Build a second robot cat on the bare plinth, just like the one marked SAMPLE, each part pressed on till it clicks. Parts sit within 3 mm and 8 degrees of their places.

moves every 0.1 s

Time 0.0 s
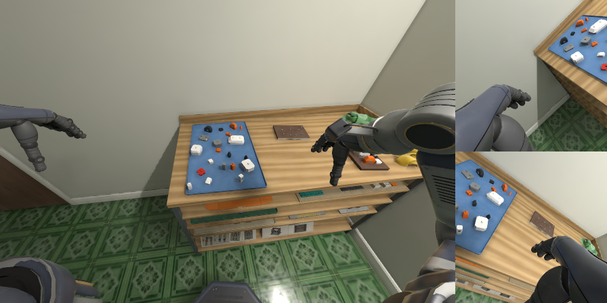C543 R565576322500600500505500600096t515488623i521606624m504606625r487607622l472604602e617578275 L396563323500600500495500400096t515512623i521394624m504394625r487393622l472396602e373569249 E503543

R500500499 L500499499
hold
Ri501500500r500489501l500498501
R501499499i502500500m501500500r500458494l502476507
Rm502500500r502436467l506446496
Rr503448447l507438468
Ri501500500r502476454l504461454
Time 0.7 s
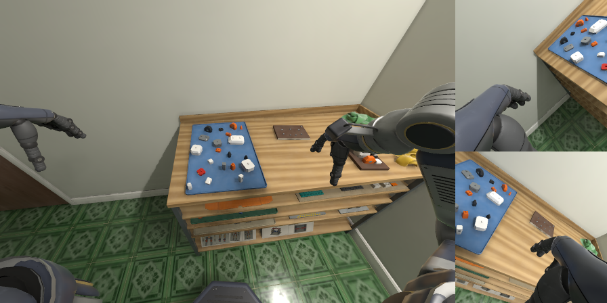C543 R565576322500600500505500600096t515488623i523605624m505606625r488552604l476565606e617578275 L396563323500600500495500400096t515512623i521394624m504394625r487393622l472396602e373569249 E503543

Rr501496475l502487462
Rr500500493l500501484
Rl501500495
R500498498r500500498 L501498498
R500492498l501500498e500493500 L501492498e500493500
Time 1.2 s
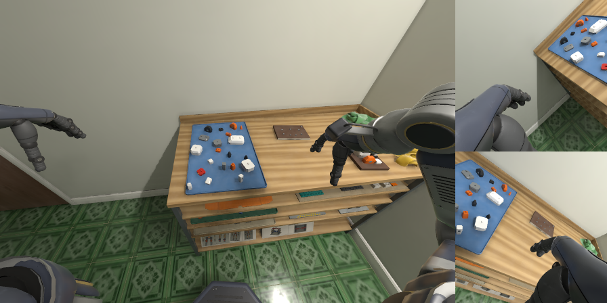C543 R565576322500600500505500600096t515488623i524605624m506606625r490540567l479539561e617578275 L396563323500600500495500400096t515512623i521394624m504394625r487393622l472396602e373569249 E503543

R500485499e500485500 L501484499e500485500
R501479499l500500499e500480501 L500478499e500479501
R501475499e500477502 L500476499e500477503
R500475499e500477502 L501476499e500477502
R500479499e500479500 L501478499e500479501
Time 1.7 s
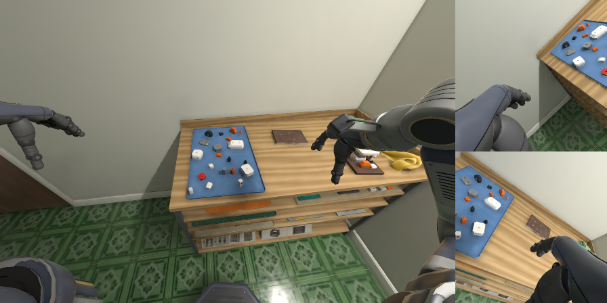C543 R565574322500600500505500600096t515488623i524605624m506606625r490540566l479539560e617577275 L396562323500600500495500400096t515512623i521394624m504394625r487393622l472396602e373568250 E503543

R500480499e500480500 L500478499e500479501
R501480498e500481500 L500479499e500480500
R501480498e500482500 L501481498e500481500
R500481499e500481500 L501481498e500481500
R500480499e500480500 L500479499e500480501
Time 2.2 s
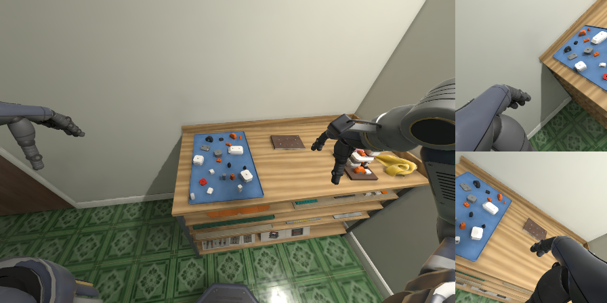C543 R565575322500600500505500600096t515488623i524605624m506606625r490540566l479539560e617577275 L397562323500600500495500400096t515512623i521394624m504394625r487393622l472396602e373568250 E503543

R501479499e500480500 L500479499e500480501
R501482499e500483499 L501482499e500482500
R500489499e500489497 L501489499e500488498
R500496498
L500499498
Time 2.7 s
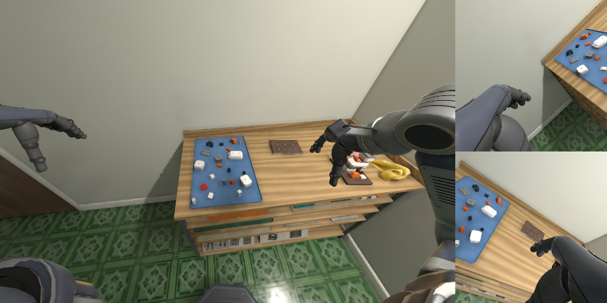C543 R565577322500600500505500600096t515488623i524605624m506606625r490540566l479539560e617579275 L397564323500600500495500400096t515512623i521394624m504394625r487393622l472396602e373569249 E503543

hold
hold
hold
B500500501
B501499506
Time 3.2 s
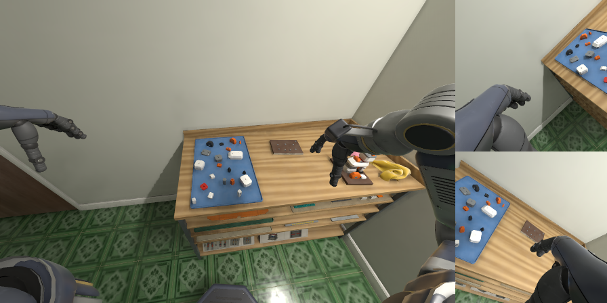C543 R565577322500600500505500600096t515488623i524605624m506606625r490540566l479539560e617579274 L396564323500600500495500400096t515512623i521394624m504394625r487393622l472396602e373569249 E503543

B503497516
B506496526
B508495535
B509494543
B511492552
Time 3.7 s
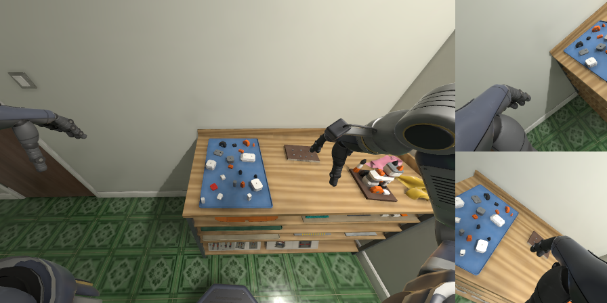C543 R565577322500600500505500600096t515488623i524605624m506606625r490540566l479539560e617579272 L396564323500600500495500400096t515512623i521394624m504394625r487393622l472396602e373569251 E503543

B512491559
B514490565
B515490570
B516490575
B516489578
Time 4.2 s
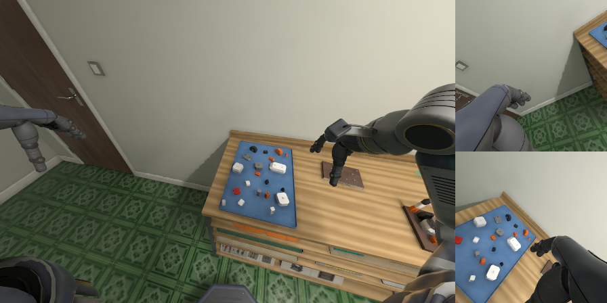C543 R565577322500600500505500600096t515488623i524605624m506606625r490540566l479539560e617579275 L396564323500600500495500400096t515512623i521394624m504394625r487393622l472396602e373569249 E503543

B517488579
B517489579
B517489578
B516489576
B516489573
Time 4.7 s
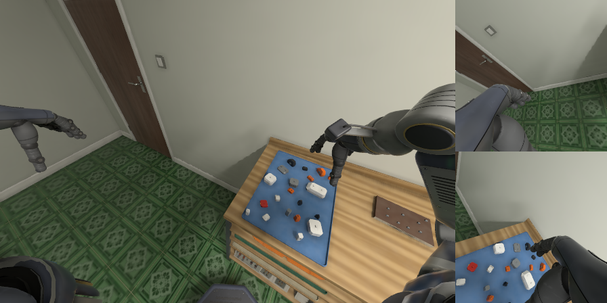C543 R565577322500600500505500600096t515488623i524605624m506606625r490540566l479539560e618578270 L396564323500600500495500400096t515512623i521394624m504394625r487393622l472396602e373569252 E503543

B515490569
B513491563
B511492556
R500499498 B510493548
B509494540
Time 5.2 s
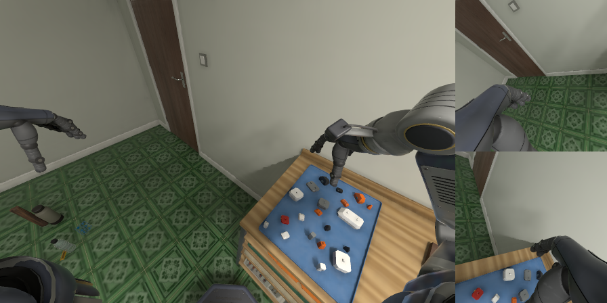C543 R565577321500600500505500600096t515488623i524605624m506606625r490540566l479539560e617578272 L396564322500600500495500400096t515512623i521394624m504394625r487393622l472396602e373569250 E503543

B507495531
B504497522
B502498512
hold
hold
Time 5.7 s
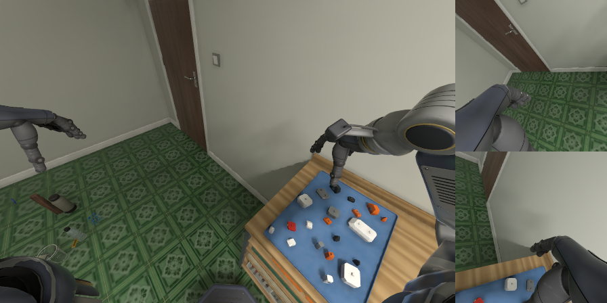C543 R565577321500600500505500600096t515488623i524605624m506606625r490540566l479539560e617578274 L396564322500600500495500400096t515512623i521394624m504394625r487393622l472396602e373569249 E503543

hold
hold
hold
E494501
E476503
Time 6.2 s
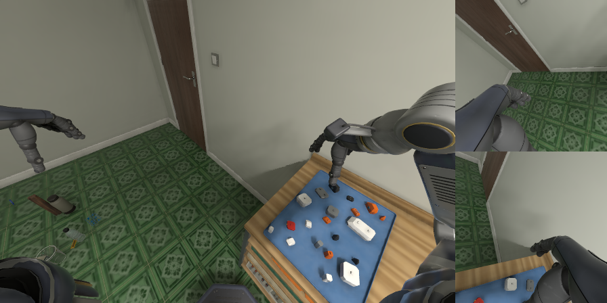C543 R565577322500600500504500600096t515488623i524605624m506606625r490540566l479539560e617579275 L396564322500600500496500400096t515512623i521394624m504394625r487393622l472396602e373569248 E502543

E447507
E414511
E385515
E364518
E352520
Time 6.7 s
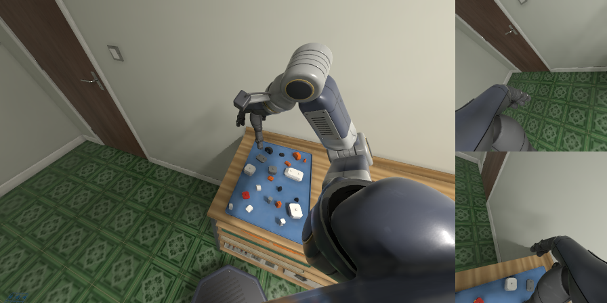C547 R508575344500600500452500587096t515488623i524605624m506606625r490540566l479539560e576577331 L364562255500600500549500413096t515512623i521394624m504394625r487393622l472396602e383568181 E471547

E352520
E363519
E385516
E415511
E450507
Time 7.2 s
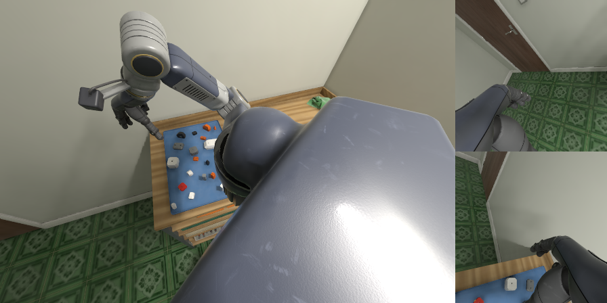C552 R438574327500600500408500540096t515488623i524605624m506606625r490540566l479539560e500576359 L377561169500600500592500460096t515512623i521394624m504394625r487393622l472396602e438566121 E433552

hold
hold
hold
hold
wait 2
R502502506500501500500e510498502 L496499505500499500500
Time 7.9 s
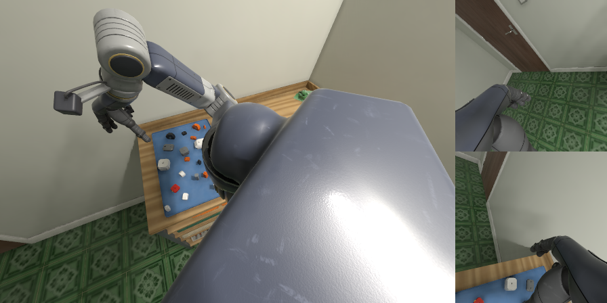C552 R433574324500600500406500535096t515488623i524605624m506606625r490540566l479539560e494575359 L381561163500600500594500465096t515512623i521394624m504394625r487393622l472396602e444566119 E431553

R502507514500502500500t500504501i500493501m500496500e524497504 L489500511500498500500
R502516526500503500500t500512501i500485501m500488500e540498504 L477504521500496500500e488484504
R501525536500505500500t500511501i500486501m500488500e549502501 L466509530500494500500e480481506
R502532544500506501500t500513500i500489500m500488500e544514494 L459513536500493501500e468487515
R502536549500507501500t500512500i500489500m500488500e536527489 L454516540500492501500e461491522
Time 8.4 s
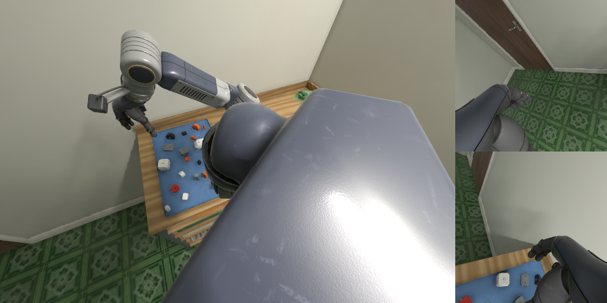C552 R433582337501600500409501541079t515499624i524591626m506595625r490540566l479539560e514577359 L368564174501600500596499472096t515512623i521394624m504394625r487393622l472396602e433560123 E431553

R501539550500507501500t500513500i500489500m500488500e528530486 L452518541500491501500e459493527
R501539549500507500500t500513500i500489500m500488500 L453518540500491501500e457499532
R502539548501507500500t500512500i500490500m500488500e513531484 L455518538500492501500
R503540548501507501500t500509500i500495500m501493500 L458518536500493501500
R503540548501507501500t500502500i500496500m501495500 L466516530500494501500
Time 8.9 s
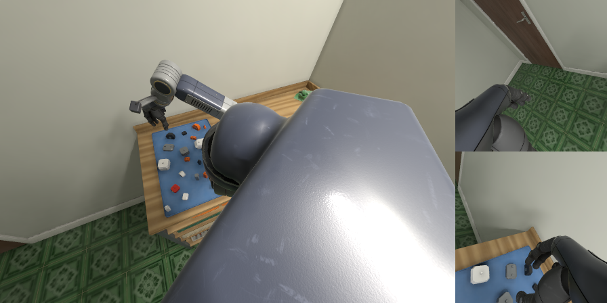C552 R434606366500600500416500554041t515519624i524574626m506576625r490540566l479539560e525593350 L340574197501600500599499488096t515512623i521394624m504394625r487393622l472396602e412557140 E431553

R502540548501507500500t500502500m500497500 L474514523500495501500
R502541546500507500500i500497500 L483511515500496501500
R502542546500507500500t501511498i500494498m500494498r500501498l500500498e497510495 L491508508
R501542545501506500500t500502500i500498500m500498500r500501500l501500500e494507497 L496503502
R501542544501506501500i500502500m500501500e490506498
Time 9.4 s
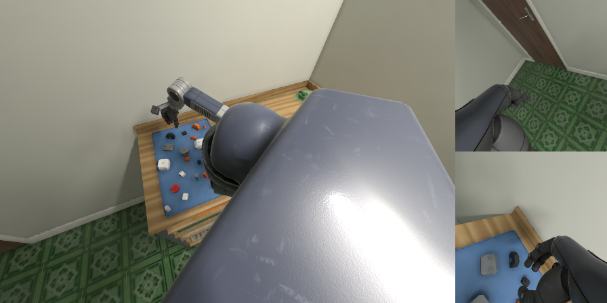C553 R435629392501600499423501564029t516525623i524569625m506570624r490540565l479539559e524599346 L331580204501600500600499494096t515512623i521394624m504394625r487393622l472396602e406558148 E431553

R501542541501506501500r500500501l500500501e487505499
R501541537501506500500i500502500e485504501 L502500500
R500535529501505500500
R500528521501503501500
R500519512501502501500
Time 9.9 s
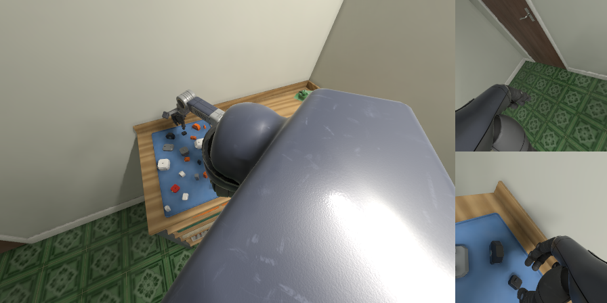C553 R435648409501600499429501570035t515522624i524572625m506573625r490540566l478539560e517601346 L331580205500600500600500494096t515512623i521394624m504394625r487393622l472396602e406558148 E431553

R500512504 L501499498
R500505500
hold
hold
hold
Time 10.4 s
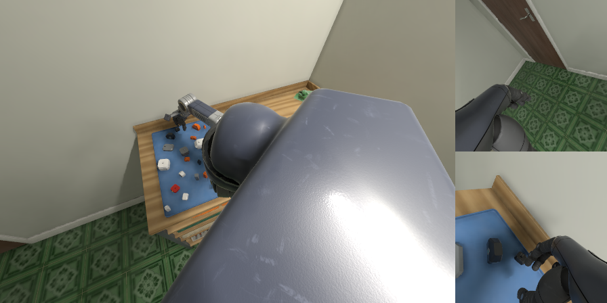C553 R435653412500600500430500571035t515522624i524572625m506573625r490540566l478539560e516602346 L331580205500600500600500494096t515512623i521394624m504394625r487393622l472396602e406558148 E431553

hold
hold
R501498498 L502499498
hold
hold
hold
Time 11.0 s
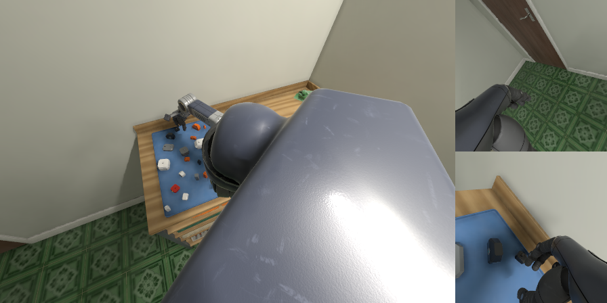C553 R435652412500600500430500571035t515522624i524572625m506573625r490540566l478539560e516602346 L331579204500600500600500493096t515512623i521394624m504394625r487393622l472396602e406558148 E431553

R495495504500502500500
R488492509500504500500t500502500i500497500m500497500
R480495514500506500500t500506499m500498500
R475500518500508500500t500502500i500498500m500497500
R479503514501507500500t500507499i500497500m500498500r500500499l501500499
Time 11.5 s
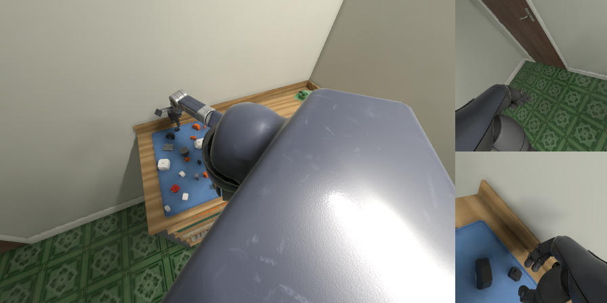C553 R425651418500600499437501578029t515525624i524570625m506570625r490540566l478539560e506598350 L331580204500600500600500494096t515512623i521394624m504394625r487393622l472396602e406558148 E431553

R488504508501504500500t500498500i500501500m500499500r500499500l501500500
R496503503i500501500
Ri500501500r500500501
L502499499
hold
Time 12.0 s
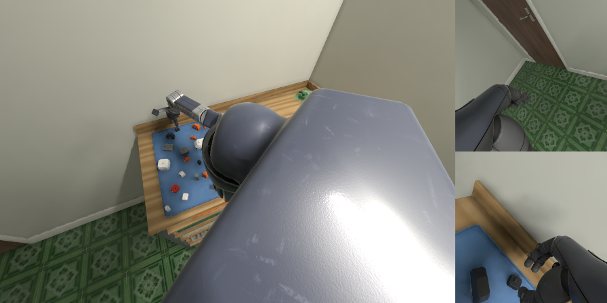C553 R423652420500600500439500579031t515524624i524570625m506569625r490540566l479539560e501596350 L332579204500600500600500494096t515512623i521394624m504394625r487393622l472396602e406558148 E431553

R501501499
R501508500500501500500
R501516501
R501518500
R501515499e495501498
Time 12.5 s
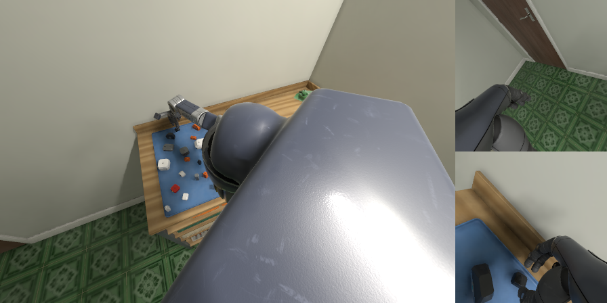C553 R423659420500600500440500580031t515524624i524570625m506569625r490540566l479539560e499598349 L332580204500600500600500494096t515512623i521394624m504394625r487393622l472396602e407558148 E431553

R500511499501500501500e496500499
R501506499
R504503495
R506500493
R506498492
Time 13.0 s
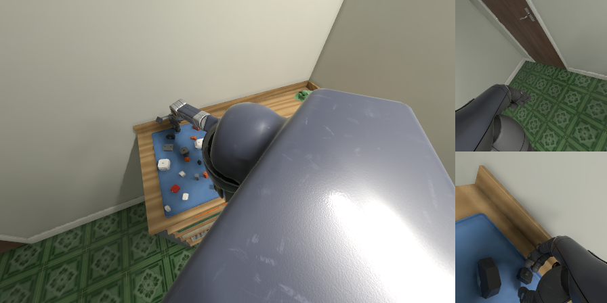C553 R424662419500600500440499580031t515524624i524570625m506569625r490540566l479539560e501599348 L332580204500600500600500493096t515512623i521394624m504394625r487393622l472396602e407558148 E431553

R507498492
R506500491
R505499493
R500496500
R496493506
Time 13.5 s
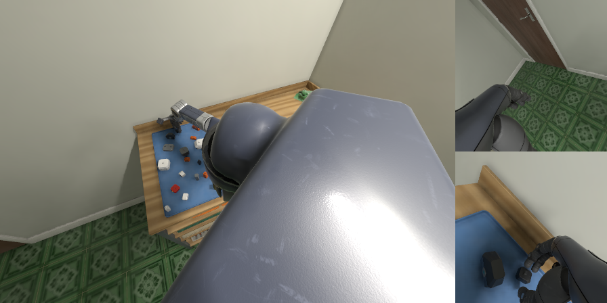C553 R426661417500600501440499580031t515524624i524570625m506570625r490540566l479539560e504601348 L331580204500600500600500494096t515512623i521394624m504394625r487393622l472396602e406558148 E431553

R496484505
R499477502
R501479500
R502486499
hold
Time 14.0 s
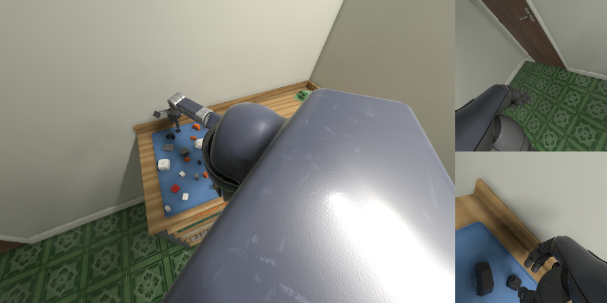C553 R425653418500600501440499580031t515524624i524570625m506570625r490540566l479539560e504598349 L332580204500600500600500494096t515512623i521394624m504394625r487393622l472396602e406558148 E431553

hold
hold
R500499499
R500500499t500498500i500503500m500503500
R500507499500498500500
R500516499499497500500
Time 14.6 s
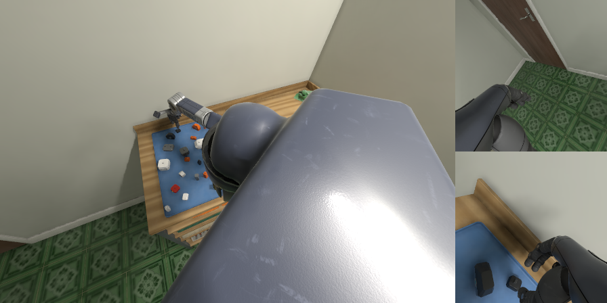C553 R425653418500600501439499579033t515523624i524571625m506571625r490540566l479539560e504599349 L331580204500600500600500493096t515512623i521394624m504394625r487393622l472396602e407558148 E431553

R501521498499498500500
R501520499
R501515499e495501499
R501510499t500503500i500496500m500496500
R501504499t500504500i500495500m500495500
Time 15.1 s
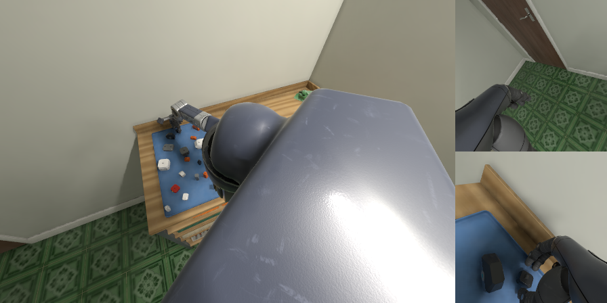C553 R425663418500600499437500578035t515522624i524572625m506572625r490540566l479539560e501600348 L332580204500600500600500493096t515512623i521394624m504394625r487393622l472396602e407558148 E431553

hold
Rt500503500i500495500m500495500
Rt500503500i500495500m500495500
Ri500495500
Rt500503500i500495500m500495500
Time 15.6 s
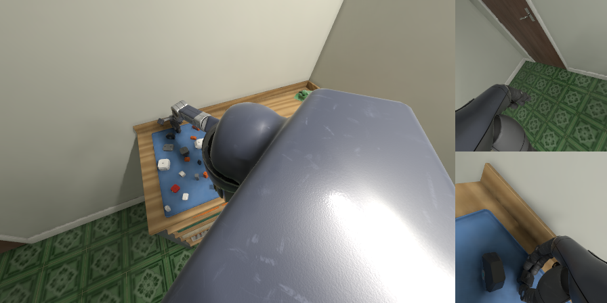C553 R425664418500600499437500578021t515527624i524564625m506564625r490540566l479539560e501600348 L332580204500600500600500493096t515512623i521394624m504394625r487393622l472396602e407558148 E431553

Rt500503500i500495500m500495500
Rt500499500i500495500m500495500
Rt500503499i500499499m500500499r500500499
Rt501508498i499498498m500499498r500500498l500500498
R501497499t501514497i499497498m500498498r500500497l500500497
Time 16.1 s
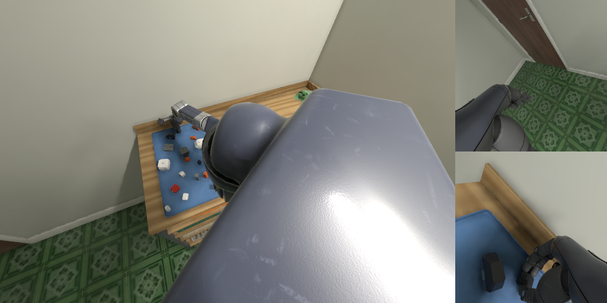C553 R425664418500600499437500578019t515527624i524560625m506561625r490540566l479539560e501600348 L332580204500600500600500494096t515512623i521394624m504394625r487393622l472396602e407558148 E431553

R501493499m500496499r500500497
R501488499t501510498i499495499m500495499r500500497l501500497
R501485499i499494499m500494498r500500497
R501485499r500500497l501501498
R501487499r500500497l500500498
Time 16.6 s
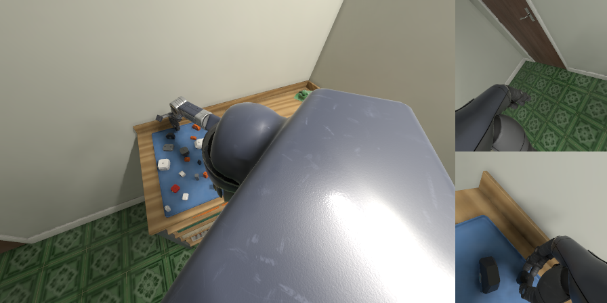C553 R425658418500600500437500578017t515529624i523561625m507561625r490540561l479539555e503599349 L332580204500600500600500494096t515512623i521394624m504394625r487393622l472396602e407558148 E431553

hold
R500497500m499496498r500501497l500500498
hold
hold
R505494499500501500500t501511497r499501499l500501499
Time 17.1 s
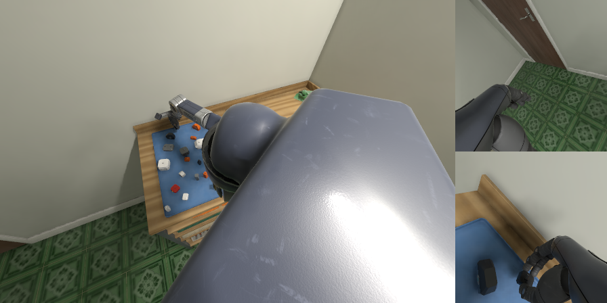C553 R425657418500600499437500578017t515529624i523561625m506561625r491541558l479540553e503599349 L331580204500600500600500493096t515512623i521394624m504394625r487393622l472396602e407558148 E431553

R512488499500505500500
R527485501500512500500
R541486502500520500500r500501499l500501499e528505496
R553488503500526500500e531507493
R561491503500529500500e529510489
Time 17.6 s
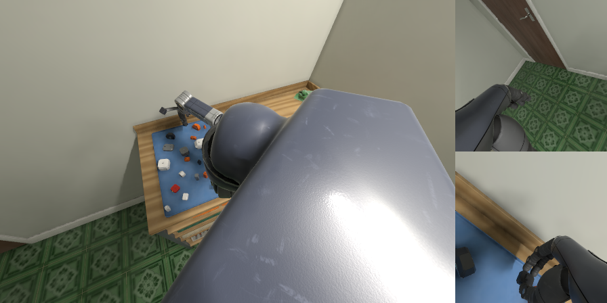C553 R442650419499600500462500592017t515529624i523561626m506561625r490542556l478541551e516601347 L332580204500600500600500493096t515512623i521394624m504394625r487393622l472396602e407558148 E431553

R563494503500531500500e525510487
R563496503499531499500e521509488
R564498503499531499500e517508489
R564499504499531499500e515506490
R564500504499531500500e512504491
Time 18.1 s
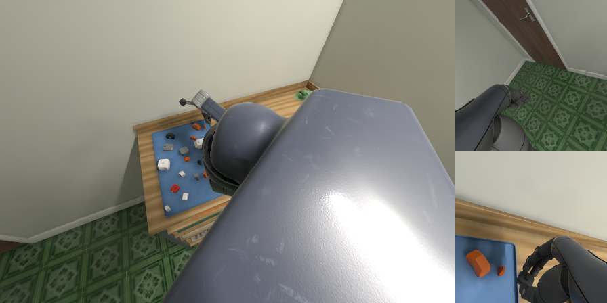C553 R476648421499600500519500598017t515529624i523561626m506561625r490542556l478541551e528606340 L331580204500600500600500494096t515512623i521394624m504394625r487393622l472396602e406558148 E431553

R565501504500532500500e511503493
R564502503500532499500e509501495
R564504503499531499500e507499498
R563505503499531499500e505497500
R563506503500531500500e504495502
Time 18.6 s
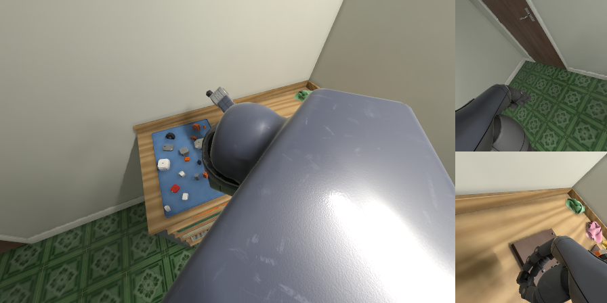C553 R511650423499600500571501570017t515529624i523561626m506561625r490542556l478541551e533607337 L331580204500600500600500494096t515512623i521394624m504394625r487393622l472396602e406558148 E431553

R560508503500529500500t500510497m500496499r500501499e503493505
R555510503500526499500
R544511502500522499500
R533511501500516500500
R520511500500510500500
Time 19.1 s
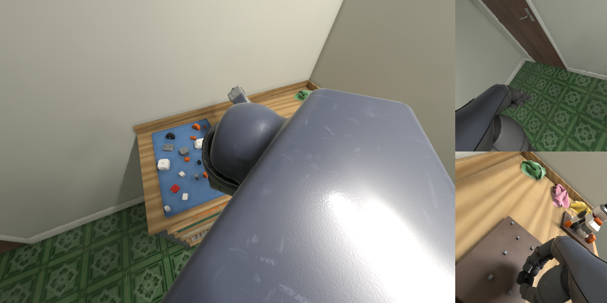C553 R537656425499600500595501532017t515529624i523561626m506562625r490543556l478541551e533604340 L331580204500600500600500494096t515512623i521394624m504394625r487393622l472396602e406558148 E431553

R510509500
R504504499500501499500
R501501499
hold
hold
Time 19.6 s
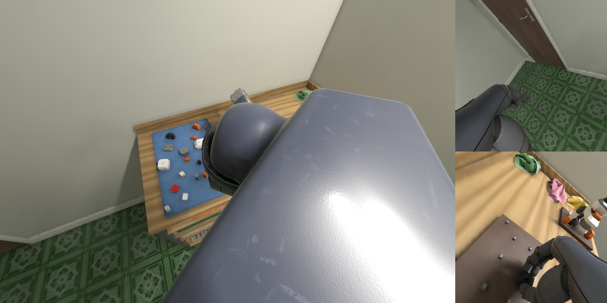C553 R540658425499600500596501528017t515529624i523561626m506562625r490543556l478541551e532603341 L331580204500600500600500494096t515512623i521394624m504394625r487393622l472396602e406558148 E431553

R501500499500501500500
R501502499
R500502499
R500502499
R501503499
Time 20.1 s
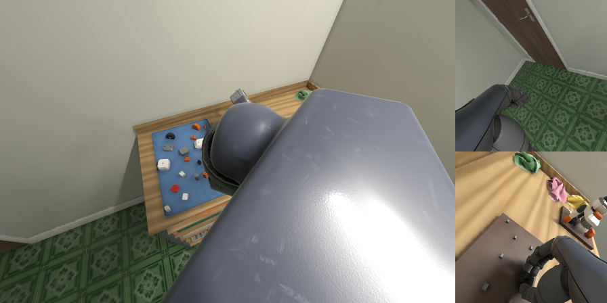C553 R540660425499600500596501527017t515529624i523561626m506562625r490543556l478541551e532603341 L331580204500600500600500493096t515512623i521394624m504394625r487393622l472396602e406558148 E431553

R501503499
hold
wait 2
R501500499t502515496i499492497m500493497
R501501499t502517495m500492496
R501502499t502518495i499490497m500491496
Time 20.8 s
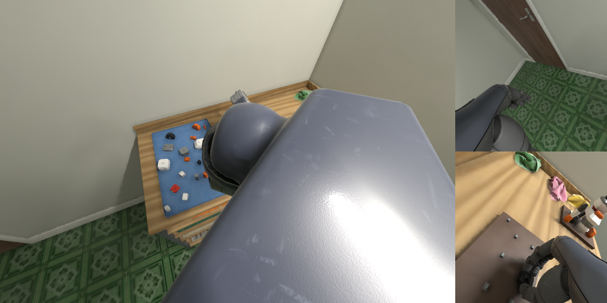C553 R540661425499600500596501527016t515529624i523560625m506561625r490543556l478541551e531603341 L331580204500600500600500493096t515512623i521394624m504394625r487393622l472396602e406558148 E431553

R501503499
hold
Rm499492497
Rt502519494
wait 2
R501499499
R501497499
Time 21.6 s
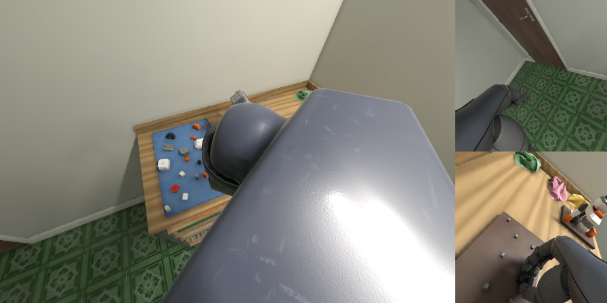C552 R540661425499600500596501527016t515529624i524560625m506561625r490543556l478541551e531603341 L331580205500600500600500494096t515512623i521394624m504394625r487393622l472396602e406558148 E431553

R501497499
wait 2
R500498499t502514496i499493498m500494498
Rt501505499i500498499m500498499
R501499499t500499500i500501500m500501500
Rt500498500i500502500m500502500
Rt500497500i500503500m500503500
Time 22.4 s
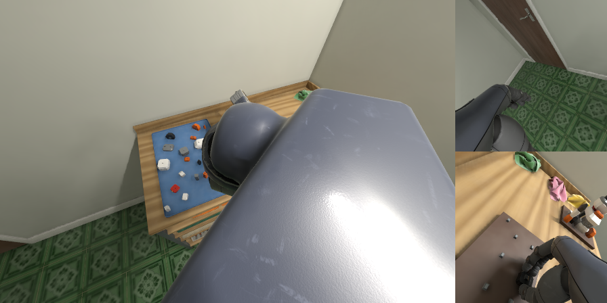C553 R540661425499600500596501527019t515527624i524561626m506562625r490543556l478541551e531603341 L331580204500600500600500493096t515512623i521394624m504394625r487393622l472396602e406558148 E431553

R500498499t500496500i500504500m500504500
R500492499t500495500i500507500m500506500r500498504l500500503
R498485499t500498500r500499504l500499503
R488481497500497500500t500496500i500508500m500508500r500498507l501498506
R473480494500492500500l500499504e502501498
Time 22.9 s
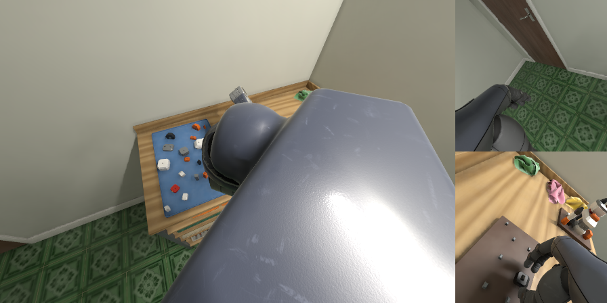C553 R539656425499600500596501528030t515523624i524569626m506568625r490541559l478541554e532603340 L331580204500600500600500494096t515512623i521394624m504394625r487393622l472396602e406558148 E431553

R457484491500488500500m500504500r500500504l500500503e499505496
R446488489500485500500r500500502l500500502e493507497
R440492488500484500500r500500502e488508499
R439493489500483500500r500500502e486506501
R440496488499483500500r500500502l501500501e484504503
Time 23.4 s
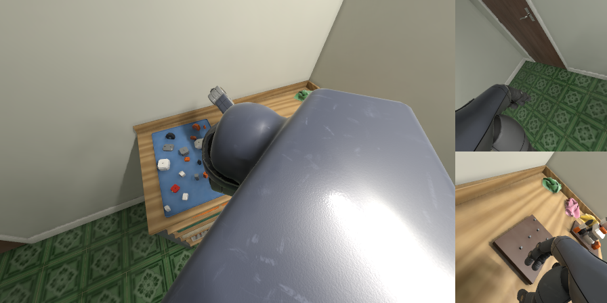C553 R508649420500600500584500554038t515520624i524573626m507573625r490541565l478540558e529607339 L331580204500600500600500494096t515512623i521394624m504394625r487393622l472396602e406558148 E431553

R440497489500483500500e482501505
R440497489500484501500e480500506
R439498488500484501500e478499507
R439499488500483500500e477498508
R440499489500483500500e475496508
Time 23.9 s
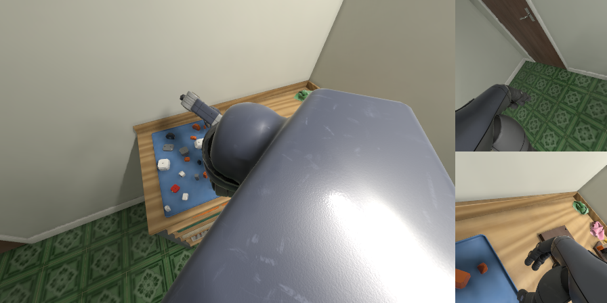C553 R474648414501600500563500578038t515520624i524573626m507573625r490541566l479540559e518607342 L331580204500600500600500494096t515512623i521394624m504394625r487393622l472396602e406558148 E431553

R440499489500483501500e473495508
R439500489500483501500e471493507
R440501488500483500500e468492506
R441501489500483500500e467491505
R443502489500484501500e467491504
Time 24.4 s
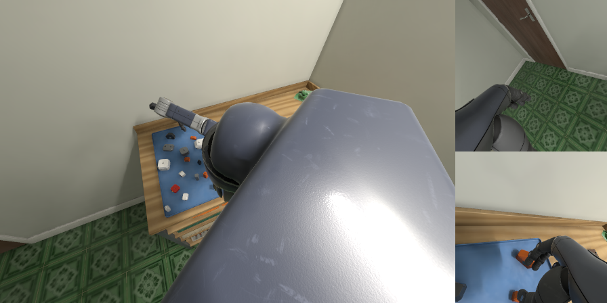C553 R441649408501600500535500594038t515520624i524573626m507573625r490541566l479540559e501603346 L331580204500600500600500493096t515512623i521394624m504394625r487393622l472396602e406558148 E431553

R447502490500486501500e468490502
R456502491500488501500e471491500
R467502493501490501500e477493499
R479503495501494501500
R488502498500496501500
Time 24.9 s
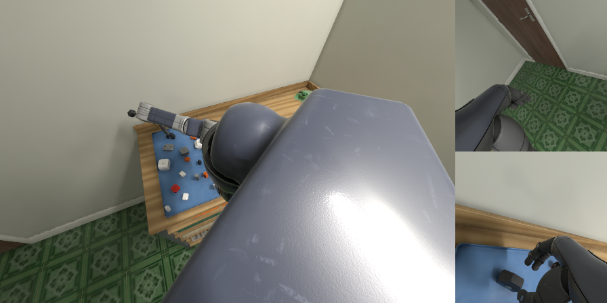C553 R419651404500600500515500599038t515520624i524573626m507573625r490541566l479540559e488599346 L332580204500600500600500493096t515512623i521394624m504394625r487393622l472396602e407558148 E431553

hold
R500499499
hold
R501500499
R501501500
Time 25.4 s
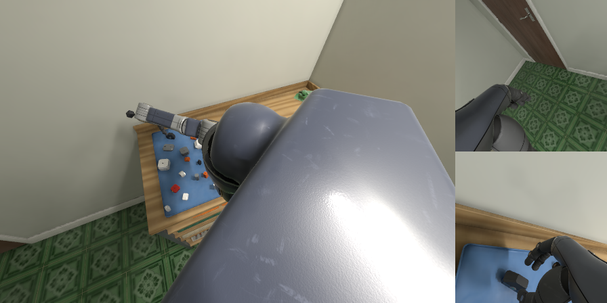C553 R417651404500600500513500599038t515520624i524573626m507573625r490541566l479540559e487599346 L332580204500600500600500493096t515512623i521394624m504394625r487393622l472396602e407558148 E431553

R501509500
R501518500
R501521500501500500500
R501520500
R501516499
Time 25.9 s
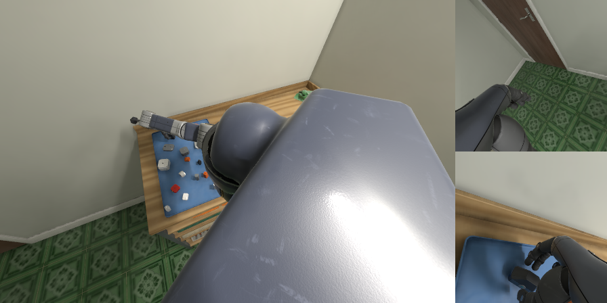C553 R417661404500600500513500599038t515520624i524573626m507573625r490541566l479540559e486601344 L332580204500600500600500494096t515512623i521394624m504394625r487393622l472396602e407558148 E431553

R501510499t500504500i499495500m500496500
Rt500505500i499494500m500495500
Ri500494500m500495500
Rt500504500i500494500m500495500
Rt500504500i500494500m500495500
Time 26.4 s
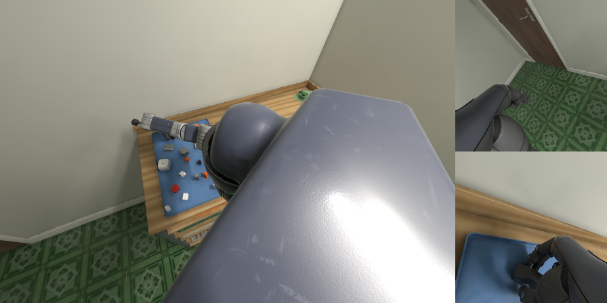C553 R417663405500600501513499599025t515526624i524566626m506567625r490541566l479540559e485602343 L332580204500600500600500493096t515512623i521394624m504394625r487393622l472396602e407558148 E431553

Ri500494500m500495500
Rt500504500i500494500m500495500
Rt500499500i500499500m500495500
Rt501503499i500497499m500499499
Rt501509498i499495498m500497498r500500498l500500499
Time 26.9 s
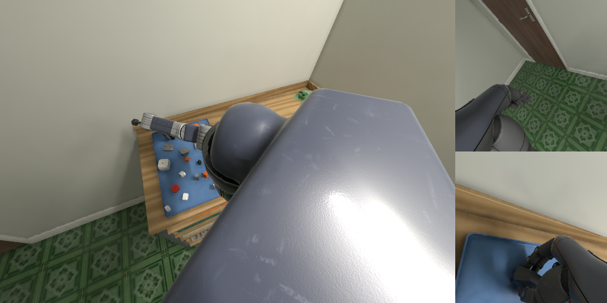C553 R417663405500600501513499599021t515526624i524561626m507562625r490541566l479540559e485602343 L332580204500600500600500494096t515512623i521394624m504394625r487393622l472396602e407558148 E431553

Rt501516496i499493498m499496498r500500497l500500497
R501497500t501516496i499493498m499494498
R501493500t502516496i499492498r500500497
R501488499t502515496m500493497r500500497l501501498
R501485499i498491497l501501498
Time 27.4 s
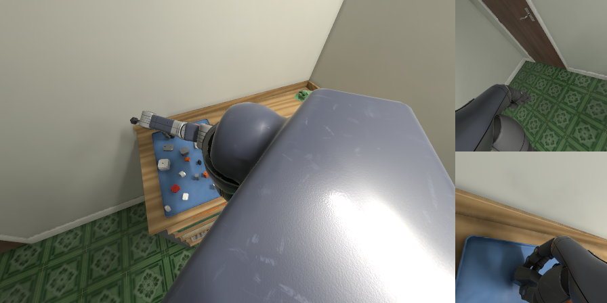C553 R417660404500600501513499599019t515528624i524561626m506563625r490541562l479540555e486601344 L332580204500600500600500494096t515512623i521394624m504394625r487393622l472396602e407558148 E431553

R501485500r500500497l500501498
R501487500
R501492499r500500497l500500498
hold
Rr500501498l500501498
hold
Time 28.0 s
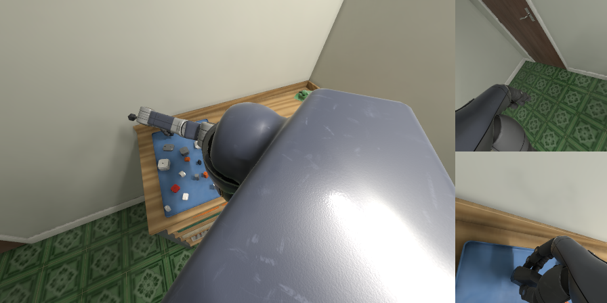C553 R417656405500600501513499599019t515528624i524561626m506562625r491541558l479541552e487600345 L332580204500600500600500493096t515512623i521394624m504394625r487393622l472396602e407558148 E431553

hold
R501494499r499501499l500500499
R501488499
R501481500e500491506
R502478500
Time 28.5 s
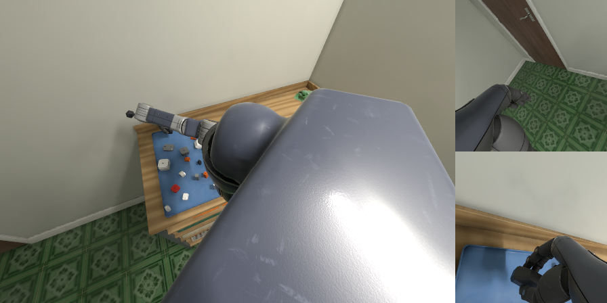C553 R417651404500600501513499599019t515528624i524561626m506562625r490542557l478542551e487599346 L332580204500600500600500494096t515512623i521394624m504394625r487393622l472396602e407558148 E431553

R502484500
R501493499
hold
hold
hold
hold
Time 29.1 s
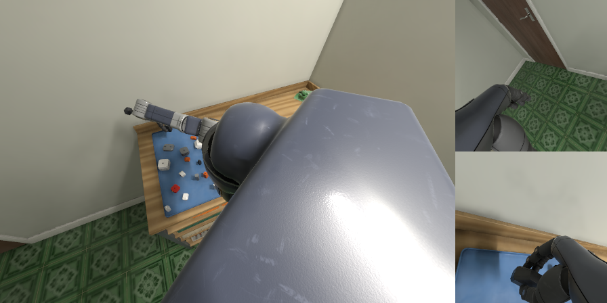C553 R417647405500600501513499599019t515528624i524561626m506562625r490542556l478542551e488598347 L332580204500600500600500493096t515512623i521394624m504394625r487393622l472396602e407559148 E431553

B496497502
B488491506
B479484511
B472478515
B465472518
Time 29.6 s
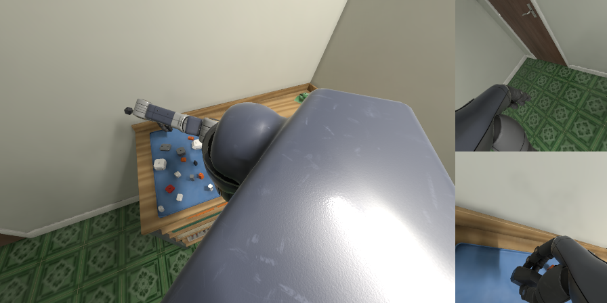C552 R418647405500600501513499599019t515528624i524561626m506562625r490542556l478542551e490598348 L333580204501600500600499494096t515512623i521394624m504394625r487393622l472396602e409558148 E431553

B459468521
B454464524
B451461526
R500499500 B449459527
B448459527
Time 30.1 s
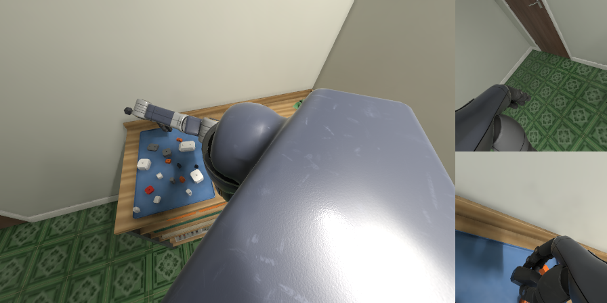C552 R417647405500600501513499599019t515528624i524561626m506562625r490542556l478542551e486598346 L332580204500600500600500493096t515512623i521394624m504394625r487393622l472396602e403558148 E431553

B449459527
B450460526
B453463525
B458467522
B464472519
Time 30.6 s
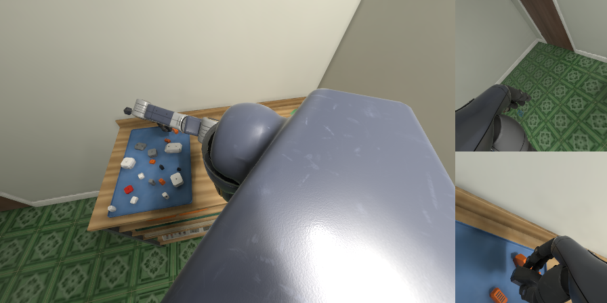C553 R416647405500600500513500599019t515528624i524561626m506562625r490542556l478542551e486597347 L331579204500600500600500494096t515512623i521394624m504394625r487393622l472396602e405559148 E431553

B470477516
B478482512
B486489508
B494496503
hold
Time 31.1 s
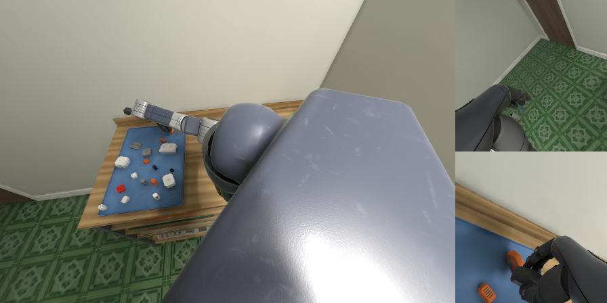C553 R416647404500600500513500599019t515528624i524561626m506562625r490542556l478542551e486597346 L331579204500600500600500494096t515512623i521394624m504394625r487393622l472396602e405559148 E431553

hold
hold
hold
hold
hold
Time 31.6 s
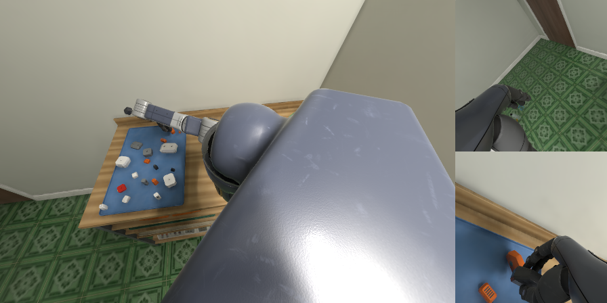C553 R417647405500600501513499599019t515528624i524561626m506562625r490542556l478542551e488598347 L332580204500600500600500493096t515512623i521394624m504394625r487393622l472396602e407559148 E431553

hold
hold
hold
R507497499500497500500
R516496500500493500500
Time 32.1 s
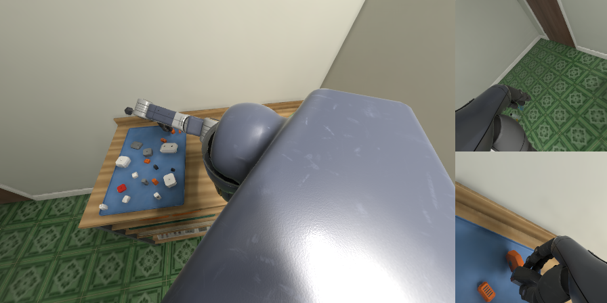C553 R419646405500600501510499600019t515528624i524561626m506562625r490542556l478542551e489598347 L332580204500600500600500493096t515512623i521394624m504394625r487393622l472396602e407558148 E431553

R531497502500487500500
R543497502500480501500
R553498502499475501500e564516491
R559499502499471500500e566512485
R562500503500470500500e562509480
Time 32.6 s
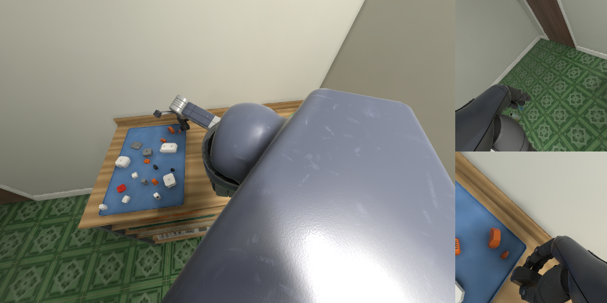C553 R445646406500600500467500594019t515528624i524561626m506562625r490542556l478542551e519606343 L332580204500600500600500494096t515512623i521394624m504394625r487393622l472396602e406558148 E431553

R562501503500470500500e555504478
R561502503499470500500e548498479
R561502503499470500500e540494482
R562503503500470500500e533491486
R563505504500470500500e520495489
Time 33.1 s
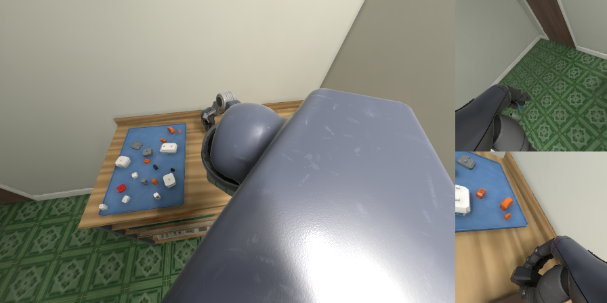C553 R478647408500600500421500562019t515528624i524561626m506562625r490542556l478542551e544605332 L331580204500600500600500493096t515512623i521394624m504394625r487393622l472396602e406559148 E431553

R563506504499470500500e503503494
R561507503499470500500e492505502
R557510502499471499500m499494498r500501499e489499511
R552512502500474499500e489492518
R541512501500479500500
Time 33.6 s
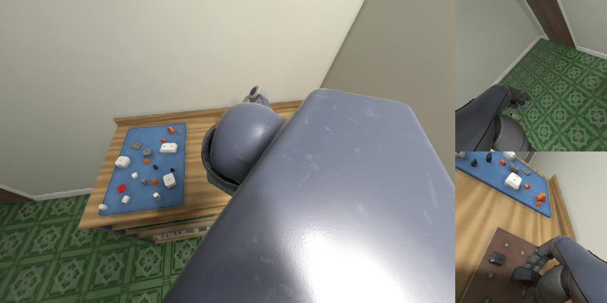C553 R507652409500600499402500519019t515528624i524561626m506562625r490543556l478542551e542605333 L331580204500600500600500494096t515512623i521394624m504394625r487393622l472396602e406558148 E431553

R530512500500484499500
R518511500500490499500
R508509499
R503505499500499499500
hold
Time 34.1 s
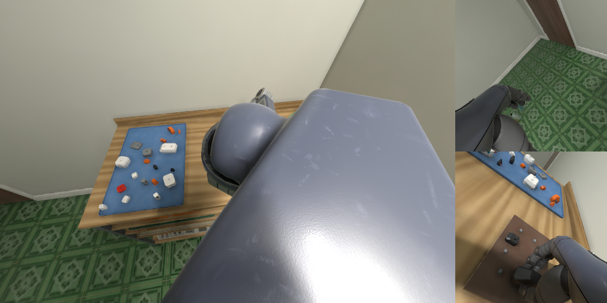C553 R516658410500600499400500503019t515528624i524561626m506562625r490543556l478542551e541601338 L331580204500600500600500493096t515512623i521394624m504394625r487393622l472396602e406559148 E431553

hold
hold
R501500499500499500500
R501502500500499501500
R501502500
R501502499
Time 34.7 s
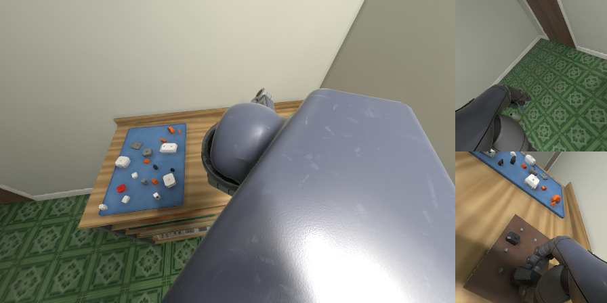C553 R516659410500600499400500502019t515528624i524561626m506562625r490543556l478542551e540600339 L331580204500600500600500493096t515512623i521394624m504394625r487393622l472396602e406559148 E431553

R501502499
R501503499
hold
hold
hold
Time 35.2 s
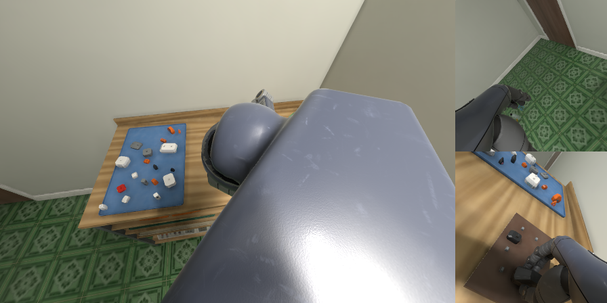C553 R516660410500600499400500502019t515528624i524561626m506562625r490543556l478542551e540600339 L331580204500600500600500494096t515512623i521394624m504394625r487393622l472396602e406559148 E431553

R501500499t502518495i499490497m500493498
R501501499t502519494m500493497
R501502499
R501503499i498489496m500492497
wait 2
R501499499
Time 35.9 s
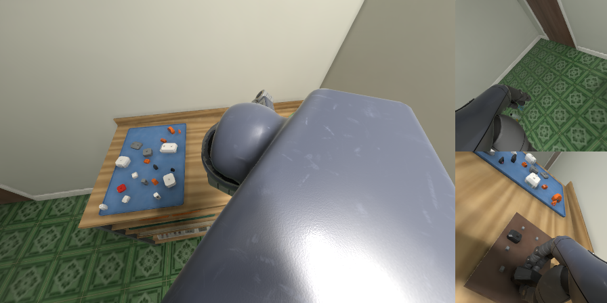C552 R516660410500600499400500502018t515528624i524561626m506562625r490543556l478542551e539600339 L331580205500600500600500493096t515512623i521394624m504394625r487393622l472396602e406559148 E431553

R501497499
R501497499
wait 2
Rt501514496i499492497m500494497
R501498499t500505499i499497499m500498499
Rt500499500i500501500m500501500
Rt500498500i500502500m500502500
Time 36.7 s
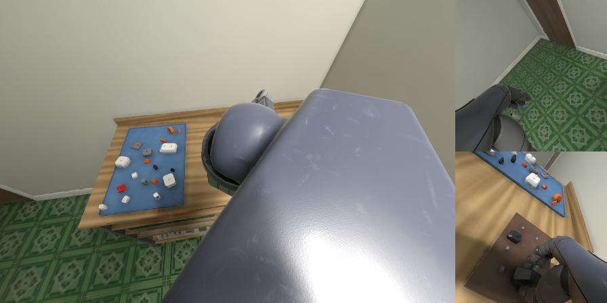C553 R516660410500600499400500502021t514527624i524563626m507564626r490543556l478542551e540601339 L331580204500600500600500494096t515512623i521394624m504394625r487393622l472396602e406558148 E431553

Rt500497500i500503500m500503500
R500497499t500496500i500504500m500504500
R500491499t500495500i500507500m500506500r500500503l500499504
R501485499t501498500m500504500r500499504l500499503
R501487499r500498507l501498506
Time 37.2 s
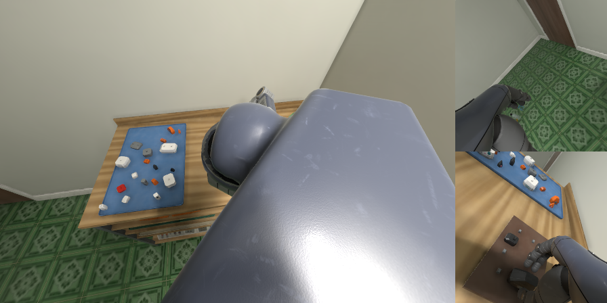C553 R516657410500600499400500502032t514522624i524570626m507570626r490542558l478541553e541600338 L331580204500600500600500493096t515512623i521394624m504394625r487393622l472396602e406558148 E431553

R500492498i499501500r500499504l500500503
R500496499r500501504l500500503
Rr500500502l500500502
Rr500500502
hold
Rr500499501l501500501
Rt500497501i500505501m499496498r500499501
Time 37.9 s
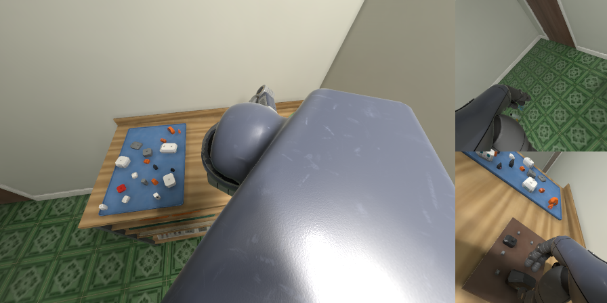C553 R516655410500600499400500502032t515523624i523571626m507570625r490541565l478540559e541600338 L331580204500600500600500494096t515512623i521394624m504394625r487393622l472396602e406559148 E431553

Rt500486502i498516502m498483486
Rt500474501i496526501m499476469r500500501l500499501
Rt500471498i495529497m501479456r500500501
Rt500477497i494519496m501489467
Ri495509497
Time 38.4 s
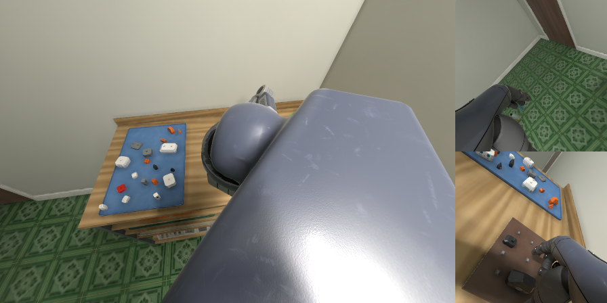C553 R516655410500600499400500502065t515493624i518602625m506543582r490540566l478539560e541600338 L331580204500600500600500493096t515512623i521394624m504394625r487393622l472396602e406559148 E431553

Rm500499494
Rm500501495
R500498498
R497494497500499500500
R491491494t500509501i500496501
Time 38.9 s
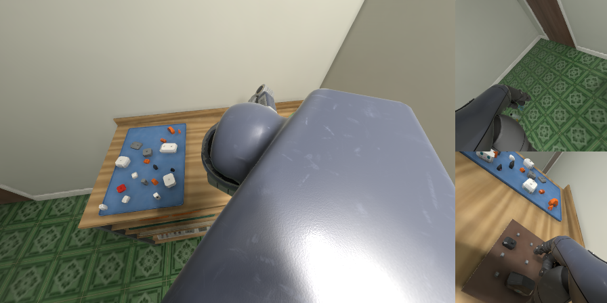C553 R514653409500600499400500501072t515488623i515605624m506544574r490540566l478539560e541600338 L331580204500600500600500494096t515512623i521394624m504394625r487393622l472396602e406559148 E431553

R477489487500497500500t500516501i500489501
R464489479500495500500t500516499i500489501
R454490474500494500500t500512494i500487495e495516488
R447493470500494500500t500512486i500487488e492516489
R445495469500493501500t501511485i501486483e488515491
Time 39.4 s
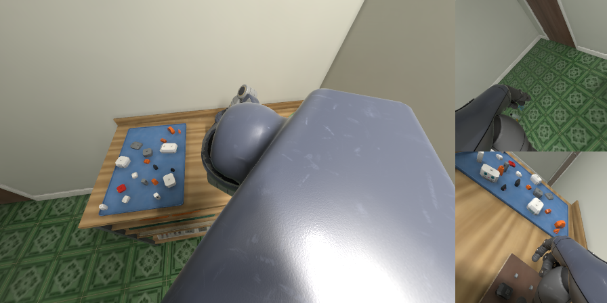C553 R491649397500600500400500491037t515511615i515583617m506544574r490540566l478539560e539608332 L331580205500600500600500494096t515512623i521394624m504394625r487393622l472396602e406559148 E431553

R445497470500493501500t501511488i501489487e485513495
R445499470500493500500t500502496i500500501e484511498
R445499470500493500500t500507497i500496498m500500499r500500499l501501499
R445499470500493501500t500502499i500498498m500500501r500499500l501500500
R445500470500493501500i501498496r500499500
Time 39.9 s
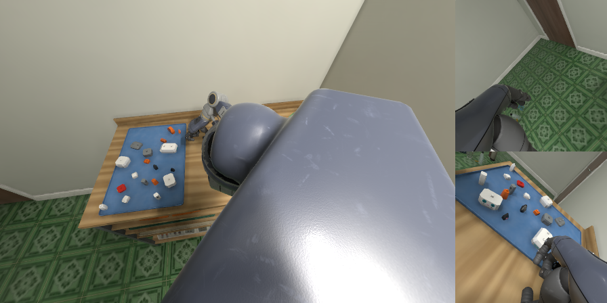C553 R460648381500600500403500478024t516520606i516575608m506544574r490540566l479539559e530614331 L331580204500600500600500494096t515512623i521394624m504394625r487393622l472396602e406559148 E431553

R445501470500493501500i500498499m500500501r500500501
R446501470500493501500t500501500i501495499m500500499r500501499l500500499e478500509
R446501470500493500500t501500500i500498500m500500499r500501500l500501500
R446502470500494500500t500502499i500497499r500500499l500500499
R445503470500494501500t500499500i500502500r500500501l500500501
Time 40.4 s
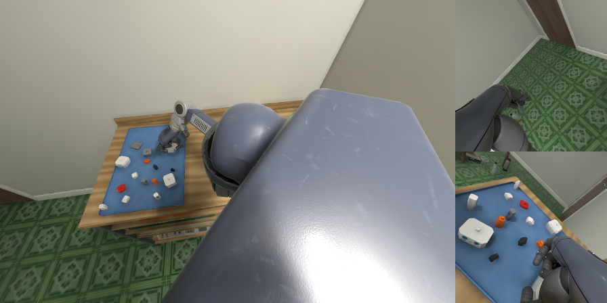C553 R429649365501600499406501465021t517521606i517572607m506544574r490540566l479539559e517614335 L331580204500600500600500494096t515512623i521394624m504394625r487393622l472396602e406558148 E431553

R445502470500493501500i500501500
R446503471500493501500t500499500
R446504471500493501500e461488509
R448504472501494501500e460486507
R452503474501494501500
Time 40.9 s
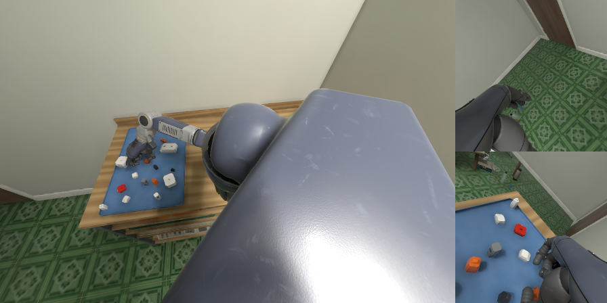C553 R400652349501600500412501453023t516520606i517573607m506544574r490540567l479539560e496609340 L332580204500600500600500493096t515512623i521394624m504394625r487393622l472396602e407559148 E431553

R461503479500495501500
R470503484500496501500
R480503490
R489502494500499501500
R496501497
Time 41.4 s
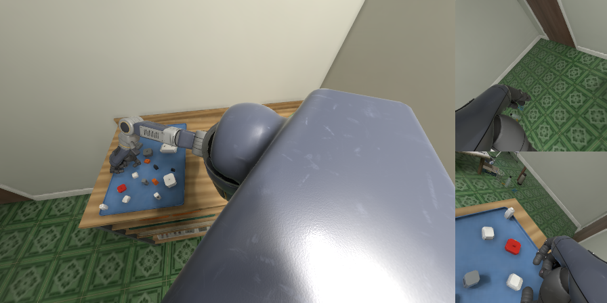C552 R387654342501600499414500448023t516520606i517573607m506544574r490540567l479539560e482605339 L332580204500600500600500494096t515512623i521394624m504394625r487393622l472396602e407559148 E431553

R500500499
hold
hold
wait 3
R502500501
hold
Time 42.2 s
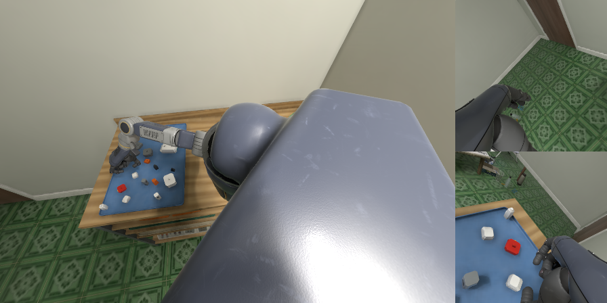C552 R387654342500600500414500448023t516520606i517573607m506544574r490540567l479539560e482605339 L332580204500600500600500493096t515512623i521394624m504394625r487393622l472396602e407559148 E431553

hold
hold
R501514499
R500528500501499500500
R500529500
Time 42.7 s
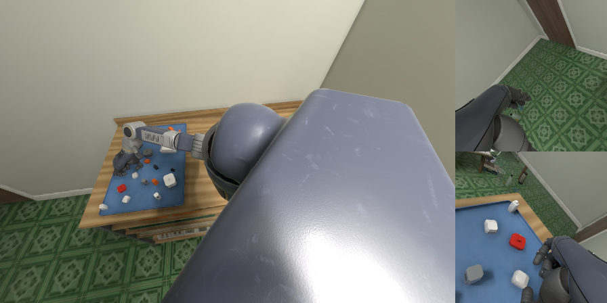C552 R386662343500600500415500448023t516520606i517573607m506544574r490540567l479539560e481606337 L332580204500600500600500494096t515512623i521394624m504394625r487393622l472396602e407559148 E431553

R501523499
R501516500500500501500
R501509500t500504500i500496500
R502504499t501505500i501495500
R502501499
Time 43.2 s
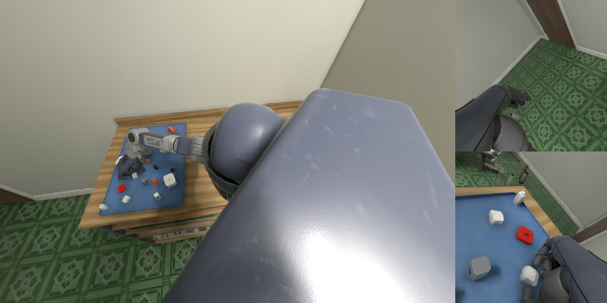C552 R386669342500600500415500447017t517524606i517569607m506544574r490540567l479539560e480608335 L332580204500600500600500494096t515512623i521394624m504394625r487393622l472396602e407559148 E431553

Ri501495500
Rt500502500i500495500
Ri500495500
Rt500503500i500495500
Rt500503500i500495500m500500501
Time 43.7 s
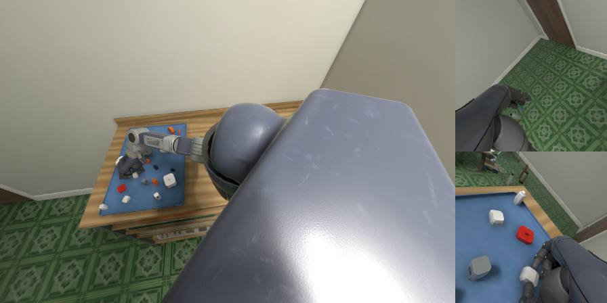C552 R386669342500600500415500448011t517527606i518563608m506544574r490540567l479539560e480608335 L332580204500600500600500493096t515512623i521394624m504394625r487393622l472396602e407559148 E431553

Rt501504500i501495500
Rt500501499i500498499r500500499l500500499
R501500500t500504498i501495497m500500498r500500497l500500498
Rt500508496i501492495m500500497l501500497
Rt501509496i502491495m500500497r500500497
Rt501509496i502489495m500500497r500500497l501501497
Rm500500497r500500497
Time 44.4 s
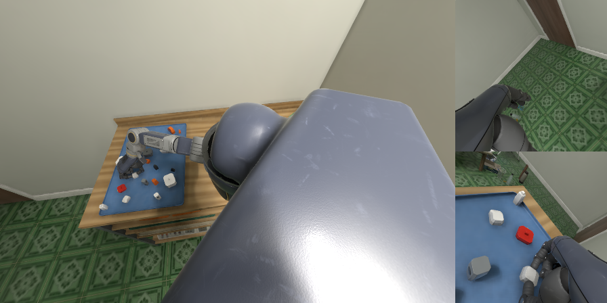C552 R386669342500600500415500448009t518529607i518563608m506544571r490540563l479539557e480608335 L332580204500600500600500493096t515512623i521394624m504394625r487393622l472396602e407559148 E431553

R501497500m500500497r500500497l500500498
R501493500t500509496m500500497r500500497l500500498
R501488500
R501485499m500500497r500501497l500501498e501495506
R502485499
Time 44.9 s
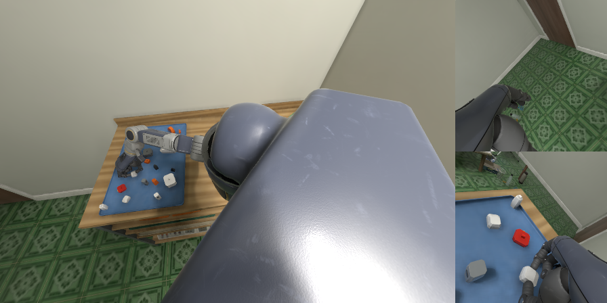C552 R386664342500600500415500448009t518529607i518563608m506544567r490540559l479540554e481607336 L332580204500600500600500494096t515512623i521394624m504394625r487393622l472396602e407559148 E431553

R502487500m500500497l500501498
R501493500m500501498r499501498
hold
hold
Rm500501499r500502499l500501499
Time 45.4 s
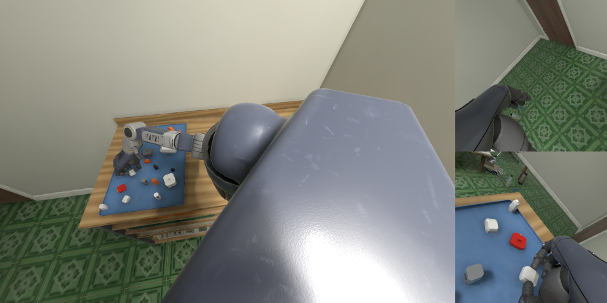C552 R386661342500600500415500448010t518529607i518563608m506545564r490542556l478541552e481606337 L332580204500600500600500493096t515512623i521394624m504394625r487393622l472396602e407559148 E431553

R502498500
R505494501500503500500
R511490504500508500500
R524487510500518500500
R537486515500528499500
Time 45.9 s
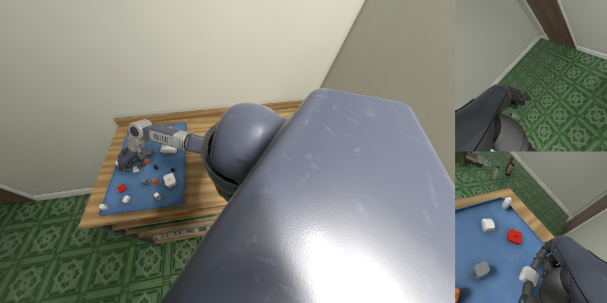C552 R394657346500600500406500466010t518529607i518563608m506545563r490543556l478542551e489610338 L332580204501600500600499493096t515512623i521394624m504394625r487393622l472396602e407559148 E431553

R547488518500536499500
R551490521500541500500
R553492522500542500500e540526466
R553494522500542499500e530523462
R553496522499543499500e519521458
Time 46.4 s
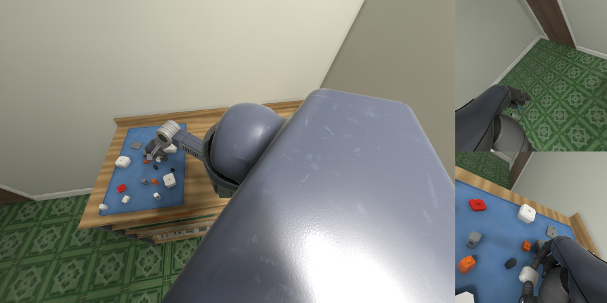C552 R421652357500600500409500541010t518529607i518563608m506545563r490543556l478542551e513624322 L331580204500600500600500494096t515512623i521394624m504394625r487393622l472396602e406558148 E431553

R554497523499543499500e511518457
R554498523500543498500e504513461
R554498523500543498500e499509467
R555499523500542499500e497506475
R555500523499542499500e498504485
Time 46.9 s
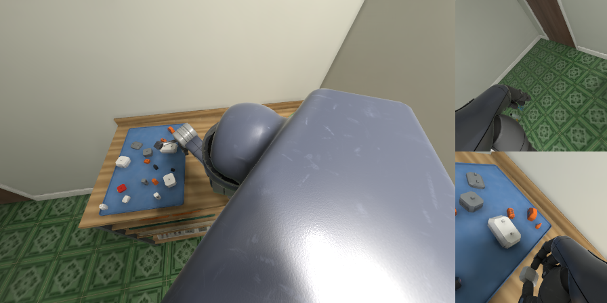C552 R450650370499600499467500595010t518529607i518563608m506545563r490543556l478542551e515631301 L331580205500600500600500493096t515512623i521394624m504394625r487393622l472396602e406559148 E431553

R555501522499543498500e498501496
R554502523499543498500e500499505
R554503523499543499500e501498512
R555503523500542499500e502497518
R555503523499542498500e503495523
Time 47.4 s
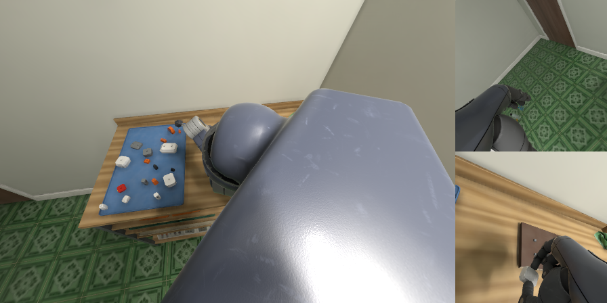C552 R480651382498600499546502589010t518529607i518563608m506545563r490543556l478542551e515631302 L331580204500600500600500494096t515512623i521394624m504394625r487393622l472396602e406558148 E431553

R554504523499543499500e502492528
R553505523500543499500e502490529
R553506522500542499500e502489530
R551507521499540500500t499509495
R547510519500537500500
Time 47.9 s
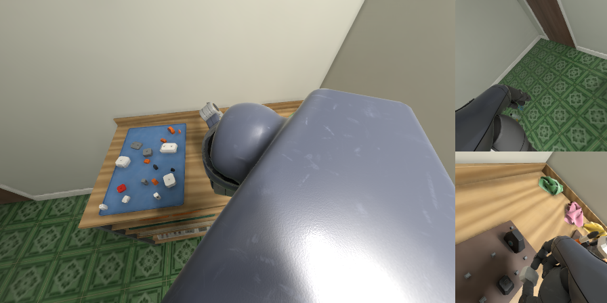C552 R506654393498600500593502536010t518529607i518563608m506545563r490543556l478542551e516626317 L331580204500600500600500493096t515512623i521394624m504394625r487393622l472396602e406559148 E431553

R536514515500529500500
R525516510500520500500
R513514505500510500500
R505511501
R501506499
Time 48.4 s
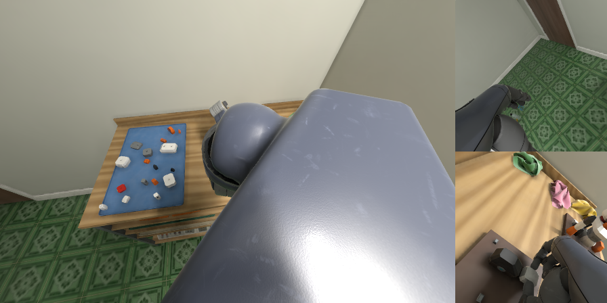C553 R517662398498600500600502504010t517529607i518563608m506545563r490543556l478542551e516623323 L331580204500600500600500493096t515512623i521394624m504394625r487393622l472396602e406559148 E431553

hold
hold
hold
R501500499502502499500
R502501500504504499500
R501501500503503499500
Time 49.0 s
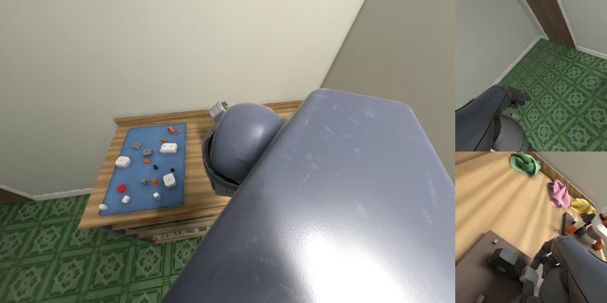C553 R517663399499600503600501501010t517529607i518563608m506545563r490543556l478542551e515623323 L331580204500600500600500493096t515512623i521394624m504394625r487393622l472396602e406559148 E431553

hold
R501501499
R501502499
R501503499
R501503499
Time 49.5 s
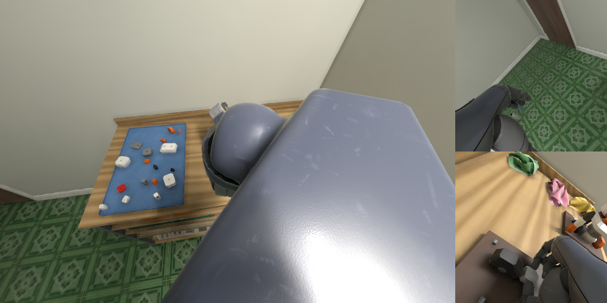C553 R517664399499600504600501500010t517529607i518563608m506545563r490543556l478542551e515623322 L331580204500600500600500494096t515512623i521394624m504394625r487393622l472396602e406559148 E431553

hold
R501501500
hold
hold
R501500499
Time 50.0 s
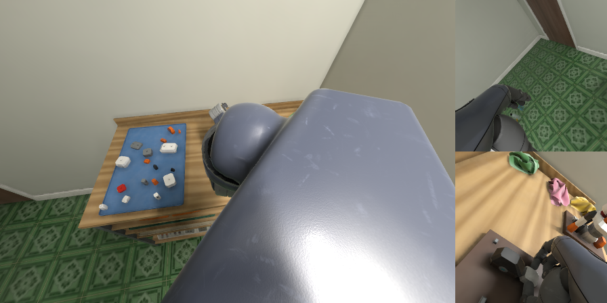C553 R517665399499600504600501500010t517529607i518563609m506545563r490543556l478542551e515623322 L331580204500600500600500494096t515512623i521394624m504394625r487393622l472396602e406559148 E431553

R501501499t500510494i503488494
R501503499
R501503499
hold
R501502500
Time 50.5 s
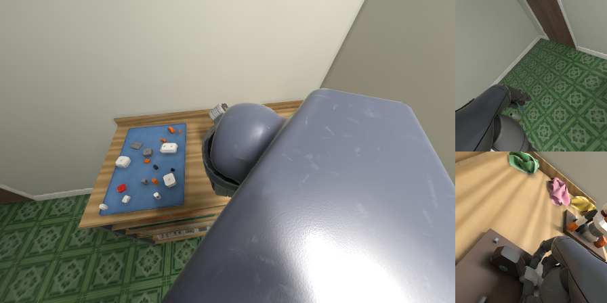C552 R517665399500600504600500500010t517529607i520563609m506545563r490543556l478542551e515623323 L331580205500600500600500494096t515512623i521394624m504394625r487393622l472396602e406559148 E431553

hold
hold
R501500500
R501498500
R501497500
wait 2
R501498500t500507497i500491496
R501499500t500503499i500497499
Rt500499500i500501500
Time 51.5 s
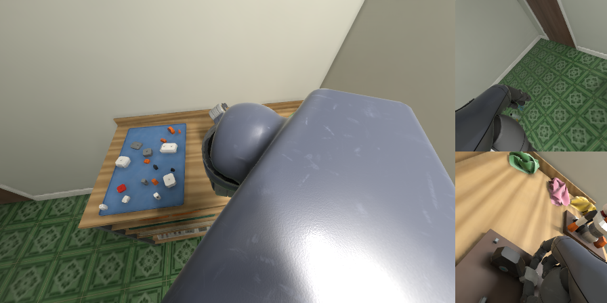C552 R517665399499600504600500500010t517529607i519563609m506545563r490543556l478542551e515623322 L331580204500600500600500494096t515512623i521394624m504394625r487393622l472396602e406559148 E431553

Rt500497500i500502500
Rt500496501i500504500
R501498499t500495500i500505500
R501492499t500496499i499506499m500499505r500498504l500498504
R498486497500499500500t500499499i498503499m500498507l500499503
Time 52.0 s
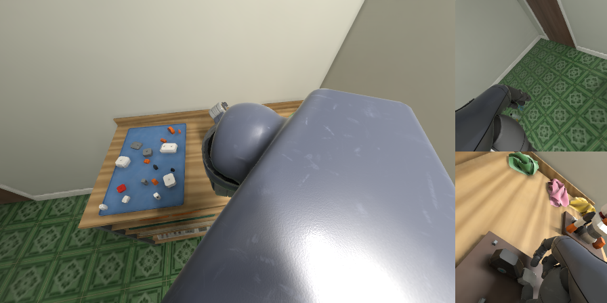C553 R517663399499600504600501500018t517524607i519568609m506545564r490543556l478542551e515623322 L331580204500600500600500493096t515512623i521394624m504394625r487393622l472396602e406559148 E431553

R488482491500494500500t500496499i498506499m500498507r500498507l501498506e502502496
R476482483500488500500m500500506e501506488
R464485473499481500500i499503500m500500505r500500502l500500503e497510480
R454488467499477500500i499501500r500500502l500500502e495512476
R449491465499476500500r500500502l500500502
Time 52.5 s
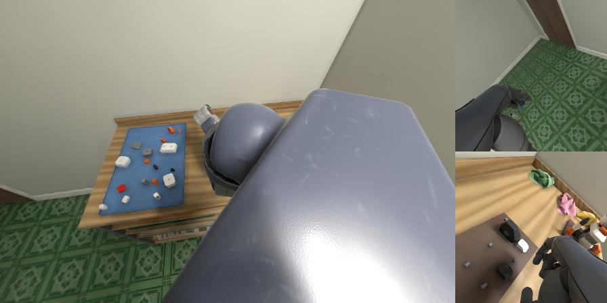C552 R502655388499600503596500527024t517520606i517574608m506543574r490541563l478540557e514627314 L331580204500600500600500494096t515512623i521394624m504394625r487393622l472396602e406559148 E431553

R448494464499477500500
R449495464499478500500r500500502
R449496465500479500500l501499501
R449497465500480500500r500499501
R449498465499481500500e493499502
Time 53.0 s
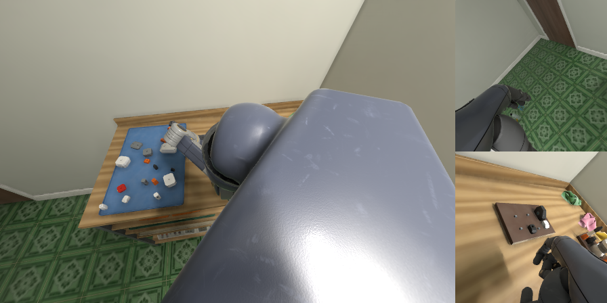C552 R470652367499600502575500567024t517520606i516574608m506543574r490540566l479539560e510631305 L331580204500600500600500494096t515512623i521394624m504394625r487393622l472396602e406558148 E431553

R450498465499483500500
R451498467499485500500e483499504
R453499468499487501500e475501495
R456499469499488501500e473501490
R457499470500489500500e472500489
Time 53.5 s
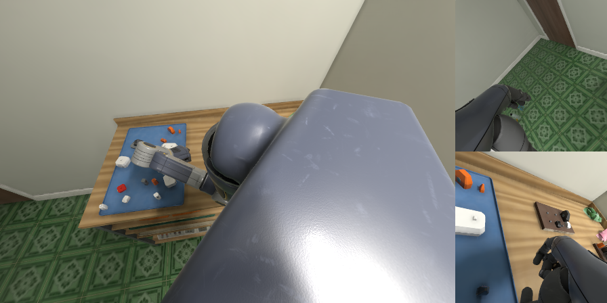C552 R443651349499600500555500584024t517520606i516574608m506543574r490540566l479539560e500630305 L331580204500600500600500494096t515512623i521394624m504394625r487393622l472396602e407559148 E431553

R455499469500489500500e469498490
R452500467500489500500e468495492
R450500466500490500500e465492494
R449501465499491500500e463489496
R448501464499492501500
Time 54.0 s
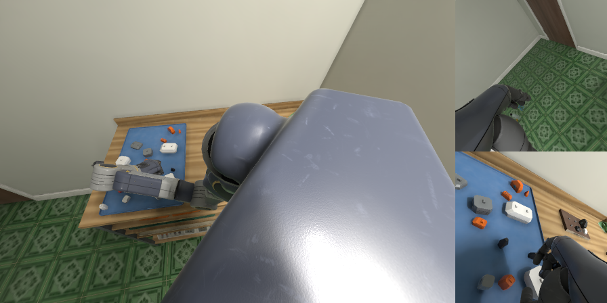C552 R416652330500600500538500592024t517520606i516574608m506543574r490540566l479539560e482627301 L331580204500600500600500494096t515512623i521394624m504394625r487393622l472396602e407559148 E431553

R449500465500494501500
R452501467500495500500
R457502470499496500500
R465502476499497501500
R475501483
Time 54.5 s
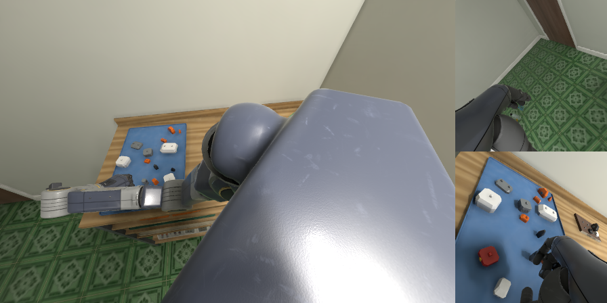C552 R392653314500600500531500595024t517520606i516574608m506543574r490540566l479539560e462617297 L332580204500600500600500494096t515512623i521394624m504394625r487393622l472396602e407559148 E431553

R485502489
R493502495
R498500499
R500499500
hold
hold
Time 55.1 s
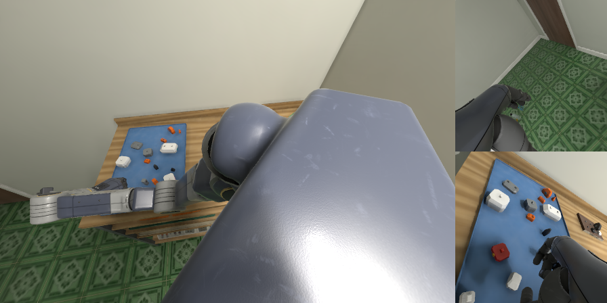C552 R388654312500600500531500595024t517520606i516574608m506543574r490540566l479539560e458614295 L332580204500600500600500493096t515512623i521394624m504394625r487393622l472396602e407559148 E431553

R502515502
R502530502
R502530501
R501523500
R501516500
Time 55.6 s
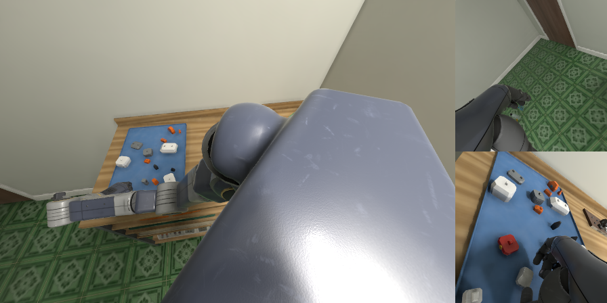C552 R389665312500600500531500595024t517520606i516574608m506543574r490540566l479539560e459615294 L332580204500600500600500494096t515512623i521394624m504394625r487393622l472396602e407559148 E431553

R502510501t500503500i501495500
R502504501t500504500
Ri501495500
Rt500504500i500495500
Ri500495500
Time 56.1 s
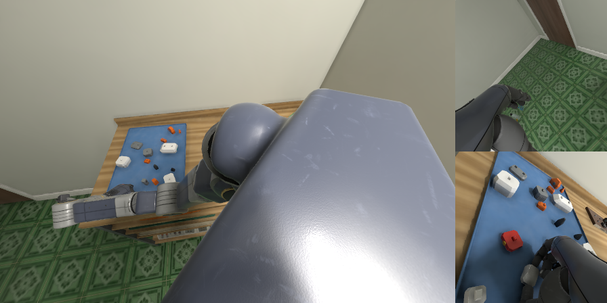C552 R389669312500600500531500595018t517523606i517569608m506543574r490540566l479539560e459615293 L332580204500600500600500494096t515512623i521394624m504394625r487393622l472396602e407559148 E431553

Ri500495500
Rt500499500i500498499
Rt500503499i501496498m500500498r500500499l500501498
Rt501507497i502493496m500500497r500500497l500500497
R501497501t501509497i502492496m500500497l501500497
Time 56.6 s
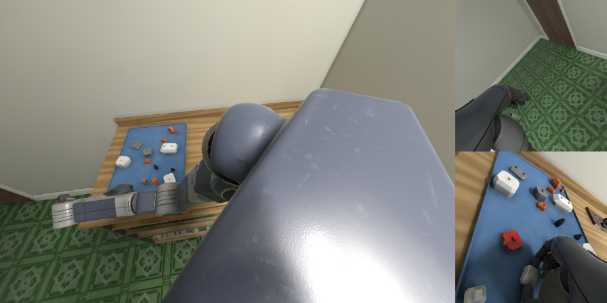C552 R389669312500600500531500595014t517525607i518566608m506543572r490540565l479539558e459615293 L332580204500600500600500494096t515512623i521394624m504394625r487393622l472396602e407559148 E431553

R501493501t501510497i502489496m500500497r500500497l501500497
R501488500m500500497r500500497
R502486500m500500497l500500498
R502486501t500510496m500500497r500500497l500500498
R502488501
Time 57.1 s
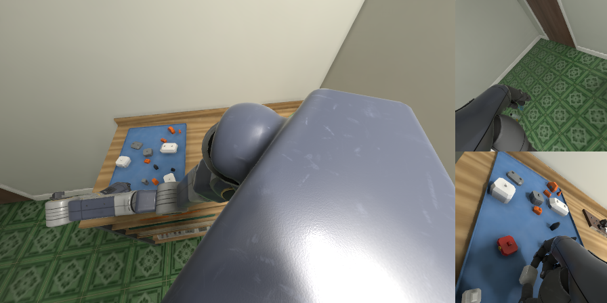C552 R389663312500600500531500595014t517525607i518565609m506543568r490540560l479539555e459615294 L332580204500600500600500494096t515512623i521394624m504394625r487393622l472396602e407559148 E431553

R501493500m500500497r500501497l500501498
hold
Rm500500497l500501498
Rm500501498r500501498
R502498501
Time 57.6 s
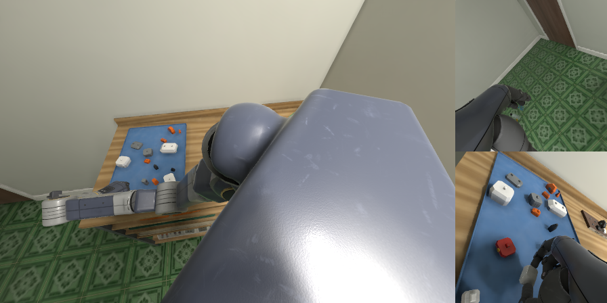C552 R389661312500600500531500595014t517525607i518565609m506544564r490541558l479540552e459615294 L332580204500600500600500493096t515512623i521394624m504394625r487393622l472396602e407559148 E431553

R505494503500499500500
R509490507m500501499r499502499l500501499
R519487516500498500500
R530486525500497500500
R540488533500497500500
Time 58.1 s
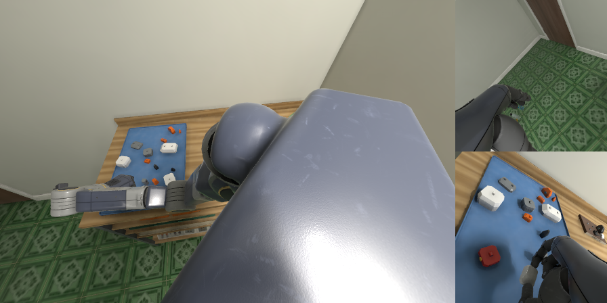C552 R394657317500600500529500596015t517525607i518565609m506545563r490543556l478541551e466620298 L332580205501600500600499493096t515512623i521394624m504394625r487393622l472396602e407559148 E431553

R545490538500496500500e539519515
R547492540500496500500e540517512
R547494540500496499500
R547496539500496499500
R547496539501496500500
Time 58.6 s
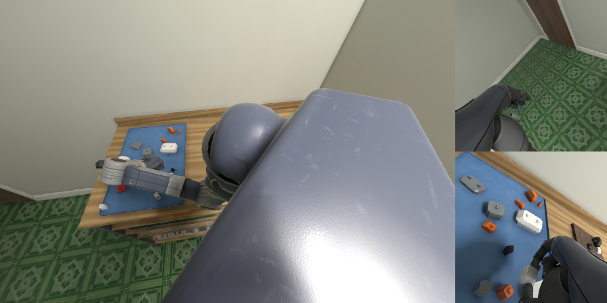C552 R421652340500600499520501598015t517526607i518566609m506545563r490543556l478541551e488629301 L332580204500600500600500493096t515512623i521394624m504394625r487393622l472396602e407559148 E431553

R548497539501496500500
R548498539500496500500
R547499539500496500500
R547500539501496500500
R547500540501496499500
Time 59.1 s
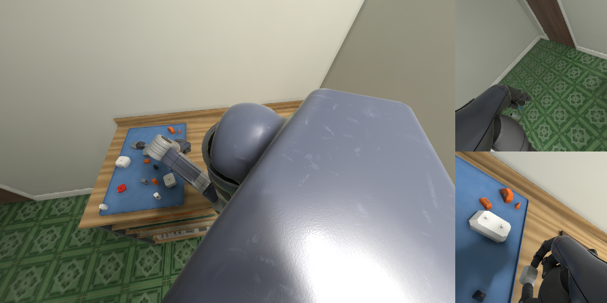C552 R447651361500600499513501599015t517526607i518566609m506545563r490543556l478541551e503633294 L331580204500600500600500493096t515512623i521394624m504394625r487393622l472396602e406559148 E431553

R547501539500495499500
R547502539500495500500
R547503539500496500500
R547504539501496500500
R547506539501496500500
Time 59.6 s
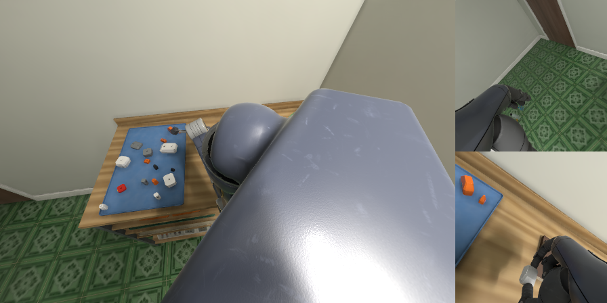C552 R472652383500600499504501600015t517526607i518566609m506545563r490543556l478541551e504633293 L331580204500600500600500493096t515512623i521394624m504394625r487393622l472396602e406559148 E431553

R544508536501496500500
R539510532500496500500
R530514524500497500500
R520517516
R510516507
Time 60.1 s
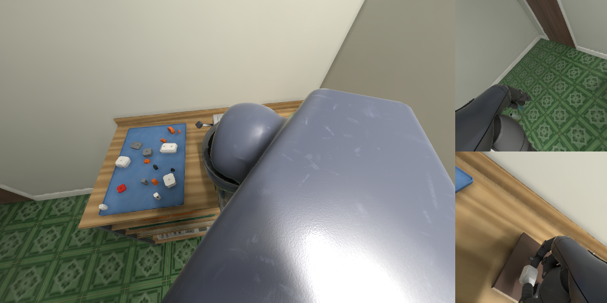C553 R490659398500600499498501600015t517526607i518566609m506545563r490543556l478541551e503632300 L331580204500600500600500493096t515512623i521394624m504394625r487393622l472396602e406559148 E431553

R503511501
R501506499
hold
hold
hold
R501501500500500501500
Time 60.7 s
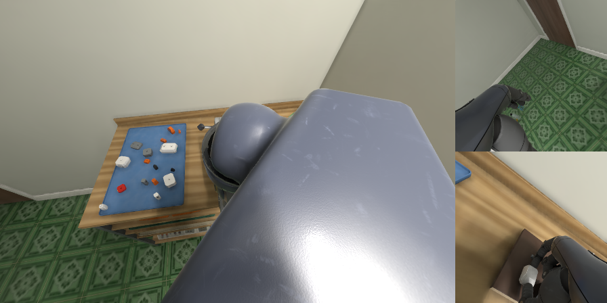C552 R491663399500600499498501600015t517526607i518566609m506545563r490543556l478541551e504632299 L331580204500600500600500494096t515512623i521394624m504394625r487393622l472396602e406559148 E431553

R501502500
R502503500500500501500
R501503500
R501503500
R501503500
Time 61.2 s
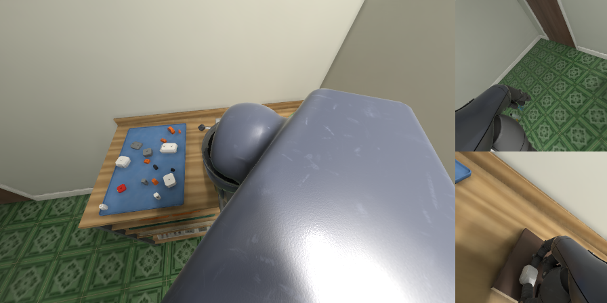C552 R491664399499600499498501600015t517526607i518566609m506545563r490543556l478541551e504632299 L331580205500600500600500493096t515512623i521394624m504394625r487393622l472396602e406559148 E431553

hold
hold
Rt501510495i501490495
hold
R501502500
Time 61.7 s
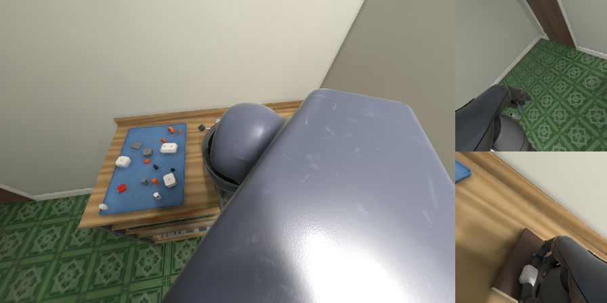C552 R491664399499600499498501600015t518526607i518566609m506545563r490543556l478541551e504632299 L331580205500600500600500493096t515512623i521394624m504394625r487393622l472396602e406559149 E431553

R501499500
R501496500
hold
R501498500499501501500
R501500500
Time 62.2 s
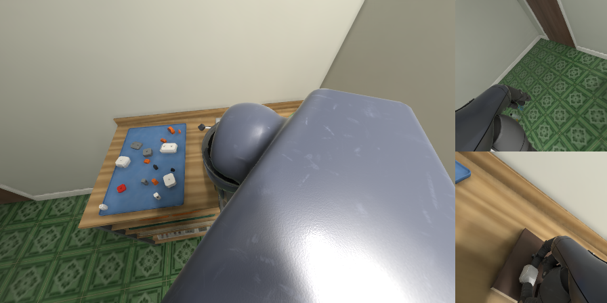C552 R491663399499600499499501600015t518526607i518566609m506545563r490543556l478541551e504632299 L331580204500600500600500493096t515512623i521394624m504394625r487393622l472396602e406559148 E431553

R501502500500500500500
R501503499
R500504499
hold
hold
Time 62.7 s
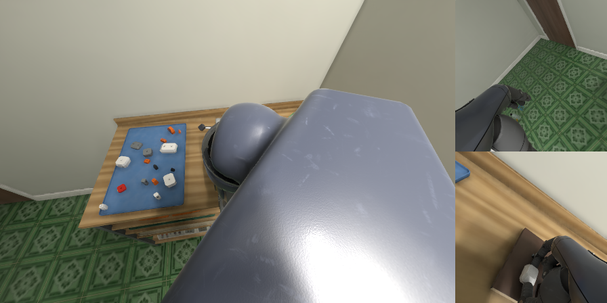C552 R491664400499600499499501600014t518526606i518566609m506545563r490543556l478541551e504632300 L331580205500600500600500493096t515512623i521394624m504394625r487393622l472396602e406559149 E431553

hold
R501500500
R501498499
R501498499500498500500
R501498499501496499500
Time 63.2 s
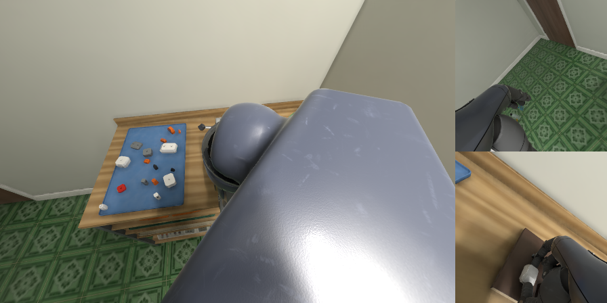C553 R491664399499600498497501600014t518526607i518566609m506545563r490543556l478541551e504632299 L331580204500600500600500493096t515512623i521394624m504394625r487393622l472396602e406559148 E431553

R502500499501497499500
R501501499
R501503500
R500503500
R501503500t499509496
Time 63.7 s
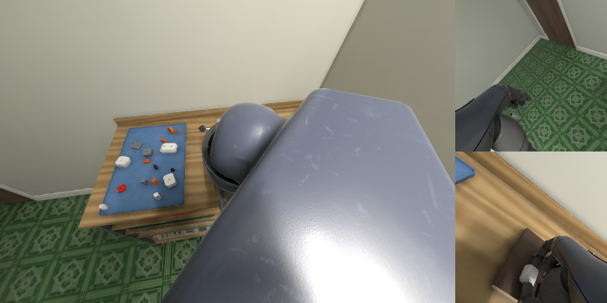C552 R491664399500600500495500600014t518526607i518566608m506545563r490543556l478541551e504632299 L331580205500600500600500493096t515512623i521394624m504394625r487393622l472396602e406559148 E431553

hold
hold
hold
R502501500
R502502500i502488495
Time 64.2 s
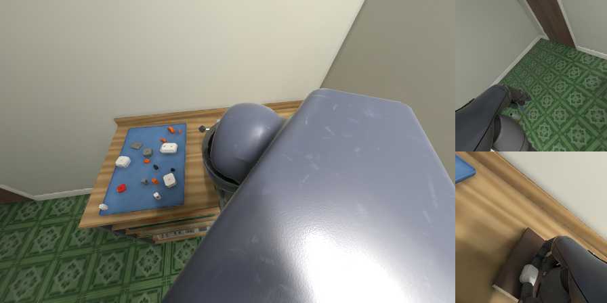C552 R491665399500600499495501600014t518526607i518566609m506545563r490543556l478541551e504632299 L331580205500600500600500493096t515512623i521394624m504394625r487393622l472396602e406559148 E431553

R502503500
R502503500
R502503500
hold
hold
R502500500
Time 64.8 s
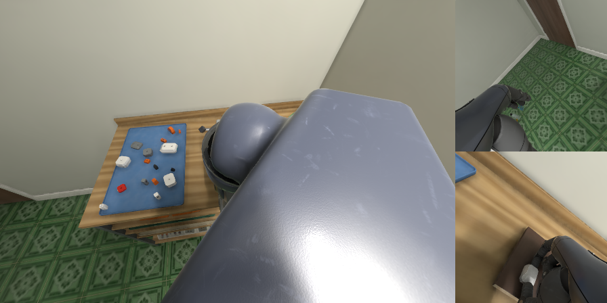C552 R491665399500600500495500600014t518526606i518566609m506545563r490543556l478541551e504632299 L331580205500600500600500493096t515512623i521394624m504394625r487393622l472396602e406559149 E431553

R502497500
hold
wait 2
R502498500t499507497i501491496
Rt499502499i500497499
R502499500t500499500i500501500
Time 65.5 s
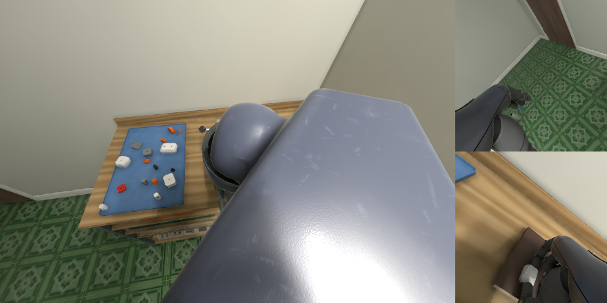C552 R491665399500600499495501600014t518526607i518566609m506545563r490543556l478541551e504632298 L331580204500600500600500494096t515512623i521394624m504394625r487393622l472396602e407559148 E431553

Rt500498500i500502500
Rt500496501i500504500
R501498500t500495500i500505500
R500491500t499496499i499506499m500499505r500498504l500499504
R500484500m500498507r500499504l500499503
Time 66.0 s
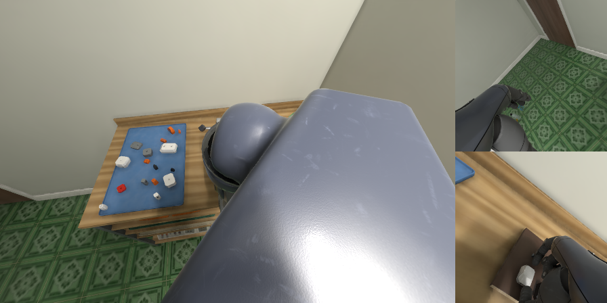C552 R491663399500600499495501600023t518521607i517573609m506544565r490542558l478541552e504632299 L331580204500600500600500494096t515512623i521394624m504394625r487393622l472396602e406559148 E431553

R500476500i499502499m500499508r500498507l501498506e502499508
R501471500t499500500m500500506l500500503
R502478500m500500505r500500504l500500503
R501488500r500500502l500500502
R500495499r500500502
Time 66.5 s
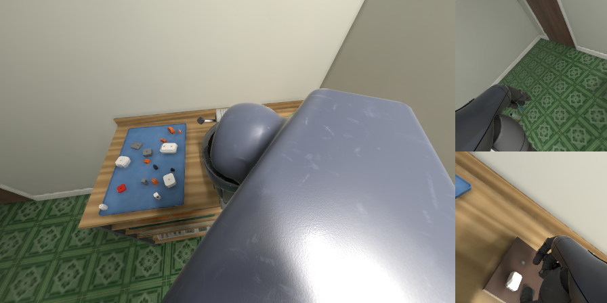C552 R492652399500600499495501600023t517520606i517574608m506543574r490541564l478540558e504631303 L331580204500600500600500494096t515512623i521394624m504394625r487393622l472396602e406558148 E431553

hold
Rr500500502l501500501
R501500500
Rl501500501
B503502500
B508505500
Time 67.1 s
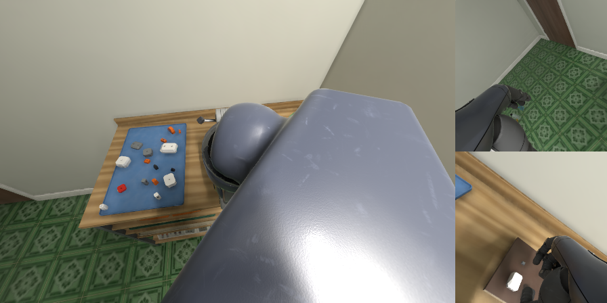C553 R491652399500600499495501600023t517520606i517574608m506543574r490541566l479539559e504631303 L331579204500600500600500494096t515512623i521394624m504394625r487393622l472396602e406559148 E431553

B514509500
B519513500
B525516499
B530520499
B535523500
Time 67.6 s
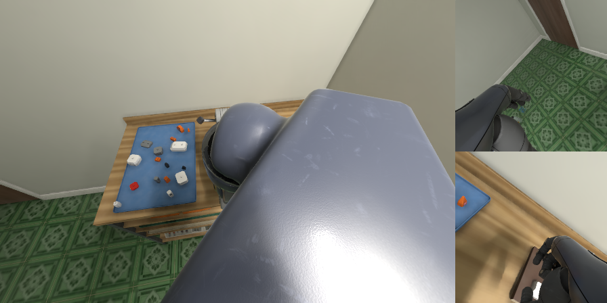C553 R491652399500600499495501600023t517520606i517574608m506543574r490541566l479539559e503631303 L331580205500600500600500494096t515512623i521394624m504394625r487393622l472396602e405559148 E431553

B540526500
B544528499
B547531499
B550533500
B553535500
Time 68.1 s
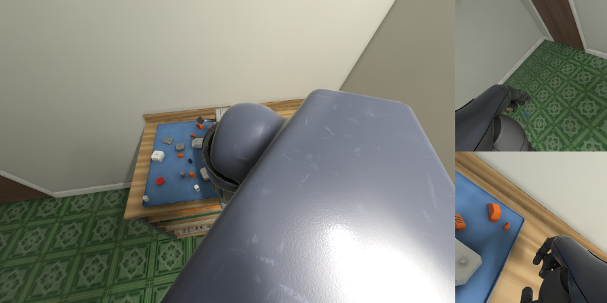C553 R491652399500600499495501600023t517520606i517574608m506543574r490541566l479539559e507631303 L331580205500600500600500493096t515512623i521394624m504394625r487393622l472396602e409559149 E431553

B556536499
B558537499
B559538499
B560539500
B560540500
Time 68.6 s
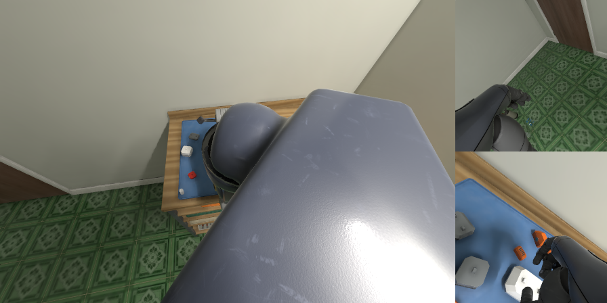C553 R491652399500600499495501600023t517520606i517574608m506543574r490541566l479539559e508631303 L331580204500600500600500493096t515512623i521394624m504394625r487393622l472396602e410558149 E431553

B560539499
B559538499
B557537499
B555536499
B553535499
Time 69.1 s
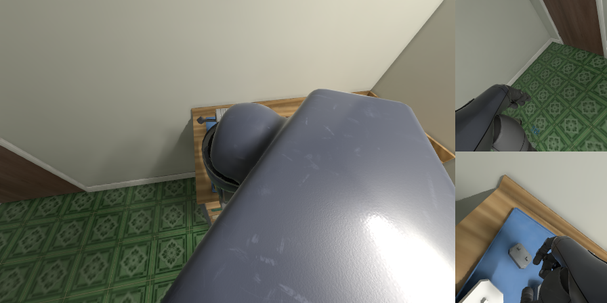C552 R492652399500600499495501600023t517520606i517574608m506543574r490541566l479539559e508631304 L331580204500600500600500493096t515512623i521394624m504394625r487393622l472396602e410558149 E431553

B550533500
B546530500
B543527500
B539525499
B534522499
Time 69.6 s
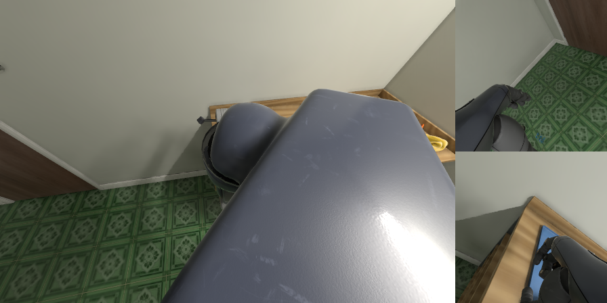C552 R492652399500600499495501600023t517520606i517574608m506543574r490541566l479539559e507631303 L332580204501600500600499493096t515512623i521394624m504394625r487393622l472396602e409558149 E431553

B528519500
B523515500
B518512500
B513508500
B507505500
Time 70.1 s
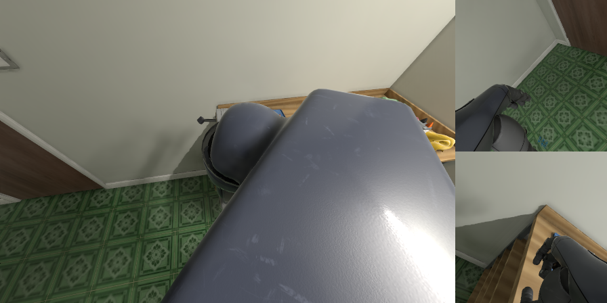C552 R492652399500600499495501600023t517520606i517574608m506543574r490541566l479539559e505631303 L332580204501600500600499493096t515512623i521394624m504394625r487393622l472396602e408558148 E431553

hold
hold
hold
hold
hold
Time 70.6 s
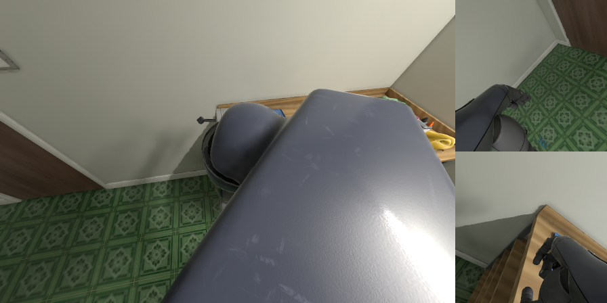C552 R491652399500600499495501600023t517520606i517574608m506543574r490541566l479539559e504631303 L331580204500600500600500494096t515512623i521394624m504394625r487393622l472396602e406558148 E431553

hold
hold
hold
hold
hold
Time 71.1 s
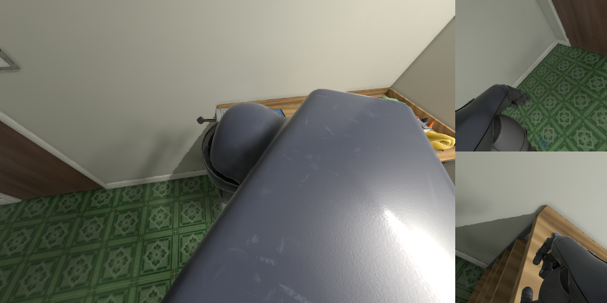C552 R491652399500600499495501600023t517520606i517574608m506543574r490541566l479539559e504631303 L331580204500600500600500493096t515512623i521394624m504394625r487393622l472396602e406558148 E431553

E494499
E477497
E459495
E455495
hold
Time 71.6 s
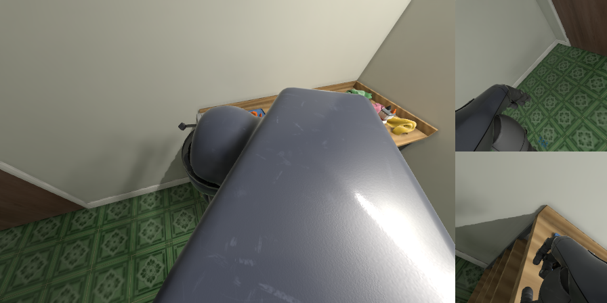C551 R466653396500600499480501598023t517520606i517574608m506543574r490541566l479539559e493632302 L338580179500600500600500509096t515512623i521394624m504394625r487393622l472396602e420559135 E422552

hold
hold
hold
hold
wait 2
R506498501500504500500
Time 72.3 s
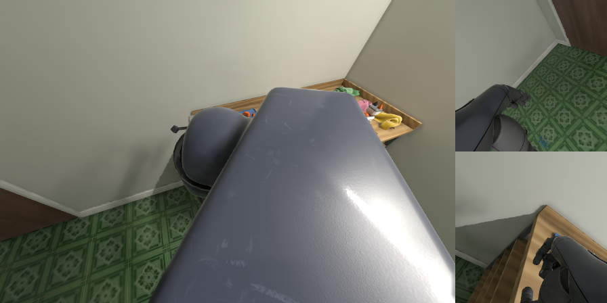C551 R461653394500600499477501597023t517520606i517574608m506543574r490541566l479539559e491632302 L340580174500600500599500512096t515512623i521394624m504394625r487393622l472396602e424559132 E420552

R513496502500511500500t500498500i500502500
R525496503500520500500
R536497505500529500500
R544498507500537500500
R548499508500541500500
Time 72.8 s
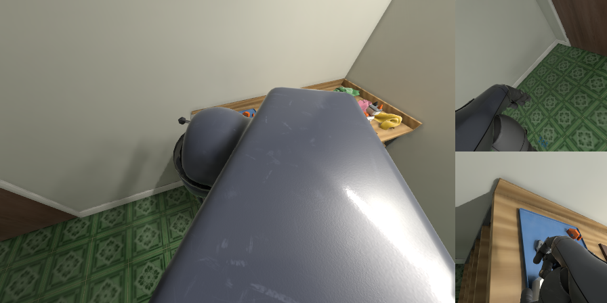C551 R479651397499600499528501596026t517518606i517576608m506543574r490541566l479539559e490631302 L340580174500600500599500512096t515512623i521394624m504394625r487393622l472396602e424559132 E420552

R551500508500543500500
R552500508500543499500
R551501508500543499500
R551502508500543499500
R549502507500541499500
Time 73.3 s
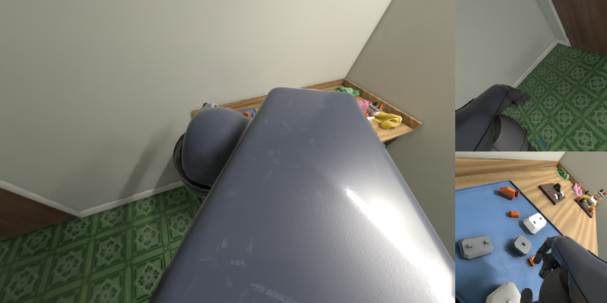C551 R506652401499600500589501545026t517518606i517576608m506543574r490541566l479539559e487628313 L340580174500600500599500512096t515512623i521394624m504394625r487393622l472396602e424559132 E420552

R545503506500538499500
R538503506499532500500e502485530
R530503505500525500500
R520503503500516499500
R512503500500509499500
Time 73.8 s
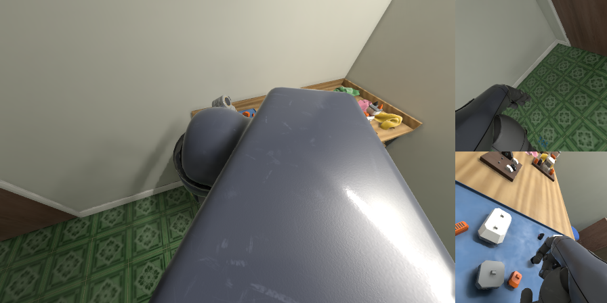C551 R522654404500600500600500499026t517518606i517576608m506543574r490541566l479539559e487621327 L339580173500600500599500512096t515512623i521394624m504394625r487393622l472396602e423559132 E420552

R506502500500504500500
hold
R500499500500500500500
hold
R501502499
R501515499
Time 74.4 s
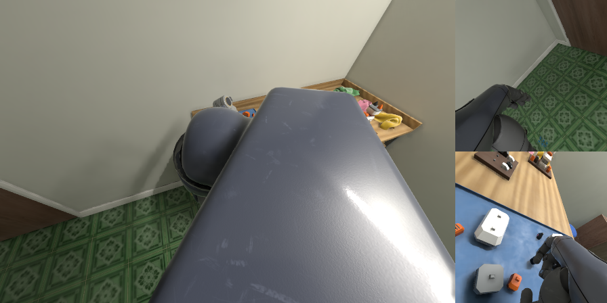C551 R523655404500600500600500497026t517518606i517576608m506543574r490541566l479539559e487620328 L339580173500600500599500512096t515512623i521394624m504394625r487393622l472396602e424559132 E420552

R501527499501500500500
R501528499
R500523499
R501516499
R501510499t500504500i500495500
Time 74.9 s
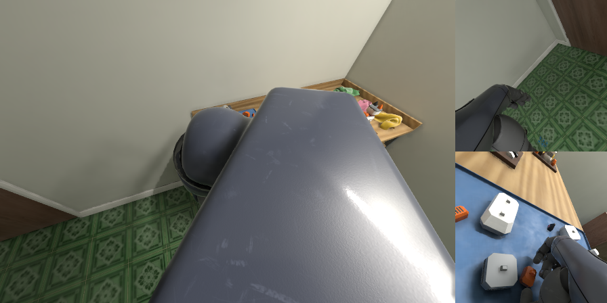C551 R523668404500600500600500497026t517518606i517576608m506543574r490541566l479539559e488622326 L339580173500600500599500512096t515512623i521394624m504394625r487393622l472396602e424559132 E420552

R501504499t500505500
Ri500495500
Ri500495500
Ri501495500
Ri501495500
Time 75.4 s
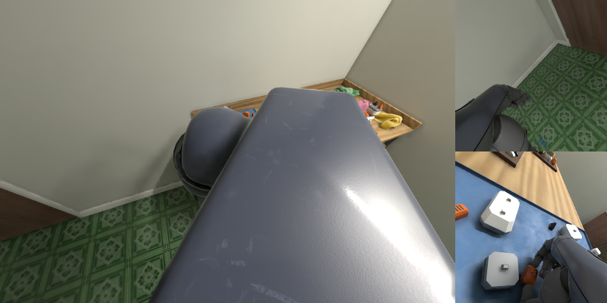C551 R523668404500600501600500497017t517523606i517567608m506543574r490541566l479539559e488622326 L339580173500600500599500512096t515512623i521394624m504394625r487393622l472396602e424559132 E420552

Rt501503500i501495500
Rt501504500i501495500
Rt500504500i500495500
Rt500501500i500498499
Rt500505498i501495497m500500498r500500498l500500499
Rt501508497i502492495m500500497r500500497l500500497
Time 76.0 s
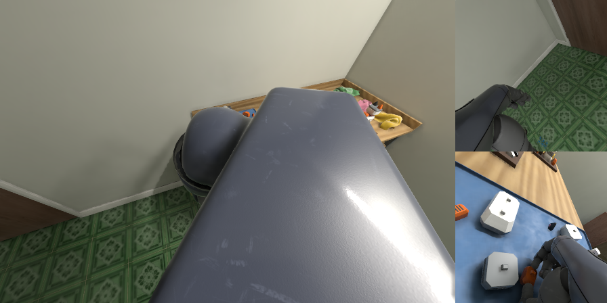C551 R523668404500600501600500497013t517525607i518564609m506543574r490541566l479539559e488622326 L339580174500600500599500512096t515512623i521394624m504394625r487393622l472396602e424559132 E420552

Rt501509496i502491495m500500497
Rt500510496i501488495m500500497r500500497
Ri501488495m500500497r500500497l501501498
R501498500m500500497l501501498
R501494500m500500497r500500497l501501498
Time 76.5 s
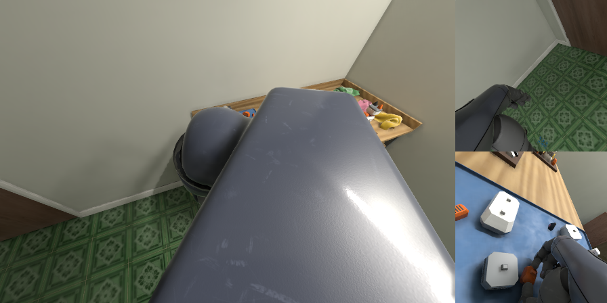C551 R523668404500600501600500497012t518526607i517564609m506544569r490541561l479540555e488622326 L339580174500600500599500512096t515512623i521394624m504394625r487393622l472396602e424559132 E420552

R501489500m500500497l500500498
R501485500
R500485499m500500497r500501497l500500498
R500488499
R501493499
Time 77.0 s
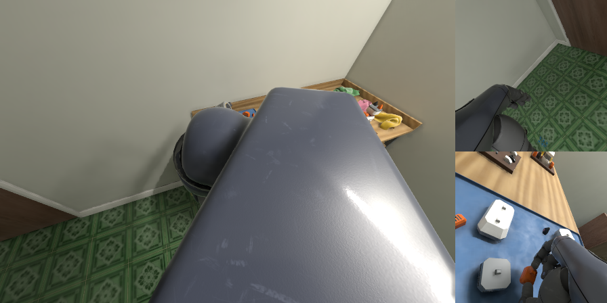C551 R523662404500600501600500497012t518526608i517564609m506544564r490541558l479541552e487621326 L339580174500600500599500512096t515512623i521394624m504394625r487393622l472396602e424559132 E420552

R501497500m500501498r500501498l500501499
hold
hold
R501492500
R501485500
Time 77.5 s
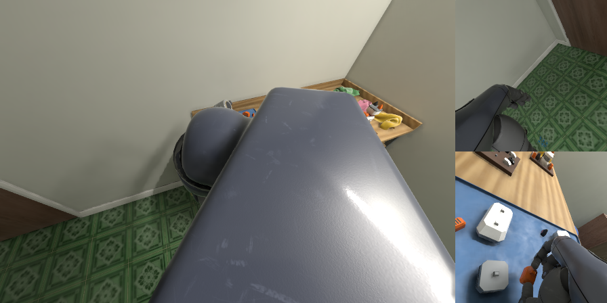C551 R523659404500600501600500497013t518526608i517564609m506545562r490542556l478542551e487621327 L339580173500600500599500512096t515512623i521394624m504394625r487393622l472396602e424559132 E420552

R501487499
R501493499
hold
hold
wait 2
R500499499
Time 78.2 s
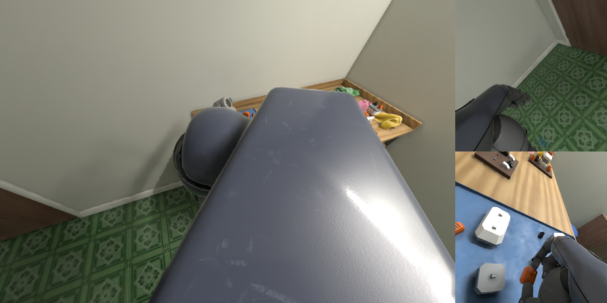C551 R523656404500600501600500497013t518526608i517564609m506545562r490542556l478542551e487621327 L339580173500600500599500512096t515512623i521394624m504394625r487393622l472396602e424559132 E420552

R500500498
hold
hold
hold
B498498499
B492493495
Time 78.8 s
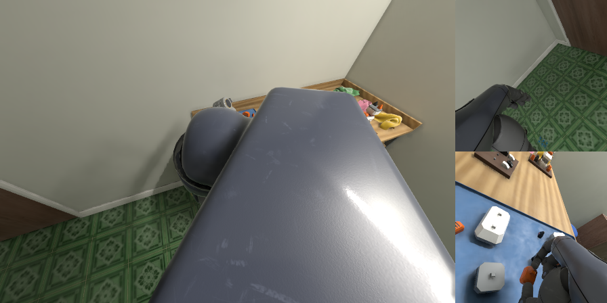C551 R523656404500600501600500497013t518526608i517564609m506545562r490542556l478542551e487621327 L340580174500600500599500512096t515512623i521394624m504394625r487393622l472396602e424559132 E420552

B484485489
B476477484
B469470480
B463464476
B458460472
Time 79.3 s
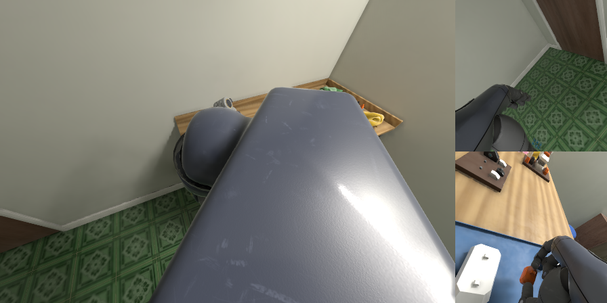C551 R524656404500600501600500497013t518526608i517564609m506545562r490542556l478542551e492621330 L340580174500600500599499512096t515512623i521394624m504394625r487393622l472396602e426559135 E420552

B455457470
B453456469
Rt498510495r499501500 B453456469
B455458470
B458461472
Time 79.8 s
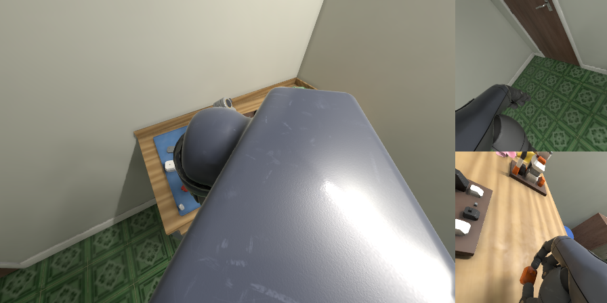C551 R523656403500600501600500497013t516526608i517565609m506545562r490543556l478542551e487621327 L340580173500600500599500512096t515512623i521394624m504394625r487393622l472396602e423559131 E420552

B462465475
B468470479
B476476484
B484483489
B492492494
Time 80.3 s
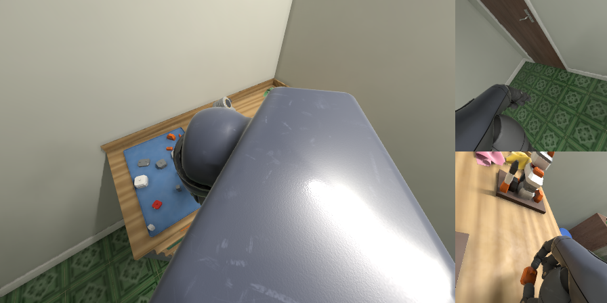C551 R522657403500600500600500497013t516527607i517565609m506545562r489543556l478542551e485621326 L339580173500600500599500512096t515512623i521394624m504394625r487393622l472396602e422559131 E420552

hold
hold
hold
hold
hold
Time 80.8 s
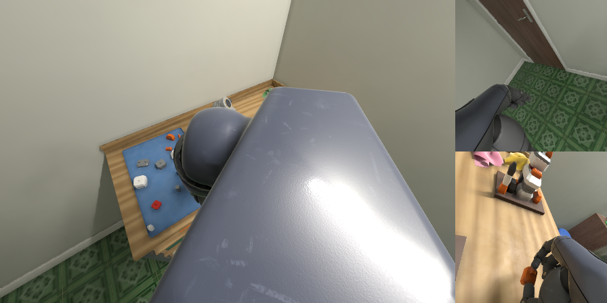C551 R523656404500600501600500497013t515527607i517565609m506545562r489543556l478542551e488621328 L339581174501600500599499512096t515512623i521394624m504394625r487393622l472396602e424559133 E420552

hold
hold
hold
Rt501509495
hold
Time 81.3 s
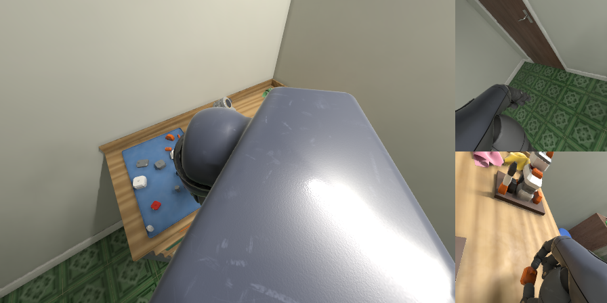C551 R523656404500600501600500497013t516527607i517565609m506545562r489543556l478542551e487621327 L339580174500600500599500512096t515512623i521394624m504394625r487393622l472396602e424559132 E420552

R501496500500498500500
R500491502500495500500
R498489506500486500500
R495490511500476500500
R492493515500467500500
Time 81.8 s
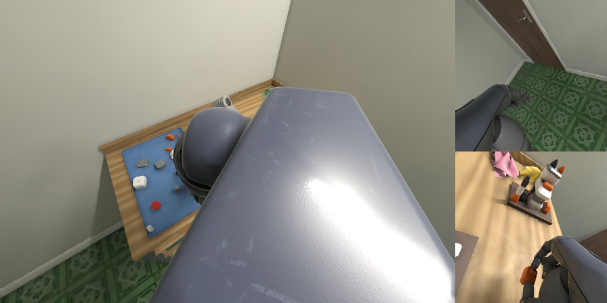C551 R521652406500600500598500518013t516526607i517565609m506545562r489543556l478542551e488622325 L339580173500600500599500512096t515512623i521394624m504394625r487393622l472396602e423559132 E420552

R491497518500461501500
R491501519500458501500
R491504519501458500500
R490506519501458500500
R490507519501457501500
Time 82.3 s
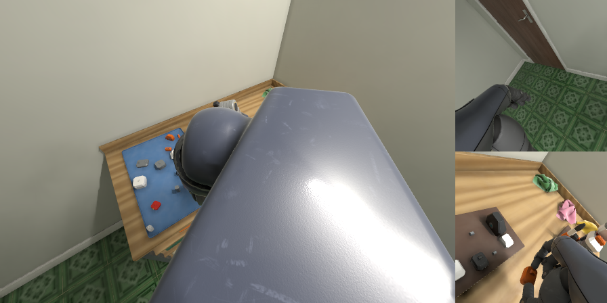C551 R516653417500600499557500582013t516526607i517565609m506545562r489543556l478542551e492625321 L339580173500600500599500512096t515512623i521394624m504394625r487393622l472396602e423559132 E420552

R491508520501457501500
R491509520501458501500
R491510519500459501500
R491510518500461501500
R493509515501466501500
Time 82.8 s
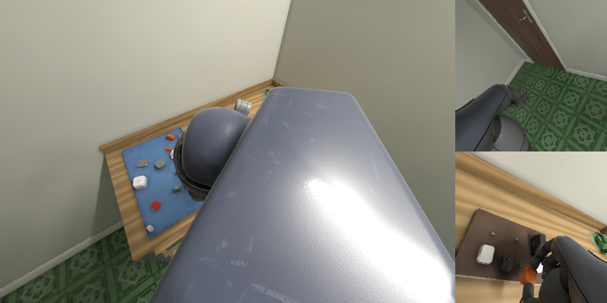C551 R510659428500600499483501598013t516527607i517565609m506545562r489543556l478542551e499620330 L339580173500600500599500512096t515512623i521394624m504394625r487393622l472396602e423559132 E420552

R494508512501473501500
R496507508500481501500
R498505504500488501500
R499503502501494500500
R500501500501498500500
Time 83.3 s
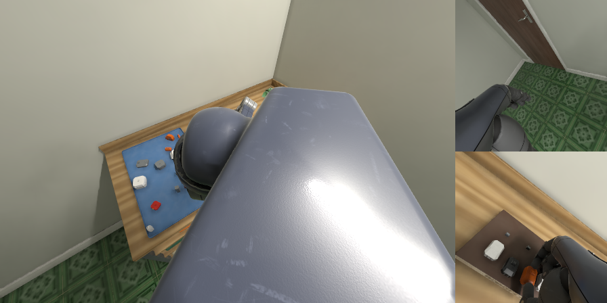C551 R508662432500600499452501588013t516527607i517565609m506545562r489543556l478542551e504613337 L339580173500600500599500512096t515512623i521394624m504394625r487393622l472396602e423559132 E420552

hold
hold
hold
R501501500499502501500
R501502501499503502500
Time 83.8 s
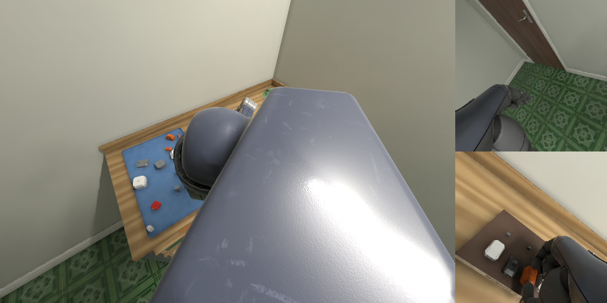C551 R508663432499600499453501588013t516526607i517565609m506545562r489543556l478542551e504613337 L339580173500600500599500512096t515512623i521394624m504394625r487393622l472396602e423559132 E420552

R501502500
R501502499
R501503499
R501503499
R501503499
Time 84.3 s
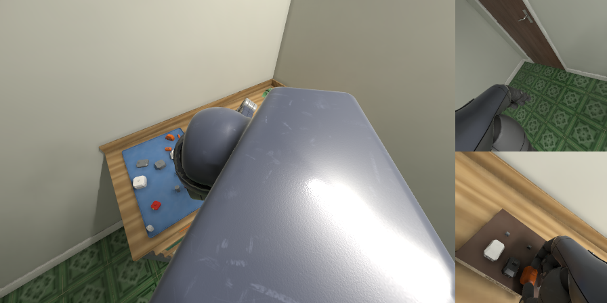C551 R508664433498600499454500589013t517526607i517565609m506545562r489543556l478542551e504613338 L339580174500600500599500512096t515512623i521394624m504394625r487393622l472396602e423559132 E420552

hold
hold
R501500500
R500497500
hold
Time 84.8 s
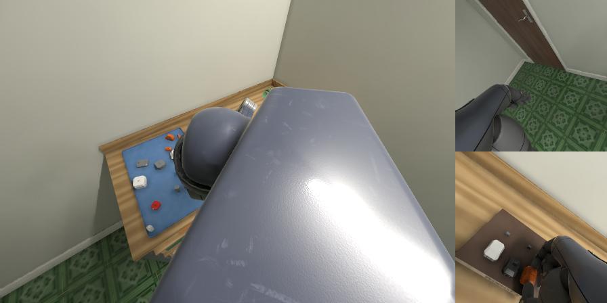C551 R508664432498600499454500589013t517526607i517565609m506545562r489543556l478542551e504613338 L339580174500600500599500512096t515512623i521394624m504394625r487393622l472396602e423559132 E420552

hold
R501500498
R501501498
R501502499
R501503499
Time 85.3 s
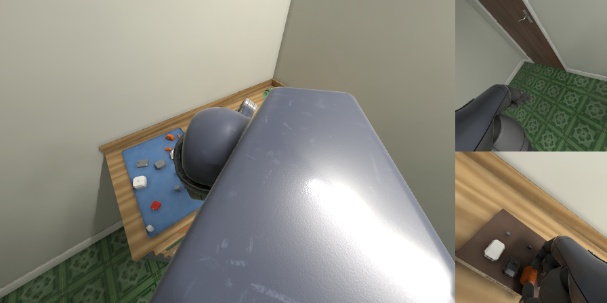C551 R508664432498600499454500589013t517526607i517565609m506545562r489543556l478542551e504613337 L339580173500600500599500512096t515512623i521394624m504394625r487393622l472396602e423559132 E420552

hold
hold
R501500500
hold
hold
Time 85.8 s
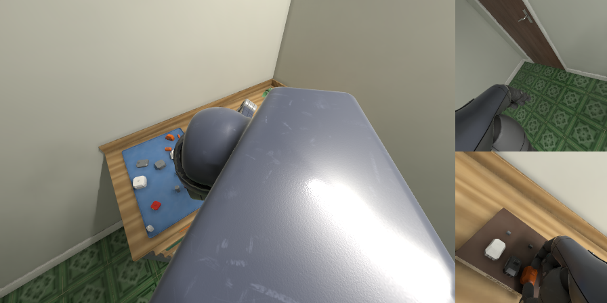C551 R508665432498600499454500589013t517526607i517565609m506545562r489543556l478542551e504613337 L339580173500600500599500512096t515512623i521394624m504394625r487393622l472396602e423559132 E420552

R501501500
R501502500
R501503500
R501504500
hold
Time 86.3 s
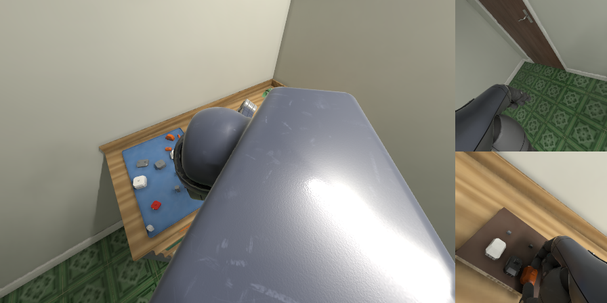C551 R508665433498600499454500589013t517526607i517565609m506545562r489543556l478542551e504613338 L339580174500600500599500512096t515512623i521394624m504394625r487393622l472396602e423559133 E420552

hold
R501500500
R501498500
R501497500
hold
Rt500510495i503487493
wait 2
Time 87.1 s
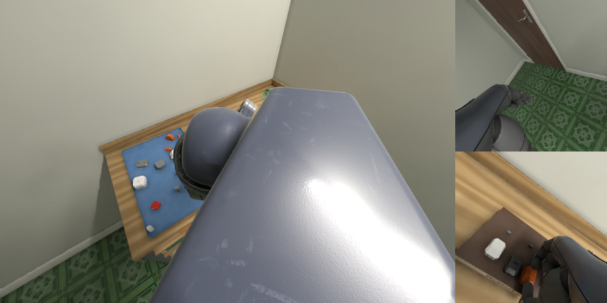C551 R508665432498600498454501589013t517526607i519564609m506545562r489543556l478542551e504613337 L339580173500600500599500512096t515512623i521394624m504394625r487393622l472396602e423559132 E420552

hold
R500496499
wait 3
Rt500505497i501493497
R501498499t500500499i500499500
Rt500498500i500502500
R500499499t500497500i500503500
Rt500495501i500504500
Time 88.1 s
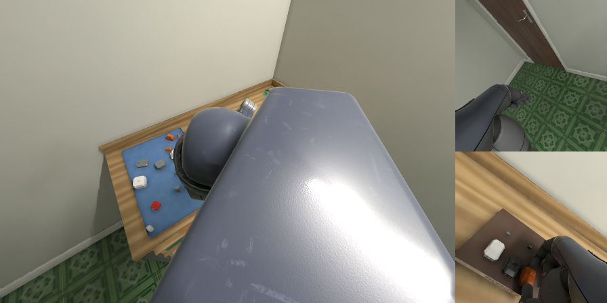C551 R507664432498600499454500589016t517524608i519566609m506545562r489543556l478542551e504613337 L339580173500600500599500512096t515512623i521394624m504394625r487393622l472396602e423559132 E420552

R501499499t499494500i499508499m500499503r500499502l500499501
R501492499t499497499i498506499m500499507r501497504l501497503
R501484499t499500499m500498507r500498506l501498505
R501476499t500501499i499501499m500499507r500499503l500499503
R501471499t500501499m500500505r500500502l500500502
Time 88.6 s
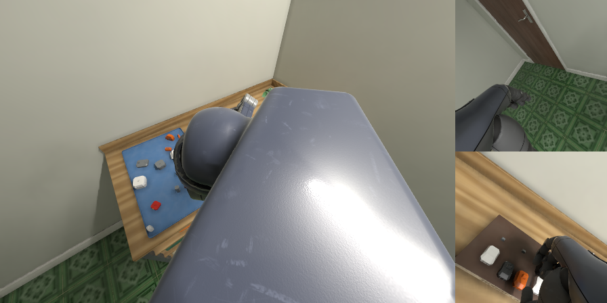C551 R508656432498600499454500589022t516521607i517573608m506542571r490540562l478539556e503613338 L339580173500600500599500512096t515512623i521394624m504394625r487393622l472396602e423559132 E420552

R501477499m500501504r500500502l500500502
R500488499
R501495499r500500502
Rr500500502l501500502
Rr500500502
Rr500500502
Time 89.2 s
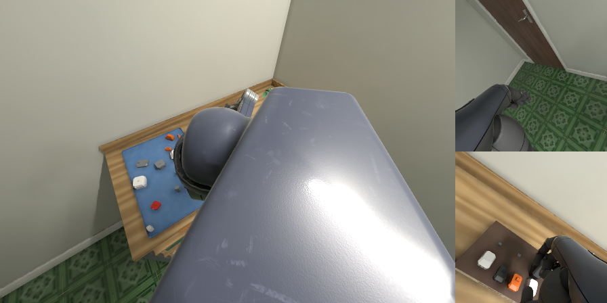C551 R508652432498600499454500589022t516521606i517573608m506543574r490540564l479539558e503612338 L339580173500600500599500512096t515512623i521394624m504394625r487393622l472396602e423559132 E420552

Rl500500501
Rt501499504i500503506m500500505
Rt502490513i501513514m499505522
Rt501478517i501525516m499527543
Rt499471513i504528510m500552545
Rt498476505i505516504m501556529
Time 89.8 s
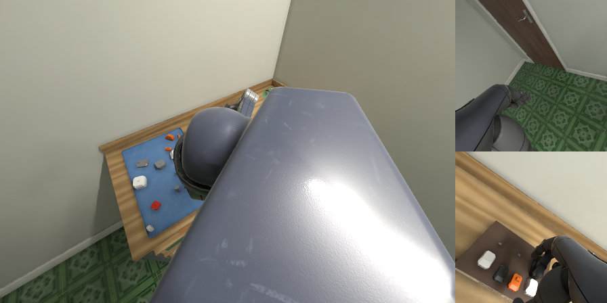C551 R508652432498600499454500589066t518501624i518598625m505566616r490540566l479539560e503612338 L339580173500600500599500512096t515512623i521394624m504394625r487393622l472396602e423559132 E420552

Rt498487499i506505500m502535508
Rt498495499i504502500m501518500
hold
hold
R494497498500502499500i500501500
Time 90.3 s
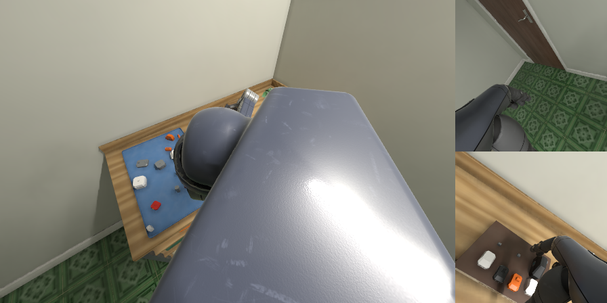C551 R508652432498600499454500589096t515488623i524604625m507606625r490540566l479539560e503612338 L339580173500600500599500512096t515512623i521394624m504394625r487393622l472396602e423559132 E420552

R484495495500504499500t500505502i500496501m500496500e494508492
R469495491500507500500t500514502i500488501m500488500
R456496488500511500500t500516501i500487501
R446497485501513500500t500511500i500490499m500488500
R440498484501515500500i500491499m500488500
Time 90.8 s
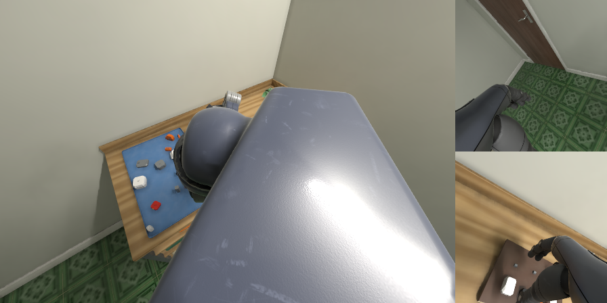C551 R488650428499600499469500595075t515502626i524591626m506594625r490540566l479539560e495619330 L339580173500600500599500512096t515512623i521394624m504394625r487393622l472396602e423559132 E420552

R438498483500516500500i500490500m500488500
R438498483500516500500t500501498i500487500m500488500
R438499483500516500500t500509499i500488500m500488500
R438500484500516500500t500511500i500495500m500495500
R438500484500515500500t500511500i500496500m500495500
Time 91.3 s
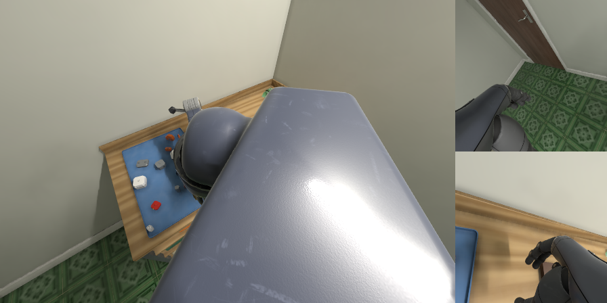C551 R454650419499600500499500600050t515511624i524575625m506576625r490540566l479539560e482622323 L340580174500600500599500512096t515512623i521394624m504394625r487393622l472396602e424559132 E420552

R438500484499515500500t501500500i500499500m500499500
R440501484500515500500t501504500i500495500m500495499r500500499l500500499
R445502485500515500500t500502500i500499500m500498500r500500501l501500500
R454502488500512500500t500505500m500499500r500500501
R464501490500509500500t500501500i500501500r500500501
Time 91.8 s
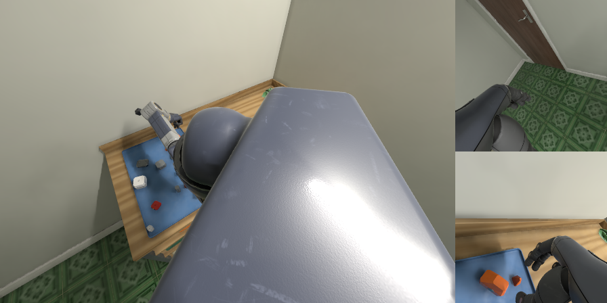C551 R425651411500600500523500597041t515516624i524572625m506573625r490540566l479539559e466615325 L340580173500600500599500512096t515512623i521394624m504394625r487393622l472396602e424559132 E420552

R477502493500506500500t500508499i500497499m500497499r500500499l500500499
R487502496500504500500t500503500i500501500m500501500r500500499l499500500
R495501498t500505500i500498500m500498500
Rt500499500i500502500m500502500l500500501
Ri500501500m500501500
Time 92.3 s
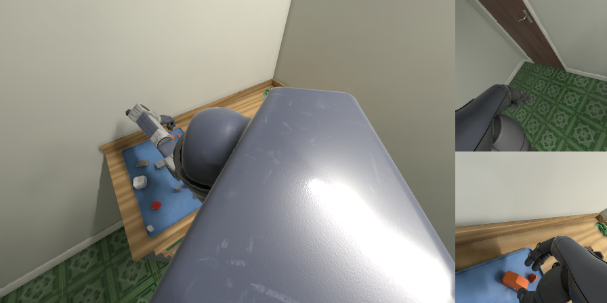C551 R415652409500600500532500595036t515521624i524573625m506573625r490540566l478539560e461611326 L340580173500600500599500512096t515512623i521394624m504394625r487393622l472396602e424559132 E420552

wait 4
R501499500
hold
hold
hold
R501509500
R501518500
R502522499
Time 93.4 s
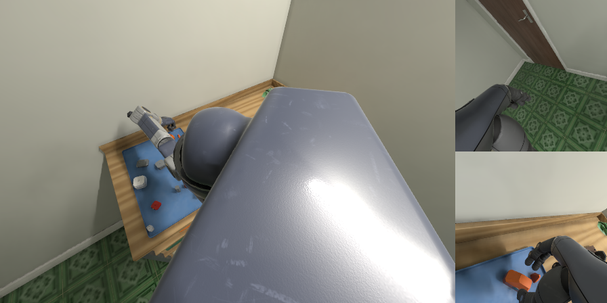C551 R415656409500600500531500595038t515520624i524573625m506573625r490540566l479539560e461611326 L340580173500600500599500512096t515512623i521394624m504394625r487393622l472396602e424559132 E420552

R501520499
R501516499500500501500
R501510499t500503500i500496500m500496500
Rt500504500
R501500500t500504500i500495500m500495500
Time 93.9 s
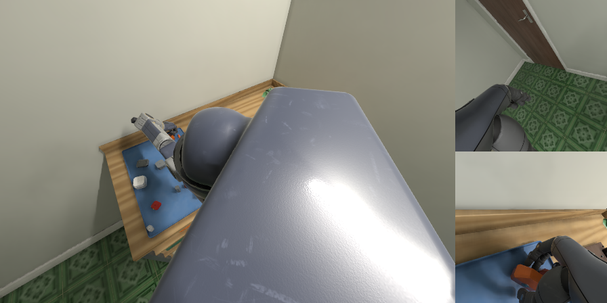C551 R415663409500600500531500595033t515522624i524570625m506570625r490540566l479539560e461612325 L340580173500600500599500512096t515512623i521394624m504394625r487393622l472396602e424559132 E420552

Rt500504500i500495500m500495500
Rm500495500
Rt500503500i500495500m500495500
Rt500503500i500495500m500495500
Rt499503500i500495500m500495500
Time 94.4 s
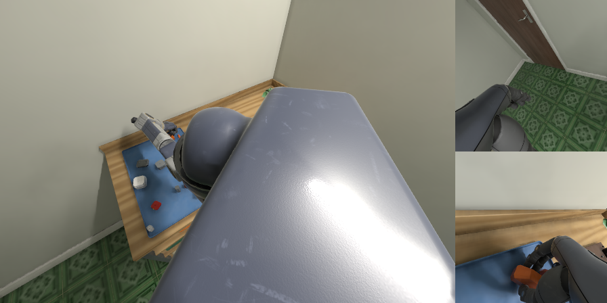C551 R415663409500600500531500595023t516526624i524564625m506564625r490540566l479539560e461612325 L340580173500600500599500512096t515512623i521394624m504394625r487393622l472396602e424559132 E420552

Rt499499500i500497500m499500500
Rt500505499m500499499l500500499
Rt501511497i499497498m500496498r500500497l501500497
R501497499t502516496i499495498m500494497
R501493499r500500497
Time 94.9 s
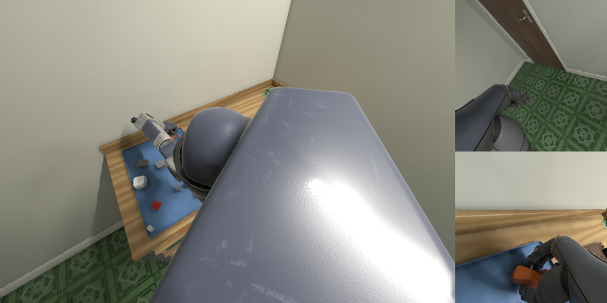C551 R415663409500600500531500595019t515528624i524563625m506563625r490540563l479539558e461612325 L340580173500600500599500512096t515512623i521394624m504394625r487393622l472396602e424559132 E420552

R501488499i499493498m499493497r500500497l501501497
R501485500
R501485500r500500497
R501487500m500493498r500500497l500500498
hold
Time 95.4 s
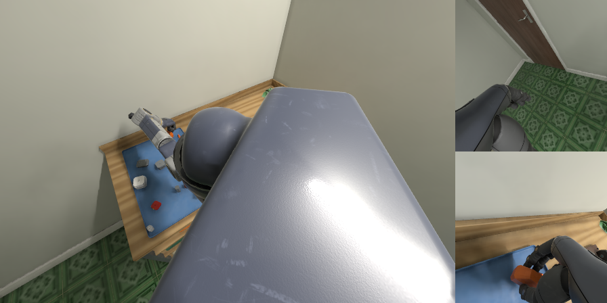C551 R415656409500600500531500595019t515528624i524562625m506562625r490540560l479540554e461611326 L340580173500600500599500512096t515512623i521394624m504394625r487393622l472396602e424559132 E420552

R501497499r500501497l500500498
hold
hold
R501492500r499501499l500501499
R501485500
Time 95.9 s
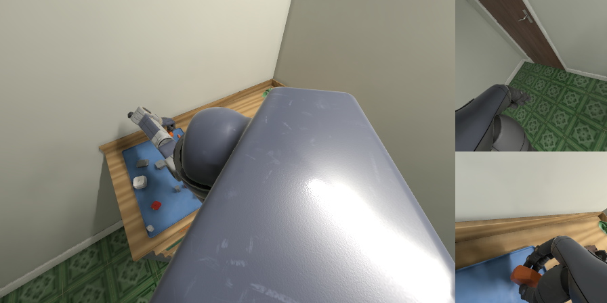C551 R415656409500600500531500595019t516528624i524562625m506562625r490541557l479540552e461611326 L340580173500600500599500512096t515512623i521394624m504394625r487393622l472396602e424559132 E420552

R501486500
R501492499r500502499l500501499
hold
hold
hold
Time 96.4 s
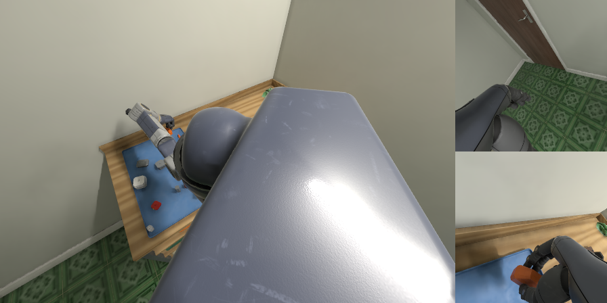C551 R415651409500600500531500595019t516528624i524562625m506562625r490543556l478542551e461611326 L340580173500600500599500512096t515512623i521394624m504394625r487393622l472396602e424559132 E420552

B498498500
B492492500
B484484500
B476476500
R506500503 B468469500
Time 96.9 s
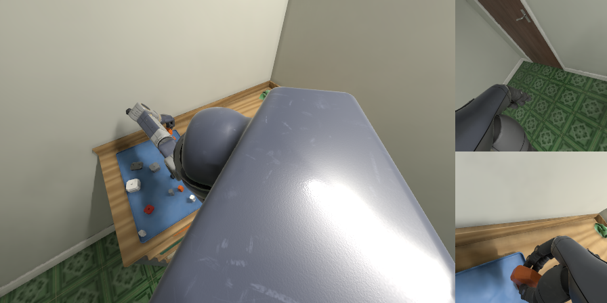C551 R416651410500600500531500595019t516528624i524562625m506562625r490543556l478542551e463611327 L341581174501600500599499512096t515512623i521394624m504394625r487393622l472396602e426559133 E420552

B462463500
B458459500
B455457500
B454456501
B454455501
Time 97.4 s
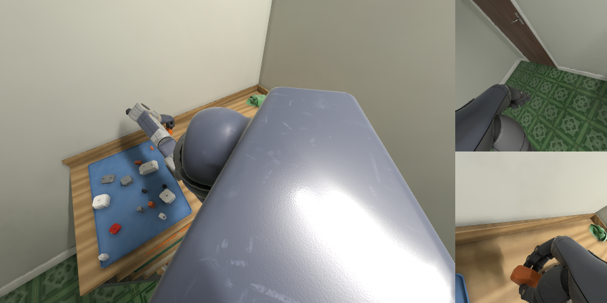C551 R415651409500600500531500595019t516528624i524562625m506562625r490543556l478542551e461611326 L340580173500600500599500512096t515512623i521394624m504394625r487393622l472396602e424559132 E420552

B456457500
B460461500
B465466500
B472472500
B479480500
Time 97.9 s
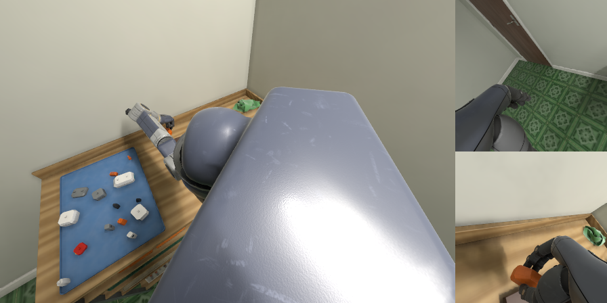C551 R414651409499600500531501595019t516528624i524562625m506562625r490543556l478542551e458611324 L339580173500600500599500512096t515512623i521394624m504394625r487393622l472396602e421559130 E420552

B487488500
hold
hold
hold
hold
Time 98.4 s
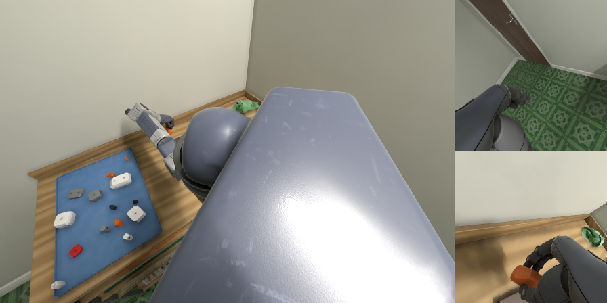C551 R415651409500600500531500595019t516528624i524562625m506562625r490543556l478542551e461611326 L340581174501600500599499512096t515512623i521394624m504394625r487393622l472396602e425559133 E420552

hold
hold
hold
hold
hold
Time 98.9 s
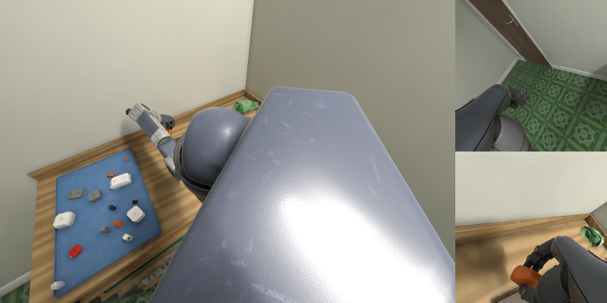C551 R415651409500600500531500595019t516528624i524562625m506562625r490543556l478542551e461611326 L340580173500600500599500512096t515512623i521394624m504394625r487393622l472396602e424559132 E420552

hold
R502494499500497500500
R503489498500492500500
R504489495500482500500
R505491493500473500500
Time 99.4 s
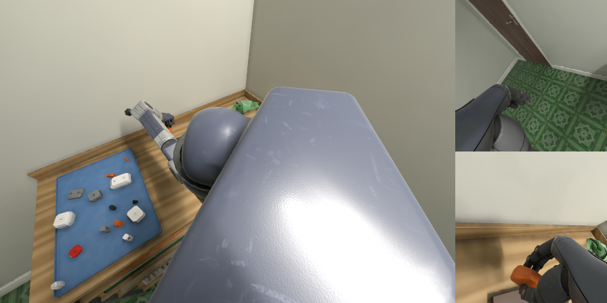C551 R416647408500600500512500599019t516528624i524562625m506562625r490543556l478542551e463614324 L340580173500600500599500512096t515512623i521394624m504394625r487393622l472396602e424559132 E420552

R506495491500465500500
R506498490500461500500
R507501490500459500500
R507503490500458500500
R506505490500458500500
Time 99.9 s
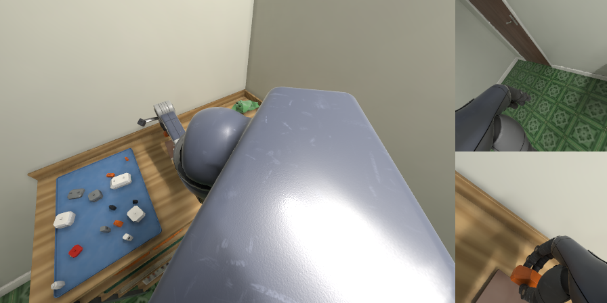C551 R419647403501600500448500585019t516528624i524562625m506562625r490543556l478542551e475621321 L340580173500600500599500512096t515512623i521394624m504394625r487393622l472396602e424559132 E420552

R506506490500458501500
R507507490500458501500
R507507491500458500500
R506508490500458500500
R506509490500458500500
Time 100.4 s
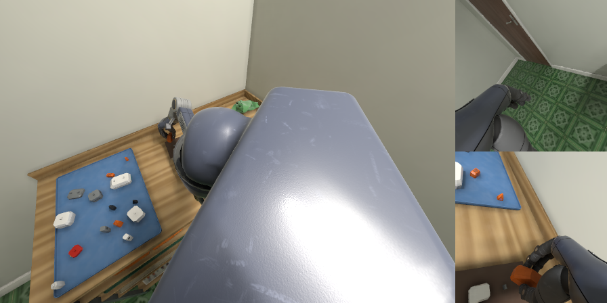C551 R422652397500600501401500514019t516528624i524562625m506562625r490543556l478542551e480619328 L340580173500600500599500512096t515512623i521394624m504394625r487393622l472396602e424559132 E420552

R507510490500461501500
R506509491500464501500
R505508493500470500500
R504506494500476500500
R504505495500484500500
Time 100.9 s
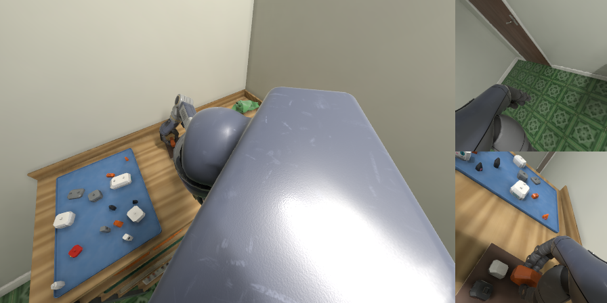C551 R424657393498600501409499458019t516528624i524562625m506562625r490543556l478542551e479609338 L340580173500600500599500512096t515512623i521394624m504394625r487393622l472396602e424559132 E420552

R503504497500491500500
R502502498500496500500
R501500499
hold
hold
R500501500
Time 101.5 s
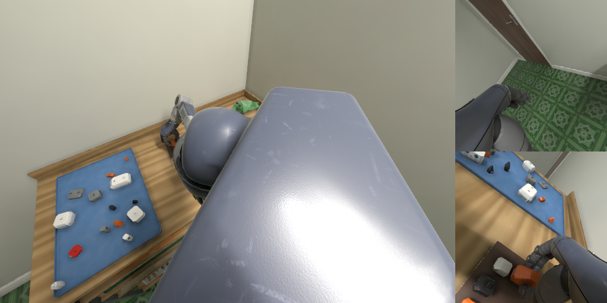C551 R424658393499600501412499453019t516528624i524562625m506562625r490543556l478542551e478608340 L340580173500600500599500512096t515512623i521394624m504394625r487393622l472396602e424559132 E420552

R499502500501500501500
R500502500
R501502499
R501502499
R501503499
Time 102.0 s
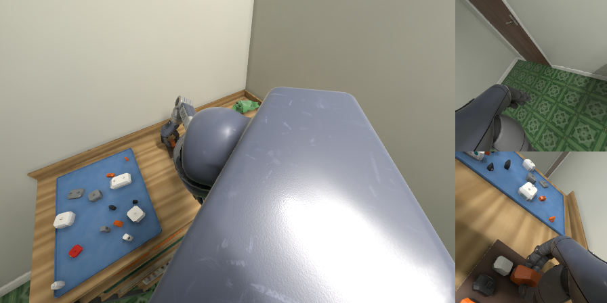C551 R424660393498600502412499453019t516528624i524562625m506562625r490543556l478542551e478608340 L340580173500600500599500512096t515512623i521394624m504394625r487393622l472396602e424559132 E420552

hold
hold
hold
R501500499t502516495i499492497m499491496
R501502499t502517495
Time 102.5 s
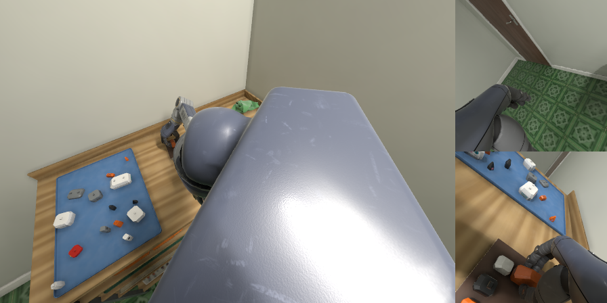C551 R424660393498600502412499453018t516528624i524562625m506562625r490543556l478542551e478608340 L340580173500600500599500512096t515512623i521394624m504394625r487393622l472396602e424559132 E420552

R501503500t502518495i499491498
R501503500
Ri498491498
hold
hold
R500500500
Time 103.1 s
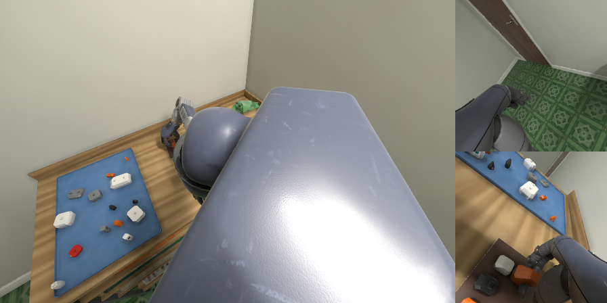C551 R424661394498600502412499453018t516528624i524562625m505562625r490543556l478542551e478608340 L340580174500600500599500512096t515512623i521394624m504394625r487393622l472396602e424559132 E420552

R500497500
R500497500
R501497500
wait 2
R500498500t501514497i499493498m500493498
Rt500505499i500498499m500498499
R500499499t500499500i500501500m500501500
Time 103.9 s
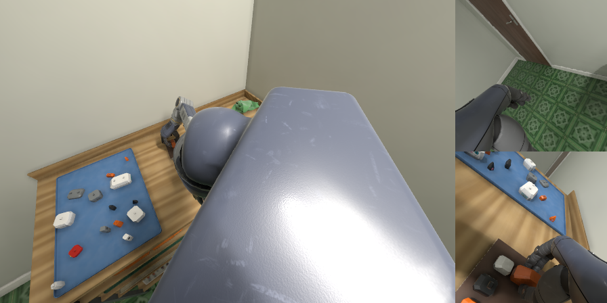C551 R424660393498600501412499453019t516528624i524562626m506562625r490543556l478542551e478608340 L340580173500600500599500512096t515512623i521394624m504394625r487393622l472396602e424559132 E420552

Rt500498500i500502500m500502500
Rt500497500i500503500m500503500
R501497499t500496500i500504500m500504500
R501492499t499496500i500506500m500506500r500498504l500499504
R501485498t499498500r500499503l500499503
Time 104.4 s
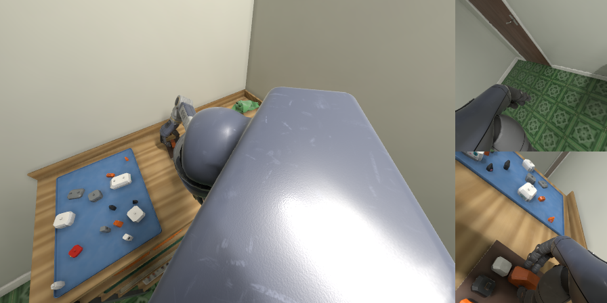C551 R424658393498600502412499453031t516522625i524568626m506568625r490542558l478541553e478608339 L340580173500600500599500512096t515512623i521394624m504394625r487393622l472396602e424559132 E420552

R495475492t499500500r500498507l501498506
R487468484500501500500t500498500i500504500m501504500r500500504l500500503
R476471471500502500500t500490500i500511500m501512500r500500504l500500503
R467477461499502499500t500485500i500515500m501515500r500500502l500500502
R462485455499502499500t500488500m500512500r500500502e489511482
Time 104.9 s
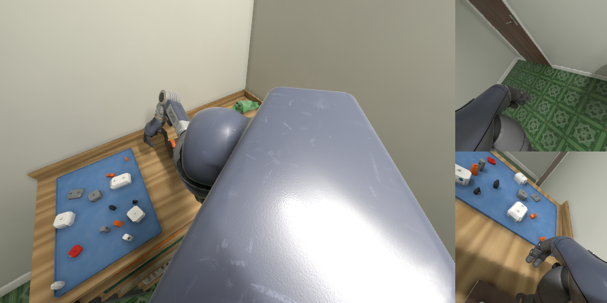C551 R413645382498600502411499455050t515515625i524579626m507580626r490541563l478540557e474612334 L340580173500600500599500512096t515512623i521394624m504394625r487393622l472396602e424559132 E420552

R460490454500502500500
R460494454499502500500r500500502l501500501
R460496454499503500500m500501500r500499501
R460498454r500499501
R460499454500502501500l500499501
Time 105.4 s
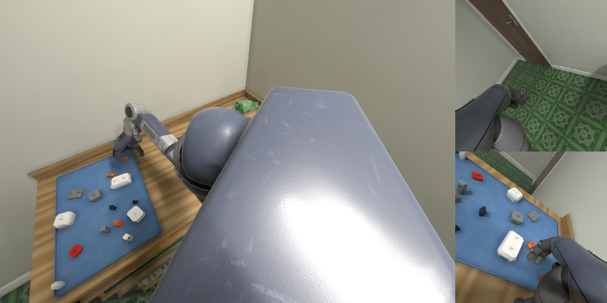C551 R388642354499600501409500459062t515508625i524585626m506586625r490540566l479540559e468617323 L340580173500600500599500512096t515512623i521394624m504394625r487393622l472396602e424559132 E420552

R460501454500503501500
R460502455500503500500
R460503455500502500500
R460504454500502500500
R461505454499503501500
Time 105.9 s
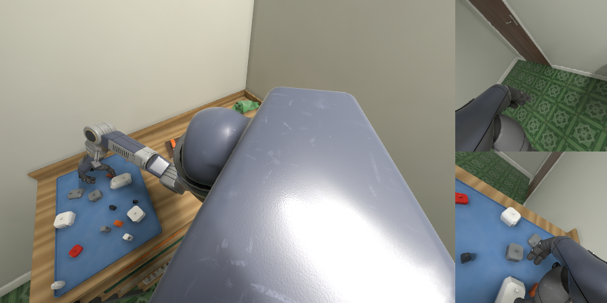C551 R366644329500600501407500464062t515508625i524585626m506586625r490540566l478539560e459616315 L340580173500600500599500512096t515512623i521394624m504394625r487393622l472396602e424559132 E420552

R460505455
R460506455500502500500
R461507455500503500500
R463507458
R466507461500502501500
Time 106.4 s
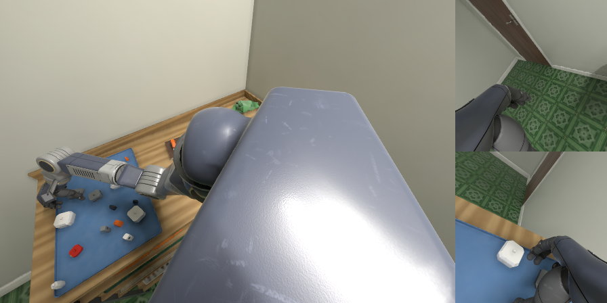C551 R346648307501600500405501467062t515508625i524585626m506586625r490540566l478539560e445608307 L340580174500600500599500512096t515512623i521394624m504394625r487393622l472396602e424559132 E420552

R472507468500502501500
R479506476500502501500
R487505485
R494503492
R499501497
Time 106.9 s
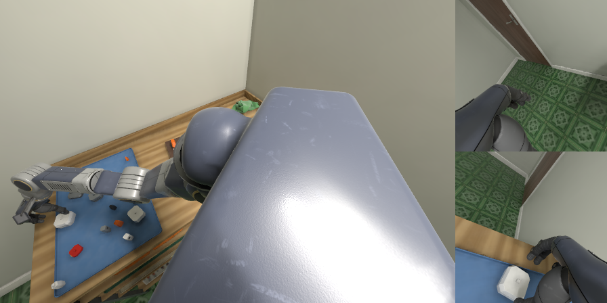C551 R335651294500600500405500470062t515508625i524585626m506586625r490540566l478539560e437600301 L340580173500600500599500512096t515512623i521394624m504394625r487393622l472396602e424559132 E420552

R501500500
hold
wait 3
R502499501
R502499502
hold
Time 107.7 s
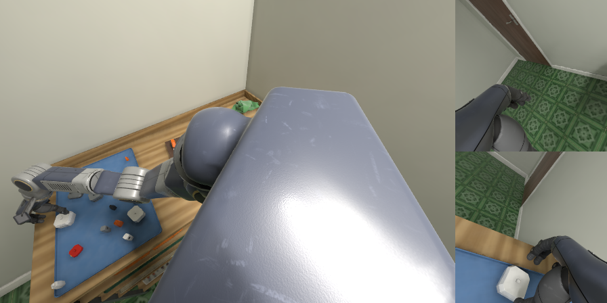C551 R335651295500600500405500470062t515508625i524585626m506586625r490540566l478539560e436600300 L340580173500600500599500512096t515512623i521394624m504394625r487393622l472396602e424559132 E420552

hold
hold
R502507500
R503516499
R503521499
R502520500
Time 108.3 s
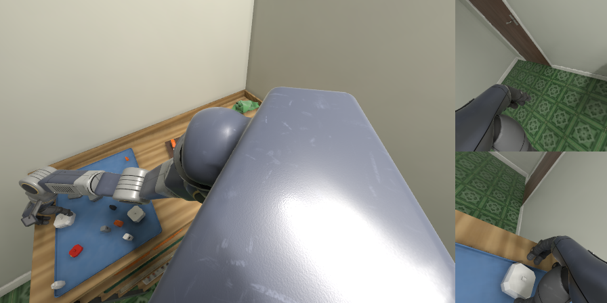C551 R335657295500600500405500470062t515508625i524585626m506586625r490540566l478539560e436600300 L340580174500600500599500512096t515512623i521394624m504394625r487393622l472396602e424559132 E420552

R502515501
R502509500t500504500i500496500m500496500
R502504500t500505500m500495500
Ri500496500m500495500
Rt500504500i500495500m500495500
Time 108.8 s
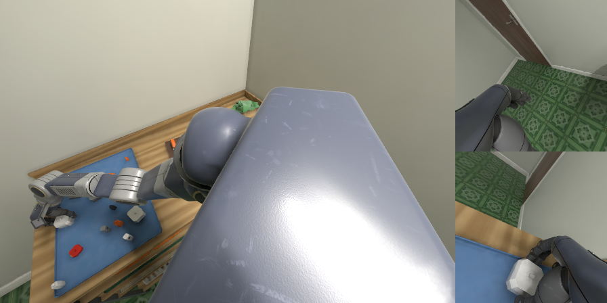C551 R335662295500600500405500470055t515511625i524582626m506582625r490540566l478539560e436599299 L340580173500600500599500512096t515512623i521394624m504394625r487393622l472396602e424559132 E420552

Rt500504500i500495500m500495500
Ri500495500m500495500
Rt500502500i500499500m500499500
Rt500508499i500497499m500497499r500500499l501501499
Rt501514498i499495499m500495498r500500497l501500497
R502496500t501515498i499494499m500494498
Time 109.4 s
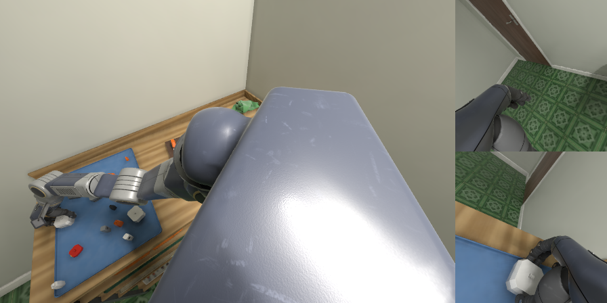C551 R335663295500600500405500470050t515514624i524579625m506579625r490540565l479539559e436599299 L340580173500600500599500512096t515512623i521394624m504394625r487393622l472396602e424559132 E420552

R502492500t501516498i499492499m500492498r500500497l501500497
R502488501r500500497l501500497
R502485501t500515498
R502484500r500500497l500500498
R502487500r500500497l500500498
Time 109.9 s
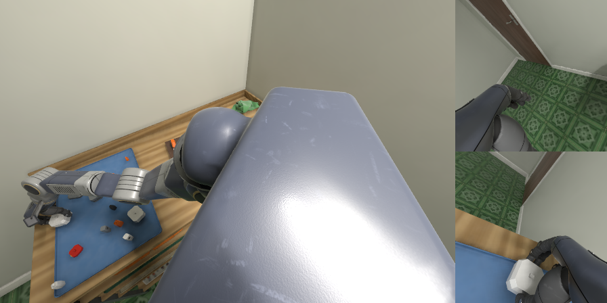C551 R335657294500600500405500470049t515514624i524578625m507578625r490540560l479539554e437600300 L340580173500600500599500512096t515512623i521394624m504394625r487393622l472396602e424559132 E420552

R502492501
Rt501515498r500501498l500501498
hold
R502499500
R503498501r499501499l500501499
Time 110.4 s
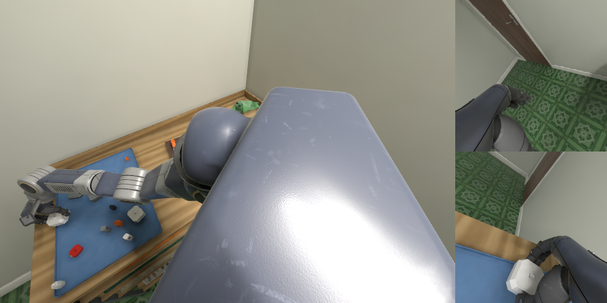C551 R335655295500600500405500470049t515514624i524578625m507578625r490541558l479540552e437600300 L340580173500600500599500512096t515512623i521394624m504394625r487393622l472396602e424559132 E420552

R506497504500501500500
R511494510500504500500
R521492520500507500500r500501499l500501499
R529490530500511500500
R536489538500514500500
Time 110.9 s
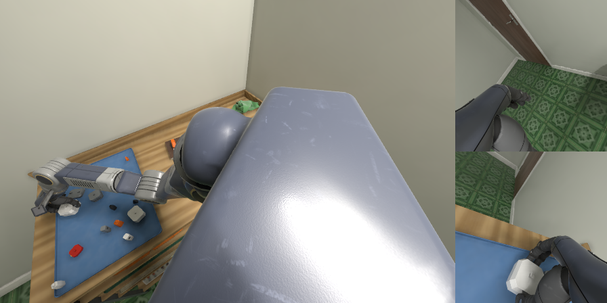C551 R345651305499600500401500483049t515514624i524578625m507578625r490542556l478542551e445609304 L340580173500600500599500512096t515512623i521394624m504394625r487393622l472396602e424559132 E420552

R541489542499516500500
R543490544499516499500e531521511
R543490545500516499500
R542490545500517499500
R543491545500517499500
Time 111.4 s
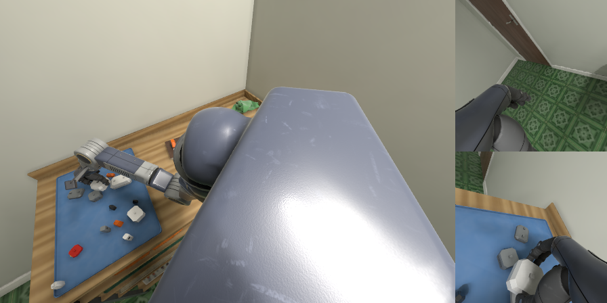C551 R367646329499600500401499514049t515514624i524578625m507578625r490542556l478542551e462621308 L340580173500600500599500512096t515512623i521394624m504394625r487393622l472396602e424559132 E420552

R543492545500517499500
R543493545500517499500
R543494545500517499500
R543494545500517499500
R543495545500516500500
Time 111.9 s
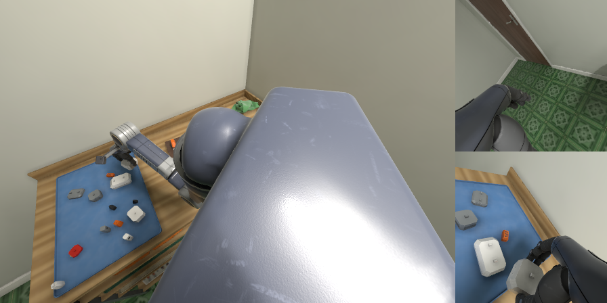C551 R390642353499600500411500545049t515514624i524578625m507578625r490542556l478542551e473626308 L340580173500600500599500512096t515512623i521394624m504394625r487393622l472396602e424559132 E420552

R542496545500516500500
R543497545500517499500
R543497544500517499500
R543499544501517500500
R542502544501517500500
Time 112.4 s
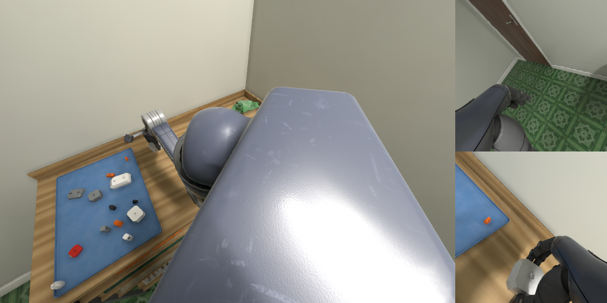C551 R414641378499600500430500571049t515514624i524578625m507578625r490542556l478542551e478627309 L340580173500600500599500512096t515512623i521394624m504394625r487393622l472396602e424559132 E420552

R542505544500517499500
R542508543500516499500
R539513540500515500500
R533518534501513500500
R523523523501509500500
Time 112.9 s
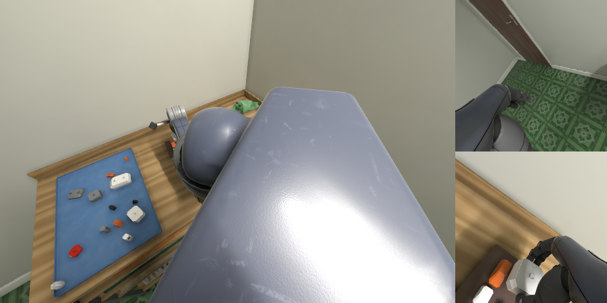C551 R432648397500600499450500587049t515514624i524578625m507578625r490542556l478542551e480627313 L340580173500600500599500512096t515512623i521394624m504394625r487393622l472396602e424559132 E420552

R513525512501505500500
R505520504
R501512500t502515498r500501500
R501505499500500500500
R501501499
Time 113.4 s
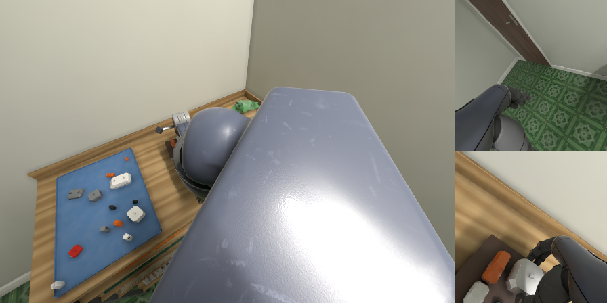C551 R436657401500600500454500589049t516514624i524578625m507578625r490543556l478542551e481627311 L340580173500600500599500512096t515512623i521394624m504394625r487393622l472396602e424559132 E420552

hold
hold
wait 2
R500499498
hold
hold
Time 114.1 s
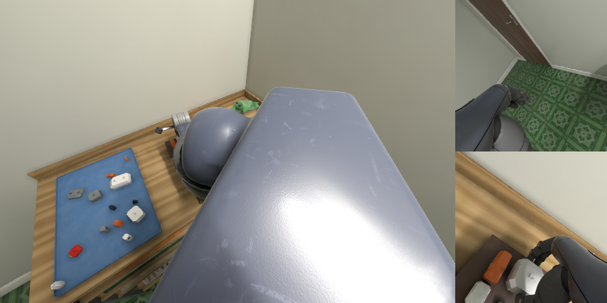C551 R435657400500600500454500589049t516514624i524578625m507578625r490543556l478542551e481628311 L340580173500600500599500512096t515512623i521394624m504394625r487393622l472396602e424559132 E420552

hold
R501501501
R501502501
R501502500
R501502500
R501503500
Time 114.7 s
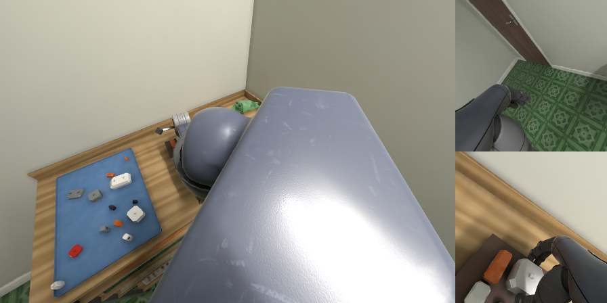C551 R435658401500600500454500589049t516514624i524578625m507578625r490543556l478542551e482628311 L340580173500600500599500512096t515512623i521394624m504394625r487393622l472396602e424559132 E420552

R501503500
hold
hold
hold
hold
R501500499t500518497i500492499m499492498
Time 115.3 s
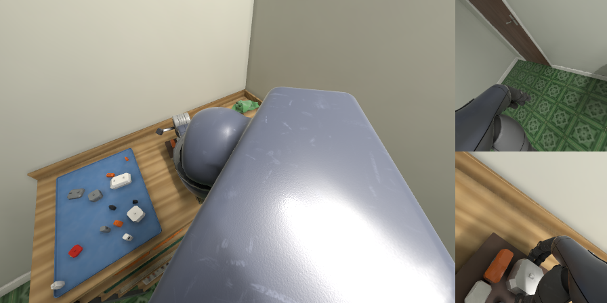C551 R435659401500600500454500589049t516514624i524578625m507578625r490543556l478542551e482628311 L340580173500600500599500512096t515512623i521394624m504394625r487393622l472396602e424559132 E420552

R501501500t500519497i500491499m499491498
R501503500t500520497
R501503500
R501503500i499491499
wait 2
R501500500
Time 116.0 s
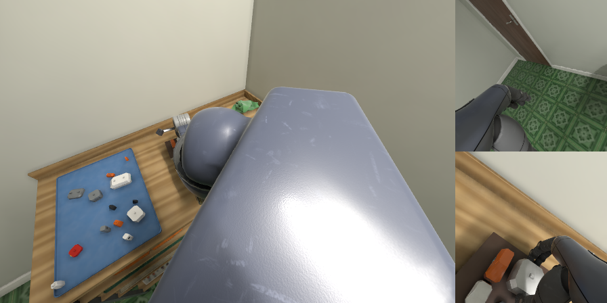C551 R435660401500600500454500589048t515514624i524578625m506578625r490543556l478542551e482628311 L340580174500600500599500512096t515512623i521394624m504394625r487393622l472396602e424559132 E420552

R501497500
R501497500
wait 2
R501498500t500515498i500493499m500493499
R501499500t500505500i500498500m500498500
Rt500499500i500501500m500501500
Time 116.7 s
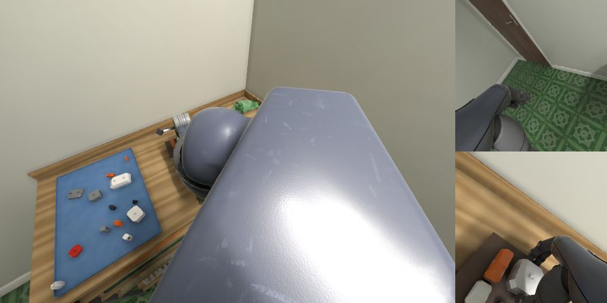C551 R436659401500600500454500589051t515512625i524579625m506579625r490543556l478542551e482628311 L340580173500600500599500512096t515512623i521394624m504394625r487393622l472396602e424559132 E420552

Rt500498500i500502500m500502500
Rt500497500i500503500m500503500
R501498500t500496500i500504500m500504500
R501493499t500496500i500505500m500505500r500499502l500498504
R501488499r500498506l500499503
R501482499t500499500r500499504l501498506
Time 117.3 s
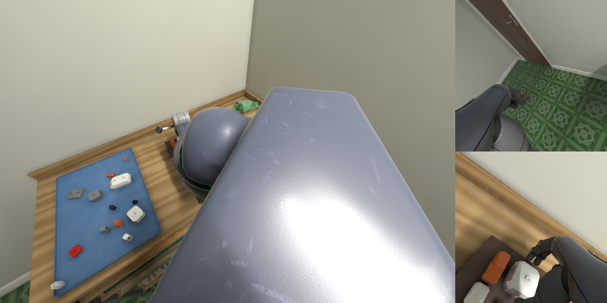C551 R436656401500600500454500589062t515508625i524585625m506585625r490541560l478540554e481627311 L340580173500600500599500512096t515512623i521394624m504394625r487393622l472396602e424559132 E420552

R501479500l501499503
R501485500r500498504l500500502
R501493500l500500502
hold
Rr500500502
Rl500500502
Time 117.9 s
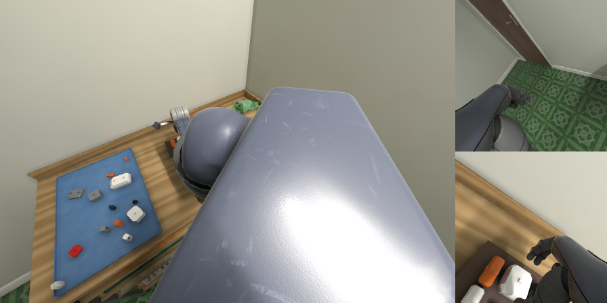C551 R436650401500600500454500589062t515508625i524585625m506585625r490539565l478539558e480626313 L340580173500600500599500512096t515512623i521394624m504394625r487393622l472396602e424559132 E420552

Rr500501501
hold
Rt500498500i499504501m500495498
Rt499492501i496510501m499481490
Rt500485500i494515500m499463470l501500500
Rt500483498i494515498m500465456
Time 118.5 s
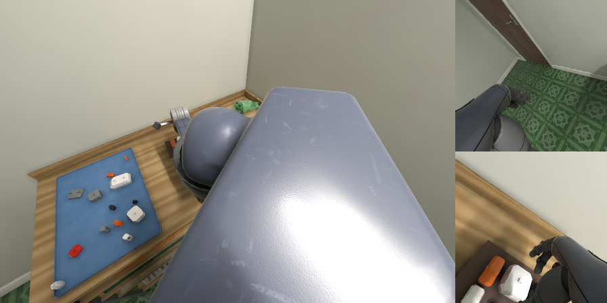C551 R436650401500600500454500589065t515500625i521595626m505564614r490540566l478540559e480626313 L340580173500600500599500512096t515512623i521394624m504394625r487393622l472396602e424559132 E420552

Ri494511497m501479461
Rt500494498i497505498
Rm501499492
hold
Rt500499500m500500499
hold
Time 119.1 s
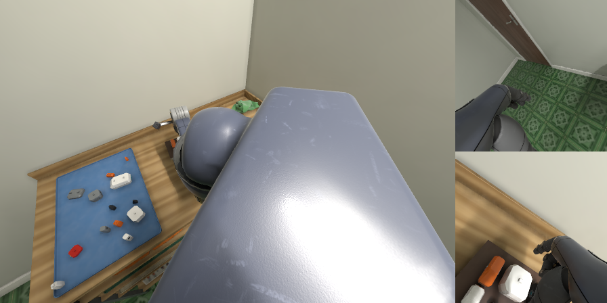C551 R436650401500600500454500589071t515488623i515605624m506543575r490540566l479540559e480626313 L340580173500600500599500512096t515512623i521394624m504394625r487393622l472396602e424559132 E420552

R500498497500499500500
R497497492500497500500
R493496482500494500500t500512502i499487502
R487496469500490500500i499482502
R482496458500486500500t500512501i500484501
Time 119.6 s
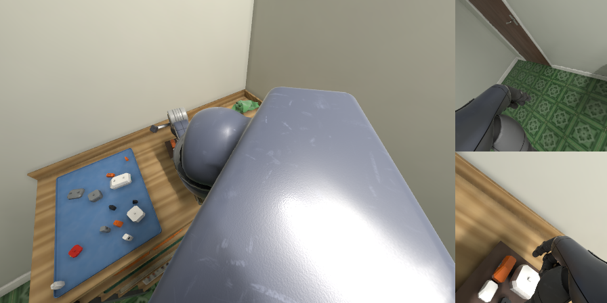C551 R432649393500600500446500584057t515496625i515594626m506543574r490540566l479540559e481628309 L340580173500600500599500512096t515512623i521394624m504394625r487393622l472396602e424559132 E420552

R478497450500482500500t500510500i500489500
R476497446500481500500t500509500i500489500
R475498445499481500500t500511500i500488500
R475498445499481501500t500510500i500488500
R476498445500480501500t500509500i500489500
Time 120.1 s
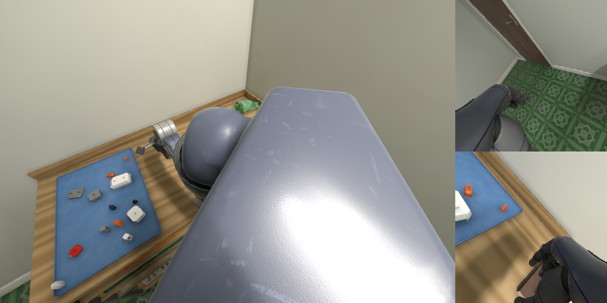C551 R418648364500600500421500561033t515511625i515576626m506543574r490540566l479540559e486632299 L340580174500600500599500512096t515512623i521394624m504394625r487393622l472396602e424559132 E420552

R476499445500480500500t500509500i500494500
R475499445499481500500t500509500i500495500
R475499445499481500500t500510500
R476500445499481500500t500503499i500493499m500500499
R476500445499481500500t500502500i500499500m500501500
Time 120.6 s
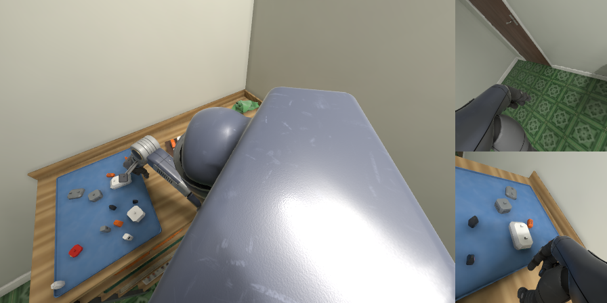C551 R404648333500600500404500528016t515524625i515567626m506543574r490540566l479540559e489633294 L340580174500600500599500512096t515512623i521394624m504394625r487393622l472396602e424559132 E420552

R476500445500481500500t500502500e496499504
R476500446500481501500m500500501
R476500446499481501500
R476500447499481500500
R477501450500482500500
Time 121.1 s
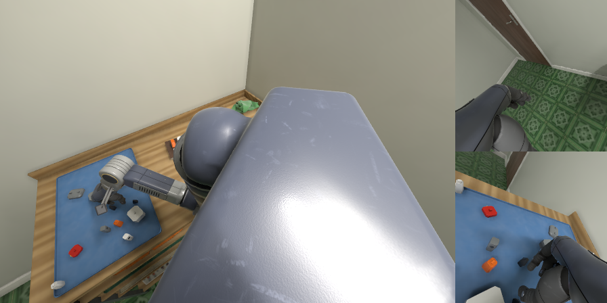C551 R390648303501600500400501491015t515525625i515568626m506543575r490540566l479540559e484632297 L340580174500600500599500512096t515512623i521394624m504394625r487393622l472396602e424559132 E420552

R480501456500484501500
R485501464499488501500
R490502475499491501500
R494502485499494500500
R497501492500497500500
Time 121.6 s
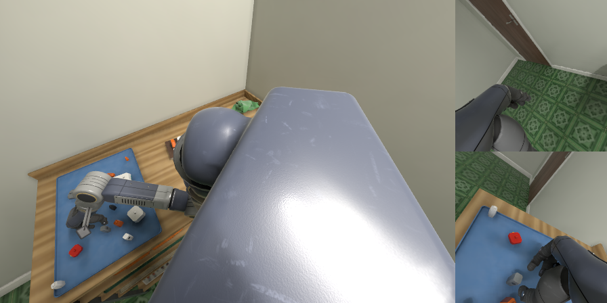C551 R383649286500600500404500471015t515526625i515568626m506543575r490540566l479540559e477630298 L340580174500600500599500512096t515512623i521394624m504394625r487393622l472396602e424559132 E420552

hold
R501500500
hold
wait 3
R501500502
hold
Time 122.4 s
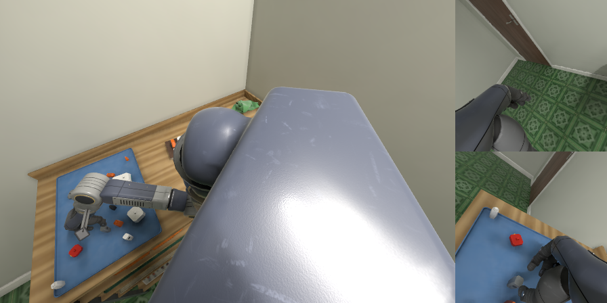C551 R382649285500600500405500469015t515526625i515568626m506543575r490540566l479540559e476630298 L340580174500600500599500512096t515512623i521394624m504394625r487393622l472396602e424559132 E420552

hold
hold
R501509500
R501518501499500500500
R502522501
R501520501
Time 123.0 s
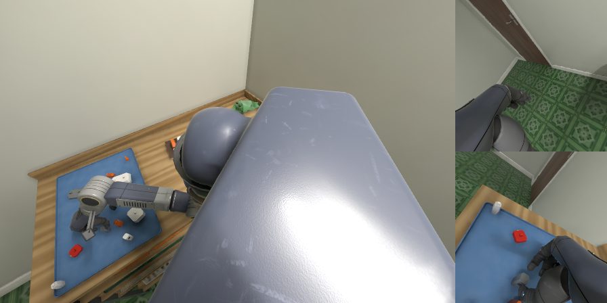C551 R382656285500600500405500469015t515526625i515568626m506543575r490540566l479540559e479630297 L340580174500600500599500512096t515512623i521394624m504394625r487393622l472396602e424559132 E420552

R501515500500500501500
R501510500t500505500i500495500
R501505500t500506500i500494500
Rt500506500i500494500
Rt500506500i501494500
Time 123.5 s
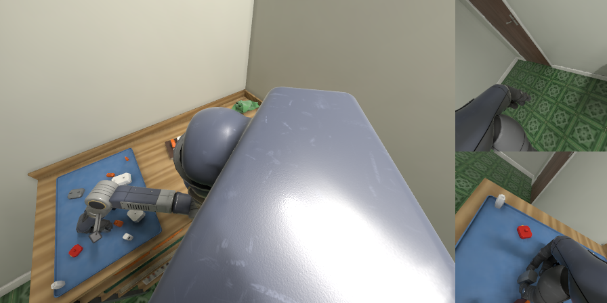C551 R382661285500600500405500469007t515531625i515563626m506543575r490540566l479540559e480631296 L340580174500600500599500512096t515512623i521394624m504394625r487393622l472396602e424559132 E420552

Rt500505500i501494500
Rt500503499i500496499
Rt501507497i501493497m500500498r500500499l500500499
Rt501511496i502489496m500500497r500500497l500500497
Rt501513496i502489496
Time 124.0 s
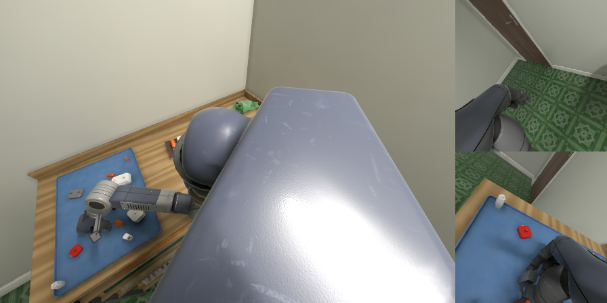C551 R382661285500600500405500469004t515532624i516560625m506544573r490540565l479540558e480631296 L340580174500600500599500512096t515512623i521394624m504394625r487393622l472396602e424559132 E420552

R501499501i502489496m500500497r500500497
Rm500500497r500500497l501501498
R501496501m500500497l501501498
R501493501m500500497r500500497l501501498
R501489501m500500497r500500497l500500498
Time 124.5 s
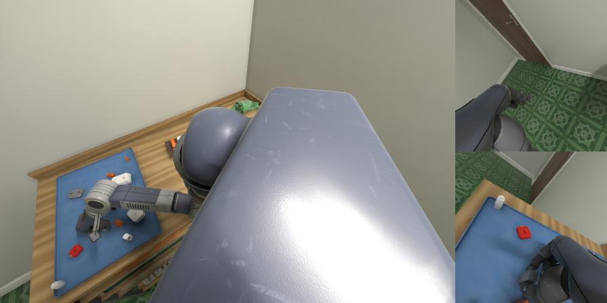C551 R382660285500600500405500469004t515533624i516560625m506544569r490540560l479541555e480631296 L340580174500600500599500512096t515512623i521394624m504394625r487393622l472396602e424559132 E420552

R501485500
R501485500m500500497r500501497l500500498
R501488501
R501493501m500500497l500501498
hold
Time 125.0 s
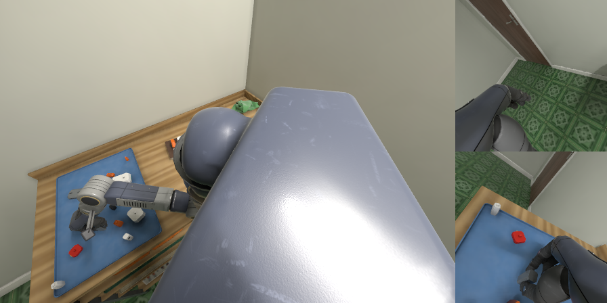C551 R382654285500600500405500469004t515533624i516560625m507544565r491541557l479541552e478630297 L340580174500600500599500512096t515512623i521394624m504394625r487393622l472396602e424559132 E420552

Rt502512497i501489497m500501498r499501499
hold
R502499501
R503494503r500502499
R506490508
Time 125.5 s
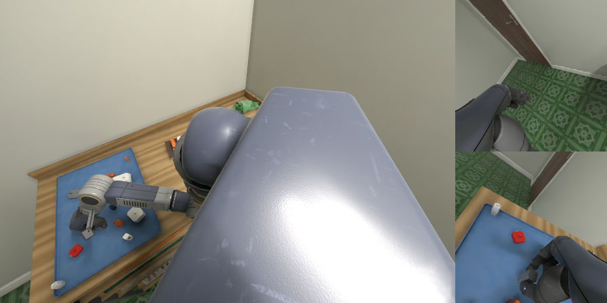C551 R382653285500600500405500469004t516533624i516561626m507545563r490542556l478542551e478630297 L340580174500600500599500512096t515512623i521394624m504394625r487393622l472396602e424559132 E420552

R513486520500499500500
R520486533
R526487543500498500500
R531490549
R532492552500498500500
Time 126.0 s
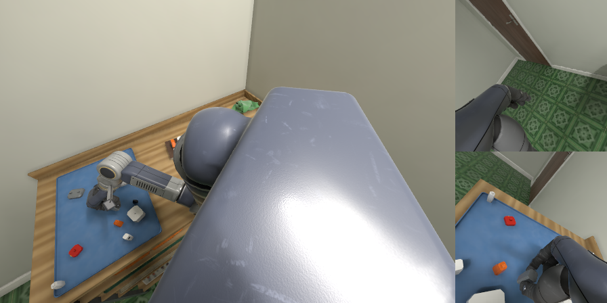C551 R393646304499600500406499467004t516533624i516561626m507545563r490543555l478542551e483631298 L340580174500600500599500512096t515512623i521394624m504394625r487393622l472396602e424559132 E420552

R532494552500497499500
R532495552
R532496552501498500500
R532498552501498500500
R532499553500498499500
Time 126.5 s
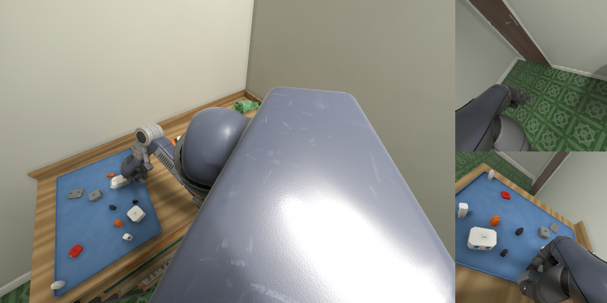C551 R410644333499600501407499463004t516533624i516561626m507545563r490543555l478542551e485631303 L340580174500600500599500512096t515512623i521394624m504394625r487393622l472396602e424559132 E420552

R532499553500498499500e499493523
R532500552501498500500e500492525
R532501552501498500500
R532502551500498500500
R532503551500498500500
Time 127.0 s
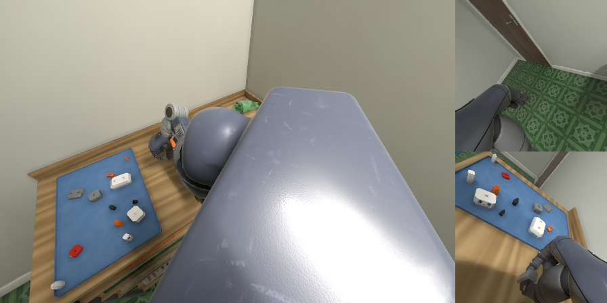C551 R428644361499600500409499460004t516533624i516561626m507545563r490543555l478542551e484626316 L340580174500600500599500512096t515512623i521394624m504394625r487393622l472396602e424559132 E420552

R531505551501498499500
R530507548501498499500
R527508543501498500500
R522510535
R517511526
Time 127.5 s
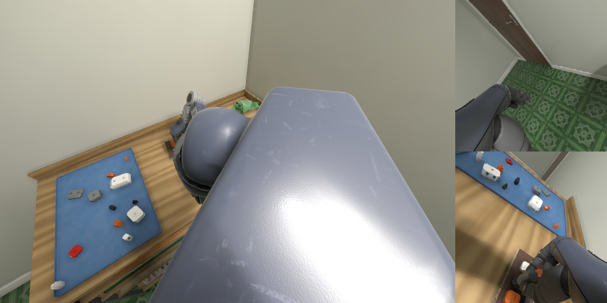C551 R443649386499600501410500456004t516533624i516561626m507545563r490543555l478542551e486618331 L340580173500600500599500512096t515512623i521394624m504394625r487393622l472396602e424559132 E420552

R510510515
R505507506
R502504501
hold
hold
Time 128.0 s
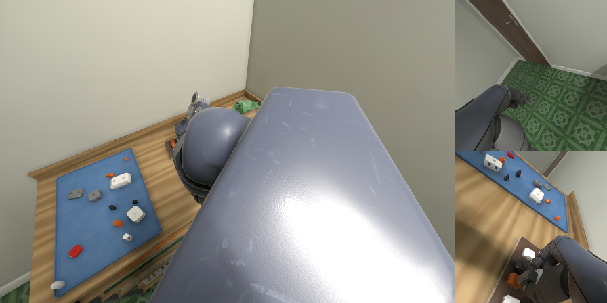C551 R445653390499600501410500456004t516533624i516561626m507545563r490543555l478542551e487616334 L340580173500600500599500512096t515512623i521394624m504394625r487393622l472396602e424559132 E420552

hold
R501499499500499500500
hold
R501500500500500500500
R501501500500501500500
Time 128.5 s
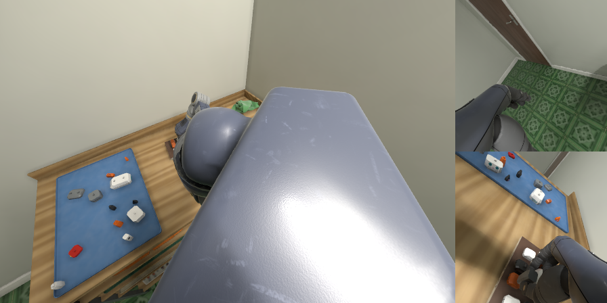C551 R445653390500600501410500456004t516533624i516561626m507545563r490543555l478542551e487616334 L340580173500600500599500512096t515512623i521394624m504394625r487393622l472396602e424559132 E420552

R501502500
R501502499
R501503499
R501503499
R501502499
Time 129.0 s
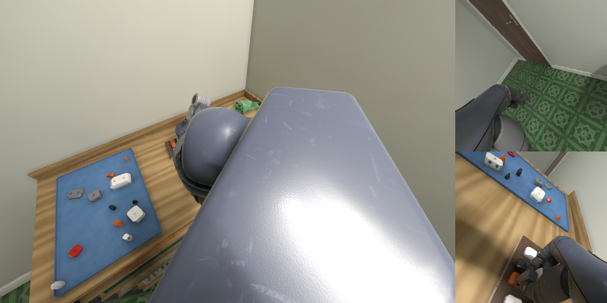C551 R445654390500600501410500456004t516533624i516561626m507545563r490543555l478542551e487616333 L340580173500600500599500512096t515512623i521394624m504394625r487393622l472396602e424559132 E420552

hold
hold
hold
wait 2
R501499499
R501499498
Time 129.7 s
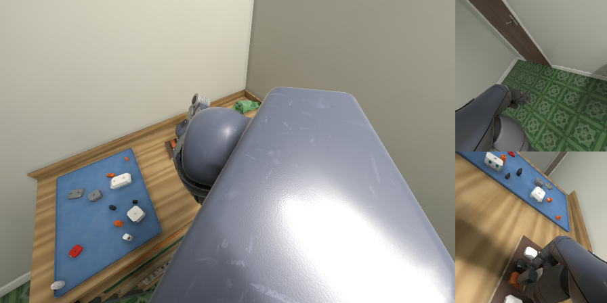C551 R445655390500600501410500456004t516533624i516561626m507545563r490543555l478542551e487616333 L340580173500600500599500512096t515512623i521394624m504394625r487393622l472396602e424559132 E420552

hold
hold
hold
R501500500t501515494i503482493
R501501500t501517494i503481493
R501502499t501518493i503480492
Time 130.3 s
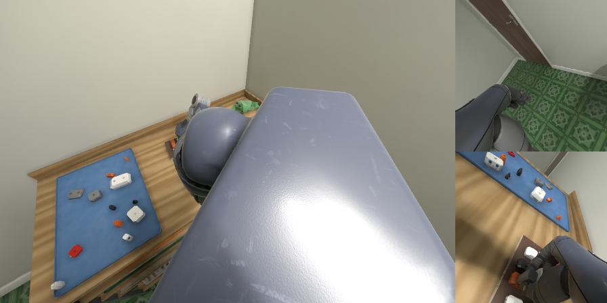C551 R445655390500600501410500456004t516533624i516560625m507545563r490543555l478542551e487616333 L340580173500600500599500512096t515512623i521394624m504394625r487393622l472396602e424559132 E420552

R501503499
Rt502518494
hold
hold
R501499499
R501497499
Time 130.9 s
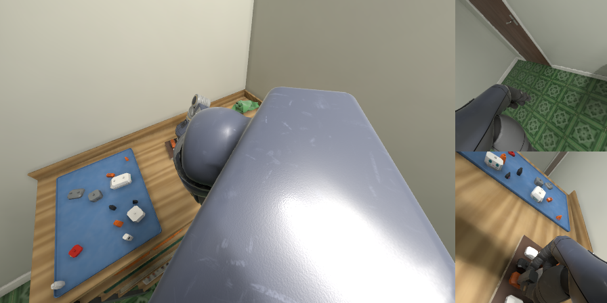C551 R445655390500600501410500457004t515533624i516560625m507545563r490543555l478542551e487616333 L340580173500600500599500512096t515512623i521394624m504394625r487393622l472396602e424559132 E420552

R501497499
hold
R502497499
hold
Rt502514496i503485495
Rt501505499i501495499
R501498499t500499500i500501500
Rt500498500i499502500
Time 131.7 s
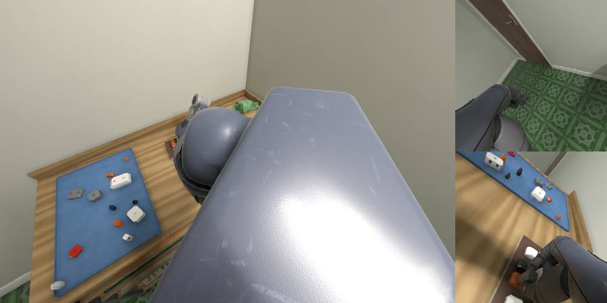C551 R445655390500600501410500457006t515532625i516561626m507545563r490543555l478542551e487616333 L340580173500600500599500512096t515512623i521394624m504394625r487393622l472396602e424559132 E420552

R501499499t500497500i499503500
Rt500496500i500503500
R501498499t500495500i500504500m500499505r500498504l500500503
R501492499m500499504r500499503l500499503
R500484499t500498500m500499508r500498507l501498506
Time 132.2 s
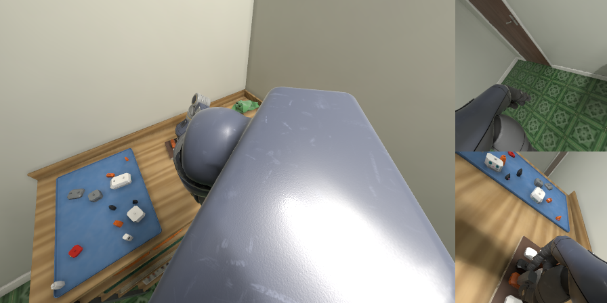C551 R445653390500600501410500456013t515527625i515567626m507544566r490542558l478541553e487616333 L340580173500600500599500512096t515512623i521394624m504394625r487393622l472396602e424559132 E420552

R499476496500499501500r500499504l500499504
R498472490t500498500i500503500l500500503
R492477474500496500500t500497500m500500502r500500502l500500502
R486486457499492500500t500497500m500500502r500500502
R482492446499490500500m500500502
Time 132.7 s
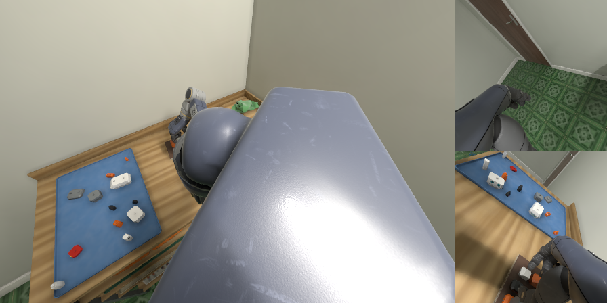C551 R441642379499600501413499451017t515524624i515570626m507543572r490541563l478540558e485619329 L340580173500600500599500512096t515512623i521394624m504394625r487393622l472396602e424559132 E420552

R481496441500489499500m500500502r500500502l500500501
R480499439499489499500e502516472
R480500440499489500500r500500502e504513475
R481501440499489500500l501499501
R481503440499489500500
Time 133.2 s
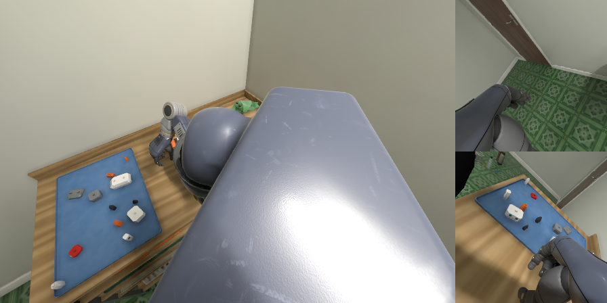C551 R430641347500600501425501434018t515523624i515570626m507543574r490541566l478540559e486627314 L340580173500600500599500512096t515512623i521394624m504394625r487393622l472396602e424559132 E420552

R480504440499489500500
R480504440499489500500
R480504440499489500500
R480505441499489501500
R481506441499489501500
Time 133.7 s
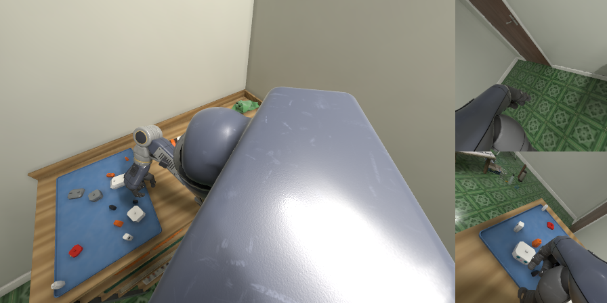C551 R420643317500600501439501421018t515523624i515570626m507543574r490541566l479539560e486631303 L340580174500600500599500512096t515512623i521394624m504394625r487393622l472396602e424559132 E420552

R481506441499489500500
R482507444500490500500
R483507448500491501500
R486507457499492501500
R489506467499494500500
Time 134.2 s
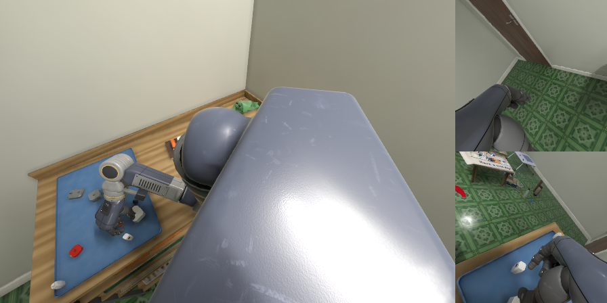C551 R409648284500600500457501410018t515523624i515570626m507543574r490541566l479539560e484631300 L340580174500600500599500512096t515512623i521394624m504394625r487393622l472396602e424559132 E420552

R493505479499496500500
R496504489500498501500
R499502496
R501500499
hold
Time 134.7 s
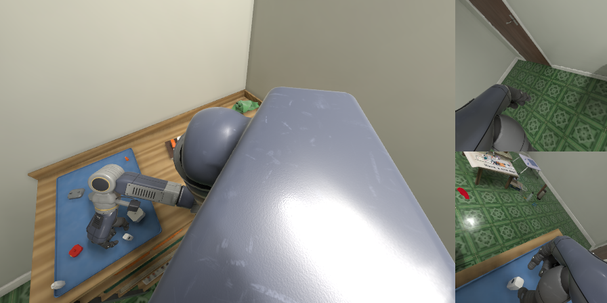C551 R406649278500600500460500408018t515523624i515570626m507543574r490541566l479539560e482631299 L340580174500600500599500512096t515512623i521394624m504394625r487393622l472396602e424559132 E420552

hold
hold
hold
R501500502
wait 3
R500509501
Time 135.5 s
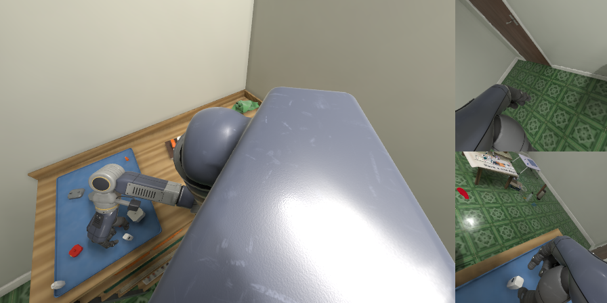C551 R406650278500600500460500408018t515523624i515570626m507543574r490541566l479539560e482631299 L340580174500600500599500512096t515512623i521394624m504394625r487393622l472396602e424559132 E420552

R500518501499499500500
R501521501
R501520501500500500500
R502516500
R502510500t500505500i500494500
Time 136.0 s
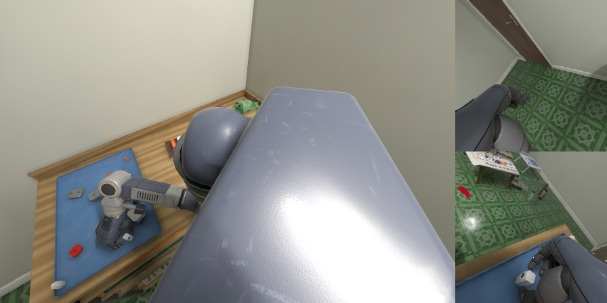C551 R406660278500600500461500408018t515523624i515570626m507543574r490541566l479539560e485632297 L340580174500600500599500512096t515512623i521394624m504394625r487393622l472396602e424559132 E420552

R501505500i500493500
Rt500505500i500493500
Rt500505500i500492500
R501499501t500505500i501493500
Ri501492500
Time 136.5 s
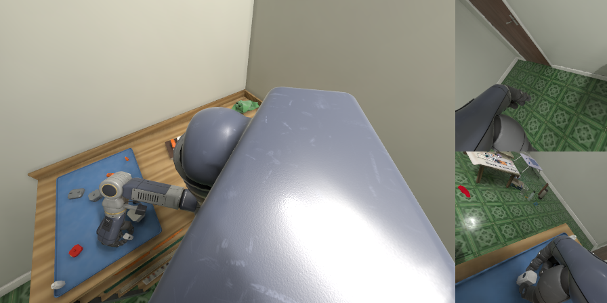C551 R406661278500600500461500408007t515530625i515560627m507543574r490541566l479539560e486632297 L340580174500600500599500512096t515512623i521394624m504394625r487393622l472396602e424559132 E420552

Rt500502499i501495498
Rt501506498i501491497m500500499r500500499l500500499
Rt501512496i502489495m500500497r500500497l500500497
R501497500t502514496i502489496l501500497
R501493500i502488496m500500497r500500497
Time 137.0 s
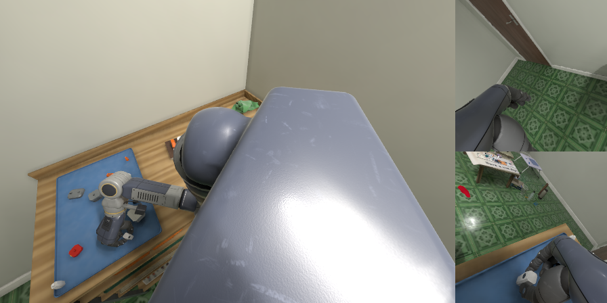C551 R406660278500600500461500408005t515530624i516558626m507543571r490541563l479539557e485632297 L340580174500600500599500512096t515512623i521394624m504394625r487393622l472396602e424559132 E420552

R501488501m500500497r500500497l501501497
R501485501t501512497m500500497
R501486500m500500497r500500497
R501489500m500500497r500500497l500500498
R501493501
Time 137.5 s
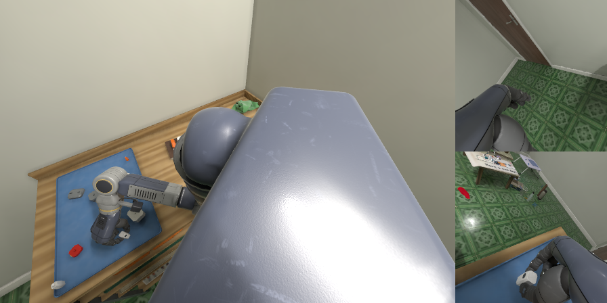C551 R406654278500600500461500408006t515530624i516558626m507544567r491540559l479540554e483631298 L340580174500600500599500512096t515512623i521394624m504394625r487393622l472396602e424559132 E420552

Rm500500497r500501497l500500498
hold
R502500500
R502499501m500501498r499501499l500501499
R502494504500502500500
R503489510500506500500
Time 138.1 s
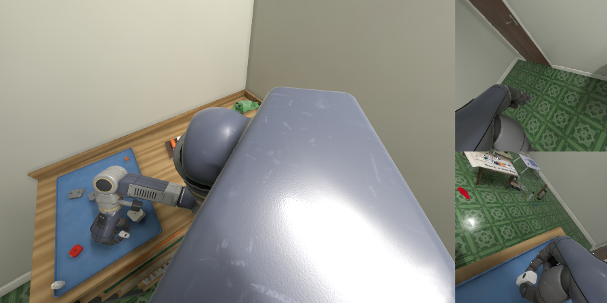C551 R406653279500600500460500408006t515530624i516558626m507544564r490542557l479541552e483631299 L340580174500600500599500512096t515512623i521394624m504394625r487393622l472396602e424559132 E420552

R508486524500514500500r500501499l500501499
R512485538500523500500
R516487550500530500500
R518490556500533500500
R518492559500535500500
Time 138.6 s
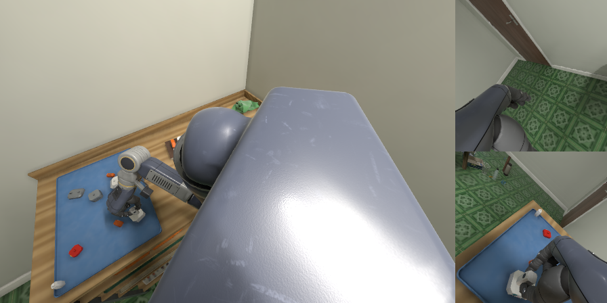C551 R413646300500600499424499435006t515530624i516558626m507545563r490543556l478542551e491633295 L340580174500600500599500512096t515512623i521394624m504394625r487393622l472396602e424559132 E420552

R518494560501536500500
R518496560501536500500
R518497560500535500500
R518498561500536500500
R518499561501536499500
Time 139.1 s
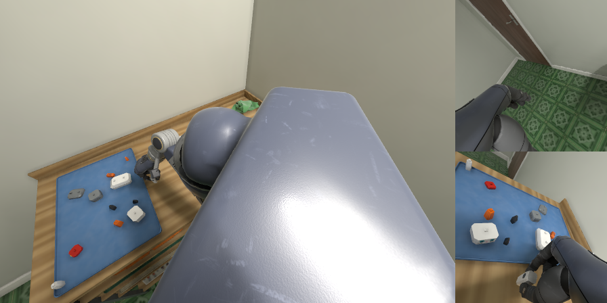C551 R421644330499600499400499491006t515530624i516558626m507545563r490543556l478542551e494633292 L340580174500600500599500512096t515512623i521394624m504394625r487393622l472396602e424559132 E420552

R517501560501536499500
R517502560501536500500
R518503560501536500500e496499513
R517505560501535500500
R516507557501534499500
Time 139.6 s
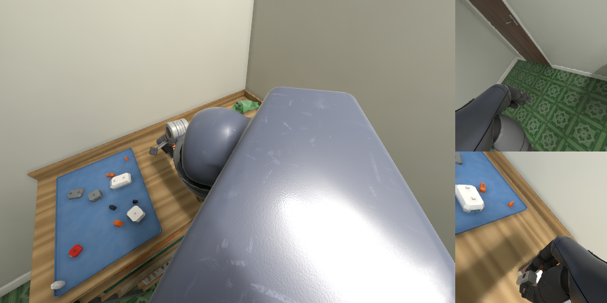C551 R432645366500600500422500562006t515530624i516558626m507545563r490543556l478542551e491632297 L340580174500600500599500512096t515512623i521394624m504394625r487393622l472396602e424559132 E420552

R515509552501531499500
R512511542501525500500
R509512531501519500500
R505511519502512500500
R502509509501505500500
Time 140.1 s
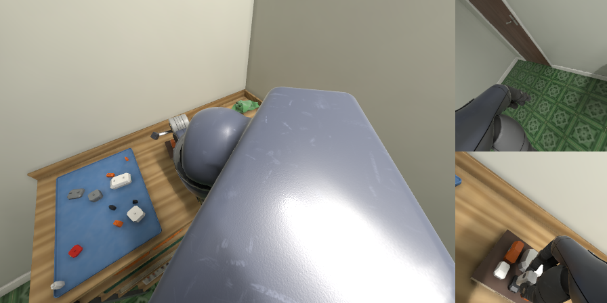C551 R438651387500600500454500589006t515530624i516558626m507545563r490543556l478542551e488631303 L340580173500600500599500512096t515512623i521394624m504394625r487393622l472396602e424559132 E420552

R501505502
R500501500501500500500
hold
hold
hold
hold
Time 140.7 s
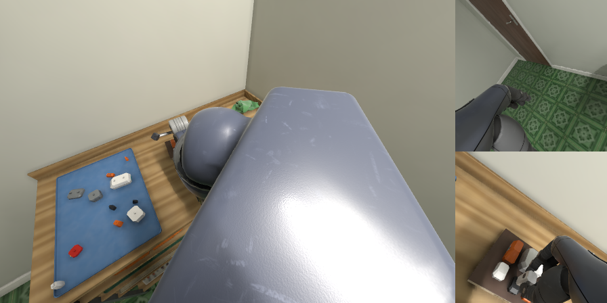C551 R438652387500600501455499589006t515530624i516558626m507545563r490543556l478542551e488631303 L340580174500600500599500512096t515512623i521394624m504394625r487393622l472396602e424559132 E420552

hold
R501499499
hold
Rt502512497
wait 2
R502501501500501500500
R502503501
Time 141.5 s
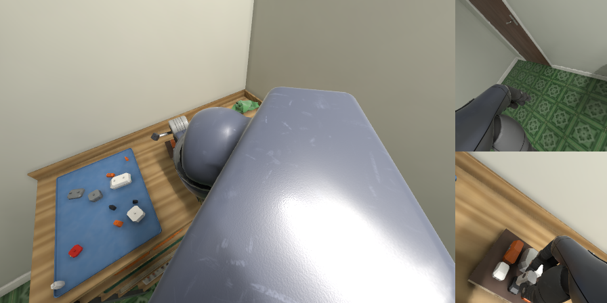C551 R438652387500600501456499590006t516530624i516558626m507545563r490543556l478542551e488631303 L340580174500600500599500512096t515512623i521394624m504394625r487393622l472396602e424559132 E420552

R501503500
R501503500
R501503500
R501503500
hold
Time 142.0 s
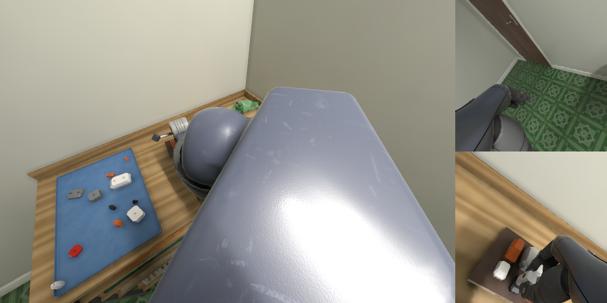C551 R438654387500600501456499590006t516530624i516558626m507545563r490543556l478542551e488631302 L340580174500600500599500512096t515512623i521394624m504394625r487393622l472396602e424559132 E420552

hold
hold
R501501500t502518495i503483494
R501502500t502519494i503482493
R501503500t502520494i503481493
R501503500
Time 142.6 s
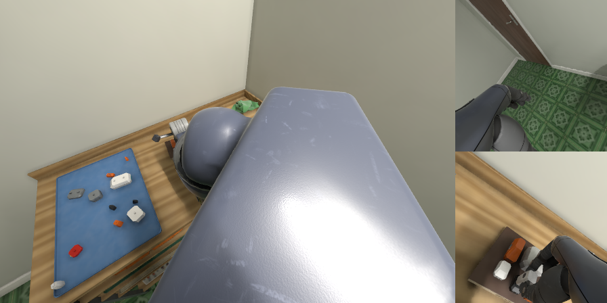C551 R438655388500600501456499590005t516531624i516558626m507545563r490543556l478542551e488631302 L340580174500600500599500512096t515512623i521394624m504394625r487393622l472396602e424559132 E420552

R501503500t502519494
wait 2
R501500500
R501498500
R501498500
hold
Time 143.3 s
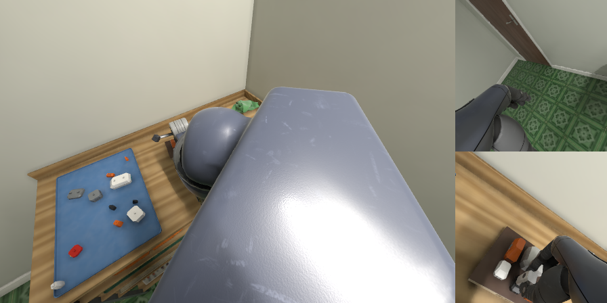C551 R438655387500600501456500590006t516531624i516558626m507545563r490543556l478542551e488631302 L340580173500600500599500512096t515512623i521394624m504394625r487393622l472396602e424559132 E420552

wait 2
R501498500
Rt501510497i502490497
R501499500t499500500i500499500
Rt500498500i500501500
R501500500t500498500i499503500
Rt500497500i499504500
Rt500494500i499510499m500500502r500499502l500499501
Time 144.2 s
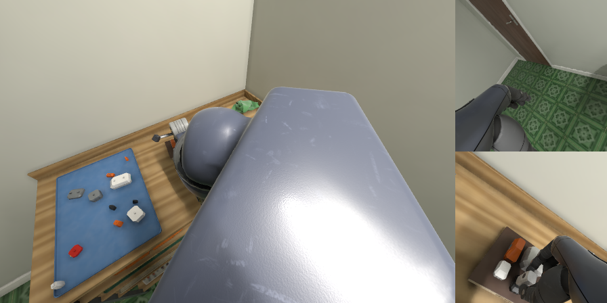C551 R438655388500600501456499590011t515527625i515562626m507545563r490543556l478542551e488631302 L340580174500600500599500512096t515512623i521394624m504394625r487393622l472396602e424559132 E420552

R501495500t500495500i500507499m500499505r500497503l501497503
R501487499t500499500m500499504r500498506l500498505
R501485499t500502500m499499507r500499504
R501490500r500500503
R501494500m499500505r500500502l500501503
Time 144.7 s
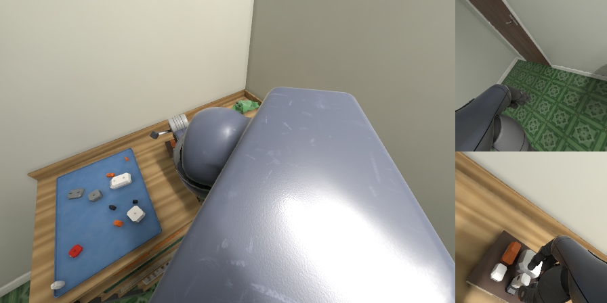C551 R438650387500600501456499590015t515525625i515569625m506543571r490540562l478539556e487631304 L340580174500600500599500512096t515512623i521394624m504394625r487393622l472396602e424559132 E420552

Ri500499500m500500502r500500502
Rm500500502r500500502l501500502
Rr500500502l501500501
Rr500500502
R501500500t500499500i500502501m500501502l500500501
Rt499491501i500511502m500501510
Rt499478502i502520502m499514535
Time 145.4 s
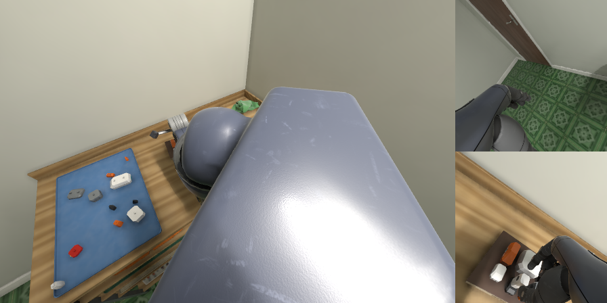C551 R438649387500600501456500590018t515524625i515572627m506543576r490540565l478540559e487631304 L340580174500600500599500512096t515512623i521394624m504394625r487393622l472396602e424559132 E420552

Rt500469500i505530499m499543548
Rt501471497i507527497m499554539r500500501l500499500
Ri506517496m501548518
Ri504507498m501527502
Rm501513499
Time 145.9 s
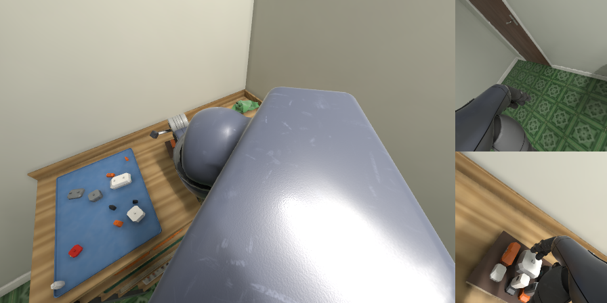C551 R438649387500600501456499590096t516489623i523605624m506601626r490540566l478539559e487631304 L340580174500600500599500512096t515512623i521394624m504394625r487393622l472396602e424559132 E420552

hold
hold
R496498495
R488497490500499500500t499509501i500493501m500495500
R476497480500498500500t499517501i500485501m500487500
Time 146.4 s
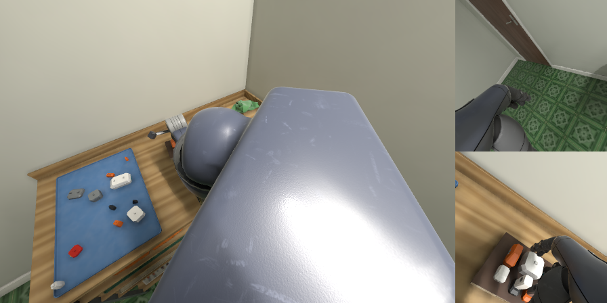C551 R435649385500600501456500590096t515490623i524604625m506606625r490540566l478539559e486631303 L340580173500600500599500512096t515512623i521394624m504394625r487393622l472396602e424559132 E420552

R465497471500497500500t500516501i500486501m500487501
R457498465500496500500t500513500i500488500m500487500
R452499461500495500500i500495500m500488500
R450500460499495500500t500505500i500496500m500495500
R450500460499495501500i500496500m500495500
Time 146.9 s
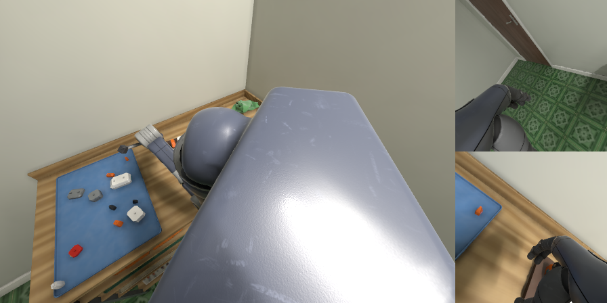C551 R414648368501600501450500586063t515509624i524588625m506587625r490540566l478539559e482630302 L340580174500600500599500512096t515512623i521394624m504394625r487393622l472396602e424559132 E420552

R451501460500495501500t500505500i500499500m501500500r500500499l501500500
R451501460500495500500t500510500i500497500m500497500r500500498l501501499
R451501460500495500500t500502500i500499500m500499500r499500500l501500500
R451502459500495501500t500497500i500498500m500498500r500500501e474489506
R451502460500495501500r500500501
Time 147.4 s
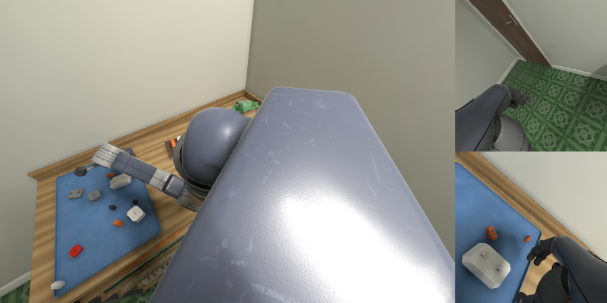C551 R386649346501600501442500581053t515515624i524584626m506584625r490540565l479539559e471626304 L340580174500600500599500512096t515512623i521394624m504394625r487393622l472396602e424559132 E420552

R451502461499495501500
R453503462499495501500
R456503464500495500500
R464503470500496500500
R472502477500497501500
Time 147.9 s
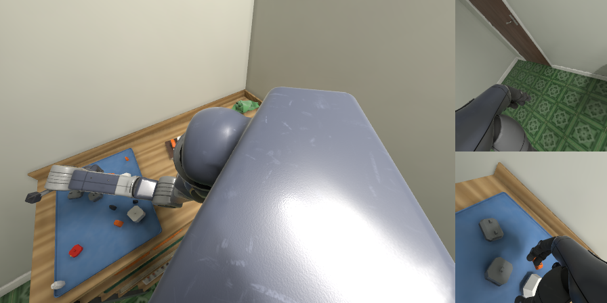C551 R360651326501600500435500576057t515511624i524583626m506583625r490540566l479539559e453617303 L340580174500600500599500512096t515512623i521394624m504394625r487393622l472396602e424559132 E420552

R483503485500498501500
R491502492
R496501497499499501500
hold
hold
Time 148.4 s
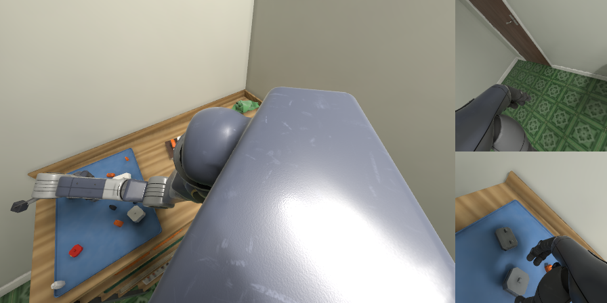C551 R352653319500600500432500574057t515511624i524583626m506583625r490540566l479539559e449614301 L340580173500600500599500512096t515512623i521394624m504394625r487393622l472396602e424559132 E420552

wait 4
R502499501
hold
hold
hold
R501509501
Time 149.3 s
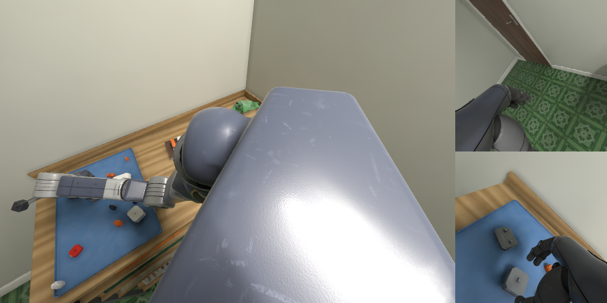C551 R353653320500600500432500574057t515511624i524583626m506583625r490540566l479539559e449614301 L340580174500600500599500512096t515512623i521394624m504394625r487393622l472396602e424559132 E420552

R501518501501500500500
R501522501
R501520501
R501516500
R502510500t500505500i500496500m500496500
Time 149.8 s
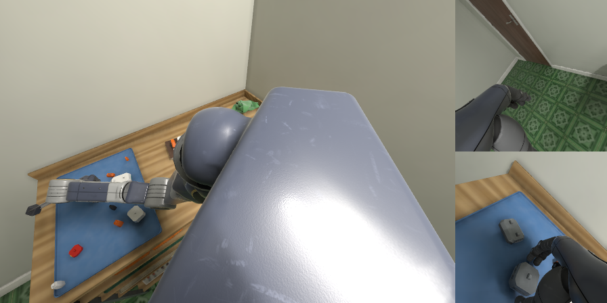C551 R352663320500600500433500574057t515511624i524583626m506583625r490540566l479539559e450615300 L340580174500600500599500512096t515512623i521394624m504394625r487393622l472396602e424559132 E420552

R502504500i500495500m500495500
Rt500505500m500495500
Rt500504500i500495500m500495500
Rt500504500i500495500m500495500
Ri500495500m500495500
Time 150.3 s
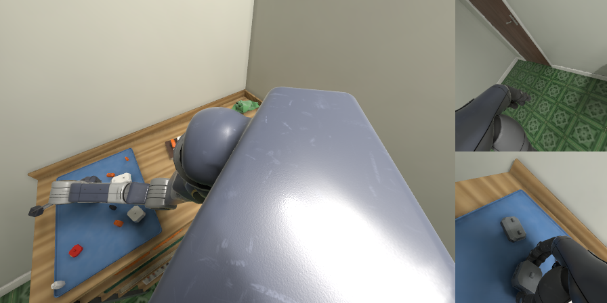C551 R352664320500600501432500574044t515517624i524576626m506576625r490540566l479539559e450615300 L340580174500600500599500512096t515512623i521394624m504394625r487393622l472396602e424559132 E420552

Rt500504500i500495500m500495500
Rt500499500i500494500m501500500
Rt500505499i500498499m500498499
Rt501511499i500497499m500496499r500500497l500501498
Rt501517497i499495498m499494498l500500497
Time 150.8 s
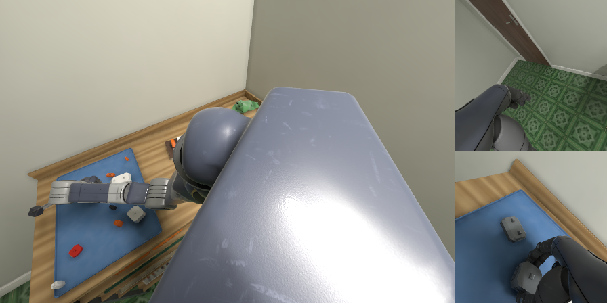C551 R352664320500600500432500574040t515518624i524573625m507574625r490540566l479539559e450615300 L340580174500600500599500512096t515512623i521394624m504394625r487393622l472396602e424559132 E420552

Rt501515498i499494499r500500497
Rt501515497i499492499m500492498r500500497l501500498
R501497500r500500497l501501498
R501493500l501501498
R501488501r500500497l500500498
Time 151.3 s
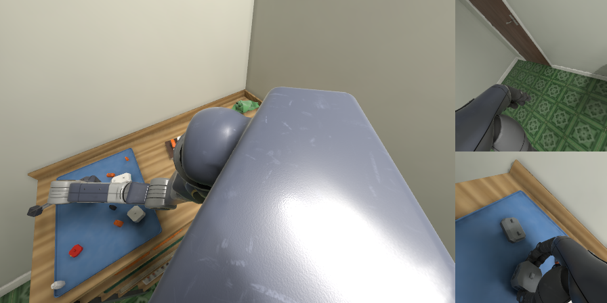C551 R352663320500600501432500574039t515519624i524573625m507573625r490540561l479540555e450615300 L340580173500600500599500512096t515512623i521394624m504394625r487393622l472396602e424559132 E420552

R501485501l500500498
R501485500
R502488500r500501498l500501498
R502493501
hold
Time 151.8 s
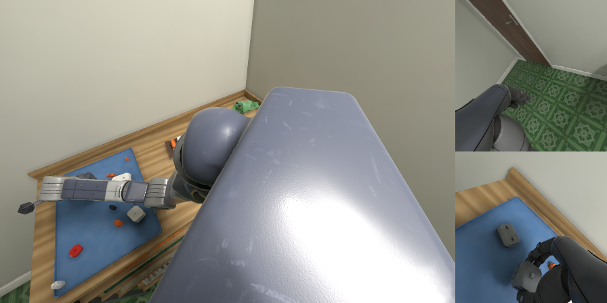C551 R352657320500600501433500574039t515519624i524573625m507573625r490541558l479541552e450615301 L340580174500600500599500512096t515512623i521394624m504394625r487393622l472396602e424559132 E420552

Rr499501499l500501499
hold
R501498501
R504494503500499500500r500501499
R509488507500497500500
R519485518500492500500
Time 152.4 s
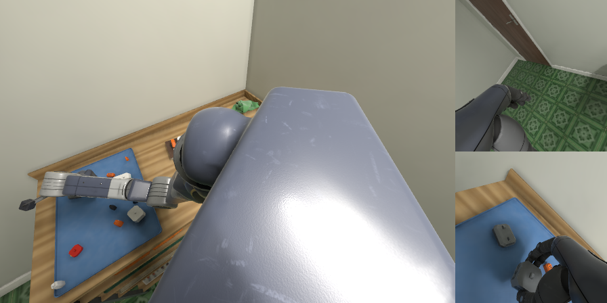C551 R355653322500600501430500571039t515519624i524573625m507573625r490542556l478542551e451616302 L340580174500600500599500512096t515512623i521394624m504394625r487393622l472396602e424559132 E420552

R530483529499487500500
R539485537499483500500
R544487542500481500500
R546490544500480499500
R545492544500479499500
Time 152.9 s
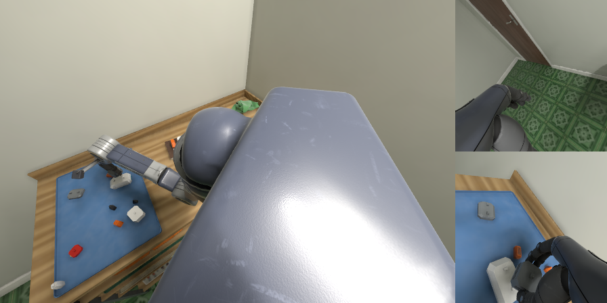C551 R377647344500600500410500544039t515519624i524573625m507573625r490542556l478542551e467624308 L340580173500600500599500512096t515512623i521394624m504394625r487393622l472396602e424559132 E420552

R545493544500479500500
R546494544500479500500e519500519
R546495544501479499500
R546497544501480499500
R546498544500480500500
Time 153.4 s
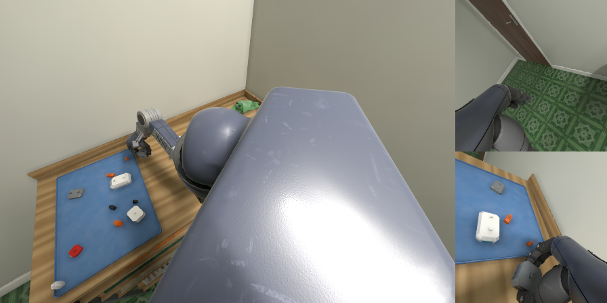C551 R399644365500600501401500510039t515519624i524573625m507573625r490542556l478542551e477624318 L340580173500600500599500512096t515512623i521394624m504394625r487393622l472396602e424559132 E420552

R546499544500479499500
R546500544500479499500
R546502544500479500500
R544504542501480500500
R541506538501482500500
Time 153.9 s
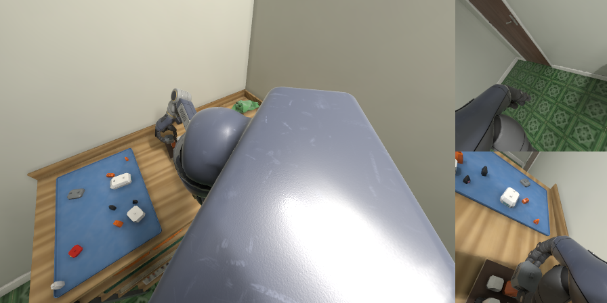C551 R426646391500600502405501468039t515519624i524573625m507573625r490542556l478542551e482614335 L340580173500600500599500512096t515512623i521394624m504394625r487393622l472396602e424559132 E420552

R533508530501485500500
R525510522501489499500
R516510513501493499500
R508508506
R503504502500499500500
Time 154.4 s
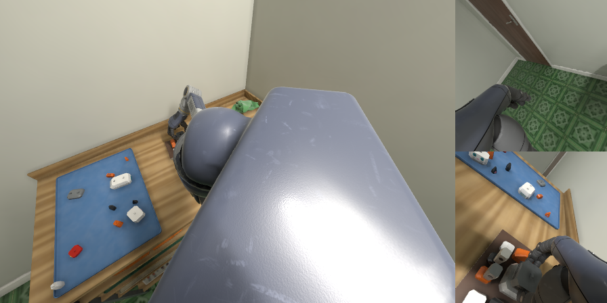C551 R436651400500600502411501455039t515519624i524573625m507573625r490542556l478542551e484604344 L340580173500600500599500512096t515512623i521394624m504394625r487393622l472396602e424559132 E420552

hold
hold
hold
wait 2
R500499498
hold
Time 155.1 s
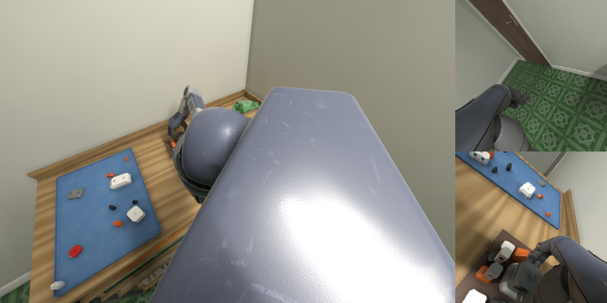C551 R435651400500600502411501454039t515519624i524573625m507573625r490542556l478542551e484604345 L340580173500600500599500512096t515512623i521394624m504394625r487393622l472396602e424559132 E420552

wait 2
R501500499
R500501499
R500502499
R501502499
R501502499
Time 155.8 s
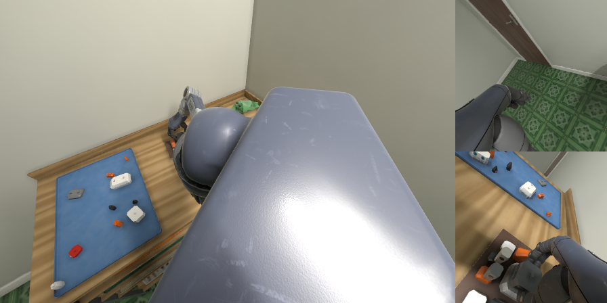C551 R435652400500600502411501454039t515519624i524573625m507573625r490542556l478542551e484604344 L340580173500600500599500512096t515512623i521394624m504394625r487393622l472396602e424559132 E420552

R501502499
R501501499
hold
hold
R501500499t501517497i499491498m499492498r500501499
R501501499t501518496i499490498m499491498
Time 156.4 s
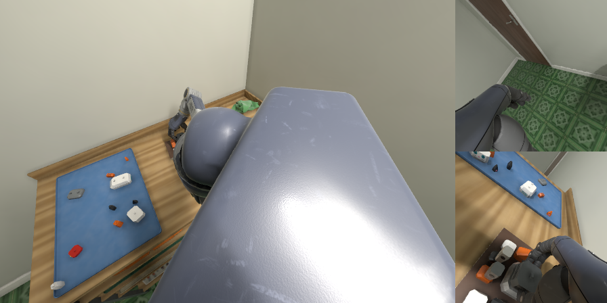C551 R435653400500600502411501454039t515519624i524573625m507573625r490542556l478542551e484604344 L340580173500600500599500512096t515512623i521394624m504394625r487393622l472396602e424559132 E420552

R501502499t501519496
R501502499
R501502499
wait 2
R501499499
R501497499
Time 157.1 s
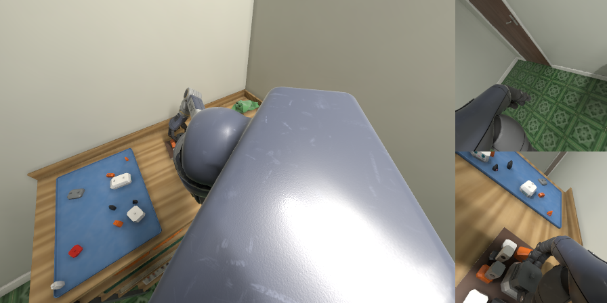C551 R435654400500600502411501454039t515519624i524573625m506573625r490543556l478542551e484604344 L340580173500600500599500512096t515512623i521394624m504394625r487393622l472396602e424559132 E420552

R501496499
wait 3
R501498499t501510498i500495499m500495498
Rt500499500i500499500m500499500
Rt500498500i500502500m500501500
R501499499t500497500i500503500m500503500
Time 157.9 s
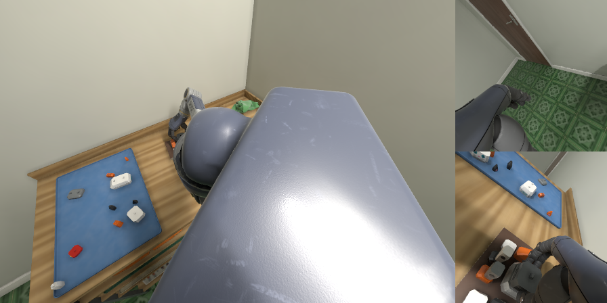C551 R435654400500600502411501454042t515517624i524574626m506574626r490543556l478542551e484604344 L340580173500600500599500512096t515512623i521394624m504394625r487393622l472396602e424559132 E420552

R501499499t500497500i500504500m500504500
R501497499t500496500i500505500m500506500r500499502l500499501
R501491499r500498506l501497503
R501484498500501500500r500499504l500498505
R498476496500502500500r500497504
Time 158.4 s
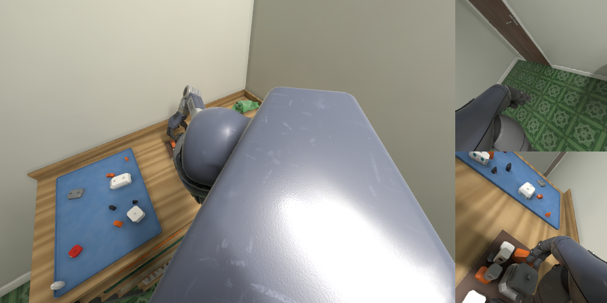C551 R435651400500600502411501454051t515513624i524580625m506580626r490541559l479540553e484604344 L340580173500600500599500512096t515512623i521394624m504394625r487393622l472396602e424559132 E420552

R493472492500505500500t500497500i500504500m500503500r500499505l500500502
R481478480500514500500t500491500i500509500m500509500l501500502
R469488468499522500500i500509500
R460496459499528500500r500500502
R456500455500531500500r500500501l500500502
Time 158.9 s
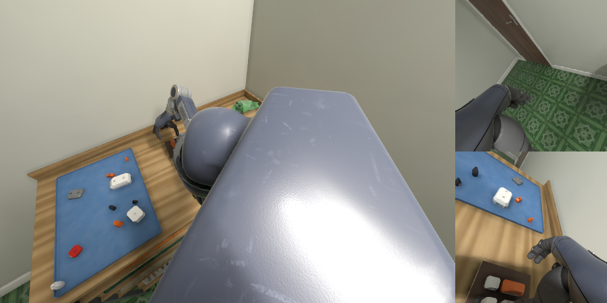C551 R425641390501600501402501479068t515505624i524588626m506589626r490540565l479539557e481616332 L340580173500600500599500512096t515512623i521394624m504394625r487393622l472396602e424559132 E420552

R455504454500532501500
R455505455499532501500l500500502
R455507455499532501500
R455508455500531501500
R456509455500531500500e488504481
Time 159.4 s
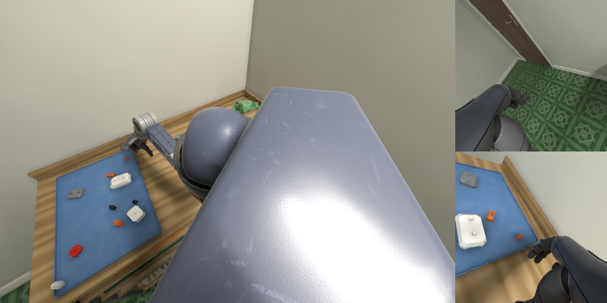C551 R399644366501600500407501538070t515504624i524589625m506589625r490540566l479539559e477626312 L340580173500600500599500512096t515512623i521394624m504394625r487393622l472396602e424559132 E420552

R456510456500532500500e482498487
R458511459500531501500
R461510461500528501500
R468510467500524501500
R475508475500519501500
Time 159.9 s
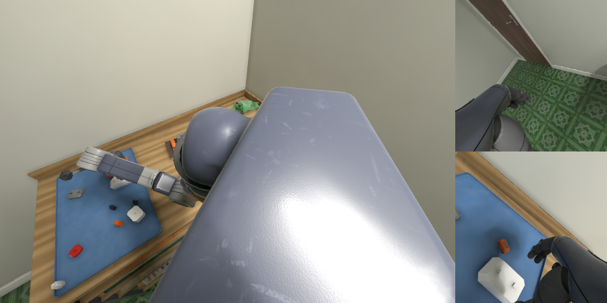C551 R375650341501600500445500583070t515504624i524589625m506589625r490540566l479539559e464623306 L340580174500600500599500512096t515512623i521394624m504394625r487393622l472396602e424559132 E420552

R484507484500512501500
R492505492500507501500
R498502497
R501500499500501500500
hold
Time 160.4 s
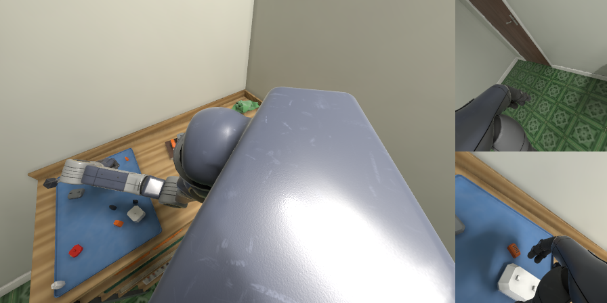C551 R370653336500600500456500590070t515504624i524589625m506589625r490540566l479539559e458620304 L340580173500600500599500512096t515512623i521394624m504394625r487393622l472396602e424559132 E420552

hold
hold
hold
R501500502
hold
hold
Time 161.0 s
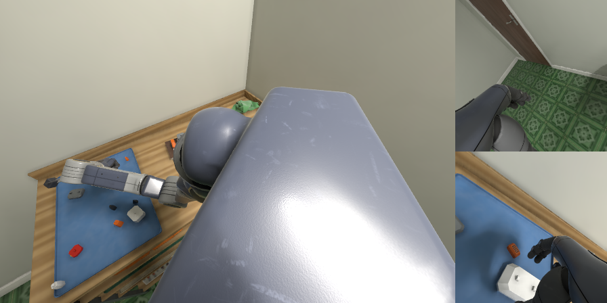C551 R370653337500600500456500590070t515504624i524589625m506589625r490540566l479539559e458620304 L340580173500600500599500512096t515512623i521394624m504394625r487393622l472396602e424559132 E420552

hold
R501509501
R501518501
R502521501
R501520500
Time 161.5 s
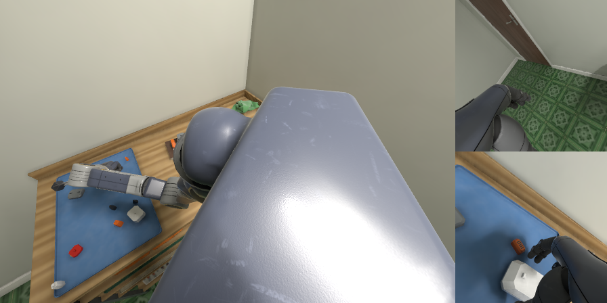C551 R370659337500600500456500590070t515504624i524589625m506589625r490540566l479539559e459621304 L340580174500600500599500512096t515512623i521394624m504394625r487393622l472396602e424559132 E420552

R501516500
R501510500t500504500i500496500m500496500
Rt500505500i500495500m500495500
R501501500t500505500m500495500
Rt500505500i500495500m500495500
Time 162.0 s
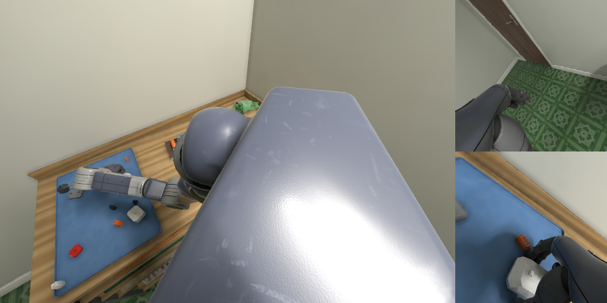C551 R369665337500600500456500590061t515508624i524585625m506585626r490540566l479539559e460621303 L340580174500600500599500512096t515512623i521394624m504394625r487393622l472396602e424559132 E420552

Rt500505500i500495500m500495500
Ri500495500m500495500
Rt500504500i500495500m500495500
Rt500499500i500495500m500495500
Rt500503500i500499500m500498500
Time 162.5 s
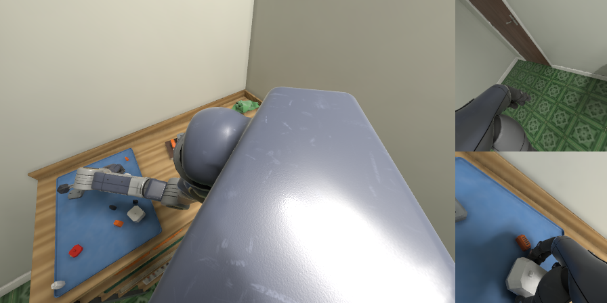C551 R369665337500600500456500590052t515511624i524579626m506579626r490540566l479539559e460621303 L340580174500600500599500512096t515512623i521394624m504394625r487393622l472396602e424559132 E420552

Rt501510500i500497500m500497499r500501498l500500499
Rt501519498i499495499m500495498r500500497l501500497
R501496501t501519498i499493499m500493498
R501492501t501519497i499491499m500490498r500500497
R501488500i499490499r500500497l501500498
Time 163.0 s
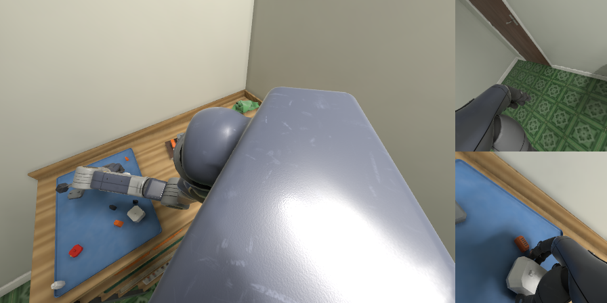C551 R369663337500600500456500590050t515514625i524579625m506579625r490540563l479539557e460621303 L340580173500600500599500512096t515512623i521394624m504394625r487393622l472396602e424559132 E420552

R502485500l500500498
R501485500r500500497l500500498
R501487501l500500498
R501492500
Rr500501498l500501498
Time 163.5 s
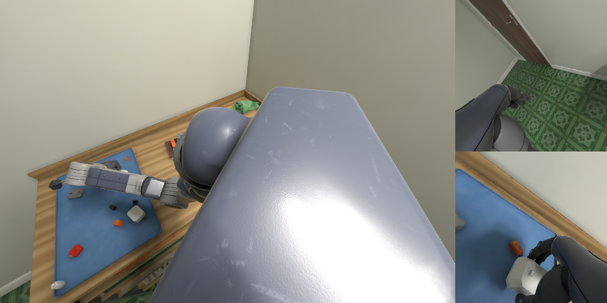C551 R369657337500600500456500590050t515514625i523579625m506579626r491540559l479539553e459621304 L340580173500600500599500512096t515512623i521394624m504394625r487393622l472396602e424559132 E420552

hold
hold
R506496505500503500500r499501499l500501499
R512493511500507500500
R523489520500514500500
R533486529500521500500r500501499l500501499
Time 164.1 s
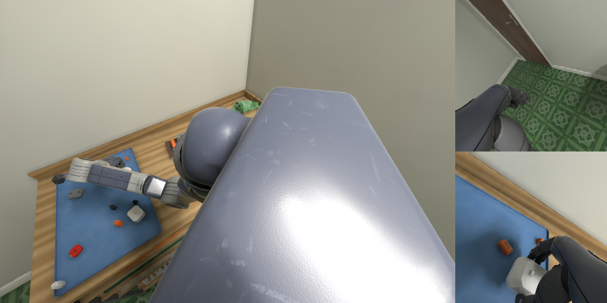C551 R375654342500600500467500594050t515514625i523579625m506579626r490541557l478541552e460621304 L340580173500600500599500512096t515512623i521394624m504394625r487393622l472396602e424559132 E420552

R541485537500526499500
R546485542500529499500
R547486543500531499500
R547487543500531499500
R548487543499531498500e497492518
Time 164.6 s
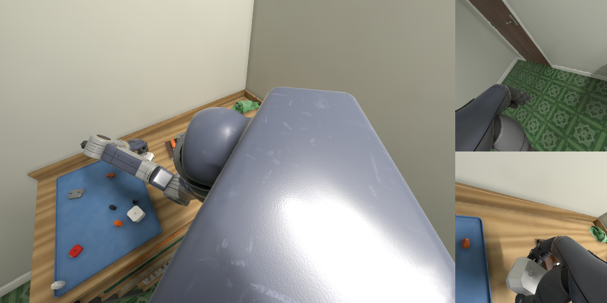C551 R396647361501600500515500599050t515514625i523579625m506579626r490542556l478542551e462621308 L340580173500600500599500512096t515512623i521394624m504394625r487393622l472396602e424559132 E420552

R548488544499531498500
R548490544500531499500
R548491543500531499500
R546493541500530499500
R543497538500528499500
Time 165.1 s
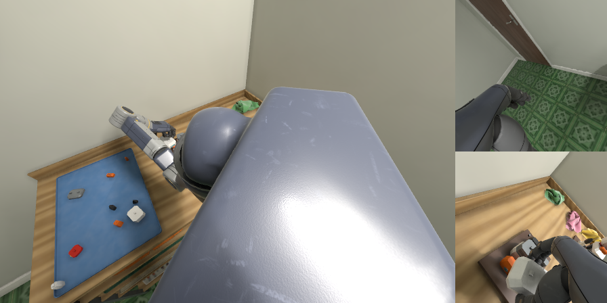C551 R424642387501600497571501570050t515514625i523579625m506579626r490542556l478542551e460615319 L340580173500600500599500512096t515512623i521394624m504394625r487393622l472396602e424559132 E420552

R536502532499523499500
R528505524500518500500
R517507514500511500500
R508507506500505500500
R504504502
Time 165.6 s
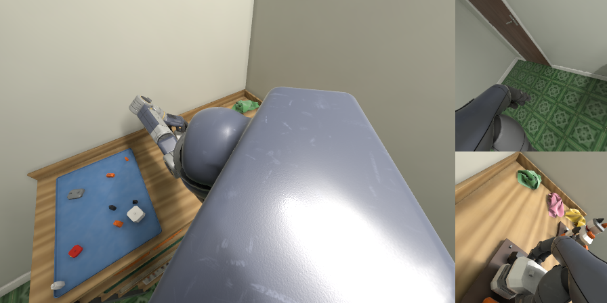C551 R437645398501600496589501546050t515514625i523579625m506579626r490542556l478542551e460609327 L340580173500600500599500512096t515512623i521394624m504394625r487393622l472396602e424559132 E420552

R502501500
Rt500518497i500491499r500501499
hold
hold
hold
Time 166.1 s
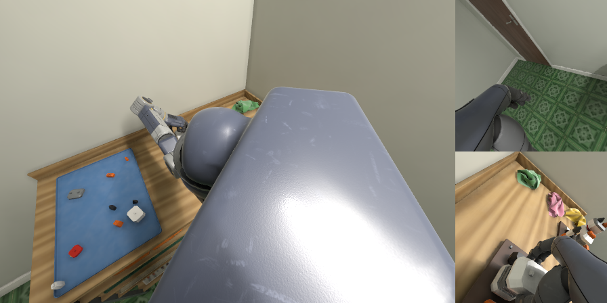C551 R437646399501600496589501546050t515514624i524579625m507579626r490543556l478542551e460610327 L340580173500600500599500512096t515512623i521394624m504394625r487393622l472396602e424559132 E420552

R500499498
R500498498
hold
hold
hold
R502501499500501500500
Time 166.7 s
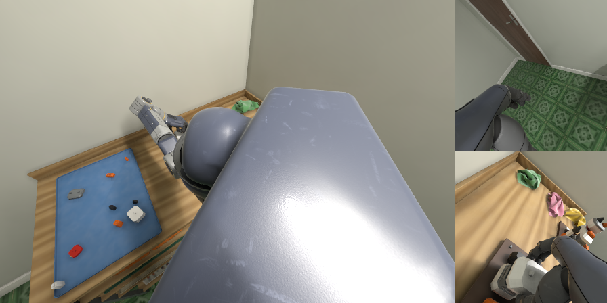C551 R437645398501600496589501546050t515514624i524579625m507579626r490543555l478542551e460610327 L340580173500600500599500512096t515512623i521394624m504394625r487393622l472396602e424559132 E420552

R502502499
R502502500500501499500
R501502500
R501502499
R501502499
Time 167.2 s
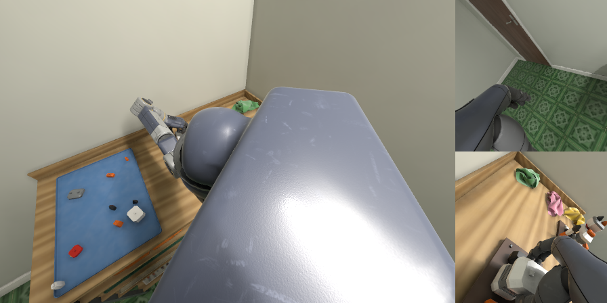C551 R437647398502600496589500545050t514514624i524579625m507579626r490543555l478542551e460609327 L340580173500600500599500512096t515512623i521394624m504394625r487393622l472396602e424559132 E420552

hold
hold
R502500499
hold
Rt502519497i499491499
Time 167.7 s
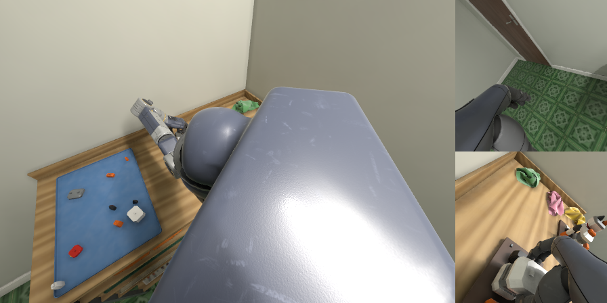C551 R437648398502600496589500545050t515514624i524578625m507579626r490543555l478542551e460610327 L340580173500600500599500512096t515512623i521394624m504394625r487393622l472396602e424559132 E420552

R501500499
R501502499
R501502500
R501503499
hold
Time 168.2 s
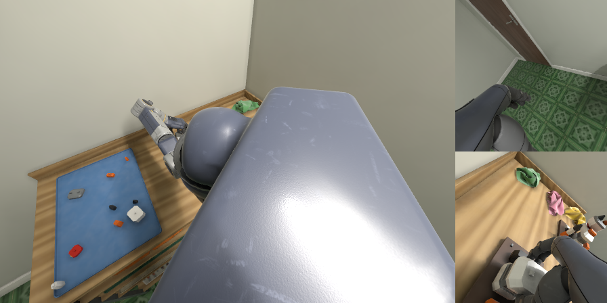C551 R437648399502600497589500545049t515514624i524578625m507579626r490543555l478542551e460610327 L340580173500600500599500512096t515512623i521394624m504394625r487393622l472396602e424559132 E420552

hold
R502499500
R502497500
hold
R502497499
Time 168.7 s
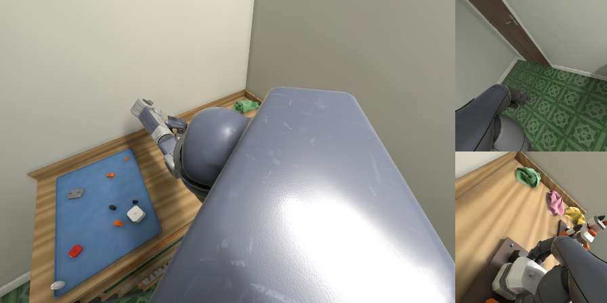C551 R437648398502600496589500545050t516514624i524578625m507579626r490543555l478542551e460610327 L340580173500600500599500512096t515512623i521394624m504394625r487393622l472396602e424559132 E420552

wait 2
R501498499t500515498i499493499m499492498
R501499499t500505500i500498500m500497500
Rt500499500i500501500m500501500
Rt500498500i500502500m500502500
Rt500497500i500504500m500504500
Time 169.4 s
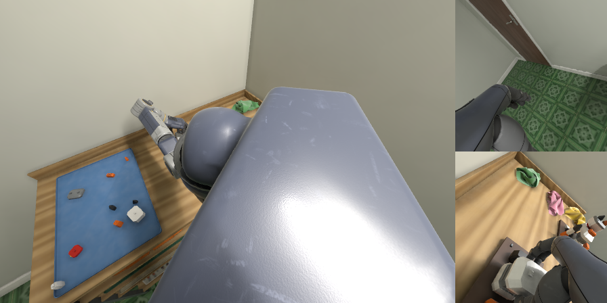C551 R437648398502600496589500545053t516511625i524580625m507580626r490543555l478542551e460610327 L340580173500600500599500512096t515512623i521394624m504394625r487393622l472396602e424559132 E420552

R501497500t500496500i500504500m500504500
R501491500t500495500i500506500m500506500r500498504l500498504
R501484499t500497500r500499503l500499503
R499477495500498501500t499499500r500498507l501498506
R495473489501495501500t499505500i499495500m500495500r500499508l501499506
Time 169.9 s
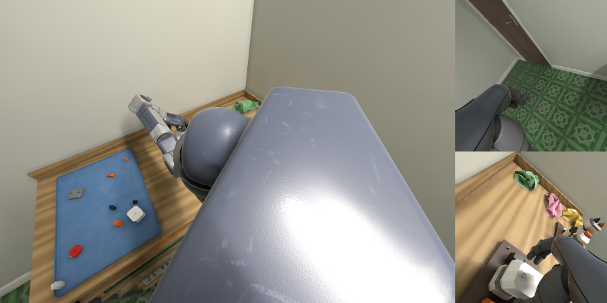C551 R437642398501600496589501546064t516507625i524586625m507586626r490541559l478540554e460609327 L340580173500600500599500512096t515512623i521394624m504394625r487393622l472396602e424559132 E420552

R486480474501488500500i499495500
R478489459500480500500
R472496449500475500500t500504500i500497500m500497500
R469500445500473500500t500504500m500497499
R468503443500472500500t500502500m500499500e510517475
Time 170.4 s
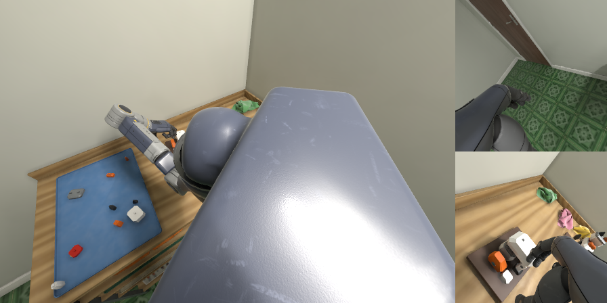C551 R424636376502600498565500576052t515513625i524580626m507580626r490540566l479539559e462619314 L340580173500600500599500512096t515512623i521394624m504394625r487393622l472396602e424559132 E420552

R468504443500472500500t500504499i500497499m500497499r500500499
R469505444499473500500t500500499i500499500m500501500r499500500
R469506444499473501500t500499500r499500500
R468506444500472501500i500501500r500500501
R468507445500472501500i500501500
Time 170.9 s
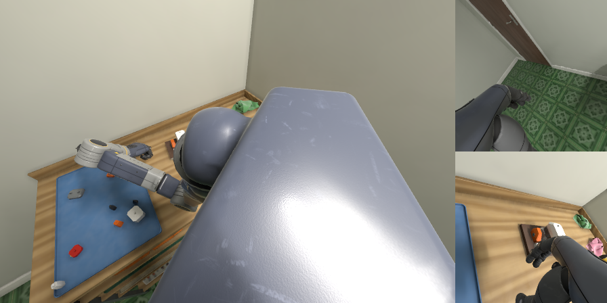C551 R405639345502600500518500598050t515514624i524579625m507580625r490540566l479539559e467625303 L340580174500600500599500512096t515512623i521394624m504394625r487393622l472396602e424559132 E420552

R469507445499473501500
R469507444499473500500
R469508445500472500500
R469509445499472501500
R469509445499473501500e493498496
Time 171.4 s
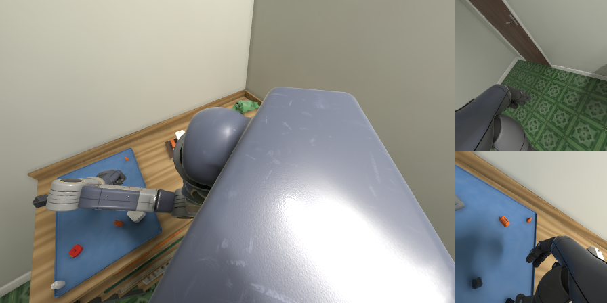C551 R388644314502600501465500594051t515514624i524580625m507580625r490540567l479539559e467626296 L340580174500600500599500512096t515512623i521394624m504394625r487393622l472396602e424559132 E420552

R469509445499473501500e490496497
R469509446499472501500
R468509446499473501500
R470510448499474501500
R472509452499475501500
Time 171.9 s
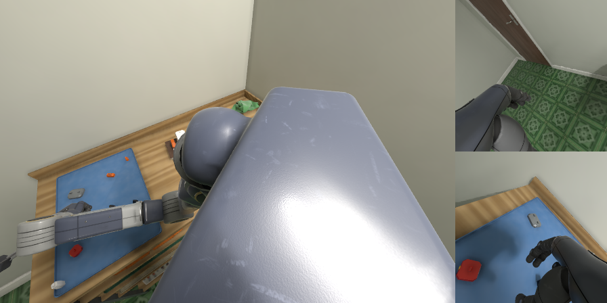C551 R372649286501600501427500568051t515514624i524580625m507580625r490540567l479539559e460623293 L340580174500600500599500512096t515512623i521394624m504394625r487393622l472396602e424559132 E420552

R476508460499479501500
R481507469499484501500
R488505481499490501500
R494503490499494501500
R498502497
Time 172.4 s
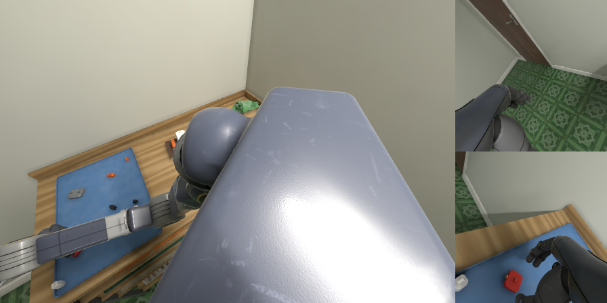C551 R361653268501600500409501541051t515514624i524580625m507580625r490540567l479539559e455620291 L340580174500600500599500512096t515512623i521394624m504394625r487393622l472396602e424559132 E420552

R500500500
hold
R501499501500500501500
hold
R501501502
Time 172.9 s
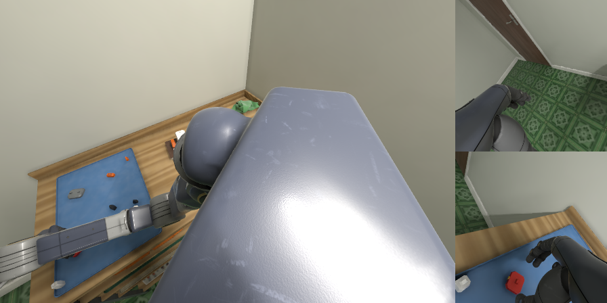C551 R360653268500600500409500541051t515514624i524580625m507580625r490540567l479539559e455620291 L340580174500600500599500512096t515512623i521394624m504394625r487393622l472396602e424559132 E420552

R500509502
R500517503
R501521502
R501520501
R501515501
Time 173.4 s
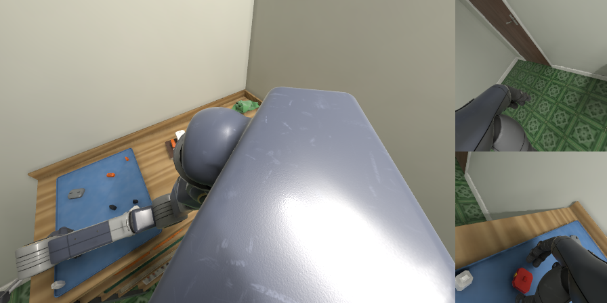C551 R360663268500600500409500541051t515514624i524580625m507580625r490540567l479539559e456621290 L340580174500600500599500512096t515512623i521394624m504394625r487393622l472396602e424559132 E420552

R501510501t500505500i500496500m500496500
Ri500495500m500495500
Rt500505500i500495500m500495500
Rt500504500i500495500m500495500
Rt500504500i500495500m500495500
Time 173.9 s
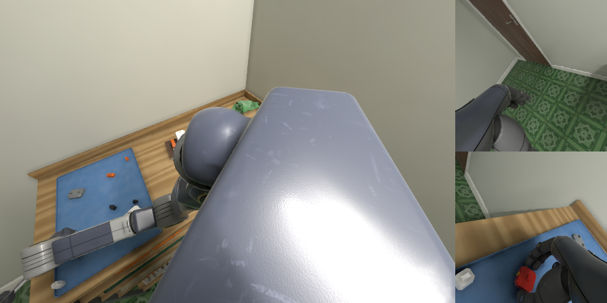C551 R360665268500600500409500541039t515519624i524573625m507573625r490540567l479539559e457621290 L340580174500600500599500512096t515512623i521394624m504394625r487393622l472396602e424559132 E420552

Rt500504500i500495500m500495500
Rt500504500i500495500m500495500
Rt500504500i500495500m500495500
Rt500499500i500499500m500498500
Rt500506499i500498499m500498499r500500499
Rt501512497i499496498m499496498r500500497l500500498
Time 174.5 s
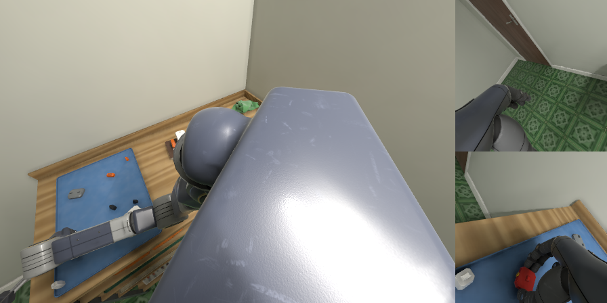C551 R360665268500600500409500541032t515522625i524568625m507569625r490540566l479539559e457621290 L340580174500600500599500512096t515512623i521394624m504394625r487393622l472396602e424559132 E420552

Rt501517496i499494498m499495498
Rt501515497m499494498r500500497l501500497
Ri499493499m500493498r500500497
Rr500500497l501501498
R502500501r500500497l500500498
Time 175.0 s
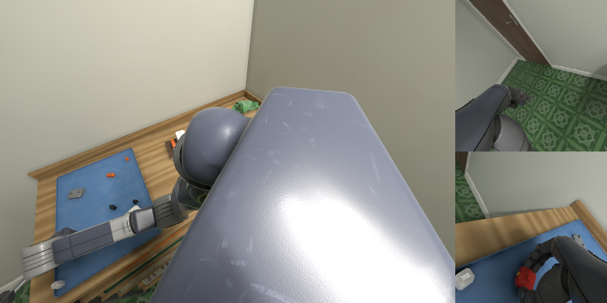C551 R360665268500600500409500541030t515524624i523569625m506568625r490540561l479540556e457621290 L340580174500600500599500512096t515512623i521394624m504394625r487393622l472396602e424559132 E420552

R502500502r500500497l500500498
hold
Rr500501497l500501498
R501500501
hold
R501498501r500501498l500501498
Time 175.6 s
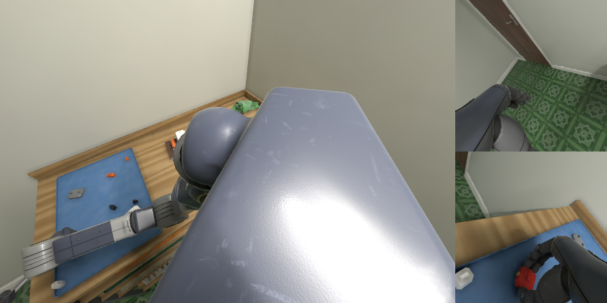C551 R360665268500600500409500541030t515524624i523568625m506568625r490541558l479541553e457621290 L340580174500600500599500512096t515512623i521394624m504394625r487393622l472396602e424559132 E420552

R501496501
R501491501
R501486501r499502499
R501484501
R501486501
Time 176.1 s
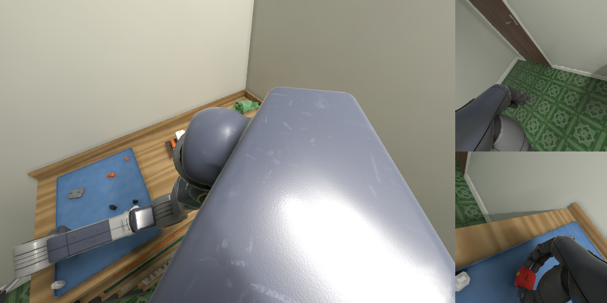C551 R360659269500600500409500541029t515524624i523568625m506568625r490543556l478542551e456621291 L340580174500600500599500512096t515512623i521394624m504394625r487393622l472396602e424559132 E420552

R501490500
hold
hold
hold
R505496507500499500500
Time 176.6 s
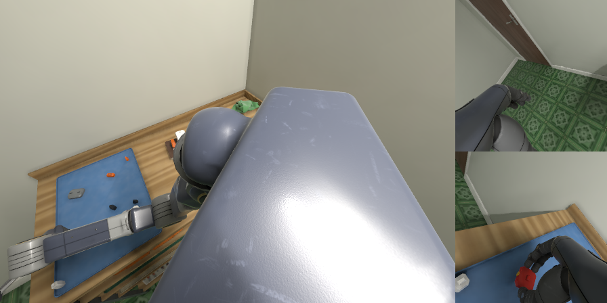C551 R360657269500600500409500541029t515524624i523568625m506568625r490543556l478542551e456621291 L340580174500600500599500512096t515512623i521394624m504394625r487393622l472396602e424559132 E420552

R510493514500497500500e508504511
R517491526500495500500
R525489537500492500500
R531487546499490500500
R534487551500489500500
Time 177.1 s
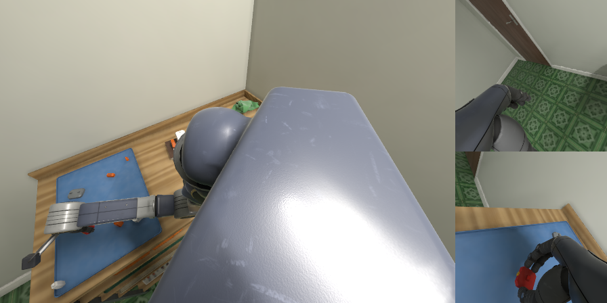C551 R372652287500600500404500528029t515524624i523568625m506568625r490543556l478542551e468627298 L340580174500600500599500512096t515512623i521394624m504394625r487393622l472396602e424559132 E420552

R535487552500489500500
R535487552500489500500
R535488553500489500500
R535489553501489500500
R535489553501489500500
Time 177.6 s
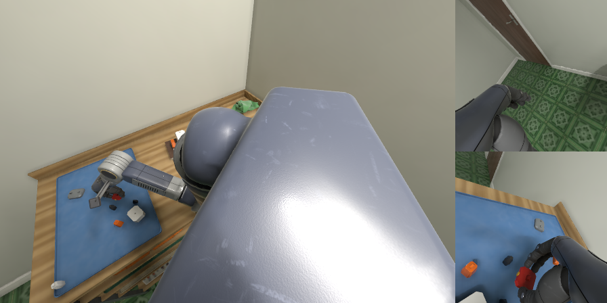C551 R389646313499600500400499510029t515524624i523568625m506568625r490543556l478542551e483631300 L340580174500600500599500512096t515512623i521394624m504394625r487393622l472396602e424559132 E420552

R535489553500488499500
R535489553500488499500
R535490553500489500500
R535491554501489500500
R535491554501488500500
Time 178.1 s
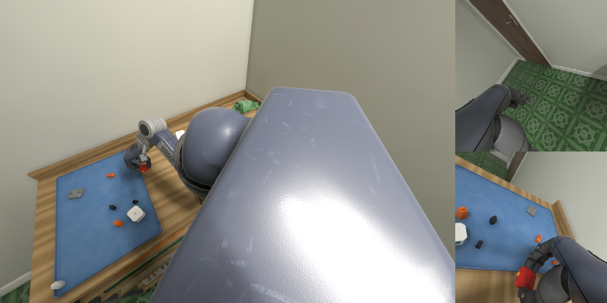C551 R410640345498600501401498486029t515524624i523568625m506568625r490543556l478542551e484630307 L340580174500600500599500512096t515512623i521394624m504394625r487393622l472396602e424559132 E420552

R535491553500488499500e498488534
R535492553500489499500
R536493553500489500500t500514497
R535494552500489500500
R534496551501489500500
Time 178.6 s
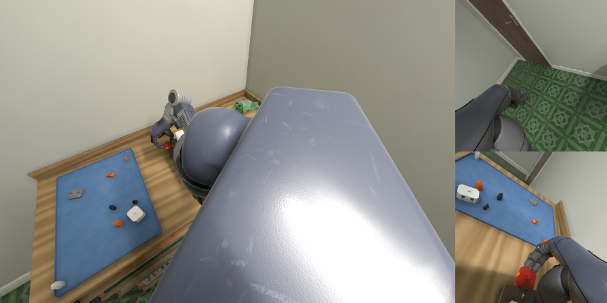C551 R429636374498600500406498465029t514524624i523568625m506568625r490543556l478542551e484621325 L340580173500600500599500512096t515512623i521394624m504394625r487393622l472396602e424559132 E420552

R532498547501490500500
R527500539500492500500
R520503529500494500500
R513506518501496500500
R507507509
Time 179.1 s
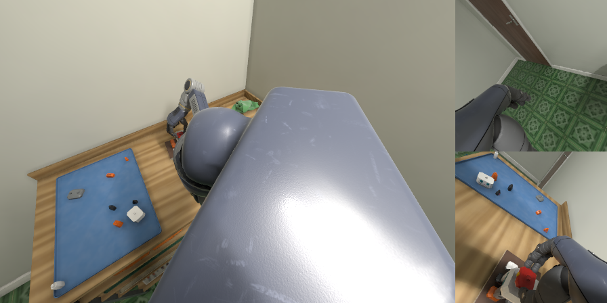C551 R440638390498600500411498453029t514524624i523568625m506568625r490543556l478542551e487611339 L340580173500600500599500512096t515512623i521394624m504394625r487393622l472396602e424559132 E420552

hold
hold
hold
R501500499
hold
R500501499
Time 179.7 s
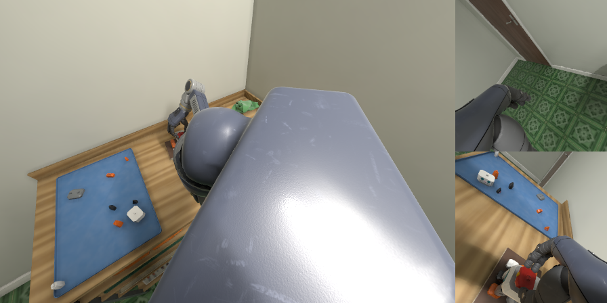C551 R440639391498600500411498454029t514524624i523568625m506568625r490543556l478542551e487611339 L340580173500600500599500512096t515512623i521394624m504394625r487393622l472396602e424559132 E420552

R500502499
R500502499
R500502499
R501503499
R501503499
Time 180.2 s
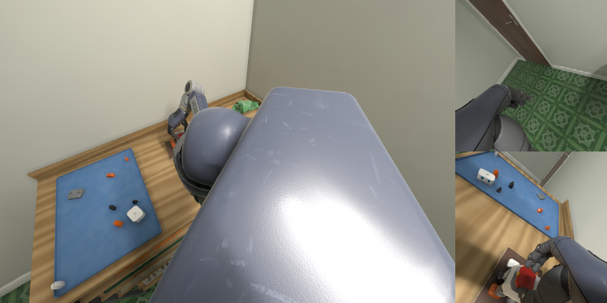C551 R440640391498600500411498454029t514524624i523568625m506569625r490543556l478542551e487611339 L340580173500600500599500512096t515512623i521394624m504394625r487393622l472396602e424559132 E420552

hold
hold
hold
hold
hold
R501500498
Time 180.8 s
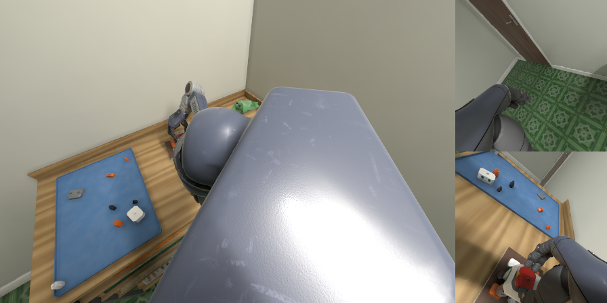C551 R440641391498600500411498454029t514524624i523568625m506569625r490543556l478542551e487612339 L340580173500600500599500512096t515512623i521394624m504394625r487393622l472396602e424559132 E420552

hold
R501499499
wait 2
R501501499t502516496i500492498m500492497
R501502499t502518496i500491498m500491497
R501503499
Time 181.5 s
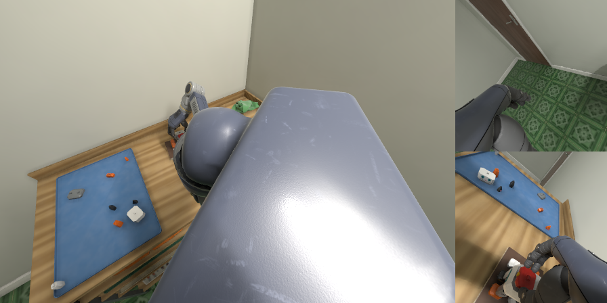C551 R440641391498600500411498454029t514524624i524568625m507568625r490543556l478542551e487612338 L340580173500600500599500512096t515512623i521394624m504394625r487393622l472396602e424559132 E420552

R501503499m499491497
R501503499
Rt503518496
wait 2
R501500499
R501498499
R501498499
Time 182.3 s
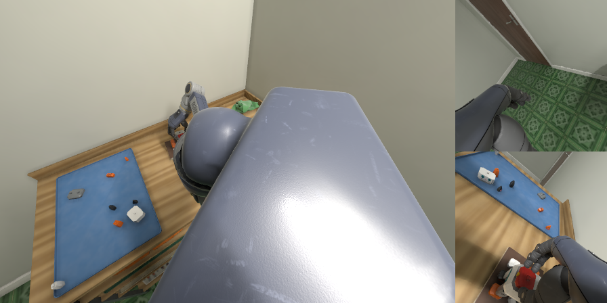C551 R440641391498600500411498454029t514524624i524568625m506568625r490543556l478542551e487612338 L340580173500600500599500512096t515512623i521394624m504394625r487393622l472396602e424559132 E420552

hold
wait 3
Rt501509498i499495499m500496498
R501500499t500500499i500499500m500499500
Rt500498500i500502500m500502500
Rt500498500i500503500m500503500
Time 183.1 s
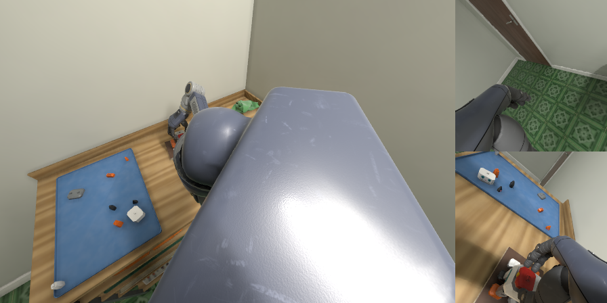C551 R440641391498600500411498454033t514522624i524569626m506570625r490543556l478542551e487612338 L340580173500600500599500512096t515512623i521394624m504394625r487393622l472396602e424559132 E420552

Rt500497500i500504500m500504500
R501498499t501494500i500507500m500506500r500499502l500499501
R501491499t501495500m500505500r501496503l501497503
R500485497t501498500r500499505l501498505
R496483487500499500500t500492500i500509500m500509500r500499504
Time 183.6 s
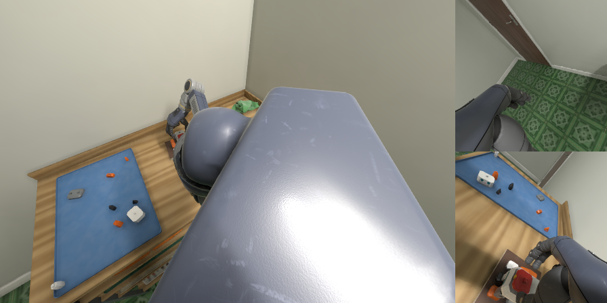C551 R440637389498600500411498454045t515516624i524577626m506576625r490541560l479539555e487611339 L340580173500600500599500512096t515512623i521394624m504394625r487393622l472396602e424559132 E420552

R491484473500497500500r500501505
R485491457500494500500r500499505l500500502
R481498446500492500500
R479504441499491499500r500500502l500500502
R479507440499491499500r500500501
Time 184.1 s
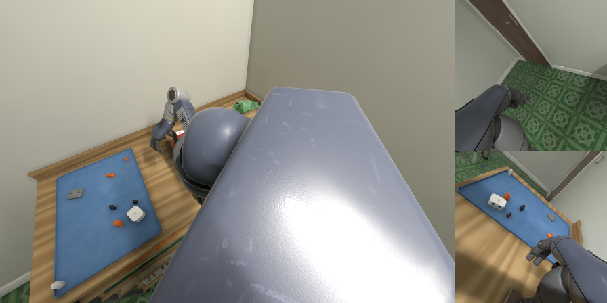C551 R430635363499600500418499442060t515509624i524584626m506584625r490540565l478539558e484620327 L340580173500600500599500512096t515512623i521394624m504394625r487393622l472396602e424559132 E420552

R479509441500492500500r500500501l500500502
R479510442500492500500
R479511441499491500500e502512476
R479512441499491500500l501500501
R479513442499492500500
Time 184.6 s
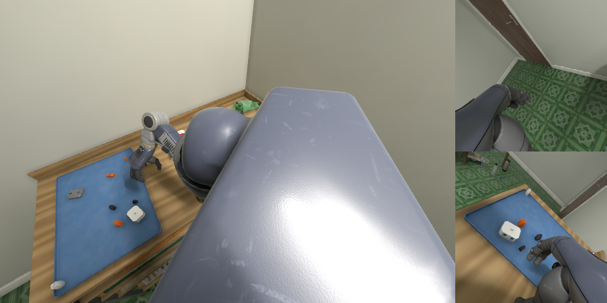C551 R418641331500600500429500430060t515509624i524584626m506584625r490540566l479539560e484628312 L340580174500600500599500512096t515512623i521394624m504394625r487393622l472396602e424559132 E420552

R480514443500492500500
R481514445500492500500
R482513449500493500500
R485512458499494500500
R489510468499495501500
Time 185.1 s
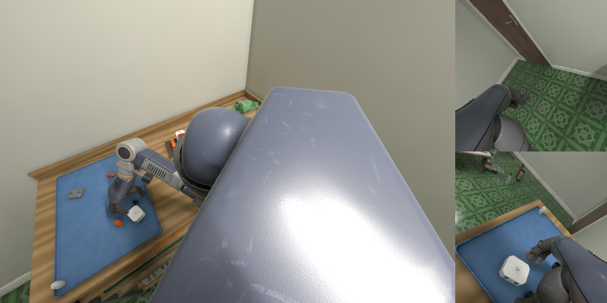C551 R408648306501600500438501421060t515509624i524584626m506584625r490540566l479539560e485630304 L340580174500600500599500512096t515512623i521394624m504394625r487393622l472396602e424559132 E420552

R493508479500497501500
R497506489
R500503495
hold
hold
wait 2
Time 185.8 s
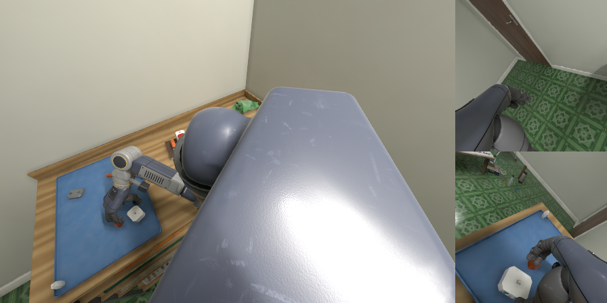C551 R406651299500600500440500420060t515509624i524584626m506584625r490540566l479539560e485631302 L340580174500600500599500512096t515512623i521394624m504394625r487393622l472396602e424559132 E420552

R501500501
R501500502
hold
hold
hold
R501509500500499500500
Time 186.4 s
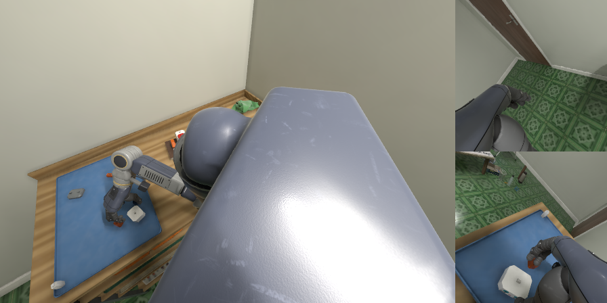C551 R406651300500600500440500420060t515509624i524584626m506584625r490540566l479539560e485631302 L340580174500600500599500512096t515512623i521394624m504394625r487393622l472396602e424559132 E420552

R501518500
R501521500
R501520501
R501516501
R501510500t500505500i500496500m500496500
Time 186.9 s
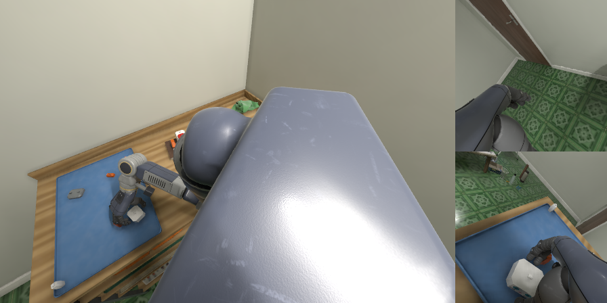C551 R406662300500600500441500419060t515509624i524584626m506584625r490540566l479539560e487632300 L340580174500600500599500512096t515512623i521394624m504394625r487393622l472396602e424559132 E420552

R501505500i500495500m500495500
Rt500505500m500495500
Rt500504500i500495500m500495500
Rt500504500i500495500m500495500
Rt500504500i500495500m500495500
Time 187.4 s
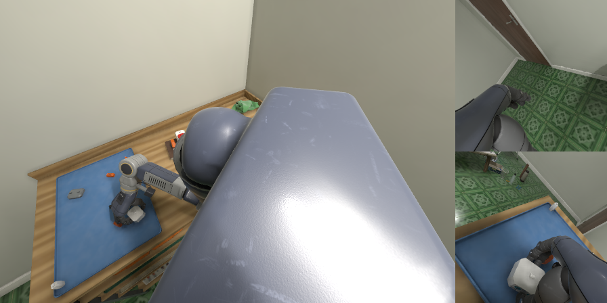C551 R406663300500600500441500419045t515516624i524576626m506576625r490540566l479539560e488632299 L340580174500600500599500512096t515512623i521394624m504394625r487393622l472396602e424559132 E420552

Rt500504500i500494500m500495500
Rt500499500i500494500m501500500
Rt500503500i499498500m500499500
Rt501510499i499497499m500497499r500500498l500500498
Rt501517497i499495498m499494498r500500497l500500497
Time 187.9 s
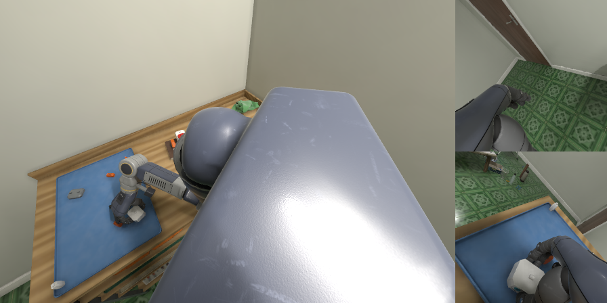C551 R406662300500600500441500419042t515517624i524574626m506574625r490540565l479539559e488632299 L340580174500600500599500512096t515512623i521394624m504394625r487393622l472396602e424559132 E420552

Rm500494498l501500497
Rt501515498i499492499m500492498r500500497l501501497
Rt501514498i499491499r500500497
R501499500l500500498
R501496500r500500497l500500498
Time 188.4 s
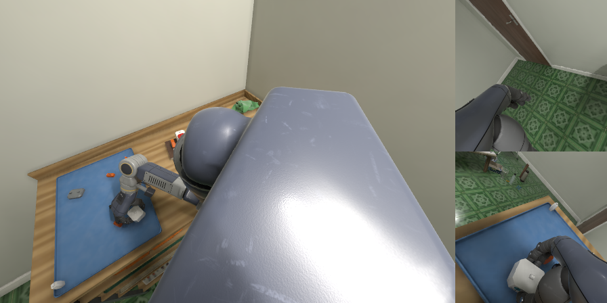C551 R406662300500600500441500419041t515517624i524574625m506574625r490540561l479540555e488632299 L340580174500600500599500512096t515512623i521394624m504394625r487393622l472396602e424559132 E420552

R501493500
R501489501t501515497r500501497l500501498
R501486501
R501485500
R501488500r500501498l500501498
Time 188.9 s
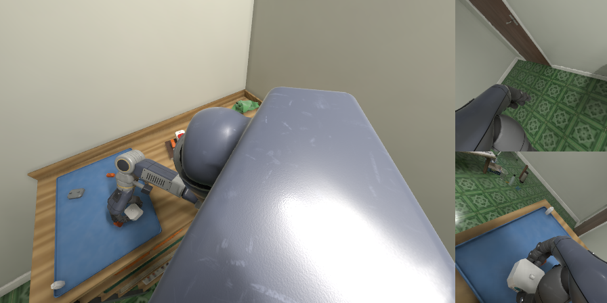C551 R406657300500600500441500419041t515517624i524574625m506574625r490541558l479541553e486631301 L340580174500600500599500512096t515512623i521394624m504394625r487393622l472396602e424559132 E420552

R501493500
hold
Rr499501499
hold
R502499502
R503496506499503500500
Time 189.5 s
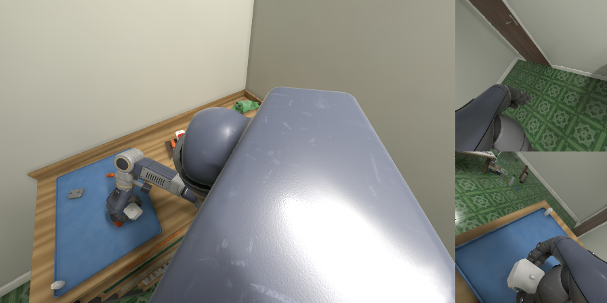C551 R406655300500600500441500420041t515517624i524574625m506574625r490542556l478542551e486631301 L340580174500600500599500512096t515512623i521394624m504394625r487393622l472396602e424559132 E420552

R505492512499508500500
R510488525500516500500
R515485537500523500500
R519482546500529500500
R521481553500533500500
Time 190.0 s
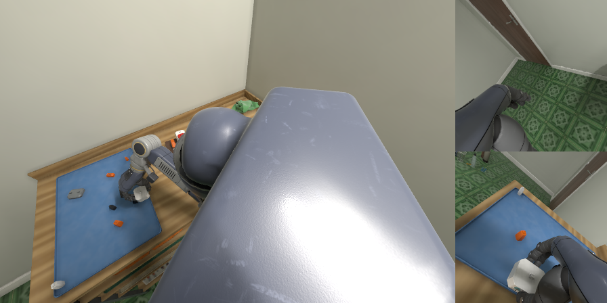C551 R413647318500600499414499450041t515517624i524574625m506574625r490542556l478542551e490632299 L340580174500600500599500512096t515512623i521394624m504394625r487393622l472396602e424559132 E420552

R521481555500535500500
R521482555500535499500
R521483556500535499500
R522484556501535500500
R522484556501535500500e499497513
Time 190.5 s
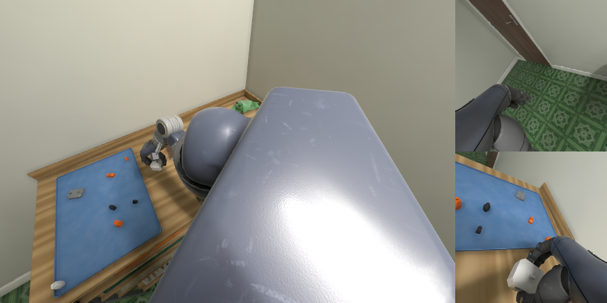C551 R424638349499600499401500515041t515517624i524574625m506574625r490542556l478542551e490632300 L340580174500600500599500512096t515512623i521394624m504394625r487393622l472396602e424559132 E420552

R522485556501535500500
R522486557500535499500
R521488556500535499500
R520490553501534500500
R519493549501532500500
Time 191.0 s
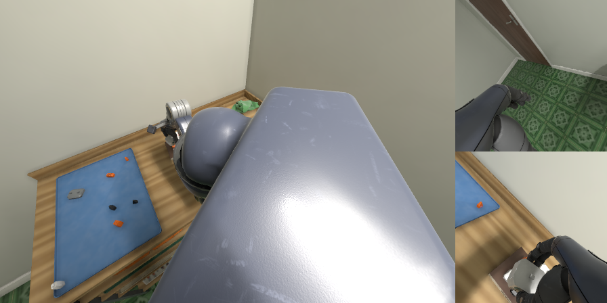C551 R435632376499600499427500568041t515517624i524574625m506574625r490542556l478542551e487629310 L340580173500600500599500512096t515512623i521394624m504394625r487393622l472396602e424559132 E420552

R516498541501526500500
R512503531501520499500
R508506519501512499500
R503507509501506500500
R502505502
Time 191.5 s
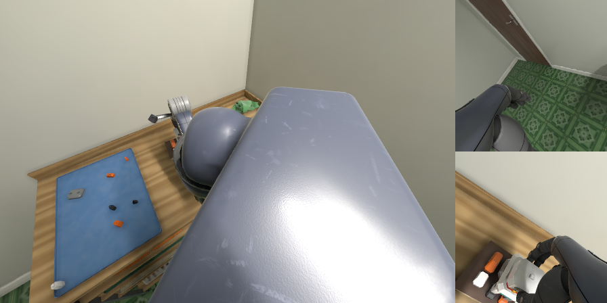C551 R440634392499600500454500589041t515517624i524574625m506574625r490542556l478542551e484627314 L340580173500600500599500512096t515512623i521394624m504394625r487393622l472396602e424559132 E420552

hold
hold
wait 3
R500499499
hold
hold
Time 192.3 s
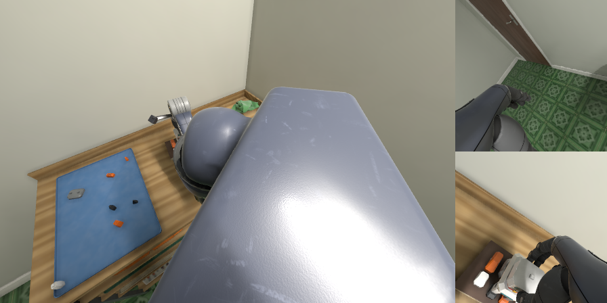C551 R440634391500600500453500588041t515517624i524574625m506574625r490542556l478542551e485627314 L340580173500600500599500512096t515512623i521394624m504394625r487393622l472396602e424559132 E420552

hold
R501501500
R501502500
R501503500
R501502500
R501503500
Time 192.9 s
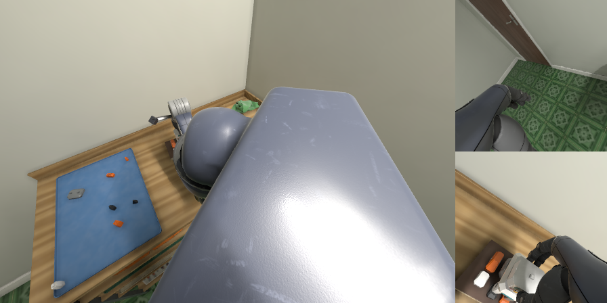C551 R440635391500600500453500588041t515517624i524574625m506574625r490542556l478542551e485627313 L340580173500600500599500512096t515512623i521394624m504394625r487393622l472396602e424559132 E420552

R501503500
hold
hold
hold
R501501499t500519496i500491498m499492498r500501500
R501502499t500520496m499491498
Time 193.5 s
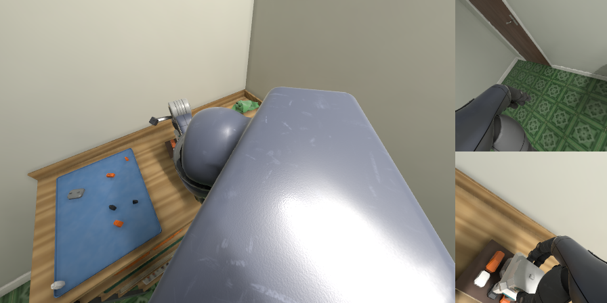C551 R440636391500600500453500588041t515517624i524573625m506573625r490542556l478542551e485628313 L340580174500600500599500512096t515512623i521394624m504394625r487393622l472396602e424559132 E420552

R501503500
R501504500
hold
hold
R501500500
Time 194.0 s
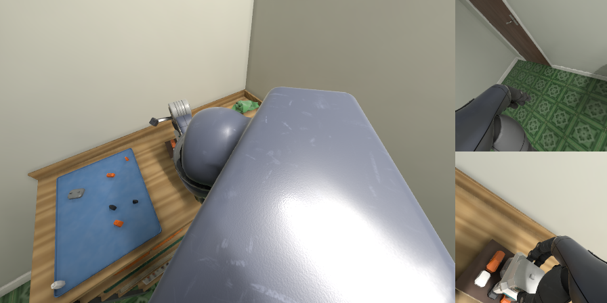C551 R440637392499600501453499588040t514518624i524573625m506573625r490543556l478542551e485628313 L340580174500600500599500512096t515512623i521394624m504394625r487393622l472396602e424559132 E420552

R501497500
hold
hold
hold
hold
hold
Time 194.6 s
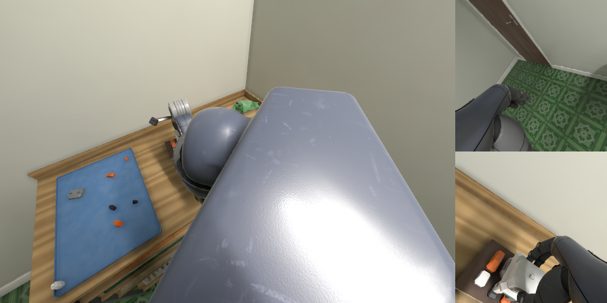C551 R440636391500600500453500588041t514518624i524573625m506574626r490543556l478542551e485628312 L340580173500600500599500512096t515512623i521394624m504394625r487393622l472396602e424559132 E420552

R501497500
hold
Rt502520496
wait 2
Rt501510499i499495500m500495499
R501498500t499500500i499500500m500499500
Rt500499500i500501500m500502500
Rt500498500i500503500m500503500
Rt500497500i501504500m500504500
R501499499t500495500i500506500m500506500r500499502l500499501
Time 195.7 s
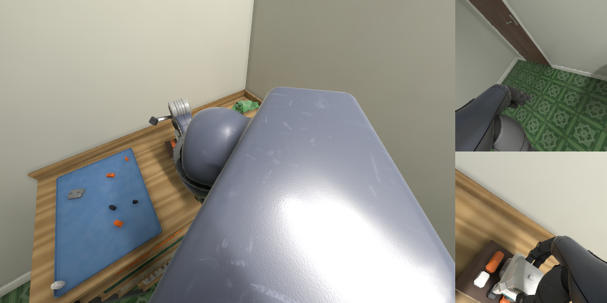C551 R440636392499600500453499588046t514515624i524576626m506576626r490543556l478542551e485628313 L340580174500600500599500512096t515512623i521394624m504394625r487393622l472396602e424559132 E420552

R501495499t500496500r500498504l501497503
R501489499t501499500r500499503l500498505
R501482500r500499506
R501478500l500500502
R501484500t500501500r500499505l501500502
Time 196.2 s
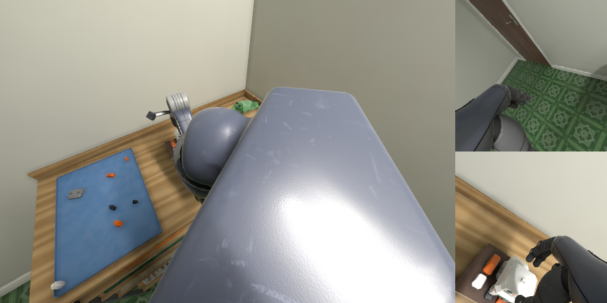C551 R440630392499600500453499588054t515511624i524581626m506581626r490541562l478539556e483626316 L340580173500600500599500512096t515512623i521394624m504394625r487393622l472396602e424559132 E420552

R501493499
R501498499r500500502l501500502
R501499500l500500502
Rr500500501
Rl500500502
hold
Rt500498501i499504501m500495498
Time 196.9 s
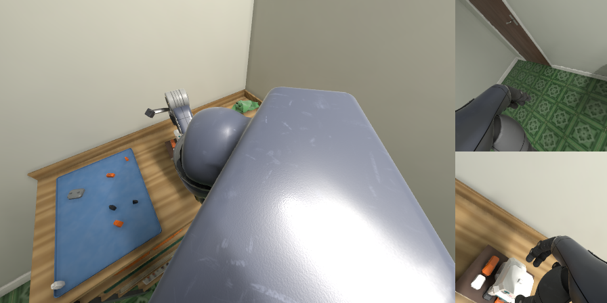C551 R440627391500600500453500588054t515512624i524581626m506581626r490540566l479539559e482625317 L340580173500600500599500512096t515512623i521394624m504394625r487393622l472396602e424559132 E420552

Rt500490501i496512501m499478488
Rt500482500i495520500m499466469
Rt500479498i494520497m500469459
Ri494513497m501485465
Rt500492498m501496479
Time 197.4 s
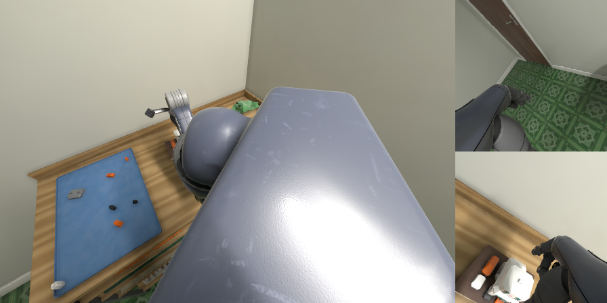C551 R440627391500600500453500588068t515490624i517602625m505544585r490540566l479539560e483625317 L340580173500600500599500512096t515512623i521394624m504394625r487393622l472396602e424559132 E420552

Rm501499490
hold
hold
Rm500500499
R500499496500498500500
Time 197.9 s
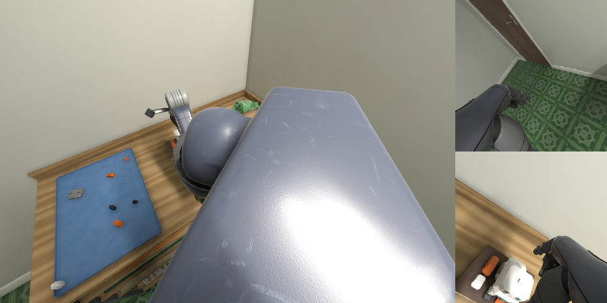C551 R440627391500600500453500588071t515488623i515605624m506543574r490540566l479539560e483625317 L340580173500600500599500512096t515512623i521394624m504394625r487393622l472396602e424559132 E420552

R497499491500494500500
R492501481500487500500t500513501i500492501
R486504469500479500500t500517501i500488501
R480507458500472500500t500515501i500488501
R477509450500466500500t500512500i500493499
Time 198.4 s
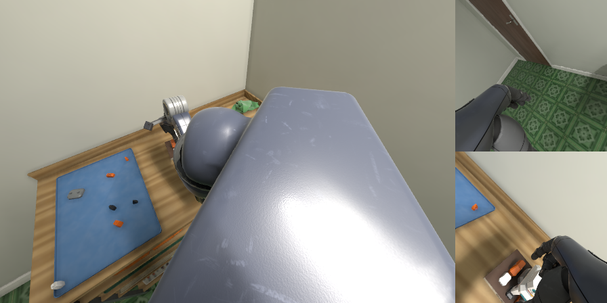C551 R432629375500600500424500565048t515504624i515591626m506543574r490540566l479539560e484628312 L340580173500600500599500512096t515512623i521394624m504394625r487393622l472396602e424559132 E420552

R475511447500463500500t500514500i500492499
R475512446499463500500t500513500i500490500
R474512446499463500500t500512500i500488500
R474512446499463501500t500508500i500488500
R475514446499463501500t500501500i500494500e501501498
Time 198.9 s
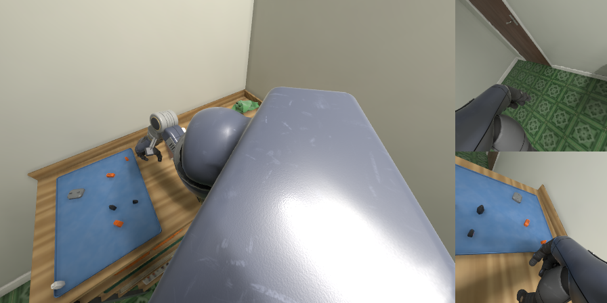C551 R417636346500600500400500500024t515520624i515576625m506543574r490540566l479539560e486630305 L340580174500600500599500512096t515512623i521394624m504394625r487393622l472396602e424559132 E420552

R475514447499463500500t500501500i500495500
R475513447499464500500t500499500
R474513446500464500500t501507499i501492499m500500499r500500498l500500499
R475514447500464500500t500502500i500497500m499500500r500500499
R475514447499463500500t501509498i501490498m500500498r500500498l500500498
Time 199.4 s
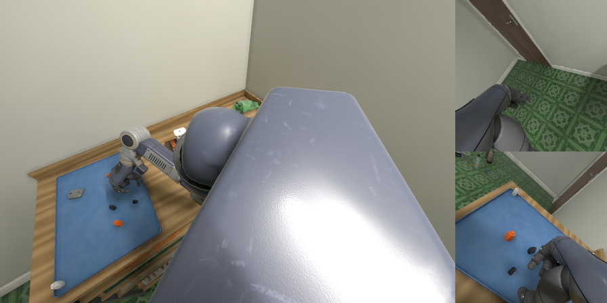C551 R403644316501600500424501435018t515523624i516570625m506543574r490540565l478539559e482629307 L340580174500600500599500512096t515512623i521394624m504394625r487393622l472396602e424559132 E420552

R476514449499465501500t499498500i499502500m500500501r500500501l500500501
R477514452500467501500t500498500
R480512459500471501500
R484510467499477500500t500498501
R490508476499484500500
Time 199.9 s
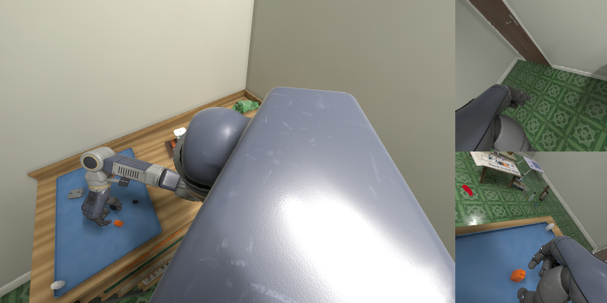C551 R392651293501600500469500405020t515522624i515571625m506543574r490540566l478539560e469624311 L340580174500600500599500512096t515512623i521394624m504394625r487393622l472396602e424559132 E420552

R494506486500491501500
R498504493500496501500
R500501498
hold
hold
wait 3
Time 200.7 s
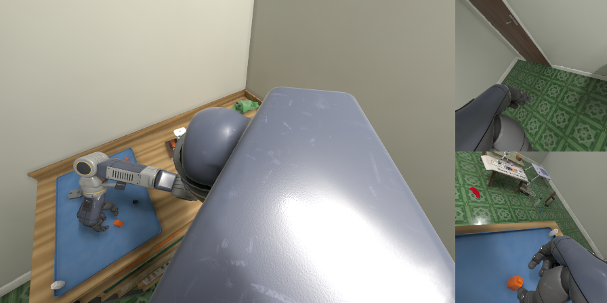C551 R390652291500600500474500403020t515522625i515571625m506543574r490540566l478539560e466622311 L340580174500600500599500512096t515512623i521394624m504394625r487393622l472396602e424559132 E420552

R502499501500499500500
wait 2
R501500501
hold
R501501500
R501509500
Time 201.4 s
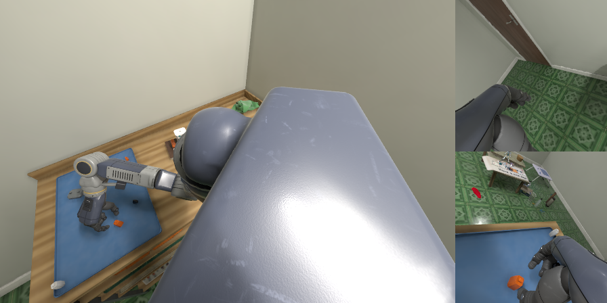C551 R390653291500600500475500403020t515522625i515571625m506543574r490540566l478539560e466622311 L340580174500600500599500512096t515512623i521394624m504394625r487393622l472396602e424559132 E420552

R501518500
R500521500
R501520500
R501516500
R501511500t500505500i500497501
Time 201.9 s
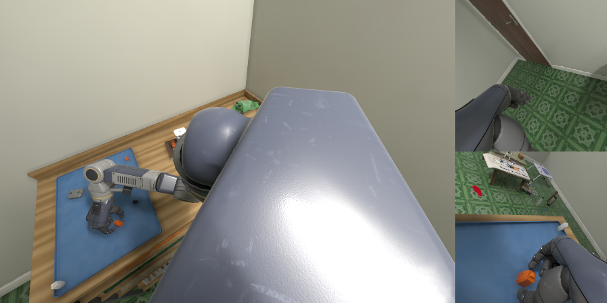C551 R390663291500600500475500403020t515522625i515571625m506543574r490540566l478539560e468623309 L340580174500600500599500512096t515512623i521394624m504394625r487393622l472396602e424559132 E420552

Rt500506500i500496501
Rt500506500i500495500
Rt500505500i500493500
Rt500505500i500493500
R501500501t500505500i501494500
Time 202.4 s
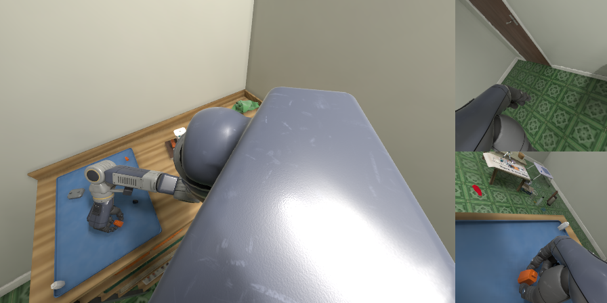C551 R390664291500600500475500403008t515530625i515564626m506543574r490540566l478539560e468624309 L340580174500600500599500512096t515512623i521394624m504394625r487393622l472396602e424559132 E420552

Rt500505500i501492500
Rt500504499i501494498m500500499l501500499
Rt500508497i501490496m500500497r500500498l501500498
Rt501512496i502487495r500500497l501500497
Rt501513496i502488496m500500497
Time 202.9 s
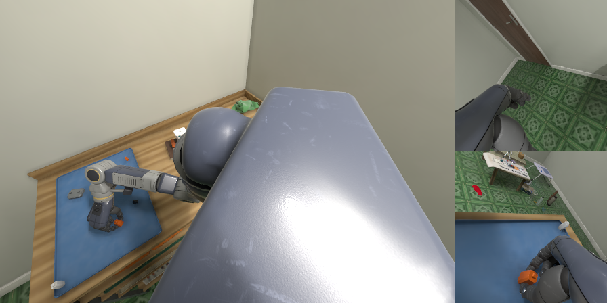C551 R390664291500600500475500403007t515530625i516561625m506544572r490540564l479539558e468624309 L340580174500600500599500512096t515512623i521394624m504394625r487393622l472396602e424559132 E420552

Rm500500497r500500497l501500497
Rm500500497r500500497
R501496500m500500497l501501498
R501493500m500500497r500500497l500500498
R501488500
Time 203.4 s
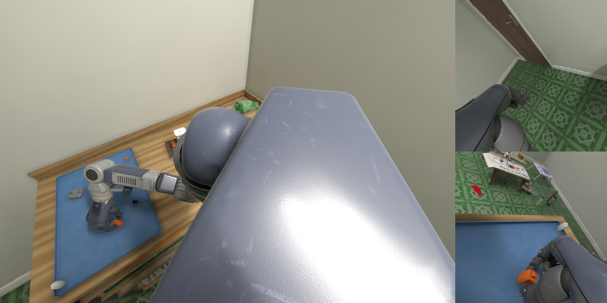C551 R390662291500600500475500403007t515531624i516561625m506544568r490540560l479539554e468624309 L340580174500600500599500512096t515512623i521394624m504394625r487393622l472396602e424559132 E420552

R502485500m500500497r500501497l500500498
R501485501
R501488501t502512497m500500497r500501498l500501498
R501493500
hold
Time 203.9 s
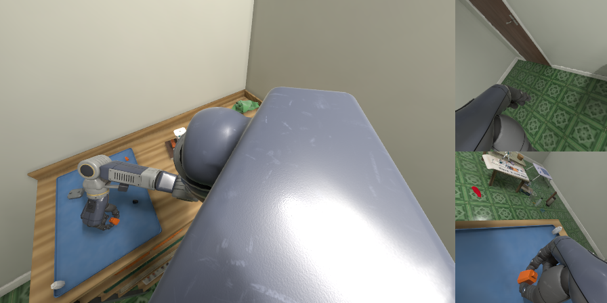C551 R390656291500600500475500403007t516531625i516561625m507544564r490541557l479540552e467623310 L340580174500600500599500512096t515512623i521394624m504394625r487393622l472396602e424559132 E420552

Rt501513496m500501499r499501499l500501499
hold
R502499501500501500500
R504496506500503500500t501512497r500502499l500501500
R507491513500507500500
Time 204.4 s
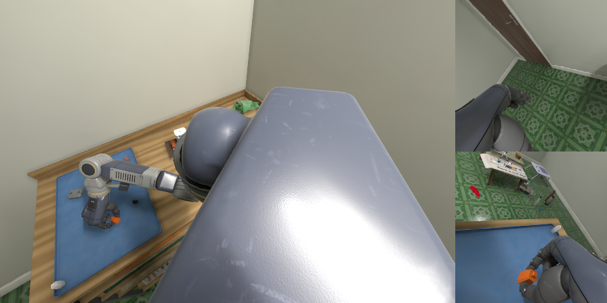C551 R391655293500600500472500404007t516531624i516561626m507545563r490543556l478542551e468623310 L340580174500600500599500512096t515512623i521394624m504394625r487393622l472396602e424559132 E420552

R513485527500514500500
R519480539500521501500
R524477548500526500500
R526476553500530500500e522505503
R527476555500531500500
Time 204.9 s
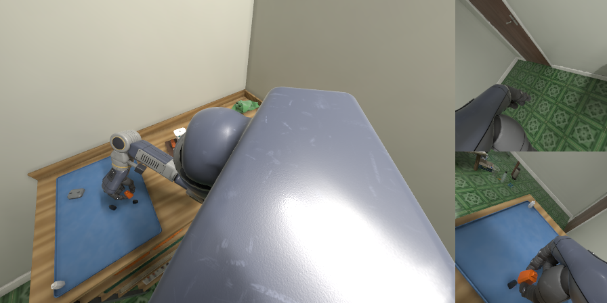C551 R402644316499600500432500427007t515531625i516561626m507545563r490543556l478542551e478627310 L340580173500600500599500512096t515512623i521394624m504394625r487393622l472396602e424559132 E420552

R527477556501531499500
R527479556501531499500
R527480556500531499500
R527481557500531499500
R527481557501531500500
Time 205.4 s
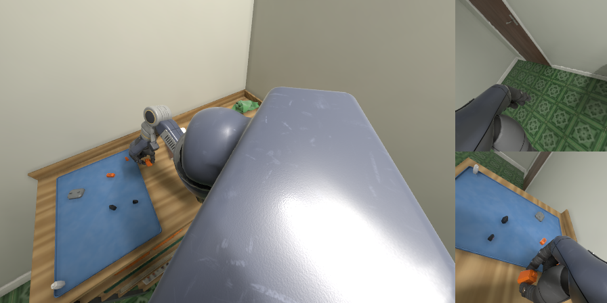C551 R417633348500600500402500478007t515531625i516561626m507545563r490543556l478542551e484627313 L340580174500600500599500512096t515512623i521394624m504394625r487393622l472396602e424559132 E420552

R528483557501531500500
R528485558501531499500
R528486558501532499500
R528488558501532499500
R528492558500532499500
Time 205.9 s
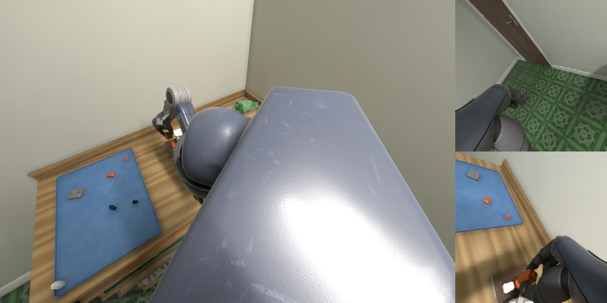C551 R432626379502600500407501538007t515531625i516561626m507545563r490543556l478542551e484624321 L340580174500600500599500512096t515512623i521394624m504394625r487393622l472396602e424559132 E420552

R528496559501533500500t502513496
R528502559501533500500
R527509557501532499500e502492514
R525521553501529499500
R522534545501525499500
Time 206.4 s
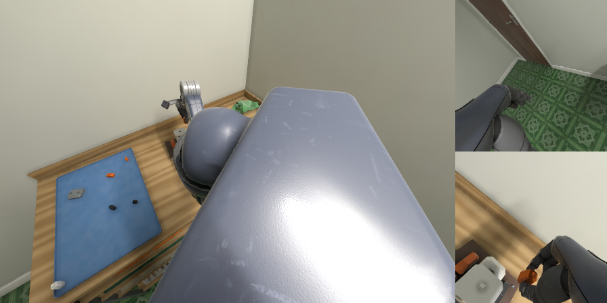C551 R447632410502600498444502583007t516531624i516562626m507545563r490543556l478542551e484619328 L340580173500600500599500512096t515512623i521394624m504394625r487393622l472396602e424559132 E420552

R514546530501517499500
R507553514501508500500
R502549504501503500500
R500539500
R499527498
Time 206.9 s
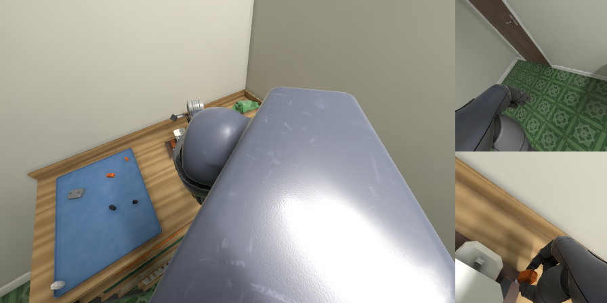C551 R450654417502600498455502589007t516531624i516562626m507545563r490543556l478542551e486622324 L340580173500600500599500512096t515512623i521394624m504394625r487393622l472396602e424559132 E420552

R500517498
R500507499
R500502499501500500500
hold
hold
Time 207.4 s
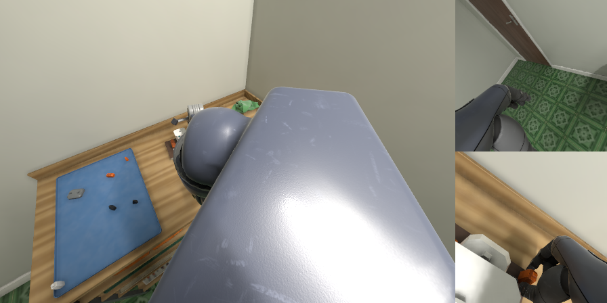C551 R449659416502600499455502589007t516531624i516562626m507545563r490543556l478542551e486623323 L340580173500600500599500512096t515512623i521394624m504394625r487393622l472396602e424559132 E420552

hold
R501499499
hold
R501501499502500499500
R501502499
R501502499
R501502500
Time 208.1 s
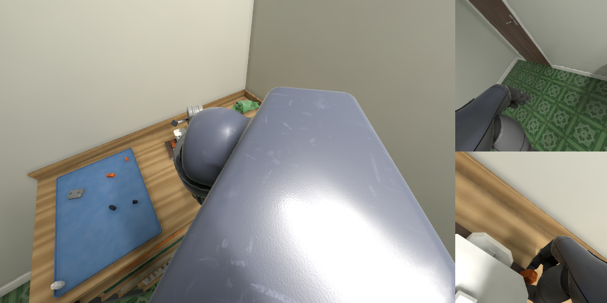C551 R450659416503600501455500589007t516531624i516562626m507545563r490543556l478542551e486624322 L340580173500600500599500512096t515512623i521394624m504394625r487393622l472396602e424559132 E420552

R501503500
R501502500
hold
hold
R501501500t501515496i502486496
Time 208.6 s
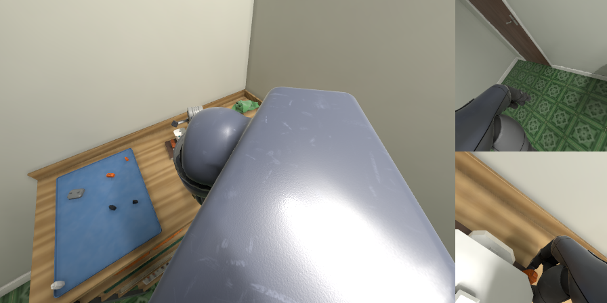C551 R450661416503600501455500589007t516531624i516562626m507545563r490543556l478542551e486624322 L340580173500600500599500512096t515512623i521394624m504394625r487393622l472396602e424559132 E420552

R501502500t501519494i502482494
R501503499
R501503499t501520493i503482493
R502503500
hold
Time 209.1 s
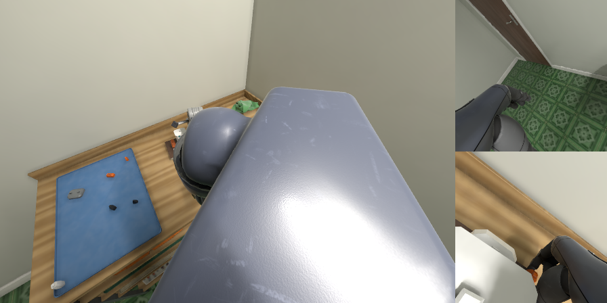C551 R449661417503600501455500589006t516531624i515561625m507545563r490543556l478542551e486624322 L340580174500600500599500512096t515512623i521394624m504394625r487393622l472396602e424559132 E420552

R502502500500500500500
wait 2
R502499500
R502497500
R501497500
hold
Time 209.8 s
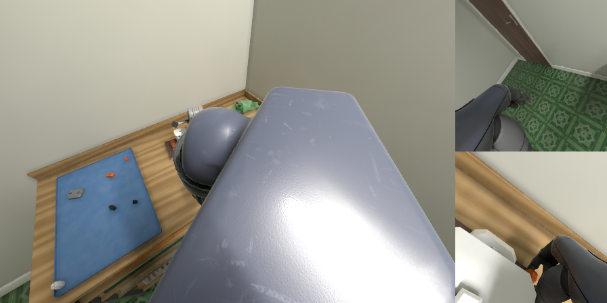C551 R450661416503600501455500589006t516531624i515561625m507545563r490543556l478542551e486624321 L340580173500600500599500512096t515512623i521394624m504394625r487393622l472396602e424559132 E420552

hold
Rt500514496i502486496
R502498500t500505499i501495499
Rt500499500i500501500
R501499500t500498500i500502500
R501499500t500497500i500503500
R501498499t500496500i500504500
R500492499t499495500i499505500m500500502r500498503l501498502
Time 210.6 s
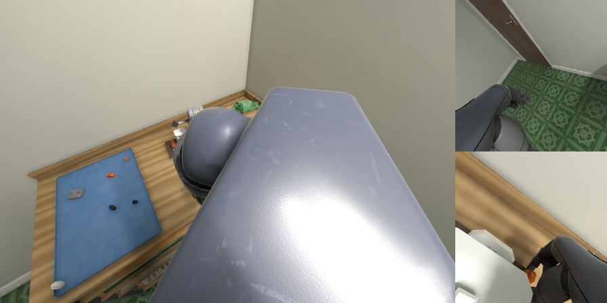C551 R450661416503600502455500589011t516528625i515564626m507545563r490543556l478542551e486624321 L340580173500600500599500512096t515512623i521394624m504394625r487393622l472396602e424559132 E420552

R499485499500499500500t499497500m500499507r500499503l500499502
R493472499500498500500m500499505r500498506l501498506
R485462497500496500500t499499500i500502500m500498505r500499503l500499503
R472459495500493500500t499491500i500509500m500499504l501498503
R460461492499490500500t500491500r500498503l501499503
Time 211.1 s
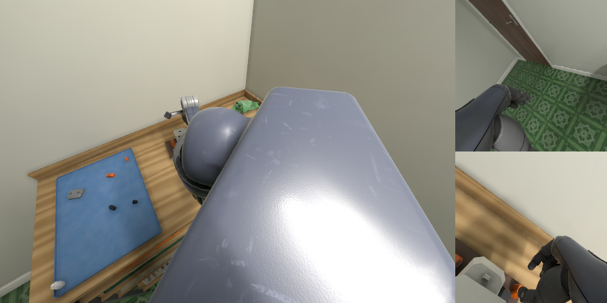C551 R442645415503600502449500586019t515523625i515571626m507543570r490541561l478539556e483621326 L340580173500600500599500512096t515512623i521394624m504394625r487393622l472396602e424559132 E420552

R451468489499488501500l501500504
R447477486500486501500m499501503r500499503
R446485483500485500500r500500502
R445489479499484500500m500501502
R446494475499484501500r500501501e483488505
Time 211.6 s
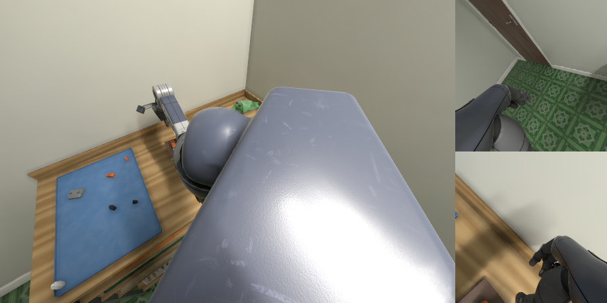C551 R413633407503600501428501570030t515515625i515578626m506543574r490539565l479539560e472613332 L340580173500600500599500512096t515512623i521394624m504394625r487393622l472396602e424559132 E420552

R447497472500484501500
R450501468500484501500
R451503465500483501500
R454507462499483501500
R457508459499484501500
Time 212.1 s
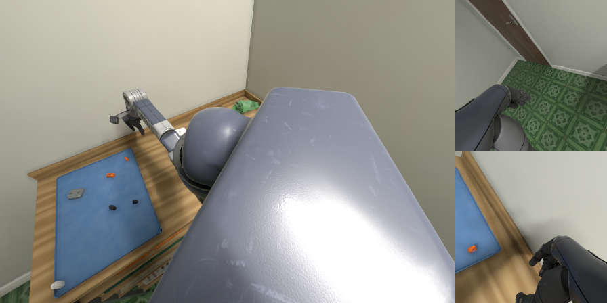C551 R385635390501600501410501544030t515515625i515578626m506544574r490540566l479539560e463608331 L340580173500600500599500512096t515512623i521394624m504394625r487393622l472396602e424559132 E420552

R461510456500484501500
R463512455500484501500
R467515453499485501500
R470516452499486501500
R474518453500487501500
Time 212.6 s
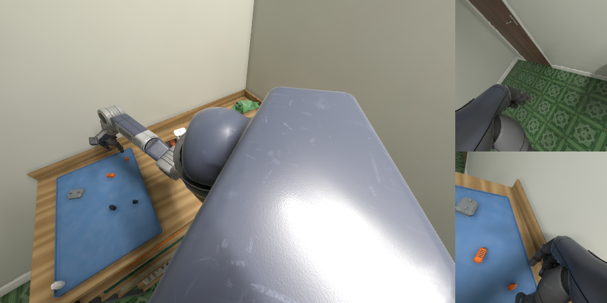C551 R366641367501600500402501518030t515515625i515578626m506544574r490540566l479539560e455608324 L340580173500600500599500512096t515512623i521394624m504394625r487393622l472396602e424559132 E420552

R478518457500488501500
R484518465499490500500
R489516474499493500500
R494512484500496501500
R499509492
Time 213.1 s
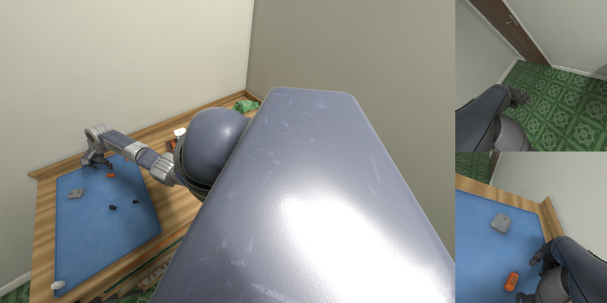C551 R356651348500600500400500500030t515515625i515578626m506544574r490540566l479539560e452609319 L340580173500600500599500512096t515512623i521394624m504394625r487393622l472396602e424559132 E420552

R501505497
hold
hold
hold
R501508501
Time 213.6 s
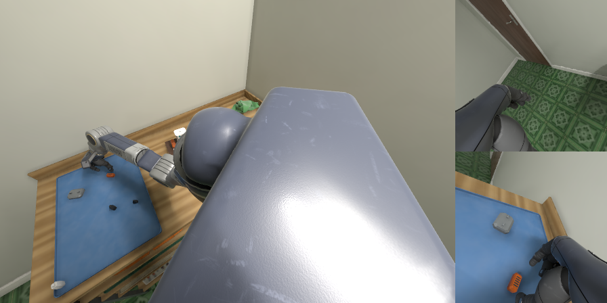C551 R355654347500600500400500499030t515515625i515578626m506544574r490540566l479539560e452609318 L340580173500600500599500512096t515512623i521394624m504394625r487393622l472396602e424559132 E420552

R500517501500499500500
R501521500
R501519500
R501515500
R501510500t500505500i501494500
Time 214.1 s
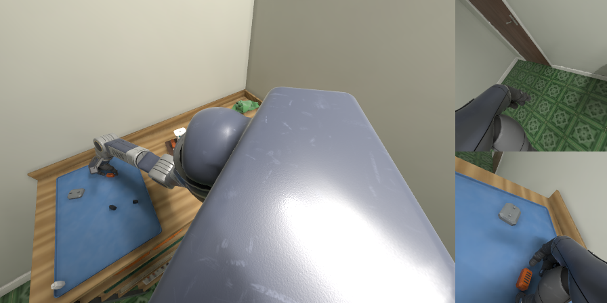C551 R355664347500600500400500498030t515515625i515578626m506544574r490540566l479539560e452609317 L340580173500600500599500512096t515512623i521394624m504394625r487393622l472396602e424559132 E420552

Rt500506500
Ri500493500
R502499500t500505500i500493500
Rt500505500i500493500
Rt500505500i500493500
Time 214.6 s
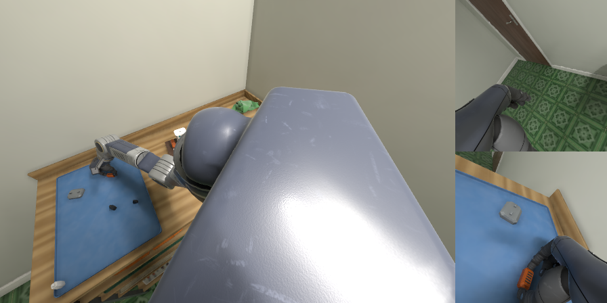C551 R355665347500600500400500498019t515522625i515569626m507544574r490540566l479539560e452609317 L340580173500600500599500512096t515512623i521394624m504394625r487393622l472396602e424559132 E420552

Rt500502499i500496499
Rt500506498i501492497m500500498r500500499l500500498
R501499500t501511497i502488496m500500497r500500497l500500497
R501496500t501513497
R501493500m500500497r500500497l501500497
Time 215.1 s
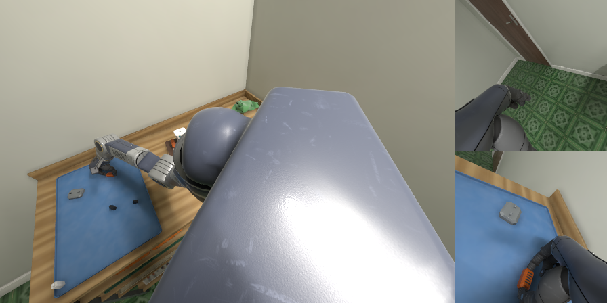C551 R355664347500600500400500498017t515522624i516566625m507544572r490540563l479539557e452609317 L340580173500600500599500512096t515512623i521394624m504394625r487393622l472396602e424559132 E420552

R501489500m500500497r500500497
R501485500m500500497l501501498
R502484500m500500497r500500497l500500498
R502487500
Rm500500497r500501497l500500498
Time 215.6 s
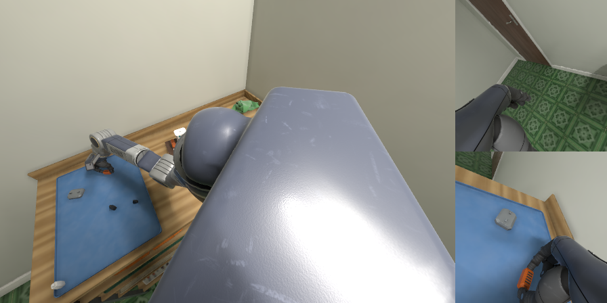C551 R355658347500600500400500498017t515523624i516567625m507544568r490540560l479540554e452609318 L340580173500600500599500512096t515512623i521394624m504394625r487393622l472396602e424559132 E420552

hold
R501499499m500500497l500501498
Rm500500497r499501498
R502498500500501500500
R506495503500505500500
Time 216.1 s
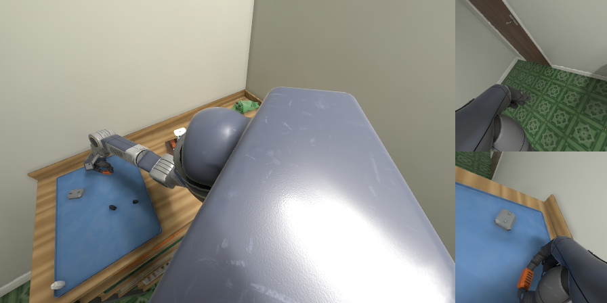C551 R356657347500600500400500500017t515523624i516567625m507544563r490541557l478541552e452609318 L340580173500600500599500512096t515512623i521394624m504394625r487393622l472396602e424559132 E420552

R512491507500510500500m500501499r500502499l500501499
R523485514500520500500
R533479521500530500500
R540476526500537500500
R544475528500541500500
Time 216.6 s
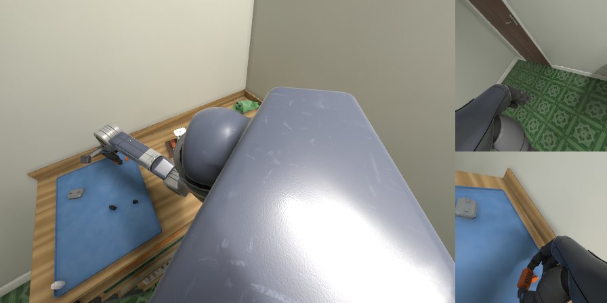C551 R371647357500600500413499549018t515523624i516567625m507545562r490543556l478542551e461618314 L340580173500600500599500512096t515512623i521394624m504394625r487393622l472396602e424559132 E420552

R546476530500543499500
R547477530500544499500
R546478531501544499500e500499502
R546479530500544499500e496495506
R547480531500544499500
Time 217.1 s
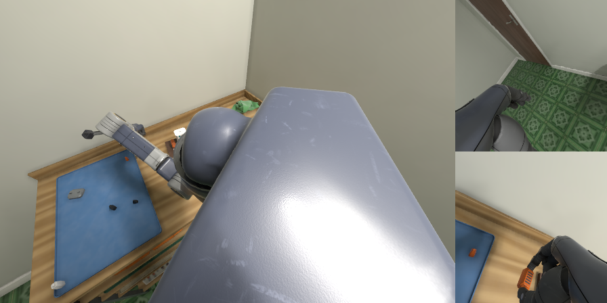C551 R396635374499600500477500597018t515523624i516567625m507545562r490543556l478542551e464620313 L340580173500600500599500512096t515512623i521394624m504394625r487393622l472396602e424559132 E420552

R547482531500543498500
R546483530500543498500
R546486530500544499500
R547489530500544499500
R547493530499543498500
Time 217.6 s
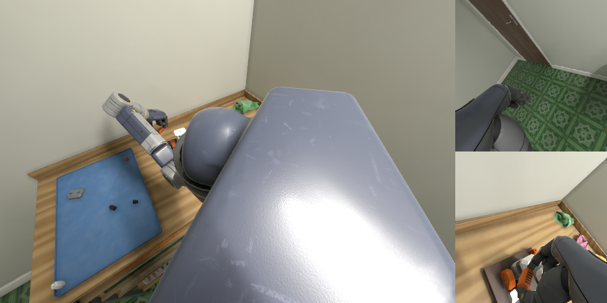C551 R419628388500600500549500587018t515523624i516567625m507545562r490543556l478542551e459614320 L340580173500600500599500512096t515512623i521394624m504394625r487393622l472396602e424559132 E420552

R544501529499541499500
R539509526500537499500
R528519517500526499500
R516525509500514499500
R508521503500506500500
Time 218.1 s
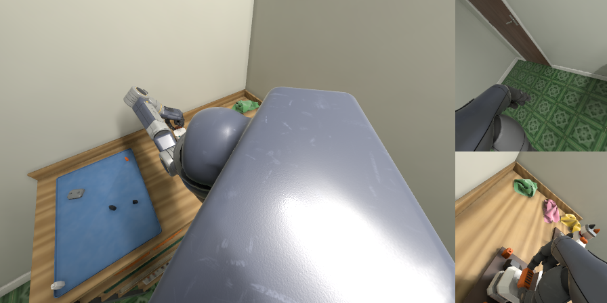C551 R436635400501600498588500547018t515523624i516567625m507545562r490543556l478542551e457607327 L340580173500600500599500512096t515512623i521394624m504394625r487393622l472396602e424559132 E420552

R503513500
R501506499
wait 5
R501499499
hold
hold
R500500499
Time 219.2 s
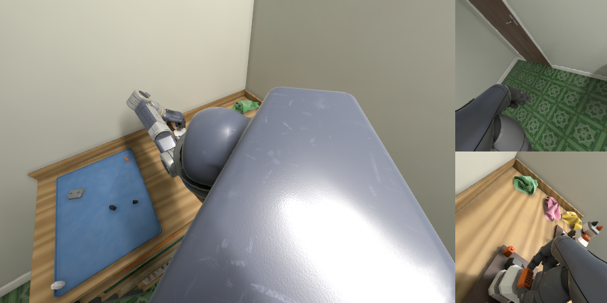C551 R437639400501600498589500546018t515523624i516567625m507545562r490543556l478542551e458608327 L340580173500600500599500512096t515512623i521394624m504394625r487393622l472396602e424559132 E420552

R500502499500501499500
R501502500t502512498
R501502500
R501502500
R501503499
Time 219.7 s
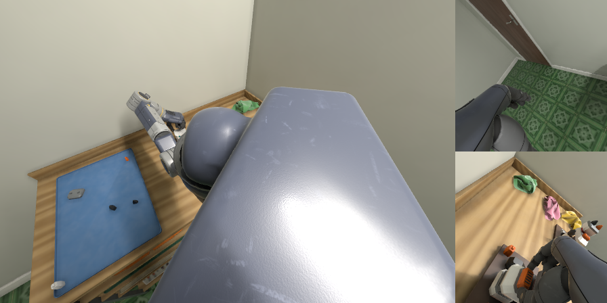C551 R437640400502600498589499545018t516523624i516567625m507545562r490543556l478542551e458607327 L340580173500600500599500512096t515512623i521394624m504394625r487393622l472396602e424559132 E420552

hold
hold
hold
R501501500t501518496i501484496
R501502500t502519495i502483495
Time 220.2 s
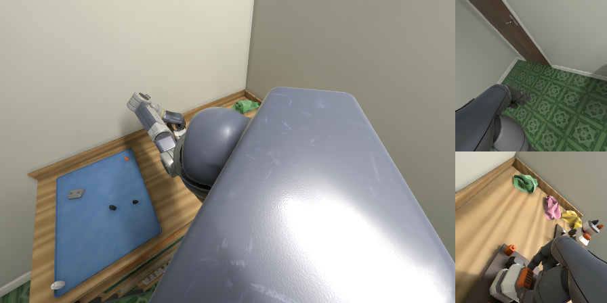C551 R436641400502600498589499545018t516523624i515567625m507545562r490543556l478542551e458608327 L340580173500600500599500512096t515512623i521394624m504394625r487393622l472396602e424559132 E420552

R502503499t501520495i502482495
R502503499
Rt501519495
R502503499
R502503499
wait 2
R502500499
R502497499
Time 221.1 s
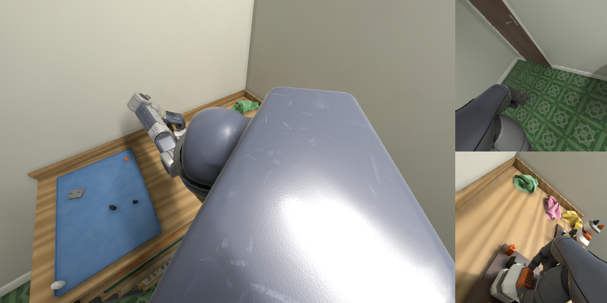C551 R436641400502600498589499545017t516523624i515566625m507545562r490543556l478542551e458608327 L340580173500600500599500512096t515512623i521394624m504394625r487393622l472396602e424559132 E420552

hold
R502497499
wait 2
Rt500510498i502491498
R502498499t499500500i500501500
R502499499t500499500i500502500
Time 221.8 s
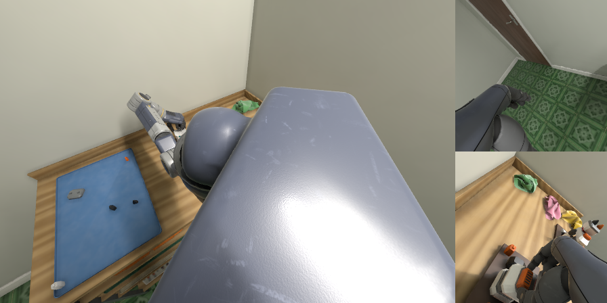C551 R437641400502600498589499545019t516521624i515567626m507545562r490543556l478542551e458608327 L340580173500600500599500512096t515512623i521394624m504394625r487393622l472396602e424559132 E420552

Rt500498500i500503500
R501499499t500497500i500504500
R501498499t500497500
R501492500t500497500
R500485499t499500500i500503500m500499504r500499502l500499501
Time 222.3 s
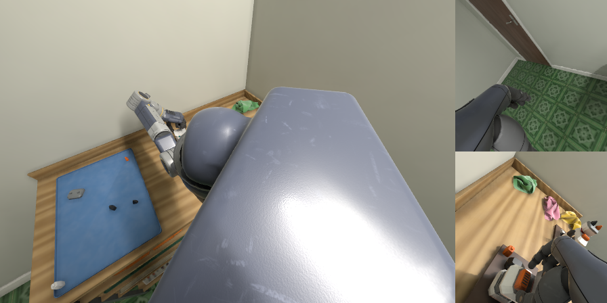C551 R437639400502600498589499545026t516518625i515572626m507545563r490543556l478542551e458607327 L340580173500600500599500512096t515512623i521394624m504394625r487393622l472396602e424559132 E420552

R498477497500498501500t499502500m500498507r500498506l501498505
R493473493500494500500t499506500i500498500m499499511r500497510l501498508
R482476481500486500500t500505499i501493499r500498508
R471483469500477500500t500503500i500497500
R463489460500471500500t500506499i501494499r500500501e502517479
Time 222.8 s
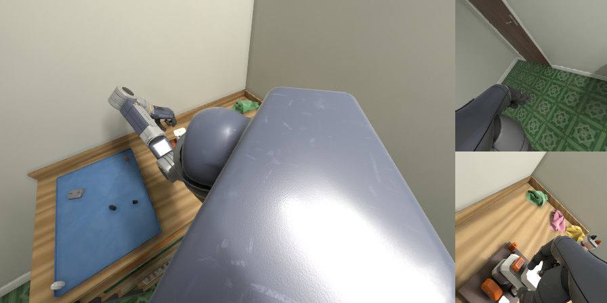C551 R426627390502600499574499567018t516523624i515569625m506543574r490540566l479539559e456609323 L340580173500600500599500512096t515512623i521394624m504394625r487393622l472396602e424559132 E420552

R460492456500468500500t499500500i499501500l500500501
R460494453500466500500
R461495452500465501500
R463497451499465501500i500501500
R464498450499465501500
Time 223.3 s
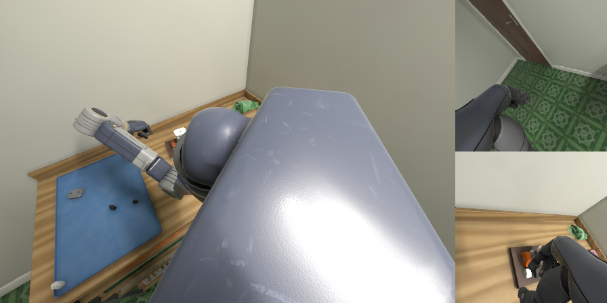C551 R404625364502600500518499598018t515523624i515570625m506544574r490540566l479539560e458617312 L340580173500600500599500512096t515512623i521394624m504394625r487393622l472396602e424559132 E420552

R466498449500465500500
R468499448500465500500
R469500447499465501500
R471501446499464501500
R473502446499464501500
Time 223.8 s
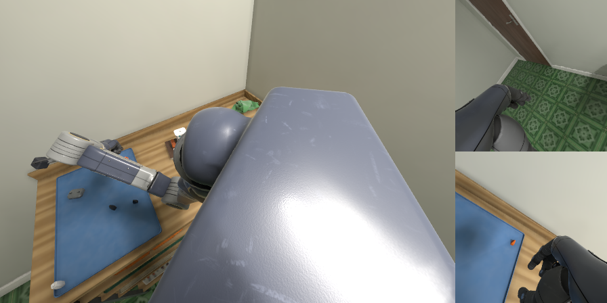C551 R386625334501600502451499587018t515523624i515570625m506544574r490540566l479539560e461622304 L340580174500600500599500512096t515512623i521394624m504394625r487393622l472396602e424559132 E420552

R474502445499464501500e502502496
R476503444499465500500
R478504443499465500500
R480505442499465500500
R482505442499465501500
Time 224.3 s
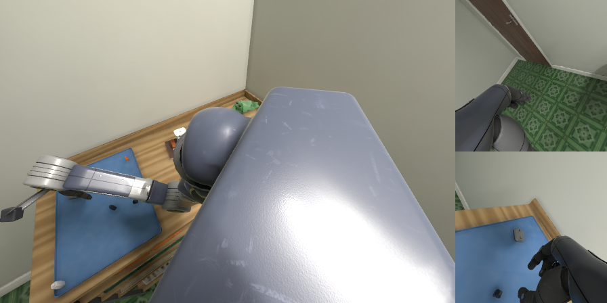C551 R374627306501600502410500543018t515523624i515570625m506544574r490540566l479539560e460622301 L340580174500600500599500512096t515512623i521394624m504394625r487393622l472396602e424559132 E420552

R484506442499465501500
R485508442499465500500
R487510442499465500500
R489511441499466500500
R490513442499467500500
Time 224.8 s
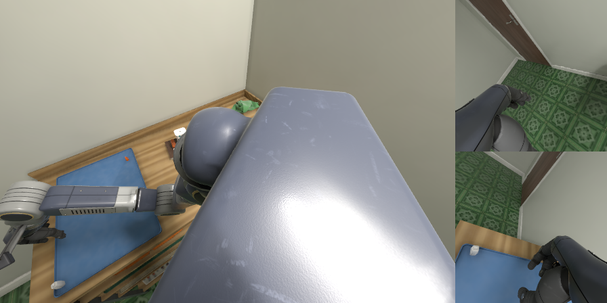C551 R366633269500600502404501472018t515523624i515570625m506544574r490540566l479539560e456620298 L340580174500600500599500512096t515512623i521394624m504394625r487393622l472396602e424559132 E420552

R492516443498468500500
R494521447498470500500
R496524454499474501500
R498527469499483501500
R500527483499491500500
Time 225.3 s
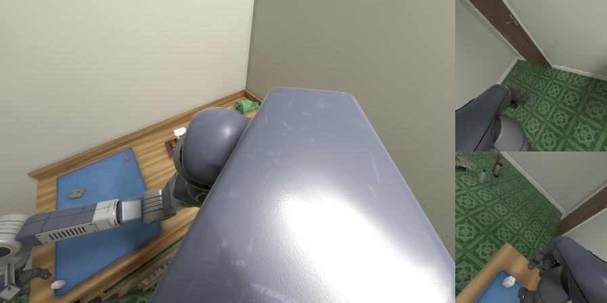C551 R363645245500600501427500432018t515523624i515570625m506544574r490540566l479539560e449616293 L340580174500600500599500512096t515512623i521394624m504394625r487393622l472396602e424559132 E420552

R501521494499496500500
R501513500
R501507502
hold
R501499501500500500500
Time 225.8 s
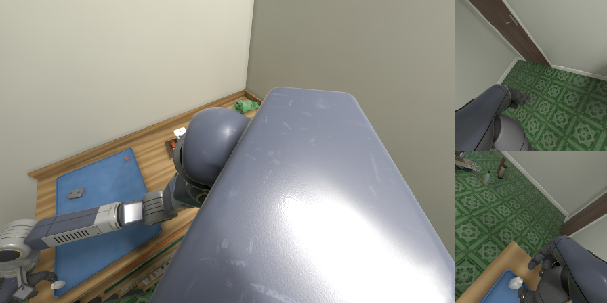C551 R363651244500600500428500430018t515523624i515570625m506544574r490540566l479539560e450616292 L340580174500600500599500512096t515512623i521394624m504394625r487393622l472396602e424559132 E420552

hold
R501501501
R501509502
R501517502
R501520501
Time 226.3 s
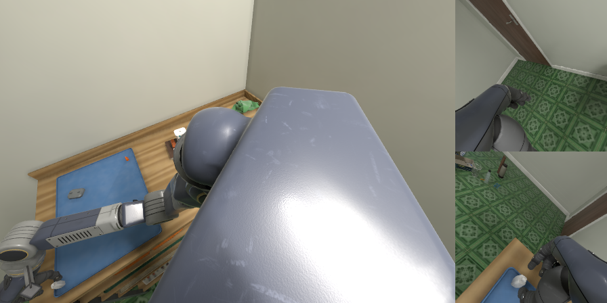C551 R363655244500600500429500430018t515523624i515570625m506544574r490540566l479539560e451617291 L340580174500600500599500512096t515512623i521394624m504394625r487393622l472396602e424559132 E420552

R501520501
R501515501
R501510501t500503500i499497500
Rt500504500i499496500
Ri500496500
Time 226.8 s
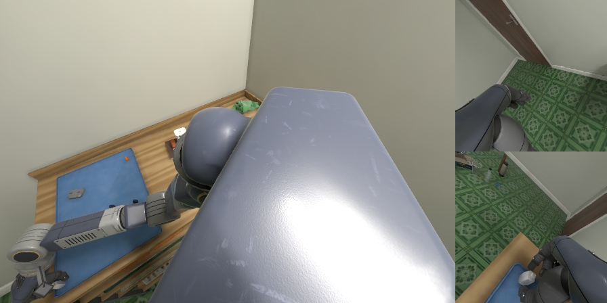C551 R362662244500600500429500430014t515526624i515568625m506543574r490540566l479539560e452618291 L340580174500600500599500512096t515512623i521394624m504394625r487393622l472396602e424559132 E420552

R501499501t500504500i500495500
Ri500495500
Rt500503500i500495500
Rt500503500i500495500
Rt500503500i501495500
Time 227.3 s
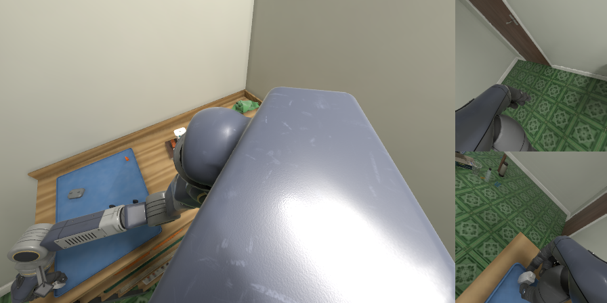C551 R362662244500600500428500430007t515530624i515561626m506544574r490540566l479539560e452618291 L340580174500600500599500512096t515512623i521394624m504394625r487393622l472396602e424559132 E420552

Rt500503500i501495500
Rt500501500i500497499
Rt501505499i501494498m500500499r500500499l500500499
Rt501510497i501490496m501500497r500500497l500500497
Rt501512496l501500497
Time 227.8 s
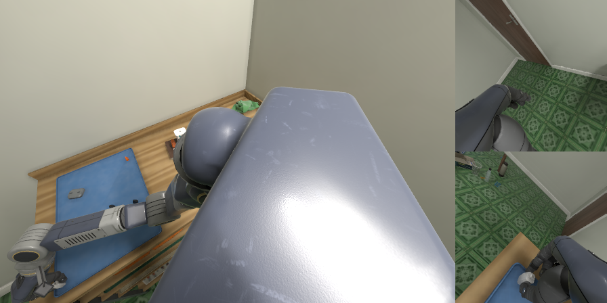C551 R362662244500600500428500430006t515530624i516559625m506544573r490540565l478539559e452618291 L340580174500600500599500512096t515512623i521394624m504394625r487393622l472396602e424559132 E420552

Rt501513497i502489497m500500497r500500497
Rt501512497m500500497r500500497l501501498
R501496501t501511497m500500497l501500498
R501493501m500500497r500500497l500500498
R501488501m500500497r500500497l500500498
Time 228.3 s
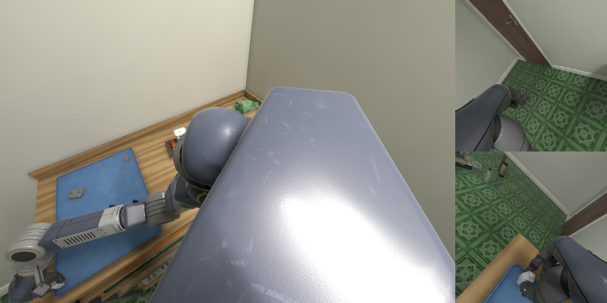C551 R362660244500600500429500430005t515532624i516559626m506544568r490540560l479540555e452618291 L340580174500600500599500512096t515512623i521394624m504394625r487393622l472396602e424559132 E420552

R502485500
R502486500m500500497r500501498l500501498
R501488501
R501493501m500500497r500501498l500501498
hold
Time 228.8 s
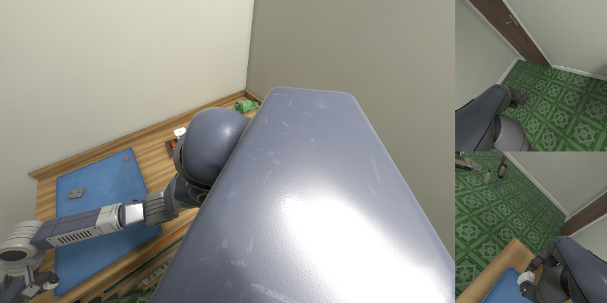C551 R362655244500600500428500430005t515532624i516559626m507544564r490541557l479541552e451617291 L340580174500600500599500512096t515512623i521394624m504394625r487393622l472396602e424559132 E420552

hold
Rm500501499r499502499l500501499
hold
R501499502
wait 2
R502499501
hold
R502499501
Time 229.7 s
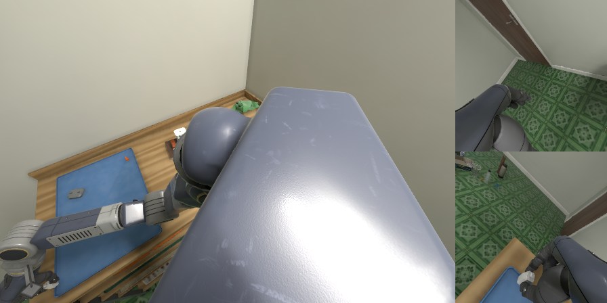C551 R362655245500600500428500430005t515532624i516559626m507545563r490543556l478542551e451617291 L340580174500600500599500512096t515512623i521394624m504394625r487393622l472396602e424559132 E420552

R504496506500502500500
R507493513500504500500e506503508
R514489525500508500500
R520485537500511500500t502511497
R524483546500514500500
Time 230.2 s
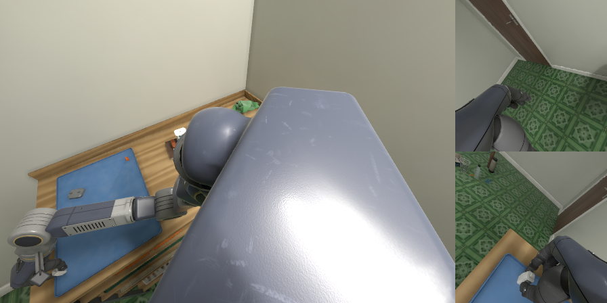C551 R368650255500600500421500439005t515532624i516559626m507545563r490543556l478542551e458621296 L340580174500600500599500512096t515512623i521394624m504394625r487393622l472396602e424559132 E420552

R526481551500516500500
R528481554500517500500
R528482555501517500500
R528484555501517500500
R528484555500517500500
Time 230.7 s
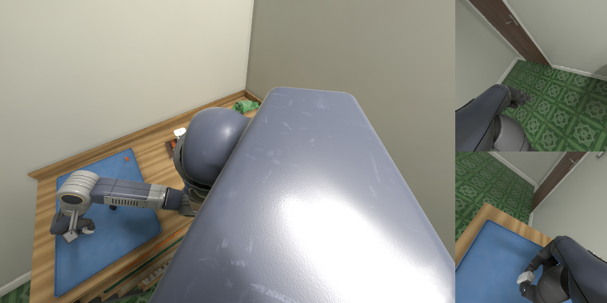C551 R382641283498600500406498466005t516532624i516559626m507545563r490543556l478542551e473628299 L340580174500600500599500512096t515512623i521394624m504394625r487393622l472396602e424559132 E420552

R529484555500517499500
R529484555500517499500
R528485555501517500500
R528486555501517500500
R529487556500517499500
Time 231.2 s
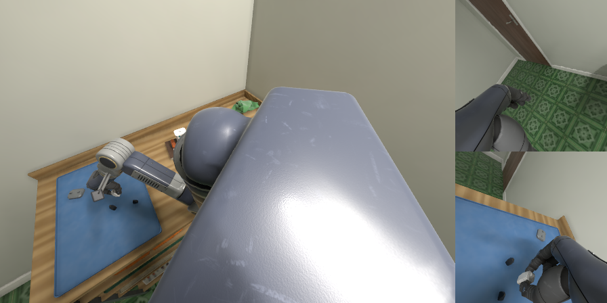C551 R397632313498600501400498498005t516532624i516559626m507545563r490543556l478542551e481631299 L340580174500600500599500512096t515512623i521394624m504394625r487393622l472396602e424559132 E420552

R529487556500517499500
R528487555501518500500
R528488555501518500500
R528489555501517500500
R528490555501517500500
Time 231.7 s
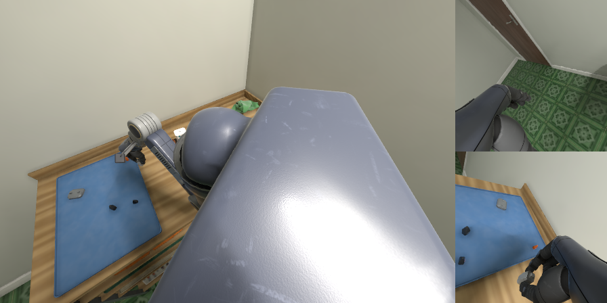C551 R412626344498600502405498531005t516532624i516559626m507545563r490543556l478542551e481630304 L340580174500600500599500512096t515512623i521394624m504394625r487393622l472396602e424559132 E420552

R529492555500517500500
R529492555500517500500
R529493555501518500500e498493521
R529495555501518500500
R529498556501518500500
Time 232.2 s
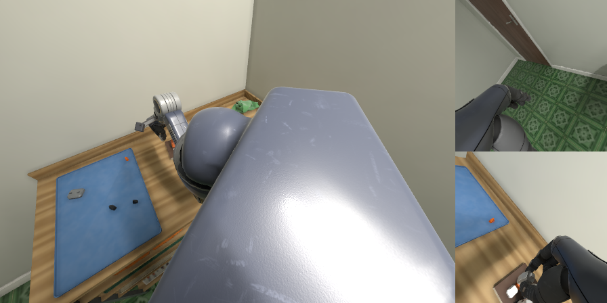C551 R428622374499600502421498561005t516532624i516559626m507545563r490543556l478542551e479626314 L340580173500600500599500512096t515512623i521394624m504394625r487393622l472396602e424559132 E420552

R528500555501518500500
R528503554501517500500
R528507554501517499500
R528515553501517499500
R526523549501516500500
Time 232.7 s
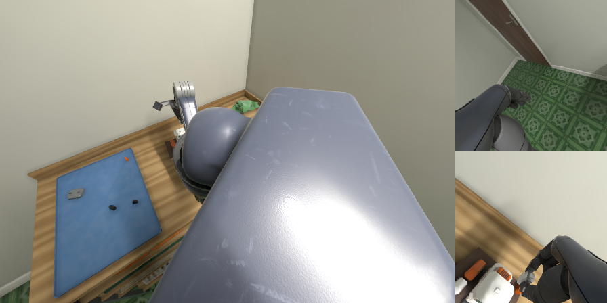C551 R443626404500600502445498583005t516532624i516559626m507545563r490543556l478542551e479621324 L340580173500600500599500512096t515512623i521394624m504394625r487393622l472396602e424559132 E420552

R520533538502513500500
R514540526502509500500
R507540513
R502535503
R500524498
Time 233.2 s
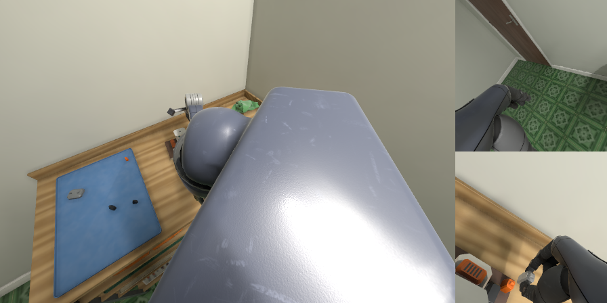C551 R450643417501600503457497590005t516532624i516559626m507545563r490543556l478542551e481622323 L340580173500600500599500512096t515512623i521394624m504394625r487393622l472396602e424559132 E420552

R500514498
R500506499
hold
R501500499500501500500
hold
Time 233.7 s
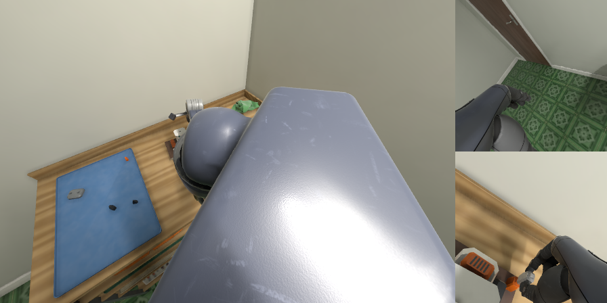C551 R450649417501600504457497590005t516532624i516559626m507545563r490543556l478542551e481623321 L340580173500600500599500512096t515512623i521394624m504394625r487393622l472396602e424559132 E420552

hold
hold
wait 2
R500499499t503511497
hold
R501499499
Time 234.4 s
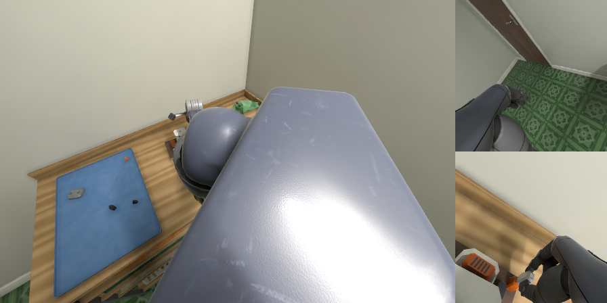C551 R449649417501600504458497590005t517531624i516559626m507545563r490543556l478542551e481623321 L340580173500600500599500512096t515512623i521394624m504394625r487393622l472396602e424559132 E420552

hold
hold
R501500500500495500500
R502501500500491500500t500511497i501489496
R502501500500493500500
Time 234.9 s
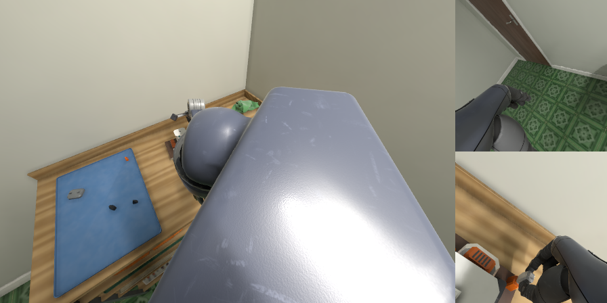C551 R450650417501600504450497587005t517531624i516559626m507545563r490543556l478542551e482623322 L340580173500600500599500512096t515512623i521394624m504394625r487393622l472396602e424559132 E420552

R501501500
R500501499
R500502499
R501503499
R501503499
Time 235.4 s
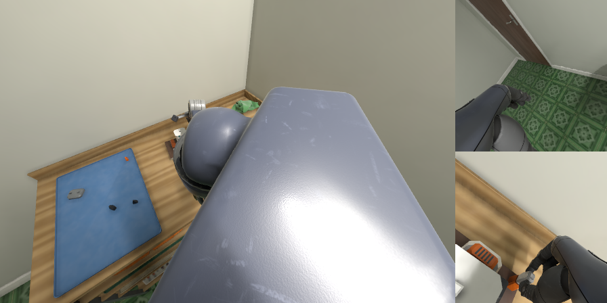C551 R450651417501600504449497586005t517531624i516559626m507545563r490543556l478542551e482623322 L340580173500600500599500512096t515512623i521394624m504394625r487393622l472396602e424559132 E420552

hold
R501500500
hold
Rt499511497
Rt499513496i502487495
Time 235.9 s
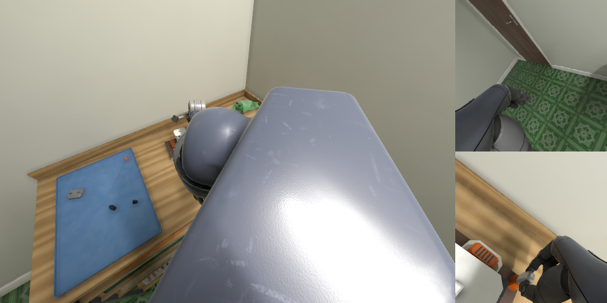C551 R450651417501600504449497586005t517531624i516559626m507545563r490543556l478542551e482623322 L340580173500600500599500512096t515512623i521394624m504394625r487393622l472396602e424559132 E420552

R501501500t500517494i503483493
R501502500i503482493
R502503499t501519494i503481493
R502503499i503482493
R501503499
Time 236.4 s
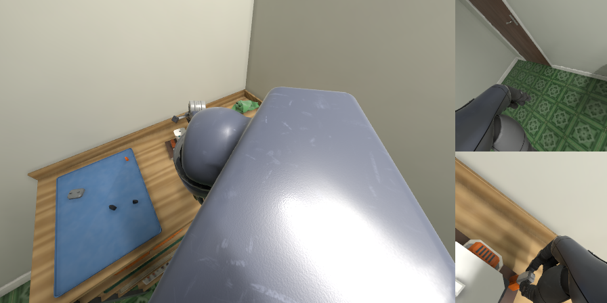C551 R450652417500600504449497586005t516532624i516558626m507545563r490543556l478542551e482623322 L340580174500600500599500512096t515512623i521394624m504394625r487393622l472396602e424559132 E420552

hold
R502503500
hold
R502502500
R502500500
R502497500
hold
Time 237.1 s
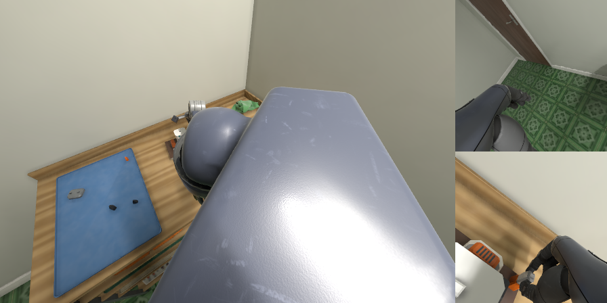C551 R450652416501600504449497586004t516532624i516559626m507545563r490543556l478542551e482623322 L340580173500600500599500512096t515512623i521394624m504394625r487393622l472396602e424559132 E420552

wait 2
Rt500514496i503485495
R502499500t500505499i501495499
Rt500499500i500501500
Rt500498500i499502500
Rt500497500i499503500
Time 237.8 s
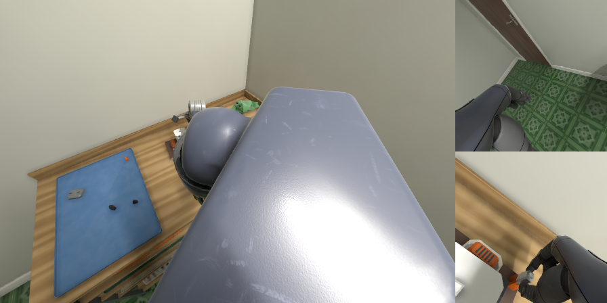C551 R450652417501600504449497586008t517530624i516561626m507545563r490543556l478542551e482623322 L340580173500600500599500512096t515512623i521394624m504394625r487393622l472396602e424559132 E420552

R501498500t499496500i499504500
R501491500t499495500i499507499m500499505r500500503l500498504
R500482499t499498500i500505499m500499504r500499504l500499503
R497467495m500499508r500498507l501498506
R493456488500498500500t499498500i500503500m500500504r500499504l500500503
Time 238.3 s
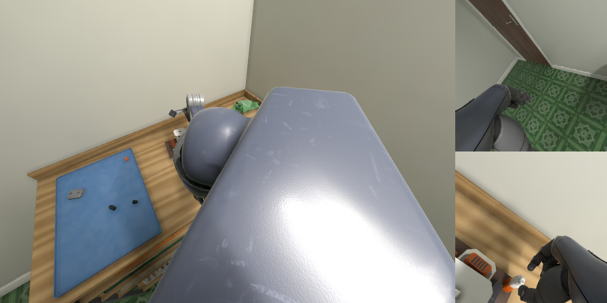C551 R449641415500600504449497586014t516526624i515568625m507544569r490541561l478540556e481622323 L340580173500600500599500512096t515512623i521394624m504394625r487393622l472396602e424559132 E420552

R485454475500495500500i500503500m500501504r500501504l500500503
R476459462499493500500m500500502r500500502l500500502
R470470453499492500500m500500502r500500502
R467481448499491500500t500499500m499500502e496506486
R466490445499490500500m499500502r500500501l501500501e498508483
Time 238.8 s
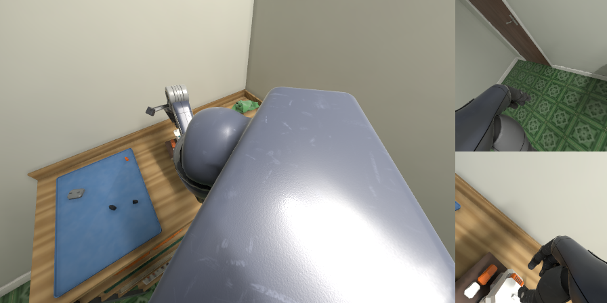C551 R434624393500600504438497578018t515524624i515570625m506544572r490541564l478540558e478623320 L340580174500600500599500512096t515512623i521394624m504394625r487393622l472396602e424559132 E420552

R466496444498490500500r500499501e498508481
R465502444498490500500m500500502
R465505445499490500500r500499501l500499501
R465508446499491500500
R466510446499491500500
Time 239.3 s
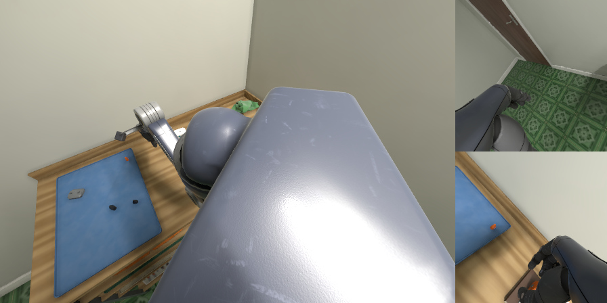C551 R414627362500600503425498566018t515523624i515571625m506544574r490540566l478539560e478627309 L340580174500600500599500512096t515512623i521394624m504394625r487393622l472396602e424559132 E420552

R466512446499490500500
R466514447499490500500
R467516448499491500500
R467517448499491500500
R467519448499490500500
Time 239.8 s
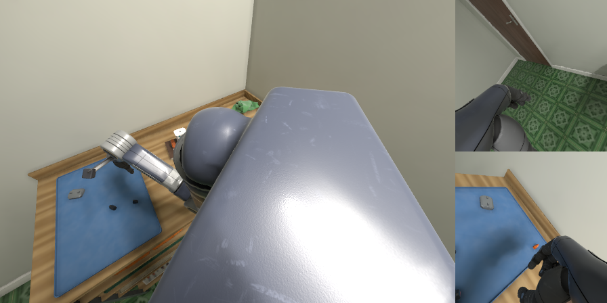C551 R395635333500600502414499551019t515523624i515571625m506544574r490540566l478539560e478629301 L340580174500600500599500512096t515512623i521394624m504394625r487393622l472396602e424559132 E420552

R468521449499491501500
R470523452499492501500
R472524456499492500500
R478523464499493500500
R484520474499495501500
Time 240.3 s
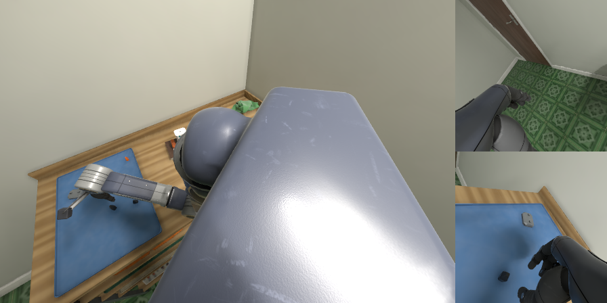C551 R380648309501600500407500538019t515523624i515571625m506544574r490540566l478539560e475629298 L340580174500600500599500512096t515512623i521394624m504394625r487393622l472396602e424559132 E420552

R491516485
R497511494500499501500
R500505498500499500500
hold
hold
R501500501
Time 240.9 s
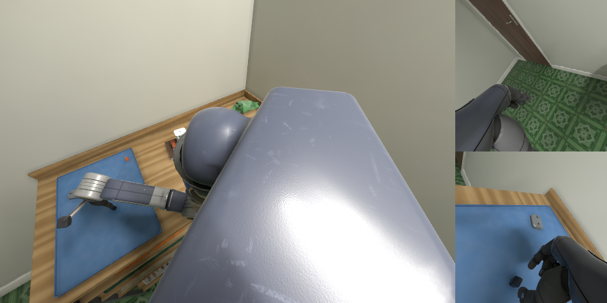C551 R378652306500600500407500536019t515523624i515571625m506544574r490540566l478539560e475629297 L340580174500600500599500512096t515512623i521394624m504394625r487393622l472396602e424559132 E420552

R501501501
R501509502
R500518502
R501522501500500501500
R501521501
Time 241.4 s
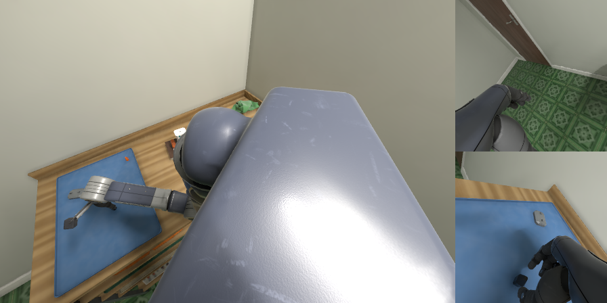C551 R377659307500600500407500536019t515523624i515571625m506544574r490540566l478539560e478630296 L340580174500600500599500512096t515512623i521394624m504394625r487393622l472396602e424559132 E420552

R501515501
R501510500t500504500i500497500
R501505500t500505500i500496500
Rt500505500
Rt500505500i500496500
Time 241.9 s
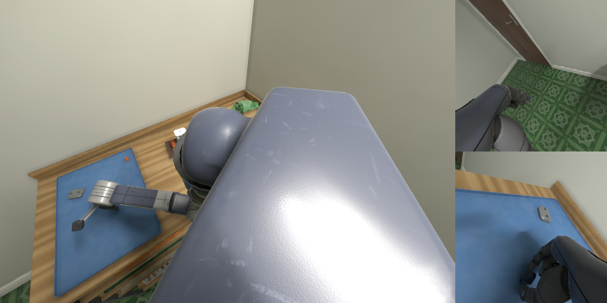C551 R377664307499600500407499536013t515528624i515568625m506544574r490540566l478539560e479631295 L340580174500600500599500512096t515512623i521394624m504394625r487393622l472396602e424559132 E420552

Rt500504500i500496500
Rt500504500i500496500
Rt500504500i500496500
Rt500504500i500496500
Rt500505500i500495500
Rt500503499i500497499
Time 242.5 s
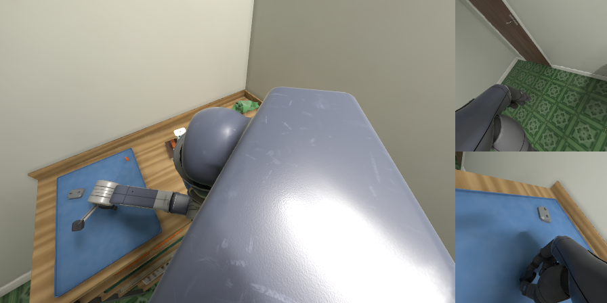C551 R377664307499600500407499536005t515533625i515562626m506544575r490540566l478539560e479631295 L340580174500600500599500512096t515512623i521394624m504394625r487393622l472396602e424559132 E420552

Rt501507498i501493498m500500498r500501498l501500498
Rt501511496i502489496m500500497r500500497
Rl501501497
Rt501512496i502488496m500500497r500500497
Rm500500497r500500497l501500497
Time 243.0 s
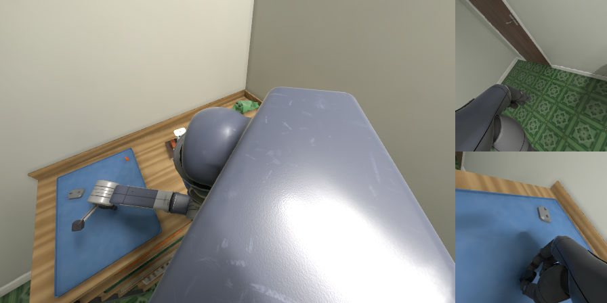C551 R377664307499600500407499536003t515534624i516561625m506544571r490540562l479540557e479631295 L340580174500600500599500512096t515512623i521394624m504394625r487393622l472396602e424559132 E420552

R502496500m500500497l500500498
R501493500m500500497r500500497l500500498
R501489501m500500497l500500498
R501485501
R501485500m500500497r500501497l500501498
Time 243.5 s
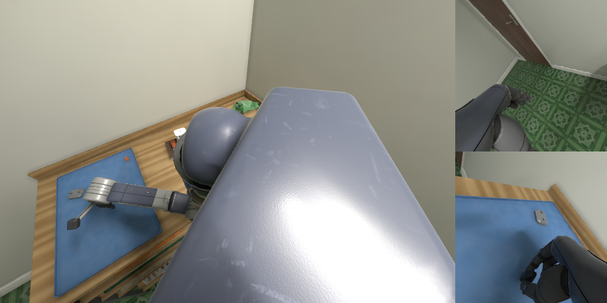C551 R377659307499600500407499536003t515534624i516561625m506544567r490540559l479540553e478630296 L340580174500600500599500512096t515512623i521394624m504394625r487393622l472396602e424559132 E420552

R501488500
hold
R501498501m500501497r500501499l500501499
hold
hold
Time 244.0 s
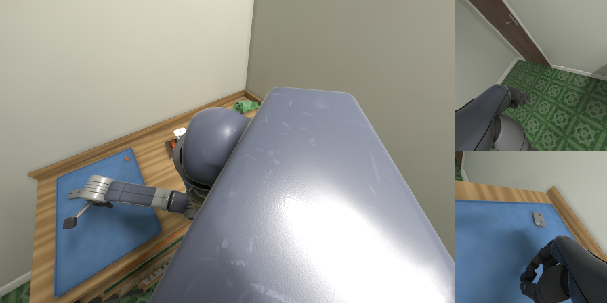C551 R377657307499600500407499536004t515534624i516561625m506545563r490542556l478542551e477630296 L340580174500600500599500512096t515512623i521394624m504394625r487393622l472396602e424559132 E420552

Rr499501499l500501499
hold
R501499501
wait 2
R501500501
hold
R502499501
R505495505500501500500
R508491511500502500500
R515485522500504500500
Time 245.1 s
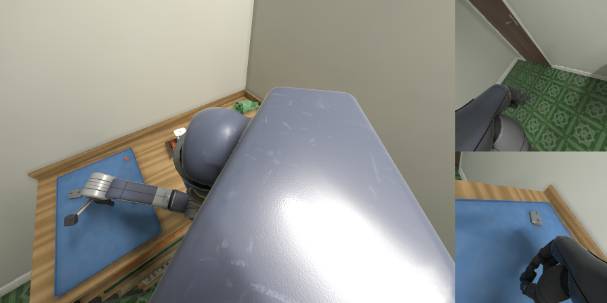C551 R379655309499600500407499537004t515534624i516561625m506545563r490542556l478542551e478630296 L340580174500600500599500512096t515512623i521394624m504394625r487393622l472396602e424559132 E420552

R523480533500506500500
R528476542500508500500
R532475547500509500500e505501508
R533475549500509500500
R533477549500510499500
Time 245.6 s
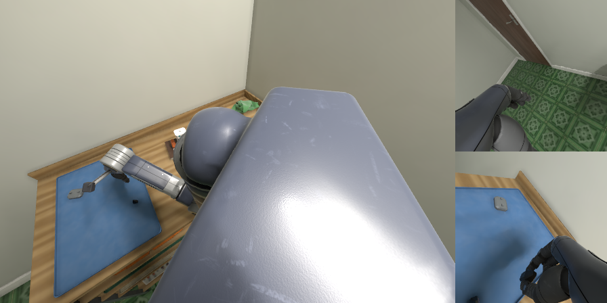C551 R394642332499600500414499551004t515534624i516561625m506545562r490542556l478542551e481631299 L340580173500600500599500512096t515512623i521394624m504394625r487393622l472396602e424559132 E420552

R533477549500510500500
R534478550500509500500
R534480550500509500500
R534481550500510500500
R534482551500510499500
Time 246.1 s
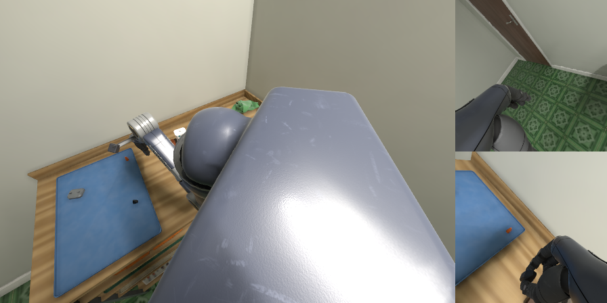C551 R412631359499600500425499566004t515534624i516561625m506545562r490542556l478542551e479629305 L340580174500600500599500512096t515512623i521394624m504394625r487393622l472396602e424559132 E420552

R534484551500510499500
R535486551501510500500
R535488552501510500500
R535491552500510500500
R536495551500510500500
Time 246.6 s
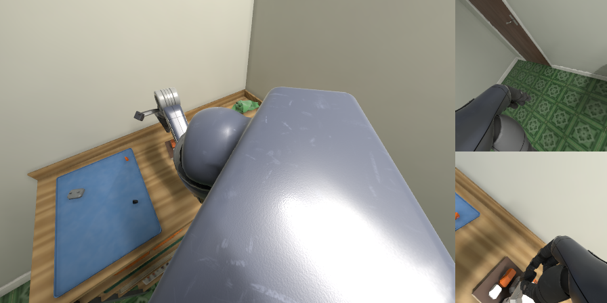C551 R431624388499600500438500579004t515534624i516561625m506545562r490542556l478542551e476623318 L340580173500600500599500512096t515512623i521394624m504394625r487393622l472396602e424559132 E420552

R536502551501510500500e506489522
R534509550501510500500
R530520544501509500500
R525530536501507500500
R516534523501504500500
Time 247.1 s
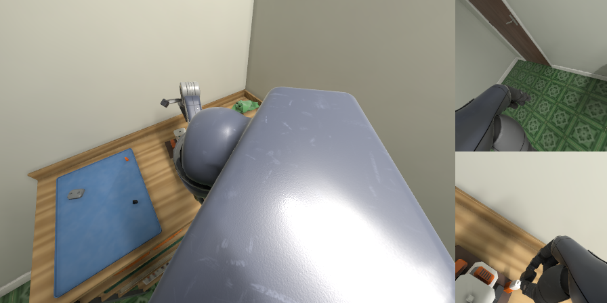C551 R448632413499600500452500588004t515534624i516561625m506545562r490542556l478542551e480619327 L340580173500600500599500512096t515512623i521394624m504394625r487393622l472396602e424559132 E420552

R508532511501502500500
R503523503501501500500
R501514500501501500500
hold
R501502499
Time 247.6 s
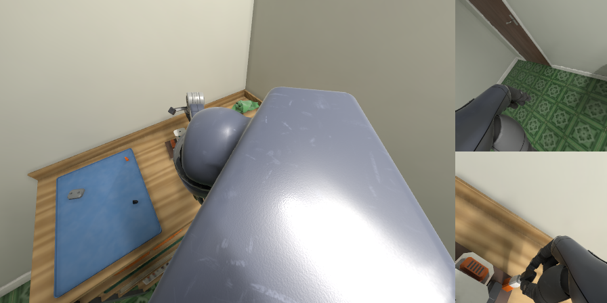C551 R450643416499600501454499589004t515534624i516561625m506545562r490542556l478542551e481621324 L340580173500600500599500512096t515512623i521394624m504394625r487393622l472396602e424559132 E420552

hold
R501499499
hold
R500500499
R500502499
R501502499
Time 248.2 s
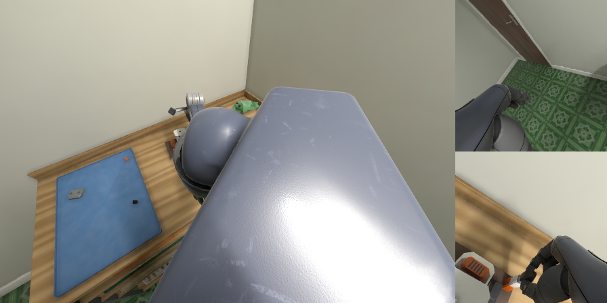C551 R450644416499600501454499589004t515534624i516561625m506545562r490542556l478542551e481621324 L340580173500600500599500512096t515512623i521394624m504394625r487393622l472396602e424559132 E420552

R501502499
R501503499
R501503499
hold
R501500500
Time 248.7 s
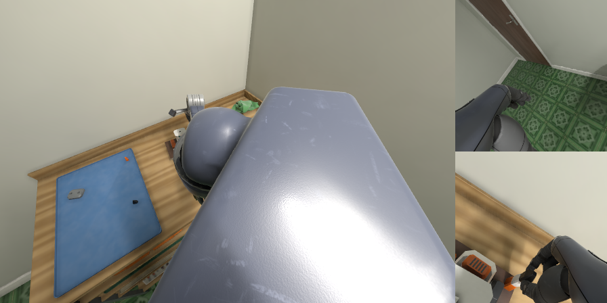C551 R450645416499600501454499589004t515534624i516561625m506545562r490542556l478542551e481622323 L340580173500600500599500512096t515512623i521394624m504394625r487393622l472396602e424559132 E420552

Rt502512497r500501500
hold
hold
hold
R501499499
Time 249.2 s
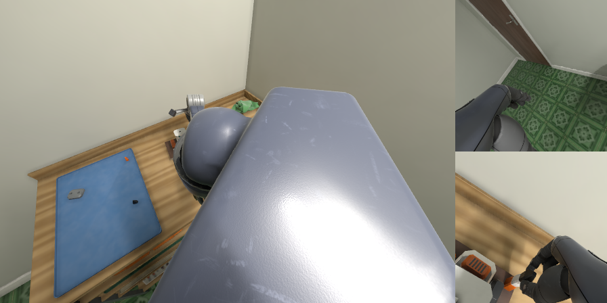C551 R450645416499600501454499589004t516534625i516561625m506545562r490543556l478542551e481622324 L340580173500600500599500512096t515512623i521394624m504394625r487393622l472396602e424559132 E420552

R501499498
hold
hold
R501497499500505501500
R501494499500511501500
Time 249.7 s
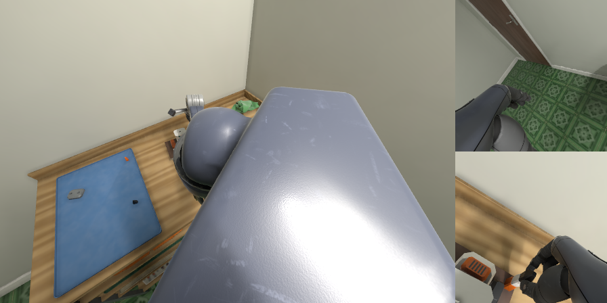C551 R450644416499600501459499591004t516534625i516561625m506545562r490543556l478542551e481622323 L340580173500600500599500512096t515512623i521394624m504394625r487393622l472396602e424559132 E420552

R500493499500521500500
R500494500500531499500
R500495500500538500500
R500495500500542500500
R500496500500544500500
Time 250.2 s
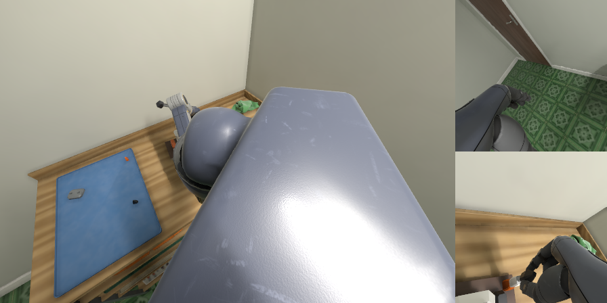C551 R449642416499600501523499597004t516534625i516561625m506545562r490543556l478542551e474621322 L340580173500600500599500512096t515512623i521394624m504394625r487393622l472396602e424559132 E420552

R500497500500544499500
R501498500500542499500
R501499500500540500500
R500500499500534500500
R500500499500526500500
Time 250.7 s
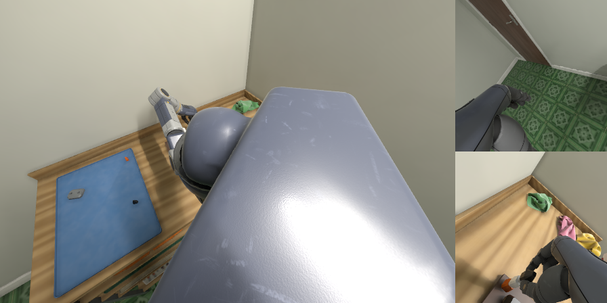C551 R449642416500600501582499558004t516534625i516561625m506545562r490543556l478542551e463609329 L340580173500600500599500512096t515512623i521394624m504394625r487393622l472396602e424559132 E420552

R501502499500517500500
R502502499499510500500
R502501499499505500500
R501500500
hold
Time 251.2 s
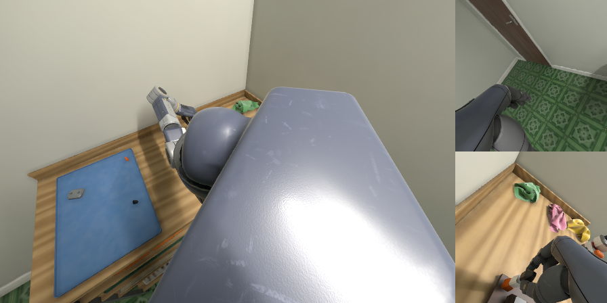C551 R449643416500600501589499546004t516534625i516561625m506545562r490543556l478542551e460604333 L340580173500600500599500512096t515512623i521394624m504394625r487393622l472396602e424559132 E420552

hold
R501500499
R501502499501499500500
R501503499
R501503499
R501502500
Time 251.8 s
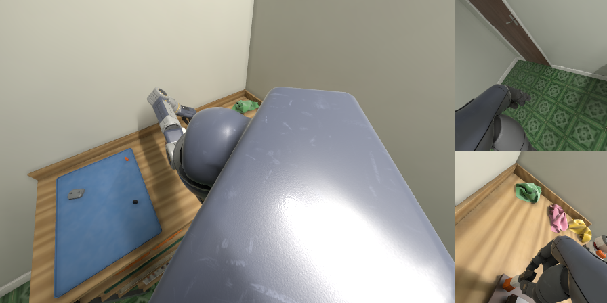C551 R449644416500600501589499547004t516534625i516561625m506545562r490543556l478542551e461605332 L340580173500600500599500512096t515512623i521394624m504394625r487393622l472396602e424559132 E420552

R501503500
hold
hold
hold
R501500499499495500500
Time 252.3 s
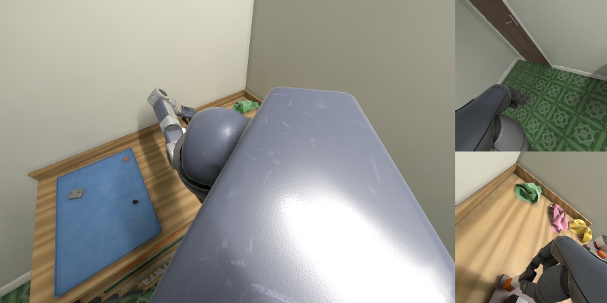C551 R449644416500600502589499547004t516534625i516561625m506545562r490543556l478542551e461605333 L340580174500600500599500512096t515512623i521394624m504394625r487393622l472396602e424559132 E420552

R501497499499489500500
R501496500500479500500
R502494499500469500500
R502494499500462501500e522526484
R502495499500458501500
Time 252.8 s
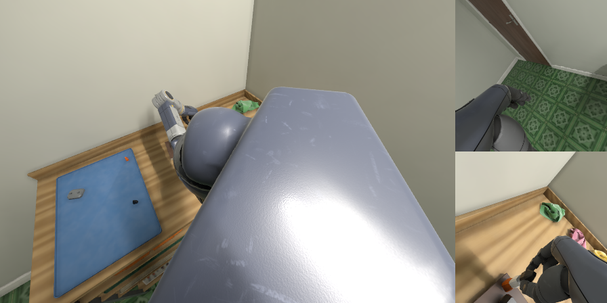C551 R450642416500600501559500581004t516534625i516561625m506545562r490543556l478542551e468615326 L340580173500600500599500512096t515512623i521394624m504394625r487393622l472396602e424559132 E420552

R502497499500456500500
R501497500500456500500
R501498500500458500500
R501499500500461500500
R502501499500467500500
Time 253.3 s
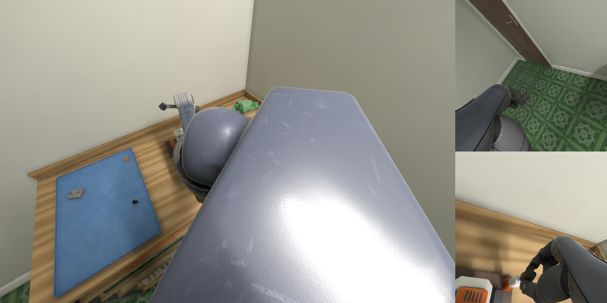C551 R449641416500600500483500598004t516534625i516561625m506545562r490543556l478542551e478621323 L340580173500600500599500512096t515512623i521394624m504394625r487393622l472396602e424559132 E420552

R502502500500473501500
R501503500500482501500
R501502500500490501500
R501501499500495500500
hold
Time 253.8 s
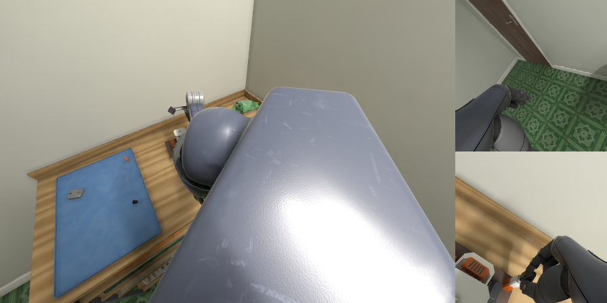C551 R450642416499600500454500589004t516534625i516561625m506545562r490543556l478542551e480621324 L340580173500600500599500512096t515512623i521394624m504394625r487393622l472396602e424559132 E420552

hold
hold
R501501500
R502503501499499500500
R502503501
R501502500
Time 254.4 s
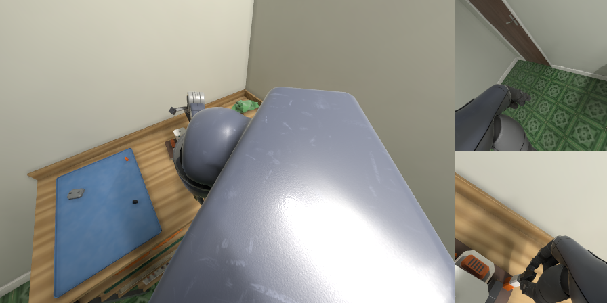C551 R450644416500600499453501588004t516534625i516561625m506545562r490543556l478542551e480621325 L340580173500600500599500512096t515512623i521394624m504394625r487393622l472396602e424559132 E420552

R501503500
R501503499
R501502499
hold
hold
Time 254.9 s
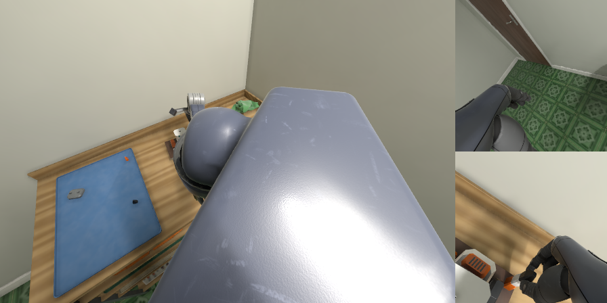C551 R450645416500600499453500588004t516534625i516561625m506545562r490543556l478542551e481621325 L340580173500600500599500512096t515512623i521394624m504394625r487393622l472396602e424559132 E420552

hold
R501500499t500514495i501487496
R501501499t501518493i502483494
R501502500t501519493
R501503500i503482493
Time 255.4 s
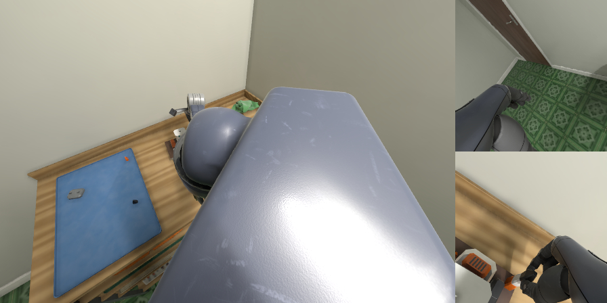C551 R450645416500600499453500588003t516535624i515561625m506545562r490543556l478542551e481621324 L340580174500600500599500512096t515512623i521394624m504394625r487393622l472396602e424559132 E420552

hold
R501502500
Ri503482494
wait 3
R502503500
hold
hold
R501500501
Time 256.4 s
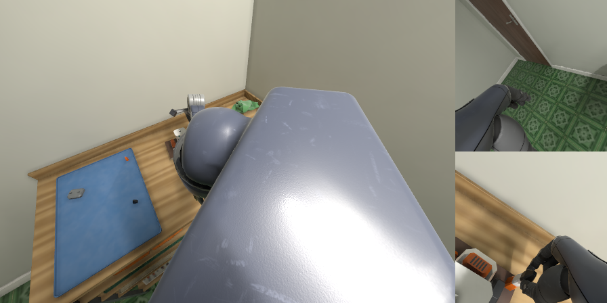C551 R450646416499600500453500588003t516535624i515561625m506545562r490543556l478542551e481621324 L340580174500600500599500512096t515512623i521394624m504394625r487393622l472396602e424559132 E420552

R501498501
R501497500
hold
R502498500
hold
Rt500514495i502486495
R501499500t500505499i501495499
Rt500499500i500501500
Rt500498500i500502500
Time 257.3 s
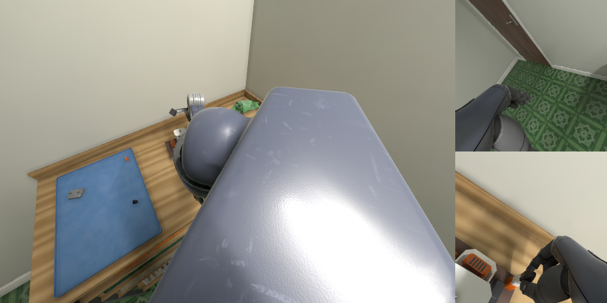C551 R450645416500600499453500588005t516533625i516562626m506545562r490543556l478542551e481621324 L340580173500600500599500512096t515512623i521394624m504394625r487393622l472396602e424559132 E420552

R501500500t500497500i500503500
R501500500t500496500i500504500
R501498499t500494500i500505500m500499505r500498504l501498503
R501492499t499496500i499503500m500499504r500499503l501497504
R500484497m500498508r500498507l500498504
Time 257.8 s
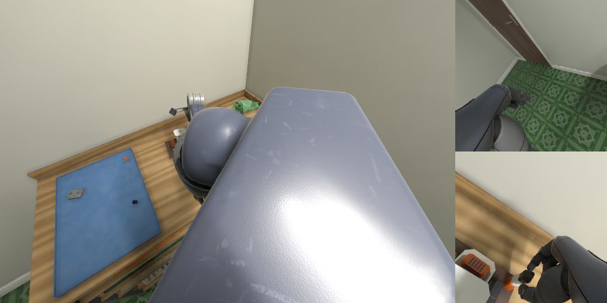C551 R450644416500600499453500588014t516527625i515568626m506544566r490541559l478540553e480621325 L340580173500600500599500512096t515512623i521394624m504394625r487393622l472396602e424559132 E420552

R497471492500500499500m500499506r500500504l501498504
R492461484501501498500m500500504r500500504
R485461470502502497500m500501503r500500502l501499503
R479468456502502495500i500499500m500500502r500500502
R474481448502503494500m500500502r500500502
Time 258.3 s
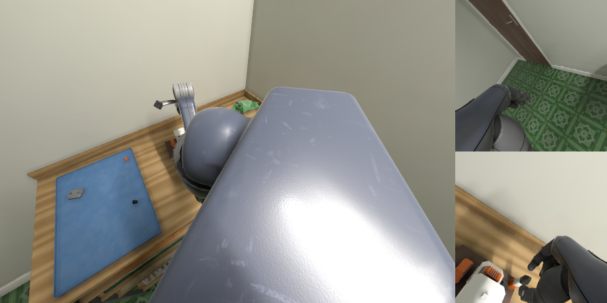C551 R443626404504600502455500589014t515526625i515568626m507543572r490541564l479538558e477621323 L340580173500600500599500512096t515512623i521394624m504394625r487393622l472396602e424559132 E420552

R472492444502503494500m500500502r500500502l500500501
R472500443502503494500l500501501
R472506443502503494500r500499501e501510476
R472511443502503493500e502508478
R472514444502504493500
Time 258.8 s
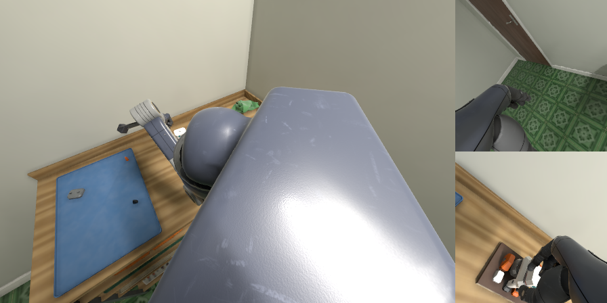C551 R428627373516598507460500592014t515526625i515567626m507543574r490540566l478539559e476627309 L340580174500600500599500512096t515512623i521394624m504394625r487393622l472396602e424559132 E420552

R472516445502504494500
R473518446502503494500
R473520447502503493500
R473521447502503493500
R473522448502503494500
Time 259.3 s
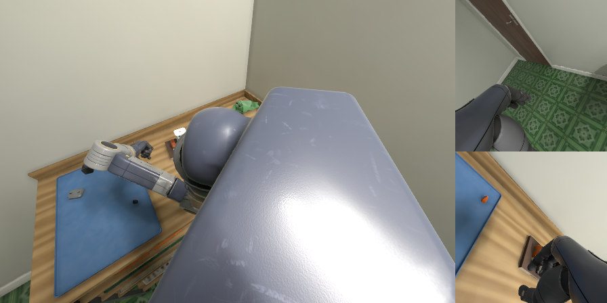C551 R413637344529595510467500594014t515526625i515567626m507543574r490540566l478539559e473628301 L340580174500600500599500512096t515512623i521394624m504394625r487393622l472396602e424559132 E420552

R474523449501503495500
R476523452501503495500
R478523456501503495500
R482520463501502496500
R486516472501501497500
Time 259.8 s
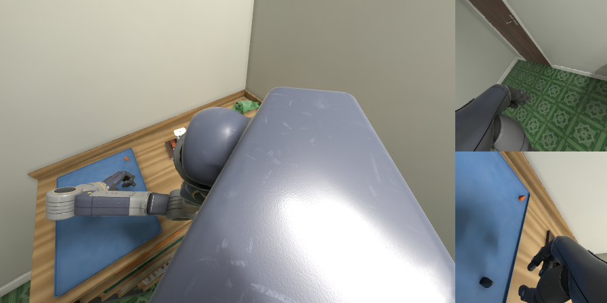C551 R400649319538592512472499596014t515526625i515567626m507543574r490540566l478539559e463625295 L340580174500600500599500512096t515512623i521394624m504394625r487393622l472396602e424559132 E420552

R492511482500501498500
R496507491
R499503497
hold
hold
hold
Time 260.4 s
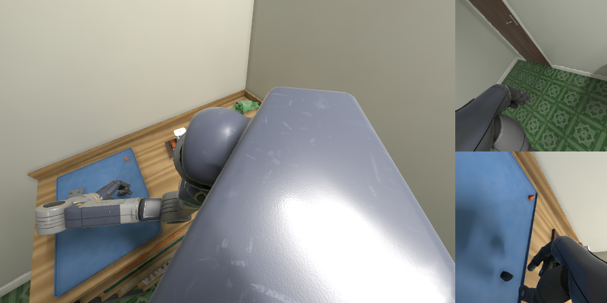C551 R397653313540591512473500596014t515526625i515567626m507543574r490540566l478539559e460623293 L340580174500600500599500512096t515512623i521394624m504394625r487393622l472396602e424559132 E420552

hold
R501500501
R501501502
hold
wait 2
R502508500500499500500
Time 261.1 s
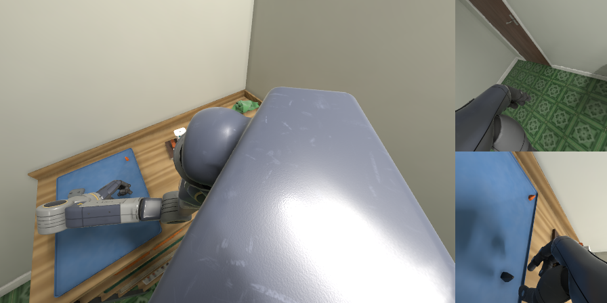C551 R397654314540591512473500596014t515526625i515567626m507543574r490540566l478539559e460623293 L340580174500600500599500512096t515512623i521394624m504394625r487393622l472396602e424559132 E420552

R502517500500498500500
R501521501
R501521501
R501516500
R501510500t500505500i500495500
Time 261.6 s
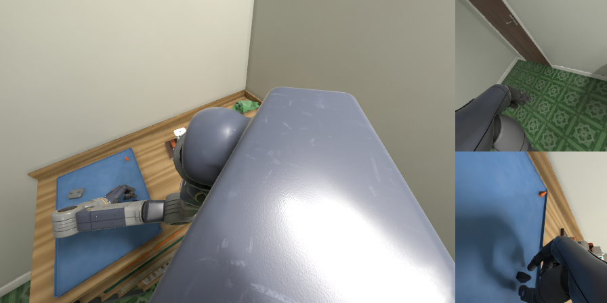C551 R397663314540591512471500596014t515526625i515567626m507543574r490540566l478539559e463625292 L340580174500600500599500512096t515512623i521394624m504394625r487393622l472396602e424559132 E420552

R501505501t500506500i500494500
Rt500506500i501494500
Rt500506500i501494500
Rt500505500i501494500
Rt500506500i501494500
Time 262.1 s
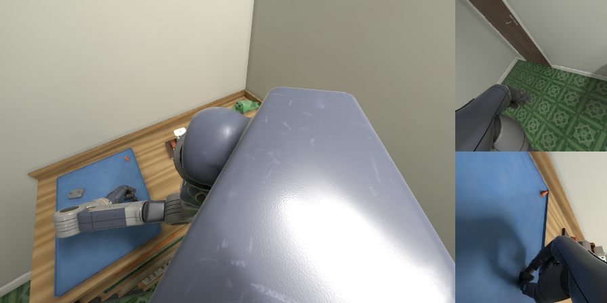C551 R397665314540591512471500596002t515534625i516559626m507543574r490540566l478539559e463625292 L340580174500600500599500512096t515512623i521394624m504394625r487393622l472396602e424559132 E420552

Rt500503499i500497499
Rt501507497i501493497m500500499r500500499
R501499500t501511496i501489496m500500497r500500497l501500497
R501497500t501513496i502488496
R501493500m500500497r500500497
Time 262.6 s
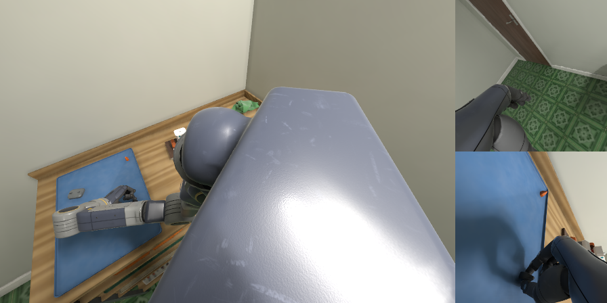C551 R397664313540591512471500596000t515535624i516558626m507544571r490540564l479539557e463625292 L340580174500600500599500512096t515512623i521394624m504394625r487393622l472396602e424559132 E420552

R501488501m500500497r500500497l501500498
R501485501m500500497l501500498
R502486501m500500497r500500497l500500498
R501489501m500500497r500500497l500500498
R501493501
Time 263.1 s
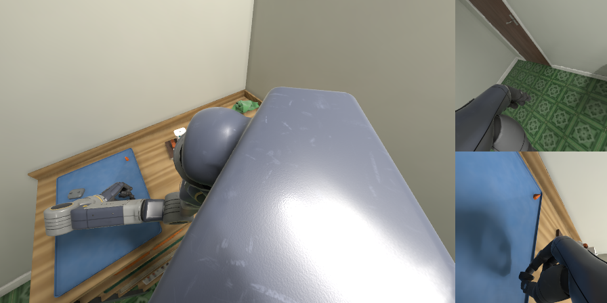C551 R397658314540591512471500596000t515536625i516558626m507544568r490540560l479539554e462624293 L340580174500600500599500512096t515512623i521394624m504394625r487393622l472396602e424559132 E420552

Rm500500497r500501497l500501498
hold
Rm500500497
Rm500501498r500501499l500501499
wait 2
Rt502512496r499501499l500501499
hold
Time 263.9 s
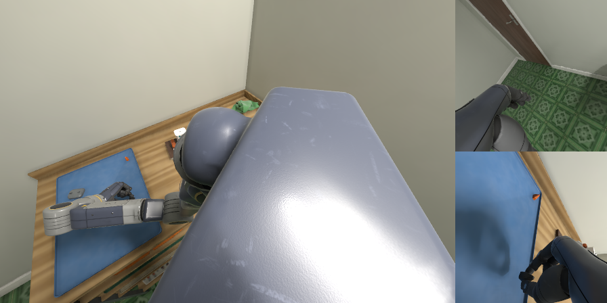C551 R397657314540591512471500596001t515536625i516558626m507545563r490541557l478541551e462624293 L340580174500600500599500512096t515512623i521394624m504394625r487393622l472396602e424559132 E420552

hold
R501492500
R501485500
R501487501
R501493501
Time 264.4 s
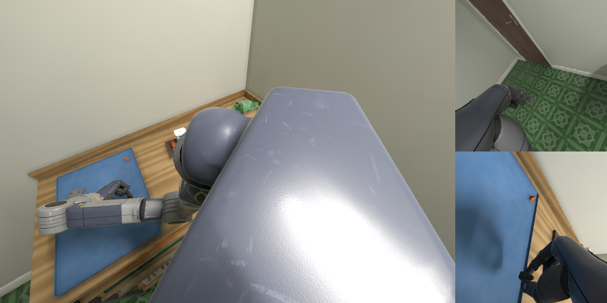C551 R397653314540591512471500596001t515536624i516558626m507545563r490542556l478542551e461624293 L340580174500600500599500512096t515512623i521394624m504394625r487393622l472396602e424559132 E420552

hold
R501498500
hold
hold
R502500501
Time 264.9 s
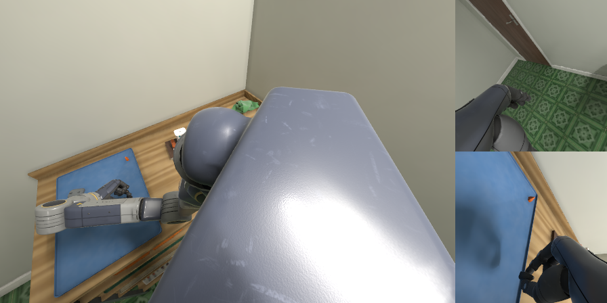C551 R397652313540591512471500596001t515536624i516558626m507545563r490542556l478542551e460623293 L340580174500600500599500512096t515512623i521394624m504394625r487393622l472396602e424559132 E420552

B504504500
B511511500
B519518500
B525525500
B532531500
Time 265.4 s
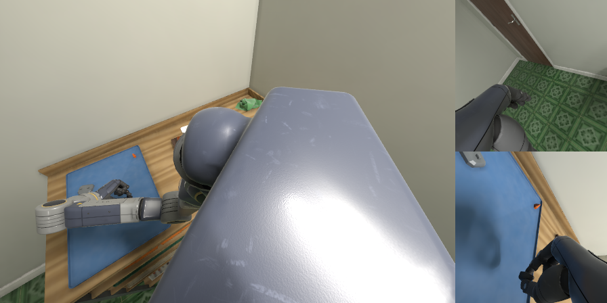C551 R397652313540591512471500596001t515536624i516558626m507545563r490542556l478542551e459623292 L339580173500600500599500512096t515512623i521394624m504394625r487393622l472396602e423559132 E420552

B538537500
B542541500
B544544500
B546545500
B547546500
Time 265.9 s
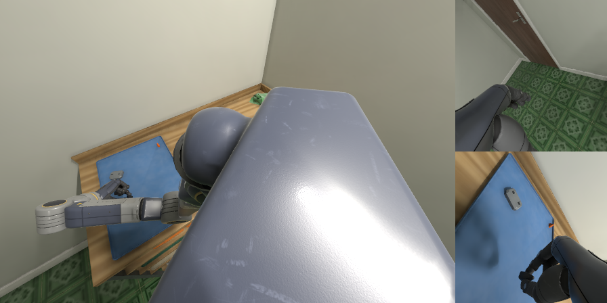C551 R397652314540591512471500596001t515536624i516558626m507545563r490542556l478542551e463624295 L340580174500600500599500512096t515512623i521394624m504394625r487393622l472396602e427559134 E420552

B547545500
B545544500
B541541500
B536536500
B531530500
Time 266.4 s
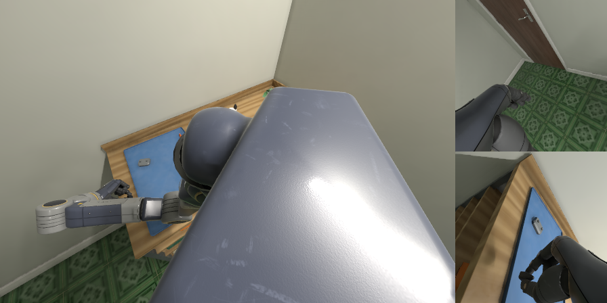C551 R398652314540591513471500596001t515536624i516558626m507545563r490542556l478542551e464624295 L340581174501600500599499512096t515512623i521394624m504394625r487393622l472396602e427559134 E420552

B525525500
B519518500
B511510500
hold
hold
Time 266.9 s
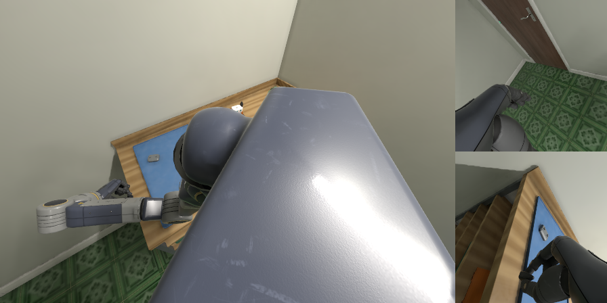C551 R398652314540591512471500596001t515536624i516558626m507545563r490542556l478542551e462624293 L341581174501600500599499512096t515512623i521394624m504394625r487393622l472396602e425559133 E420552

hold
hold
hold
hold
hold
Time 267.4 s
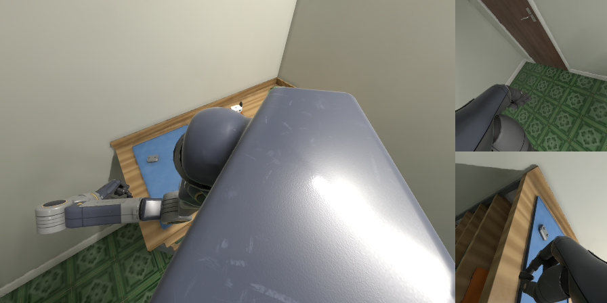C551 R398652314540591512471500596001t515536624i516558626m507545563r490542556l478542551e461624293 L340581174501600500599499512096t515512623i521394624m504394625r487393622l472396602e424559133 E420552

hold
hold
hold
E504500
E524499
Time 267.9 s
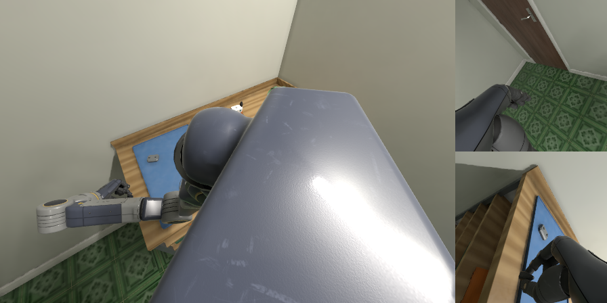C551 R398652315540591512472500596001t515536624i516558626m507545563r490542556l478542551e461624293 L339580175500600500599500511096t515512623i521394624m504394625r487393622l472396602e423559133 E420552

E555499
E586498
E606498
E606498
E586499
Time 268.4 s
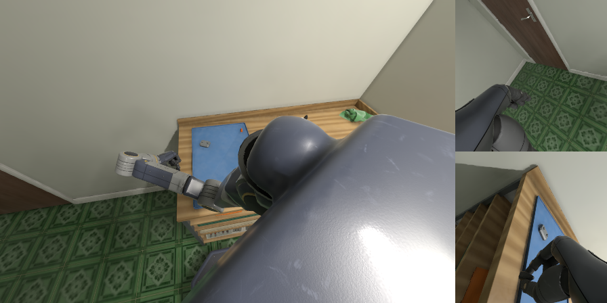C551 R447652352541591492519500598001t515536624i516558626m507545563r490542556l478542551e493624304 L331580255500600500593500464096t515512623i521394624m504394625r487393622l472396602e386559179 E448551

E553499
hold
hold
hold
hold
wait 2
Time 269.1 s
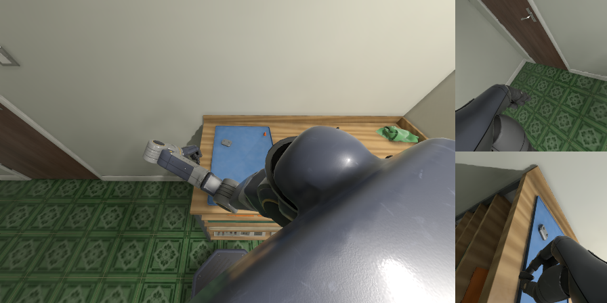C551 R463652357540591487532500595001t515536624i516558626m507545563r490542556l478542551e502624304 L335580277500600500588500452096t515512623i521394624m504394625r487393622l472396602e380559194 E455551

R504498505
R509497512500501500500
R516498523500502500500
R523500533500503500500t501511496i502488495m500500499r500501500
R529503542500504501500
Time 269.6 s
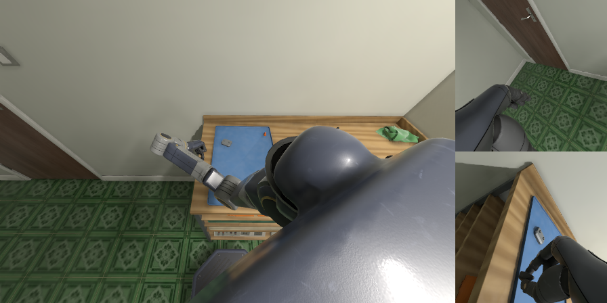C551 R469652367540591486534500594001t515536624i516558626m507545563r490542556l478542551e504623307 L335580277500600500588500452096t515512623i521394624m504394625r487393622l472396602e380559194 E455551

R532505548500504501500
R533506550500504500500
R533506549500504500500
R531507546500503500500
R528507542501503501500
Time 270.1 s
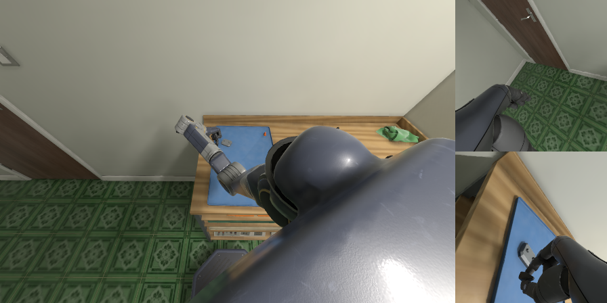C551 R486655393538590481542501591001t515535624i516557625m507545562r490543556l478542551e506617318 L335580277500600500588500452096t515512623i521394624m504394625r487393622l472396602e380559194 E455551

R524507535501503501500
R518506527
R512505516501501500500
R507504508
R503502503
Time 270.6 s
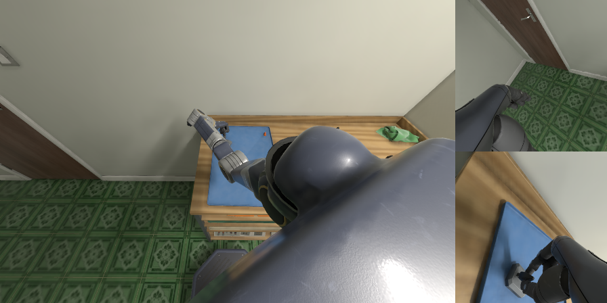C551 R495659406537591480545501589001t515535624i516557625m507545562r490543556l478542551e507612325 L335580277500600500588500452096t515512623i521394624m504394625r487393622l472396602e380559194 E455551

hold
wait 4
R500499499
hold
hold
hold
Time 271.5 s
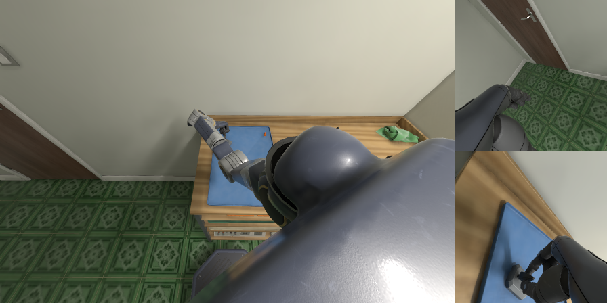C551 R495659406537591481545500589001t515535624i516557625m507545562r490543556l478542551e507612326 L335580277500600500588500452096t515512623i521394624m504394625r487393622l472396602e380559194 E455551

R501501500499501500500
R502502500498501501500
R502502500
R502502500
R501503499
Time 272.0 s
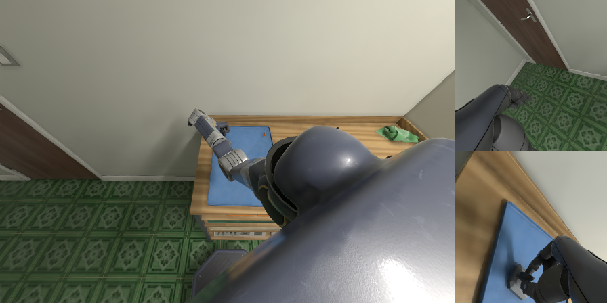C551 R495660407536591479545503589001t515535624i516557625m507545562r490543556l478542551e506611326 L335580277500600500588500452096t515512623i521394624m504394625r487393622l472396602e380559194 E455551

R501503499
hold
hold
Rt501512496i502490497
hold
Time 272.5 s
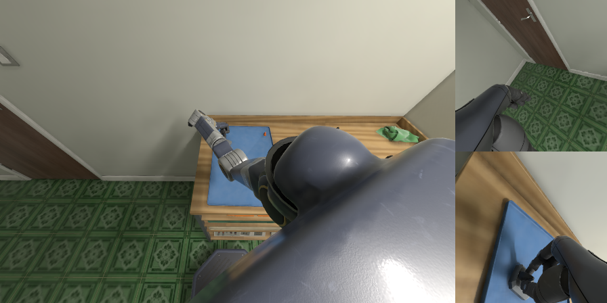C551 R495661407536591479545502589001t515535624i516557625m507545562r490543556l478542551e506611326 L335580277500600500588500452096t515512623i521394624m504394625r487393622l472396602e380559194 E455551

Rt502514496i502488496
R501501499t502514495i502486495
R501502499
R501502499
R501502499
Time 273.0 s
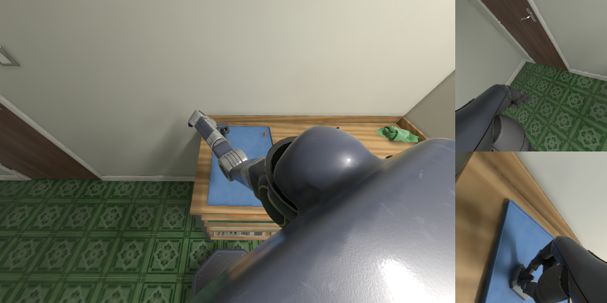C551 R495662407537591479546502589000t515536624i517558625m507545562r490543556l478542551e506611326 L335580277500600500588500452096t515512623i521394624m504394625r487393622l472396602e380559194 E455551

R501503499
hold
hold
R501500499
R501498499
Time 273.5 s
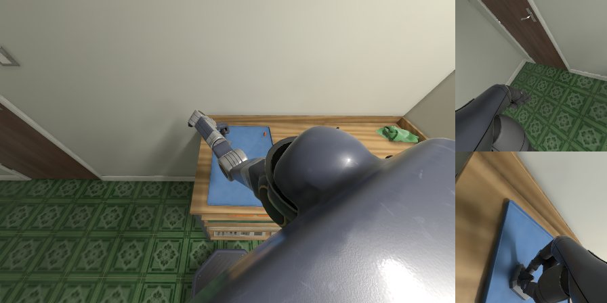C551 R495662407537591479545502589000t515536624i517557625m507545562r490543556l478542551e506611327 L335580277500600500588500452096t515512623i521394624m504394625r487393622l472396602e380559194 E455551

R501495499t501512496i501488496
R501492499t502512496
hold
R502497499
hold
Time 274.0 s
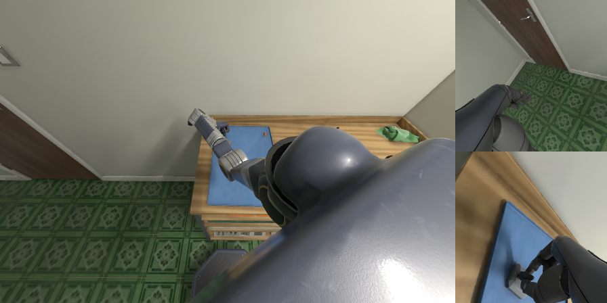C551 R495660407536591479546502589001t516536624i516558626m507545562r490543556l478542551e506611326 L335580277500600500588500452096t515512623i521394624m504394625r487393622l472396602e380559194 E455551

hold
R501494499
R500487499t501511497i502489496
R501476499
R501468499
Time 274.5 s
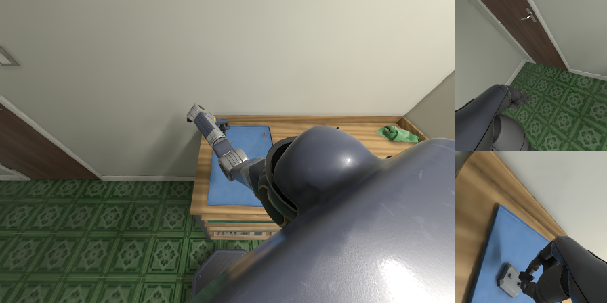C551 R495652407536591479545502589001t515535624i516557625m507545562r490543556l478542551e507611326 L335580277500600500588500452096t515512623i521394624m504394625r487393622l472396602e380559194 E455551

R501468499t501511497
R501472500i502490497
R501482500
R501492499
hold
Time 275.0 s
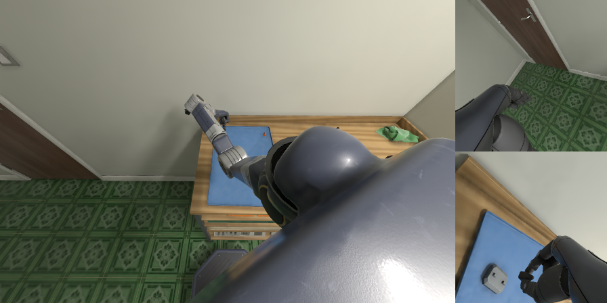C551 R495642407536591479545502589001t516536624i517558626m507545562r490543556l478542551e506609328 L335580277500600500588500452096t515512623i521394624m504394625r487393622l472396602e380559194 E455551

hold
hold
B498498505
B491493518
B482485535
R504498498500500500500 B474479550
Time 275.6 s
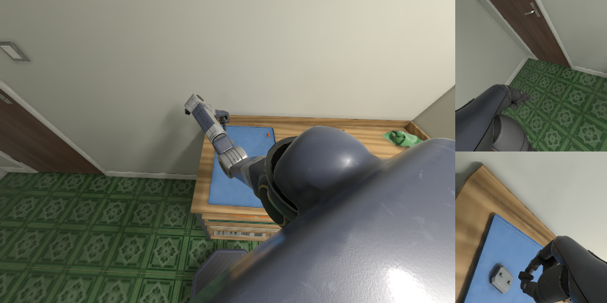C551 R496642406537590479546502589001t516536624i517558626m507545562r490543556l478542551e508609327 L336581276501600499588499452096t515512623i521394624m504394625r487393622l472396602e382559193 E455551

B470475558
B470475558
B474478551
B481484538
B490492521
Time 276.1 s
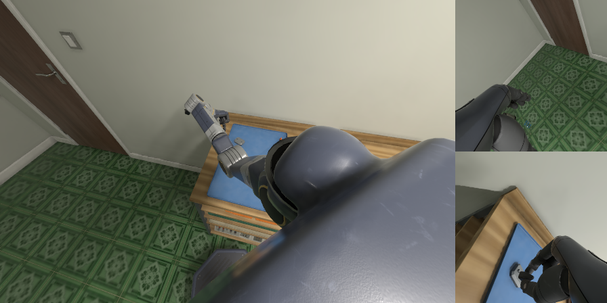C550 R494642407536591479546502589001t515536624i517558626m507545562r490543556l478542551e504609330 L334580277500600500588500452096t515512623i521394624m504394625r487393622l472396602e378559195 E455551

hold
hold
hold
hold
hold
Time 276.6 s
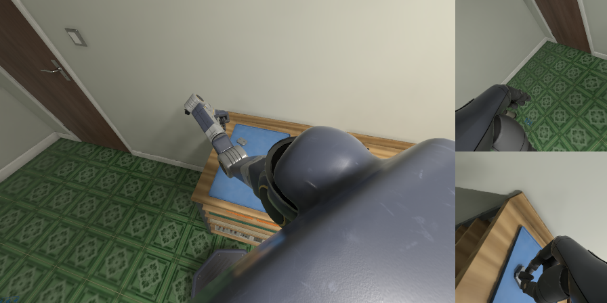C551 R495642407537590479545502589001t515536624i517558626m507545562r490543556l478542551e507609328 L335581277501600500588499452096t515512623i521394624m504394625r487393622l472396602e380559194 E455551

hold
hold
hold
hold
hold
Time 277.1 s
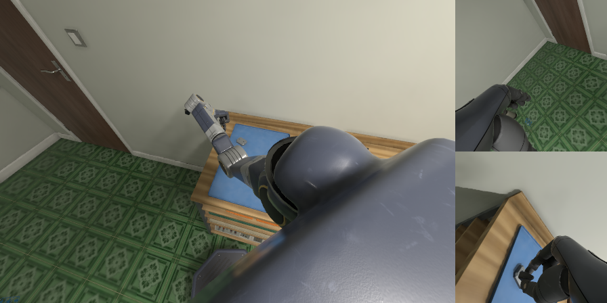C551 R495642407537590479546503589001t515536624i517558626m507545562r490543556l478542551e506609328 L335581277500600500588500452096t515512623i521394624m504394625r487393622l472396602e380559194 E455551

R502502499 L502501499
R502509499t502510497e499508501 L502508499e500509502
R501518499e499517501 L501517499e500519502
R500523499e499521501 L500523499e500524502
R500524500e499520501 L500525500e500524501
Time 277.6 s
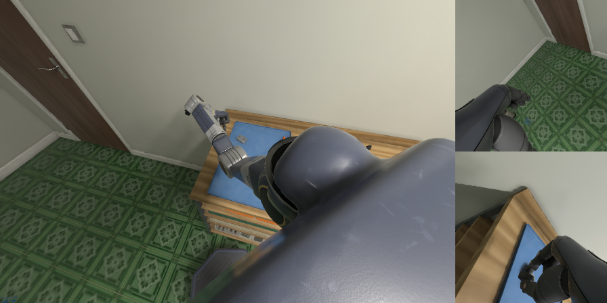C551 R495643407537591479546503589001t516536624i517558626m507545562r490543556l478542551e506609328 L335581277500600500588500452096t515512623i521394624m504394625r487393622l472396602e380560194 E455551

R501523499e499520500 L501524499e500523501
R502518499e499519501 L502518499e500520502
R502510499e499515502 L502509499e500513503
R501502499
hold
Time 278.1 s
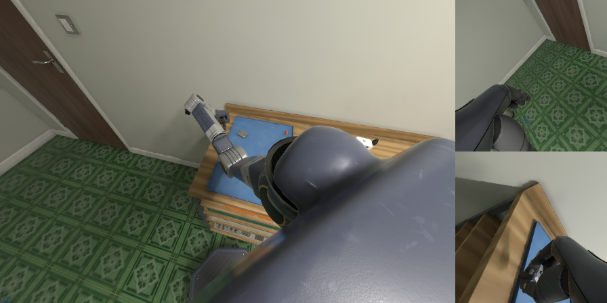C551 R495642407537591479546503589001t516536624i517558626m507545562r490543556l478542551e506609328 L335580277500600500588500452096t515512623i521394624m504394625r487393622l472396602e380559194 E455551

hold
hold
hold
R502494499500496500500
R504488499500491500500
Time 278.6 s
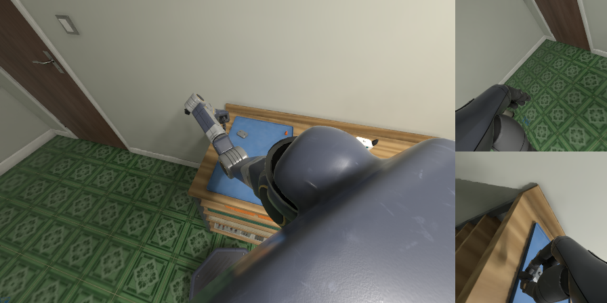C551 R495641407537591480543502590001t516536624i517558626m507545562r490543556l478542551e506610328 L335580277500600500588500452096t515512623i521394624m504394625r487393622l472396602e380559194 E455551

R508486497500480500500
R511487496500470500500
R515489495500463500500
R516491495500458500500t501511496i501488495
R517494495500456500500
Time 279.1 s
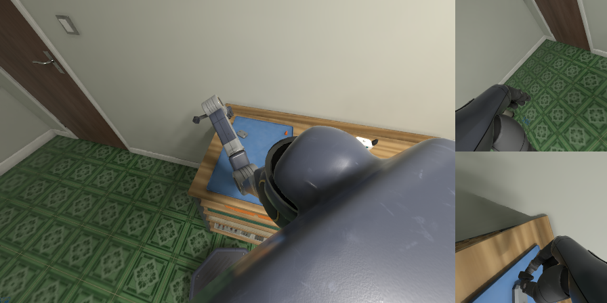C551 R502634406542591507478502598001t516535624i516557625m507545562r490543556l478542551e519621318 L335580277500600500588500452096t515512623i521394624m504394625r487393622l472396602e379559194 E455551

R517496495500456500500
R518498496500456500500
R519499496500456500500
R519500496499456500500
R519502497499455500500
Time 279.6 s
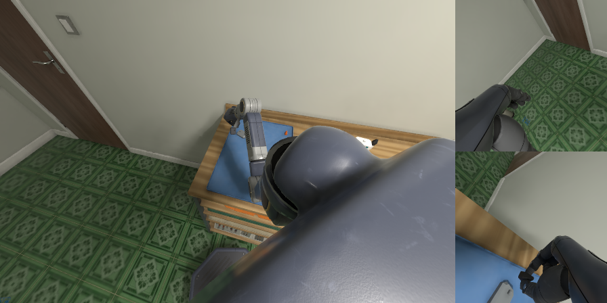C551 R510634405524590536413503549001t516535624i516557625m507545562r490543556l478542551e531626312 L335580277500600500588500452096t515512623i521394624m504394625r487393622l472396602e379559194 E455551

R519502498499455501500
R520503498499456501500
R520505498499456501500
R519507498499455500500
R518508498499457500500
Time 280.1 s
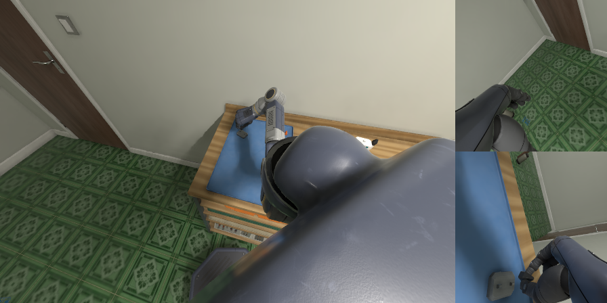C551 R518636404492590542403503476001t516535624i516557625m507545562r490543556l478542551e542617324 L335580277500600500588500452096t515512623i521394624m504394625r487393622l472396602e379559194 E455551

R517509499500460500500
R515510499500467500500
R511512499500474500500
R507512499500483500500
R503510499500492500500
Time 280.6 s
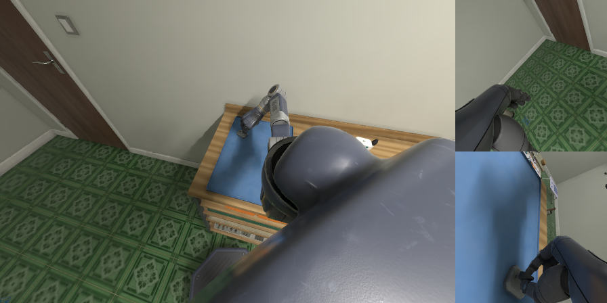C551 R524643404470590531432502427001t516535624i516557625m507545562r490543556l478542551e547602336 L335580277500600500588500452096t515512623i521394624m504394625r487393622l472396602e379559194 E455551

R501505498500497500500
hold
R501499499500500499500
hold
Rt500512496
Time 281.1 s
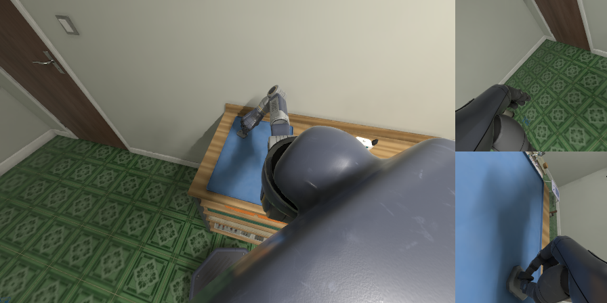C551 R524644404470591530433503426001t516535624i516557625m507545562r490543556l478542551e547601337 L335580277500600500588500452096t515512623i521394624m504394625r487393622l472396602e379559194 E455551

R500500500501499500500
R499501500501498499500
R499502500
R500502499501499500500
R501502499
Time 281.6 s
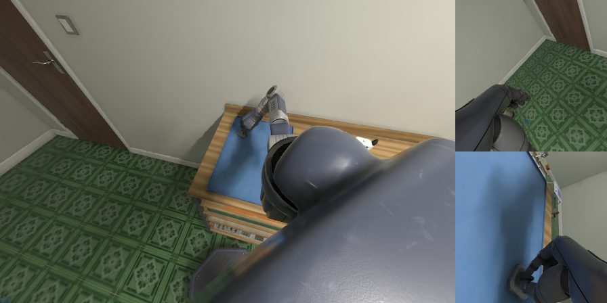C551 R524645404470590530435504424001t515535624i516557625m507545562r490543556l478542551e547601337 L335580277500600500588500452096t515512623i521394624m504394625r487393622l472396602e379559194 E455551

R501503499
hold
hold
hold
R500500499t501515496i502487496
R500501498t501515495i502487495
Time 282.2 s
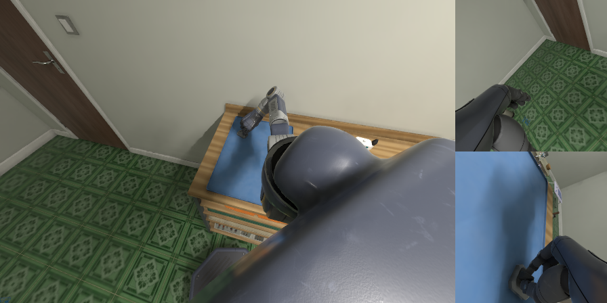C551 R524646404470590531435504424001t515535624i516557625m507545562r490543556l478542551e547601337 L335580277500600500588500452096t515512623i521394624m504394625r487393622l472396602e379559194 E455551

R500502498i502486495
R500503499
R500503499
hold
hold
R500500499
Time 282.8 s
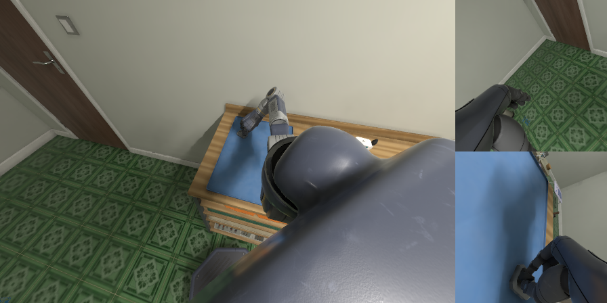C551 R524647404470590531435504424001t515535624i516557625m507545562r490543556l478542551e547601337 L335580277500600500588500452096t515512623i521394624m504394625r487393622l472396602e379559194 E455551

R500497499
R500494499
R501492499
hold
hold
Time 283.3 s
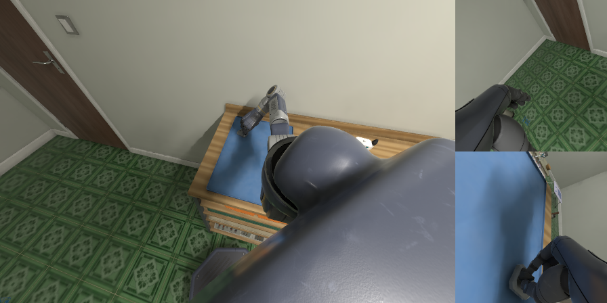C551 R524644404470590531435504424001t515536624i516557625m507545562r490543556l478542551e547601337 L335580277500600500588500452096t515512623i521394624m504394625r487393622l472396602e379559194 E455551

hold
R500499499
hold
R500502499
R500505499
R500504499
R500502498t502511497i502489497
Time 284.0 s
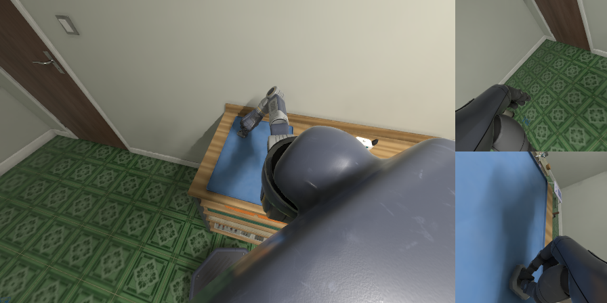C551 R524646404470590531435504424001t515536624i516557625m507545562r490543556l478542551e547601337 L335580277500600500588500452096t515512623i521394624m504394625r487393622l472396602e379559194 E455551

Rt501504499i501496499
R501500499t500499500i500501500
Rt500498500i500502500
Rt500497500i499503500
Rt500496500i499504500
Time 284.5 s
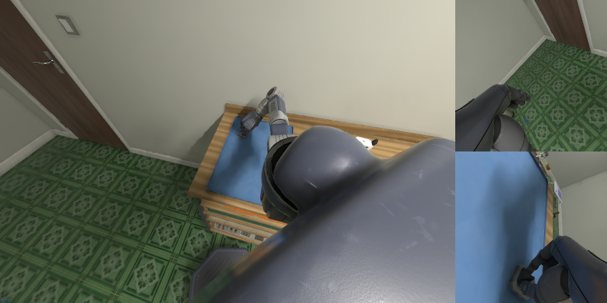C551 R524646404470590531435504424004t515533625i516559626m507545562r490543556l478542551e547601337 L335580277500600500588500452096t515512623i521394624m504394625r487393622l472396602e379559194 E455551

Rt500496500i499505500m500499505r500499502l501498504
Ri499505500m500499504r500498506l500499503
Ri499505500m499499508r500499504l501498506
Rm499500504r500499503
R500498499r500500502l500500503
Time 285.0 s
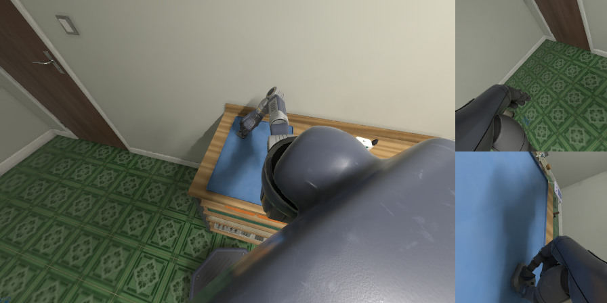C551 R524646404470590531435504424010t515529624i515566625m506543569r490541561l479540556e547601337 L335580277500600500588500452096t515512623i521394624m504394625r487393622l472396602e379559194 E455551

R500488499m500500502l500500502
R502477499500502500500t500497500i500502500m500500502r500500502l500500502
R514473499500508500500i500501500m500500502r500500502l501499502
R529475499499516501500m500500502r500500502
R545482501499525501500m500500502r500500502
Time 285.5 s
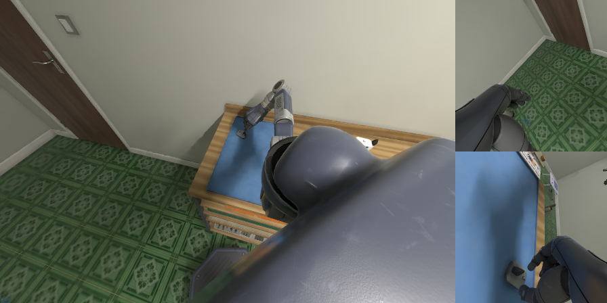C551 R529637404473590533428504430013t515527624i515568626m506543571r490541564l479539559e550602335 L335580277500600500588500452096t515512623i521394624m504394625r487393622l472396602e379559194 E455551

R557489502499532501500m500500502
R562496502500535501500m500500502e522510481
R562500502500535501500e520509481
R560503503500534501500
R556505503500532500500
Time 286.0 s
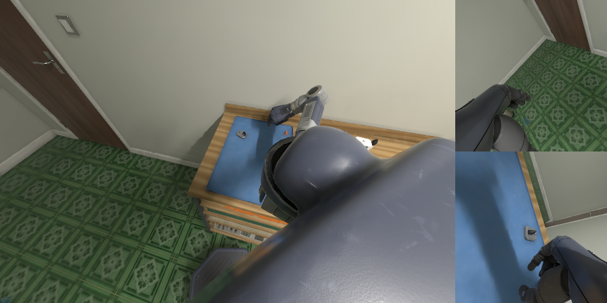C551 R564634407497591542400501491014t515527624i515568626m506543574r490541565l479539559e560606326 L335580277500600500588500452096t515512623i521394624m504394625r487393622l472396602e379559194 E455551

R547506502500527500500
R536506502500521500500
R524505501500514500500
R513504500501508500500
R506502499501504500500
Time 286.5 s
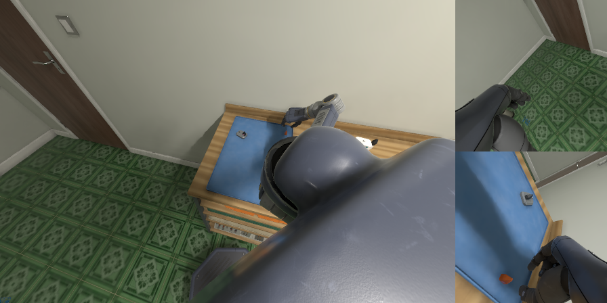C551 R582638408511591541403500526014t515527624i515568626m506543574r490541565l479539559e563608323 L335580277500600500588500452096t515512623i521394624m504394625r487393622l472396602e379559194 E455551

R502500499
hold
hold
R499509499
R499518500500499499500
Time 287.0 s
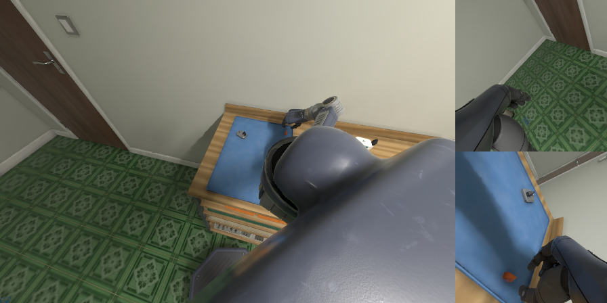C551 R582641408511591541404500527014t515527624i515568626m506543574r490541565l479539559e563608322 L335580277500600500588500452096t515512623i521394624m504394625r487393622l472396602e379559194 E455551

R499521500
R499520499500500500500
R500515498
R500509498t500505500i500495500
R501504499i500494500
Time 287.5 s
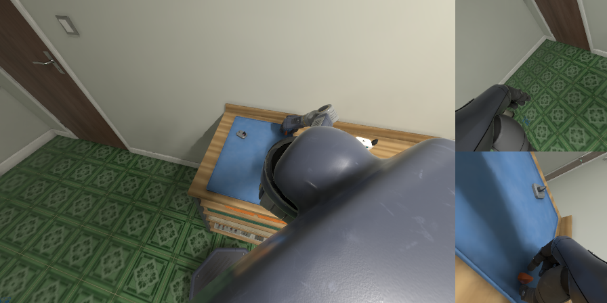C551 R582649408512591541404500527011t515528624i515566626m506543574r490541565l479539559e562610321 L335580277500600500588500452096t515512623i521394624m504394625r487393622l472396602e379559194 E455551

Rt500505500
R500499499t500505500i501494500
Rt500504500i501494500
Rt500505500i501494500
Rt500505500i500494500
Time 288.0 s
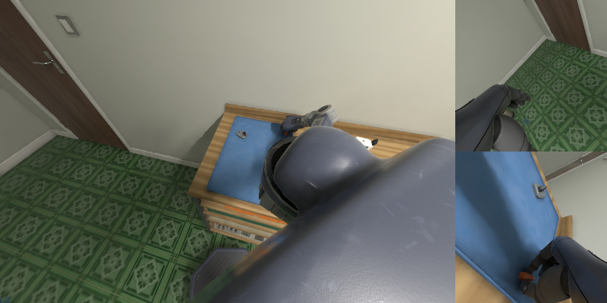C551 R582650408512591541404500527002t515534625i516559626m506543574r490541565l479539559e562610321 L335580277500600500588500452096t515512623i521394624m504394625r487393622l472396602e379559194 E455551

Rt501504499i501496499
Rt501508497i501492497m500500498r500500499l500500498
Rt502512496i502488495m500500497r500500497
Rt501512496m500500497l501500497
Rt501513496i502487496m500500497r500500497
Ri502488496m500500497r500500497l501501497
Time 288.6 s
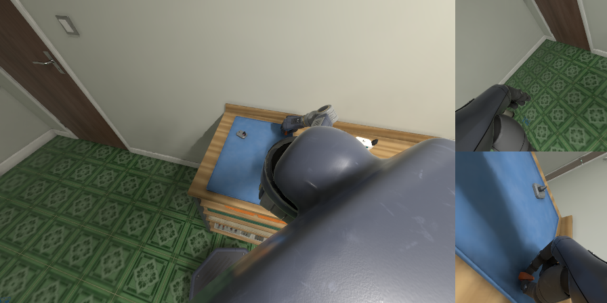C551 R582650408512591541404500527000t515535624i516557626m506543571r490541562l479539557e562610321 L335580277500600500588500452096t515512623i521394624m504394625r487393622l472396602e379559194 E455551

R500496499m500500497
R500493499m500500497r500500497l500500498
R501488499m500500497r500501497l500500498
R501485499
R500485499m500500497r500501498l500501498
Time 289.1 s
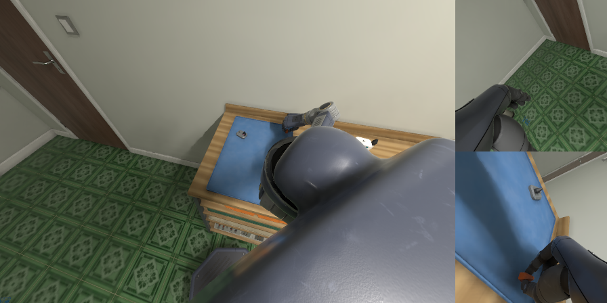C551 R582645408512591541404500527000t515535624i516557626m506544567r490541558l479540553e562609322 L335580277500600500588500452096t515512623i521394624m504394625r487393622l472396602e379559194 E455551

R500488499
R500492500t502513496m500500497r500501498
hold
Rm500501498l500501499
hold
hold
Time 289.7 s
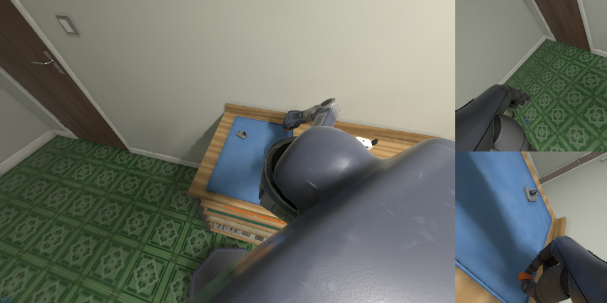C551 R582642408512591541404500527001t515535624i516557626m507544563r490542556l478541551e562609322 L335580277500600500588500452096t515512623i521394624m504394625r487393622l472396602e379559194 E455551

R495497499500504500500
R488494499500510500500
R477492500500520500500
R466491500500529500500
R457491501500536500500
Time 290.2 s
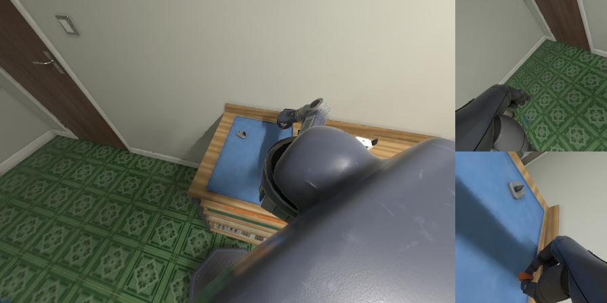C551 R573639408523591535415501553001t515535624i516557626m507545563r490542556l478541551e553618317 L335580277500600500588500452096t515512623i521394624m504394625r487393622l472396602e379559194 E455551

R452491501500541500500
R452492501501542501500
R453493502501541501500
R453494503501541500500
R453495503501543500500
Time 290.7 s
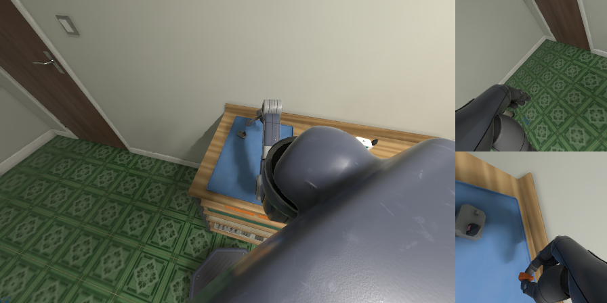C551 R548636409540591510476500597001t515535624i516557626m507545563r490542556l478541551e535625312 L335580277500600500588500452096t515512623i521394624m504394625r487393622l472396602e379559194 E455551

R454497503501543500500
R454499504501543499500
R456502503501542499500e469473536
R460504502501539500500
R470510501500530500500
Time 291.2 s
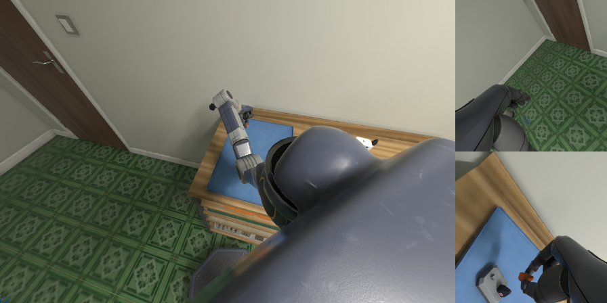C551 R523636410537591480552498586001t515535624i516557626m507545563r490542556l478541551e519614327 L335580277500600500588500452096t515512623i521394624m504394625r487393622l472396602e380559194 E455551

R479516500500521500500
R490517499500512500500
R497513499
R500507499
R501502499
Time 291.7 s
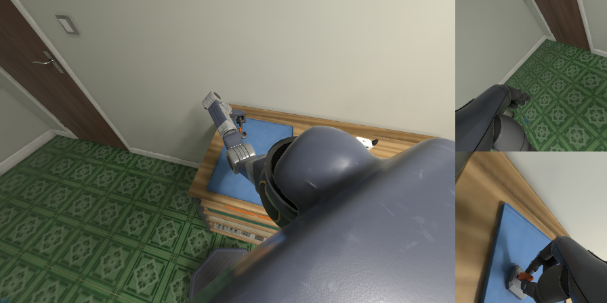C551 R517643409532591473568497573001t515535624i516557626m507545563r490542556l478541551e513608331 L335580277500600500588500452096t515512623i521394624m504394625r487393622l472396602e380559194 E455551

hold
hold
R502500500501500501500
R502501500
R502502499
R501502499
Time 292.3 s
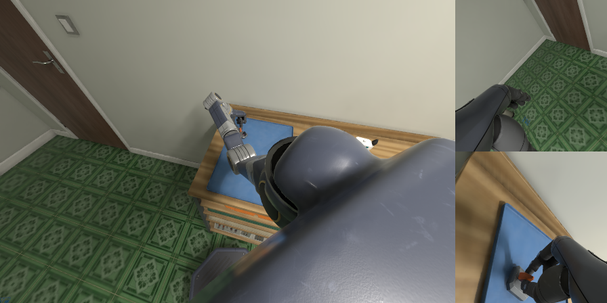C551 R517644410532591474568497573001t515535624i516557626m507545563r490542556l478541551e513609331 L335580277500600500588500452096t515512623i521394624m504394625r487393622l472396602e379559194 E455551

R501502499
R501502499
R501502499
hold
hold
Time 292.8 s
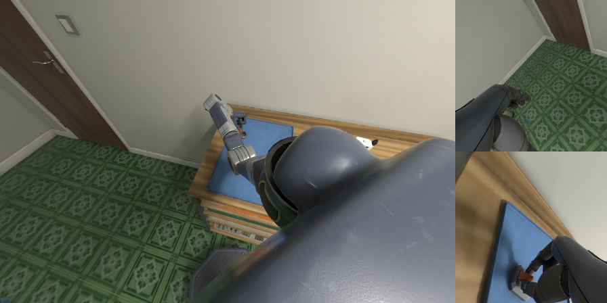C551 R517646410532591474568497573001t515535624i516557626m507545563r490542556l478541551e513609331 L335580277500600500588500452096t515512623i521394624m504394625r487393622l472396602e379559194 E455551

hold
R500500499t502515495i503486495r499501500
R500501499
R501502499i502485494
R501503499
hold
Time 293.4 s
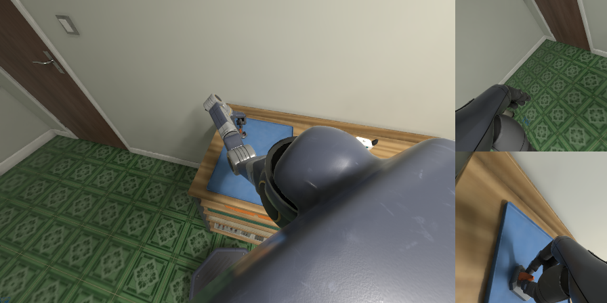C551 R517646410532591474568497574000t514535624i516557626m507545563r489543556l478541551e513609331 L335580277500600500588500452096t515512623i521394624m504394625r487393622l472396602e380559194 E455551

R501502499t503515495
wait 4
R501502499
hold
hold
hold
R501500499
R501497499
R501495499
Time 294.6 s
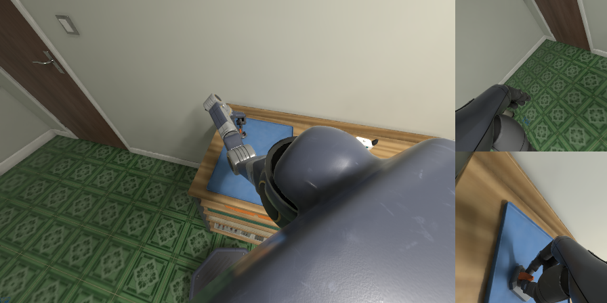C551 R517646410532591474568497573000t515535624i516557626m507545563r489543556l478541551e513609331 L335580277500600500588500452096t515512623i521394624m504394625r487393622l472396602e379559194 E455551

R501493499
R501494499
hold
hold
hold
R501502499
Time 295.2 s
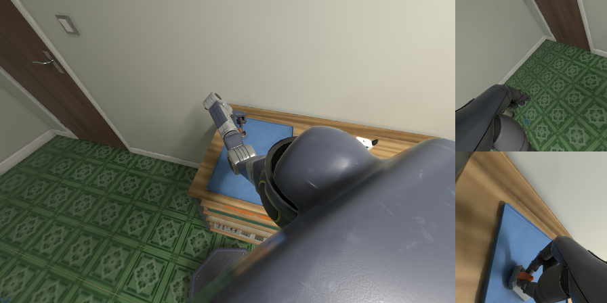C551 R517644410532591474568497573000t515535624i516557626m507545563r489543556l478541551e513609331 L335580277500600500588500452096t515512623i521394624m504394625r487393622l472396602e379559194 E455551

R501505499
R501505499
R501503499t502512496i502489496
Rt501504499i501496499
Rt500499500i500501500
Rt500498500i500502500
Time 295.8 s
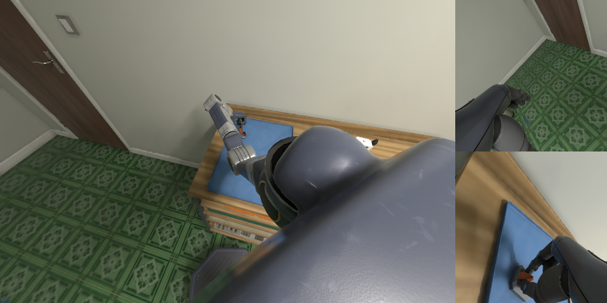C551 R517646410532591474568497573002t515534625i516558626m507545563r489543556l478541551e513609331 L335580277500600500588500452096t515512623i521394624m504394625r487393622l472396602e380559194 E455551

Rt500497500i499503500
Rt500496500i499504500
Rt500495500i499506500m500499505r500498503l500500503
Rt500497500i499504500r500499503l500499503
Rm500499508r500498507l501498506
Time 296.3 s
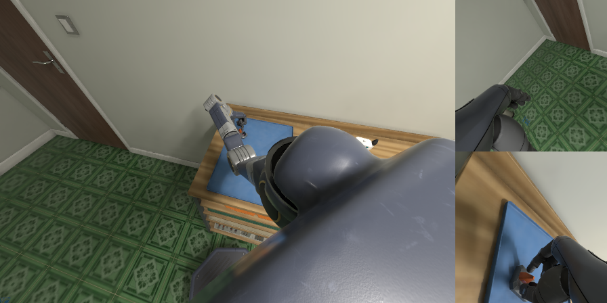C551 R517646410532591474568497573010t515529625i515565626m507543567r490542559l478541554e513610331 L335580277500600500588500452096t515512623i521394624m504394625r487393622l472396602e379559194 E455551

Rr500500504l501499504
R500497500m500501504r500500504l500500503
R500487499m500500502r500500502l500500502
R501478499m500500502r500500502
R501482499m499500502
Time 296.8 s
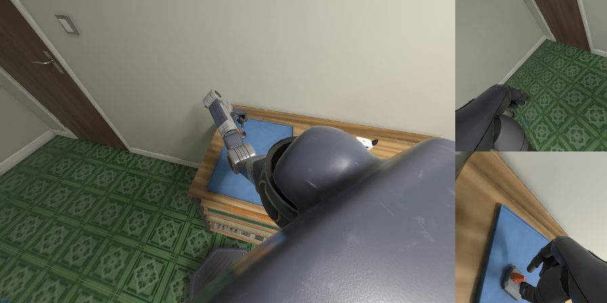C551 R517641410532591474568497573010t515529625i515565626m507543572r490541564l478540558e513609331 L335580277500600500588500452096t515512623i521394624m504394625r487393622l472396602e380559194 E455551

R501491499m499500502r500500502l501500501
R501496499
Rm500500501r500499501
Rl500499501
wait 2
Rt500496501i500506501m500500505
Rt500484502i499519502m499505523
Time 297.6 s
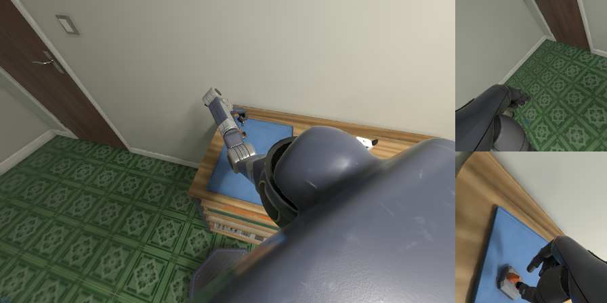C551 R517639410532591474568497573010t515529625i515565626m506543574r490540566l478539560e513608332 L335580277500600500588500452096t515512623i521394624m504394625r487393622l472396602e379559194 E455551

Rt500470501i505531501m498528544
Rt501465498i507532498m498552545
Rt501473496i507523496m500553528
Ri505511497m502536508
Rm502519500
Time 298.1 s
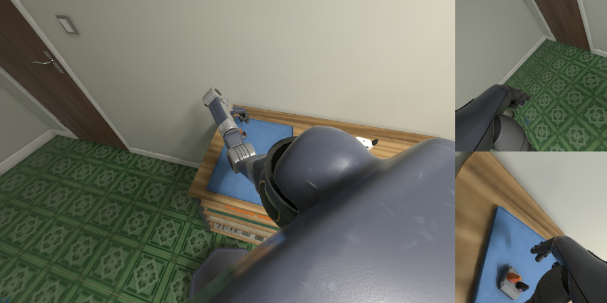C551 R517639410532591474568497573096t515490623i522604625m505598626r490540566l478539560e513608332 L335580277500600500588500452096t515512623i521394624m504394625r487393622l472396602e379559194 E455551

hold
Ri501501500
hold
R501498499501497501500
R501496498501492502500
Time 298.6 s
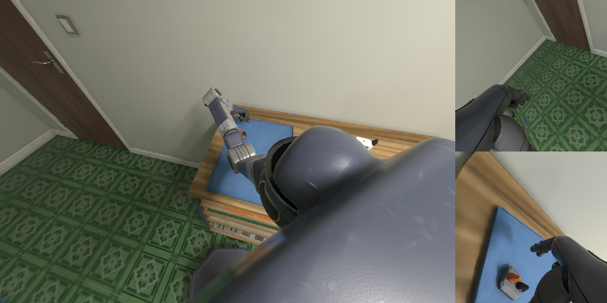C551 R517639410531592475567497575096t515488623i524605624m506607626r490540566l478539560e513609331 L335580277500600500588500452096t515512623i521394624m504394625r487393622l472396602e380559194 E455551

R502495497502483504500
R503495496504472506500
R504496494503464509500
R505496493502459511500
R506497494501456512500
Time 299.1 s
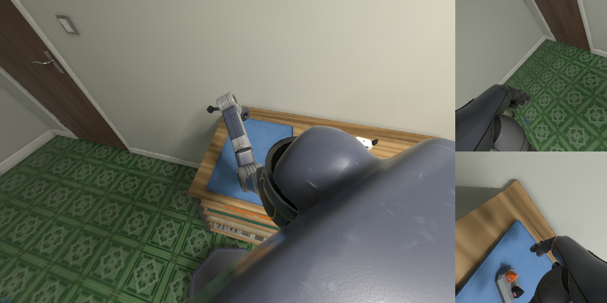C551 R518637408527596496517499598096t515488623i524605625m506607626r490540566l478539560e523622318 L335580277500600500588500452096t515512623i521394624m504394625r487393622l472396602e379559194 E455551

R506498495499455512500
R506499497498457512500
R506500498496459511500
R505501498495463509500
R504501498495470507500t500502501i500499501m500499500
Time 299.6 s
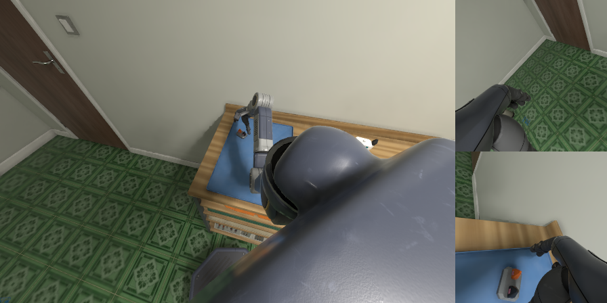C551 R520637407506600504442500582096t515488623i524605625m506607626r490540566l478539560e532622318 L335580277500600500588500452096t515512623i521394624m504394625r487393622l472396602e379559194 E455551

R503502499496478505500t500511502i500490501m500491500
R501503499497486504500t500513502i500489501m500488500e509492510
R501502498498493502500t500513501i500489500m500489500
Rt500503500i500496500m500496500
Rt500503500i500497500m500495500
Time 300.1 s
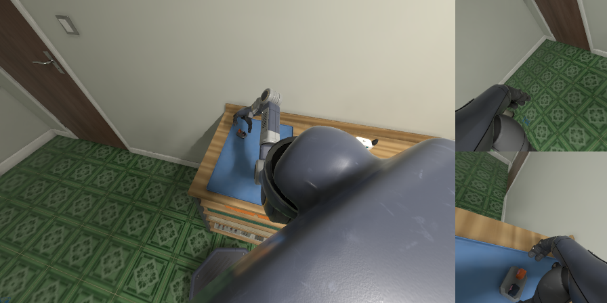C551 R520638406500600500424500565076t515502625i524592626m506594626r490540566l478539560e536618323 L335580277500600500588500452096t515512623i521394624m504394625r487393622l472396602e379559194 E455551

Ri500499500m500498500
Rt500499500i500501500m500499500
Rt500501500i500499500m500499500
Rt500507500i500497500m500496499r500500499l501501498
R500500500t499500500i500501500m501500500r501500500l501500500
R500508500500502500500t500504500i500498500m500497500l501500499
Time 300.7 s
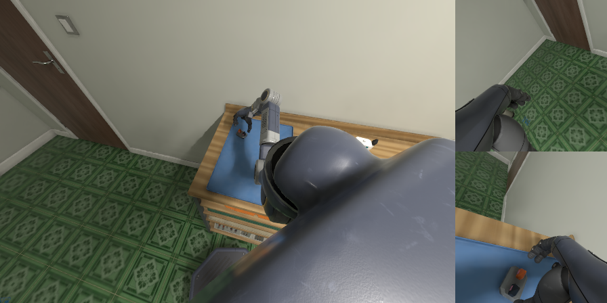C551 R520639407500600500425500566071t515505625i524591626m506591625r490540565l479539559e536618323 L335580277500600500588500452096t515512623i521394624m504394625r487393622l472396602e379559194 E455551

R500517500500504500500t500498499i500501499m500501500r500500501l500500501
R501521499i500499500
R501521499i500501500m500501500
R501517499t500499500
R500511499t500504500i500497500m500497500
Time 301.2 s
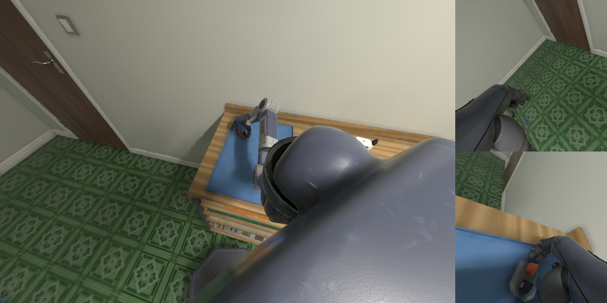C551 R520649407500600500427500568072t515504624i524590625m506591625r490540566l479539560e535621319 L335580277500600500588500452096t515512623i521394624m504394625r487393622l472396602e379559194 E455551

R500505499t500507500i500495500m500495500
Rt500506500m500495500
Rt500506500i500495500m500495500
Rt500505500i500495500m500495500
Ri500495500m500495500
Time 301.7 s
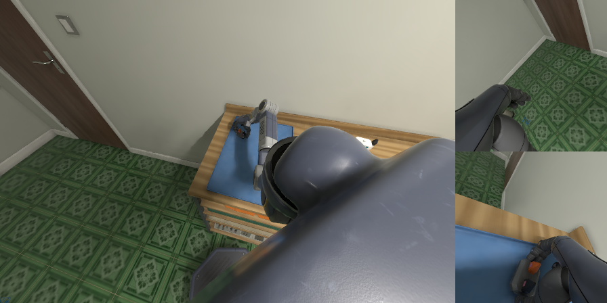C551 R520650407500600500427500568056t515512624i524583625m506584625r490540566l479539560e535621319 L335580277500600500588500452096t515512623i521394624m504394625r487393622l472396602e379559194 E455551

Rt500504500i500495500m500495500
Rt500499500i500501500m500495500
Rt500504500i500499500m500499500
Rt500510500i500496500m500497500r500500498l500500498
Rt501516498i499493499m500495499r500500497l501500497
hold
Rt501515498i499492499m500492499r500500497l501501497
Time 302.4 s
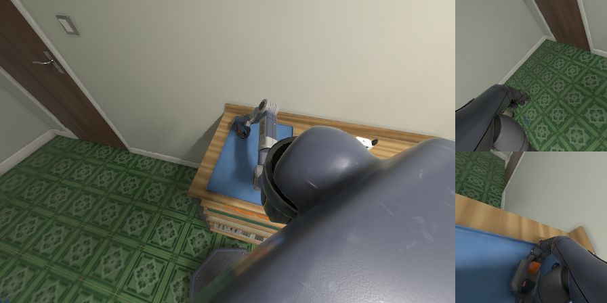C551 R520650407500600500427500568053t515514624i523582625m506582625r490540563l479539557e535621319 L335580277500600500588500452096t515512623i521394624m504394625r487393622l472396602e379559194 E455551

Rr500500497
Rl501500498
Rr500500497l500500498
R501498499
R501495499r500501497l500500498
R501489500
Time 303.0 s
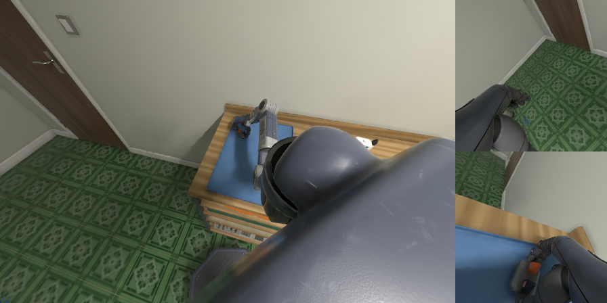C551 R520649407500600500427500568053t515514624i523582625m506582625r490540559l479540554e535621319 L335580277500600500588500452096t515512623i521394624m504394625r487393622l472396602e379559194 E455551

R500485500t500515498r500501498l500501498
R500485499
R500487499
R501491499r500501499l500501499
hold
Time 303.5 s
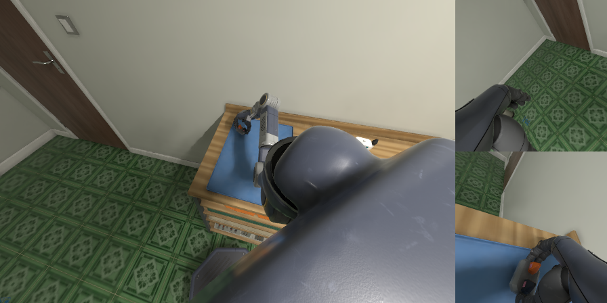C551 R520643407500600500427500568053t515514624i523582625m506582625r490541557l478541552e535620321 L335580277500600500588500452096t515512623i521394624m504394625r487393622l472396602e379559194 E455551

hold
R500493499r499501499
R500483499
R500467499
R501454499
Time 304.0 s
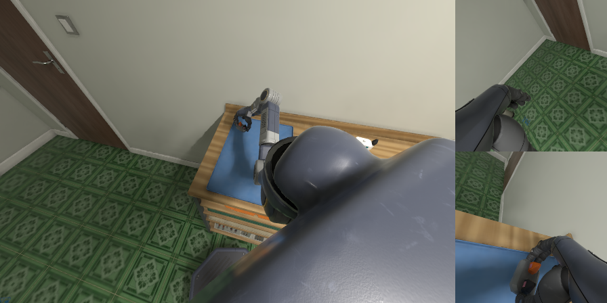C551 R520635407500600500427500568053t515514624i523582625m506582625r490543556l478542551e535618323 L335580277500600500588500452096t515512623i521394624m504394625r487393622l472396602e379559194 E455551

R501446499
R500445499
R500451499
R500462499
R500475499
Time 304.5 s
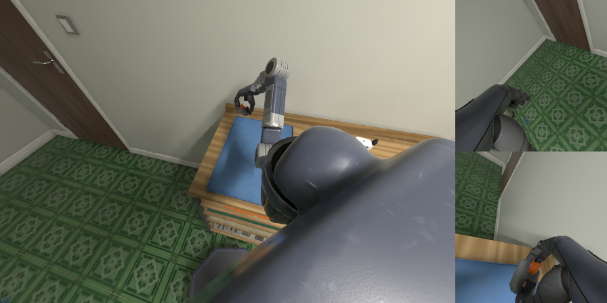C551 R520609407500600500427500568053t515514624i523582625m506582625r490543556l478542551e537607334 L335580277500600500588500452096t515512623i521394624m504394625r487393622l472396602e379559194 E455551

R500486499
R501494499
hold
hold
hold
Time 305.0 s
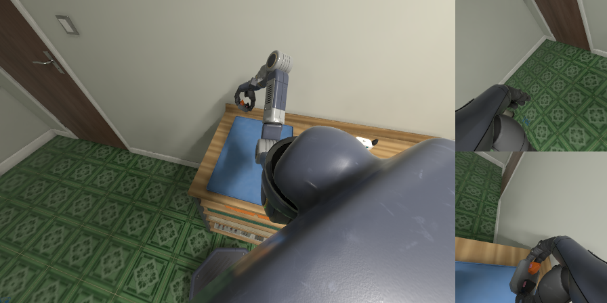C551 R520605407500600500427500568053t515514624i523582625m506582625r490543556l478542551e537605336 L335580277500600500588500452096t515512623i521394624m504394625r487393622l472396602e379559194 E455551

B497499498
R500499499 B489494493
B478488485
B467483478
B458479472
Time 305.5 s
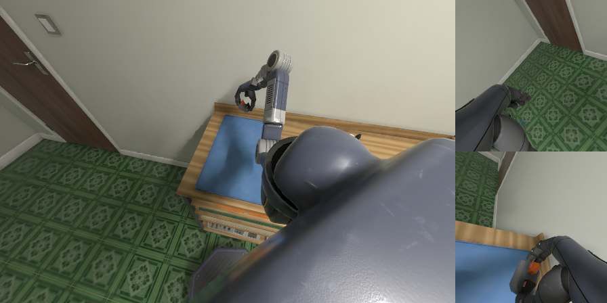C551 R521605406501600500427501568053t515514624i523582625m506582625r490543556l478542551e535605336 L336581276501600500588499452096t515512623i521394624m504394625r487393622l472396602e379559193 E455551

B451475467
L502499499 B446473464
B444473463
B445473464
B448475465
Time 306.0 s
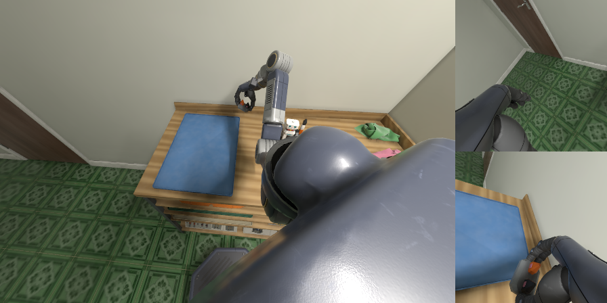C551 R520605407500600500427500568053t515514624i523582625m506582625r490543556l478542551e532605337 L335580277500600500588500452096t515512623i521394624m504394625r487393622l472396602e376559193 E455551

B454477469
B462481474
B471485481
B482491488
hold
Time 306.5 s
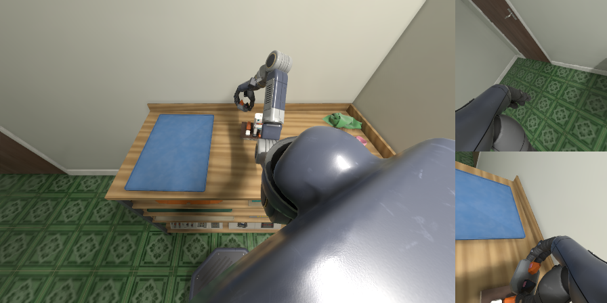C551 R519605407500600500427500568053t515514624i523582625m506582625r490543556l478542551e535605336 L334580277500600500588500452096t515512623i521394624m504394625r487393622l472396602e377559195 E455551

hold
hold
hold
hold
hold
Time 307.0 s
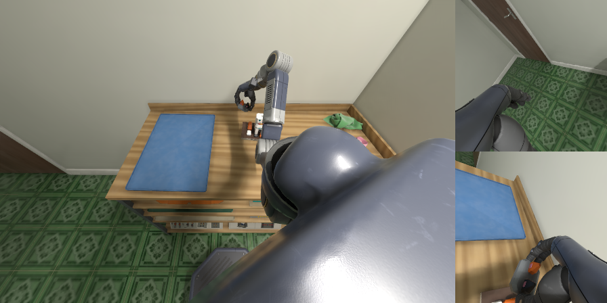C551 R520605407500600500427500568053t515514624i523582625m506582625r490543556l478542551e537605336 L335580277500600500588500452096t515512623i521394624m504394625r487393622l472396602e379559194 E455551

hold
hold
hold
hold
R508498498500495500500
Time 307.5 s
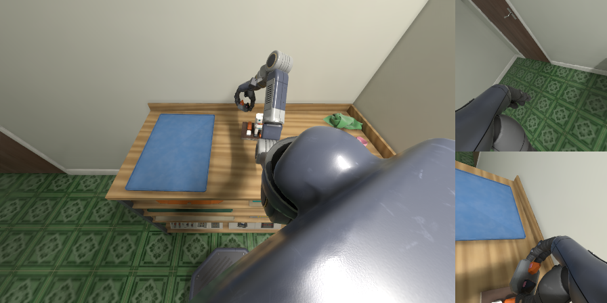C551 R520605407500600500426500567053t515514624i523582625m506582625r490543556l478542551e537605336 L335580277500600500588500452096t515512623i521394624m504394625r487393622l472396602e380559194 E455551

R517499497501488500500
R530504497501478499500
R539511497501470499500
R540515497501469500500
R535515497501473500500
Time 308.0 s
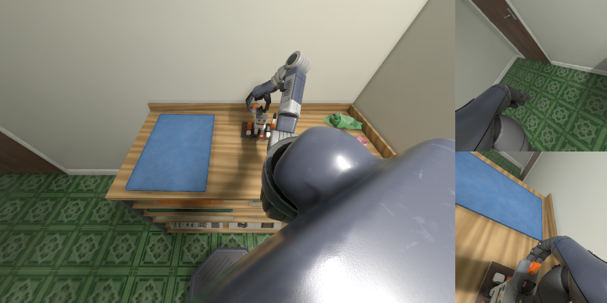C551 R538610406501600502404500527053t515514624i523582625m506582625r490543556l478542551e547599338 L335580277500600500588500452096t515512623i521394624m504394625r487393622l472396602e379559194 E455551

R524512497501482499500
R513509498501490499500
R505504498
R501500498500499500500
hold
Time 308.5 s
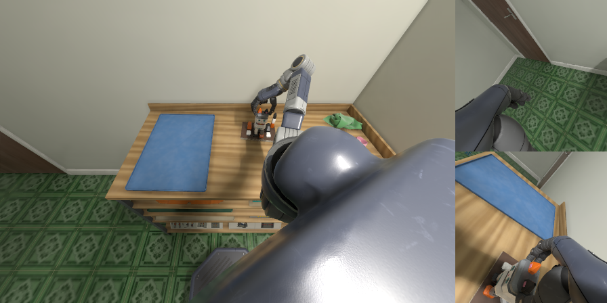C551 R543614405501600502401501514053t515514624i523582625m506582625r490543556l478542551e551595339 L335580277500600500588500452096t515512623i521394624m504394625r487393622l472396602e379559194 E455551

hold
R501500500
R501501500
R500502499
R500502499501499500500
R500502499
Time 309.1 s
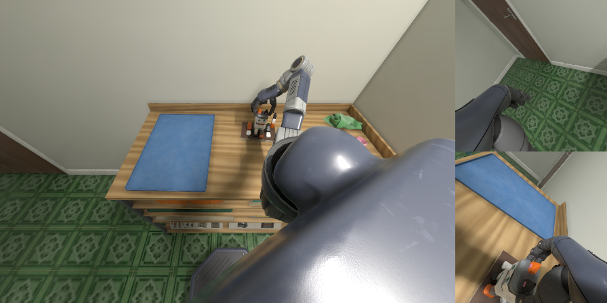C551 R543615406501600503401501513053t515514624i523582625m506582625r490543556l478542551e551596339 L335580277500600500588500452096t515512623i521394624m504394625r487393622l472396602e379559194 E455551

R500503499500500500500t502515498i500492500m499492498
hold
hold
hold
R501500499t500519497i500491499m500491498
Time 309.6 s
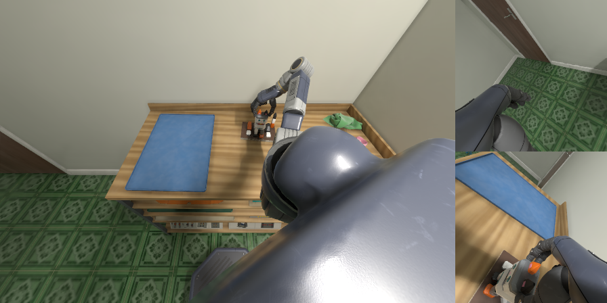C551 R543616406501600503401501513053t516513624i524581626m505581625r490543556l478542551e551596339 L335580277500600500588500452096t515512623i521394624m504394625r487393622l472396602e379559194 E455551

R501501499i500490499
R500502499t500520497
R500503499
hold
hold
R501500499
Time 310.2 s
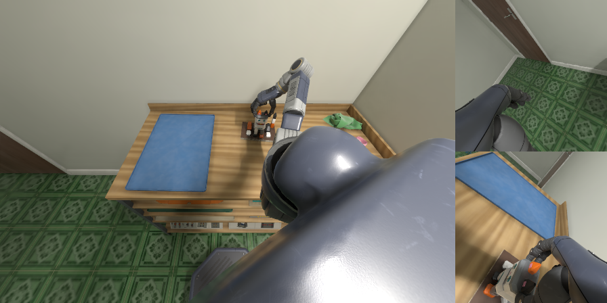C551 R543616406501600503401501513052t516514624i524581625m506581625r490543556l478542551e551596339 L335580277500600500588500452096t515512623i521394624m504394625r487393622l472396602e379559194 E455551

R501497499
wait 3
Rt500515498i499493499m500493498
R500499499t500505500i500498500m500498500
Rt500499500i500501500m500501500
Rt500498500i500502500m500502500
Rt500497500i500503500m500503500
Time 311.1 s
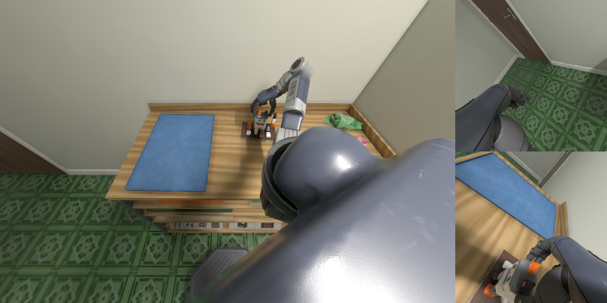C551 R543616406501600503401501513055t516512624i524583626m506583625r490543556l478542551e551596339 L335580277500600500588500452096t515512623i521394624m504394625r487393622l472396602e379559194 E455551

R500498498t500496500i500504500m500504500
R500492498t500494500i500504500m500504500r500500503l501498504
R500484496t499496500r500499504l500499503
R500470490m500501500r500498507l501498506e509493500
R499459484r500499504e527488495
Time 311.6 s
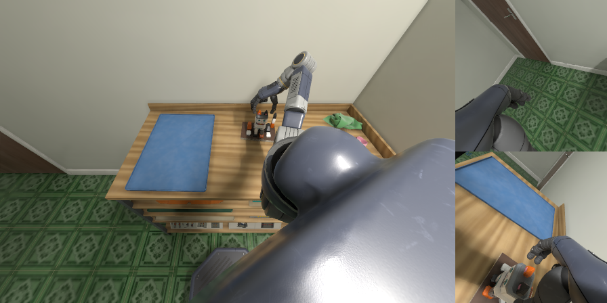C551 R543609404501600503401501513066t515506624i524587625m506587625r490541560l478540555e553594339 L335580277500600500588500452096t515512623i521394624m504394625r487393622l472396602e379559194 E455551

R498454477r500501503l500500503e541484489
R498456471r500500502l500500502e542482486
R497464471r500500502e534484486
R497473475e524487489
R498484482r500500501l501500501e514494492
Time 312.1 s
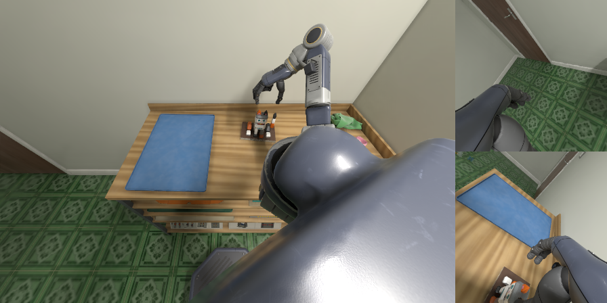C551 R541588391502600503401501513066t515506624i524588625m506587625r490541564l478539558e572586333 L335580277500600500588500452096t515512623i521394624m504394625r487393622l472396602e379559194 E455551

R499493489r500499501e508497495
R499498494
Rr500499501
hold
R501499499
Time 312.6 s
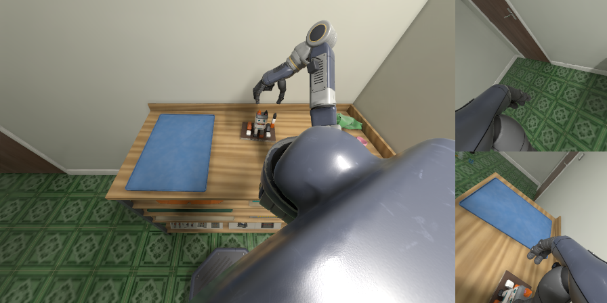C551 R541587388501600503401501513066t515506624i524588625m506587625r490540566l479539559e574586331 L335580277500600500588500452096t515512623i521394624m504394625r487393622l472396602e379559194 E455551

hold
hold
hold
hold
hold
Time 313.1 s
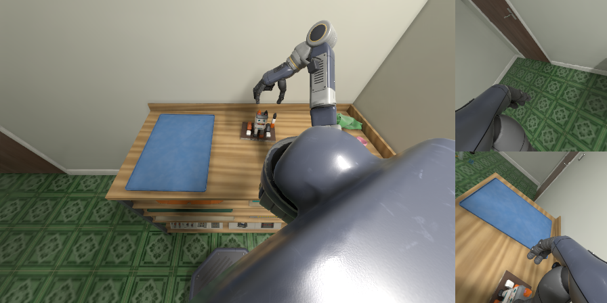C551 R541587388501600503401501513066t515506624i524588625m506587625r490540566l479539559e574585331 L335580277500600500588500452096t515512623i521394624m504394625r487393622l472396602e379559194 E455551

hold
hold
hold
hold
hold
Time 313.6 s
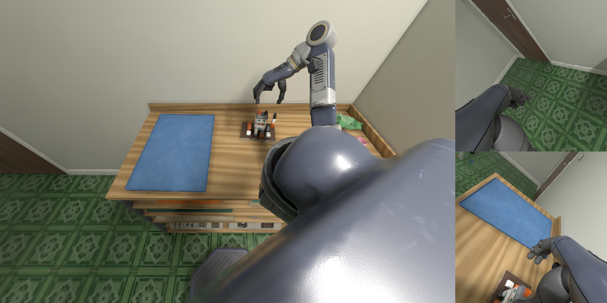C551 R541587388501600503401501513066t515506624i524588625m506587625r490540566l479539559e574585331 L335580277500600500588500452096t515512623i521394624m504394625r487393622l472396602e379559194 E455551

done
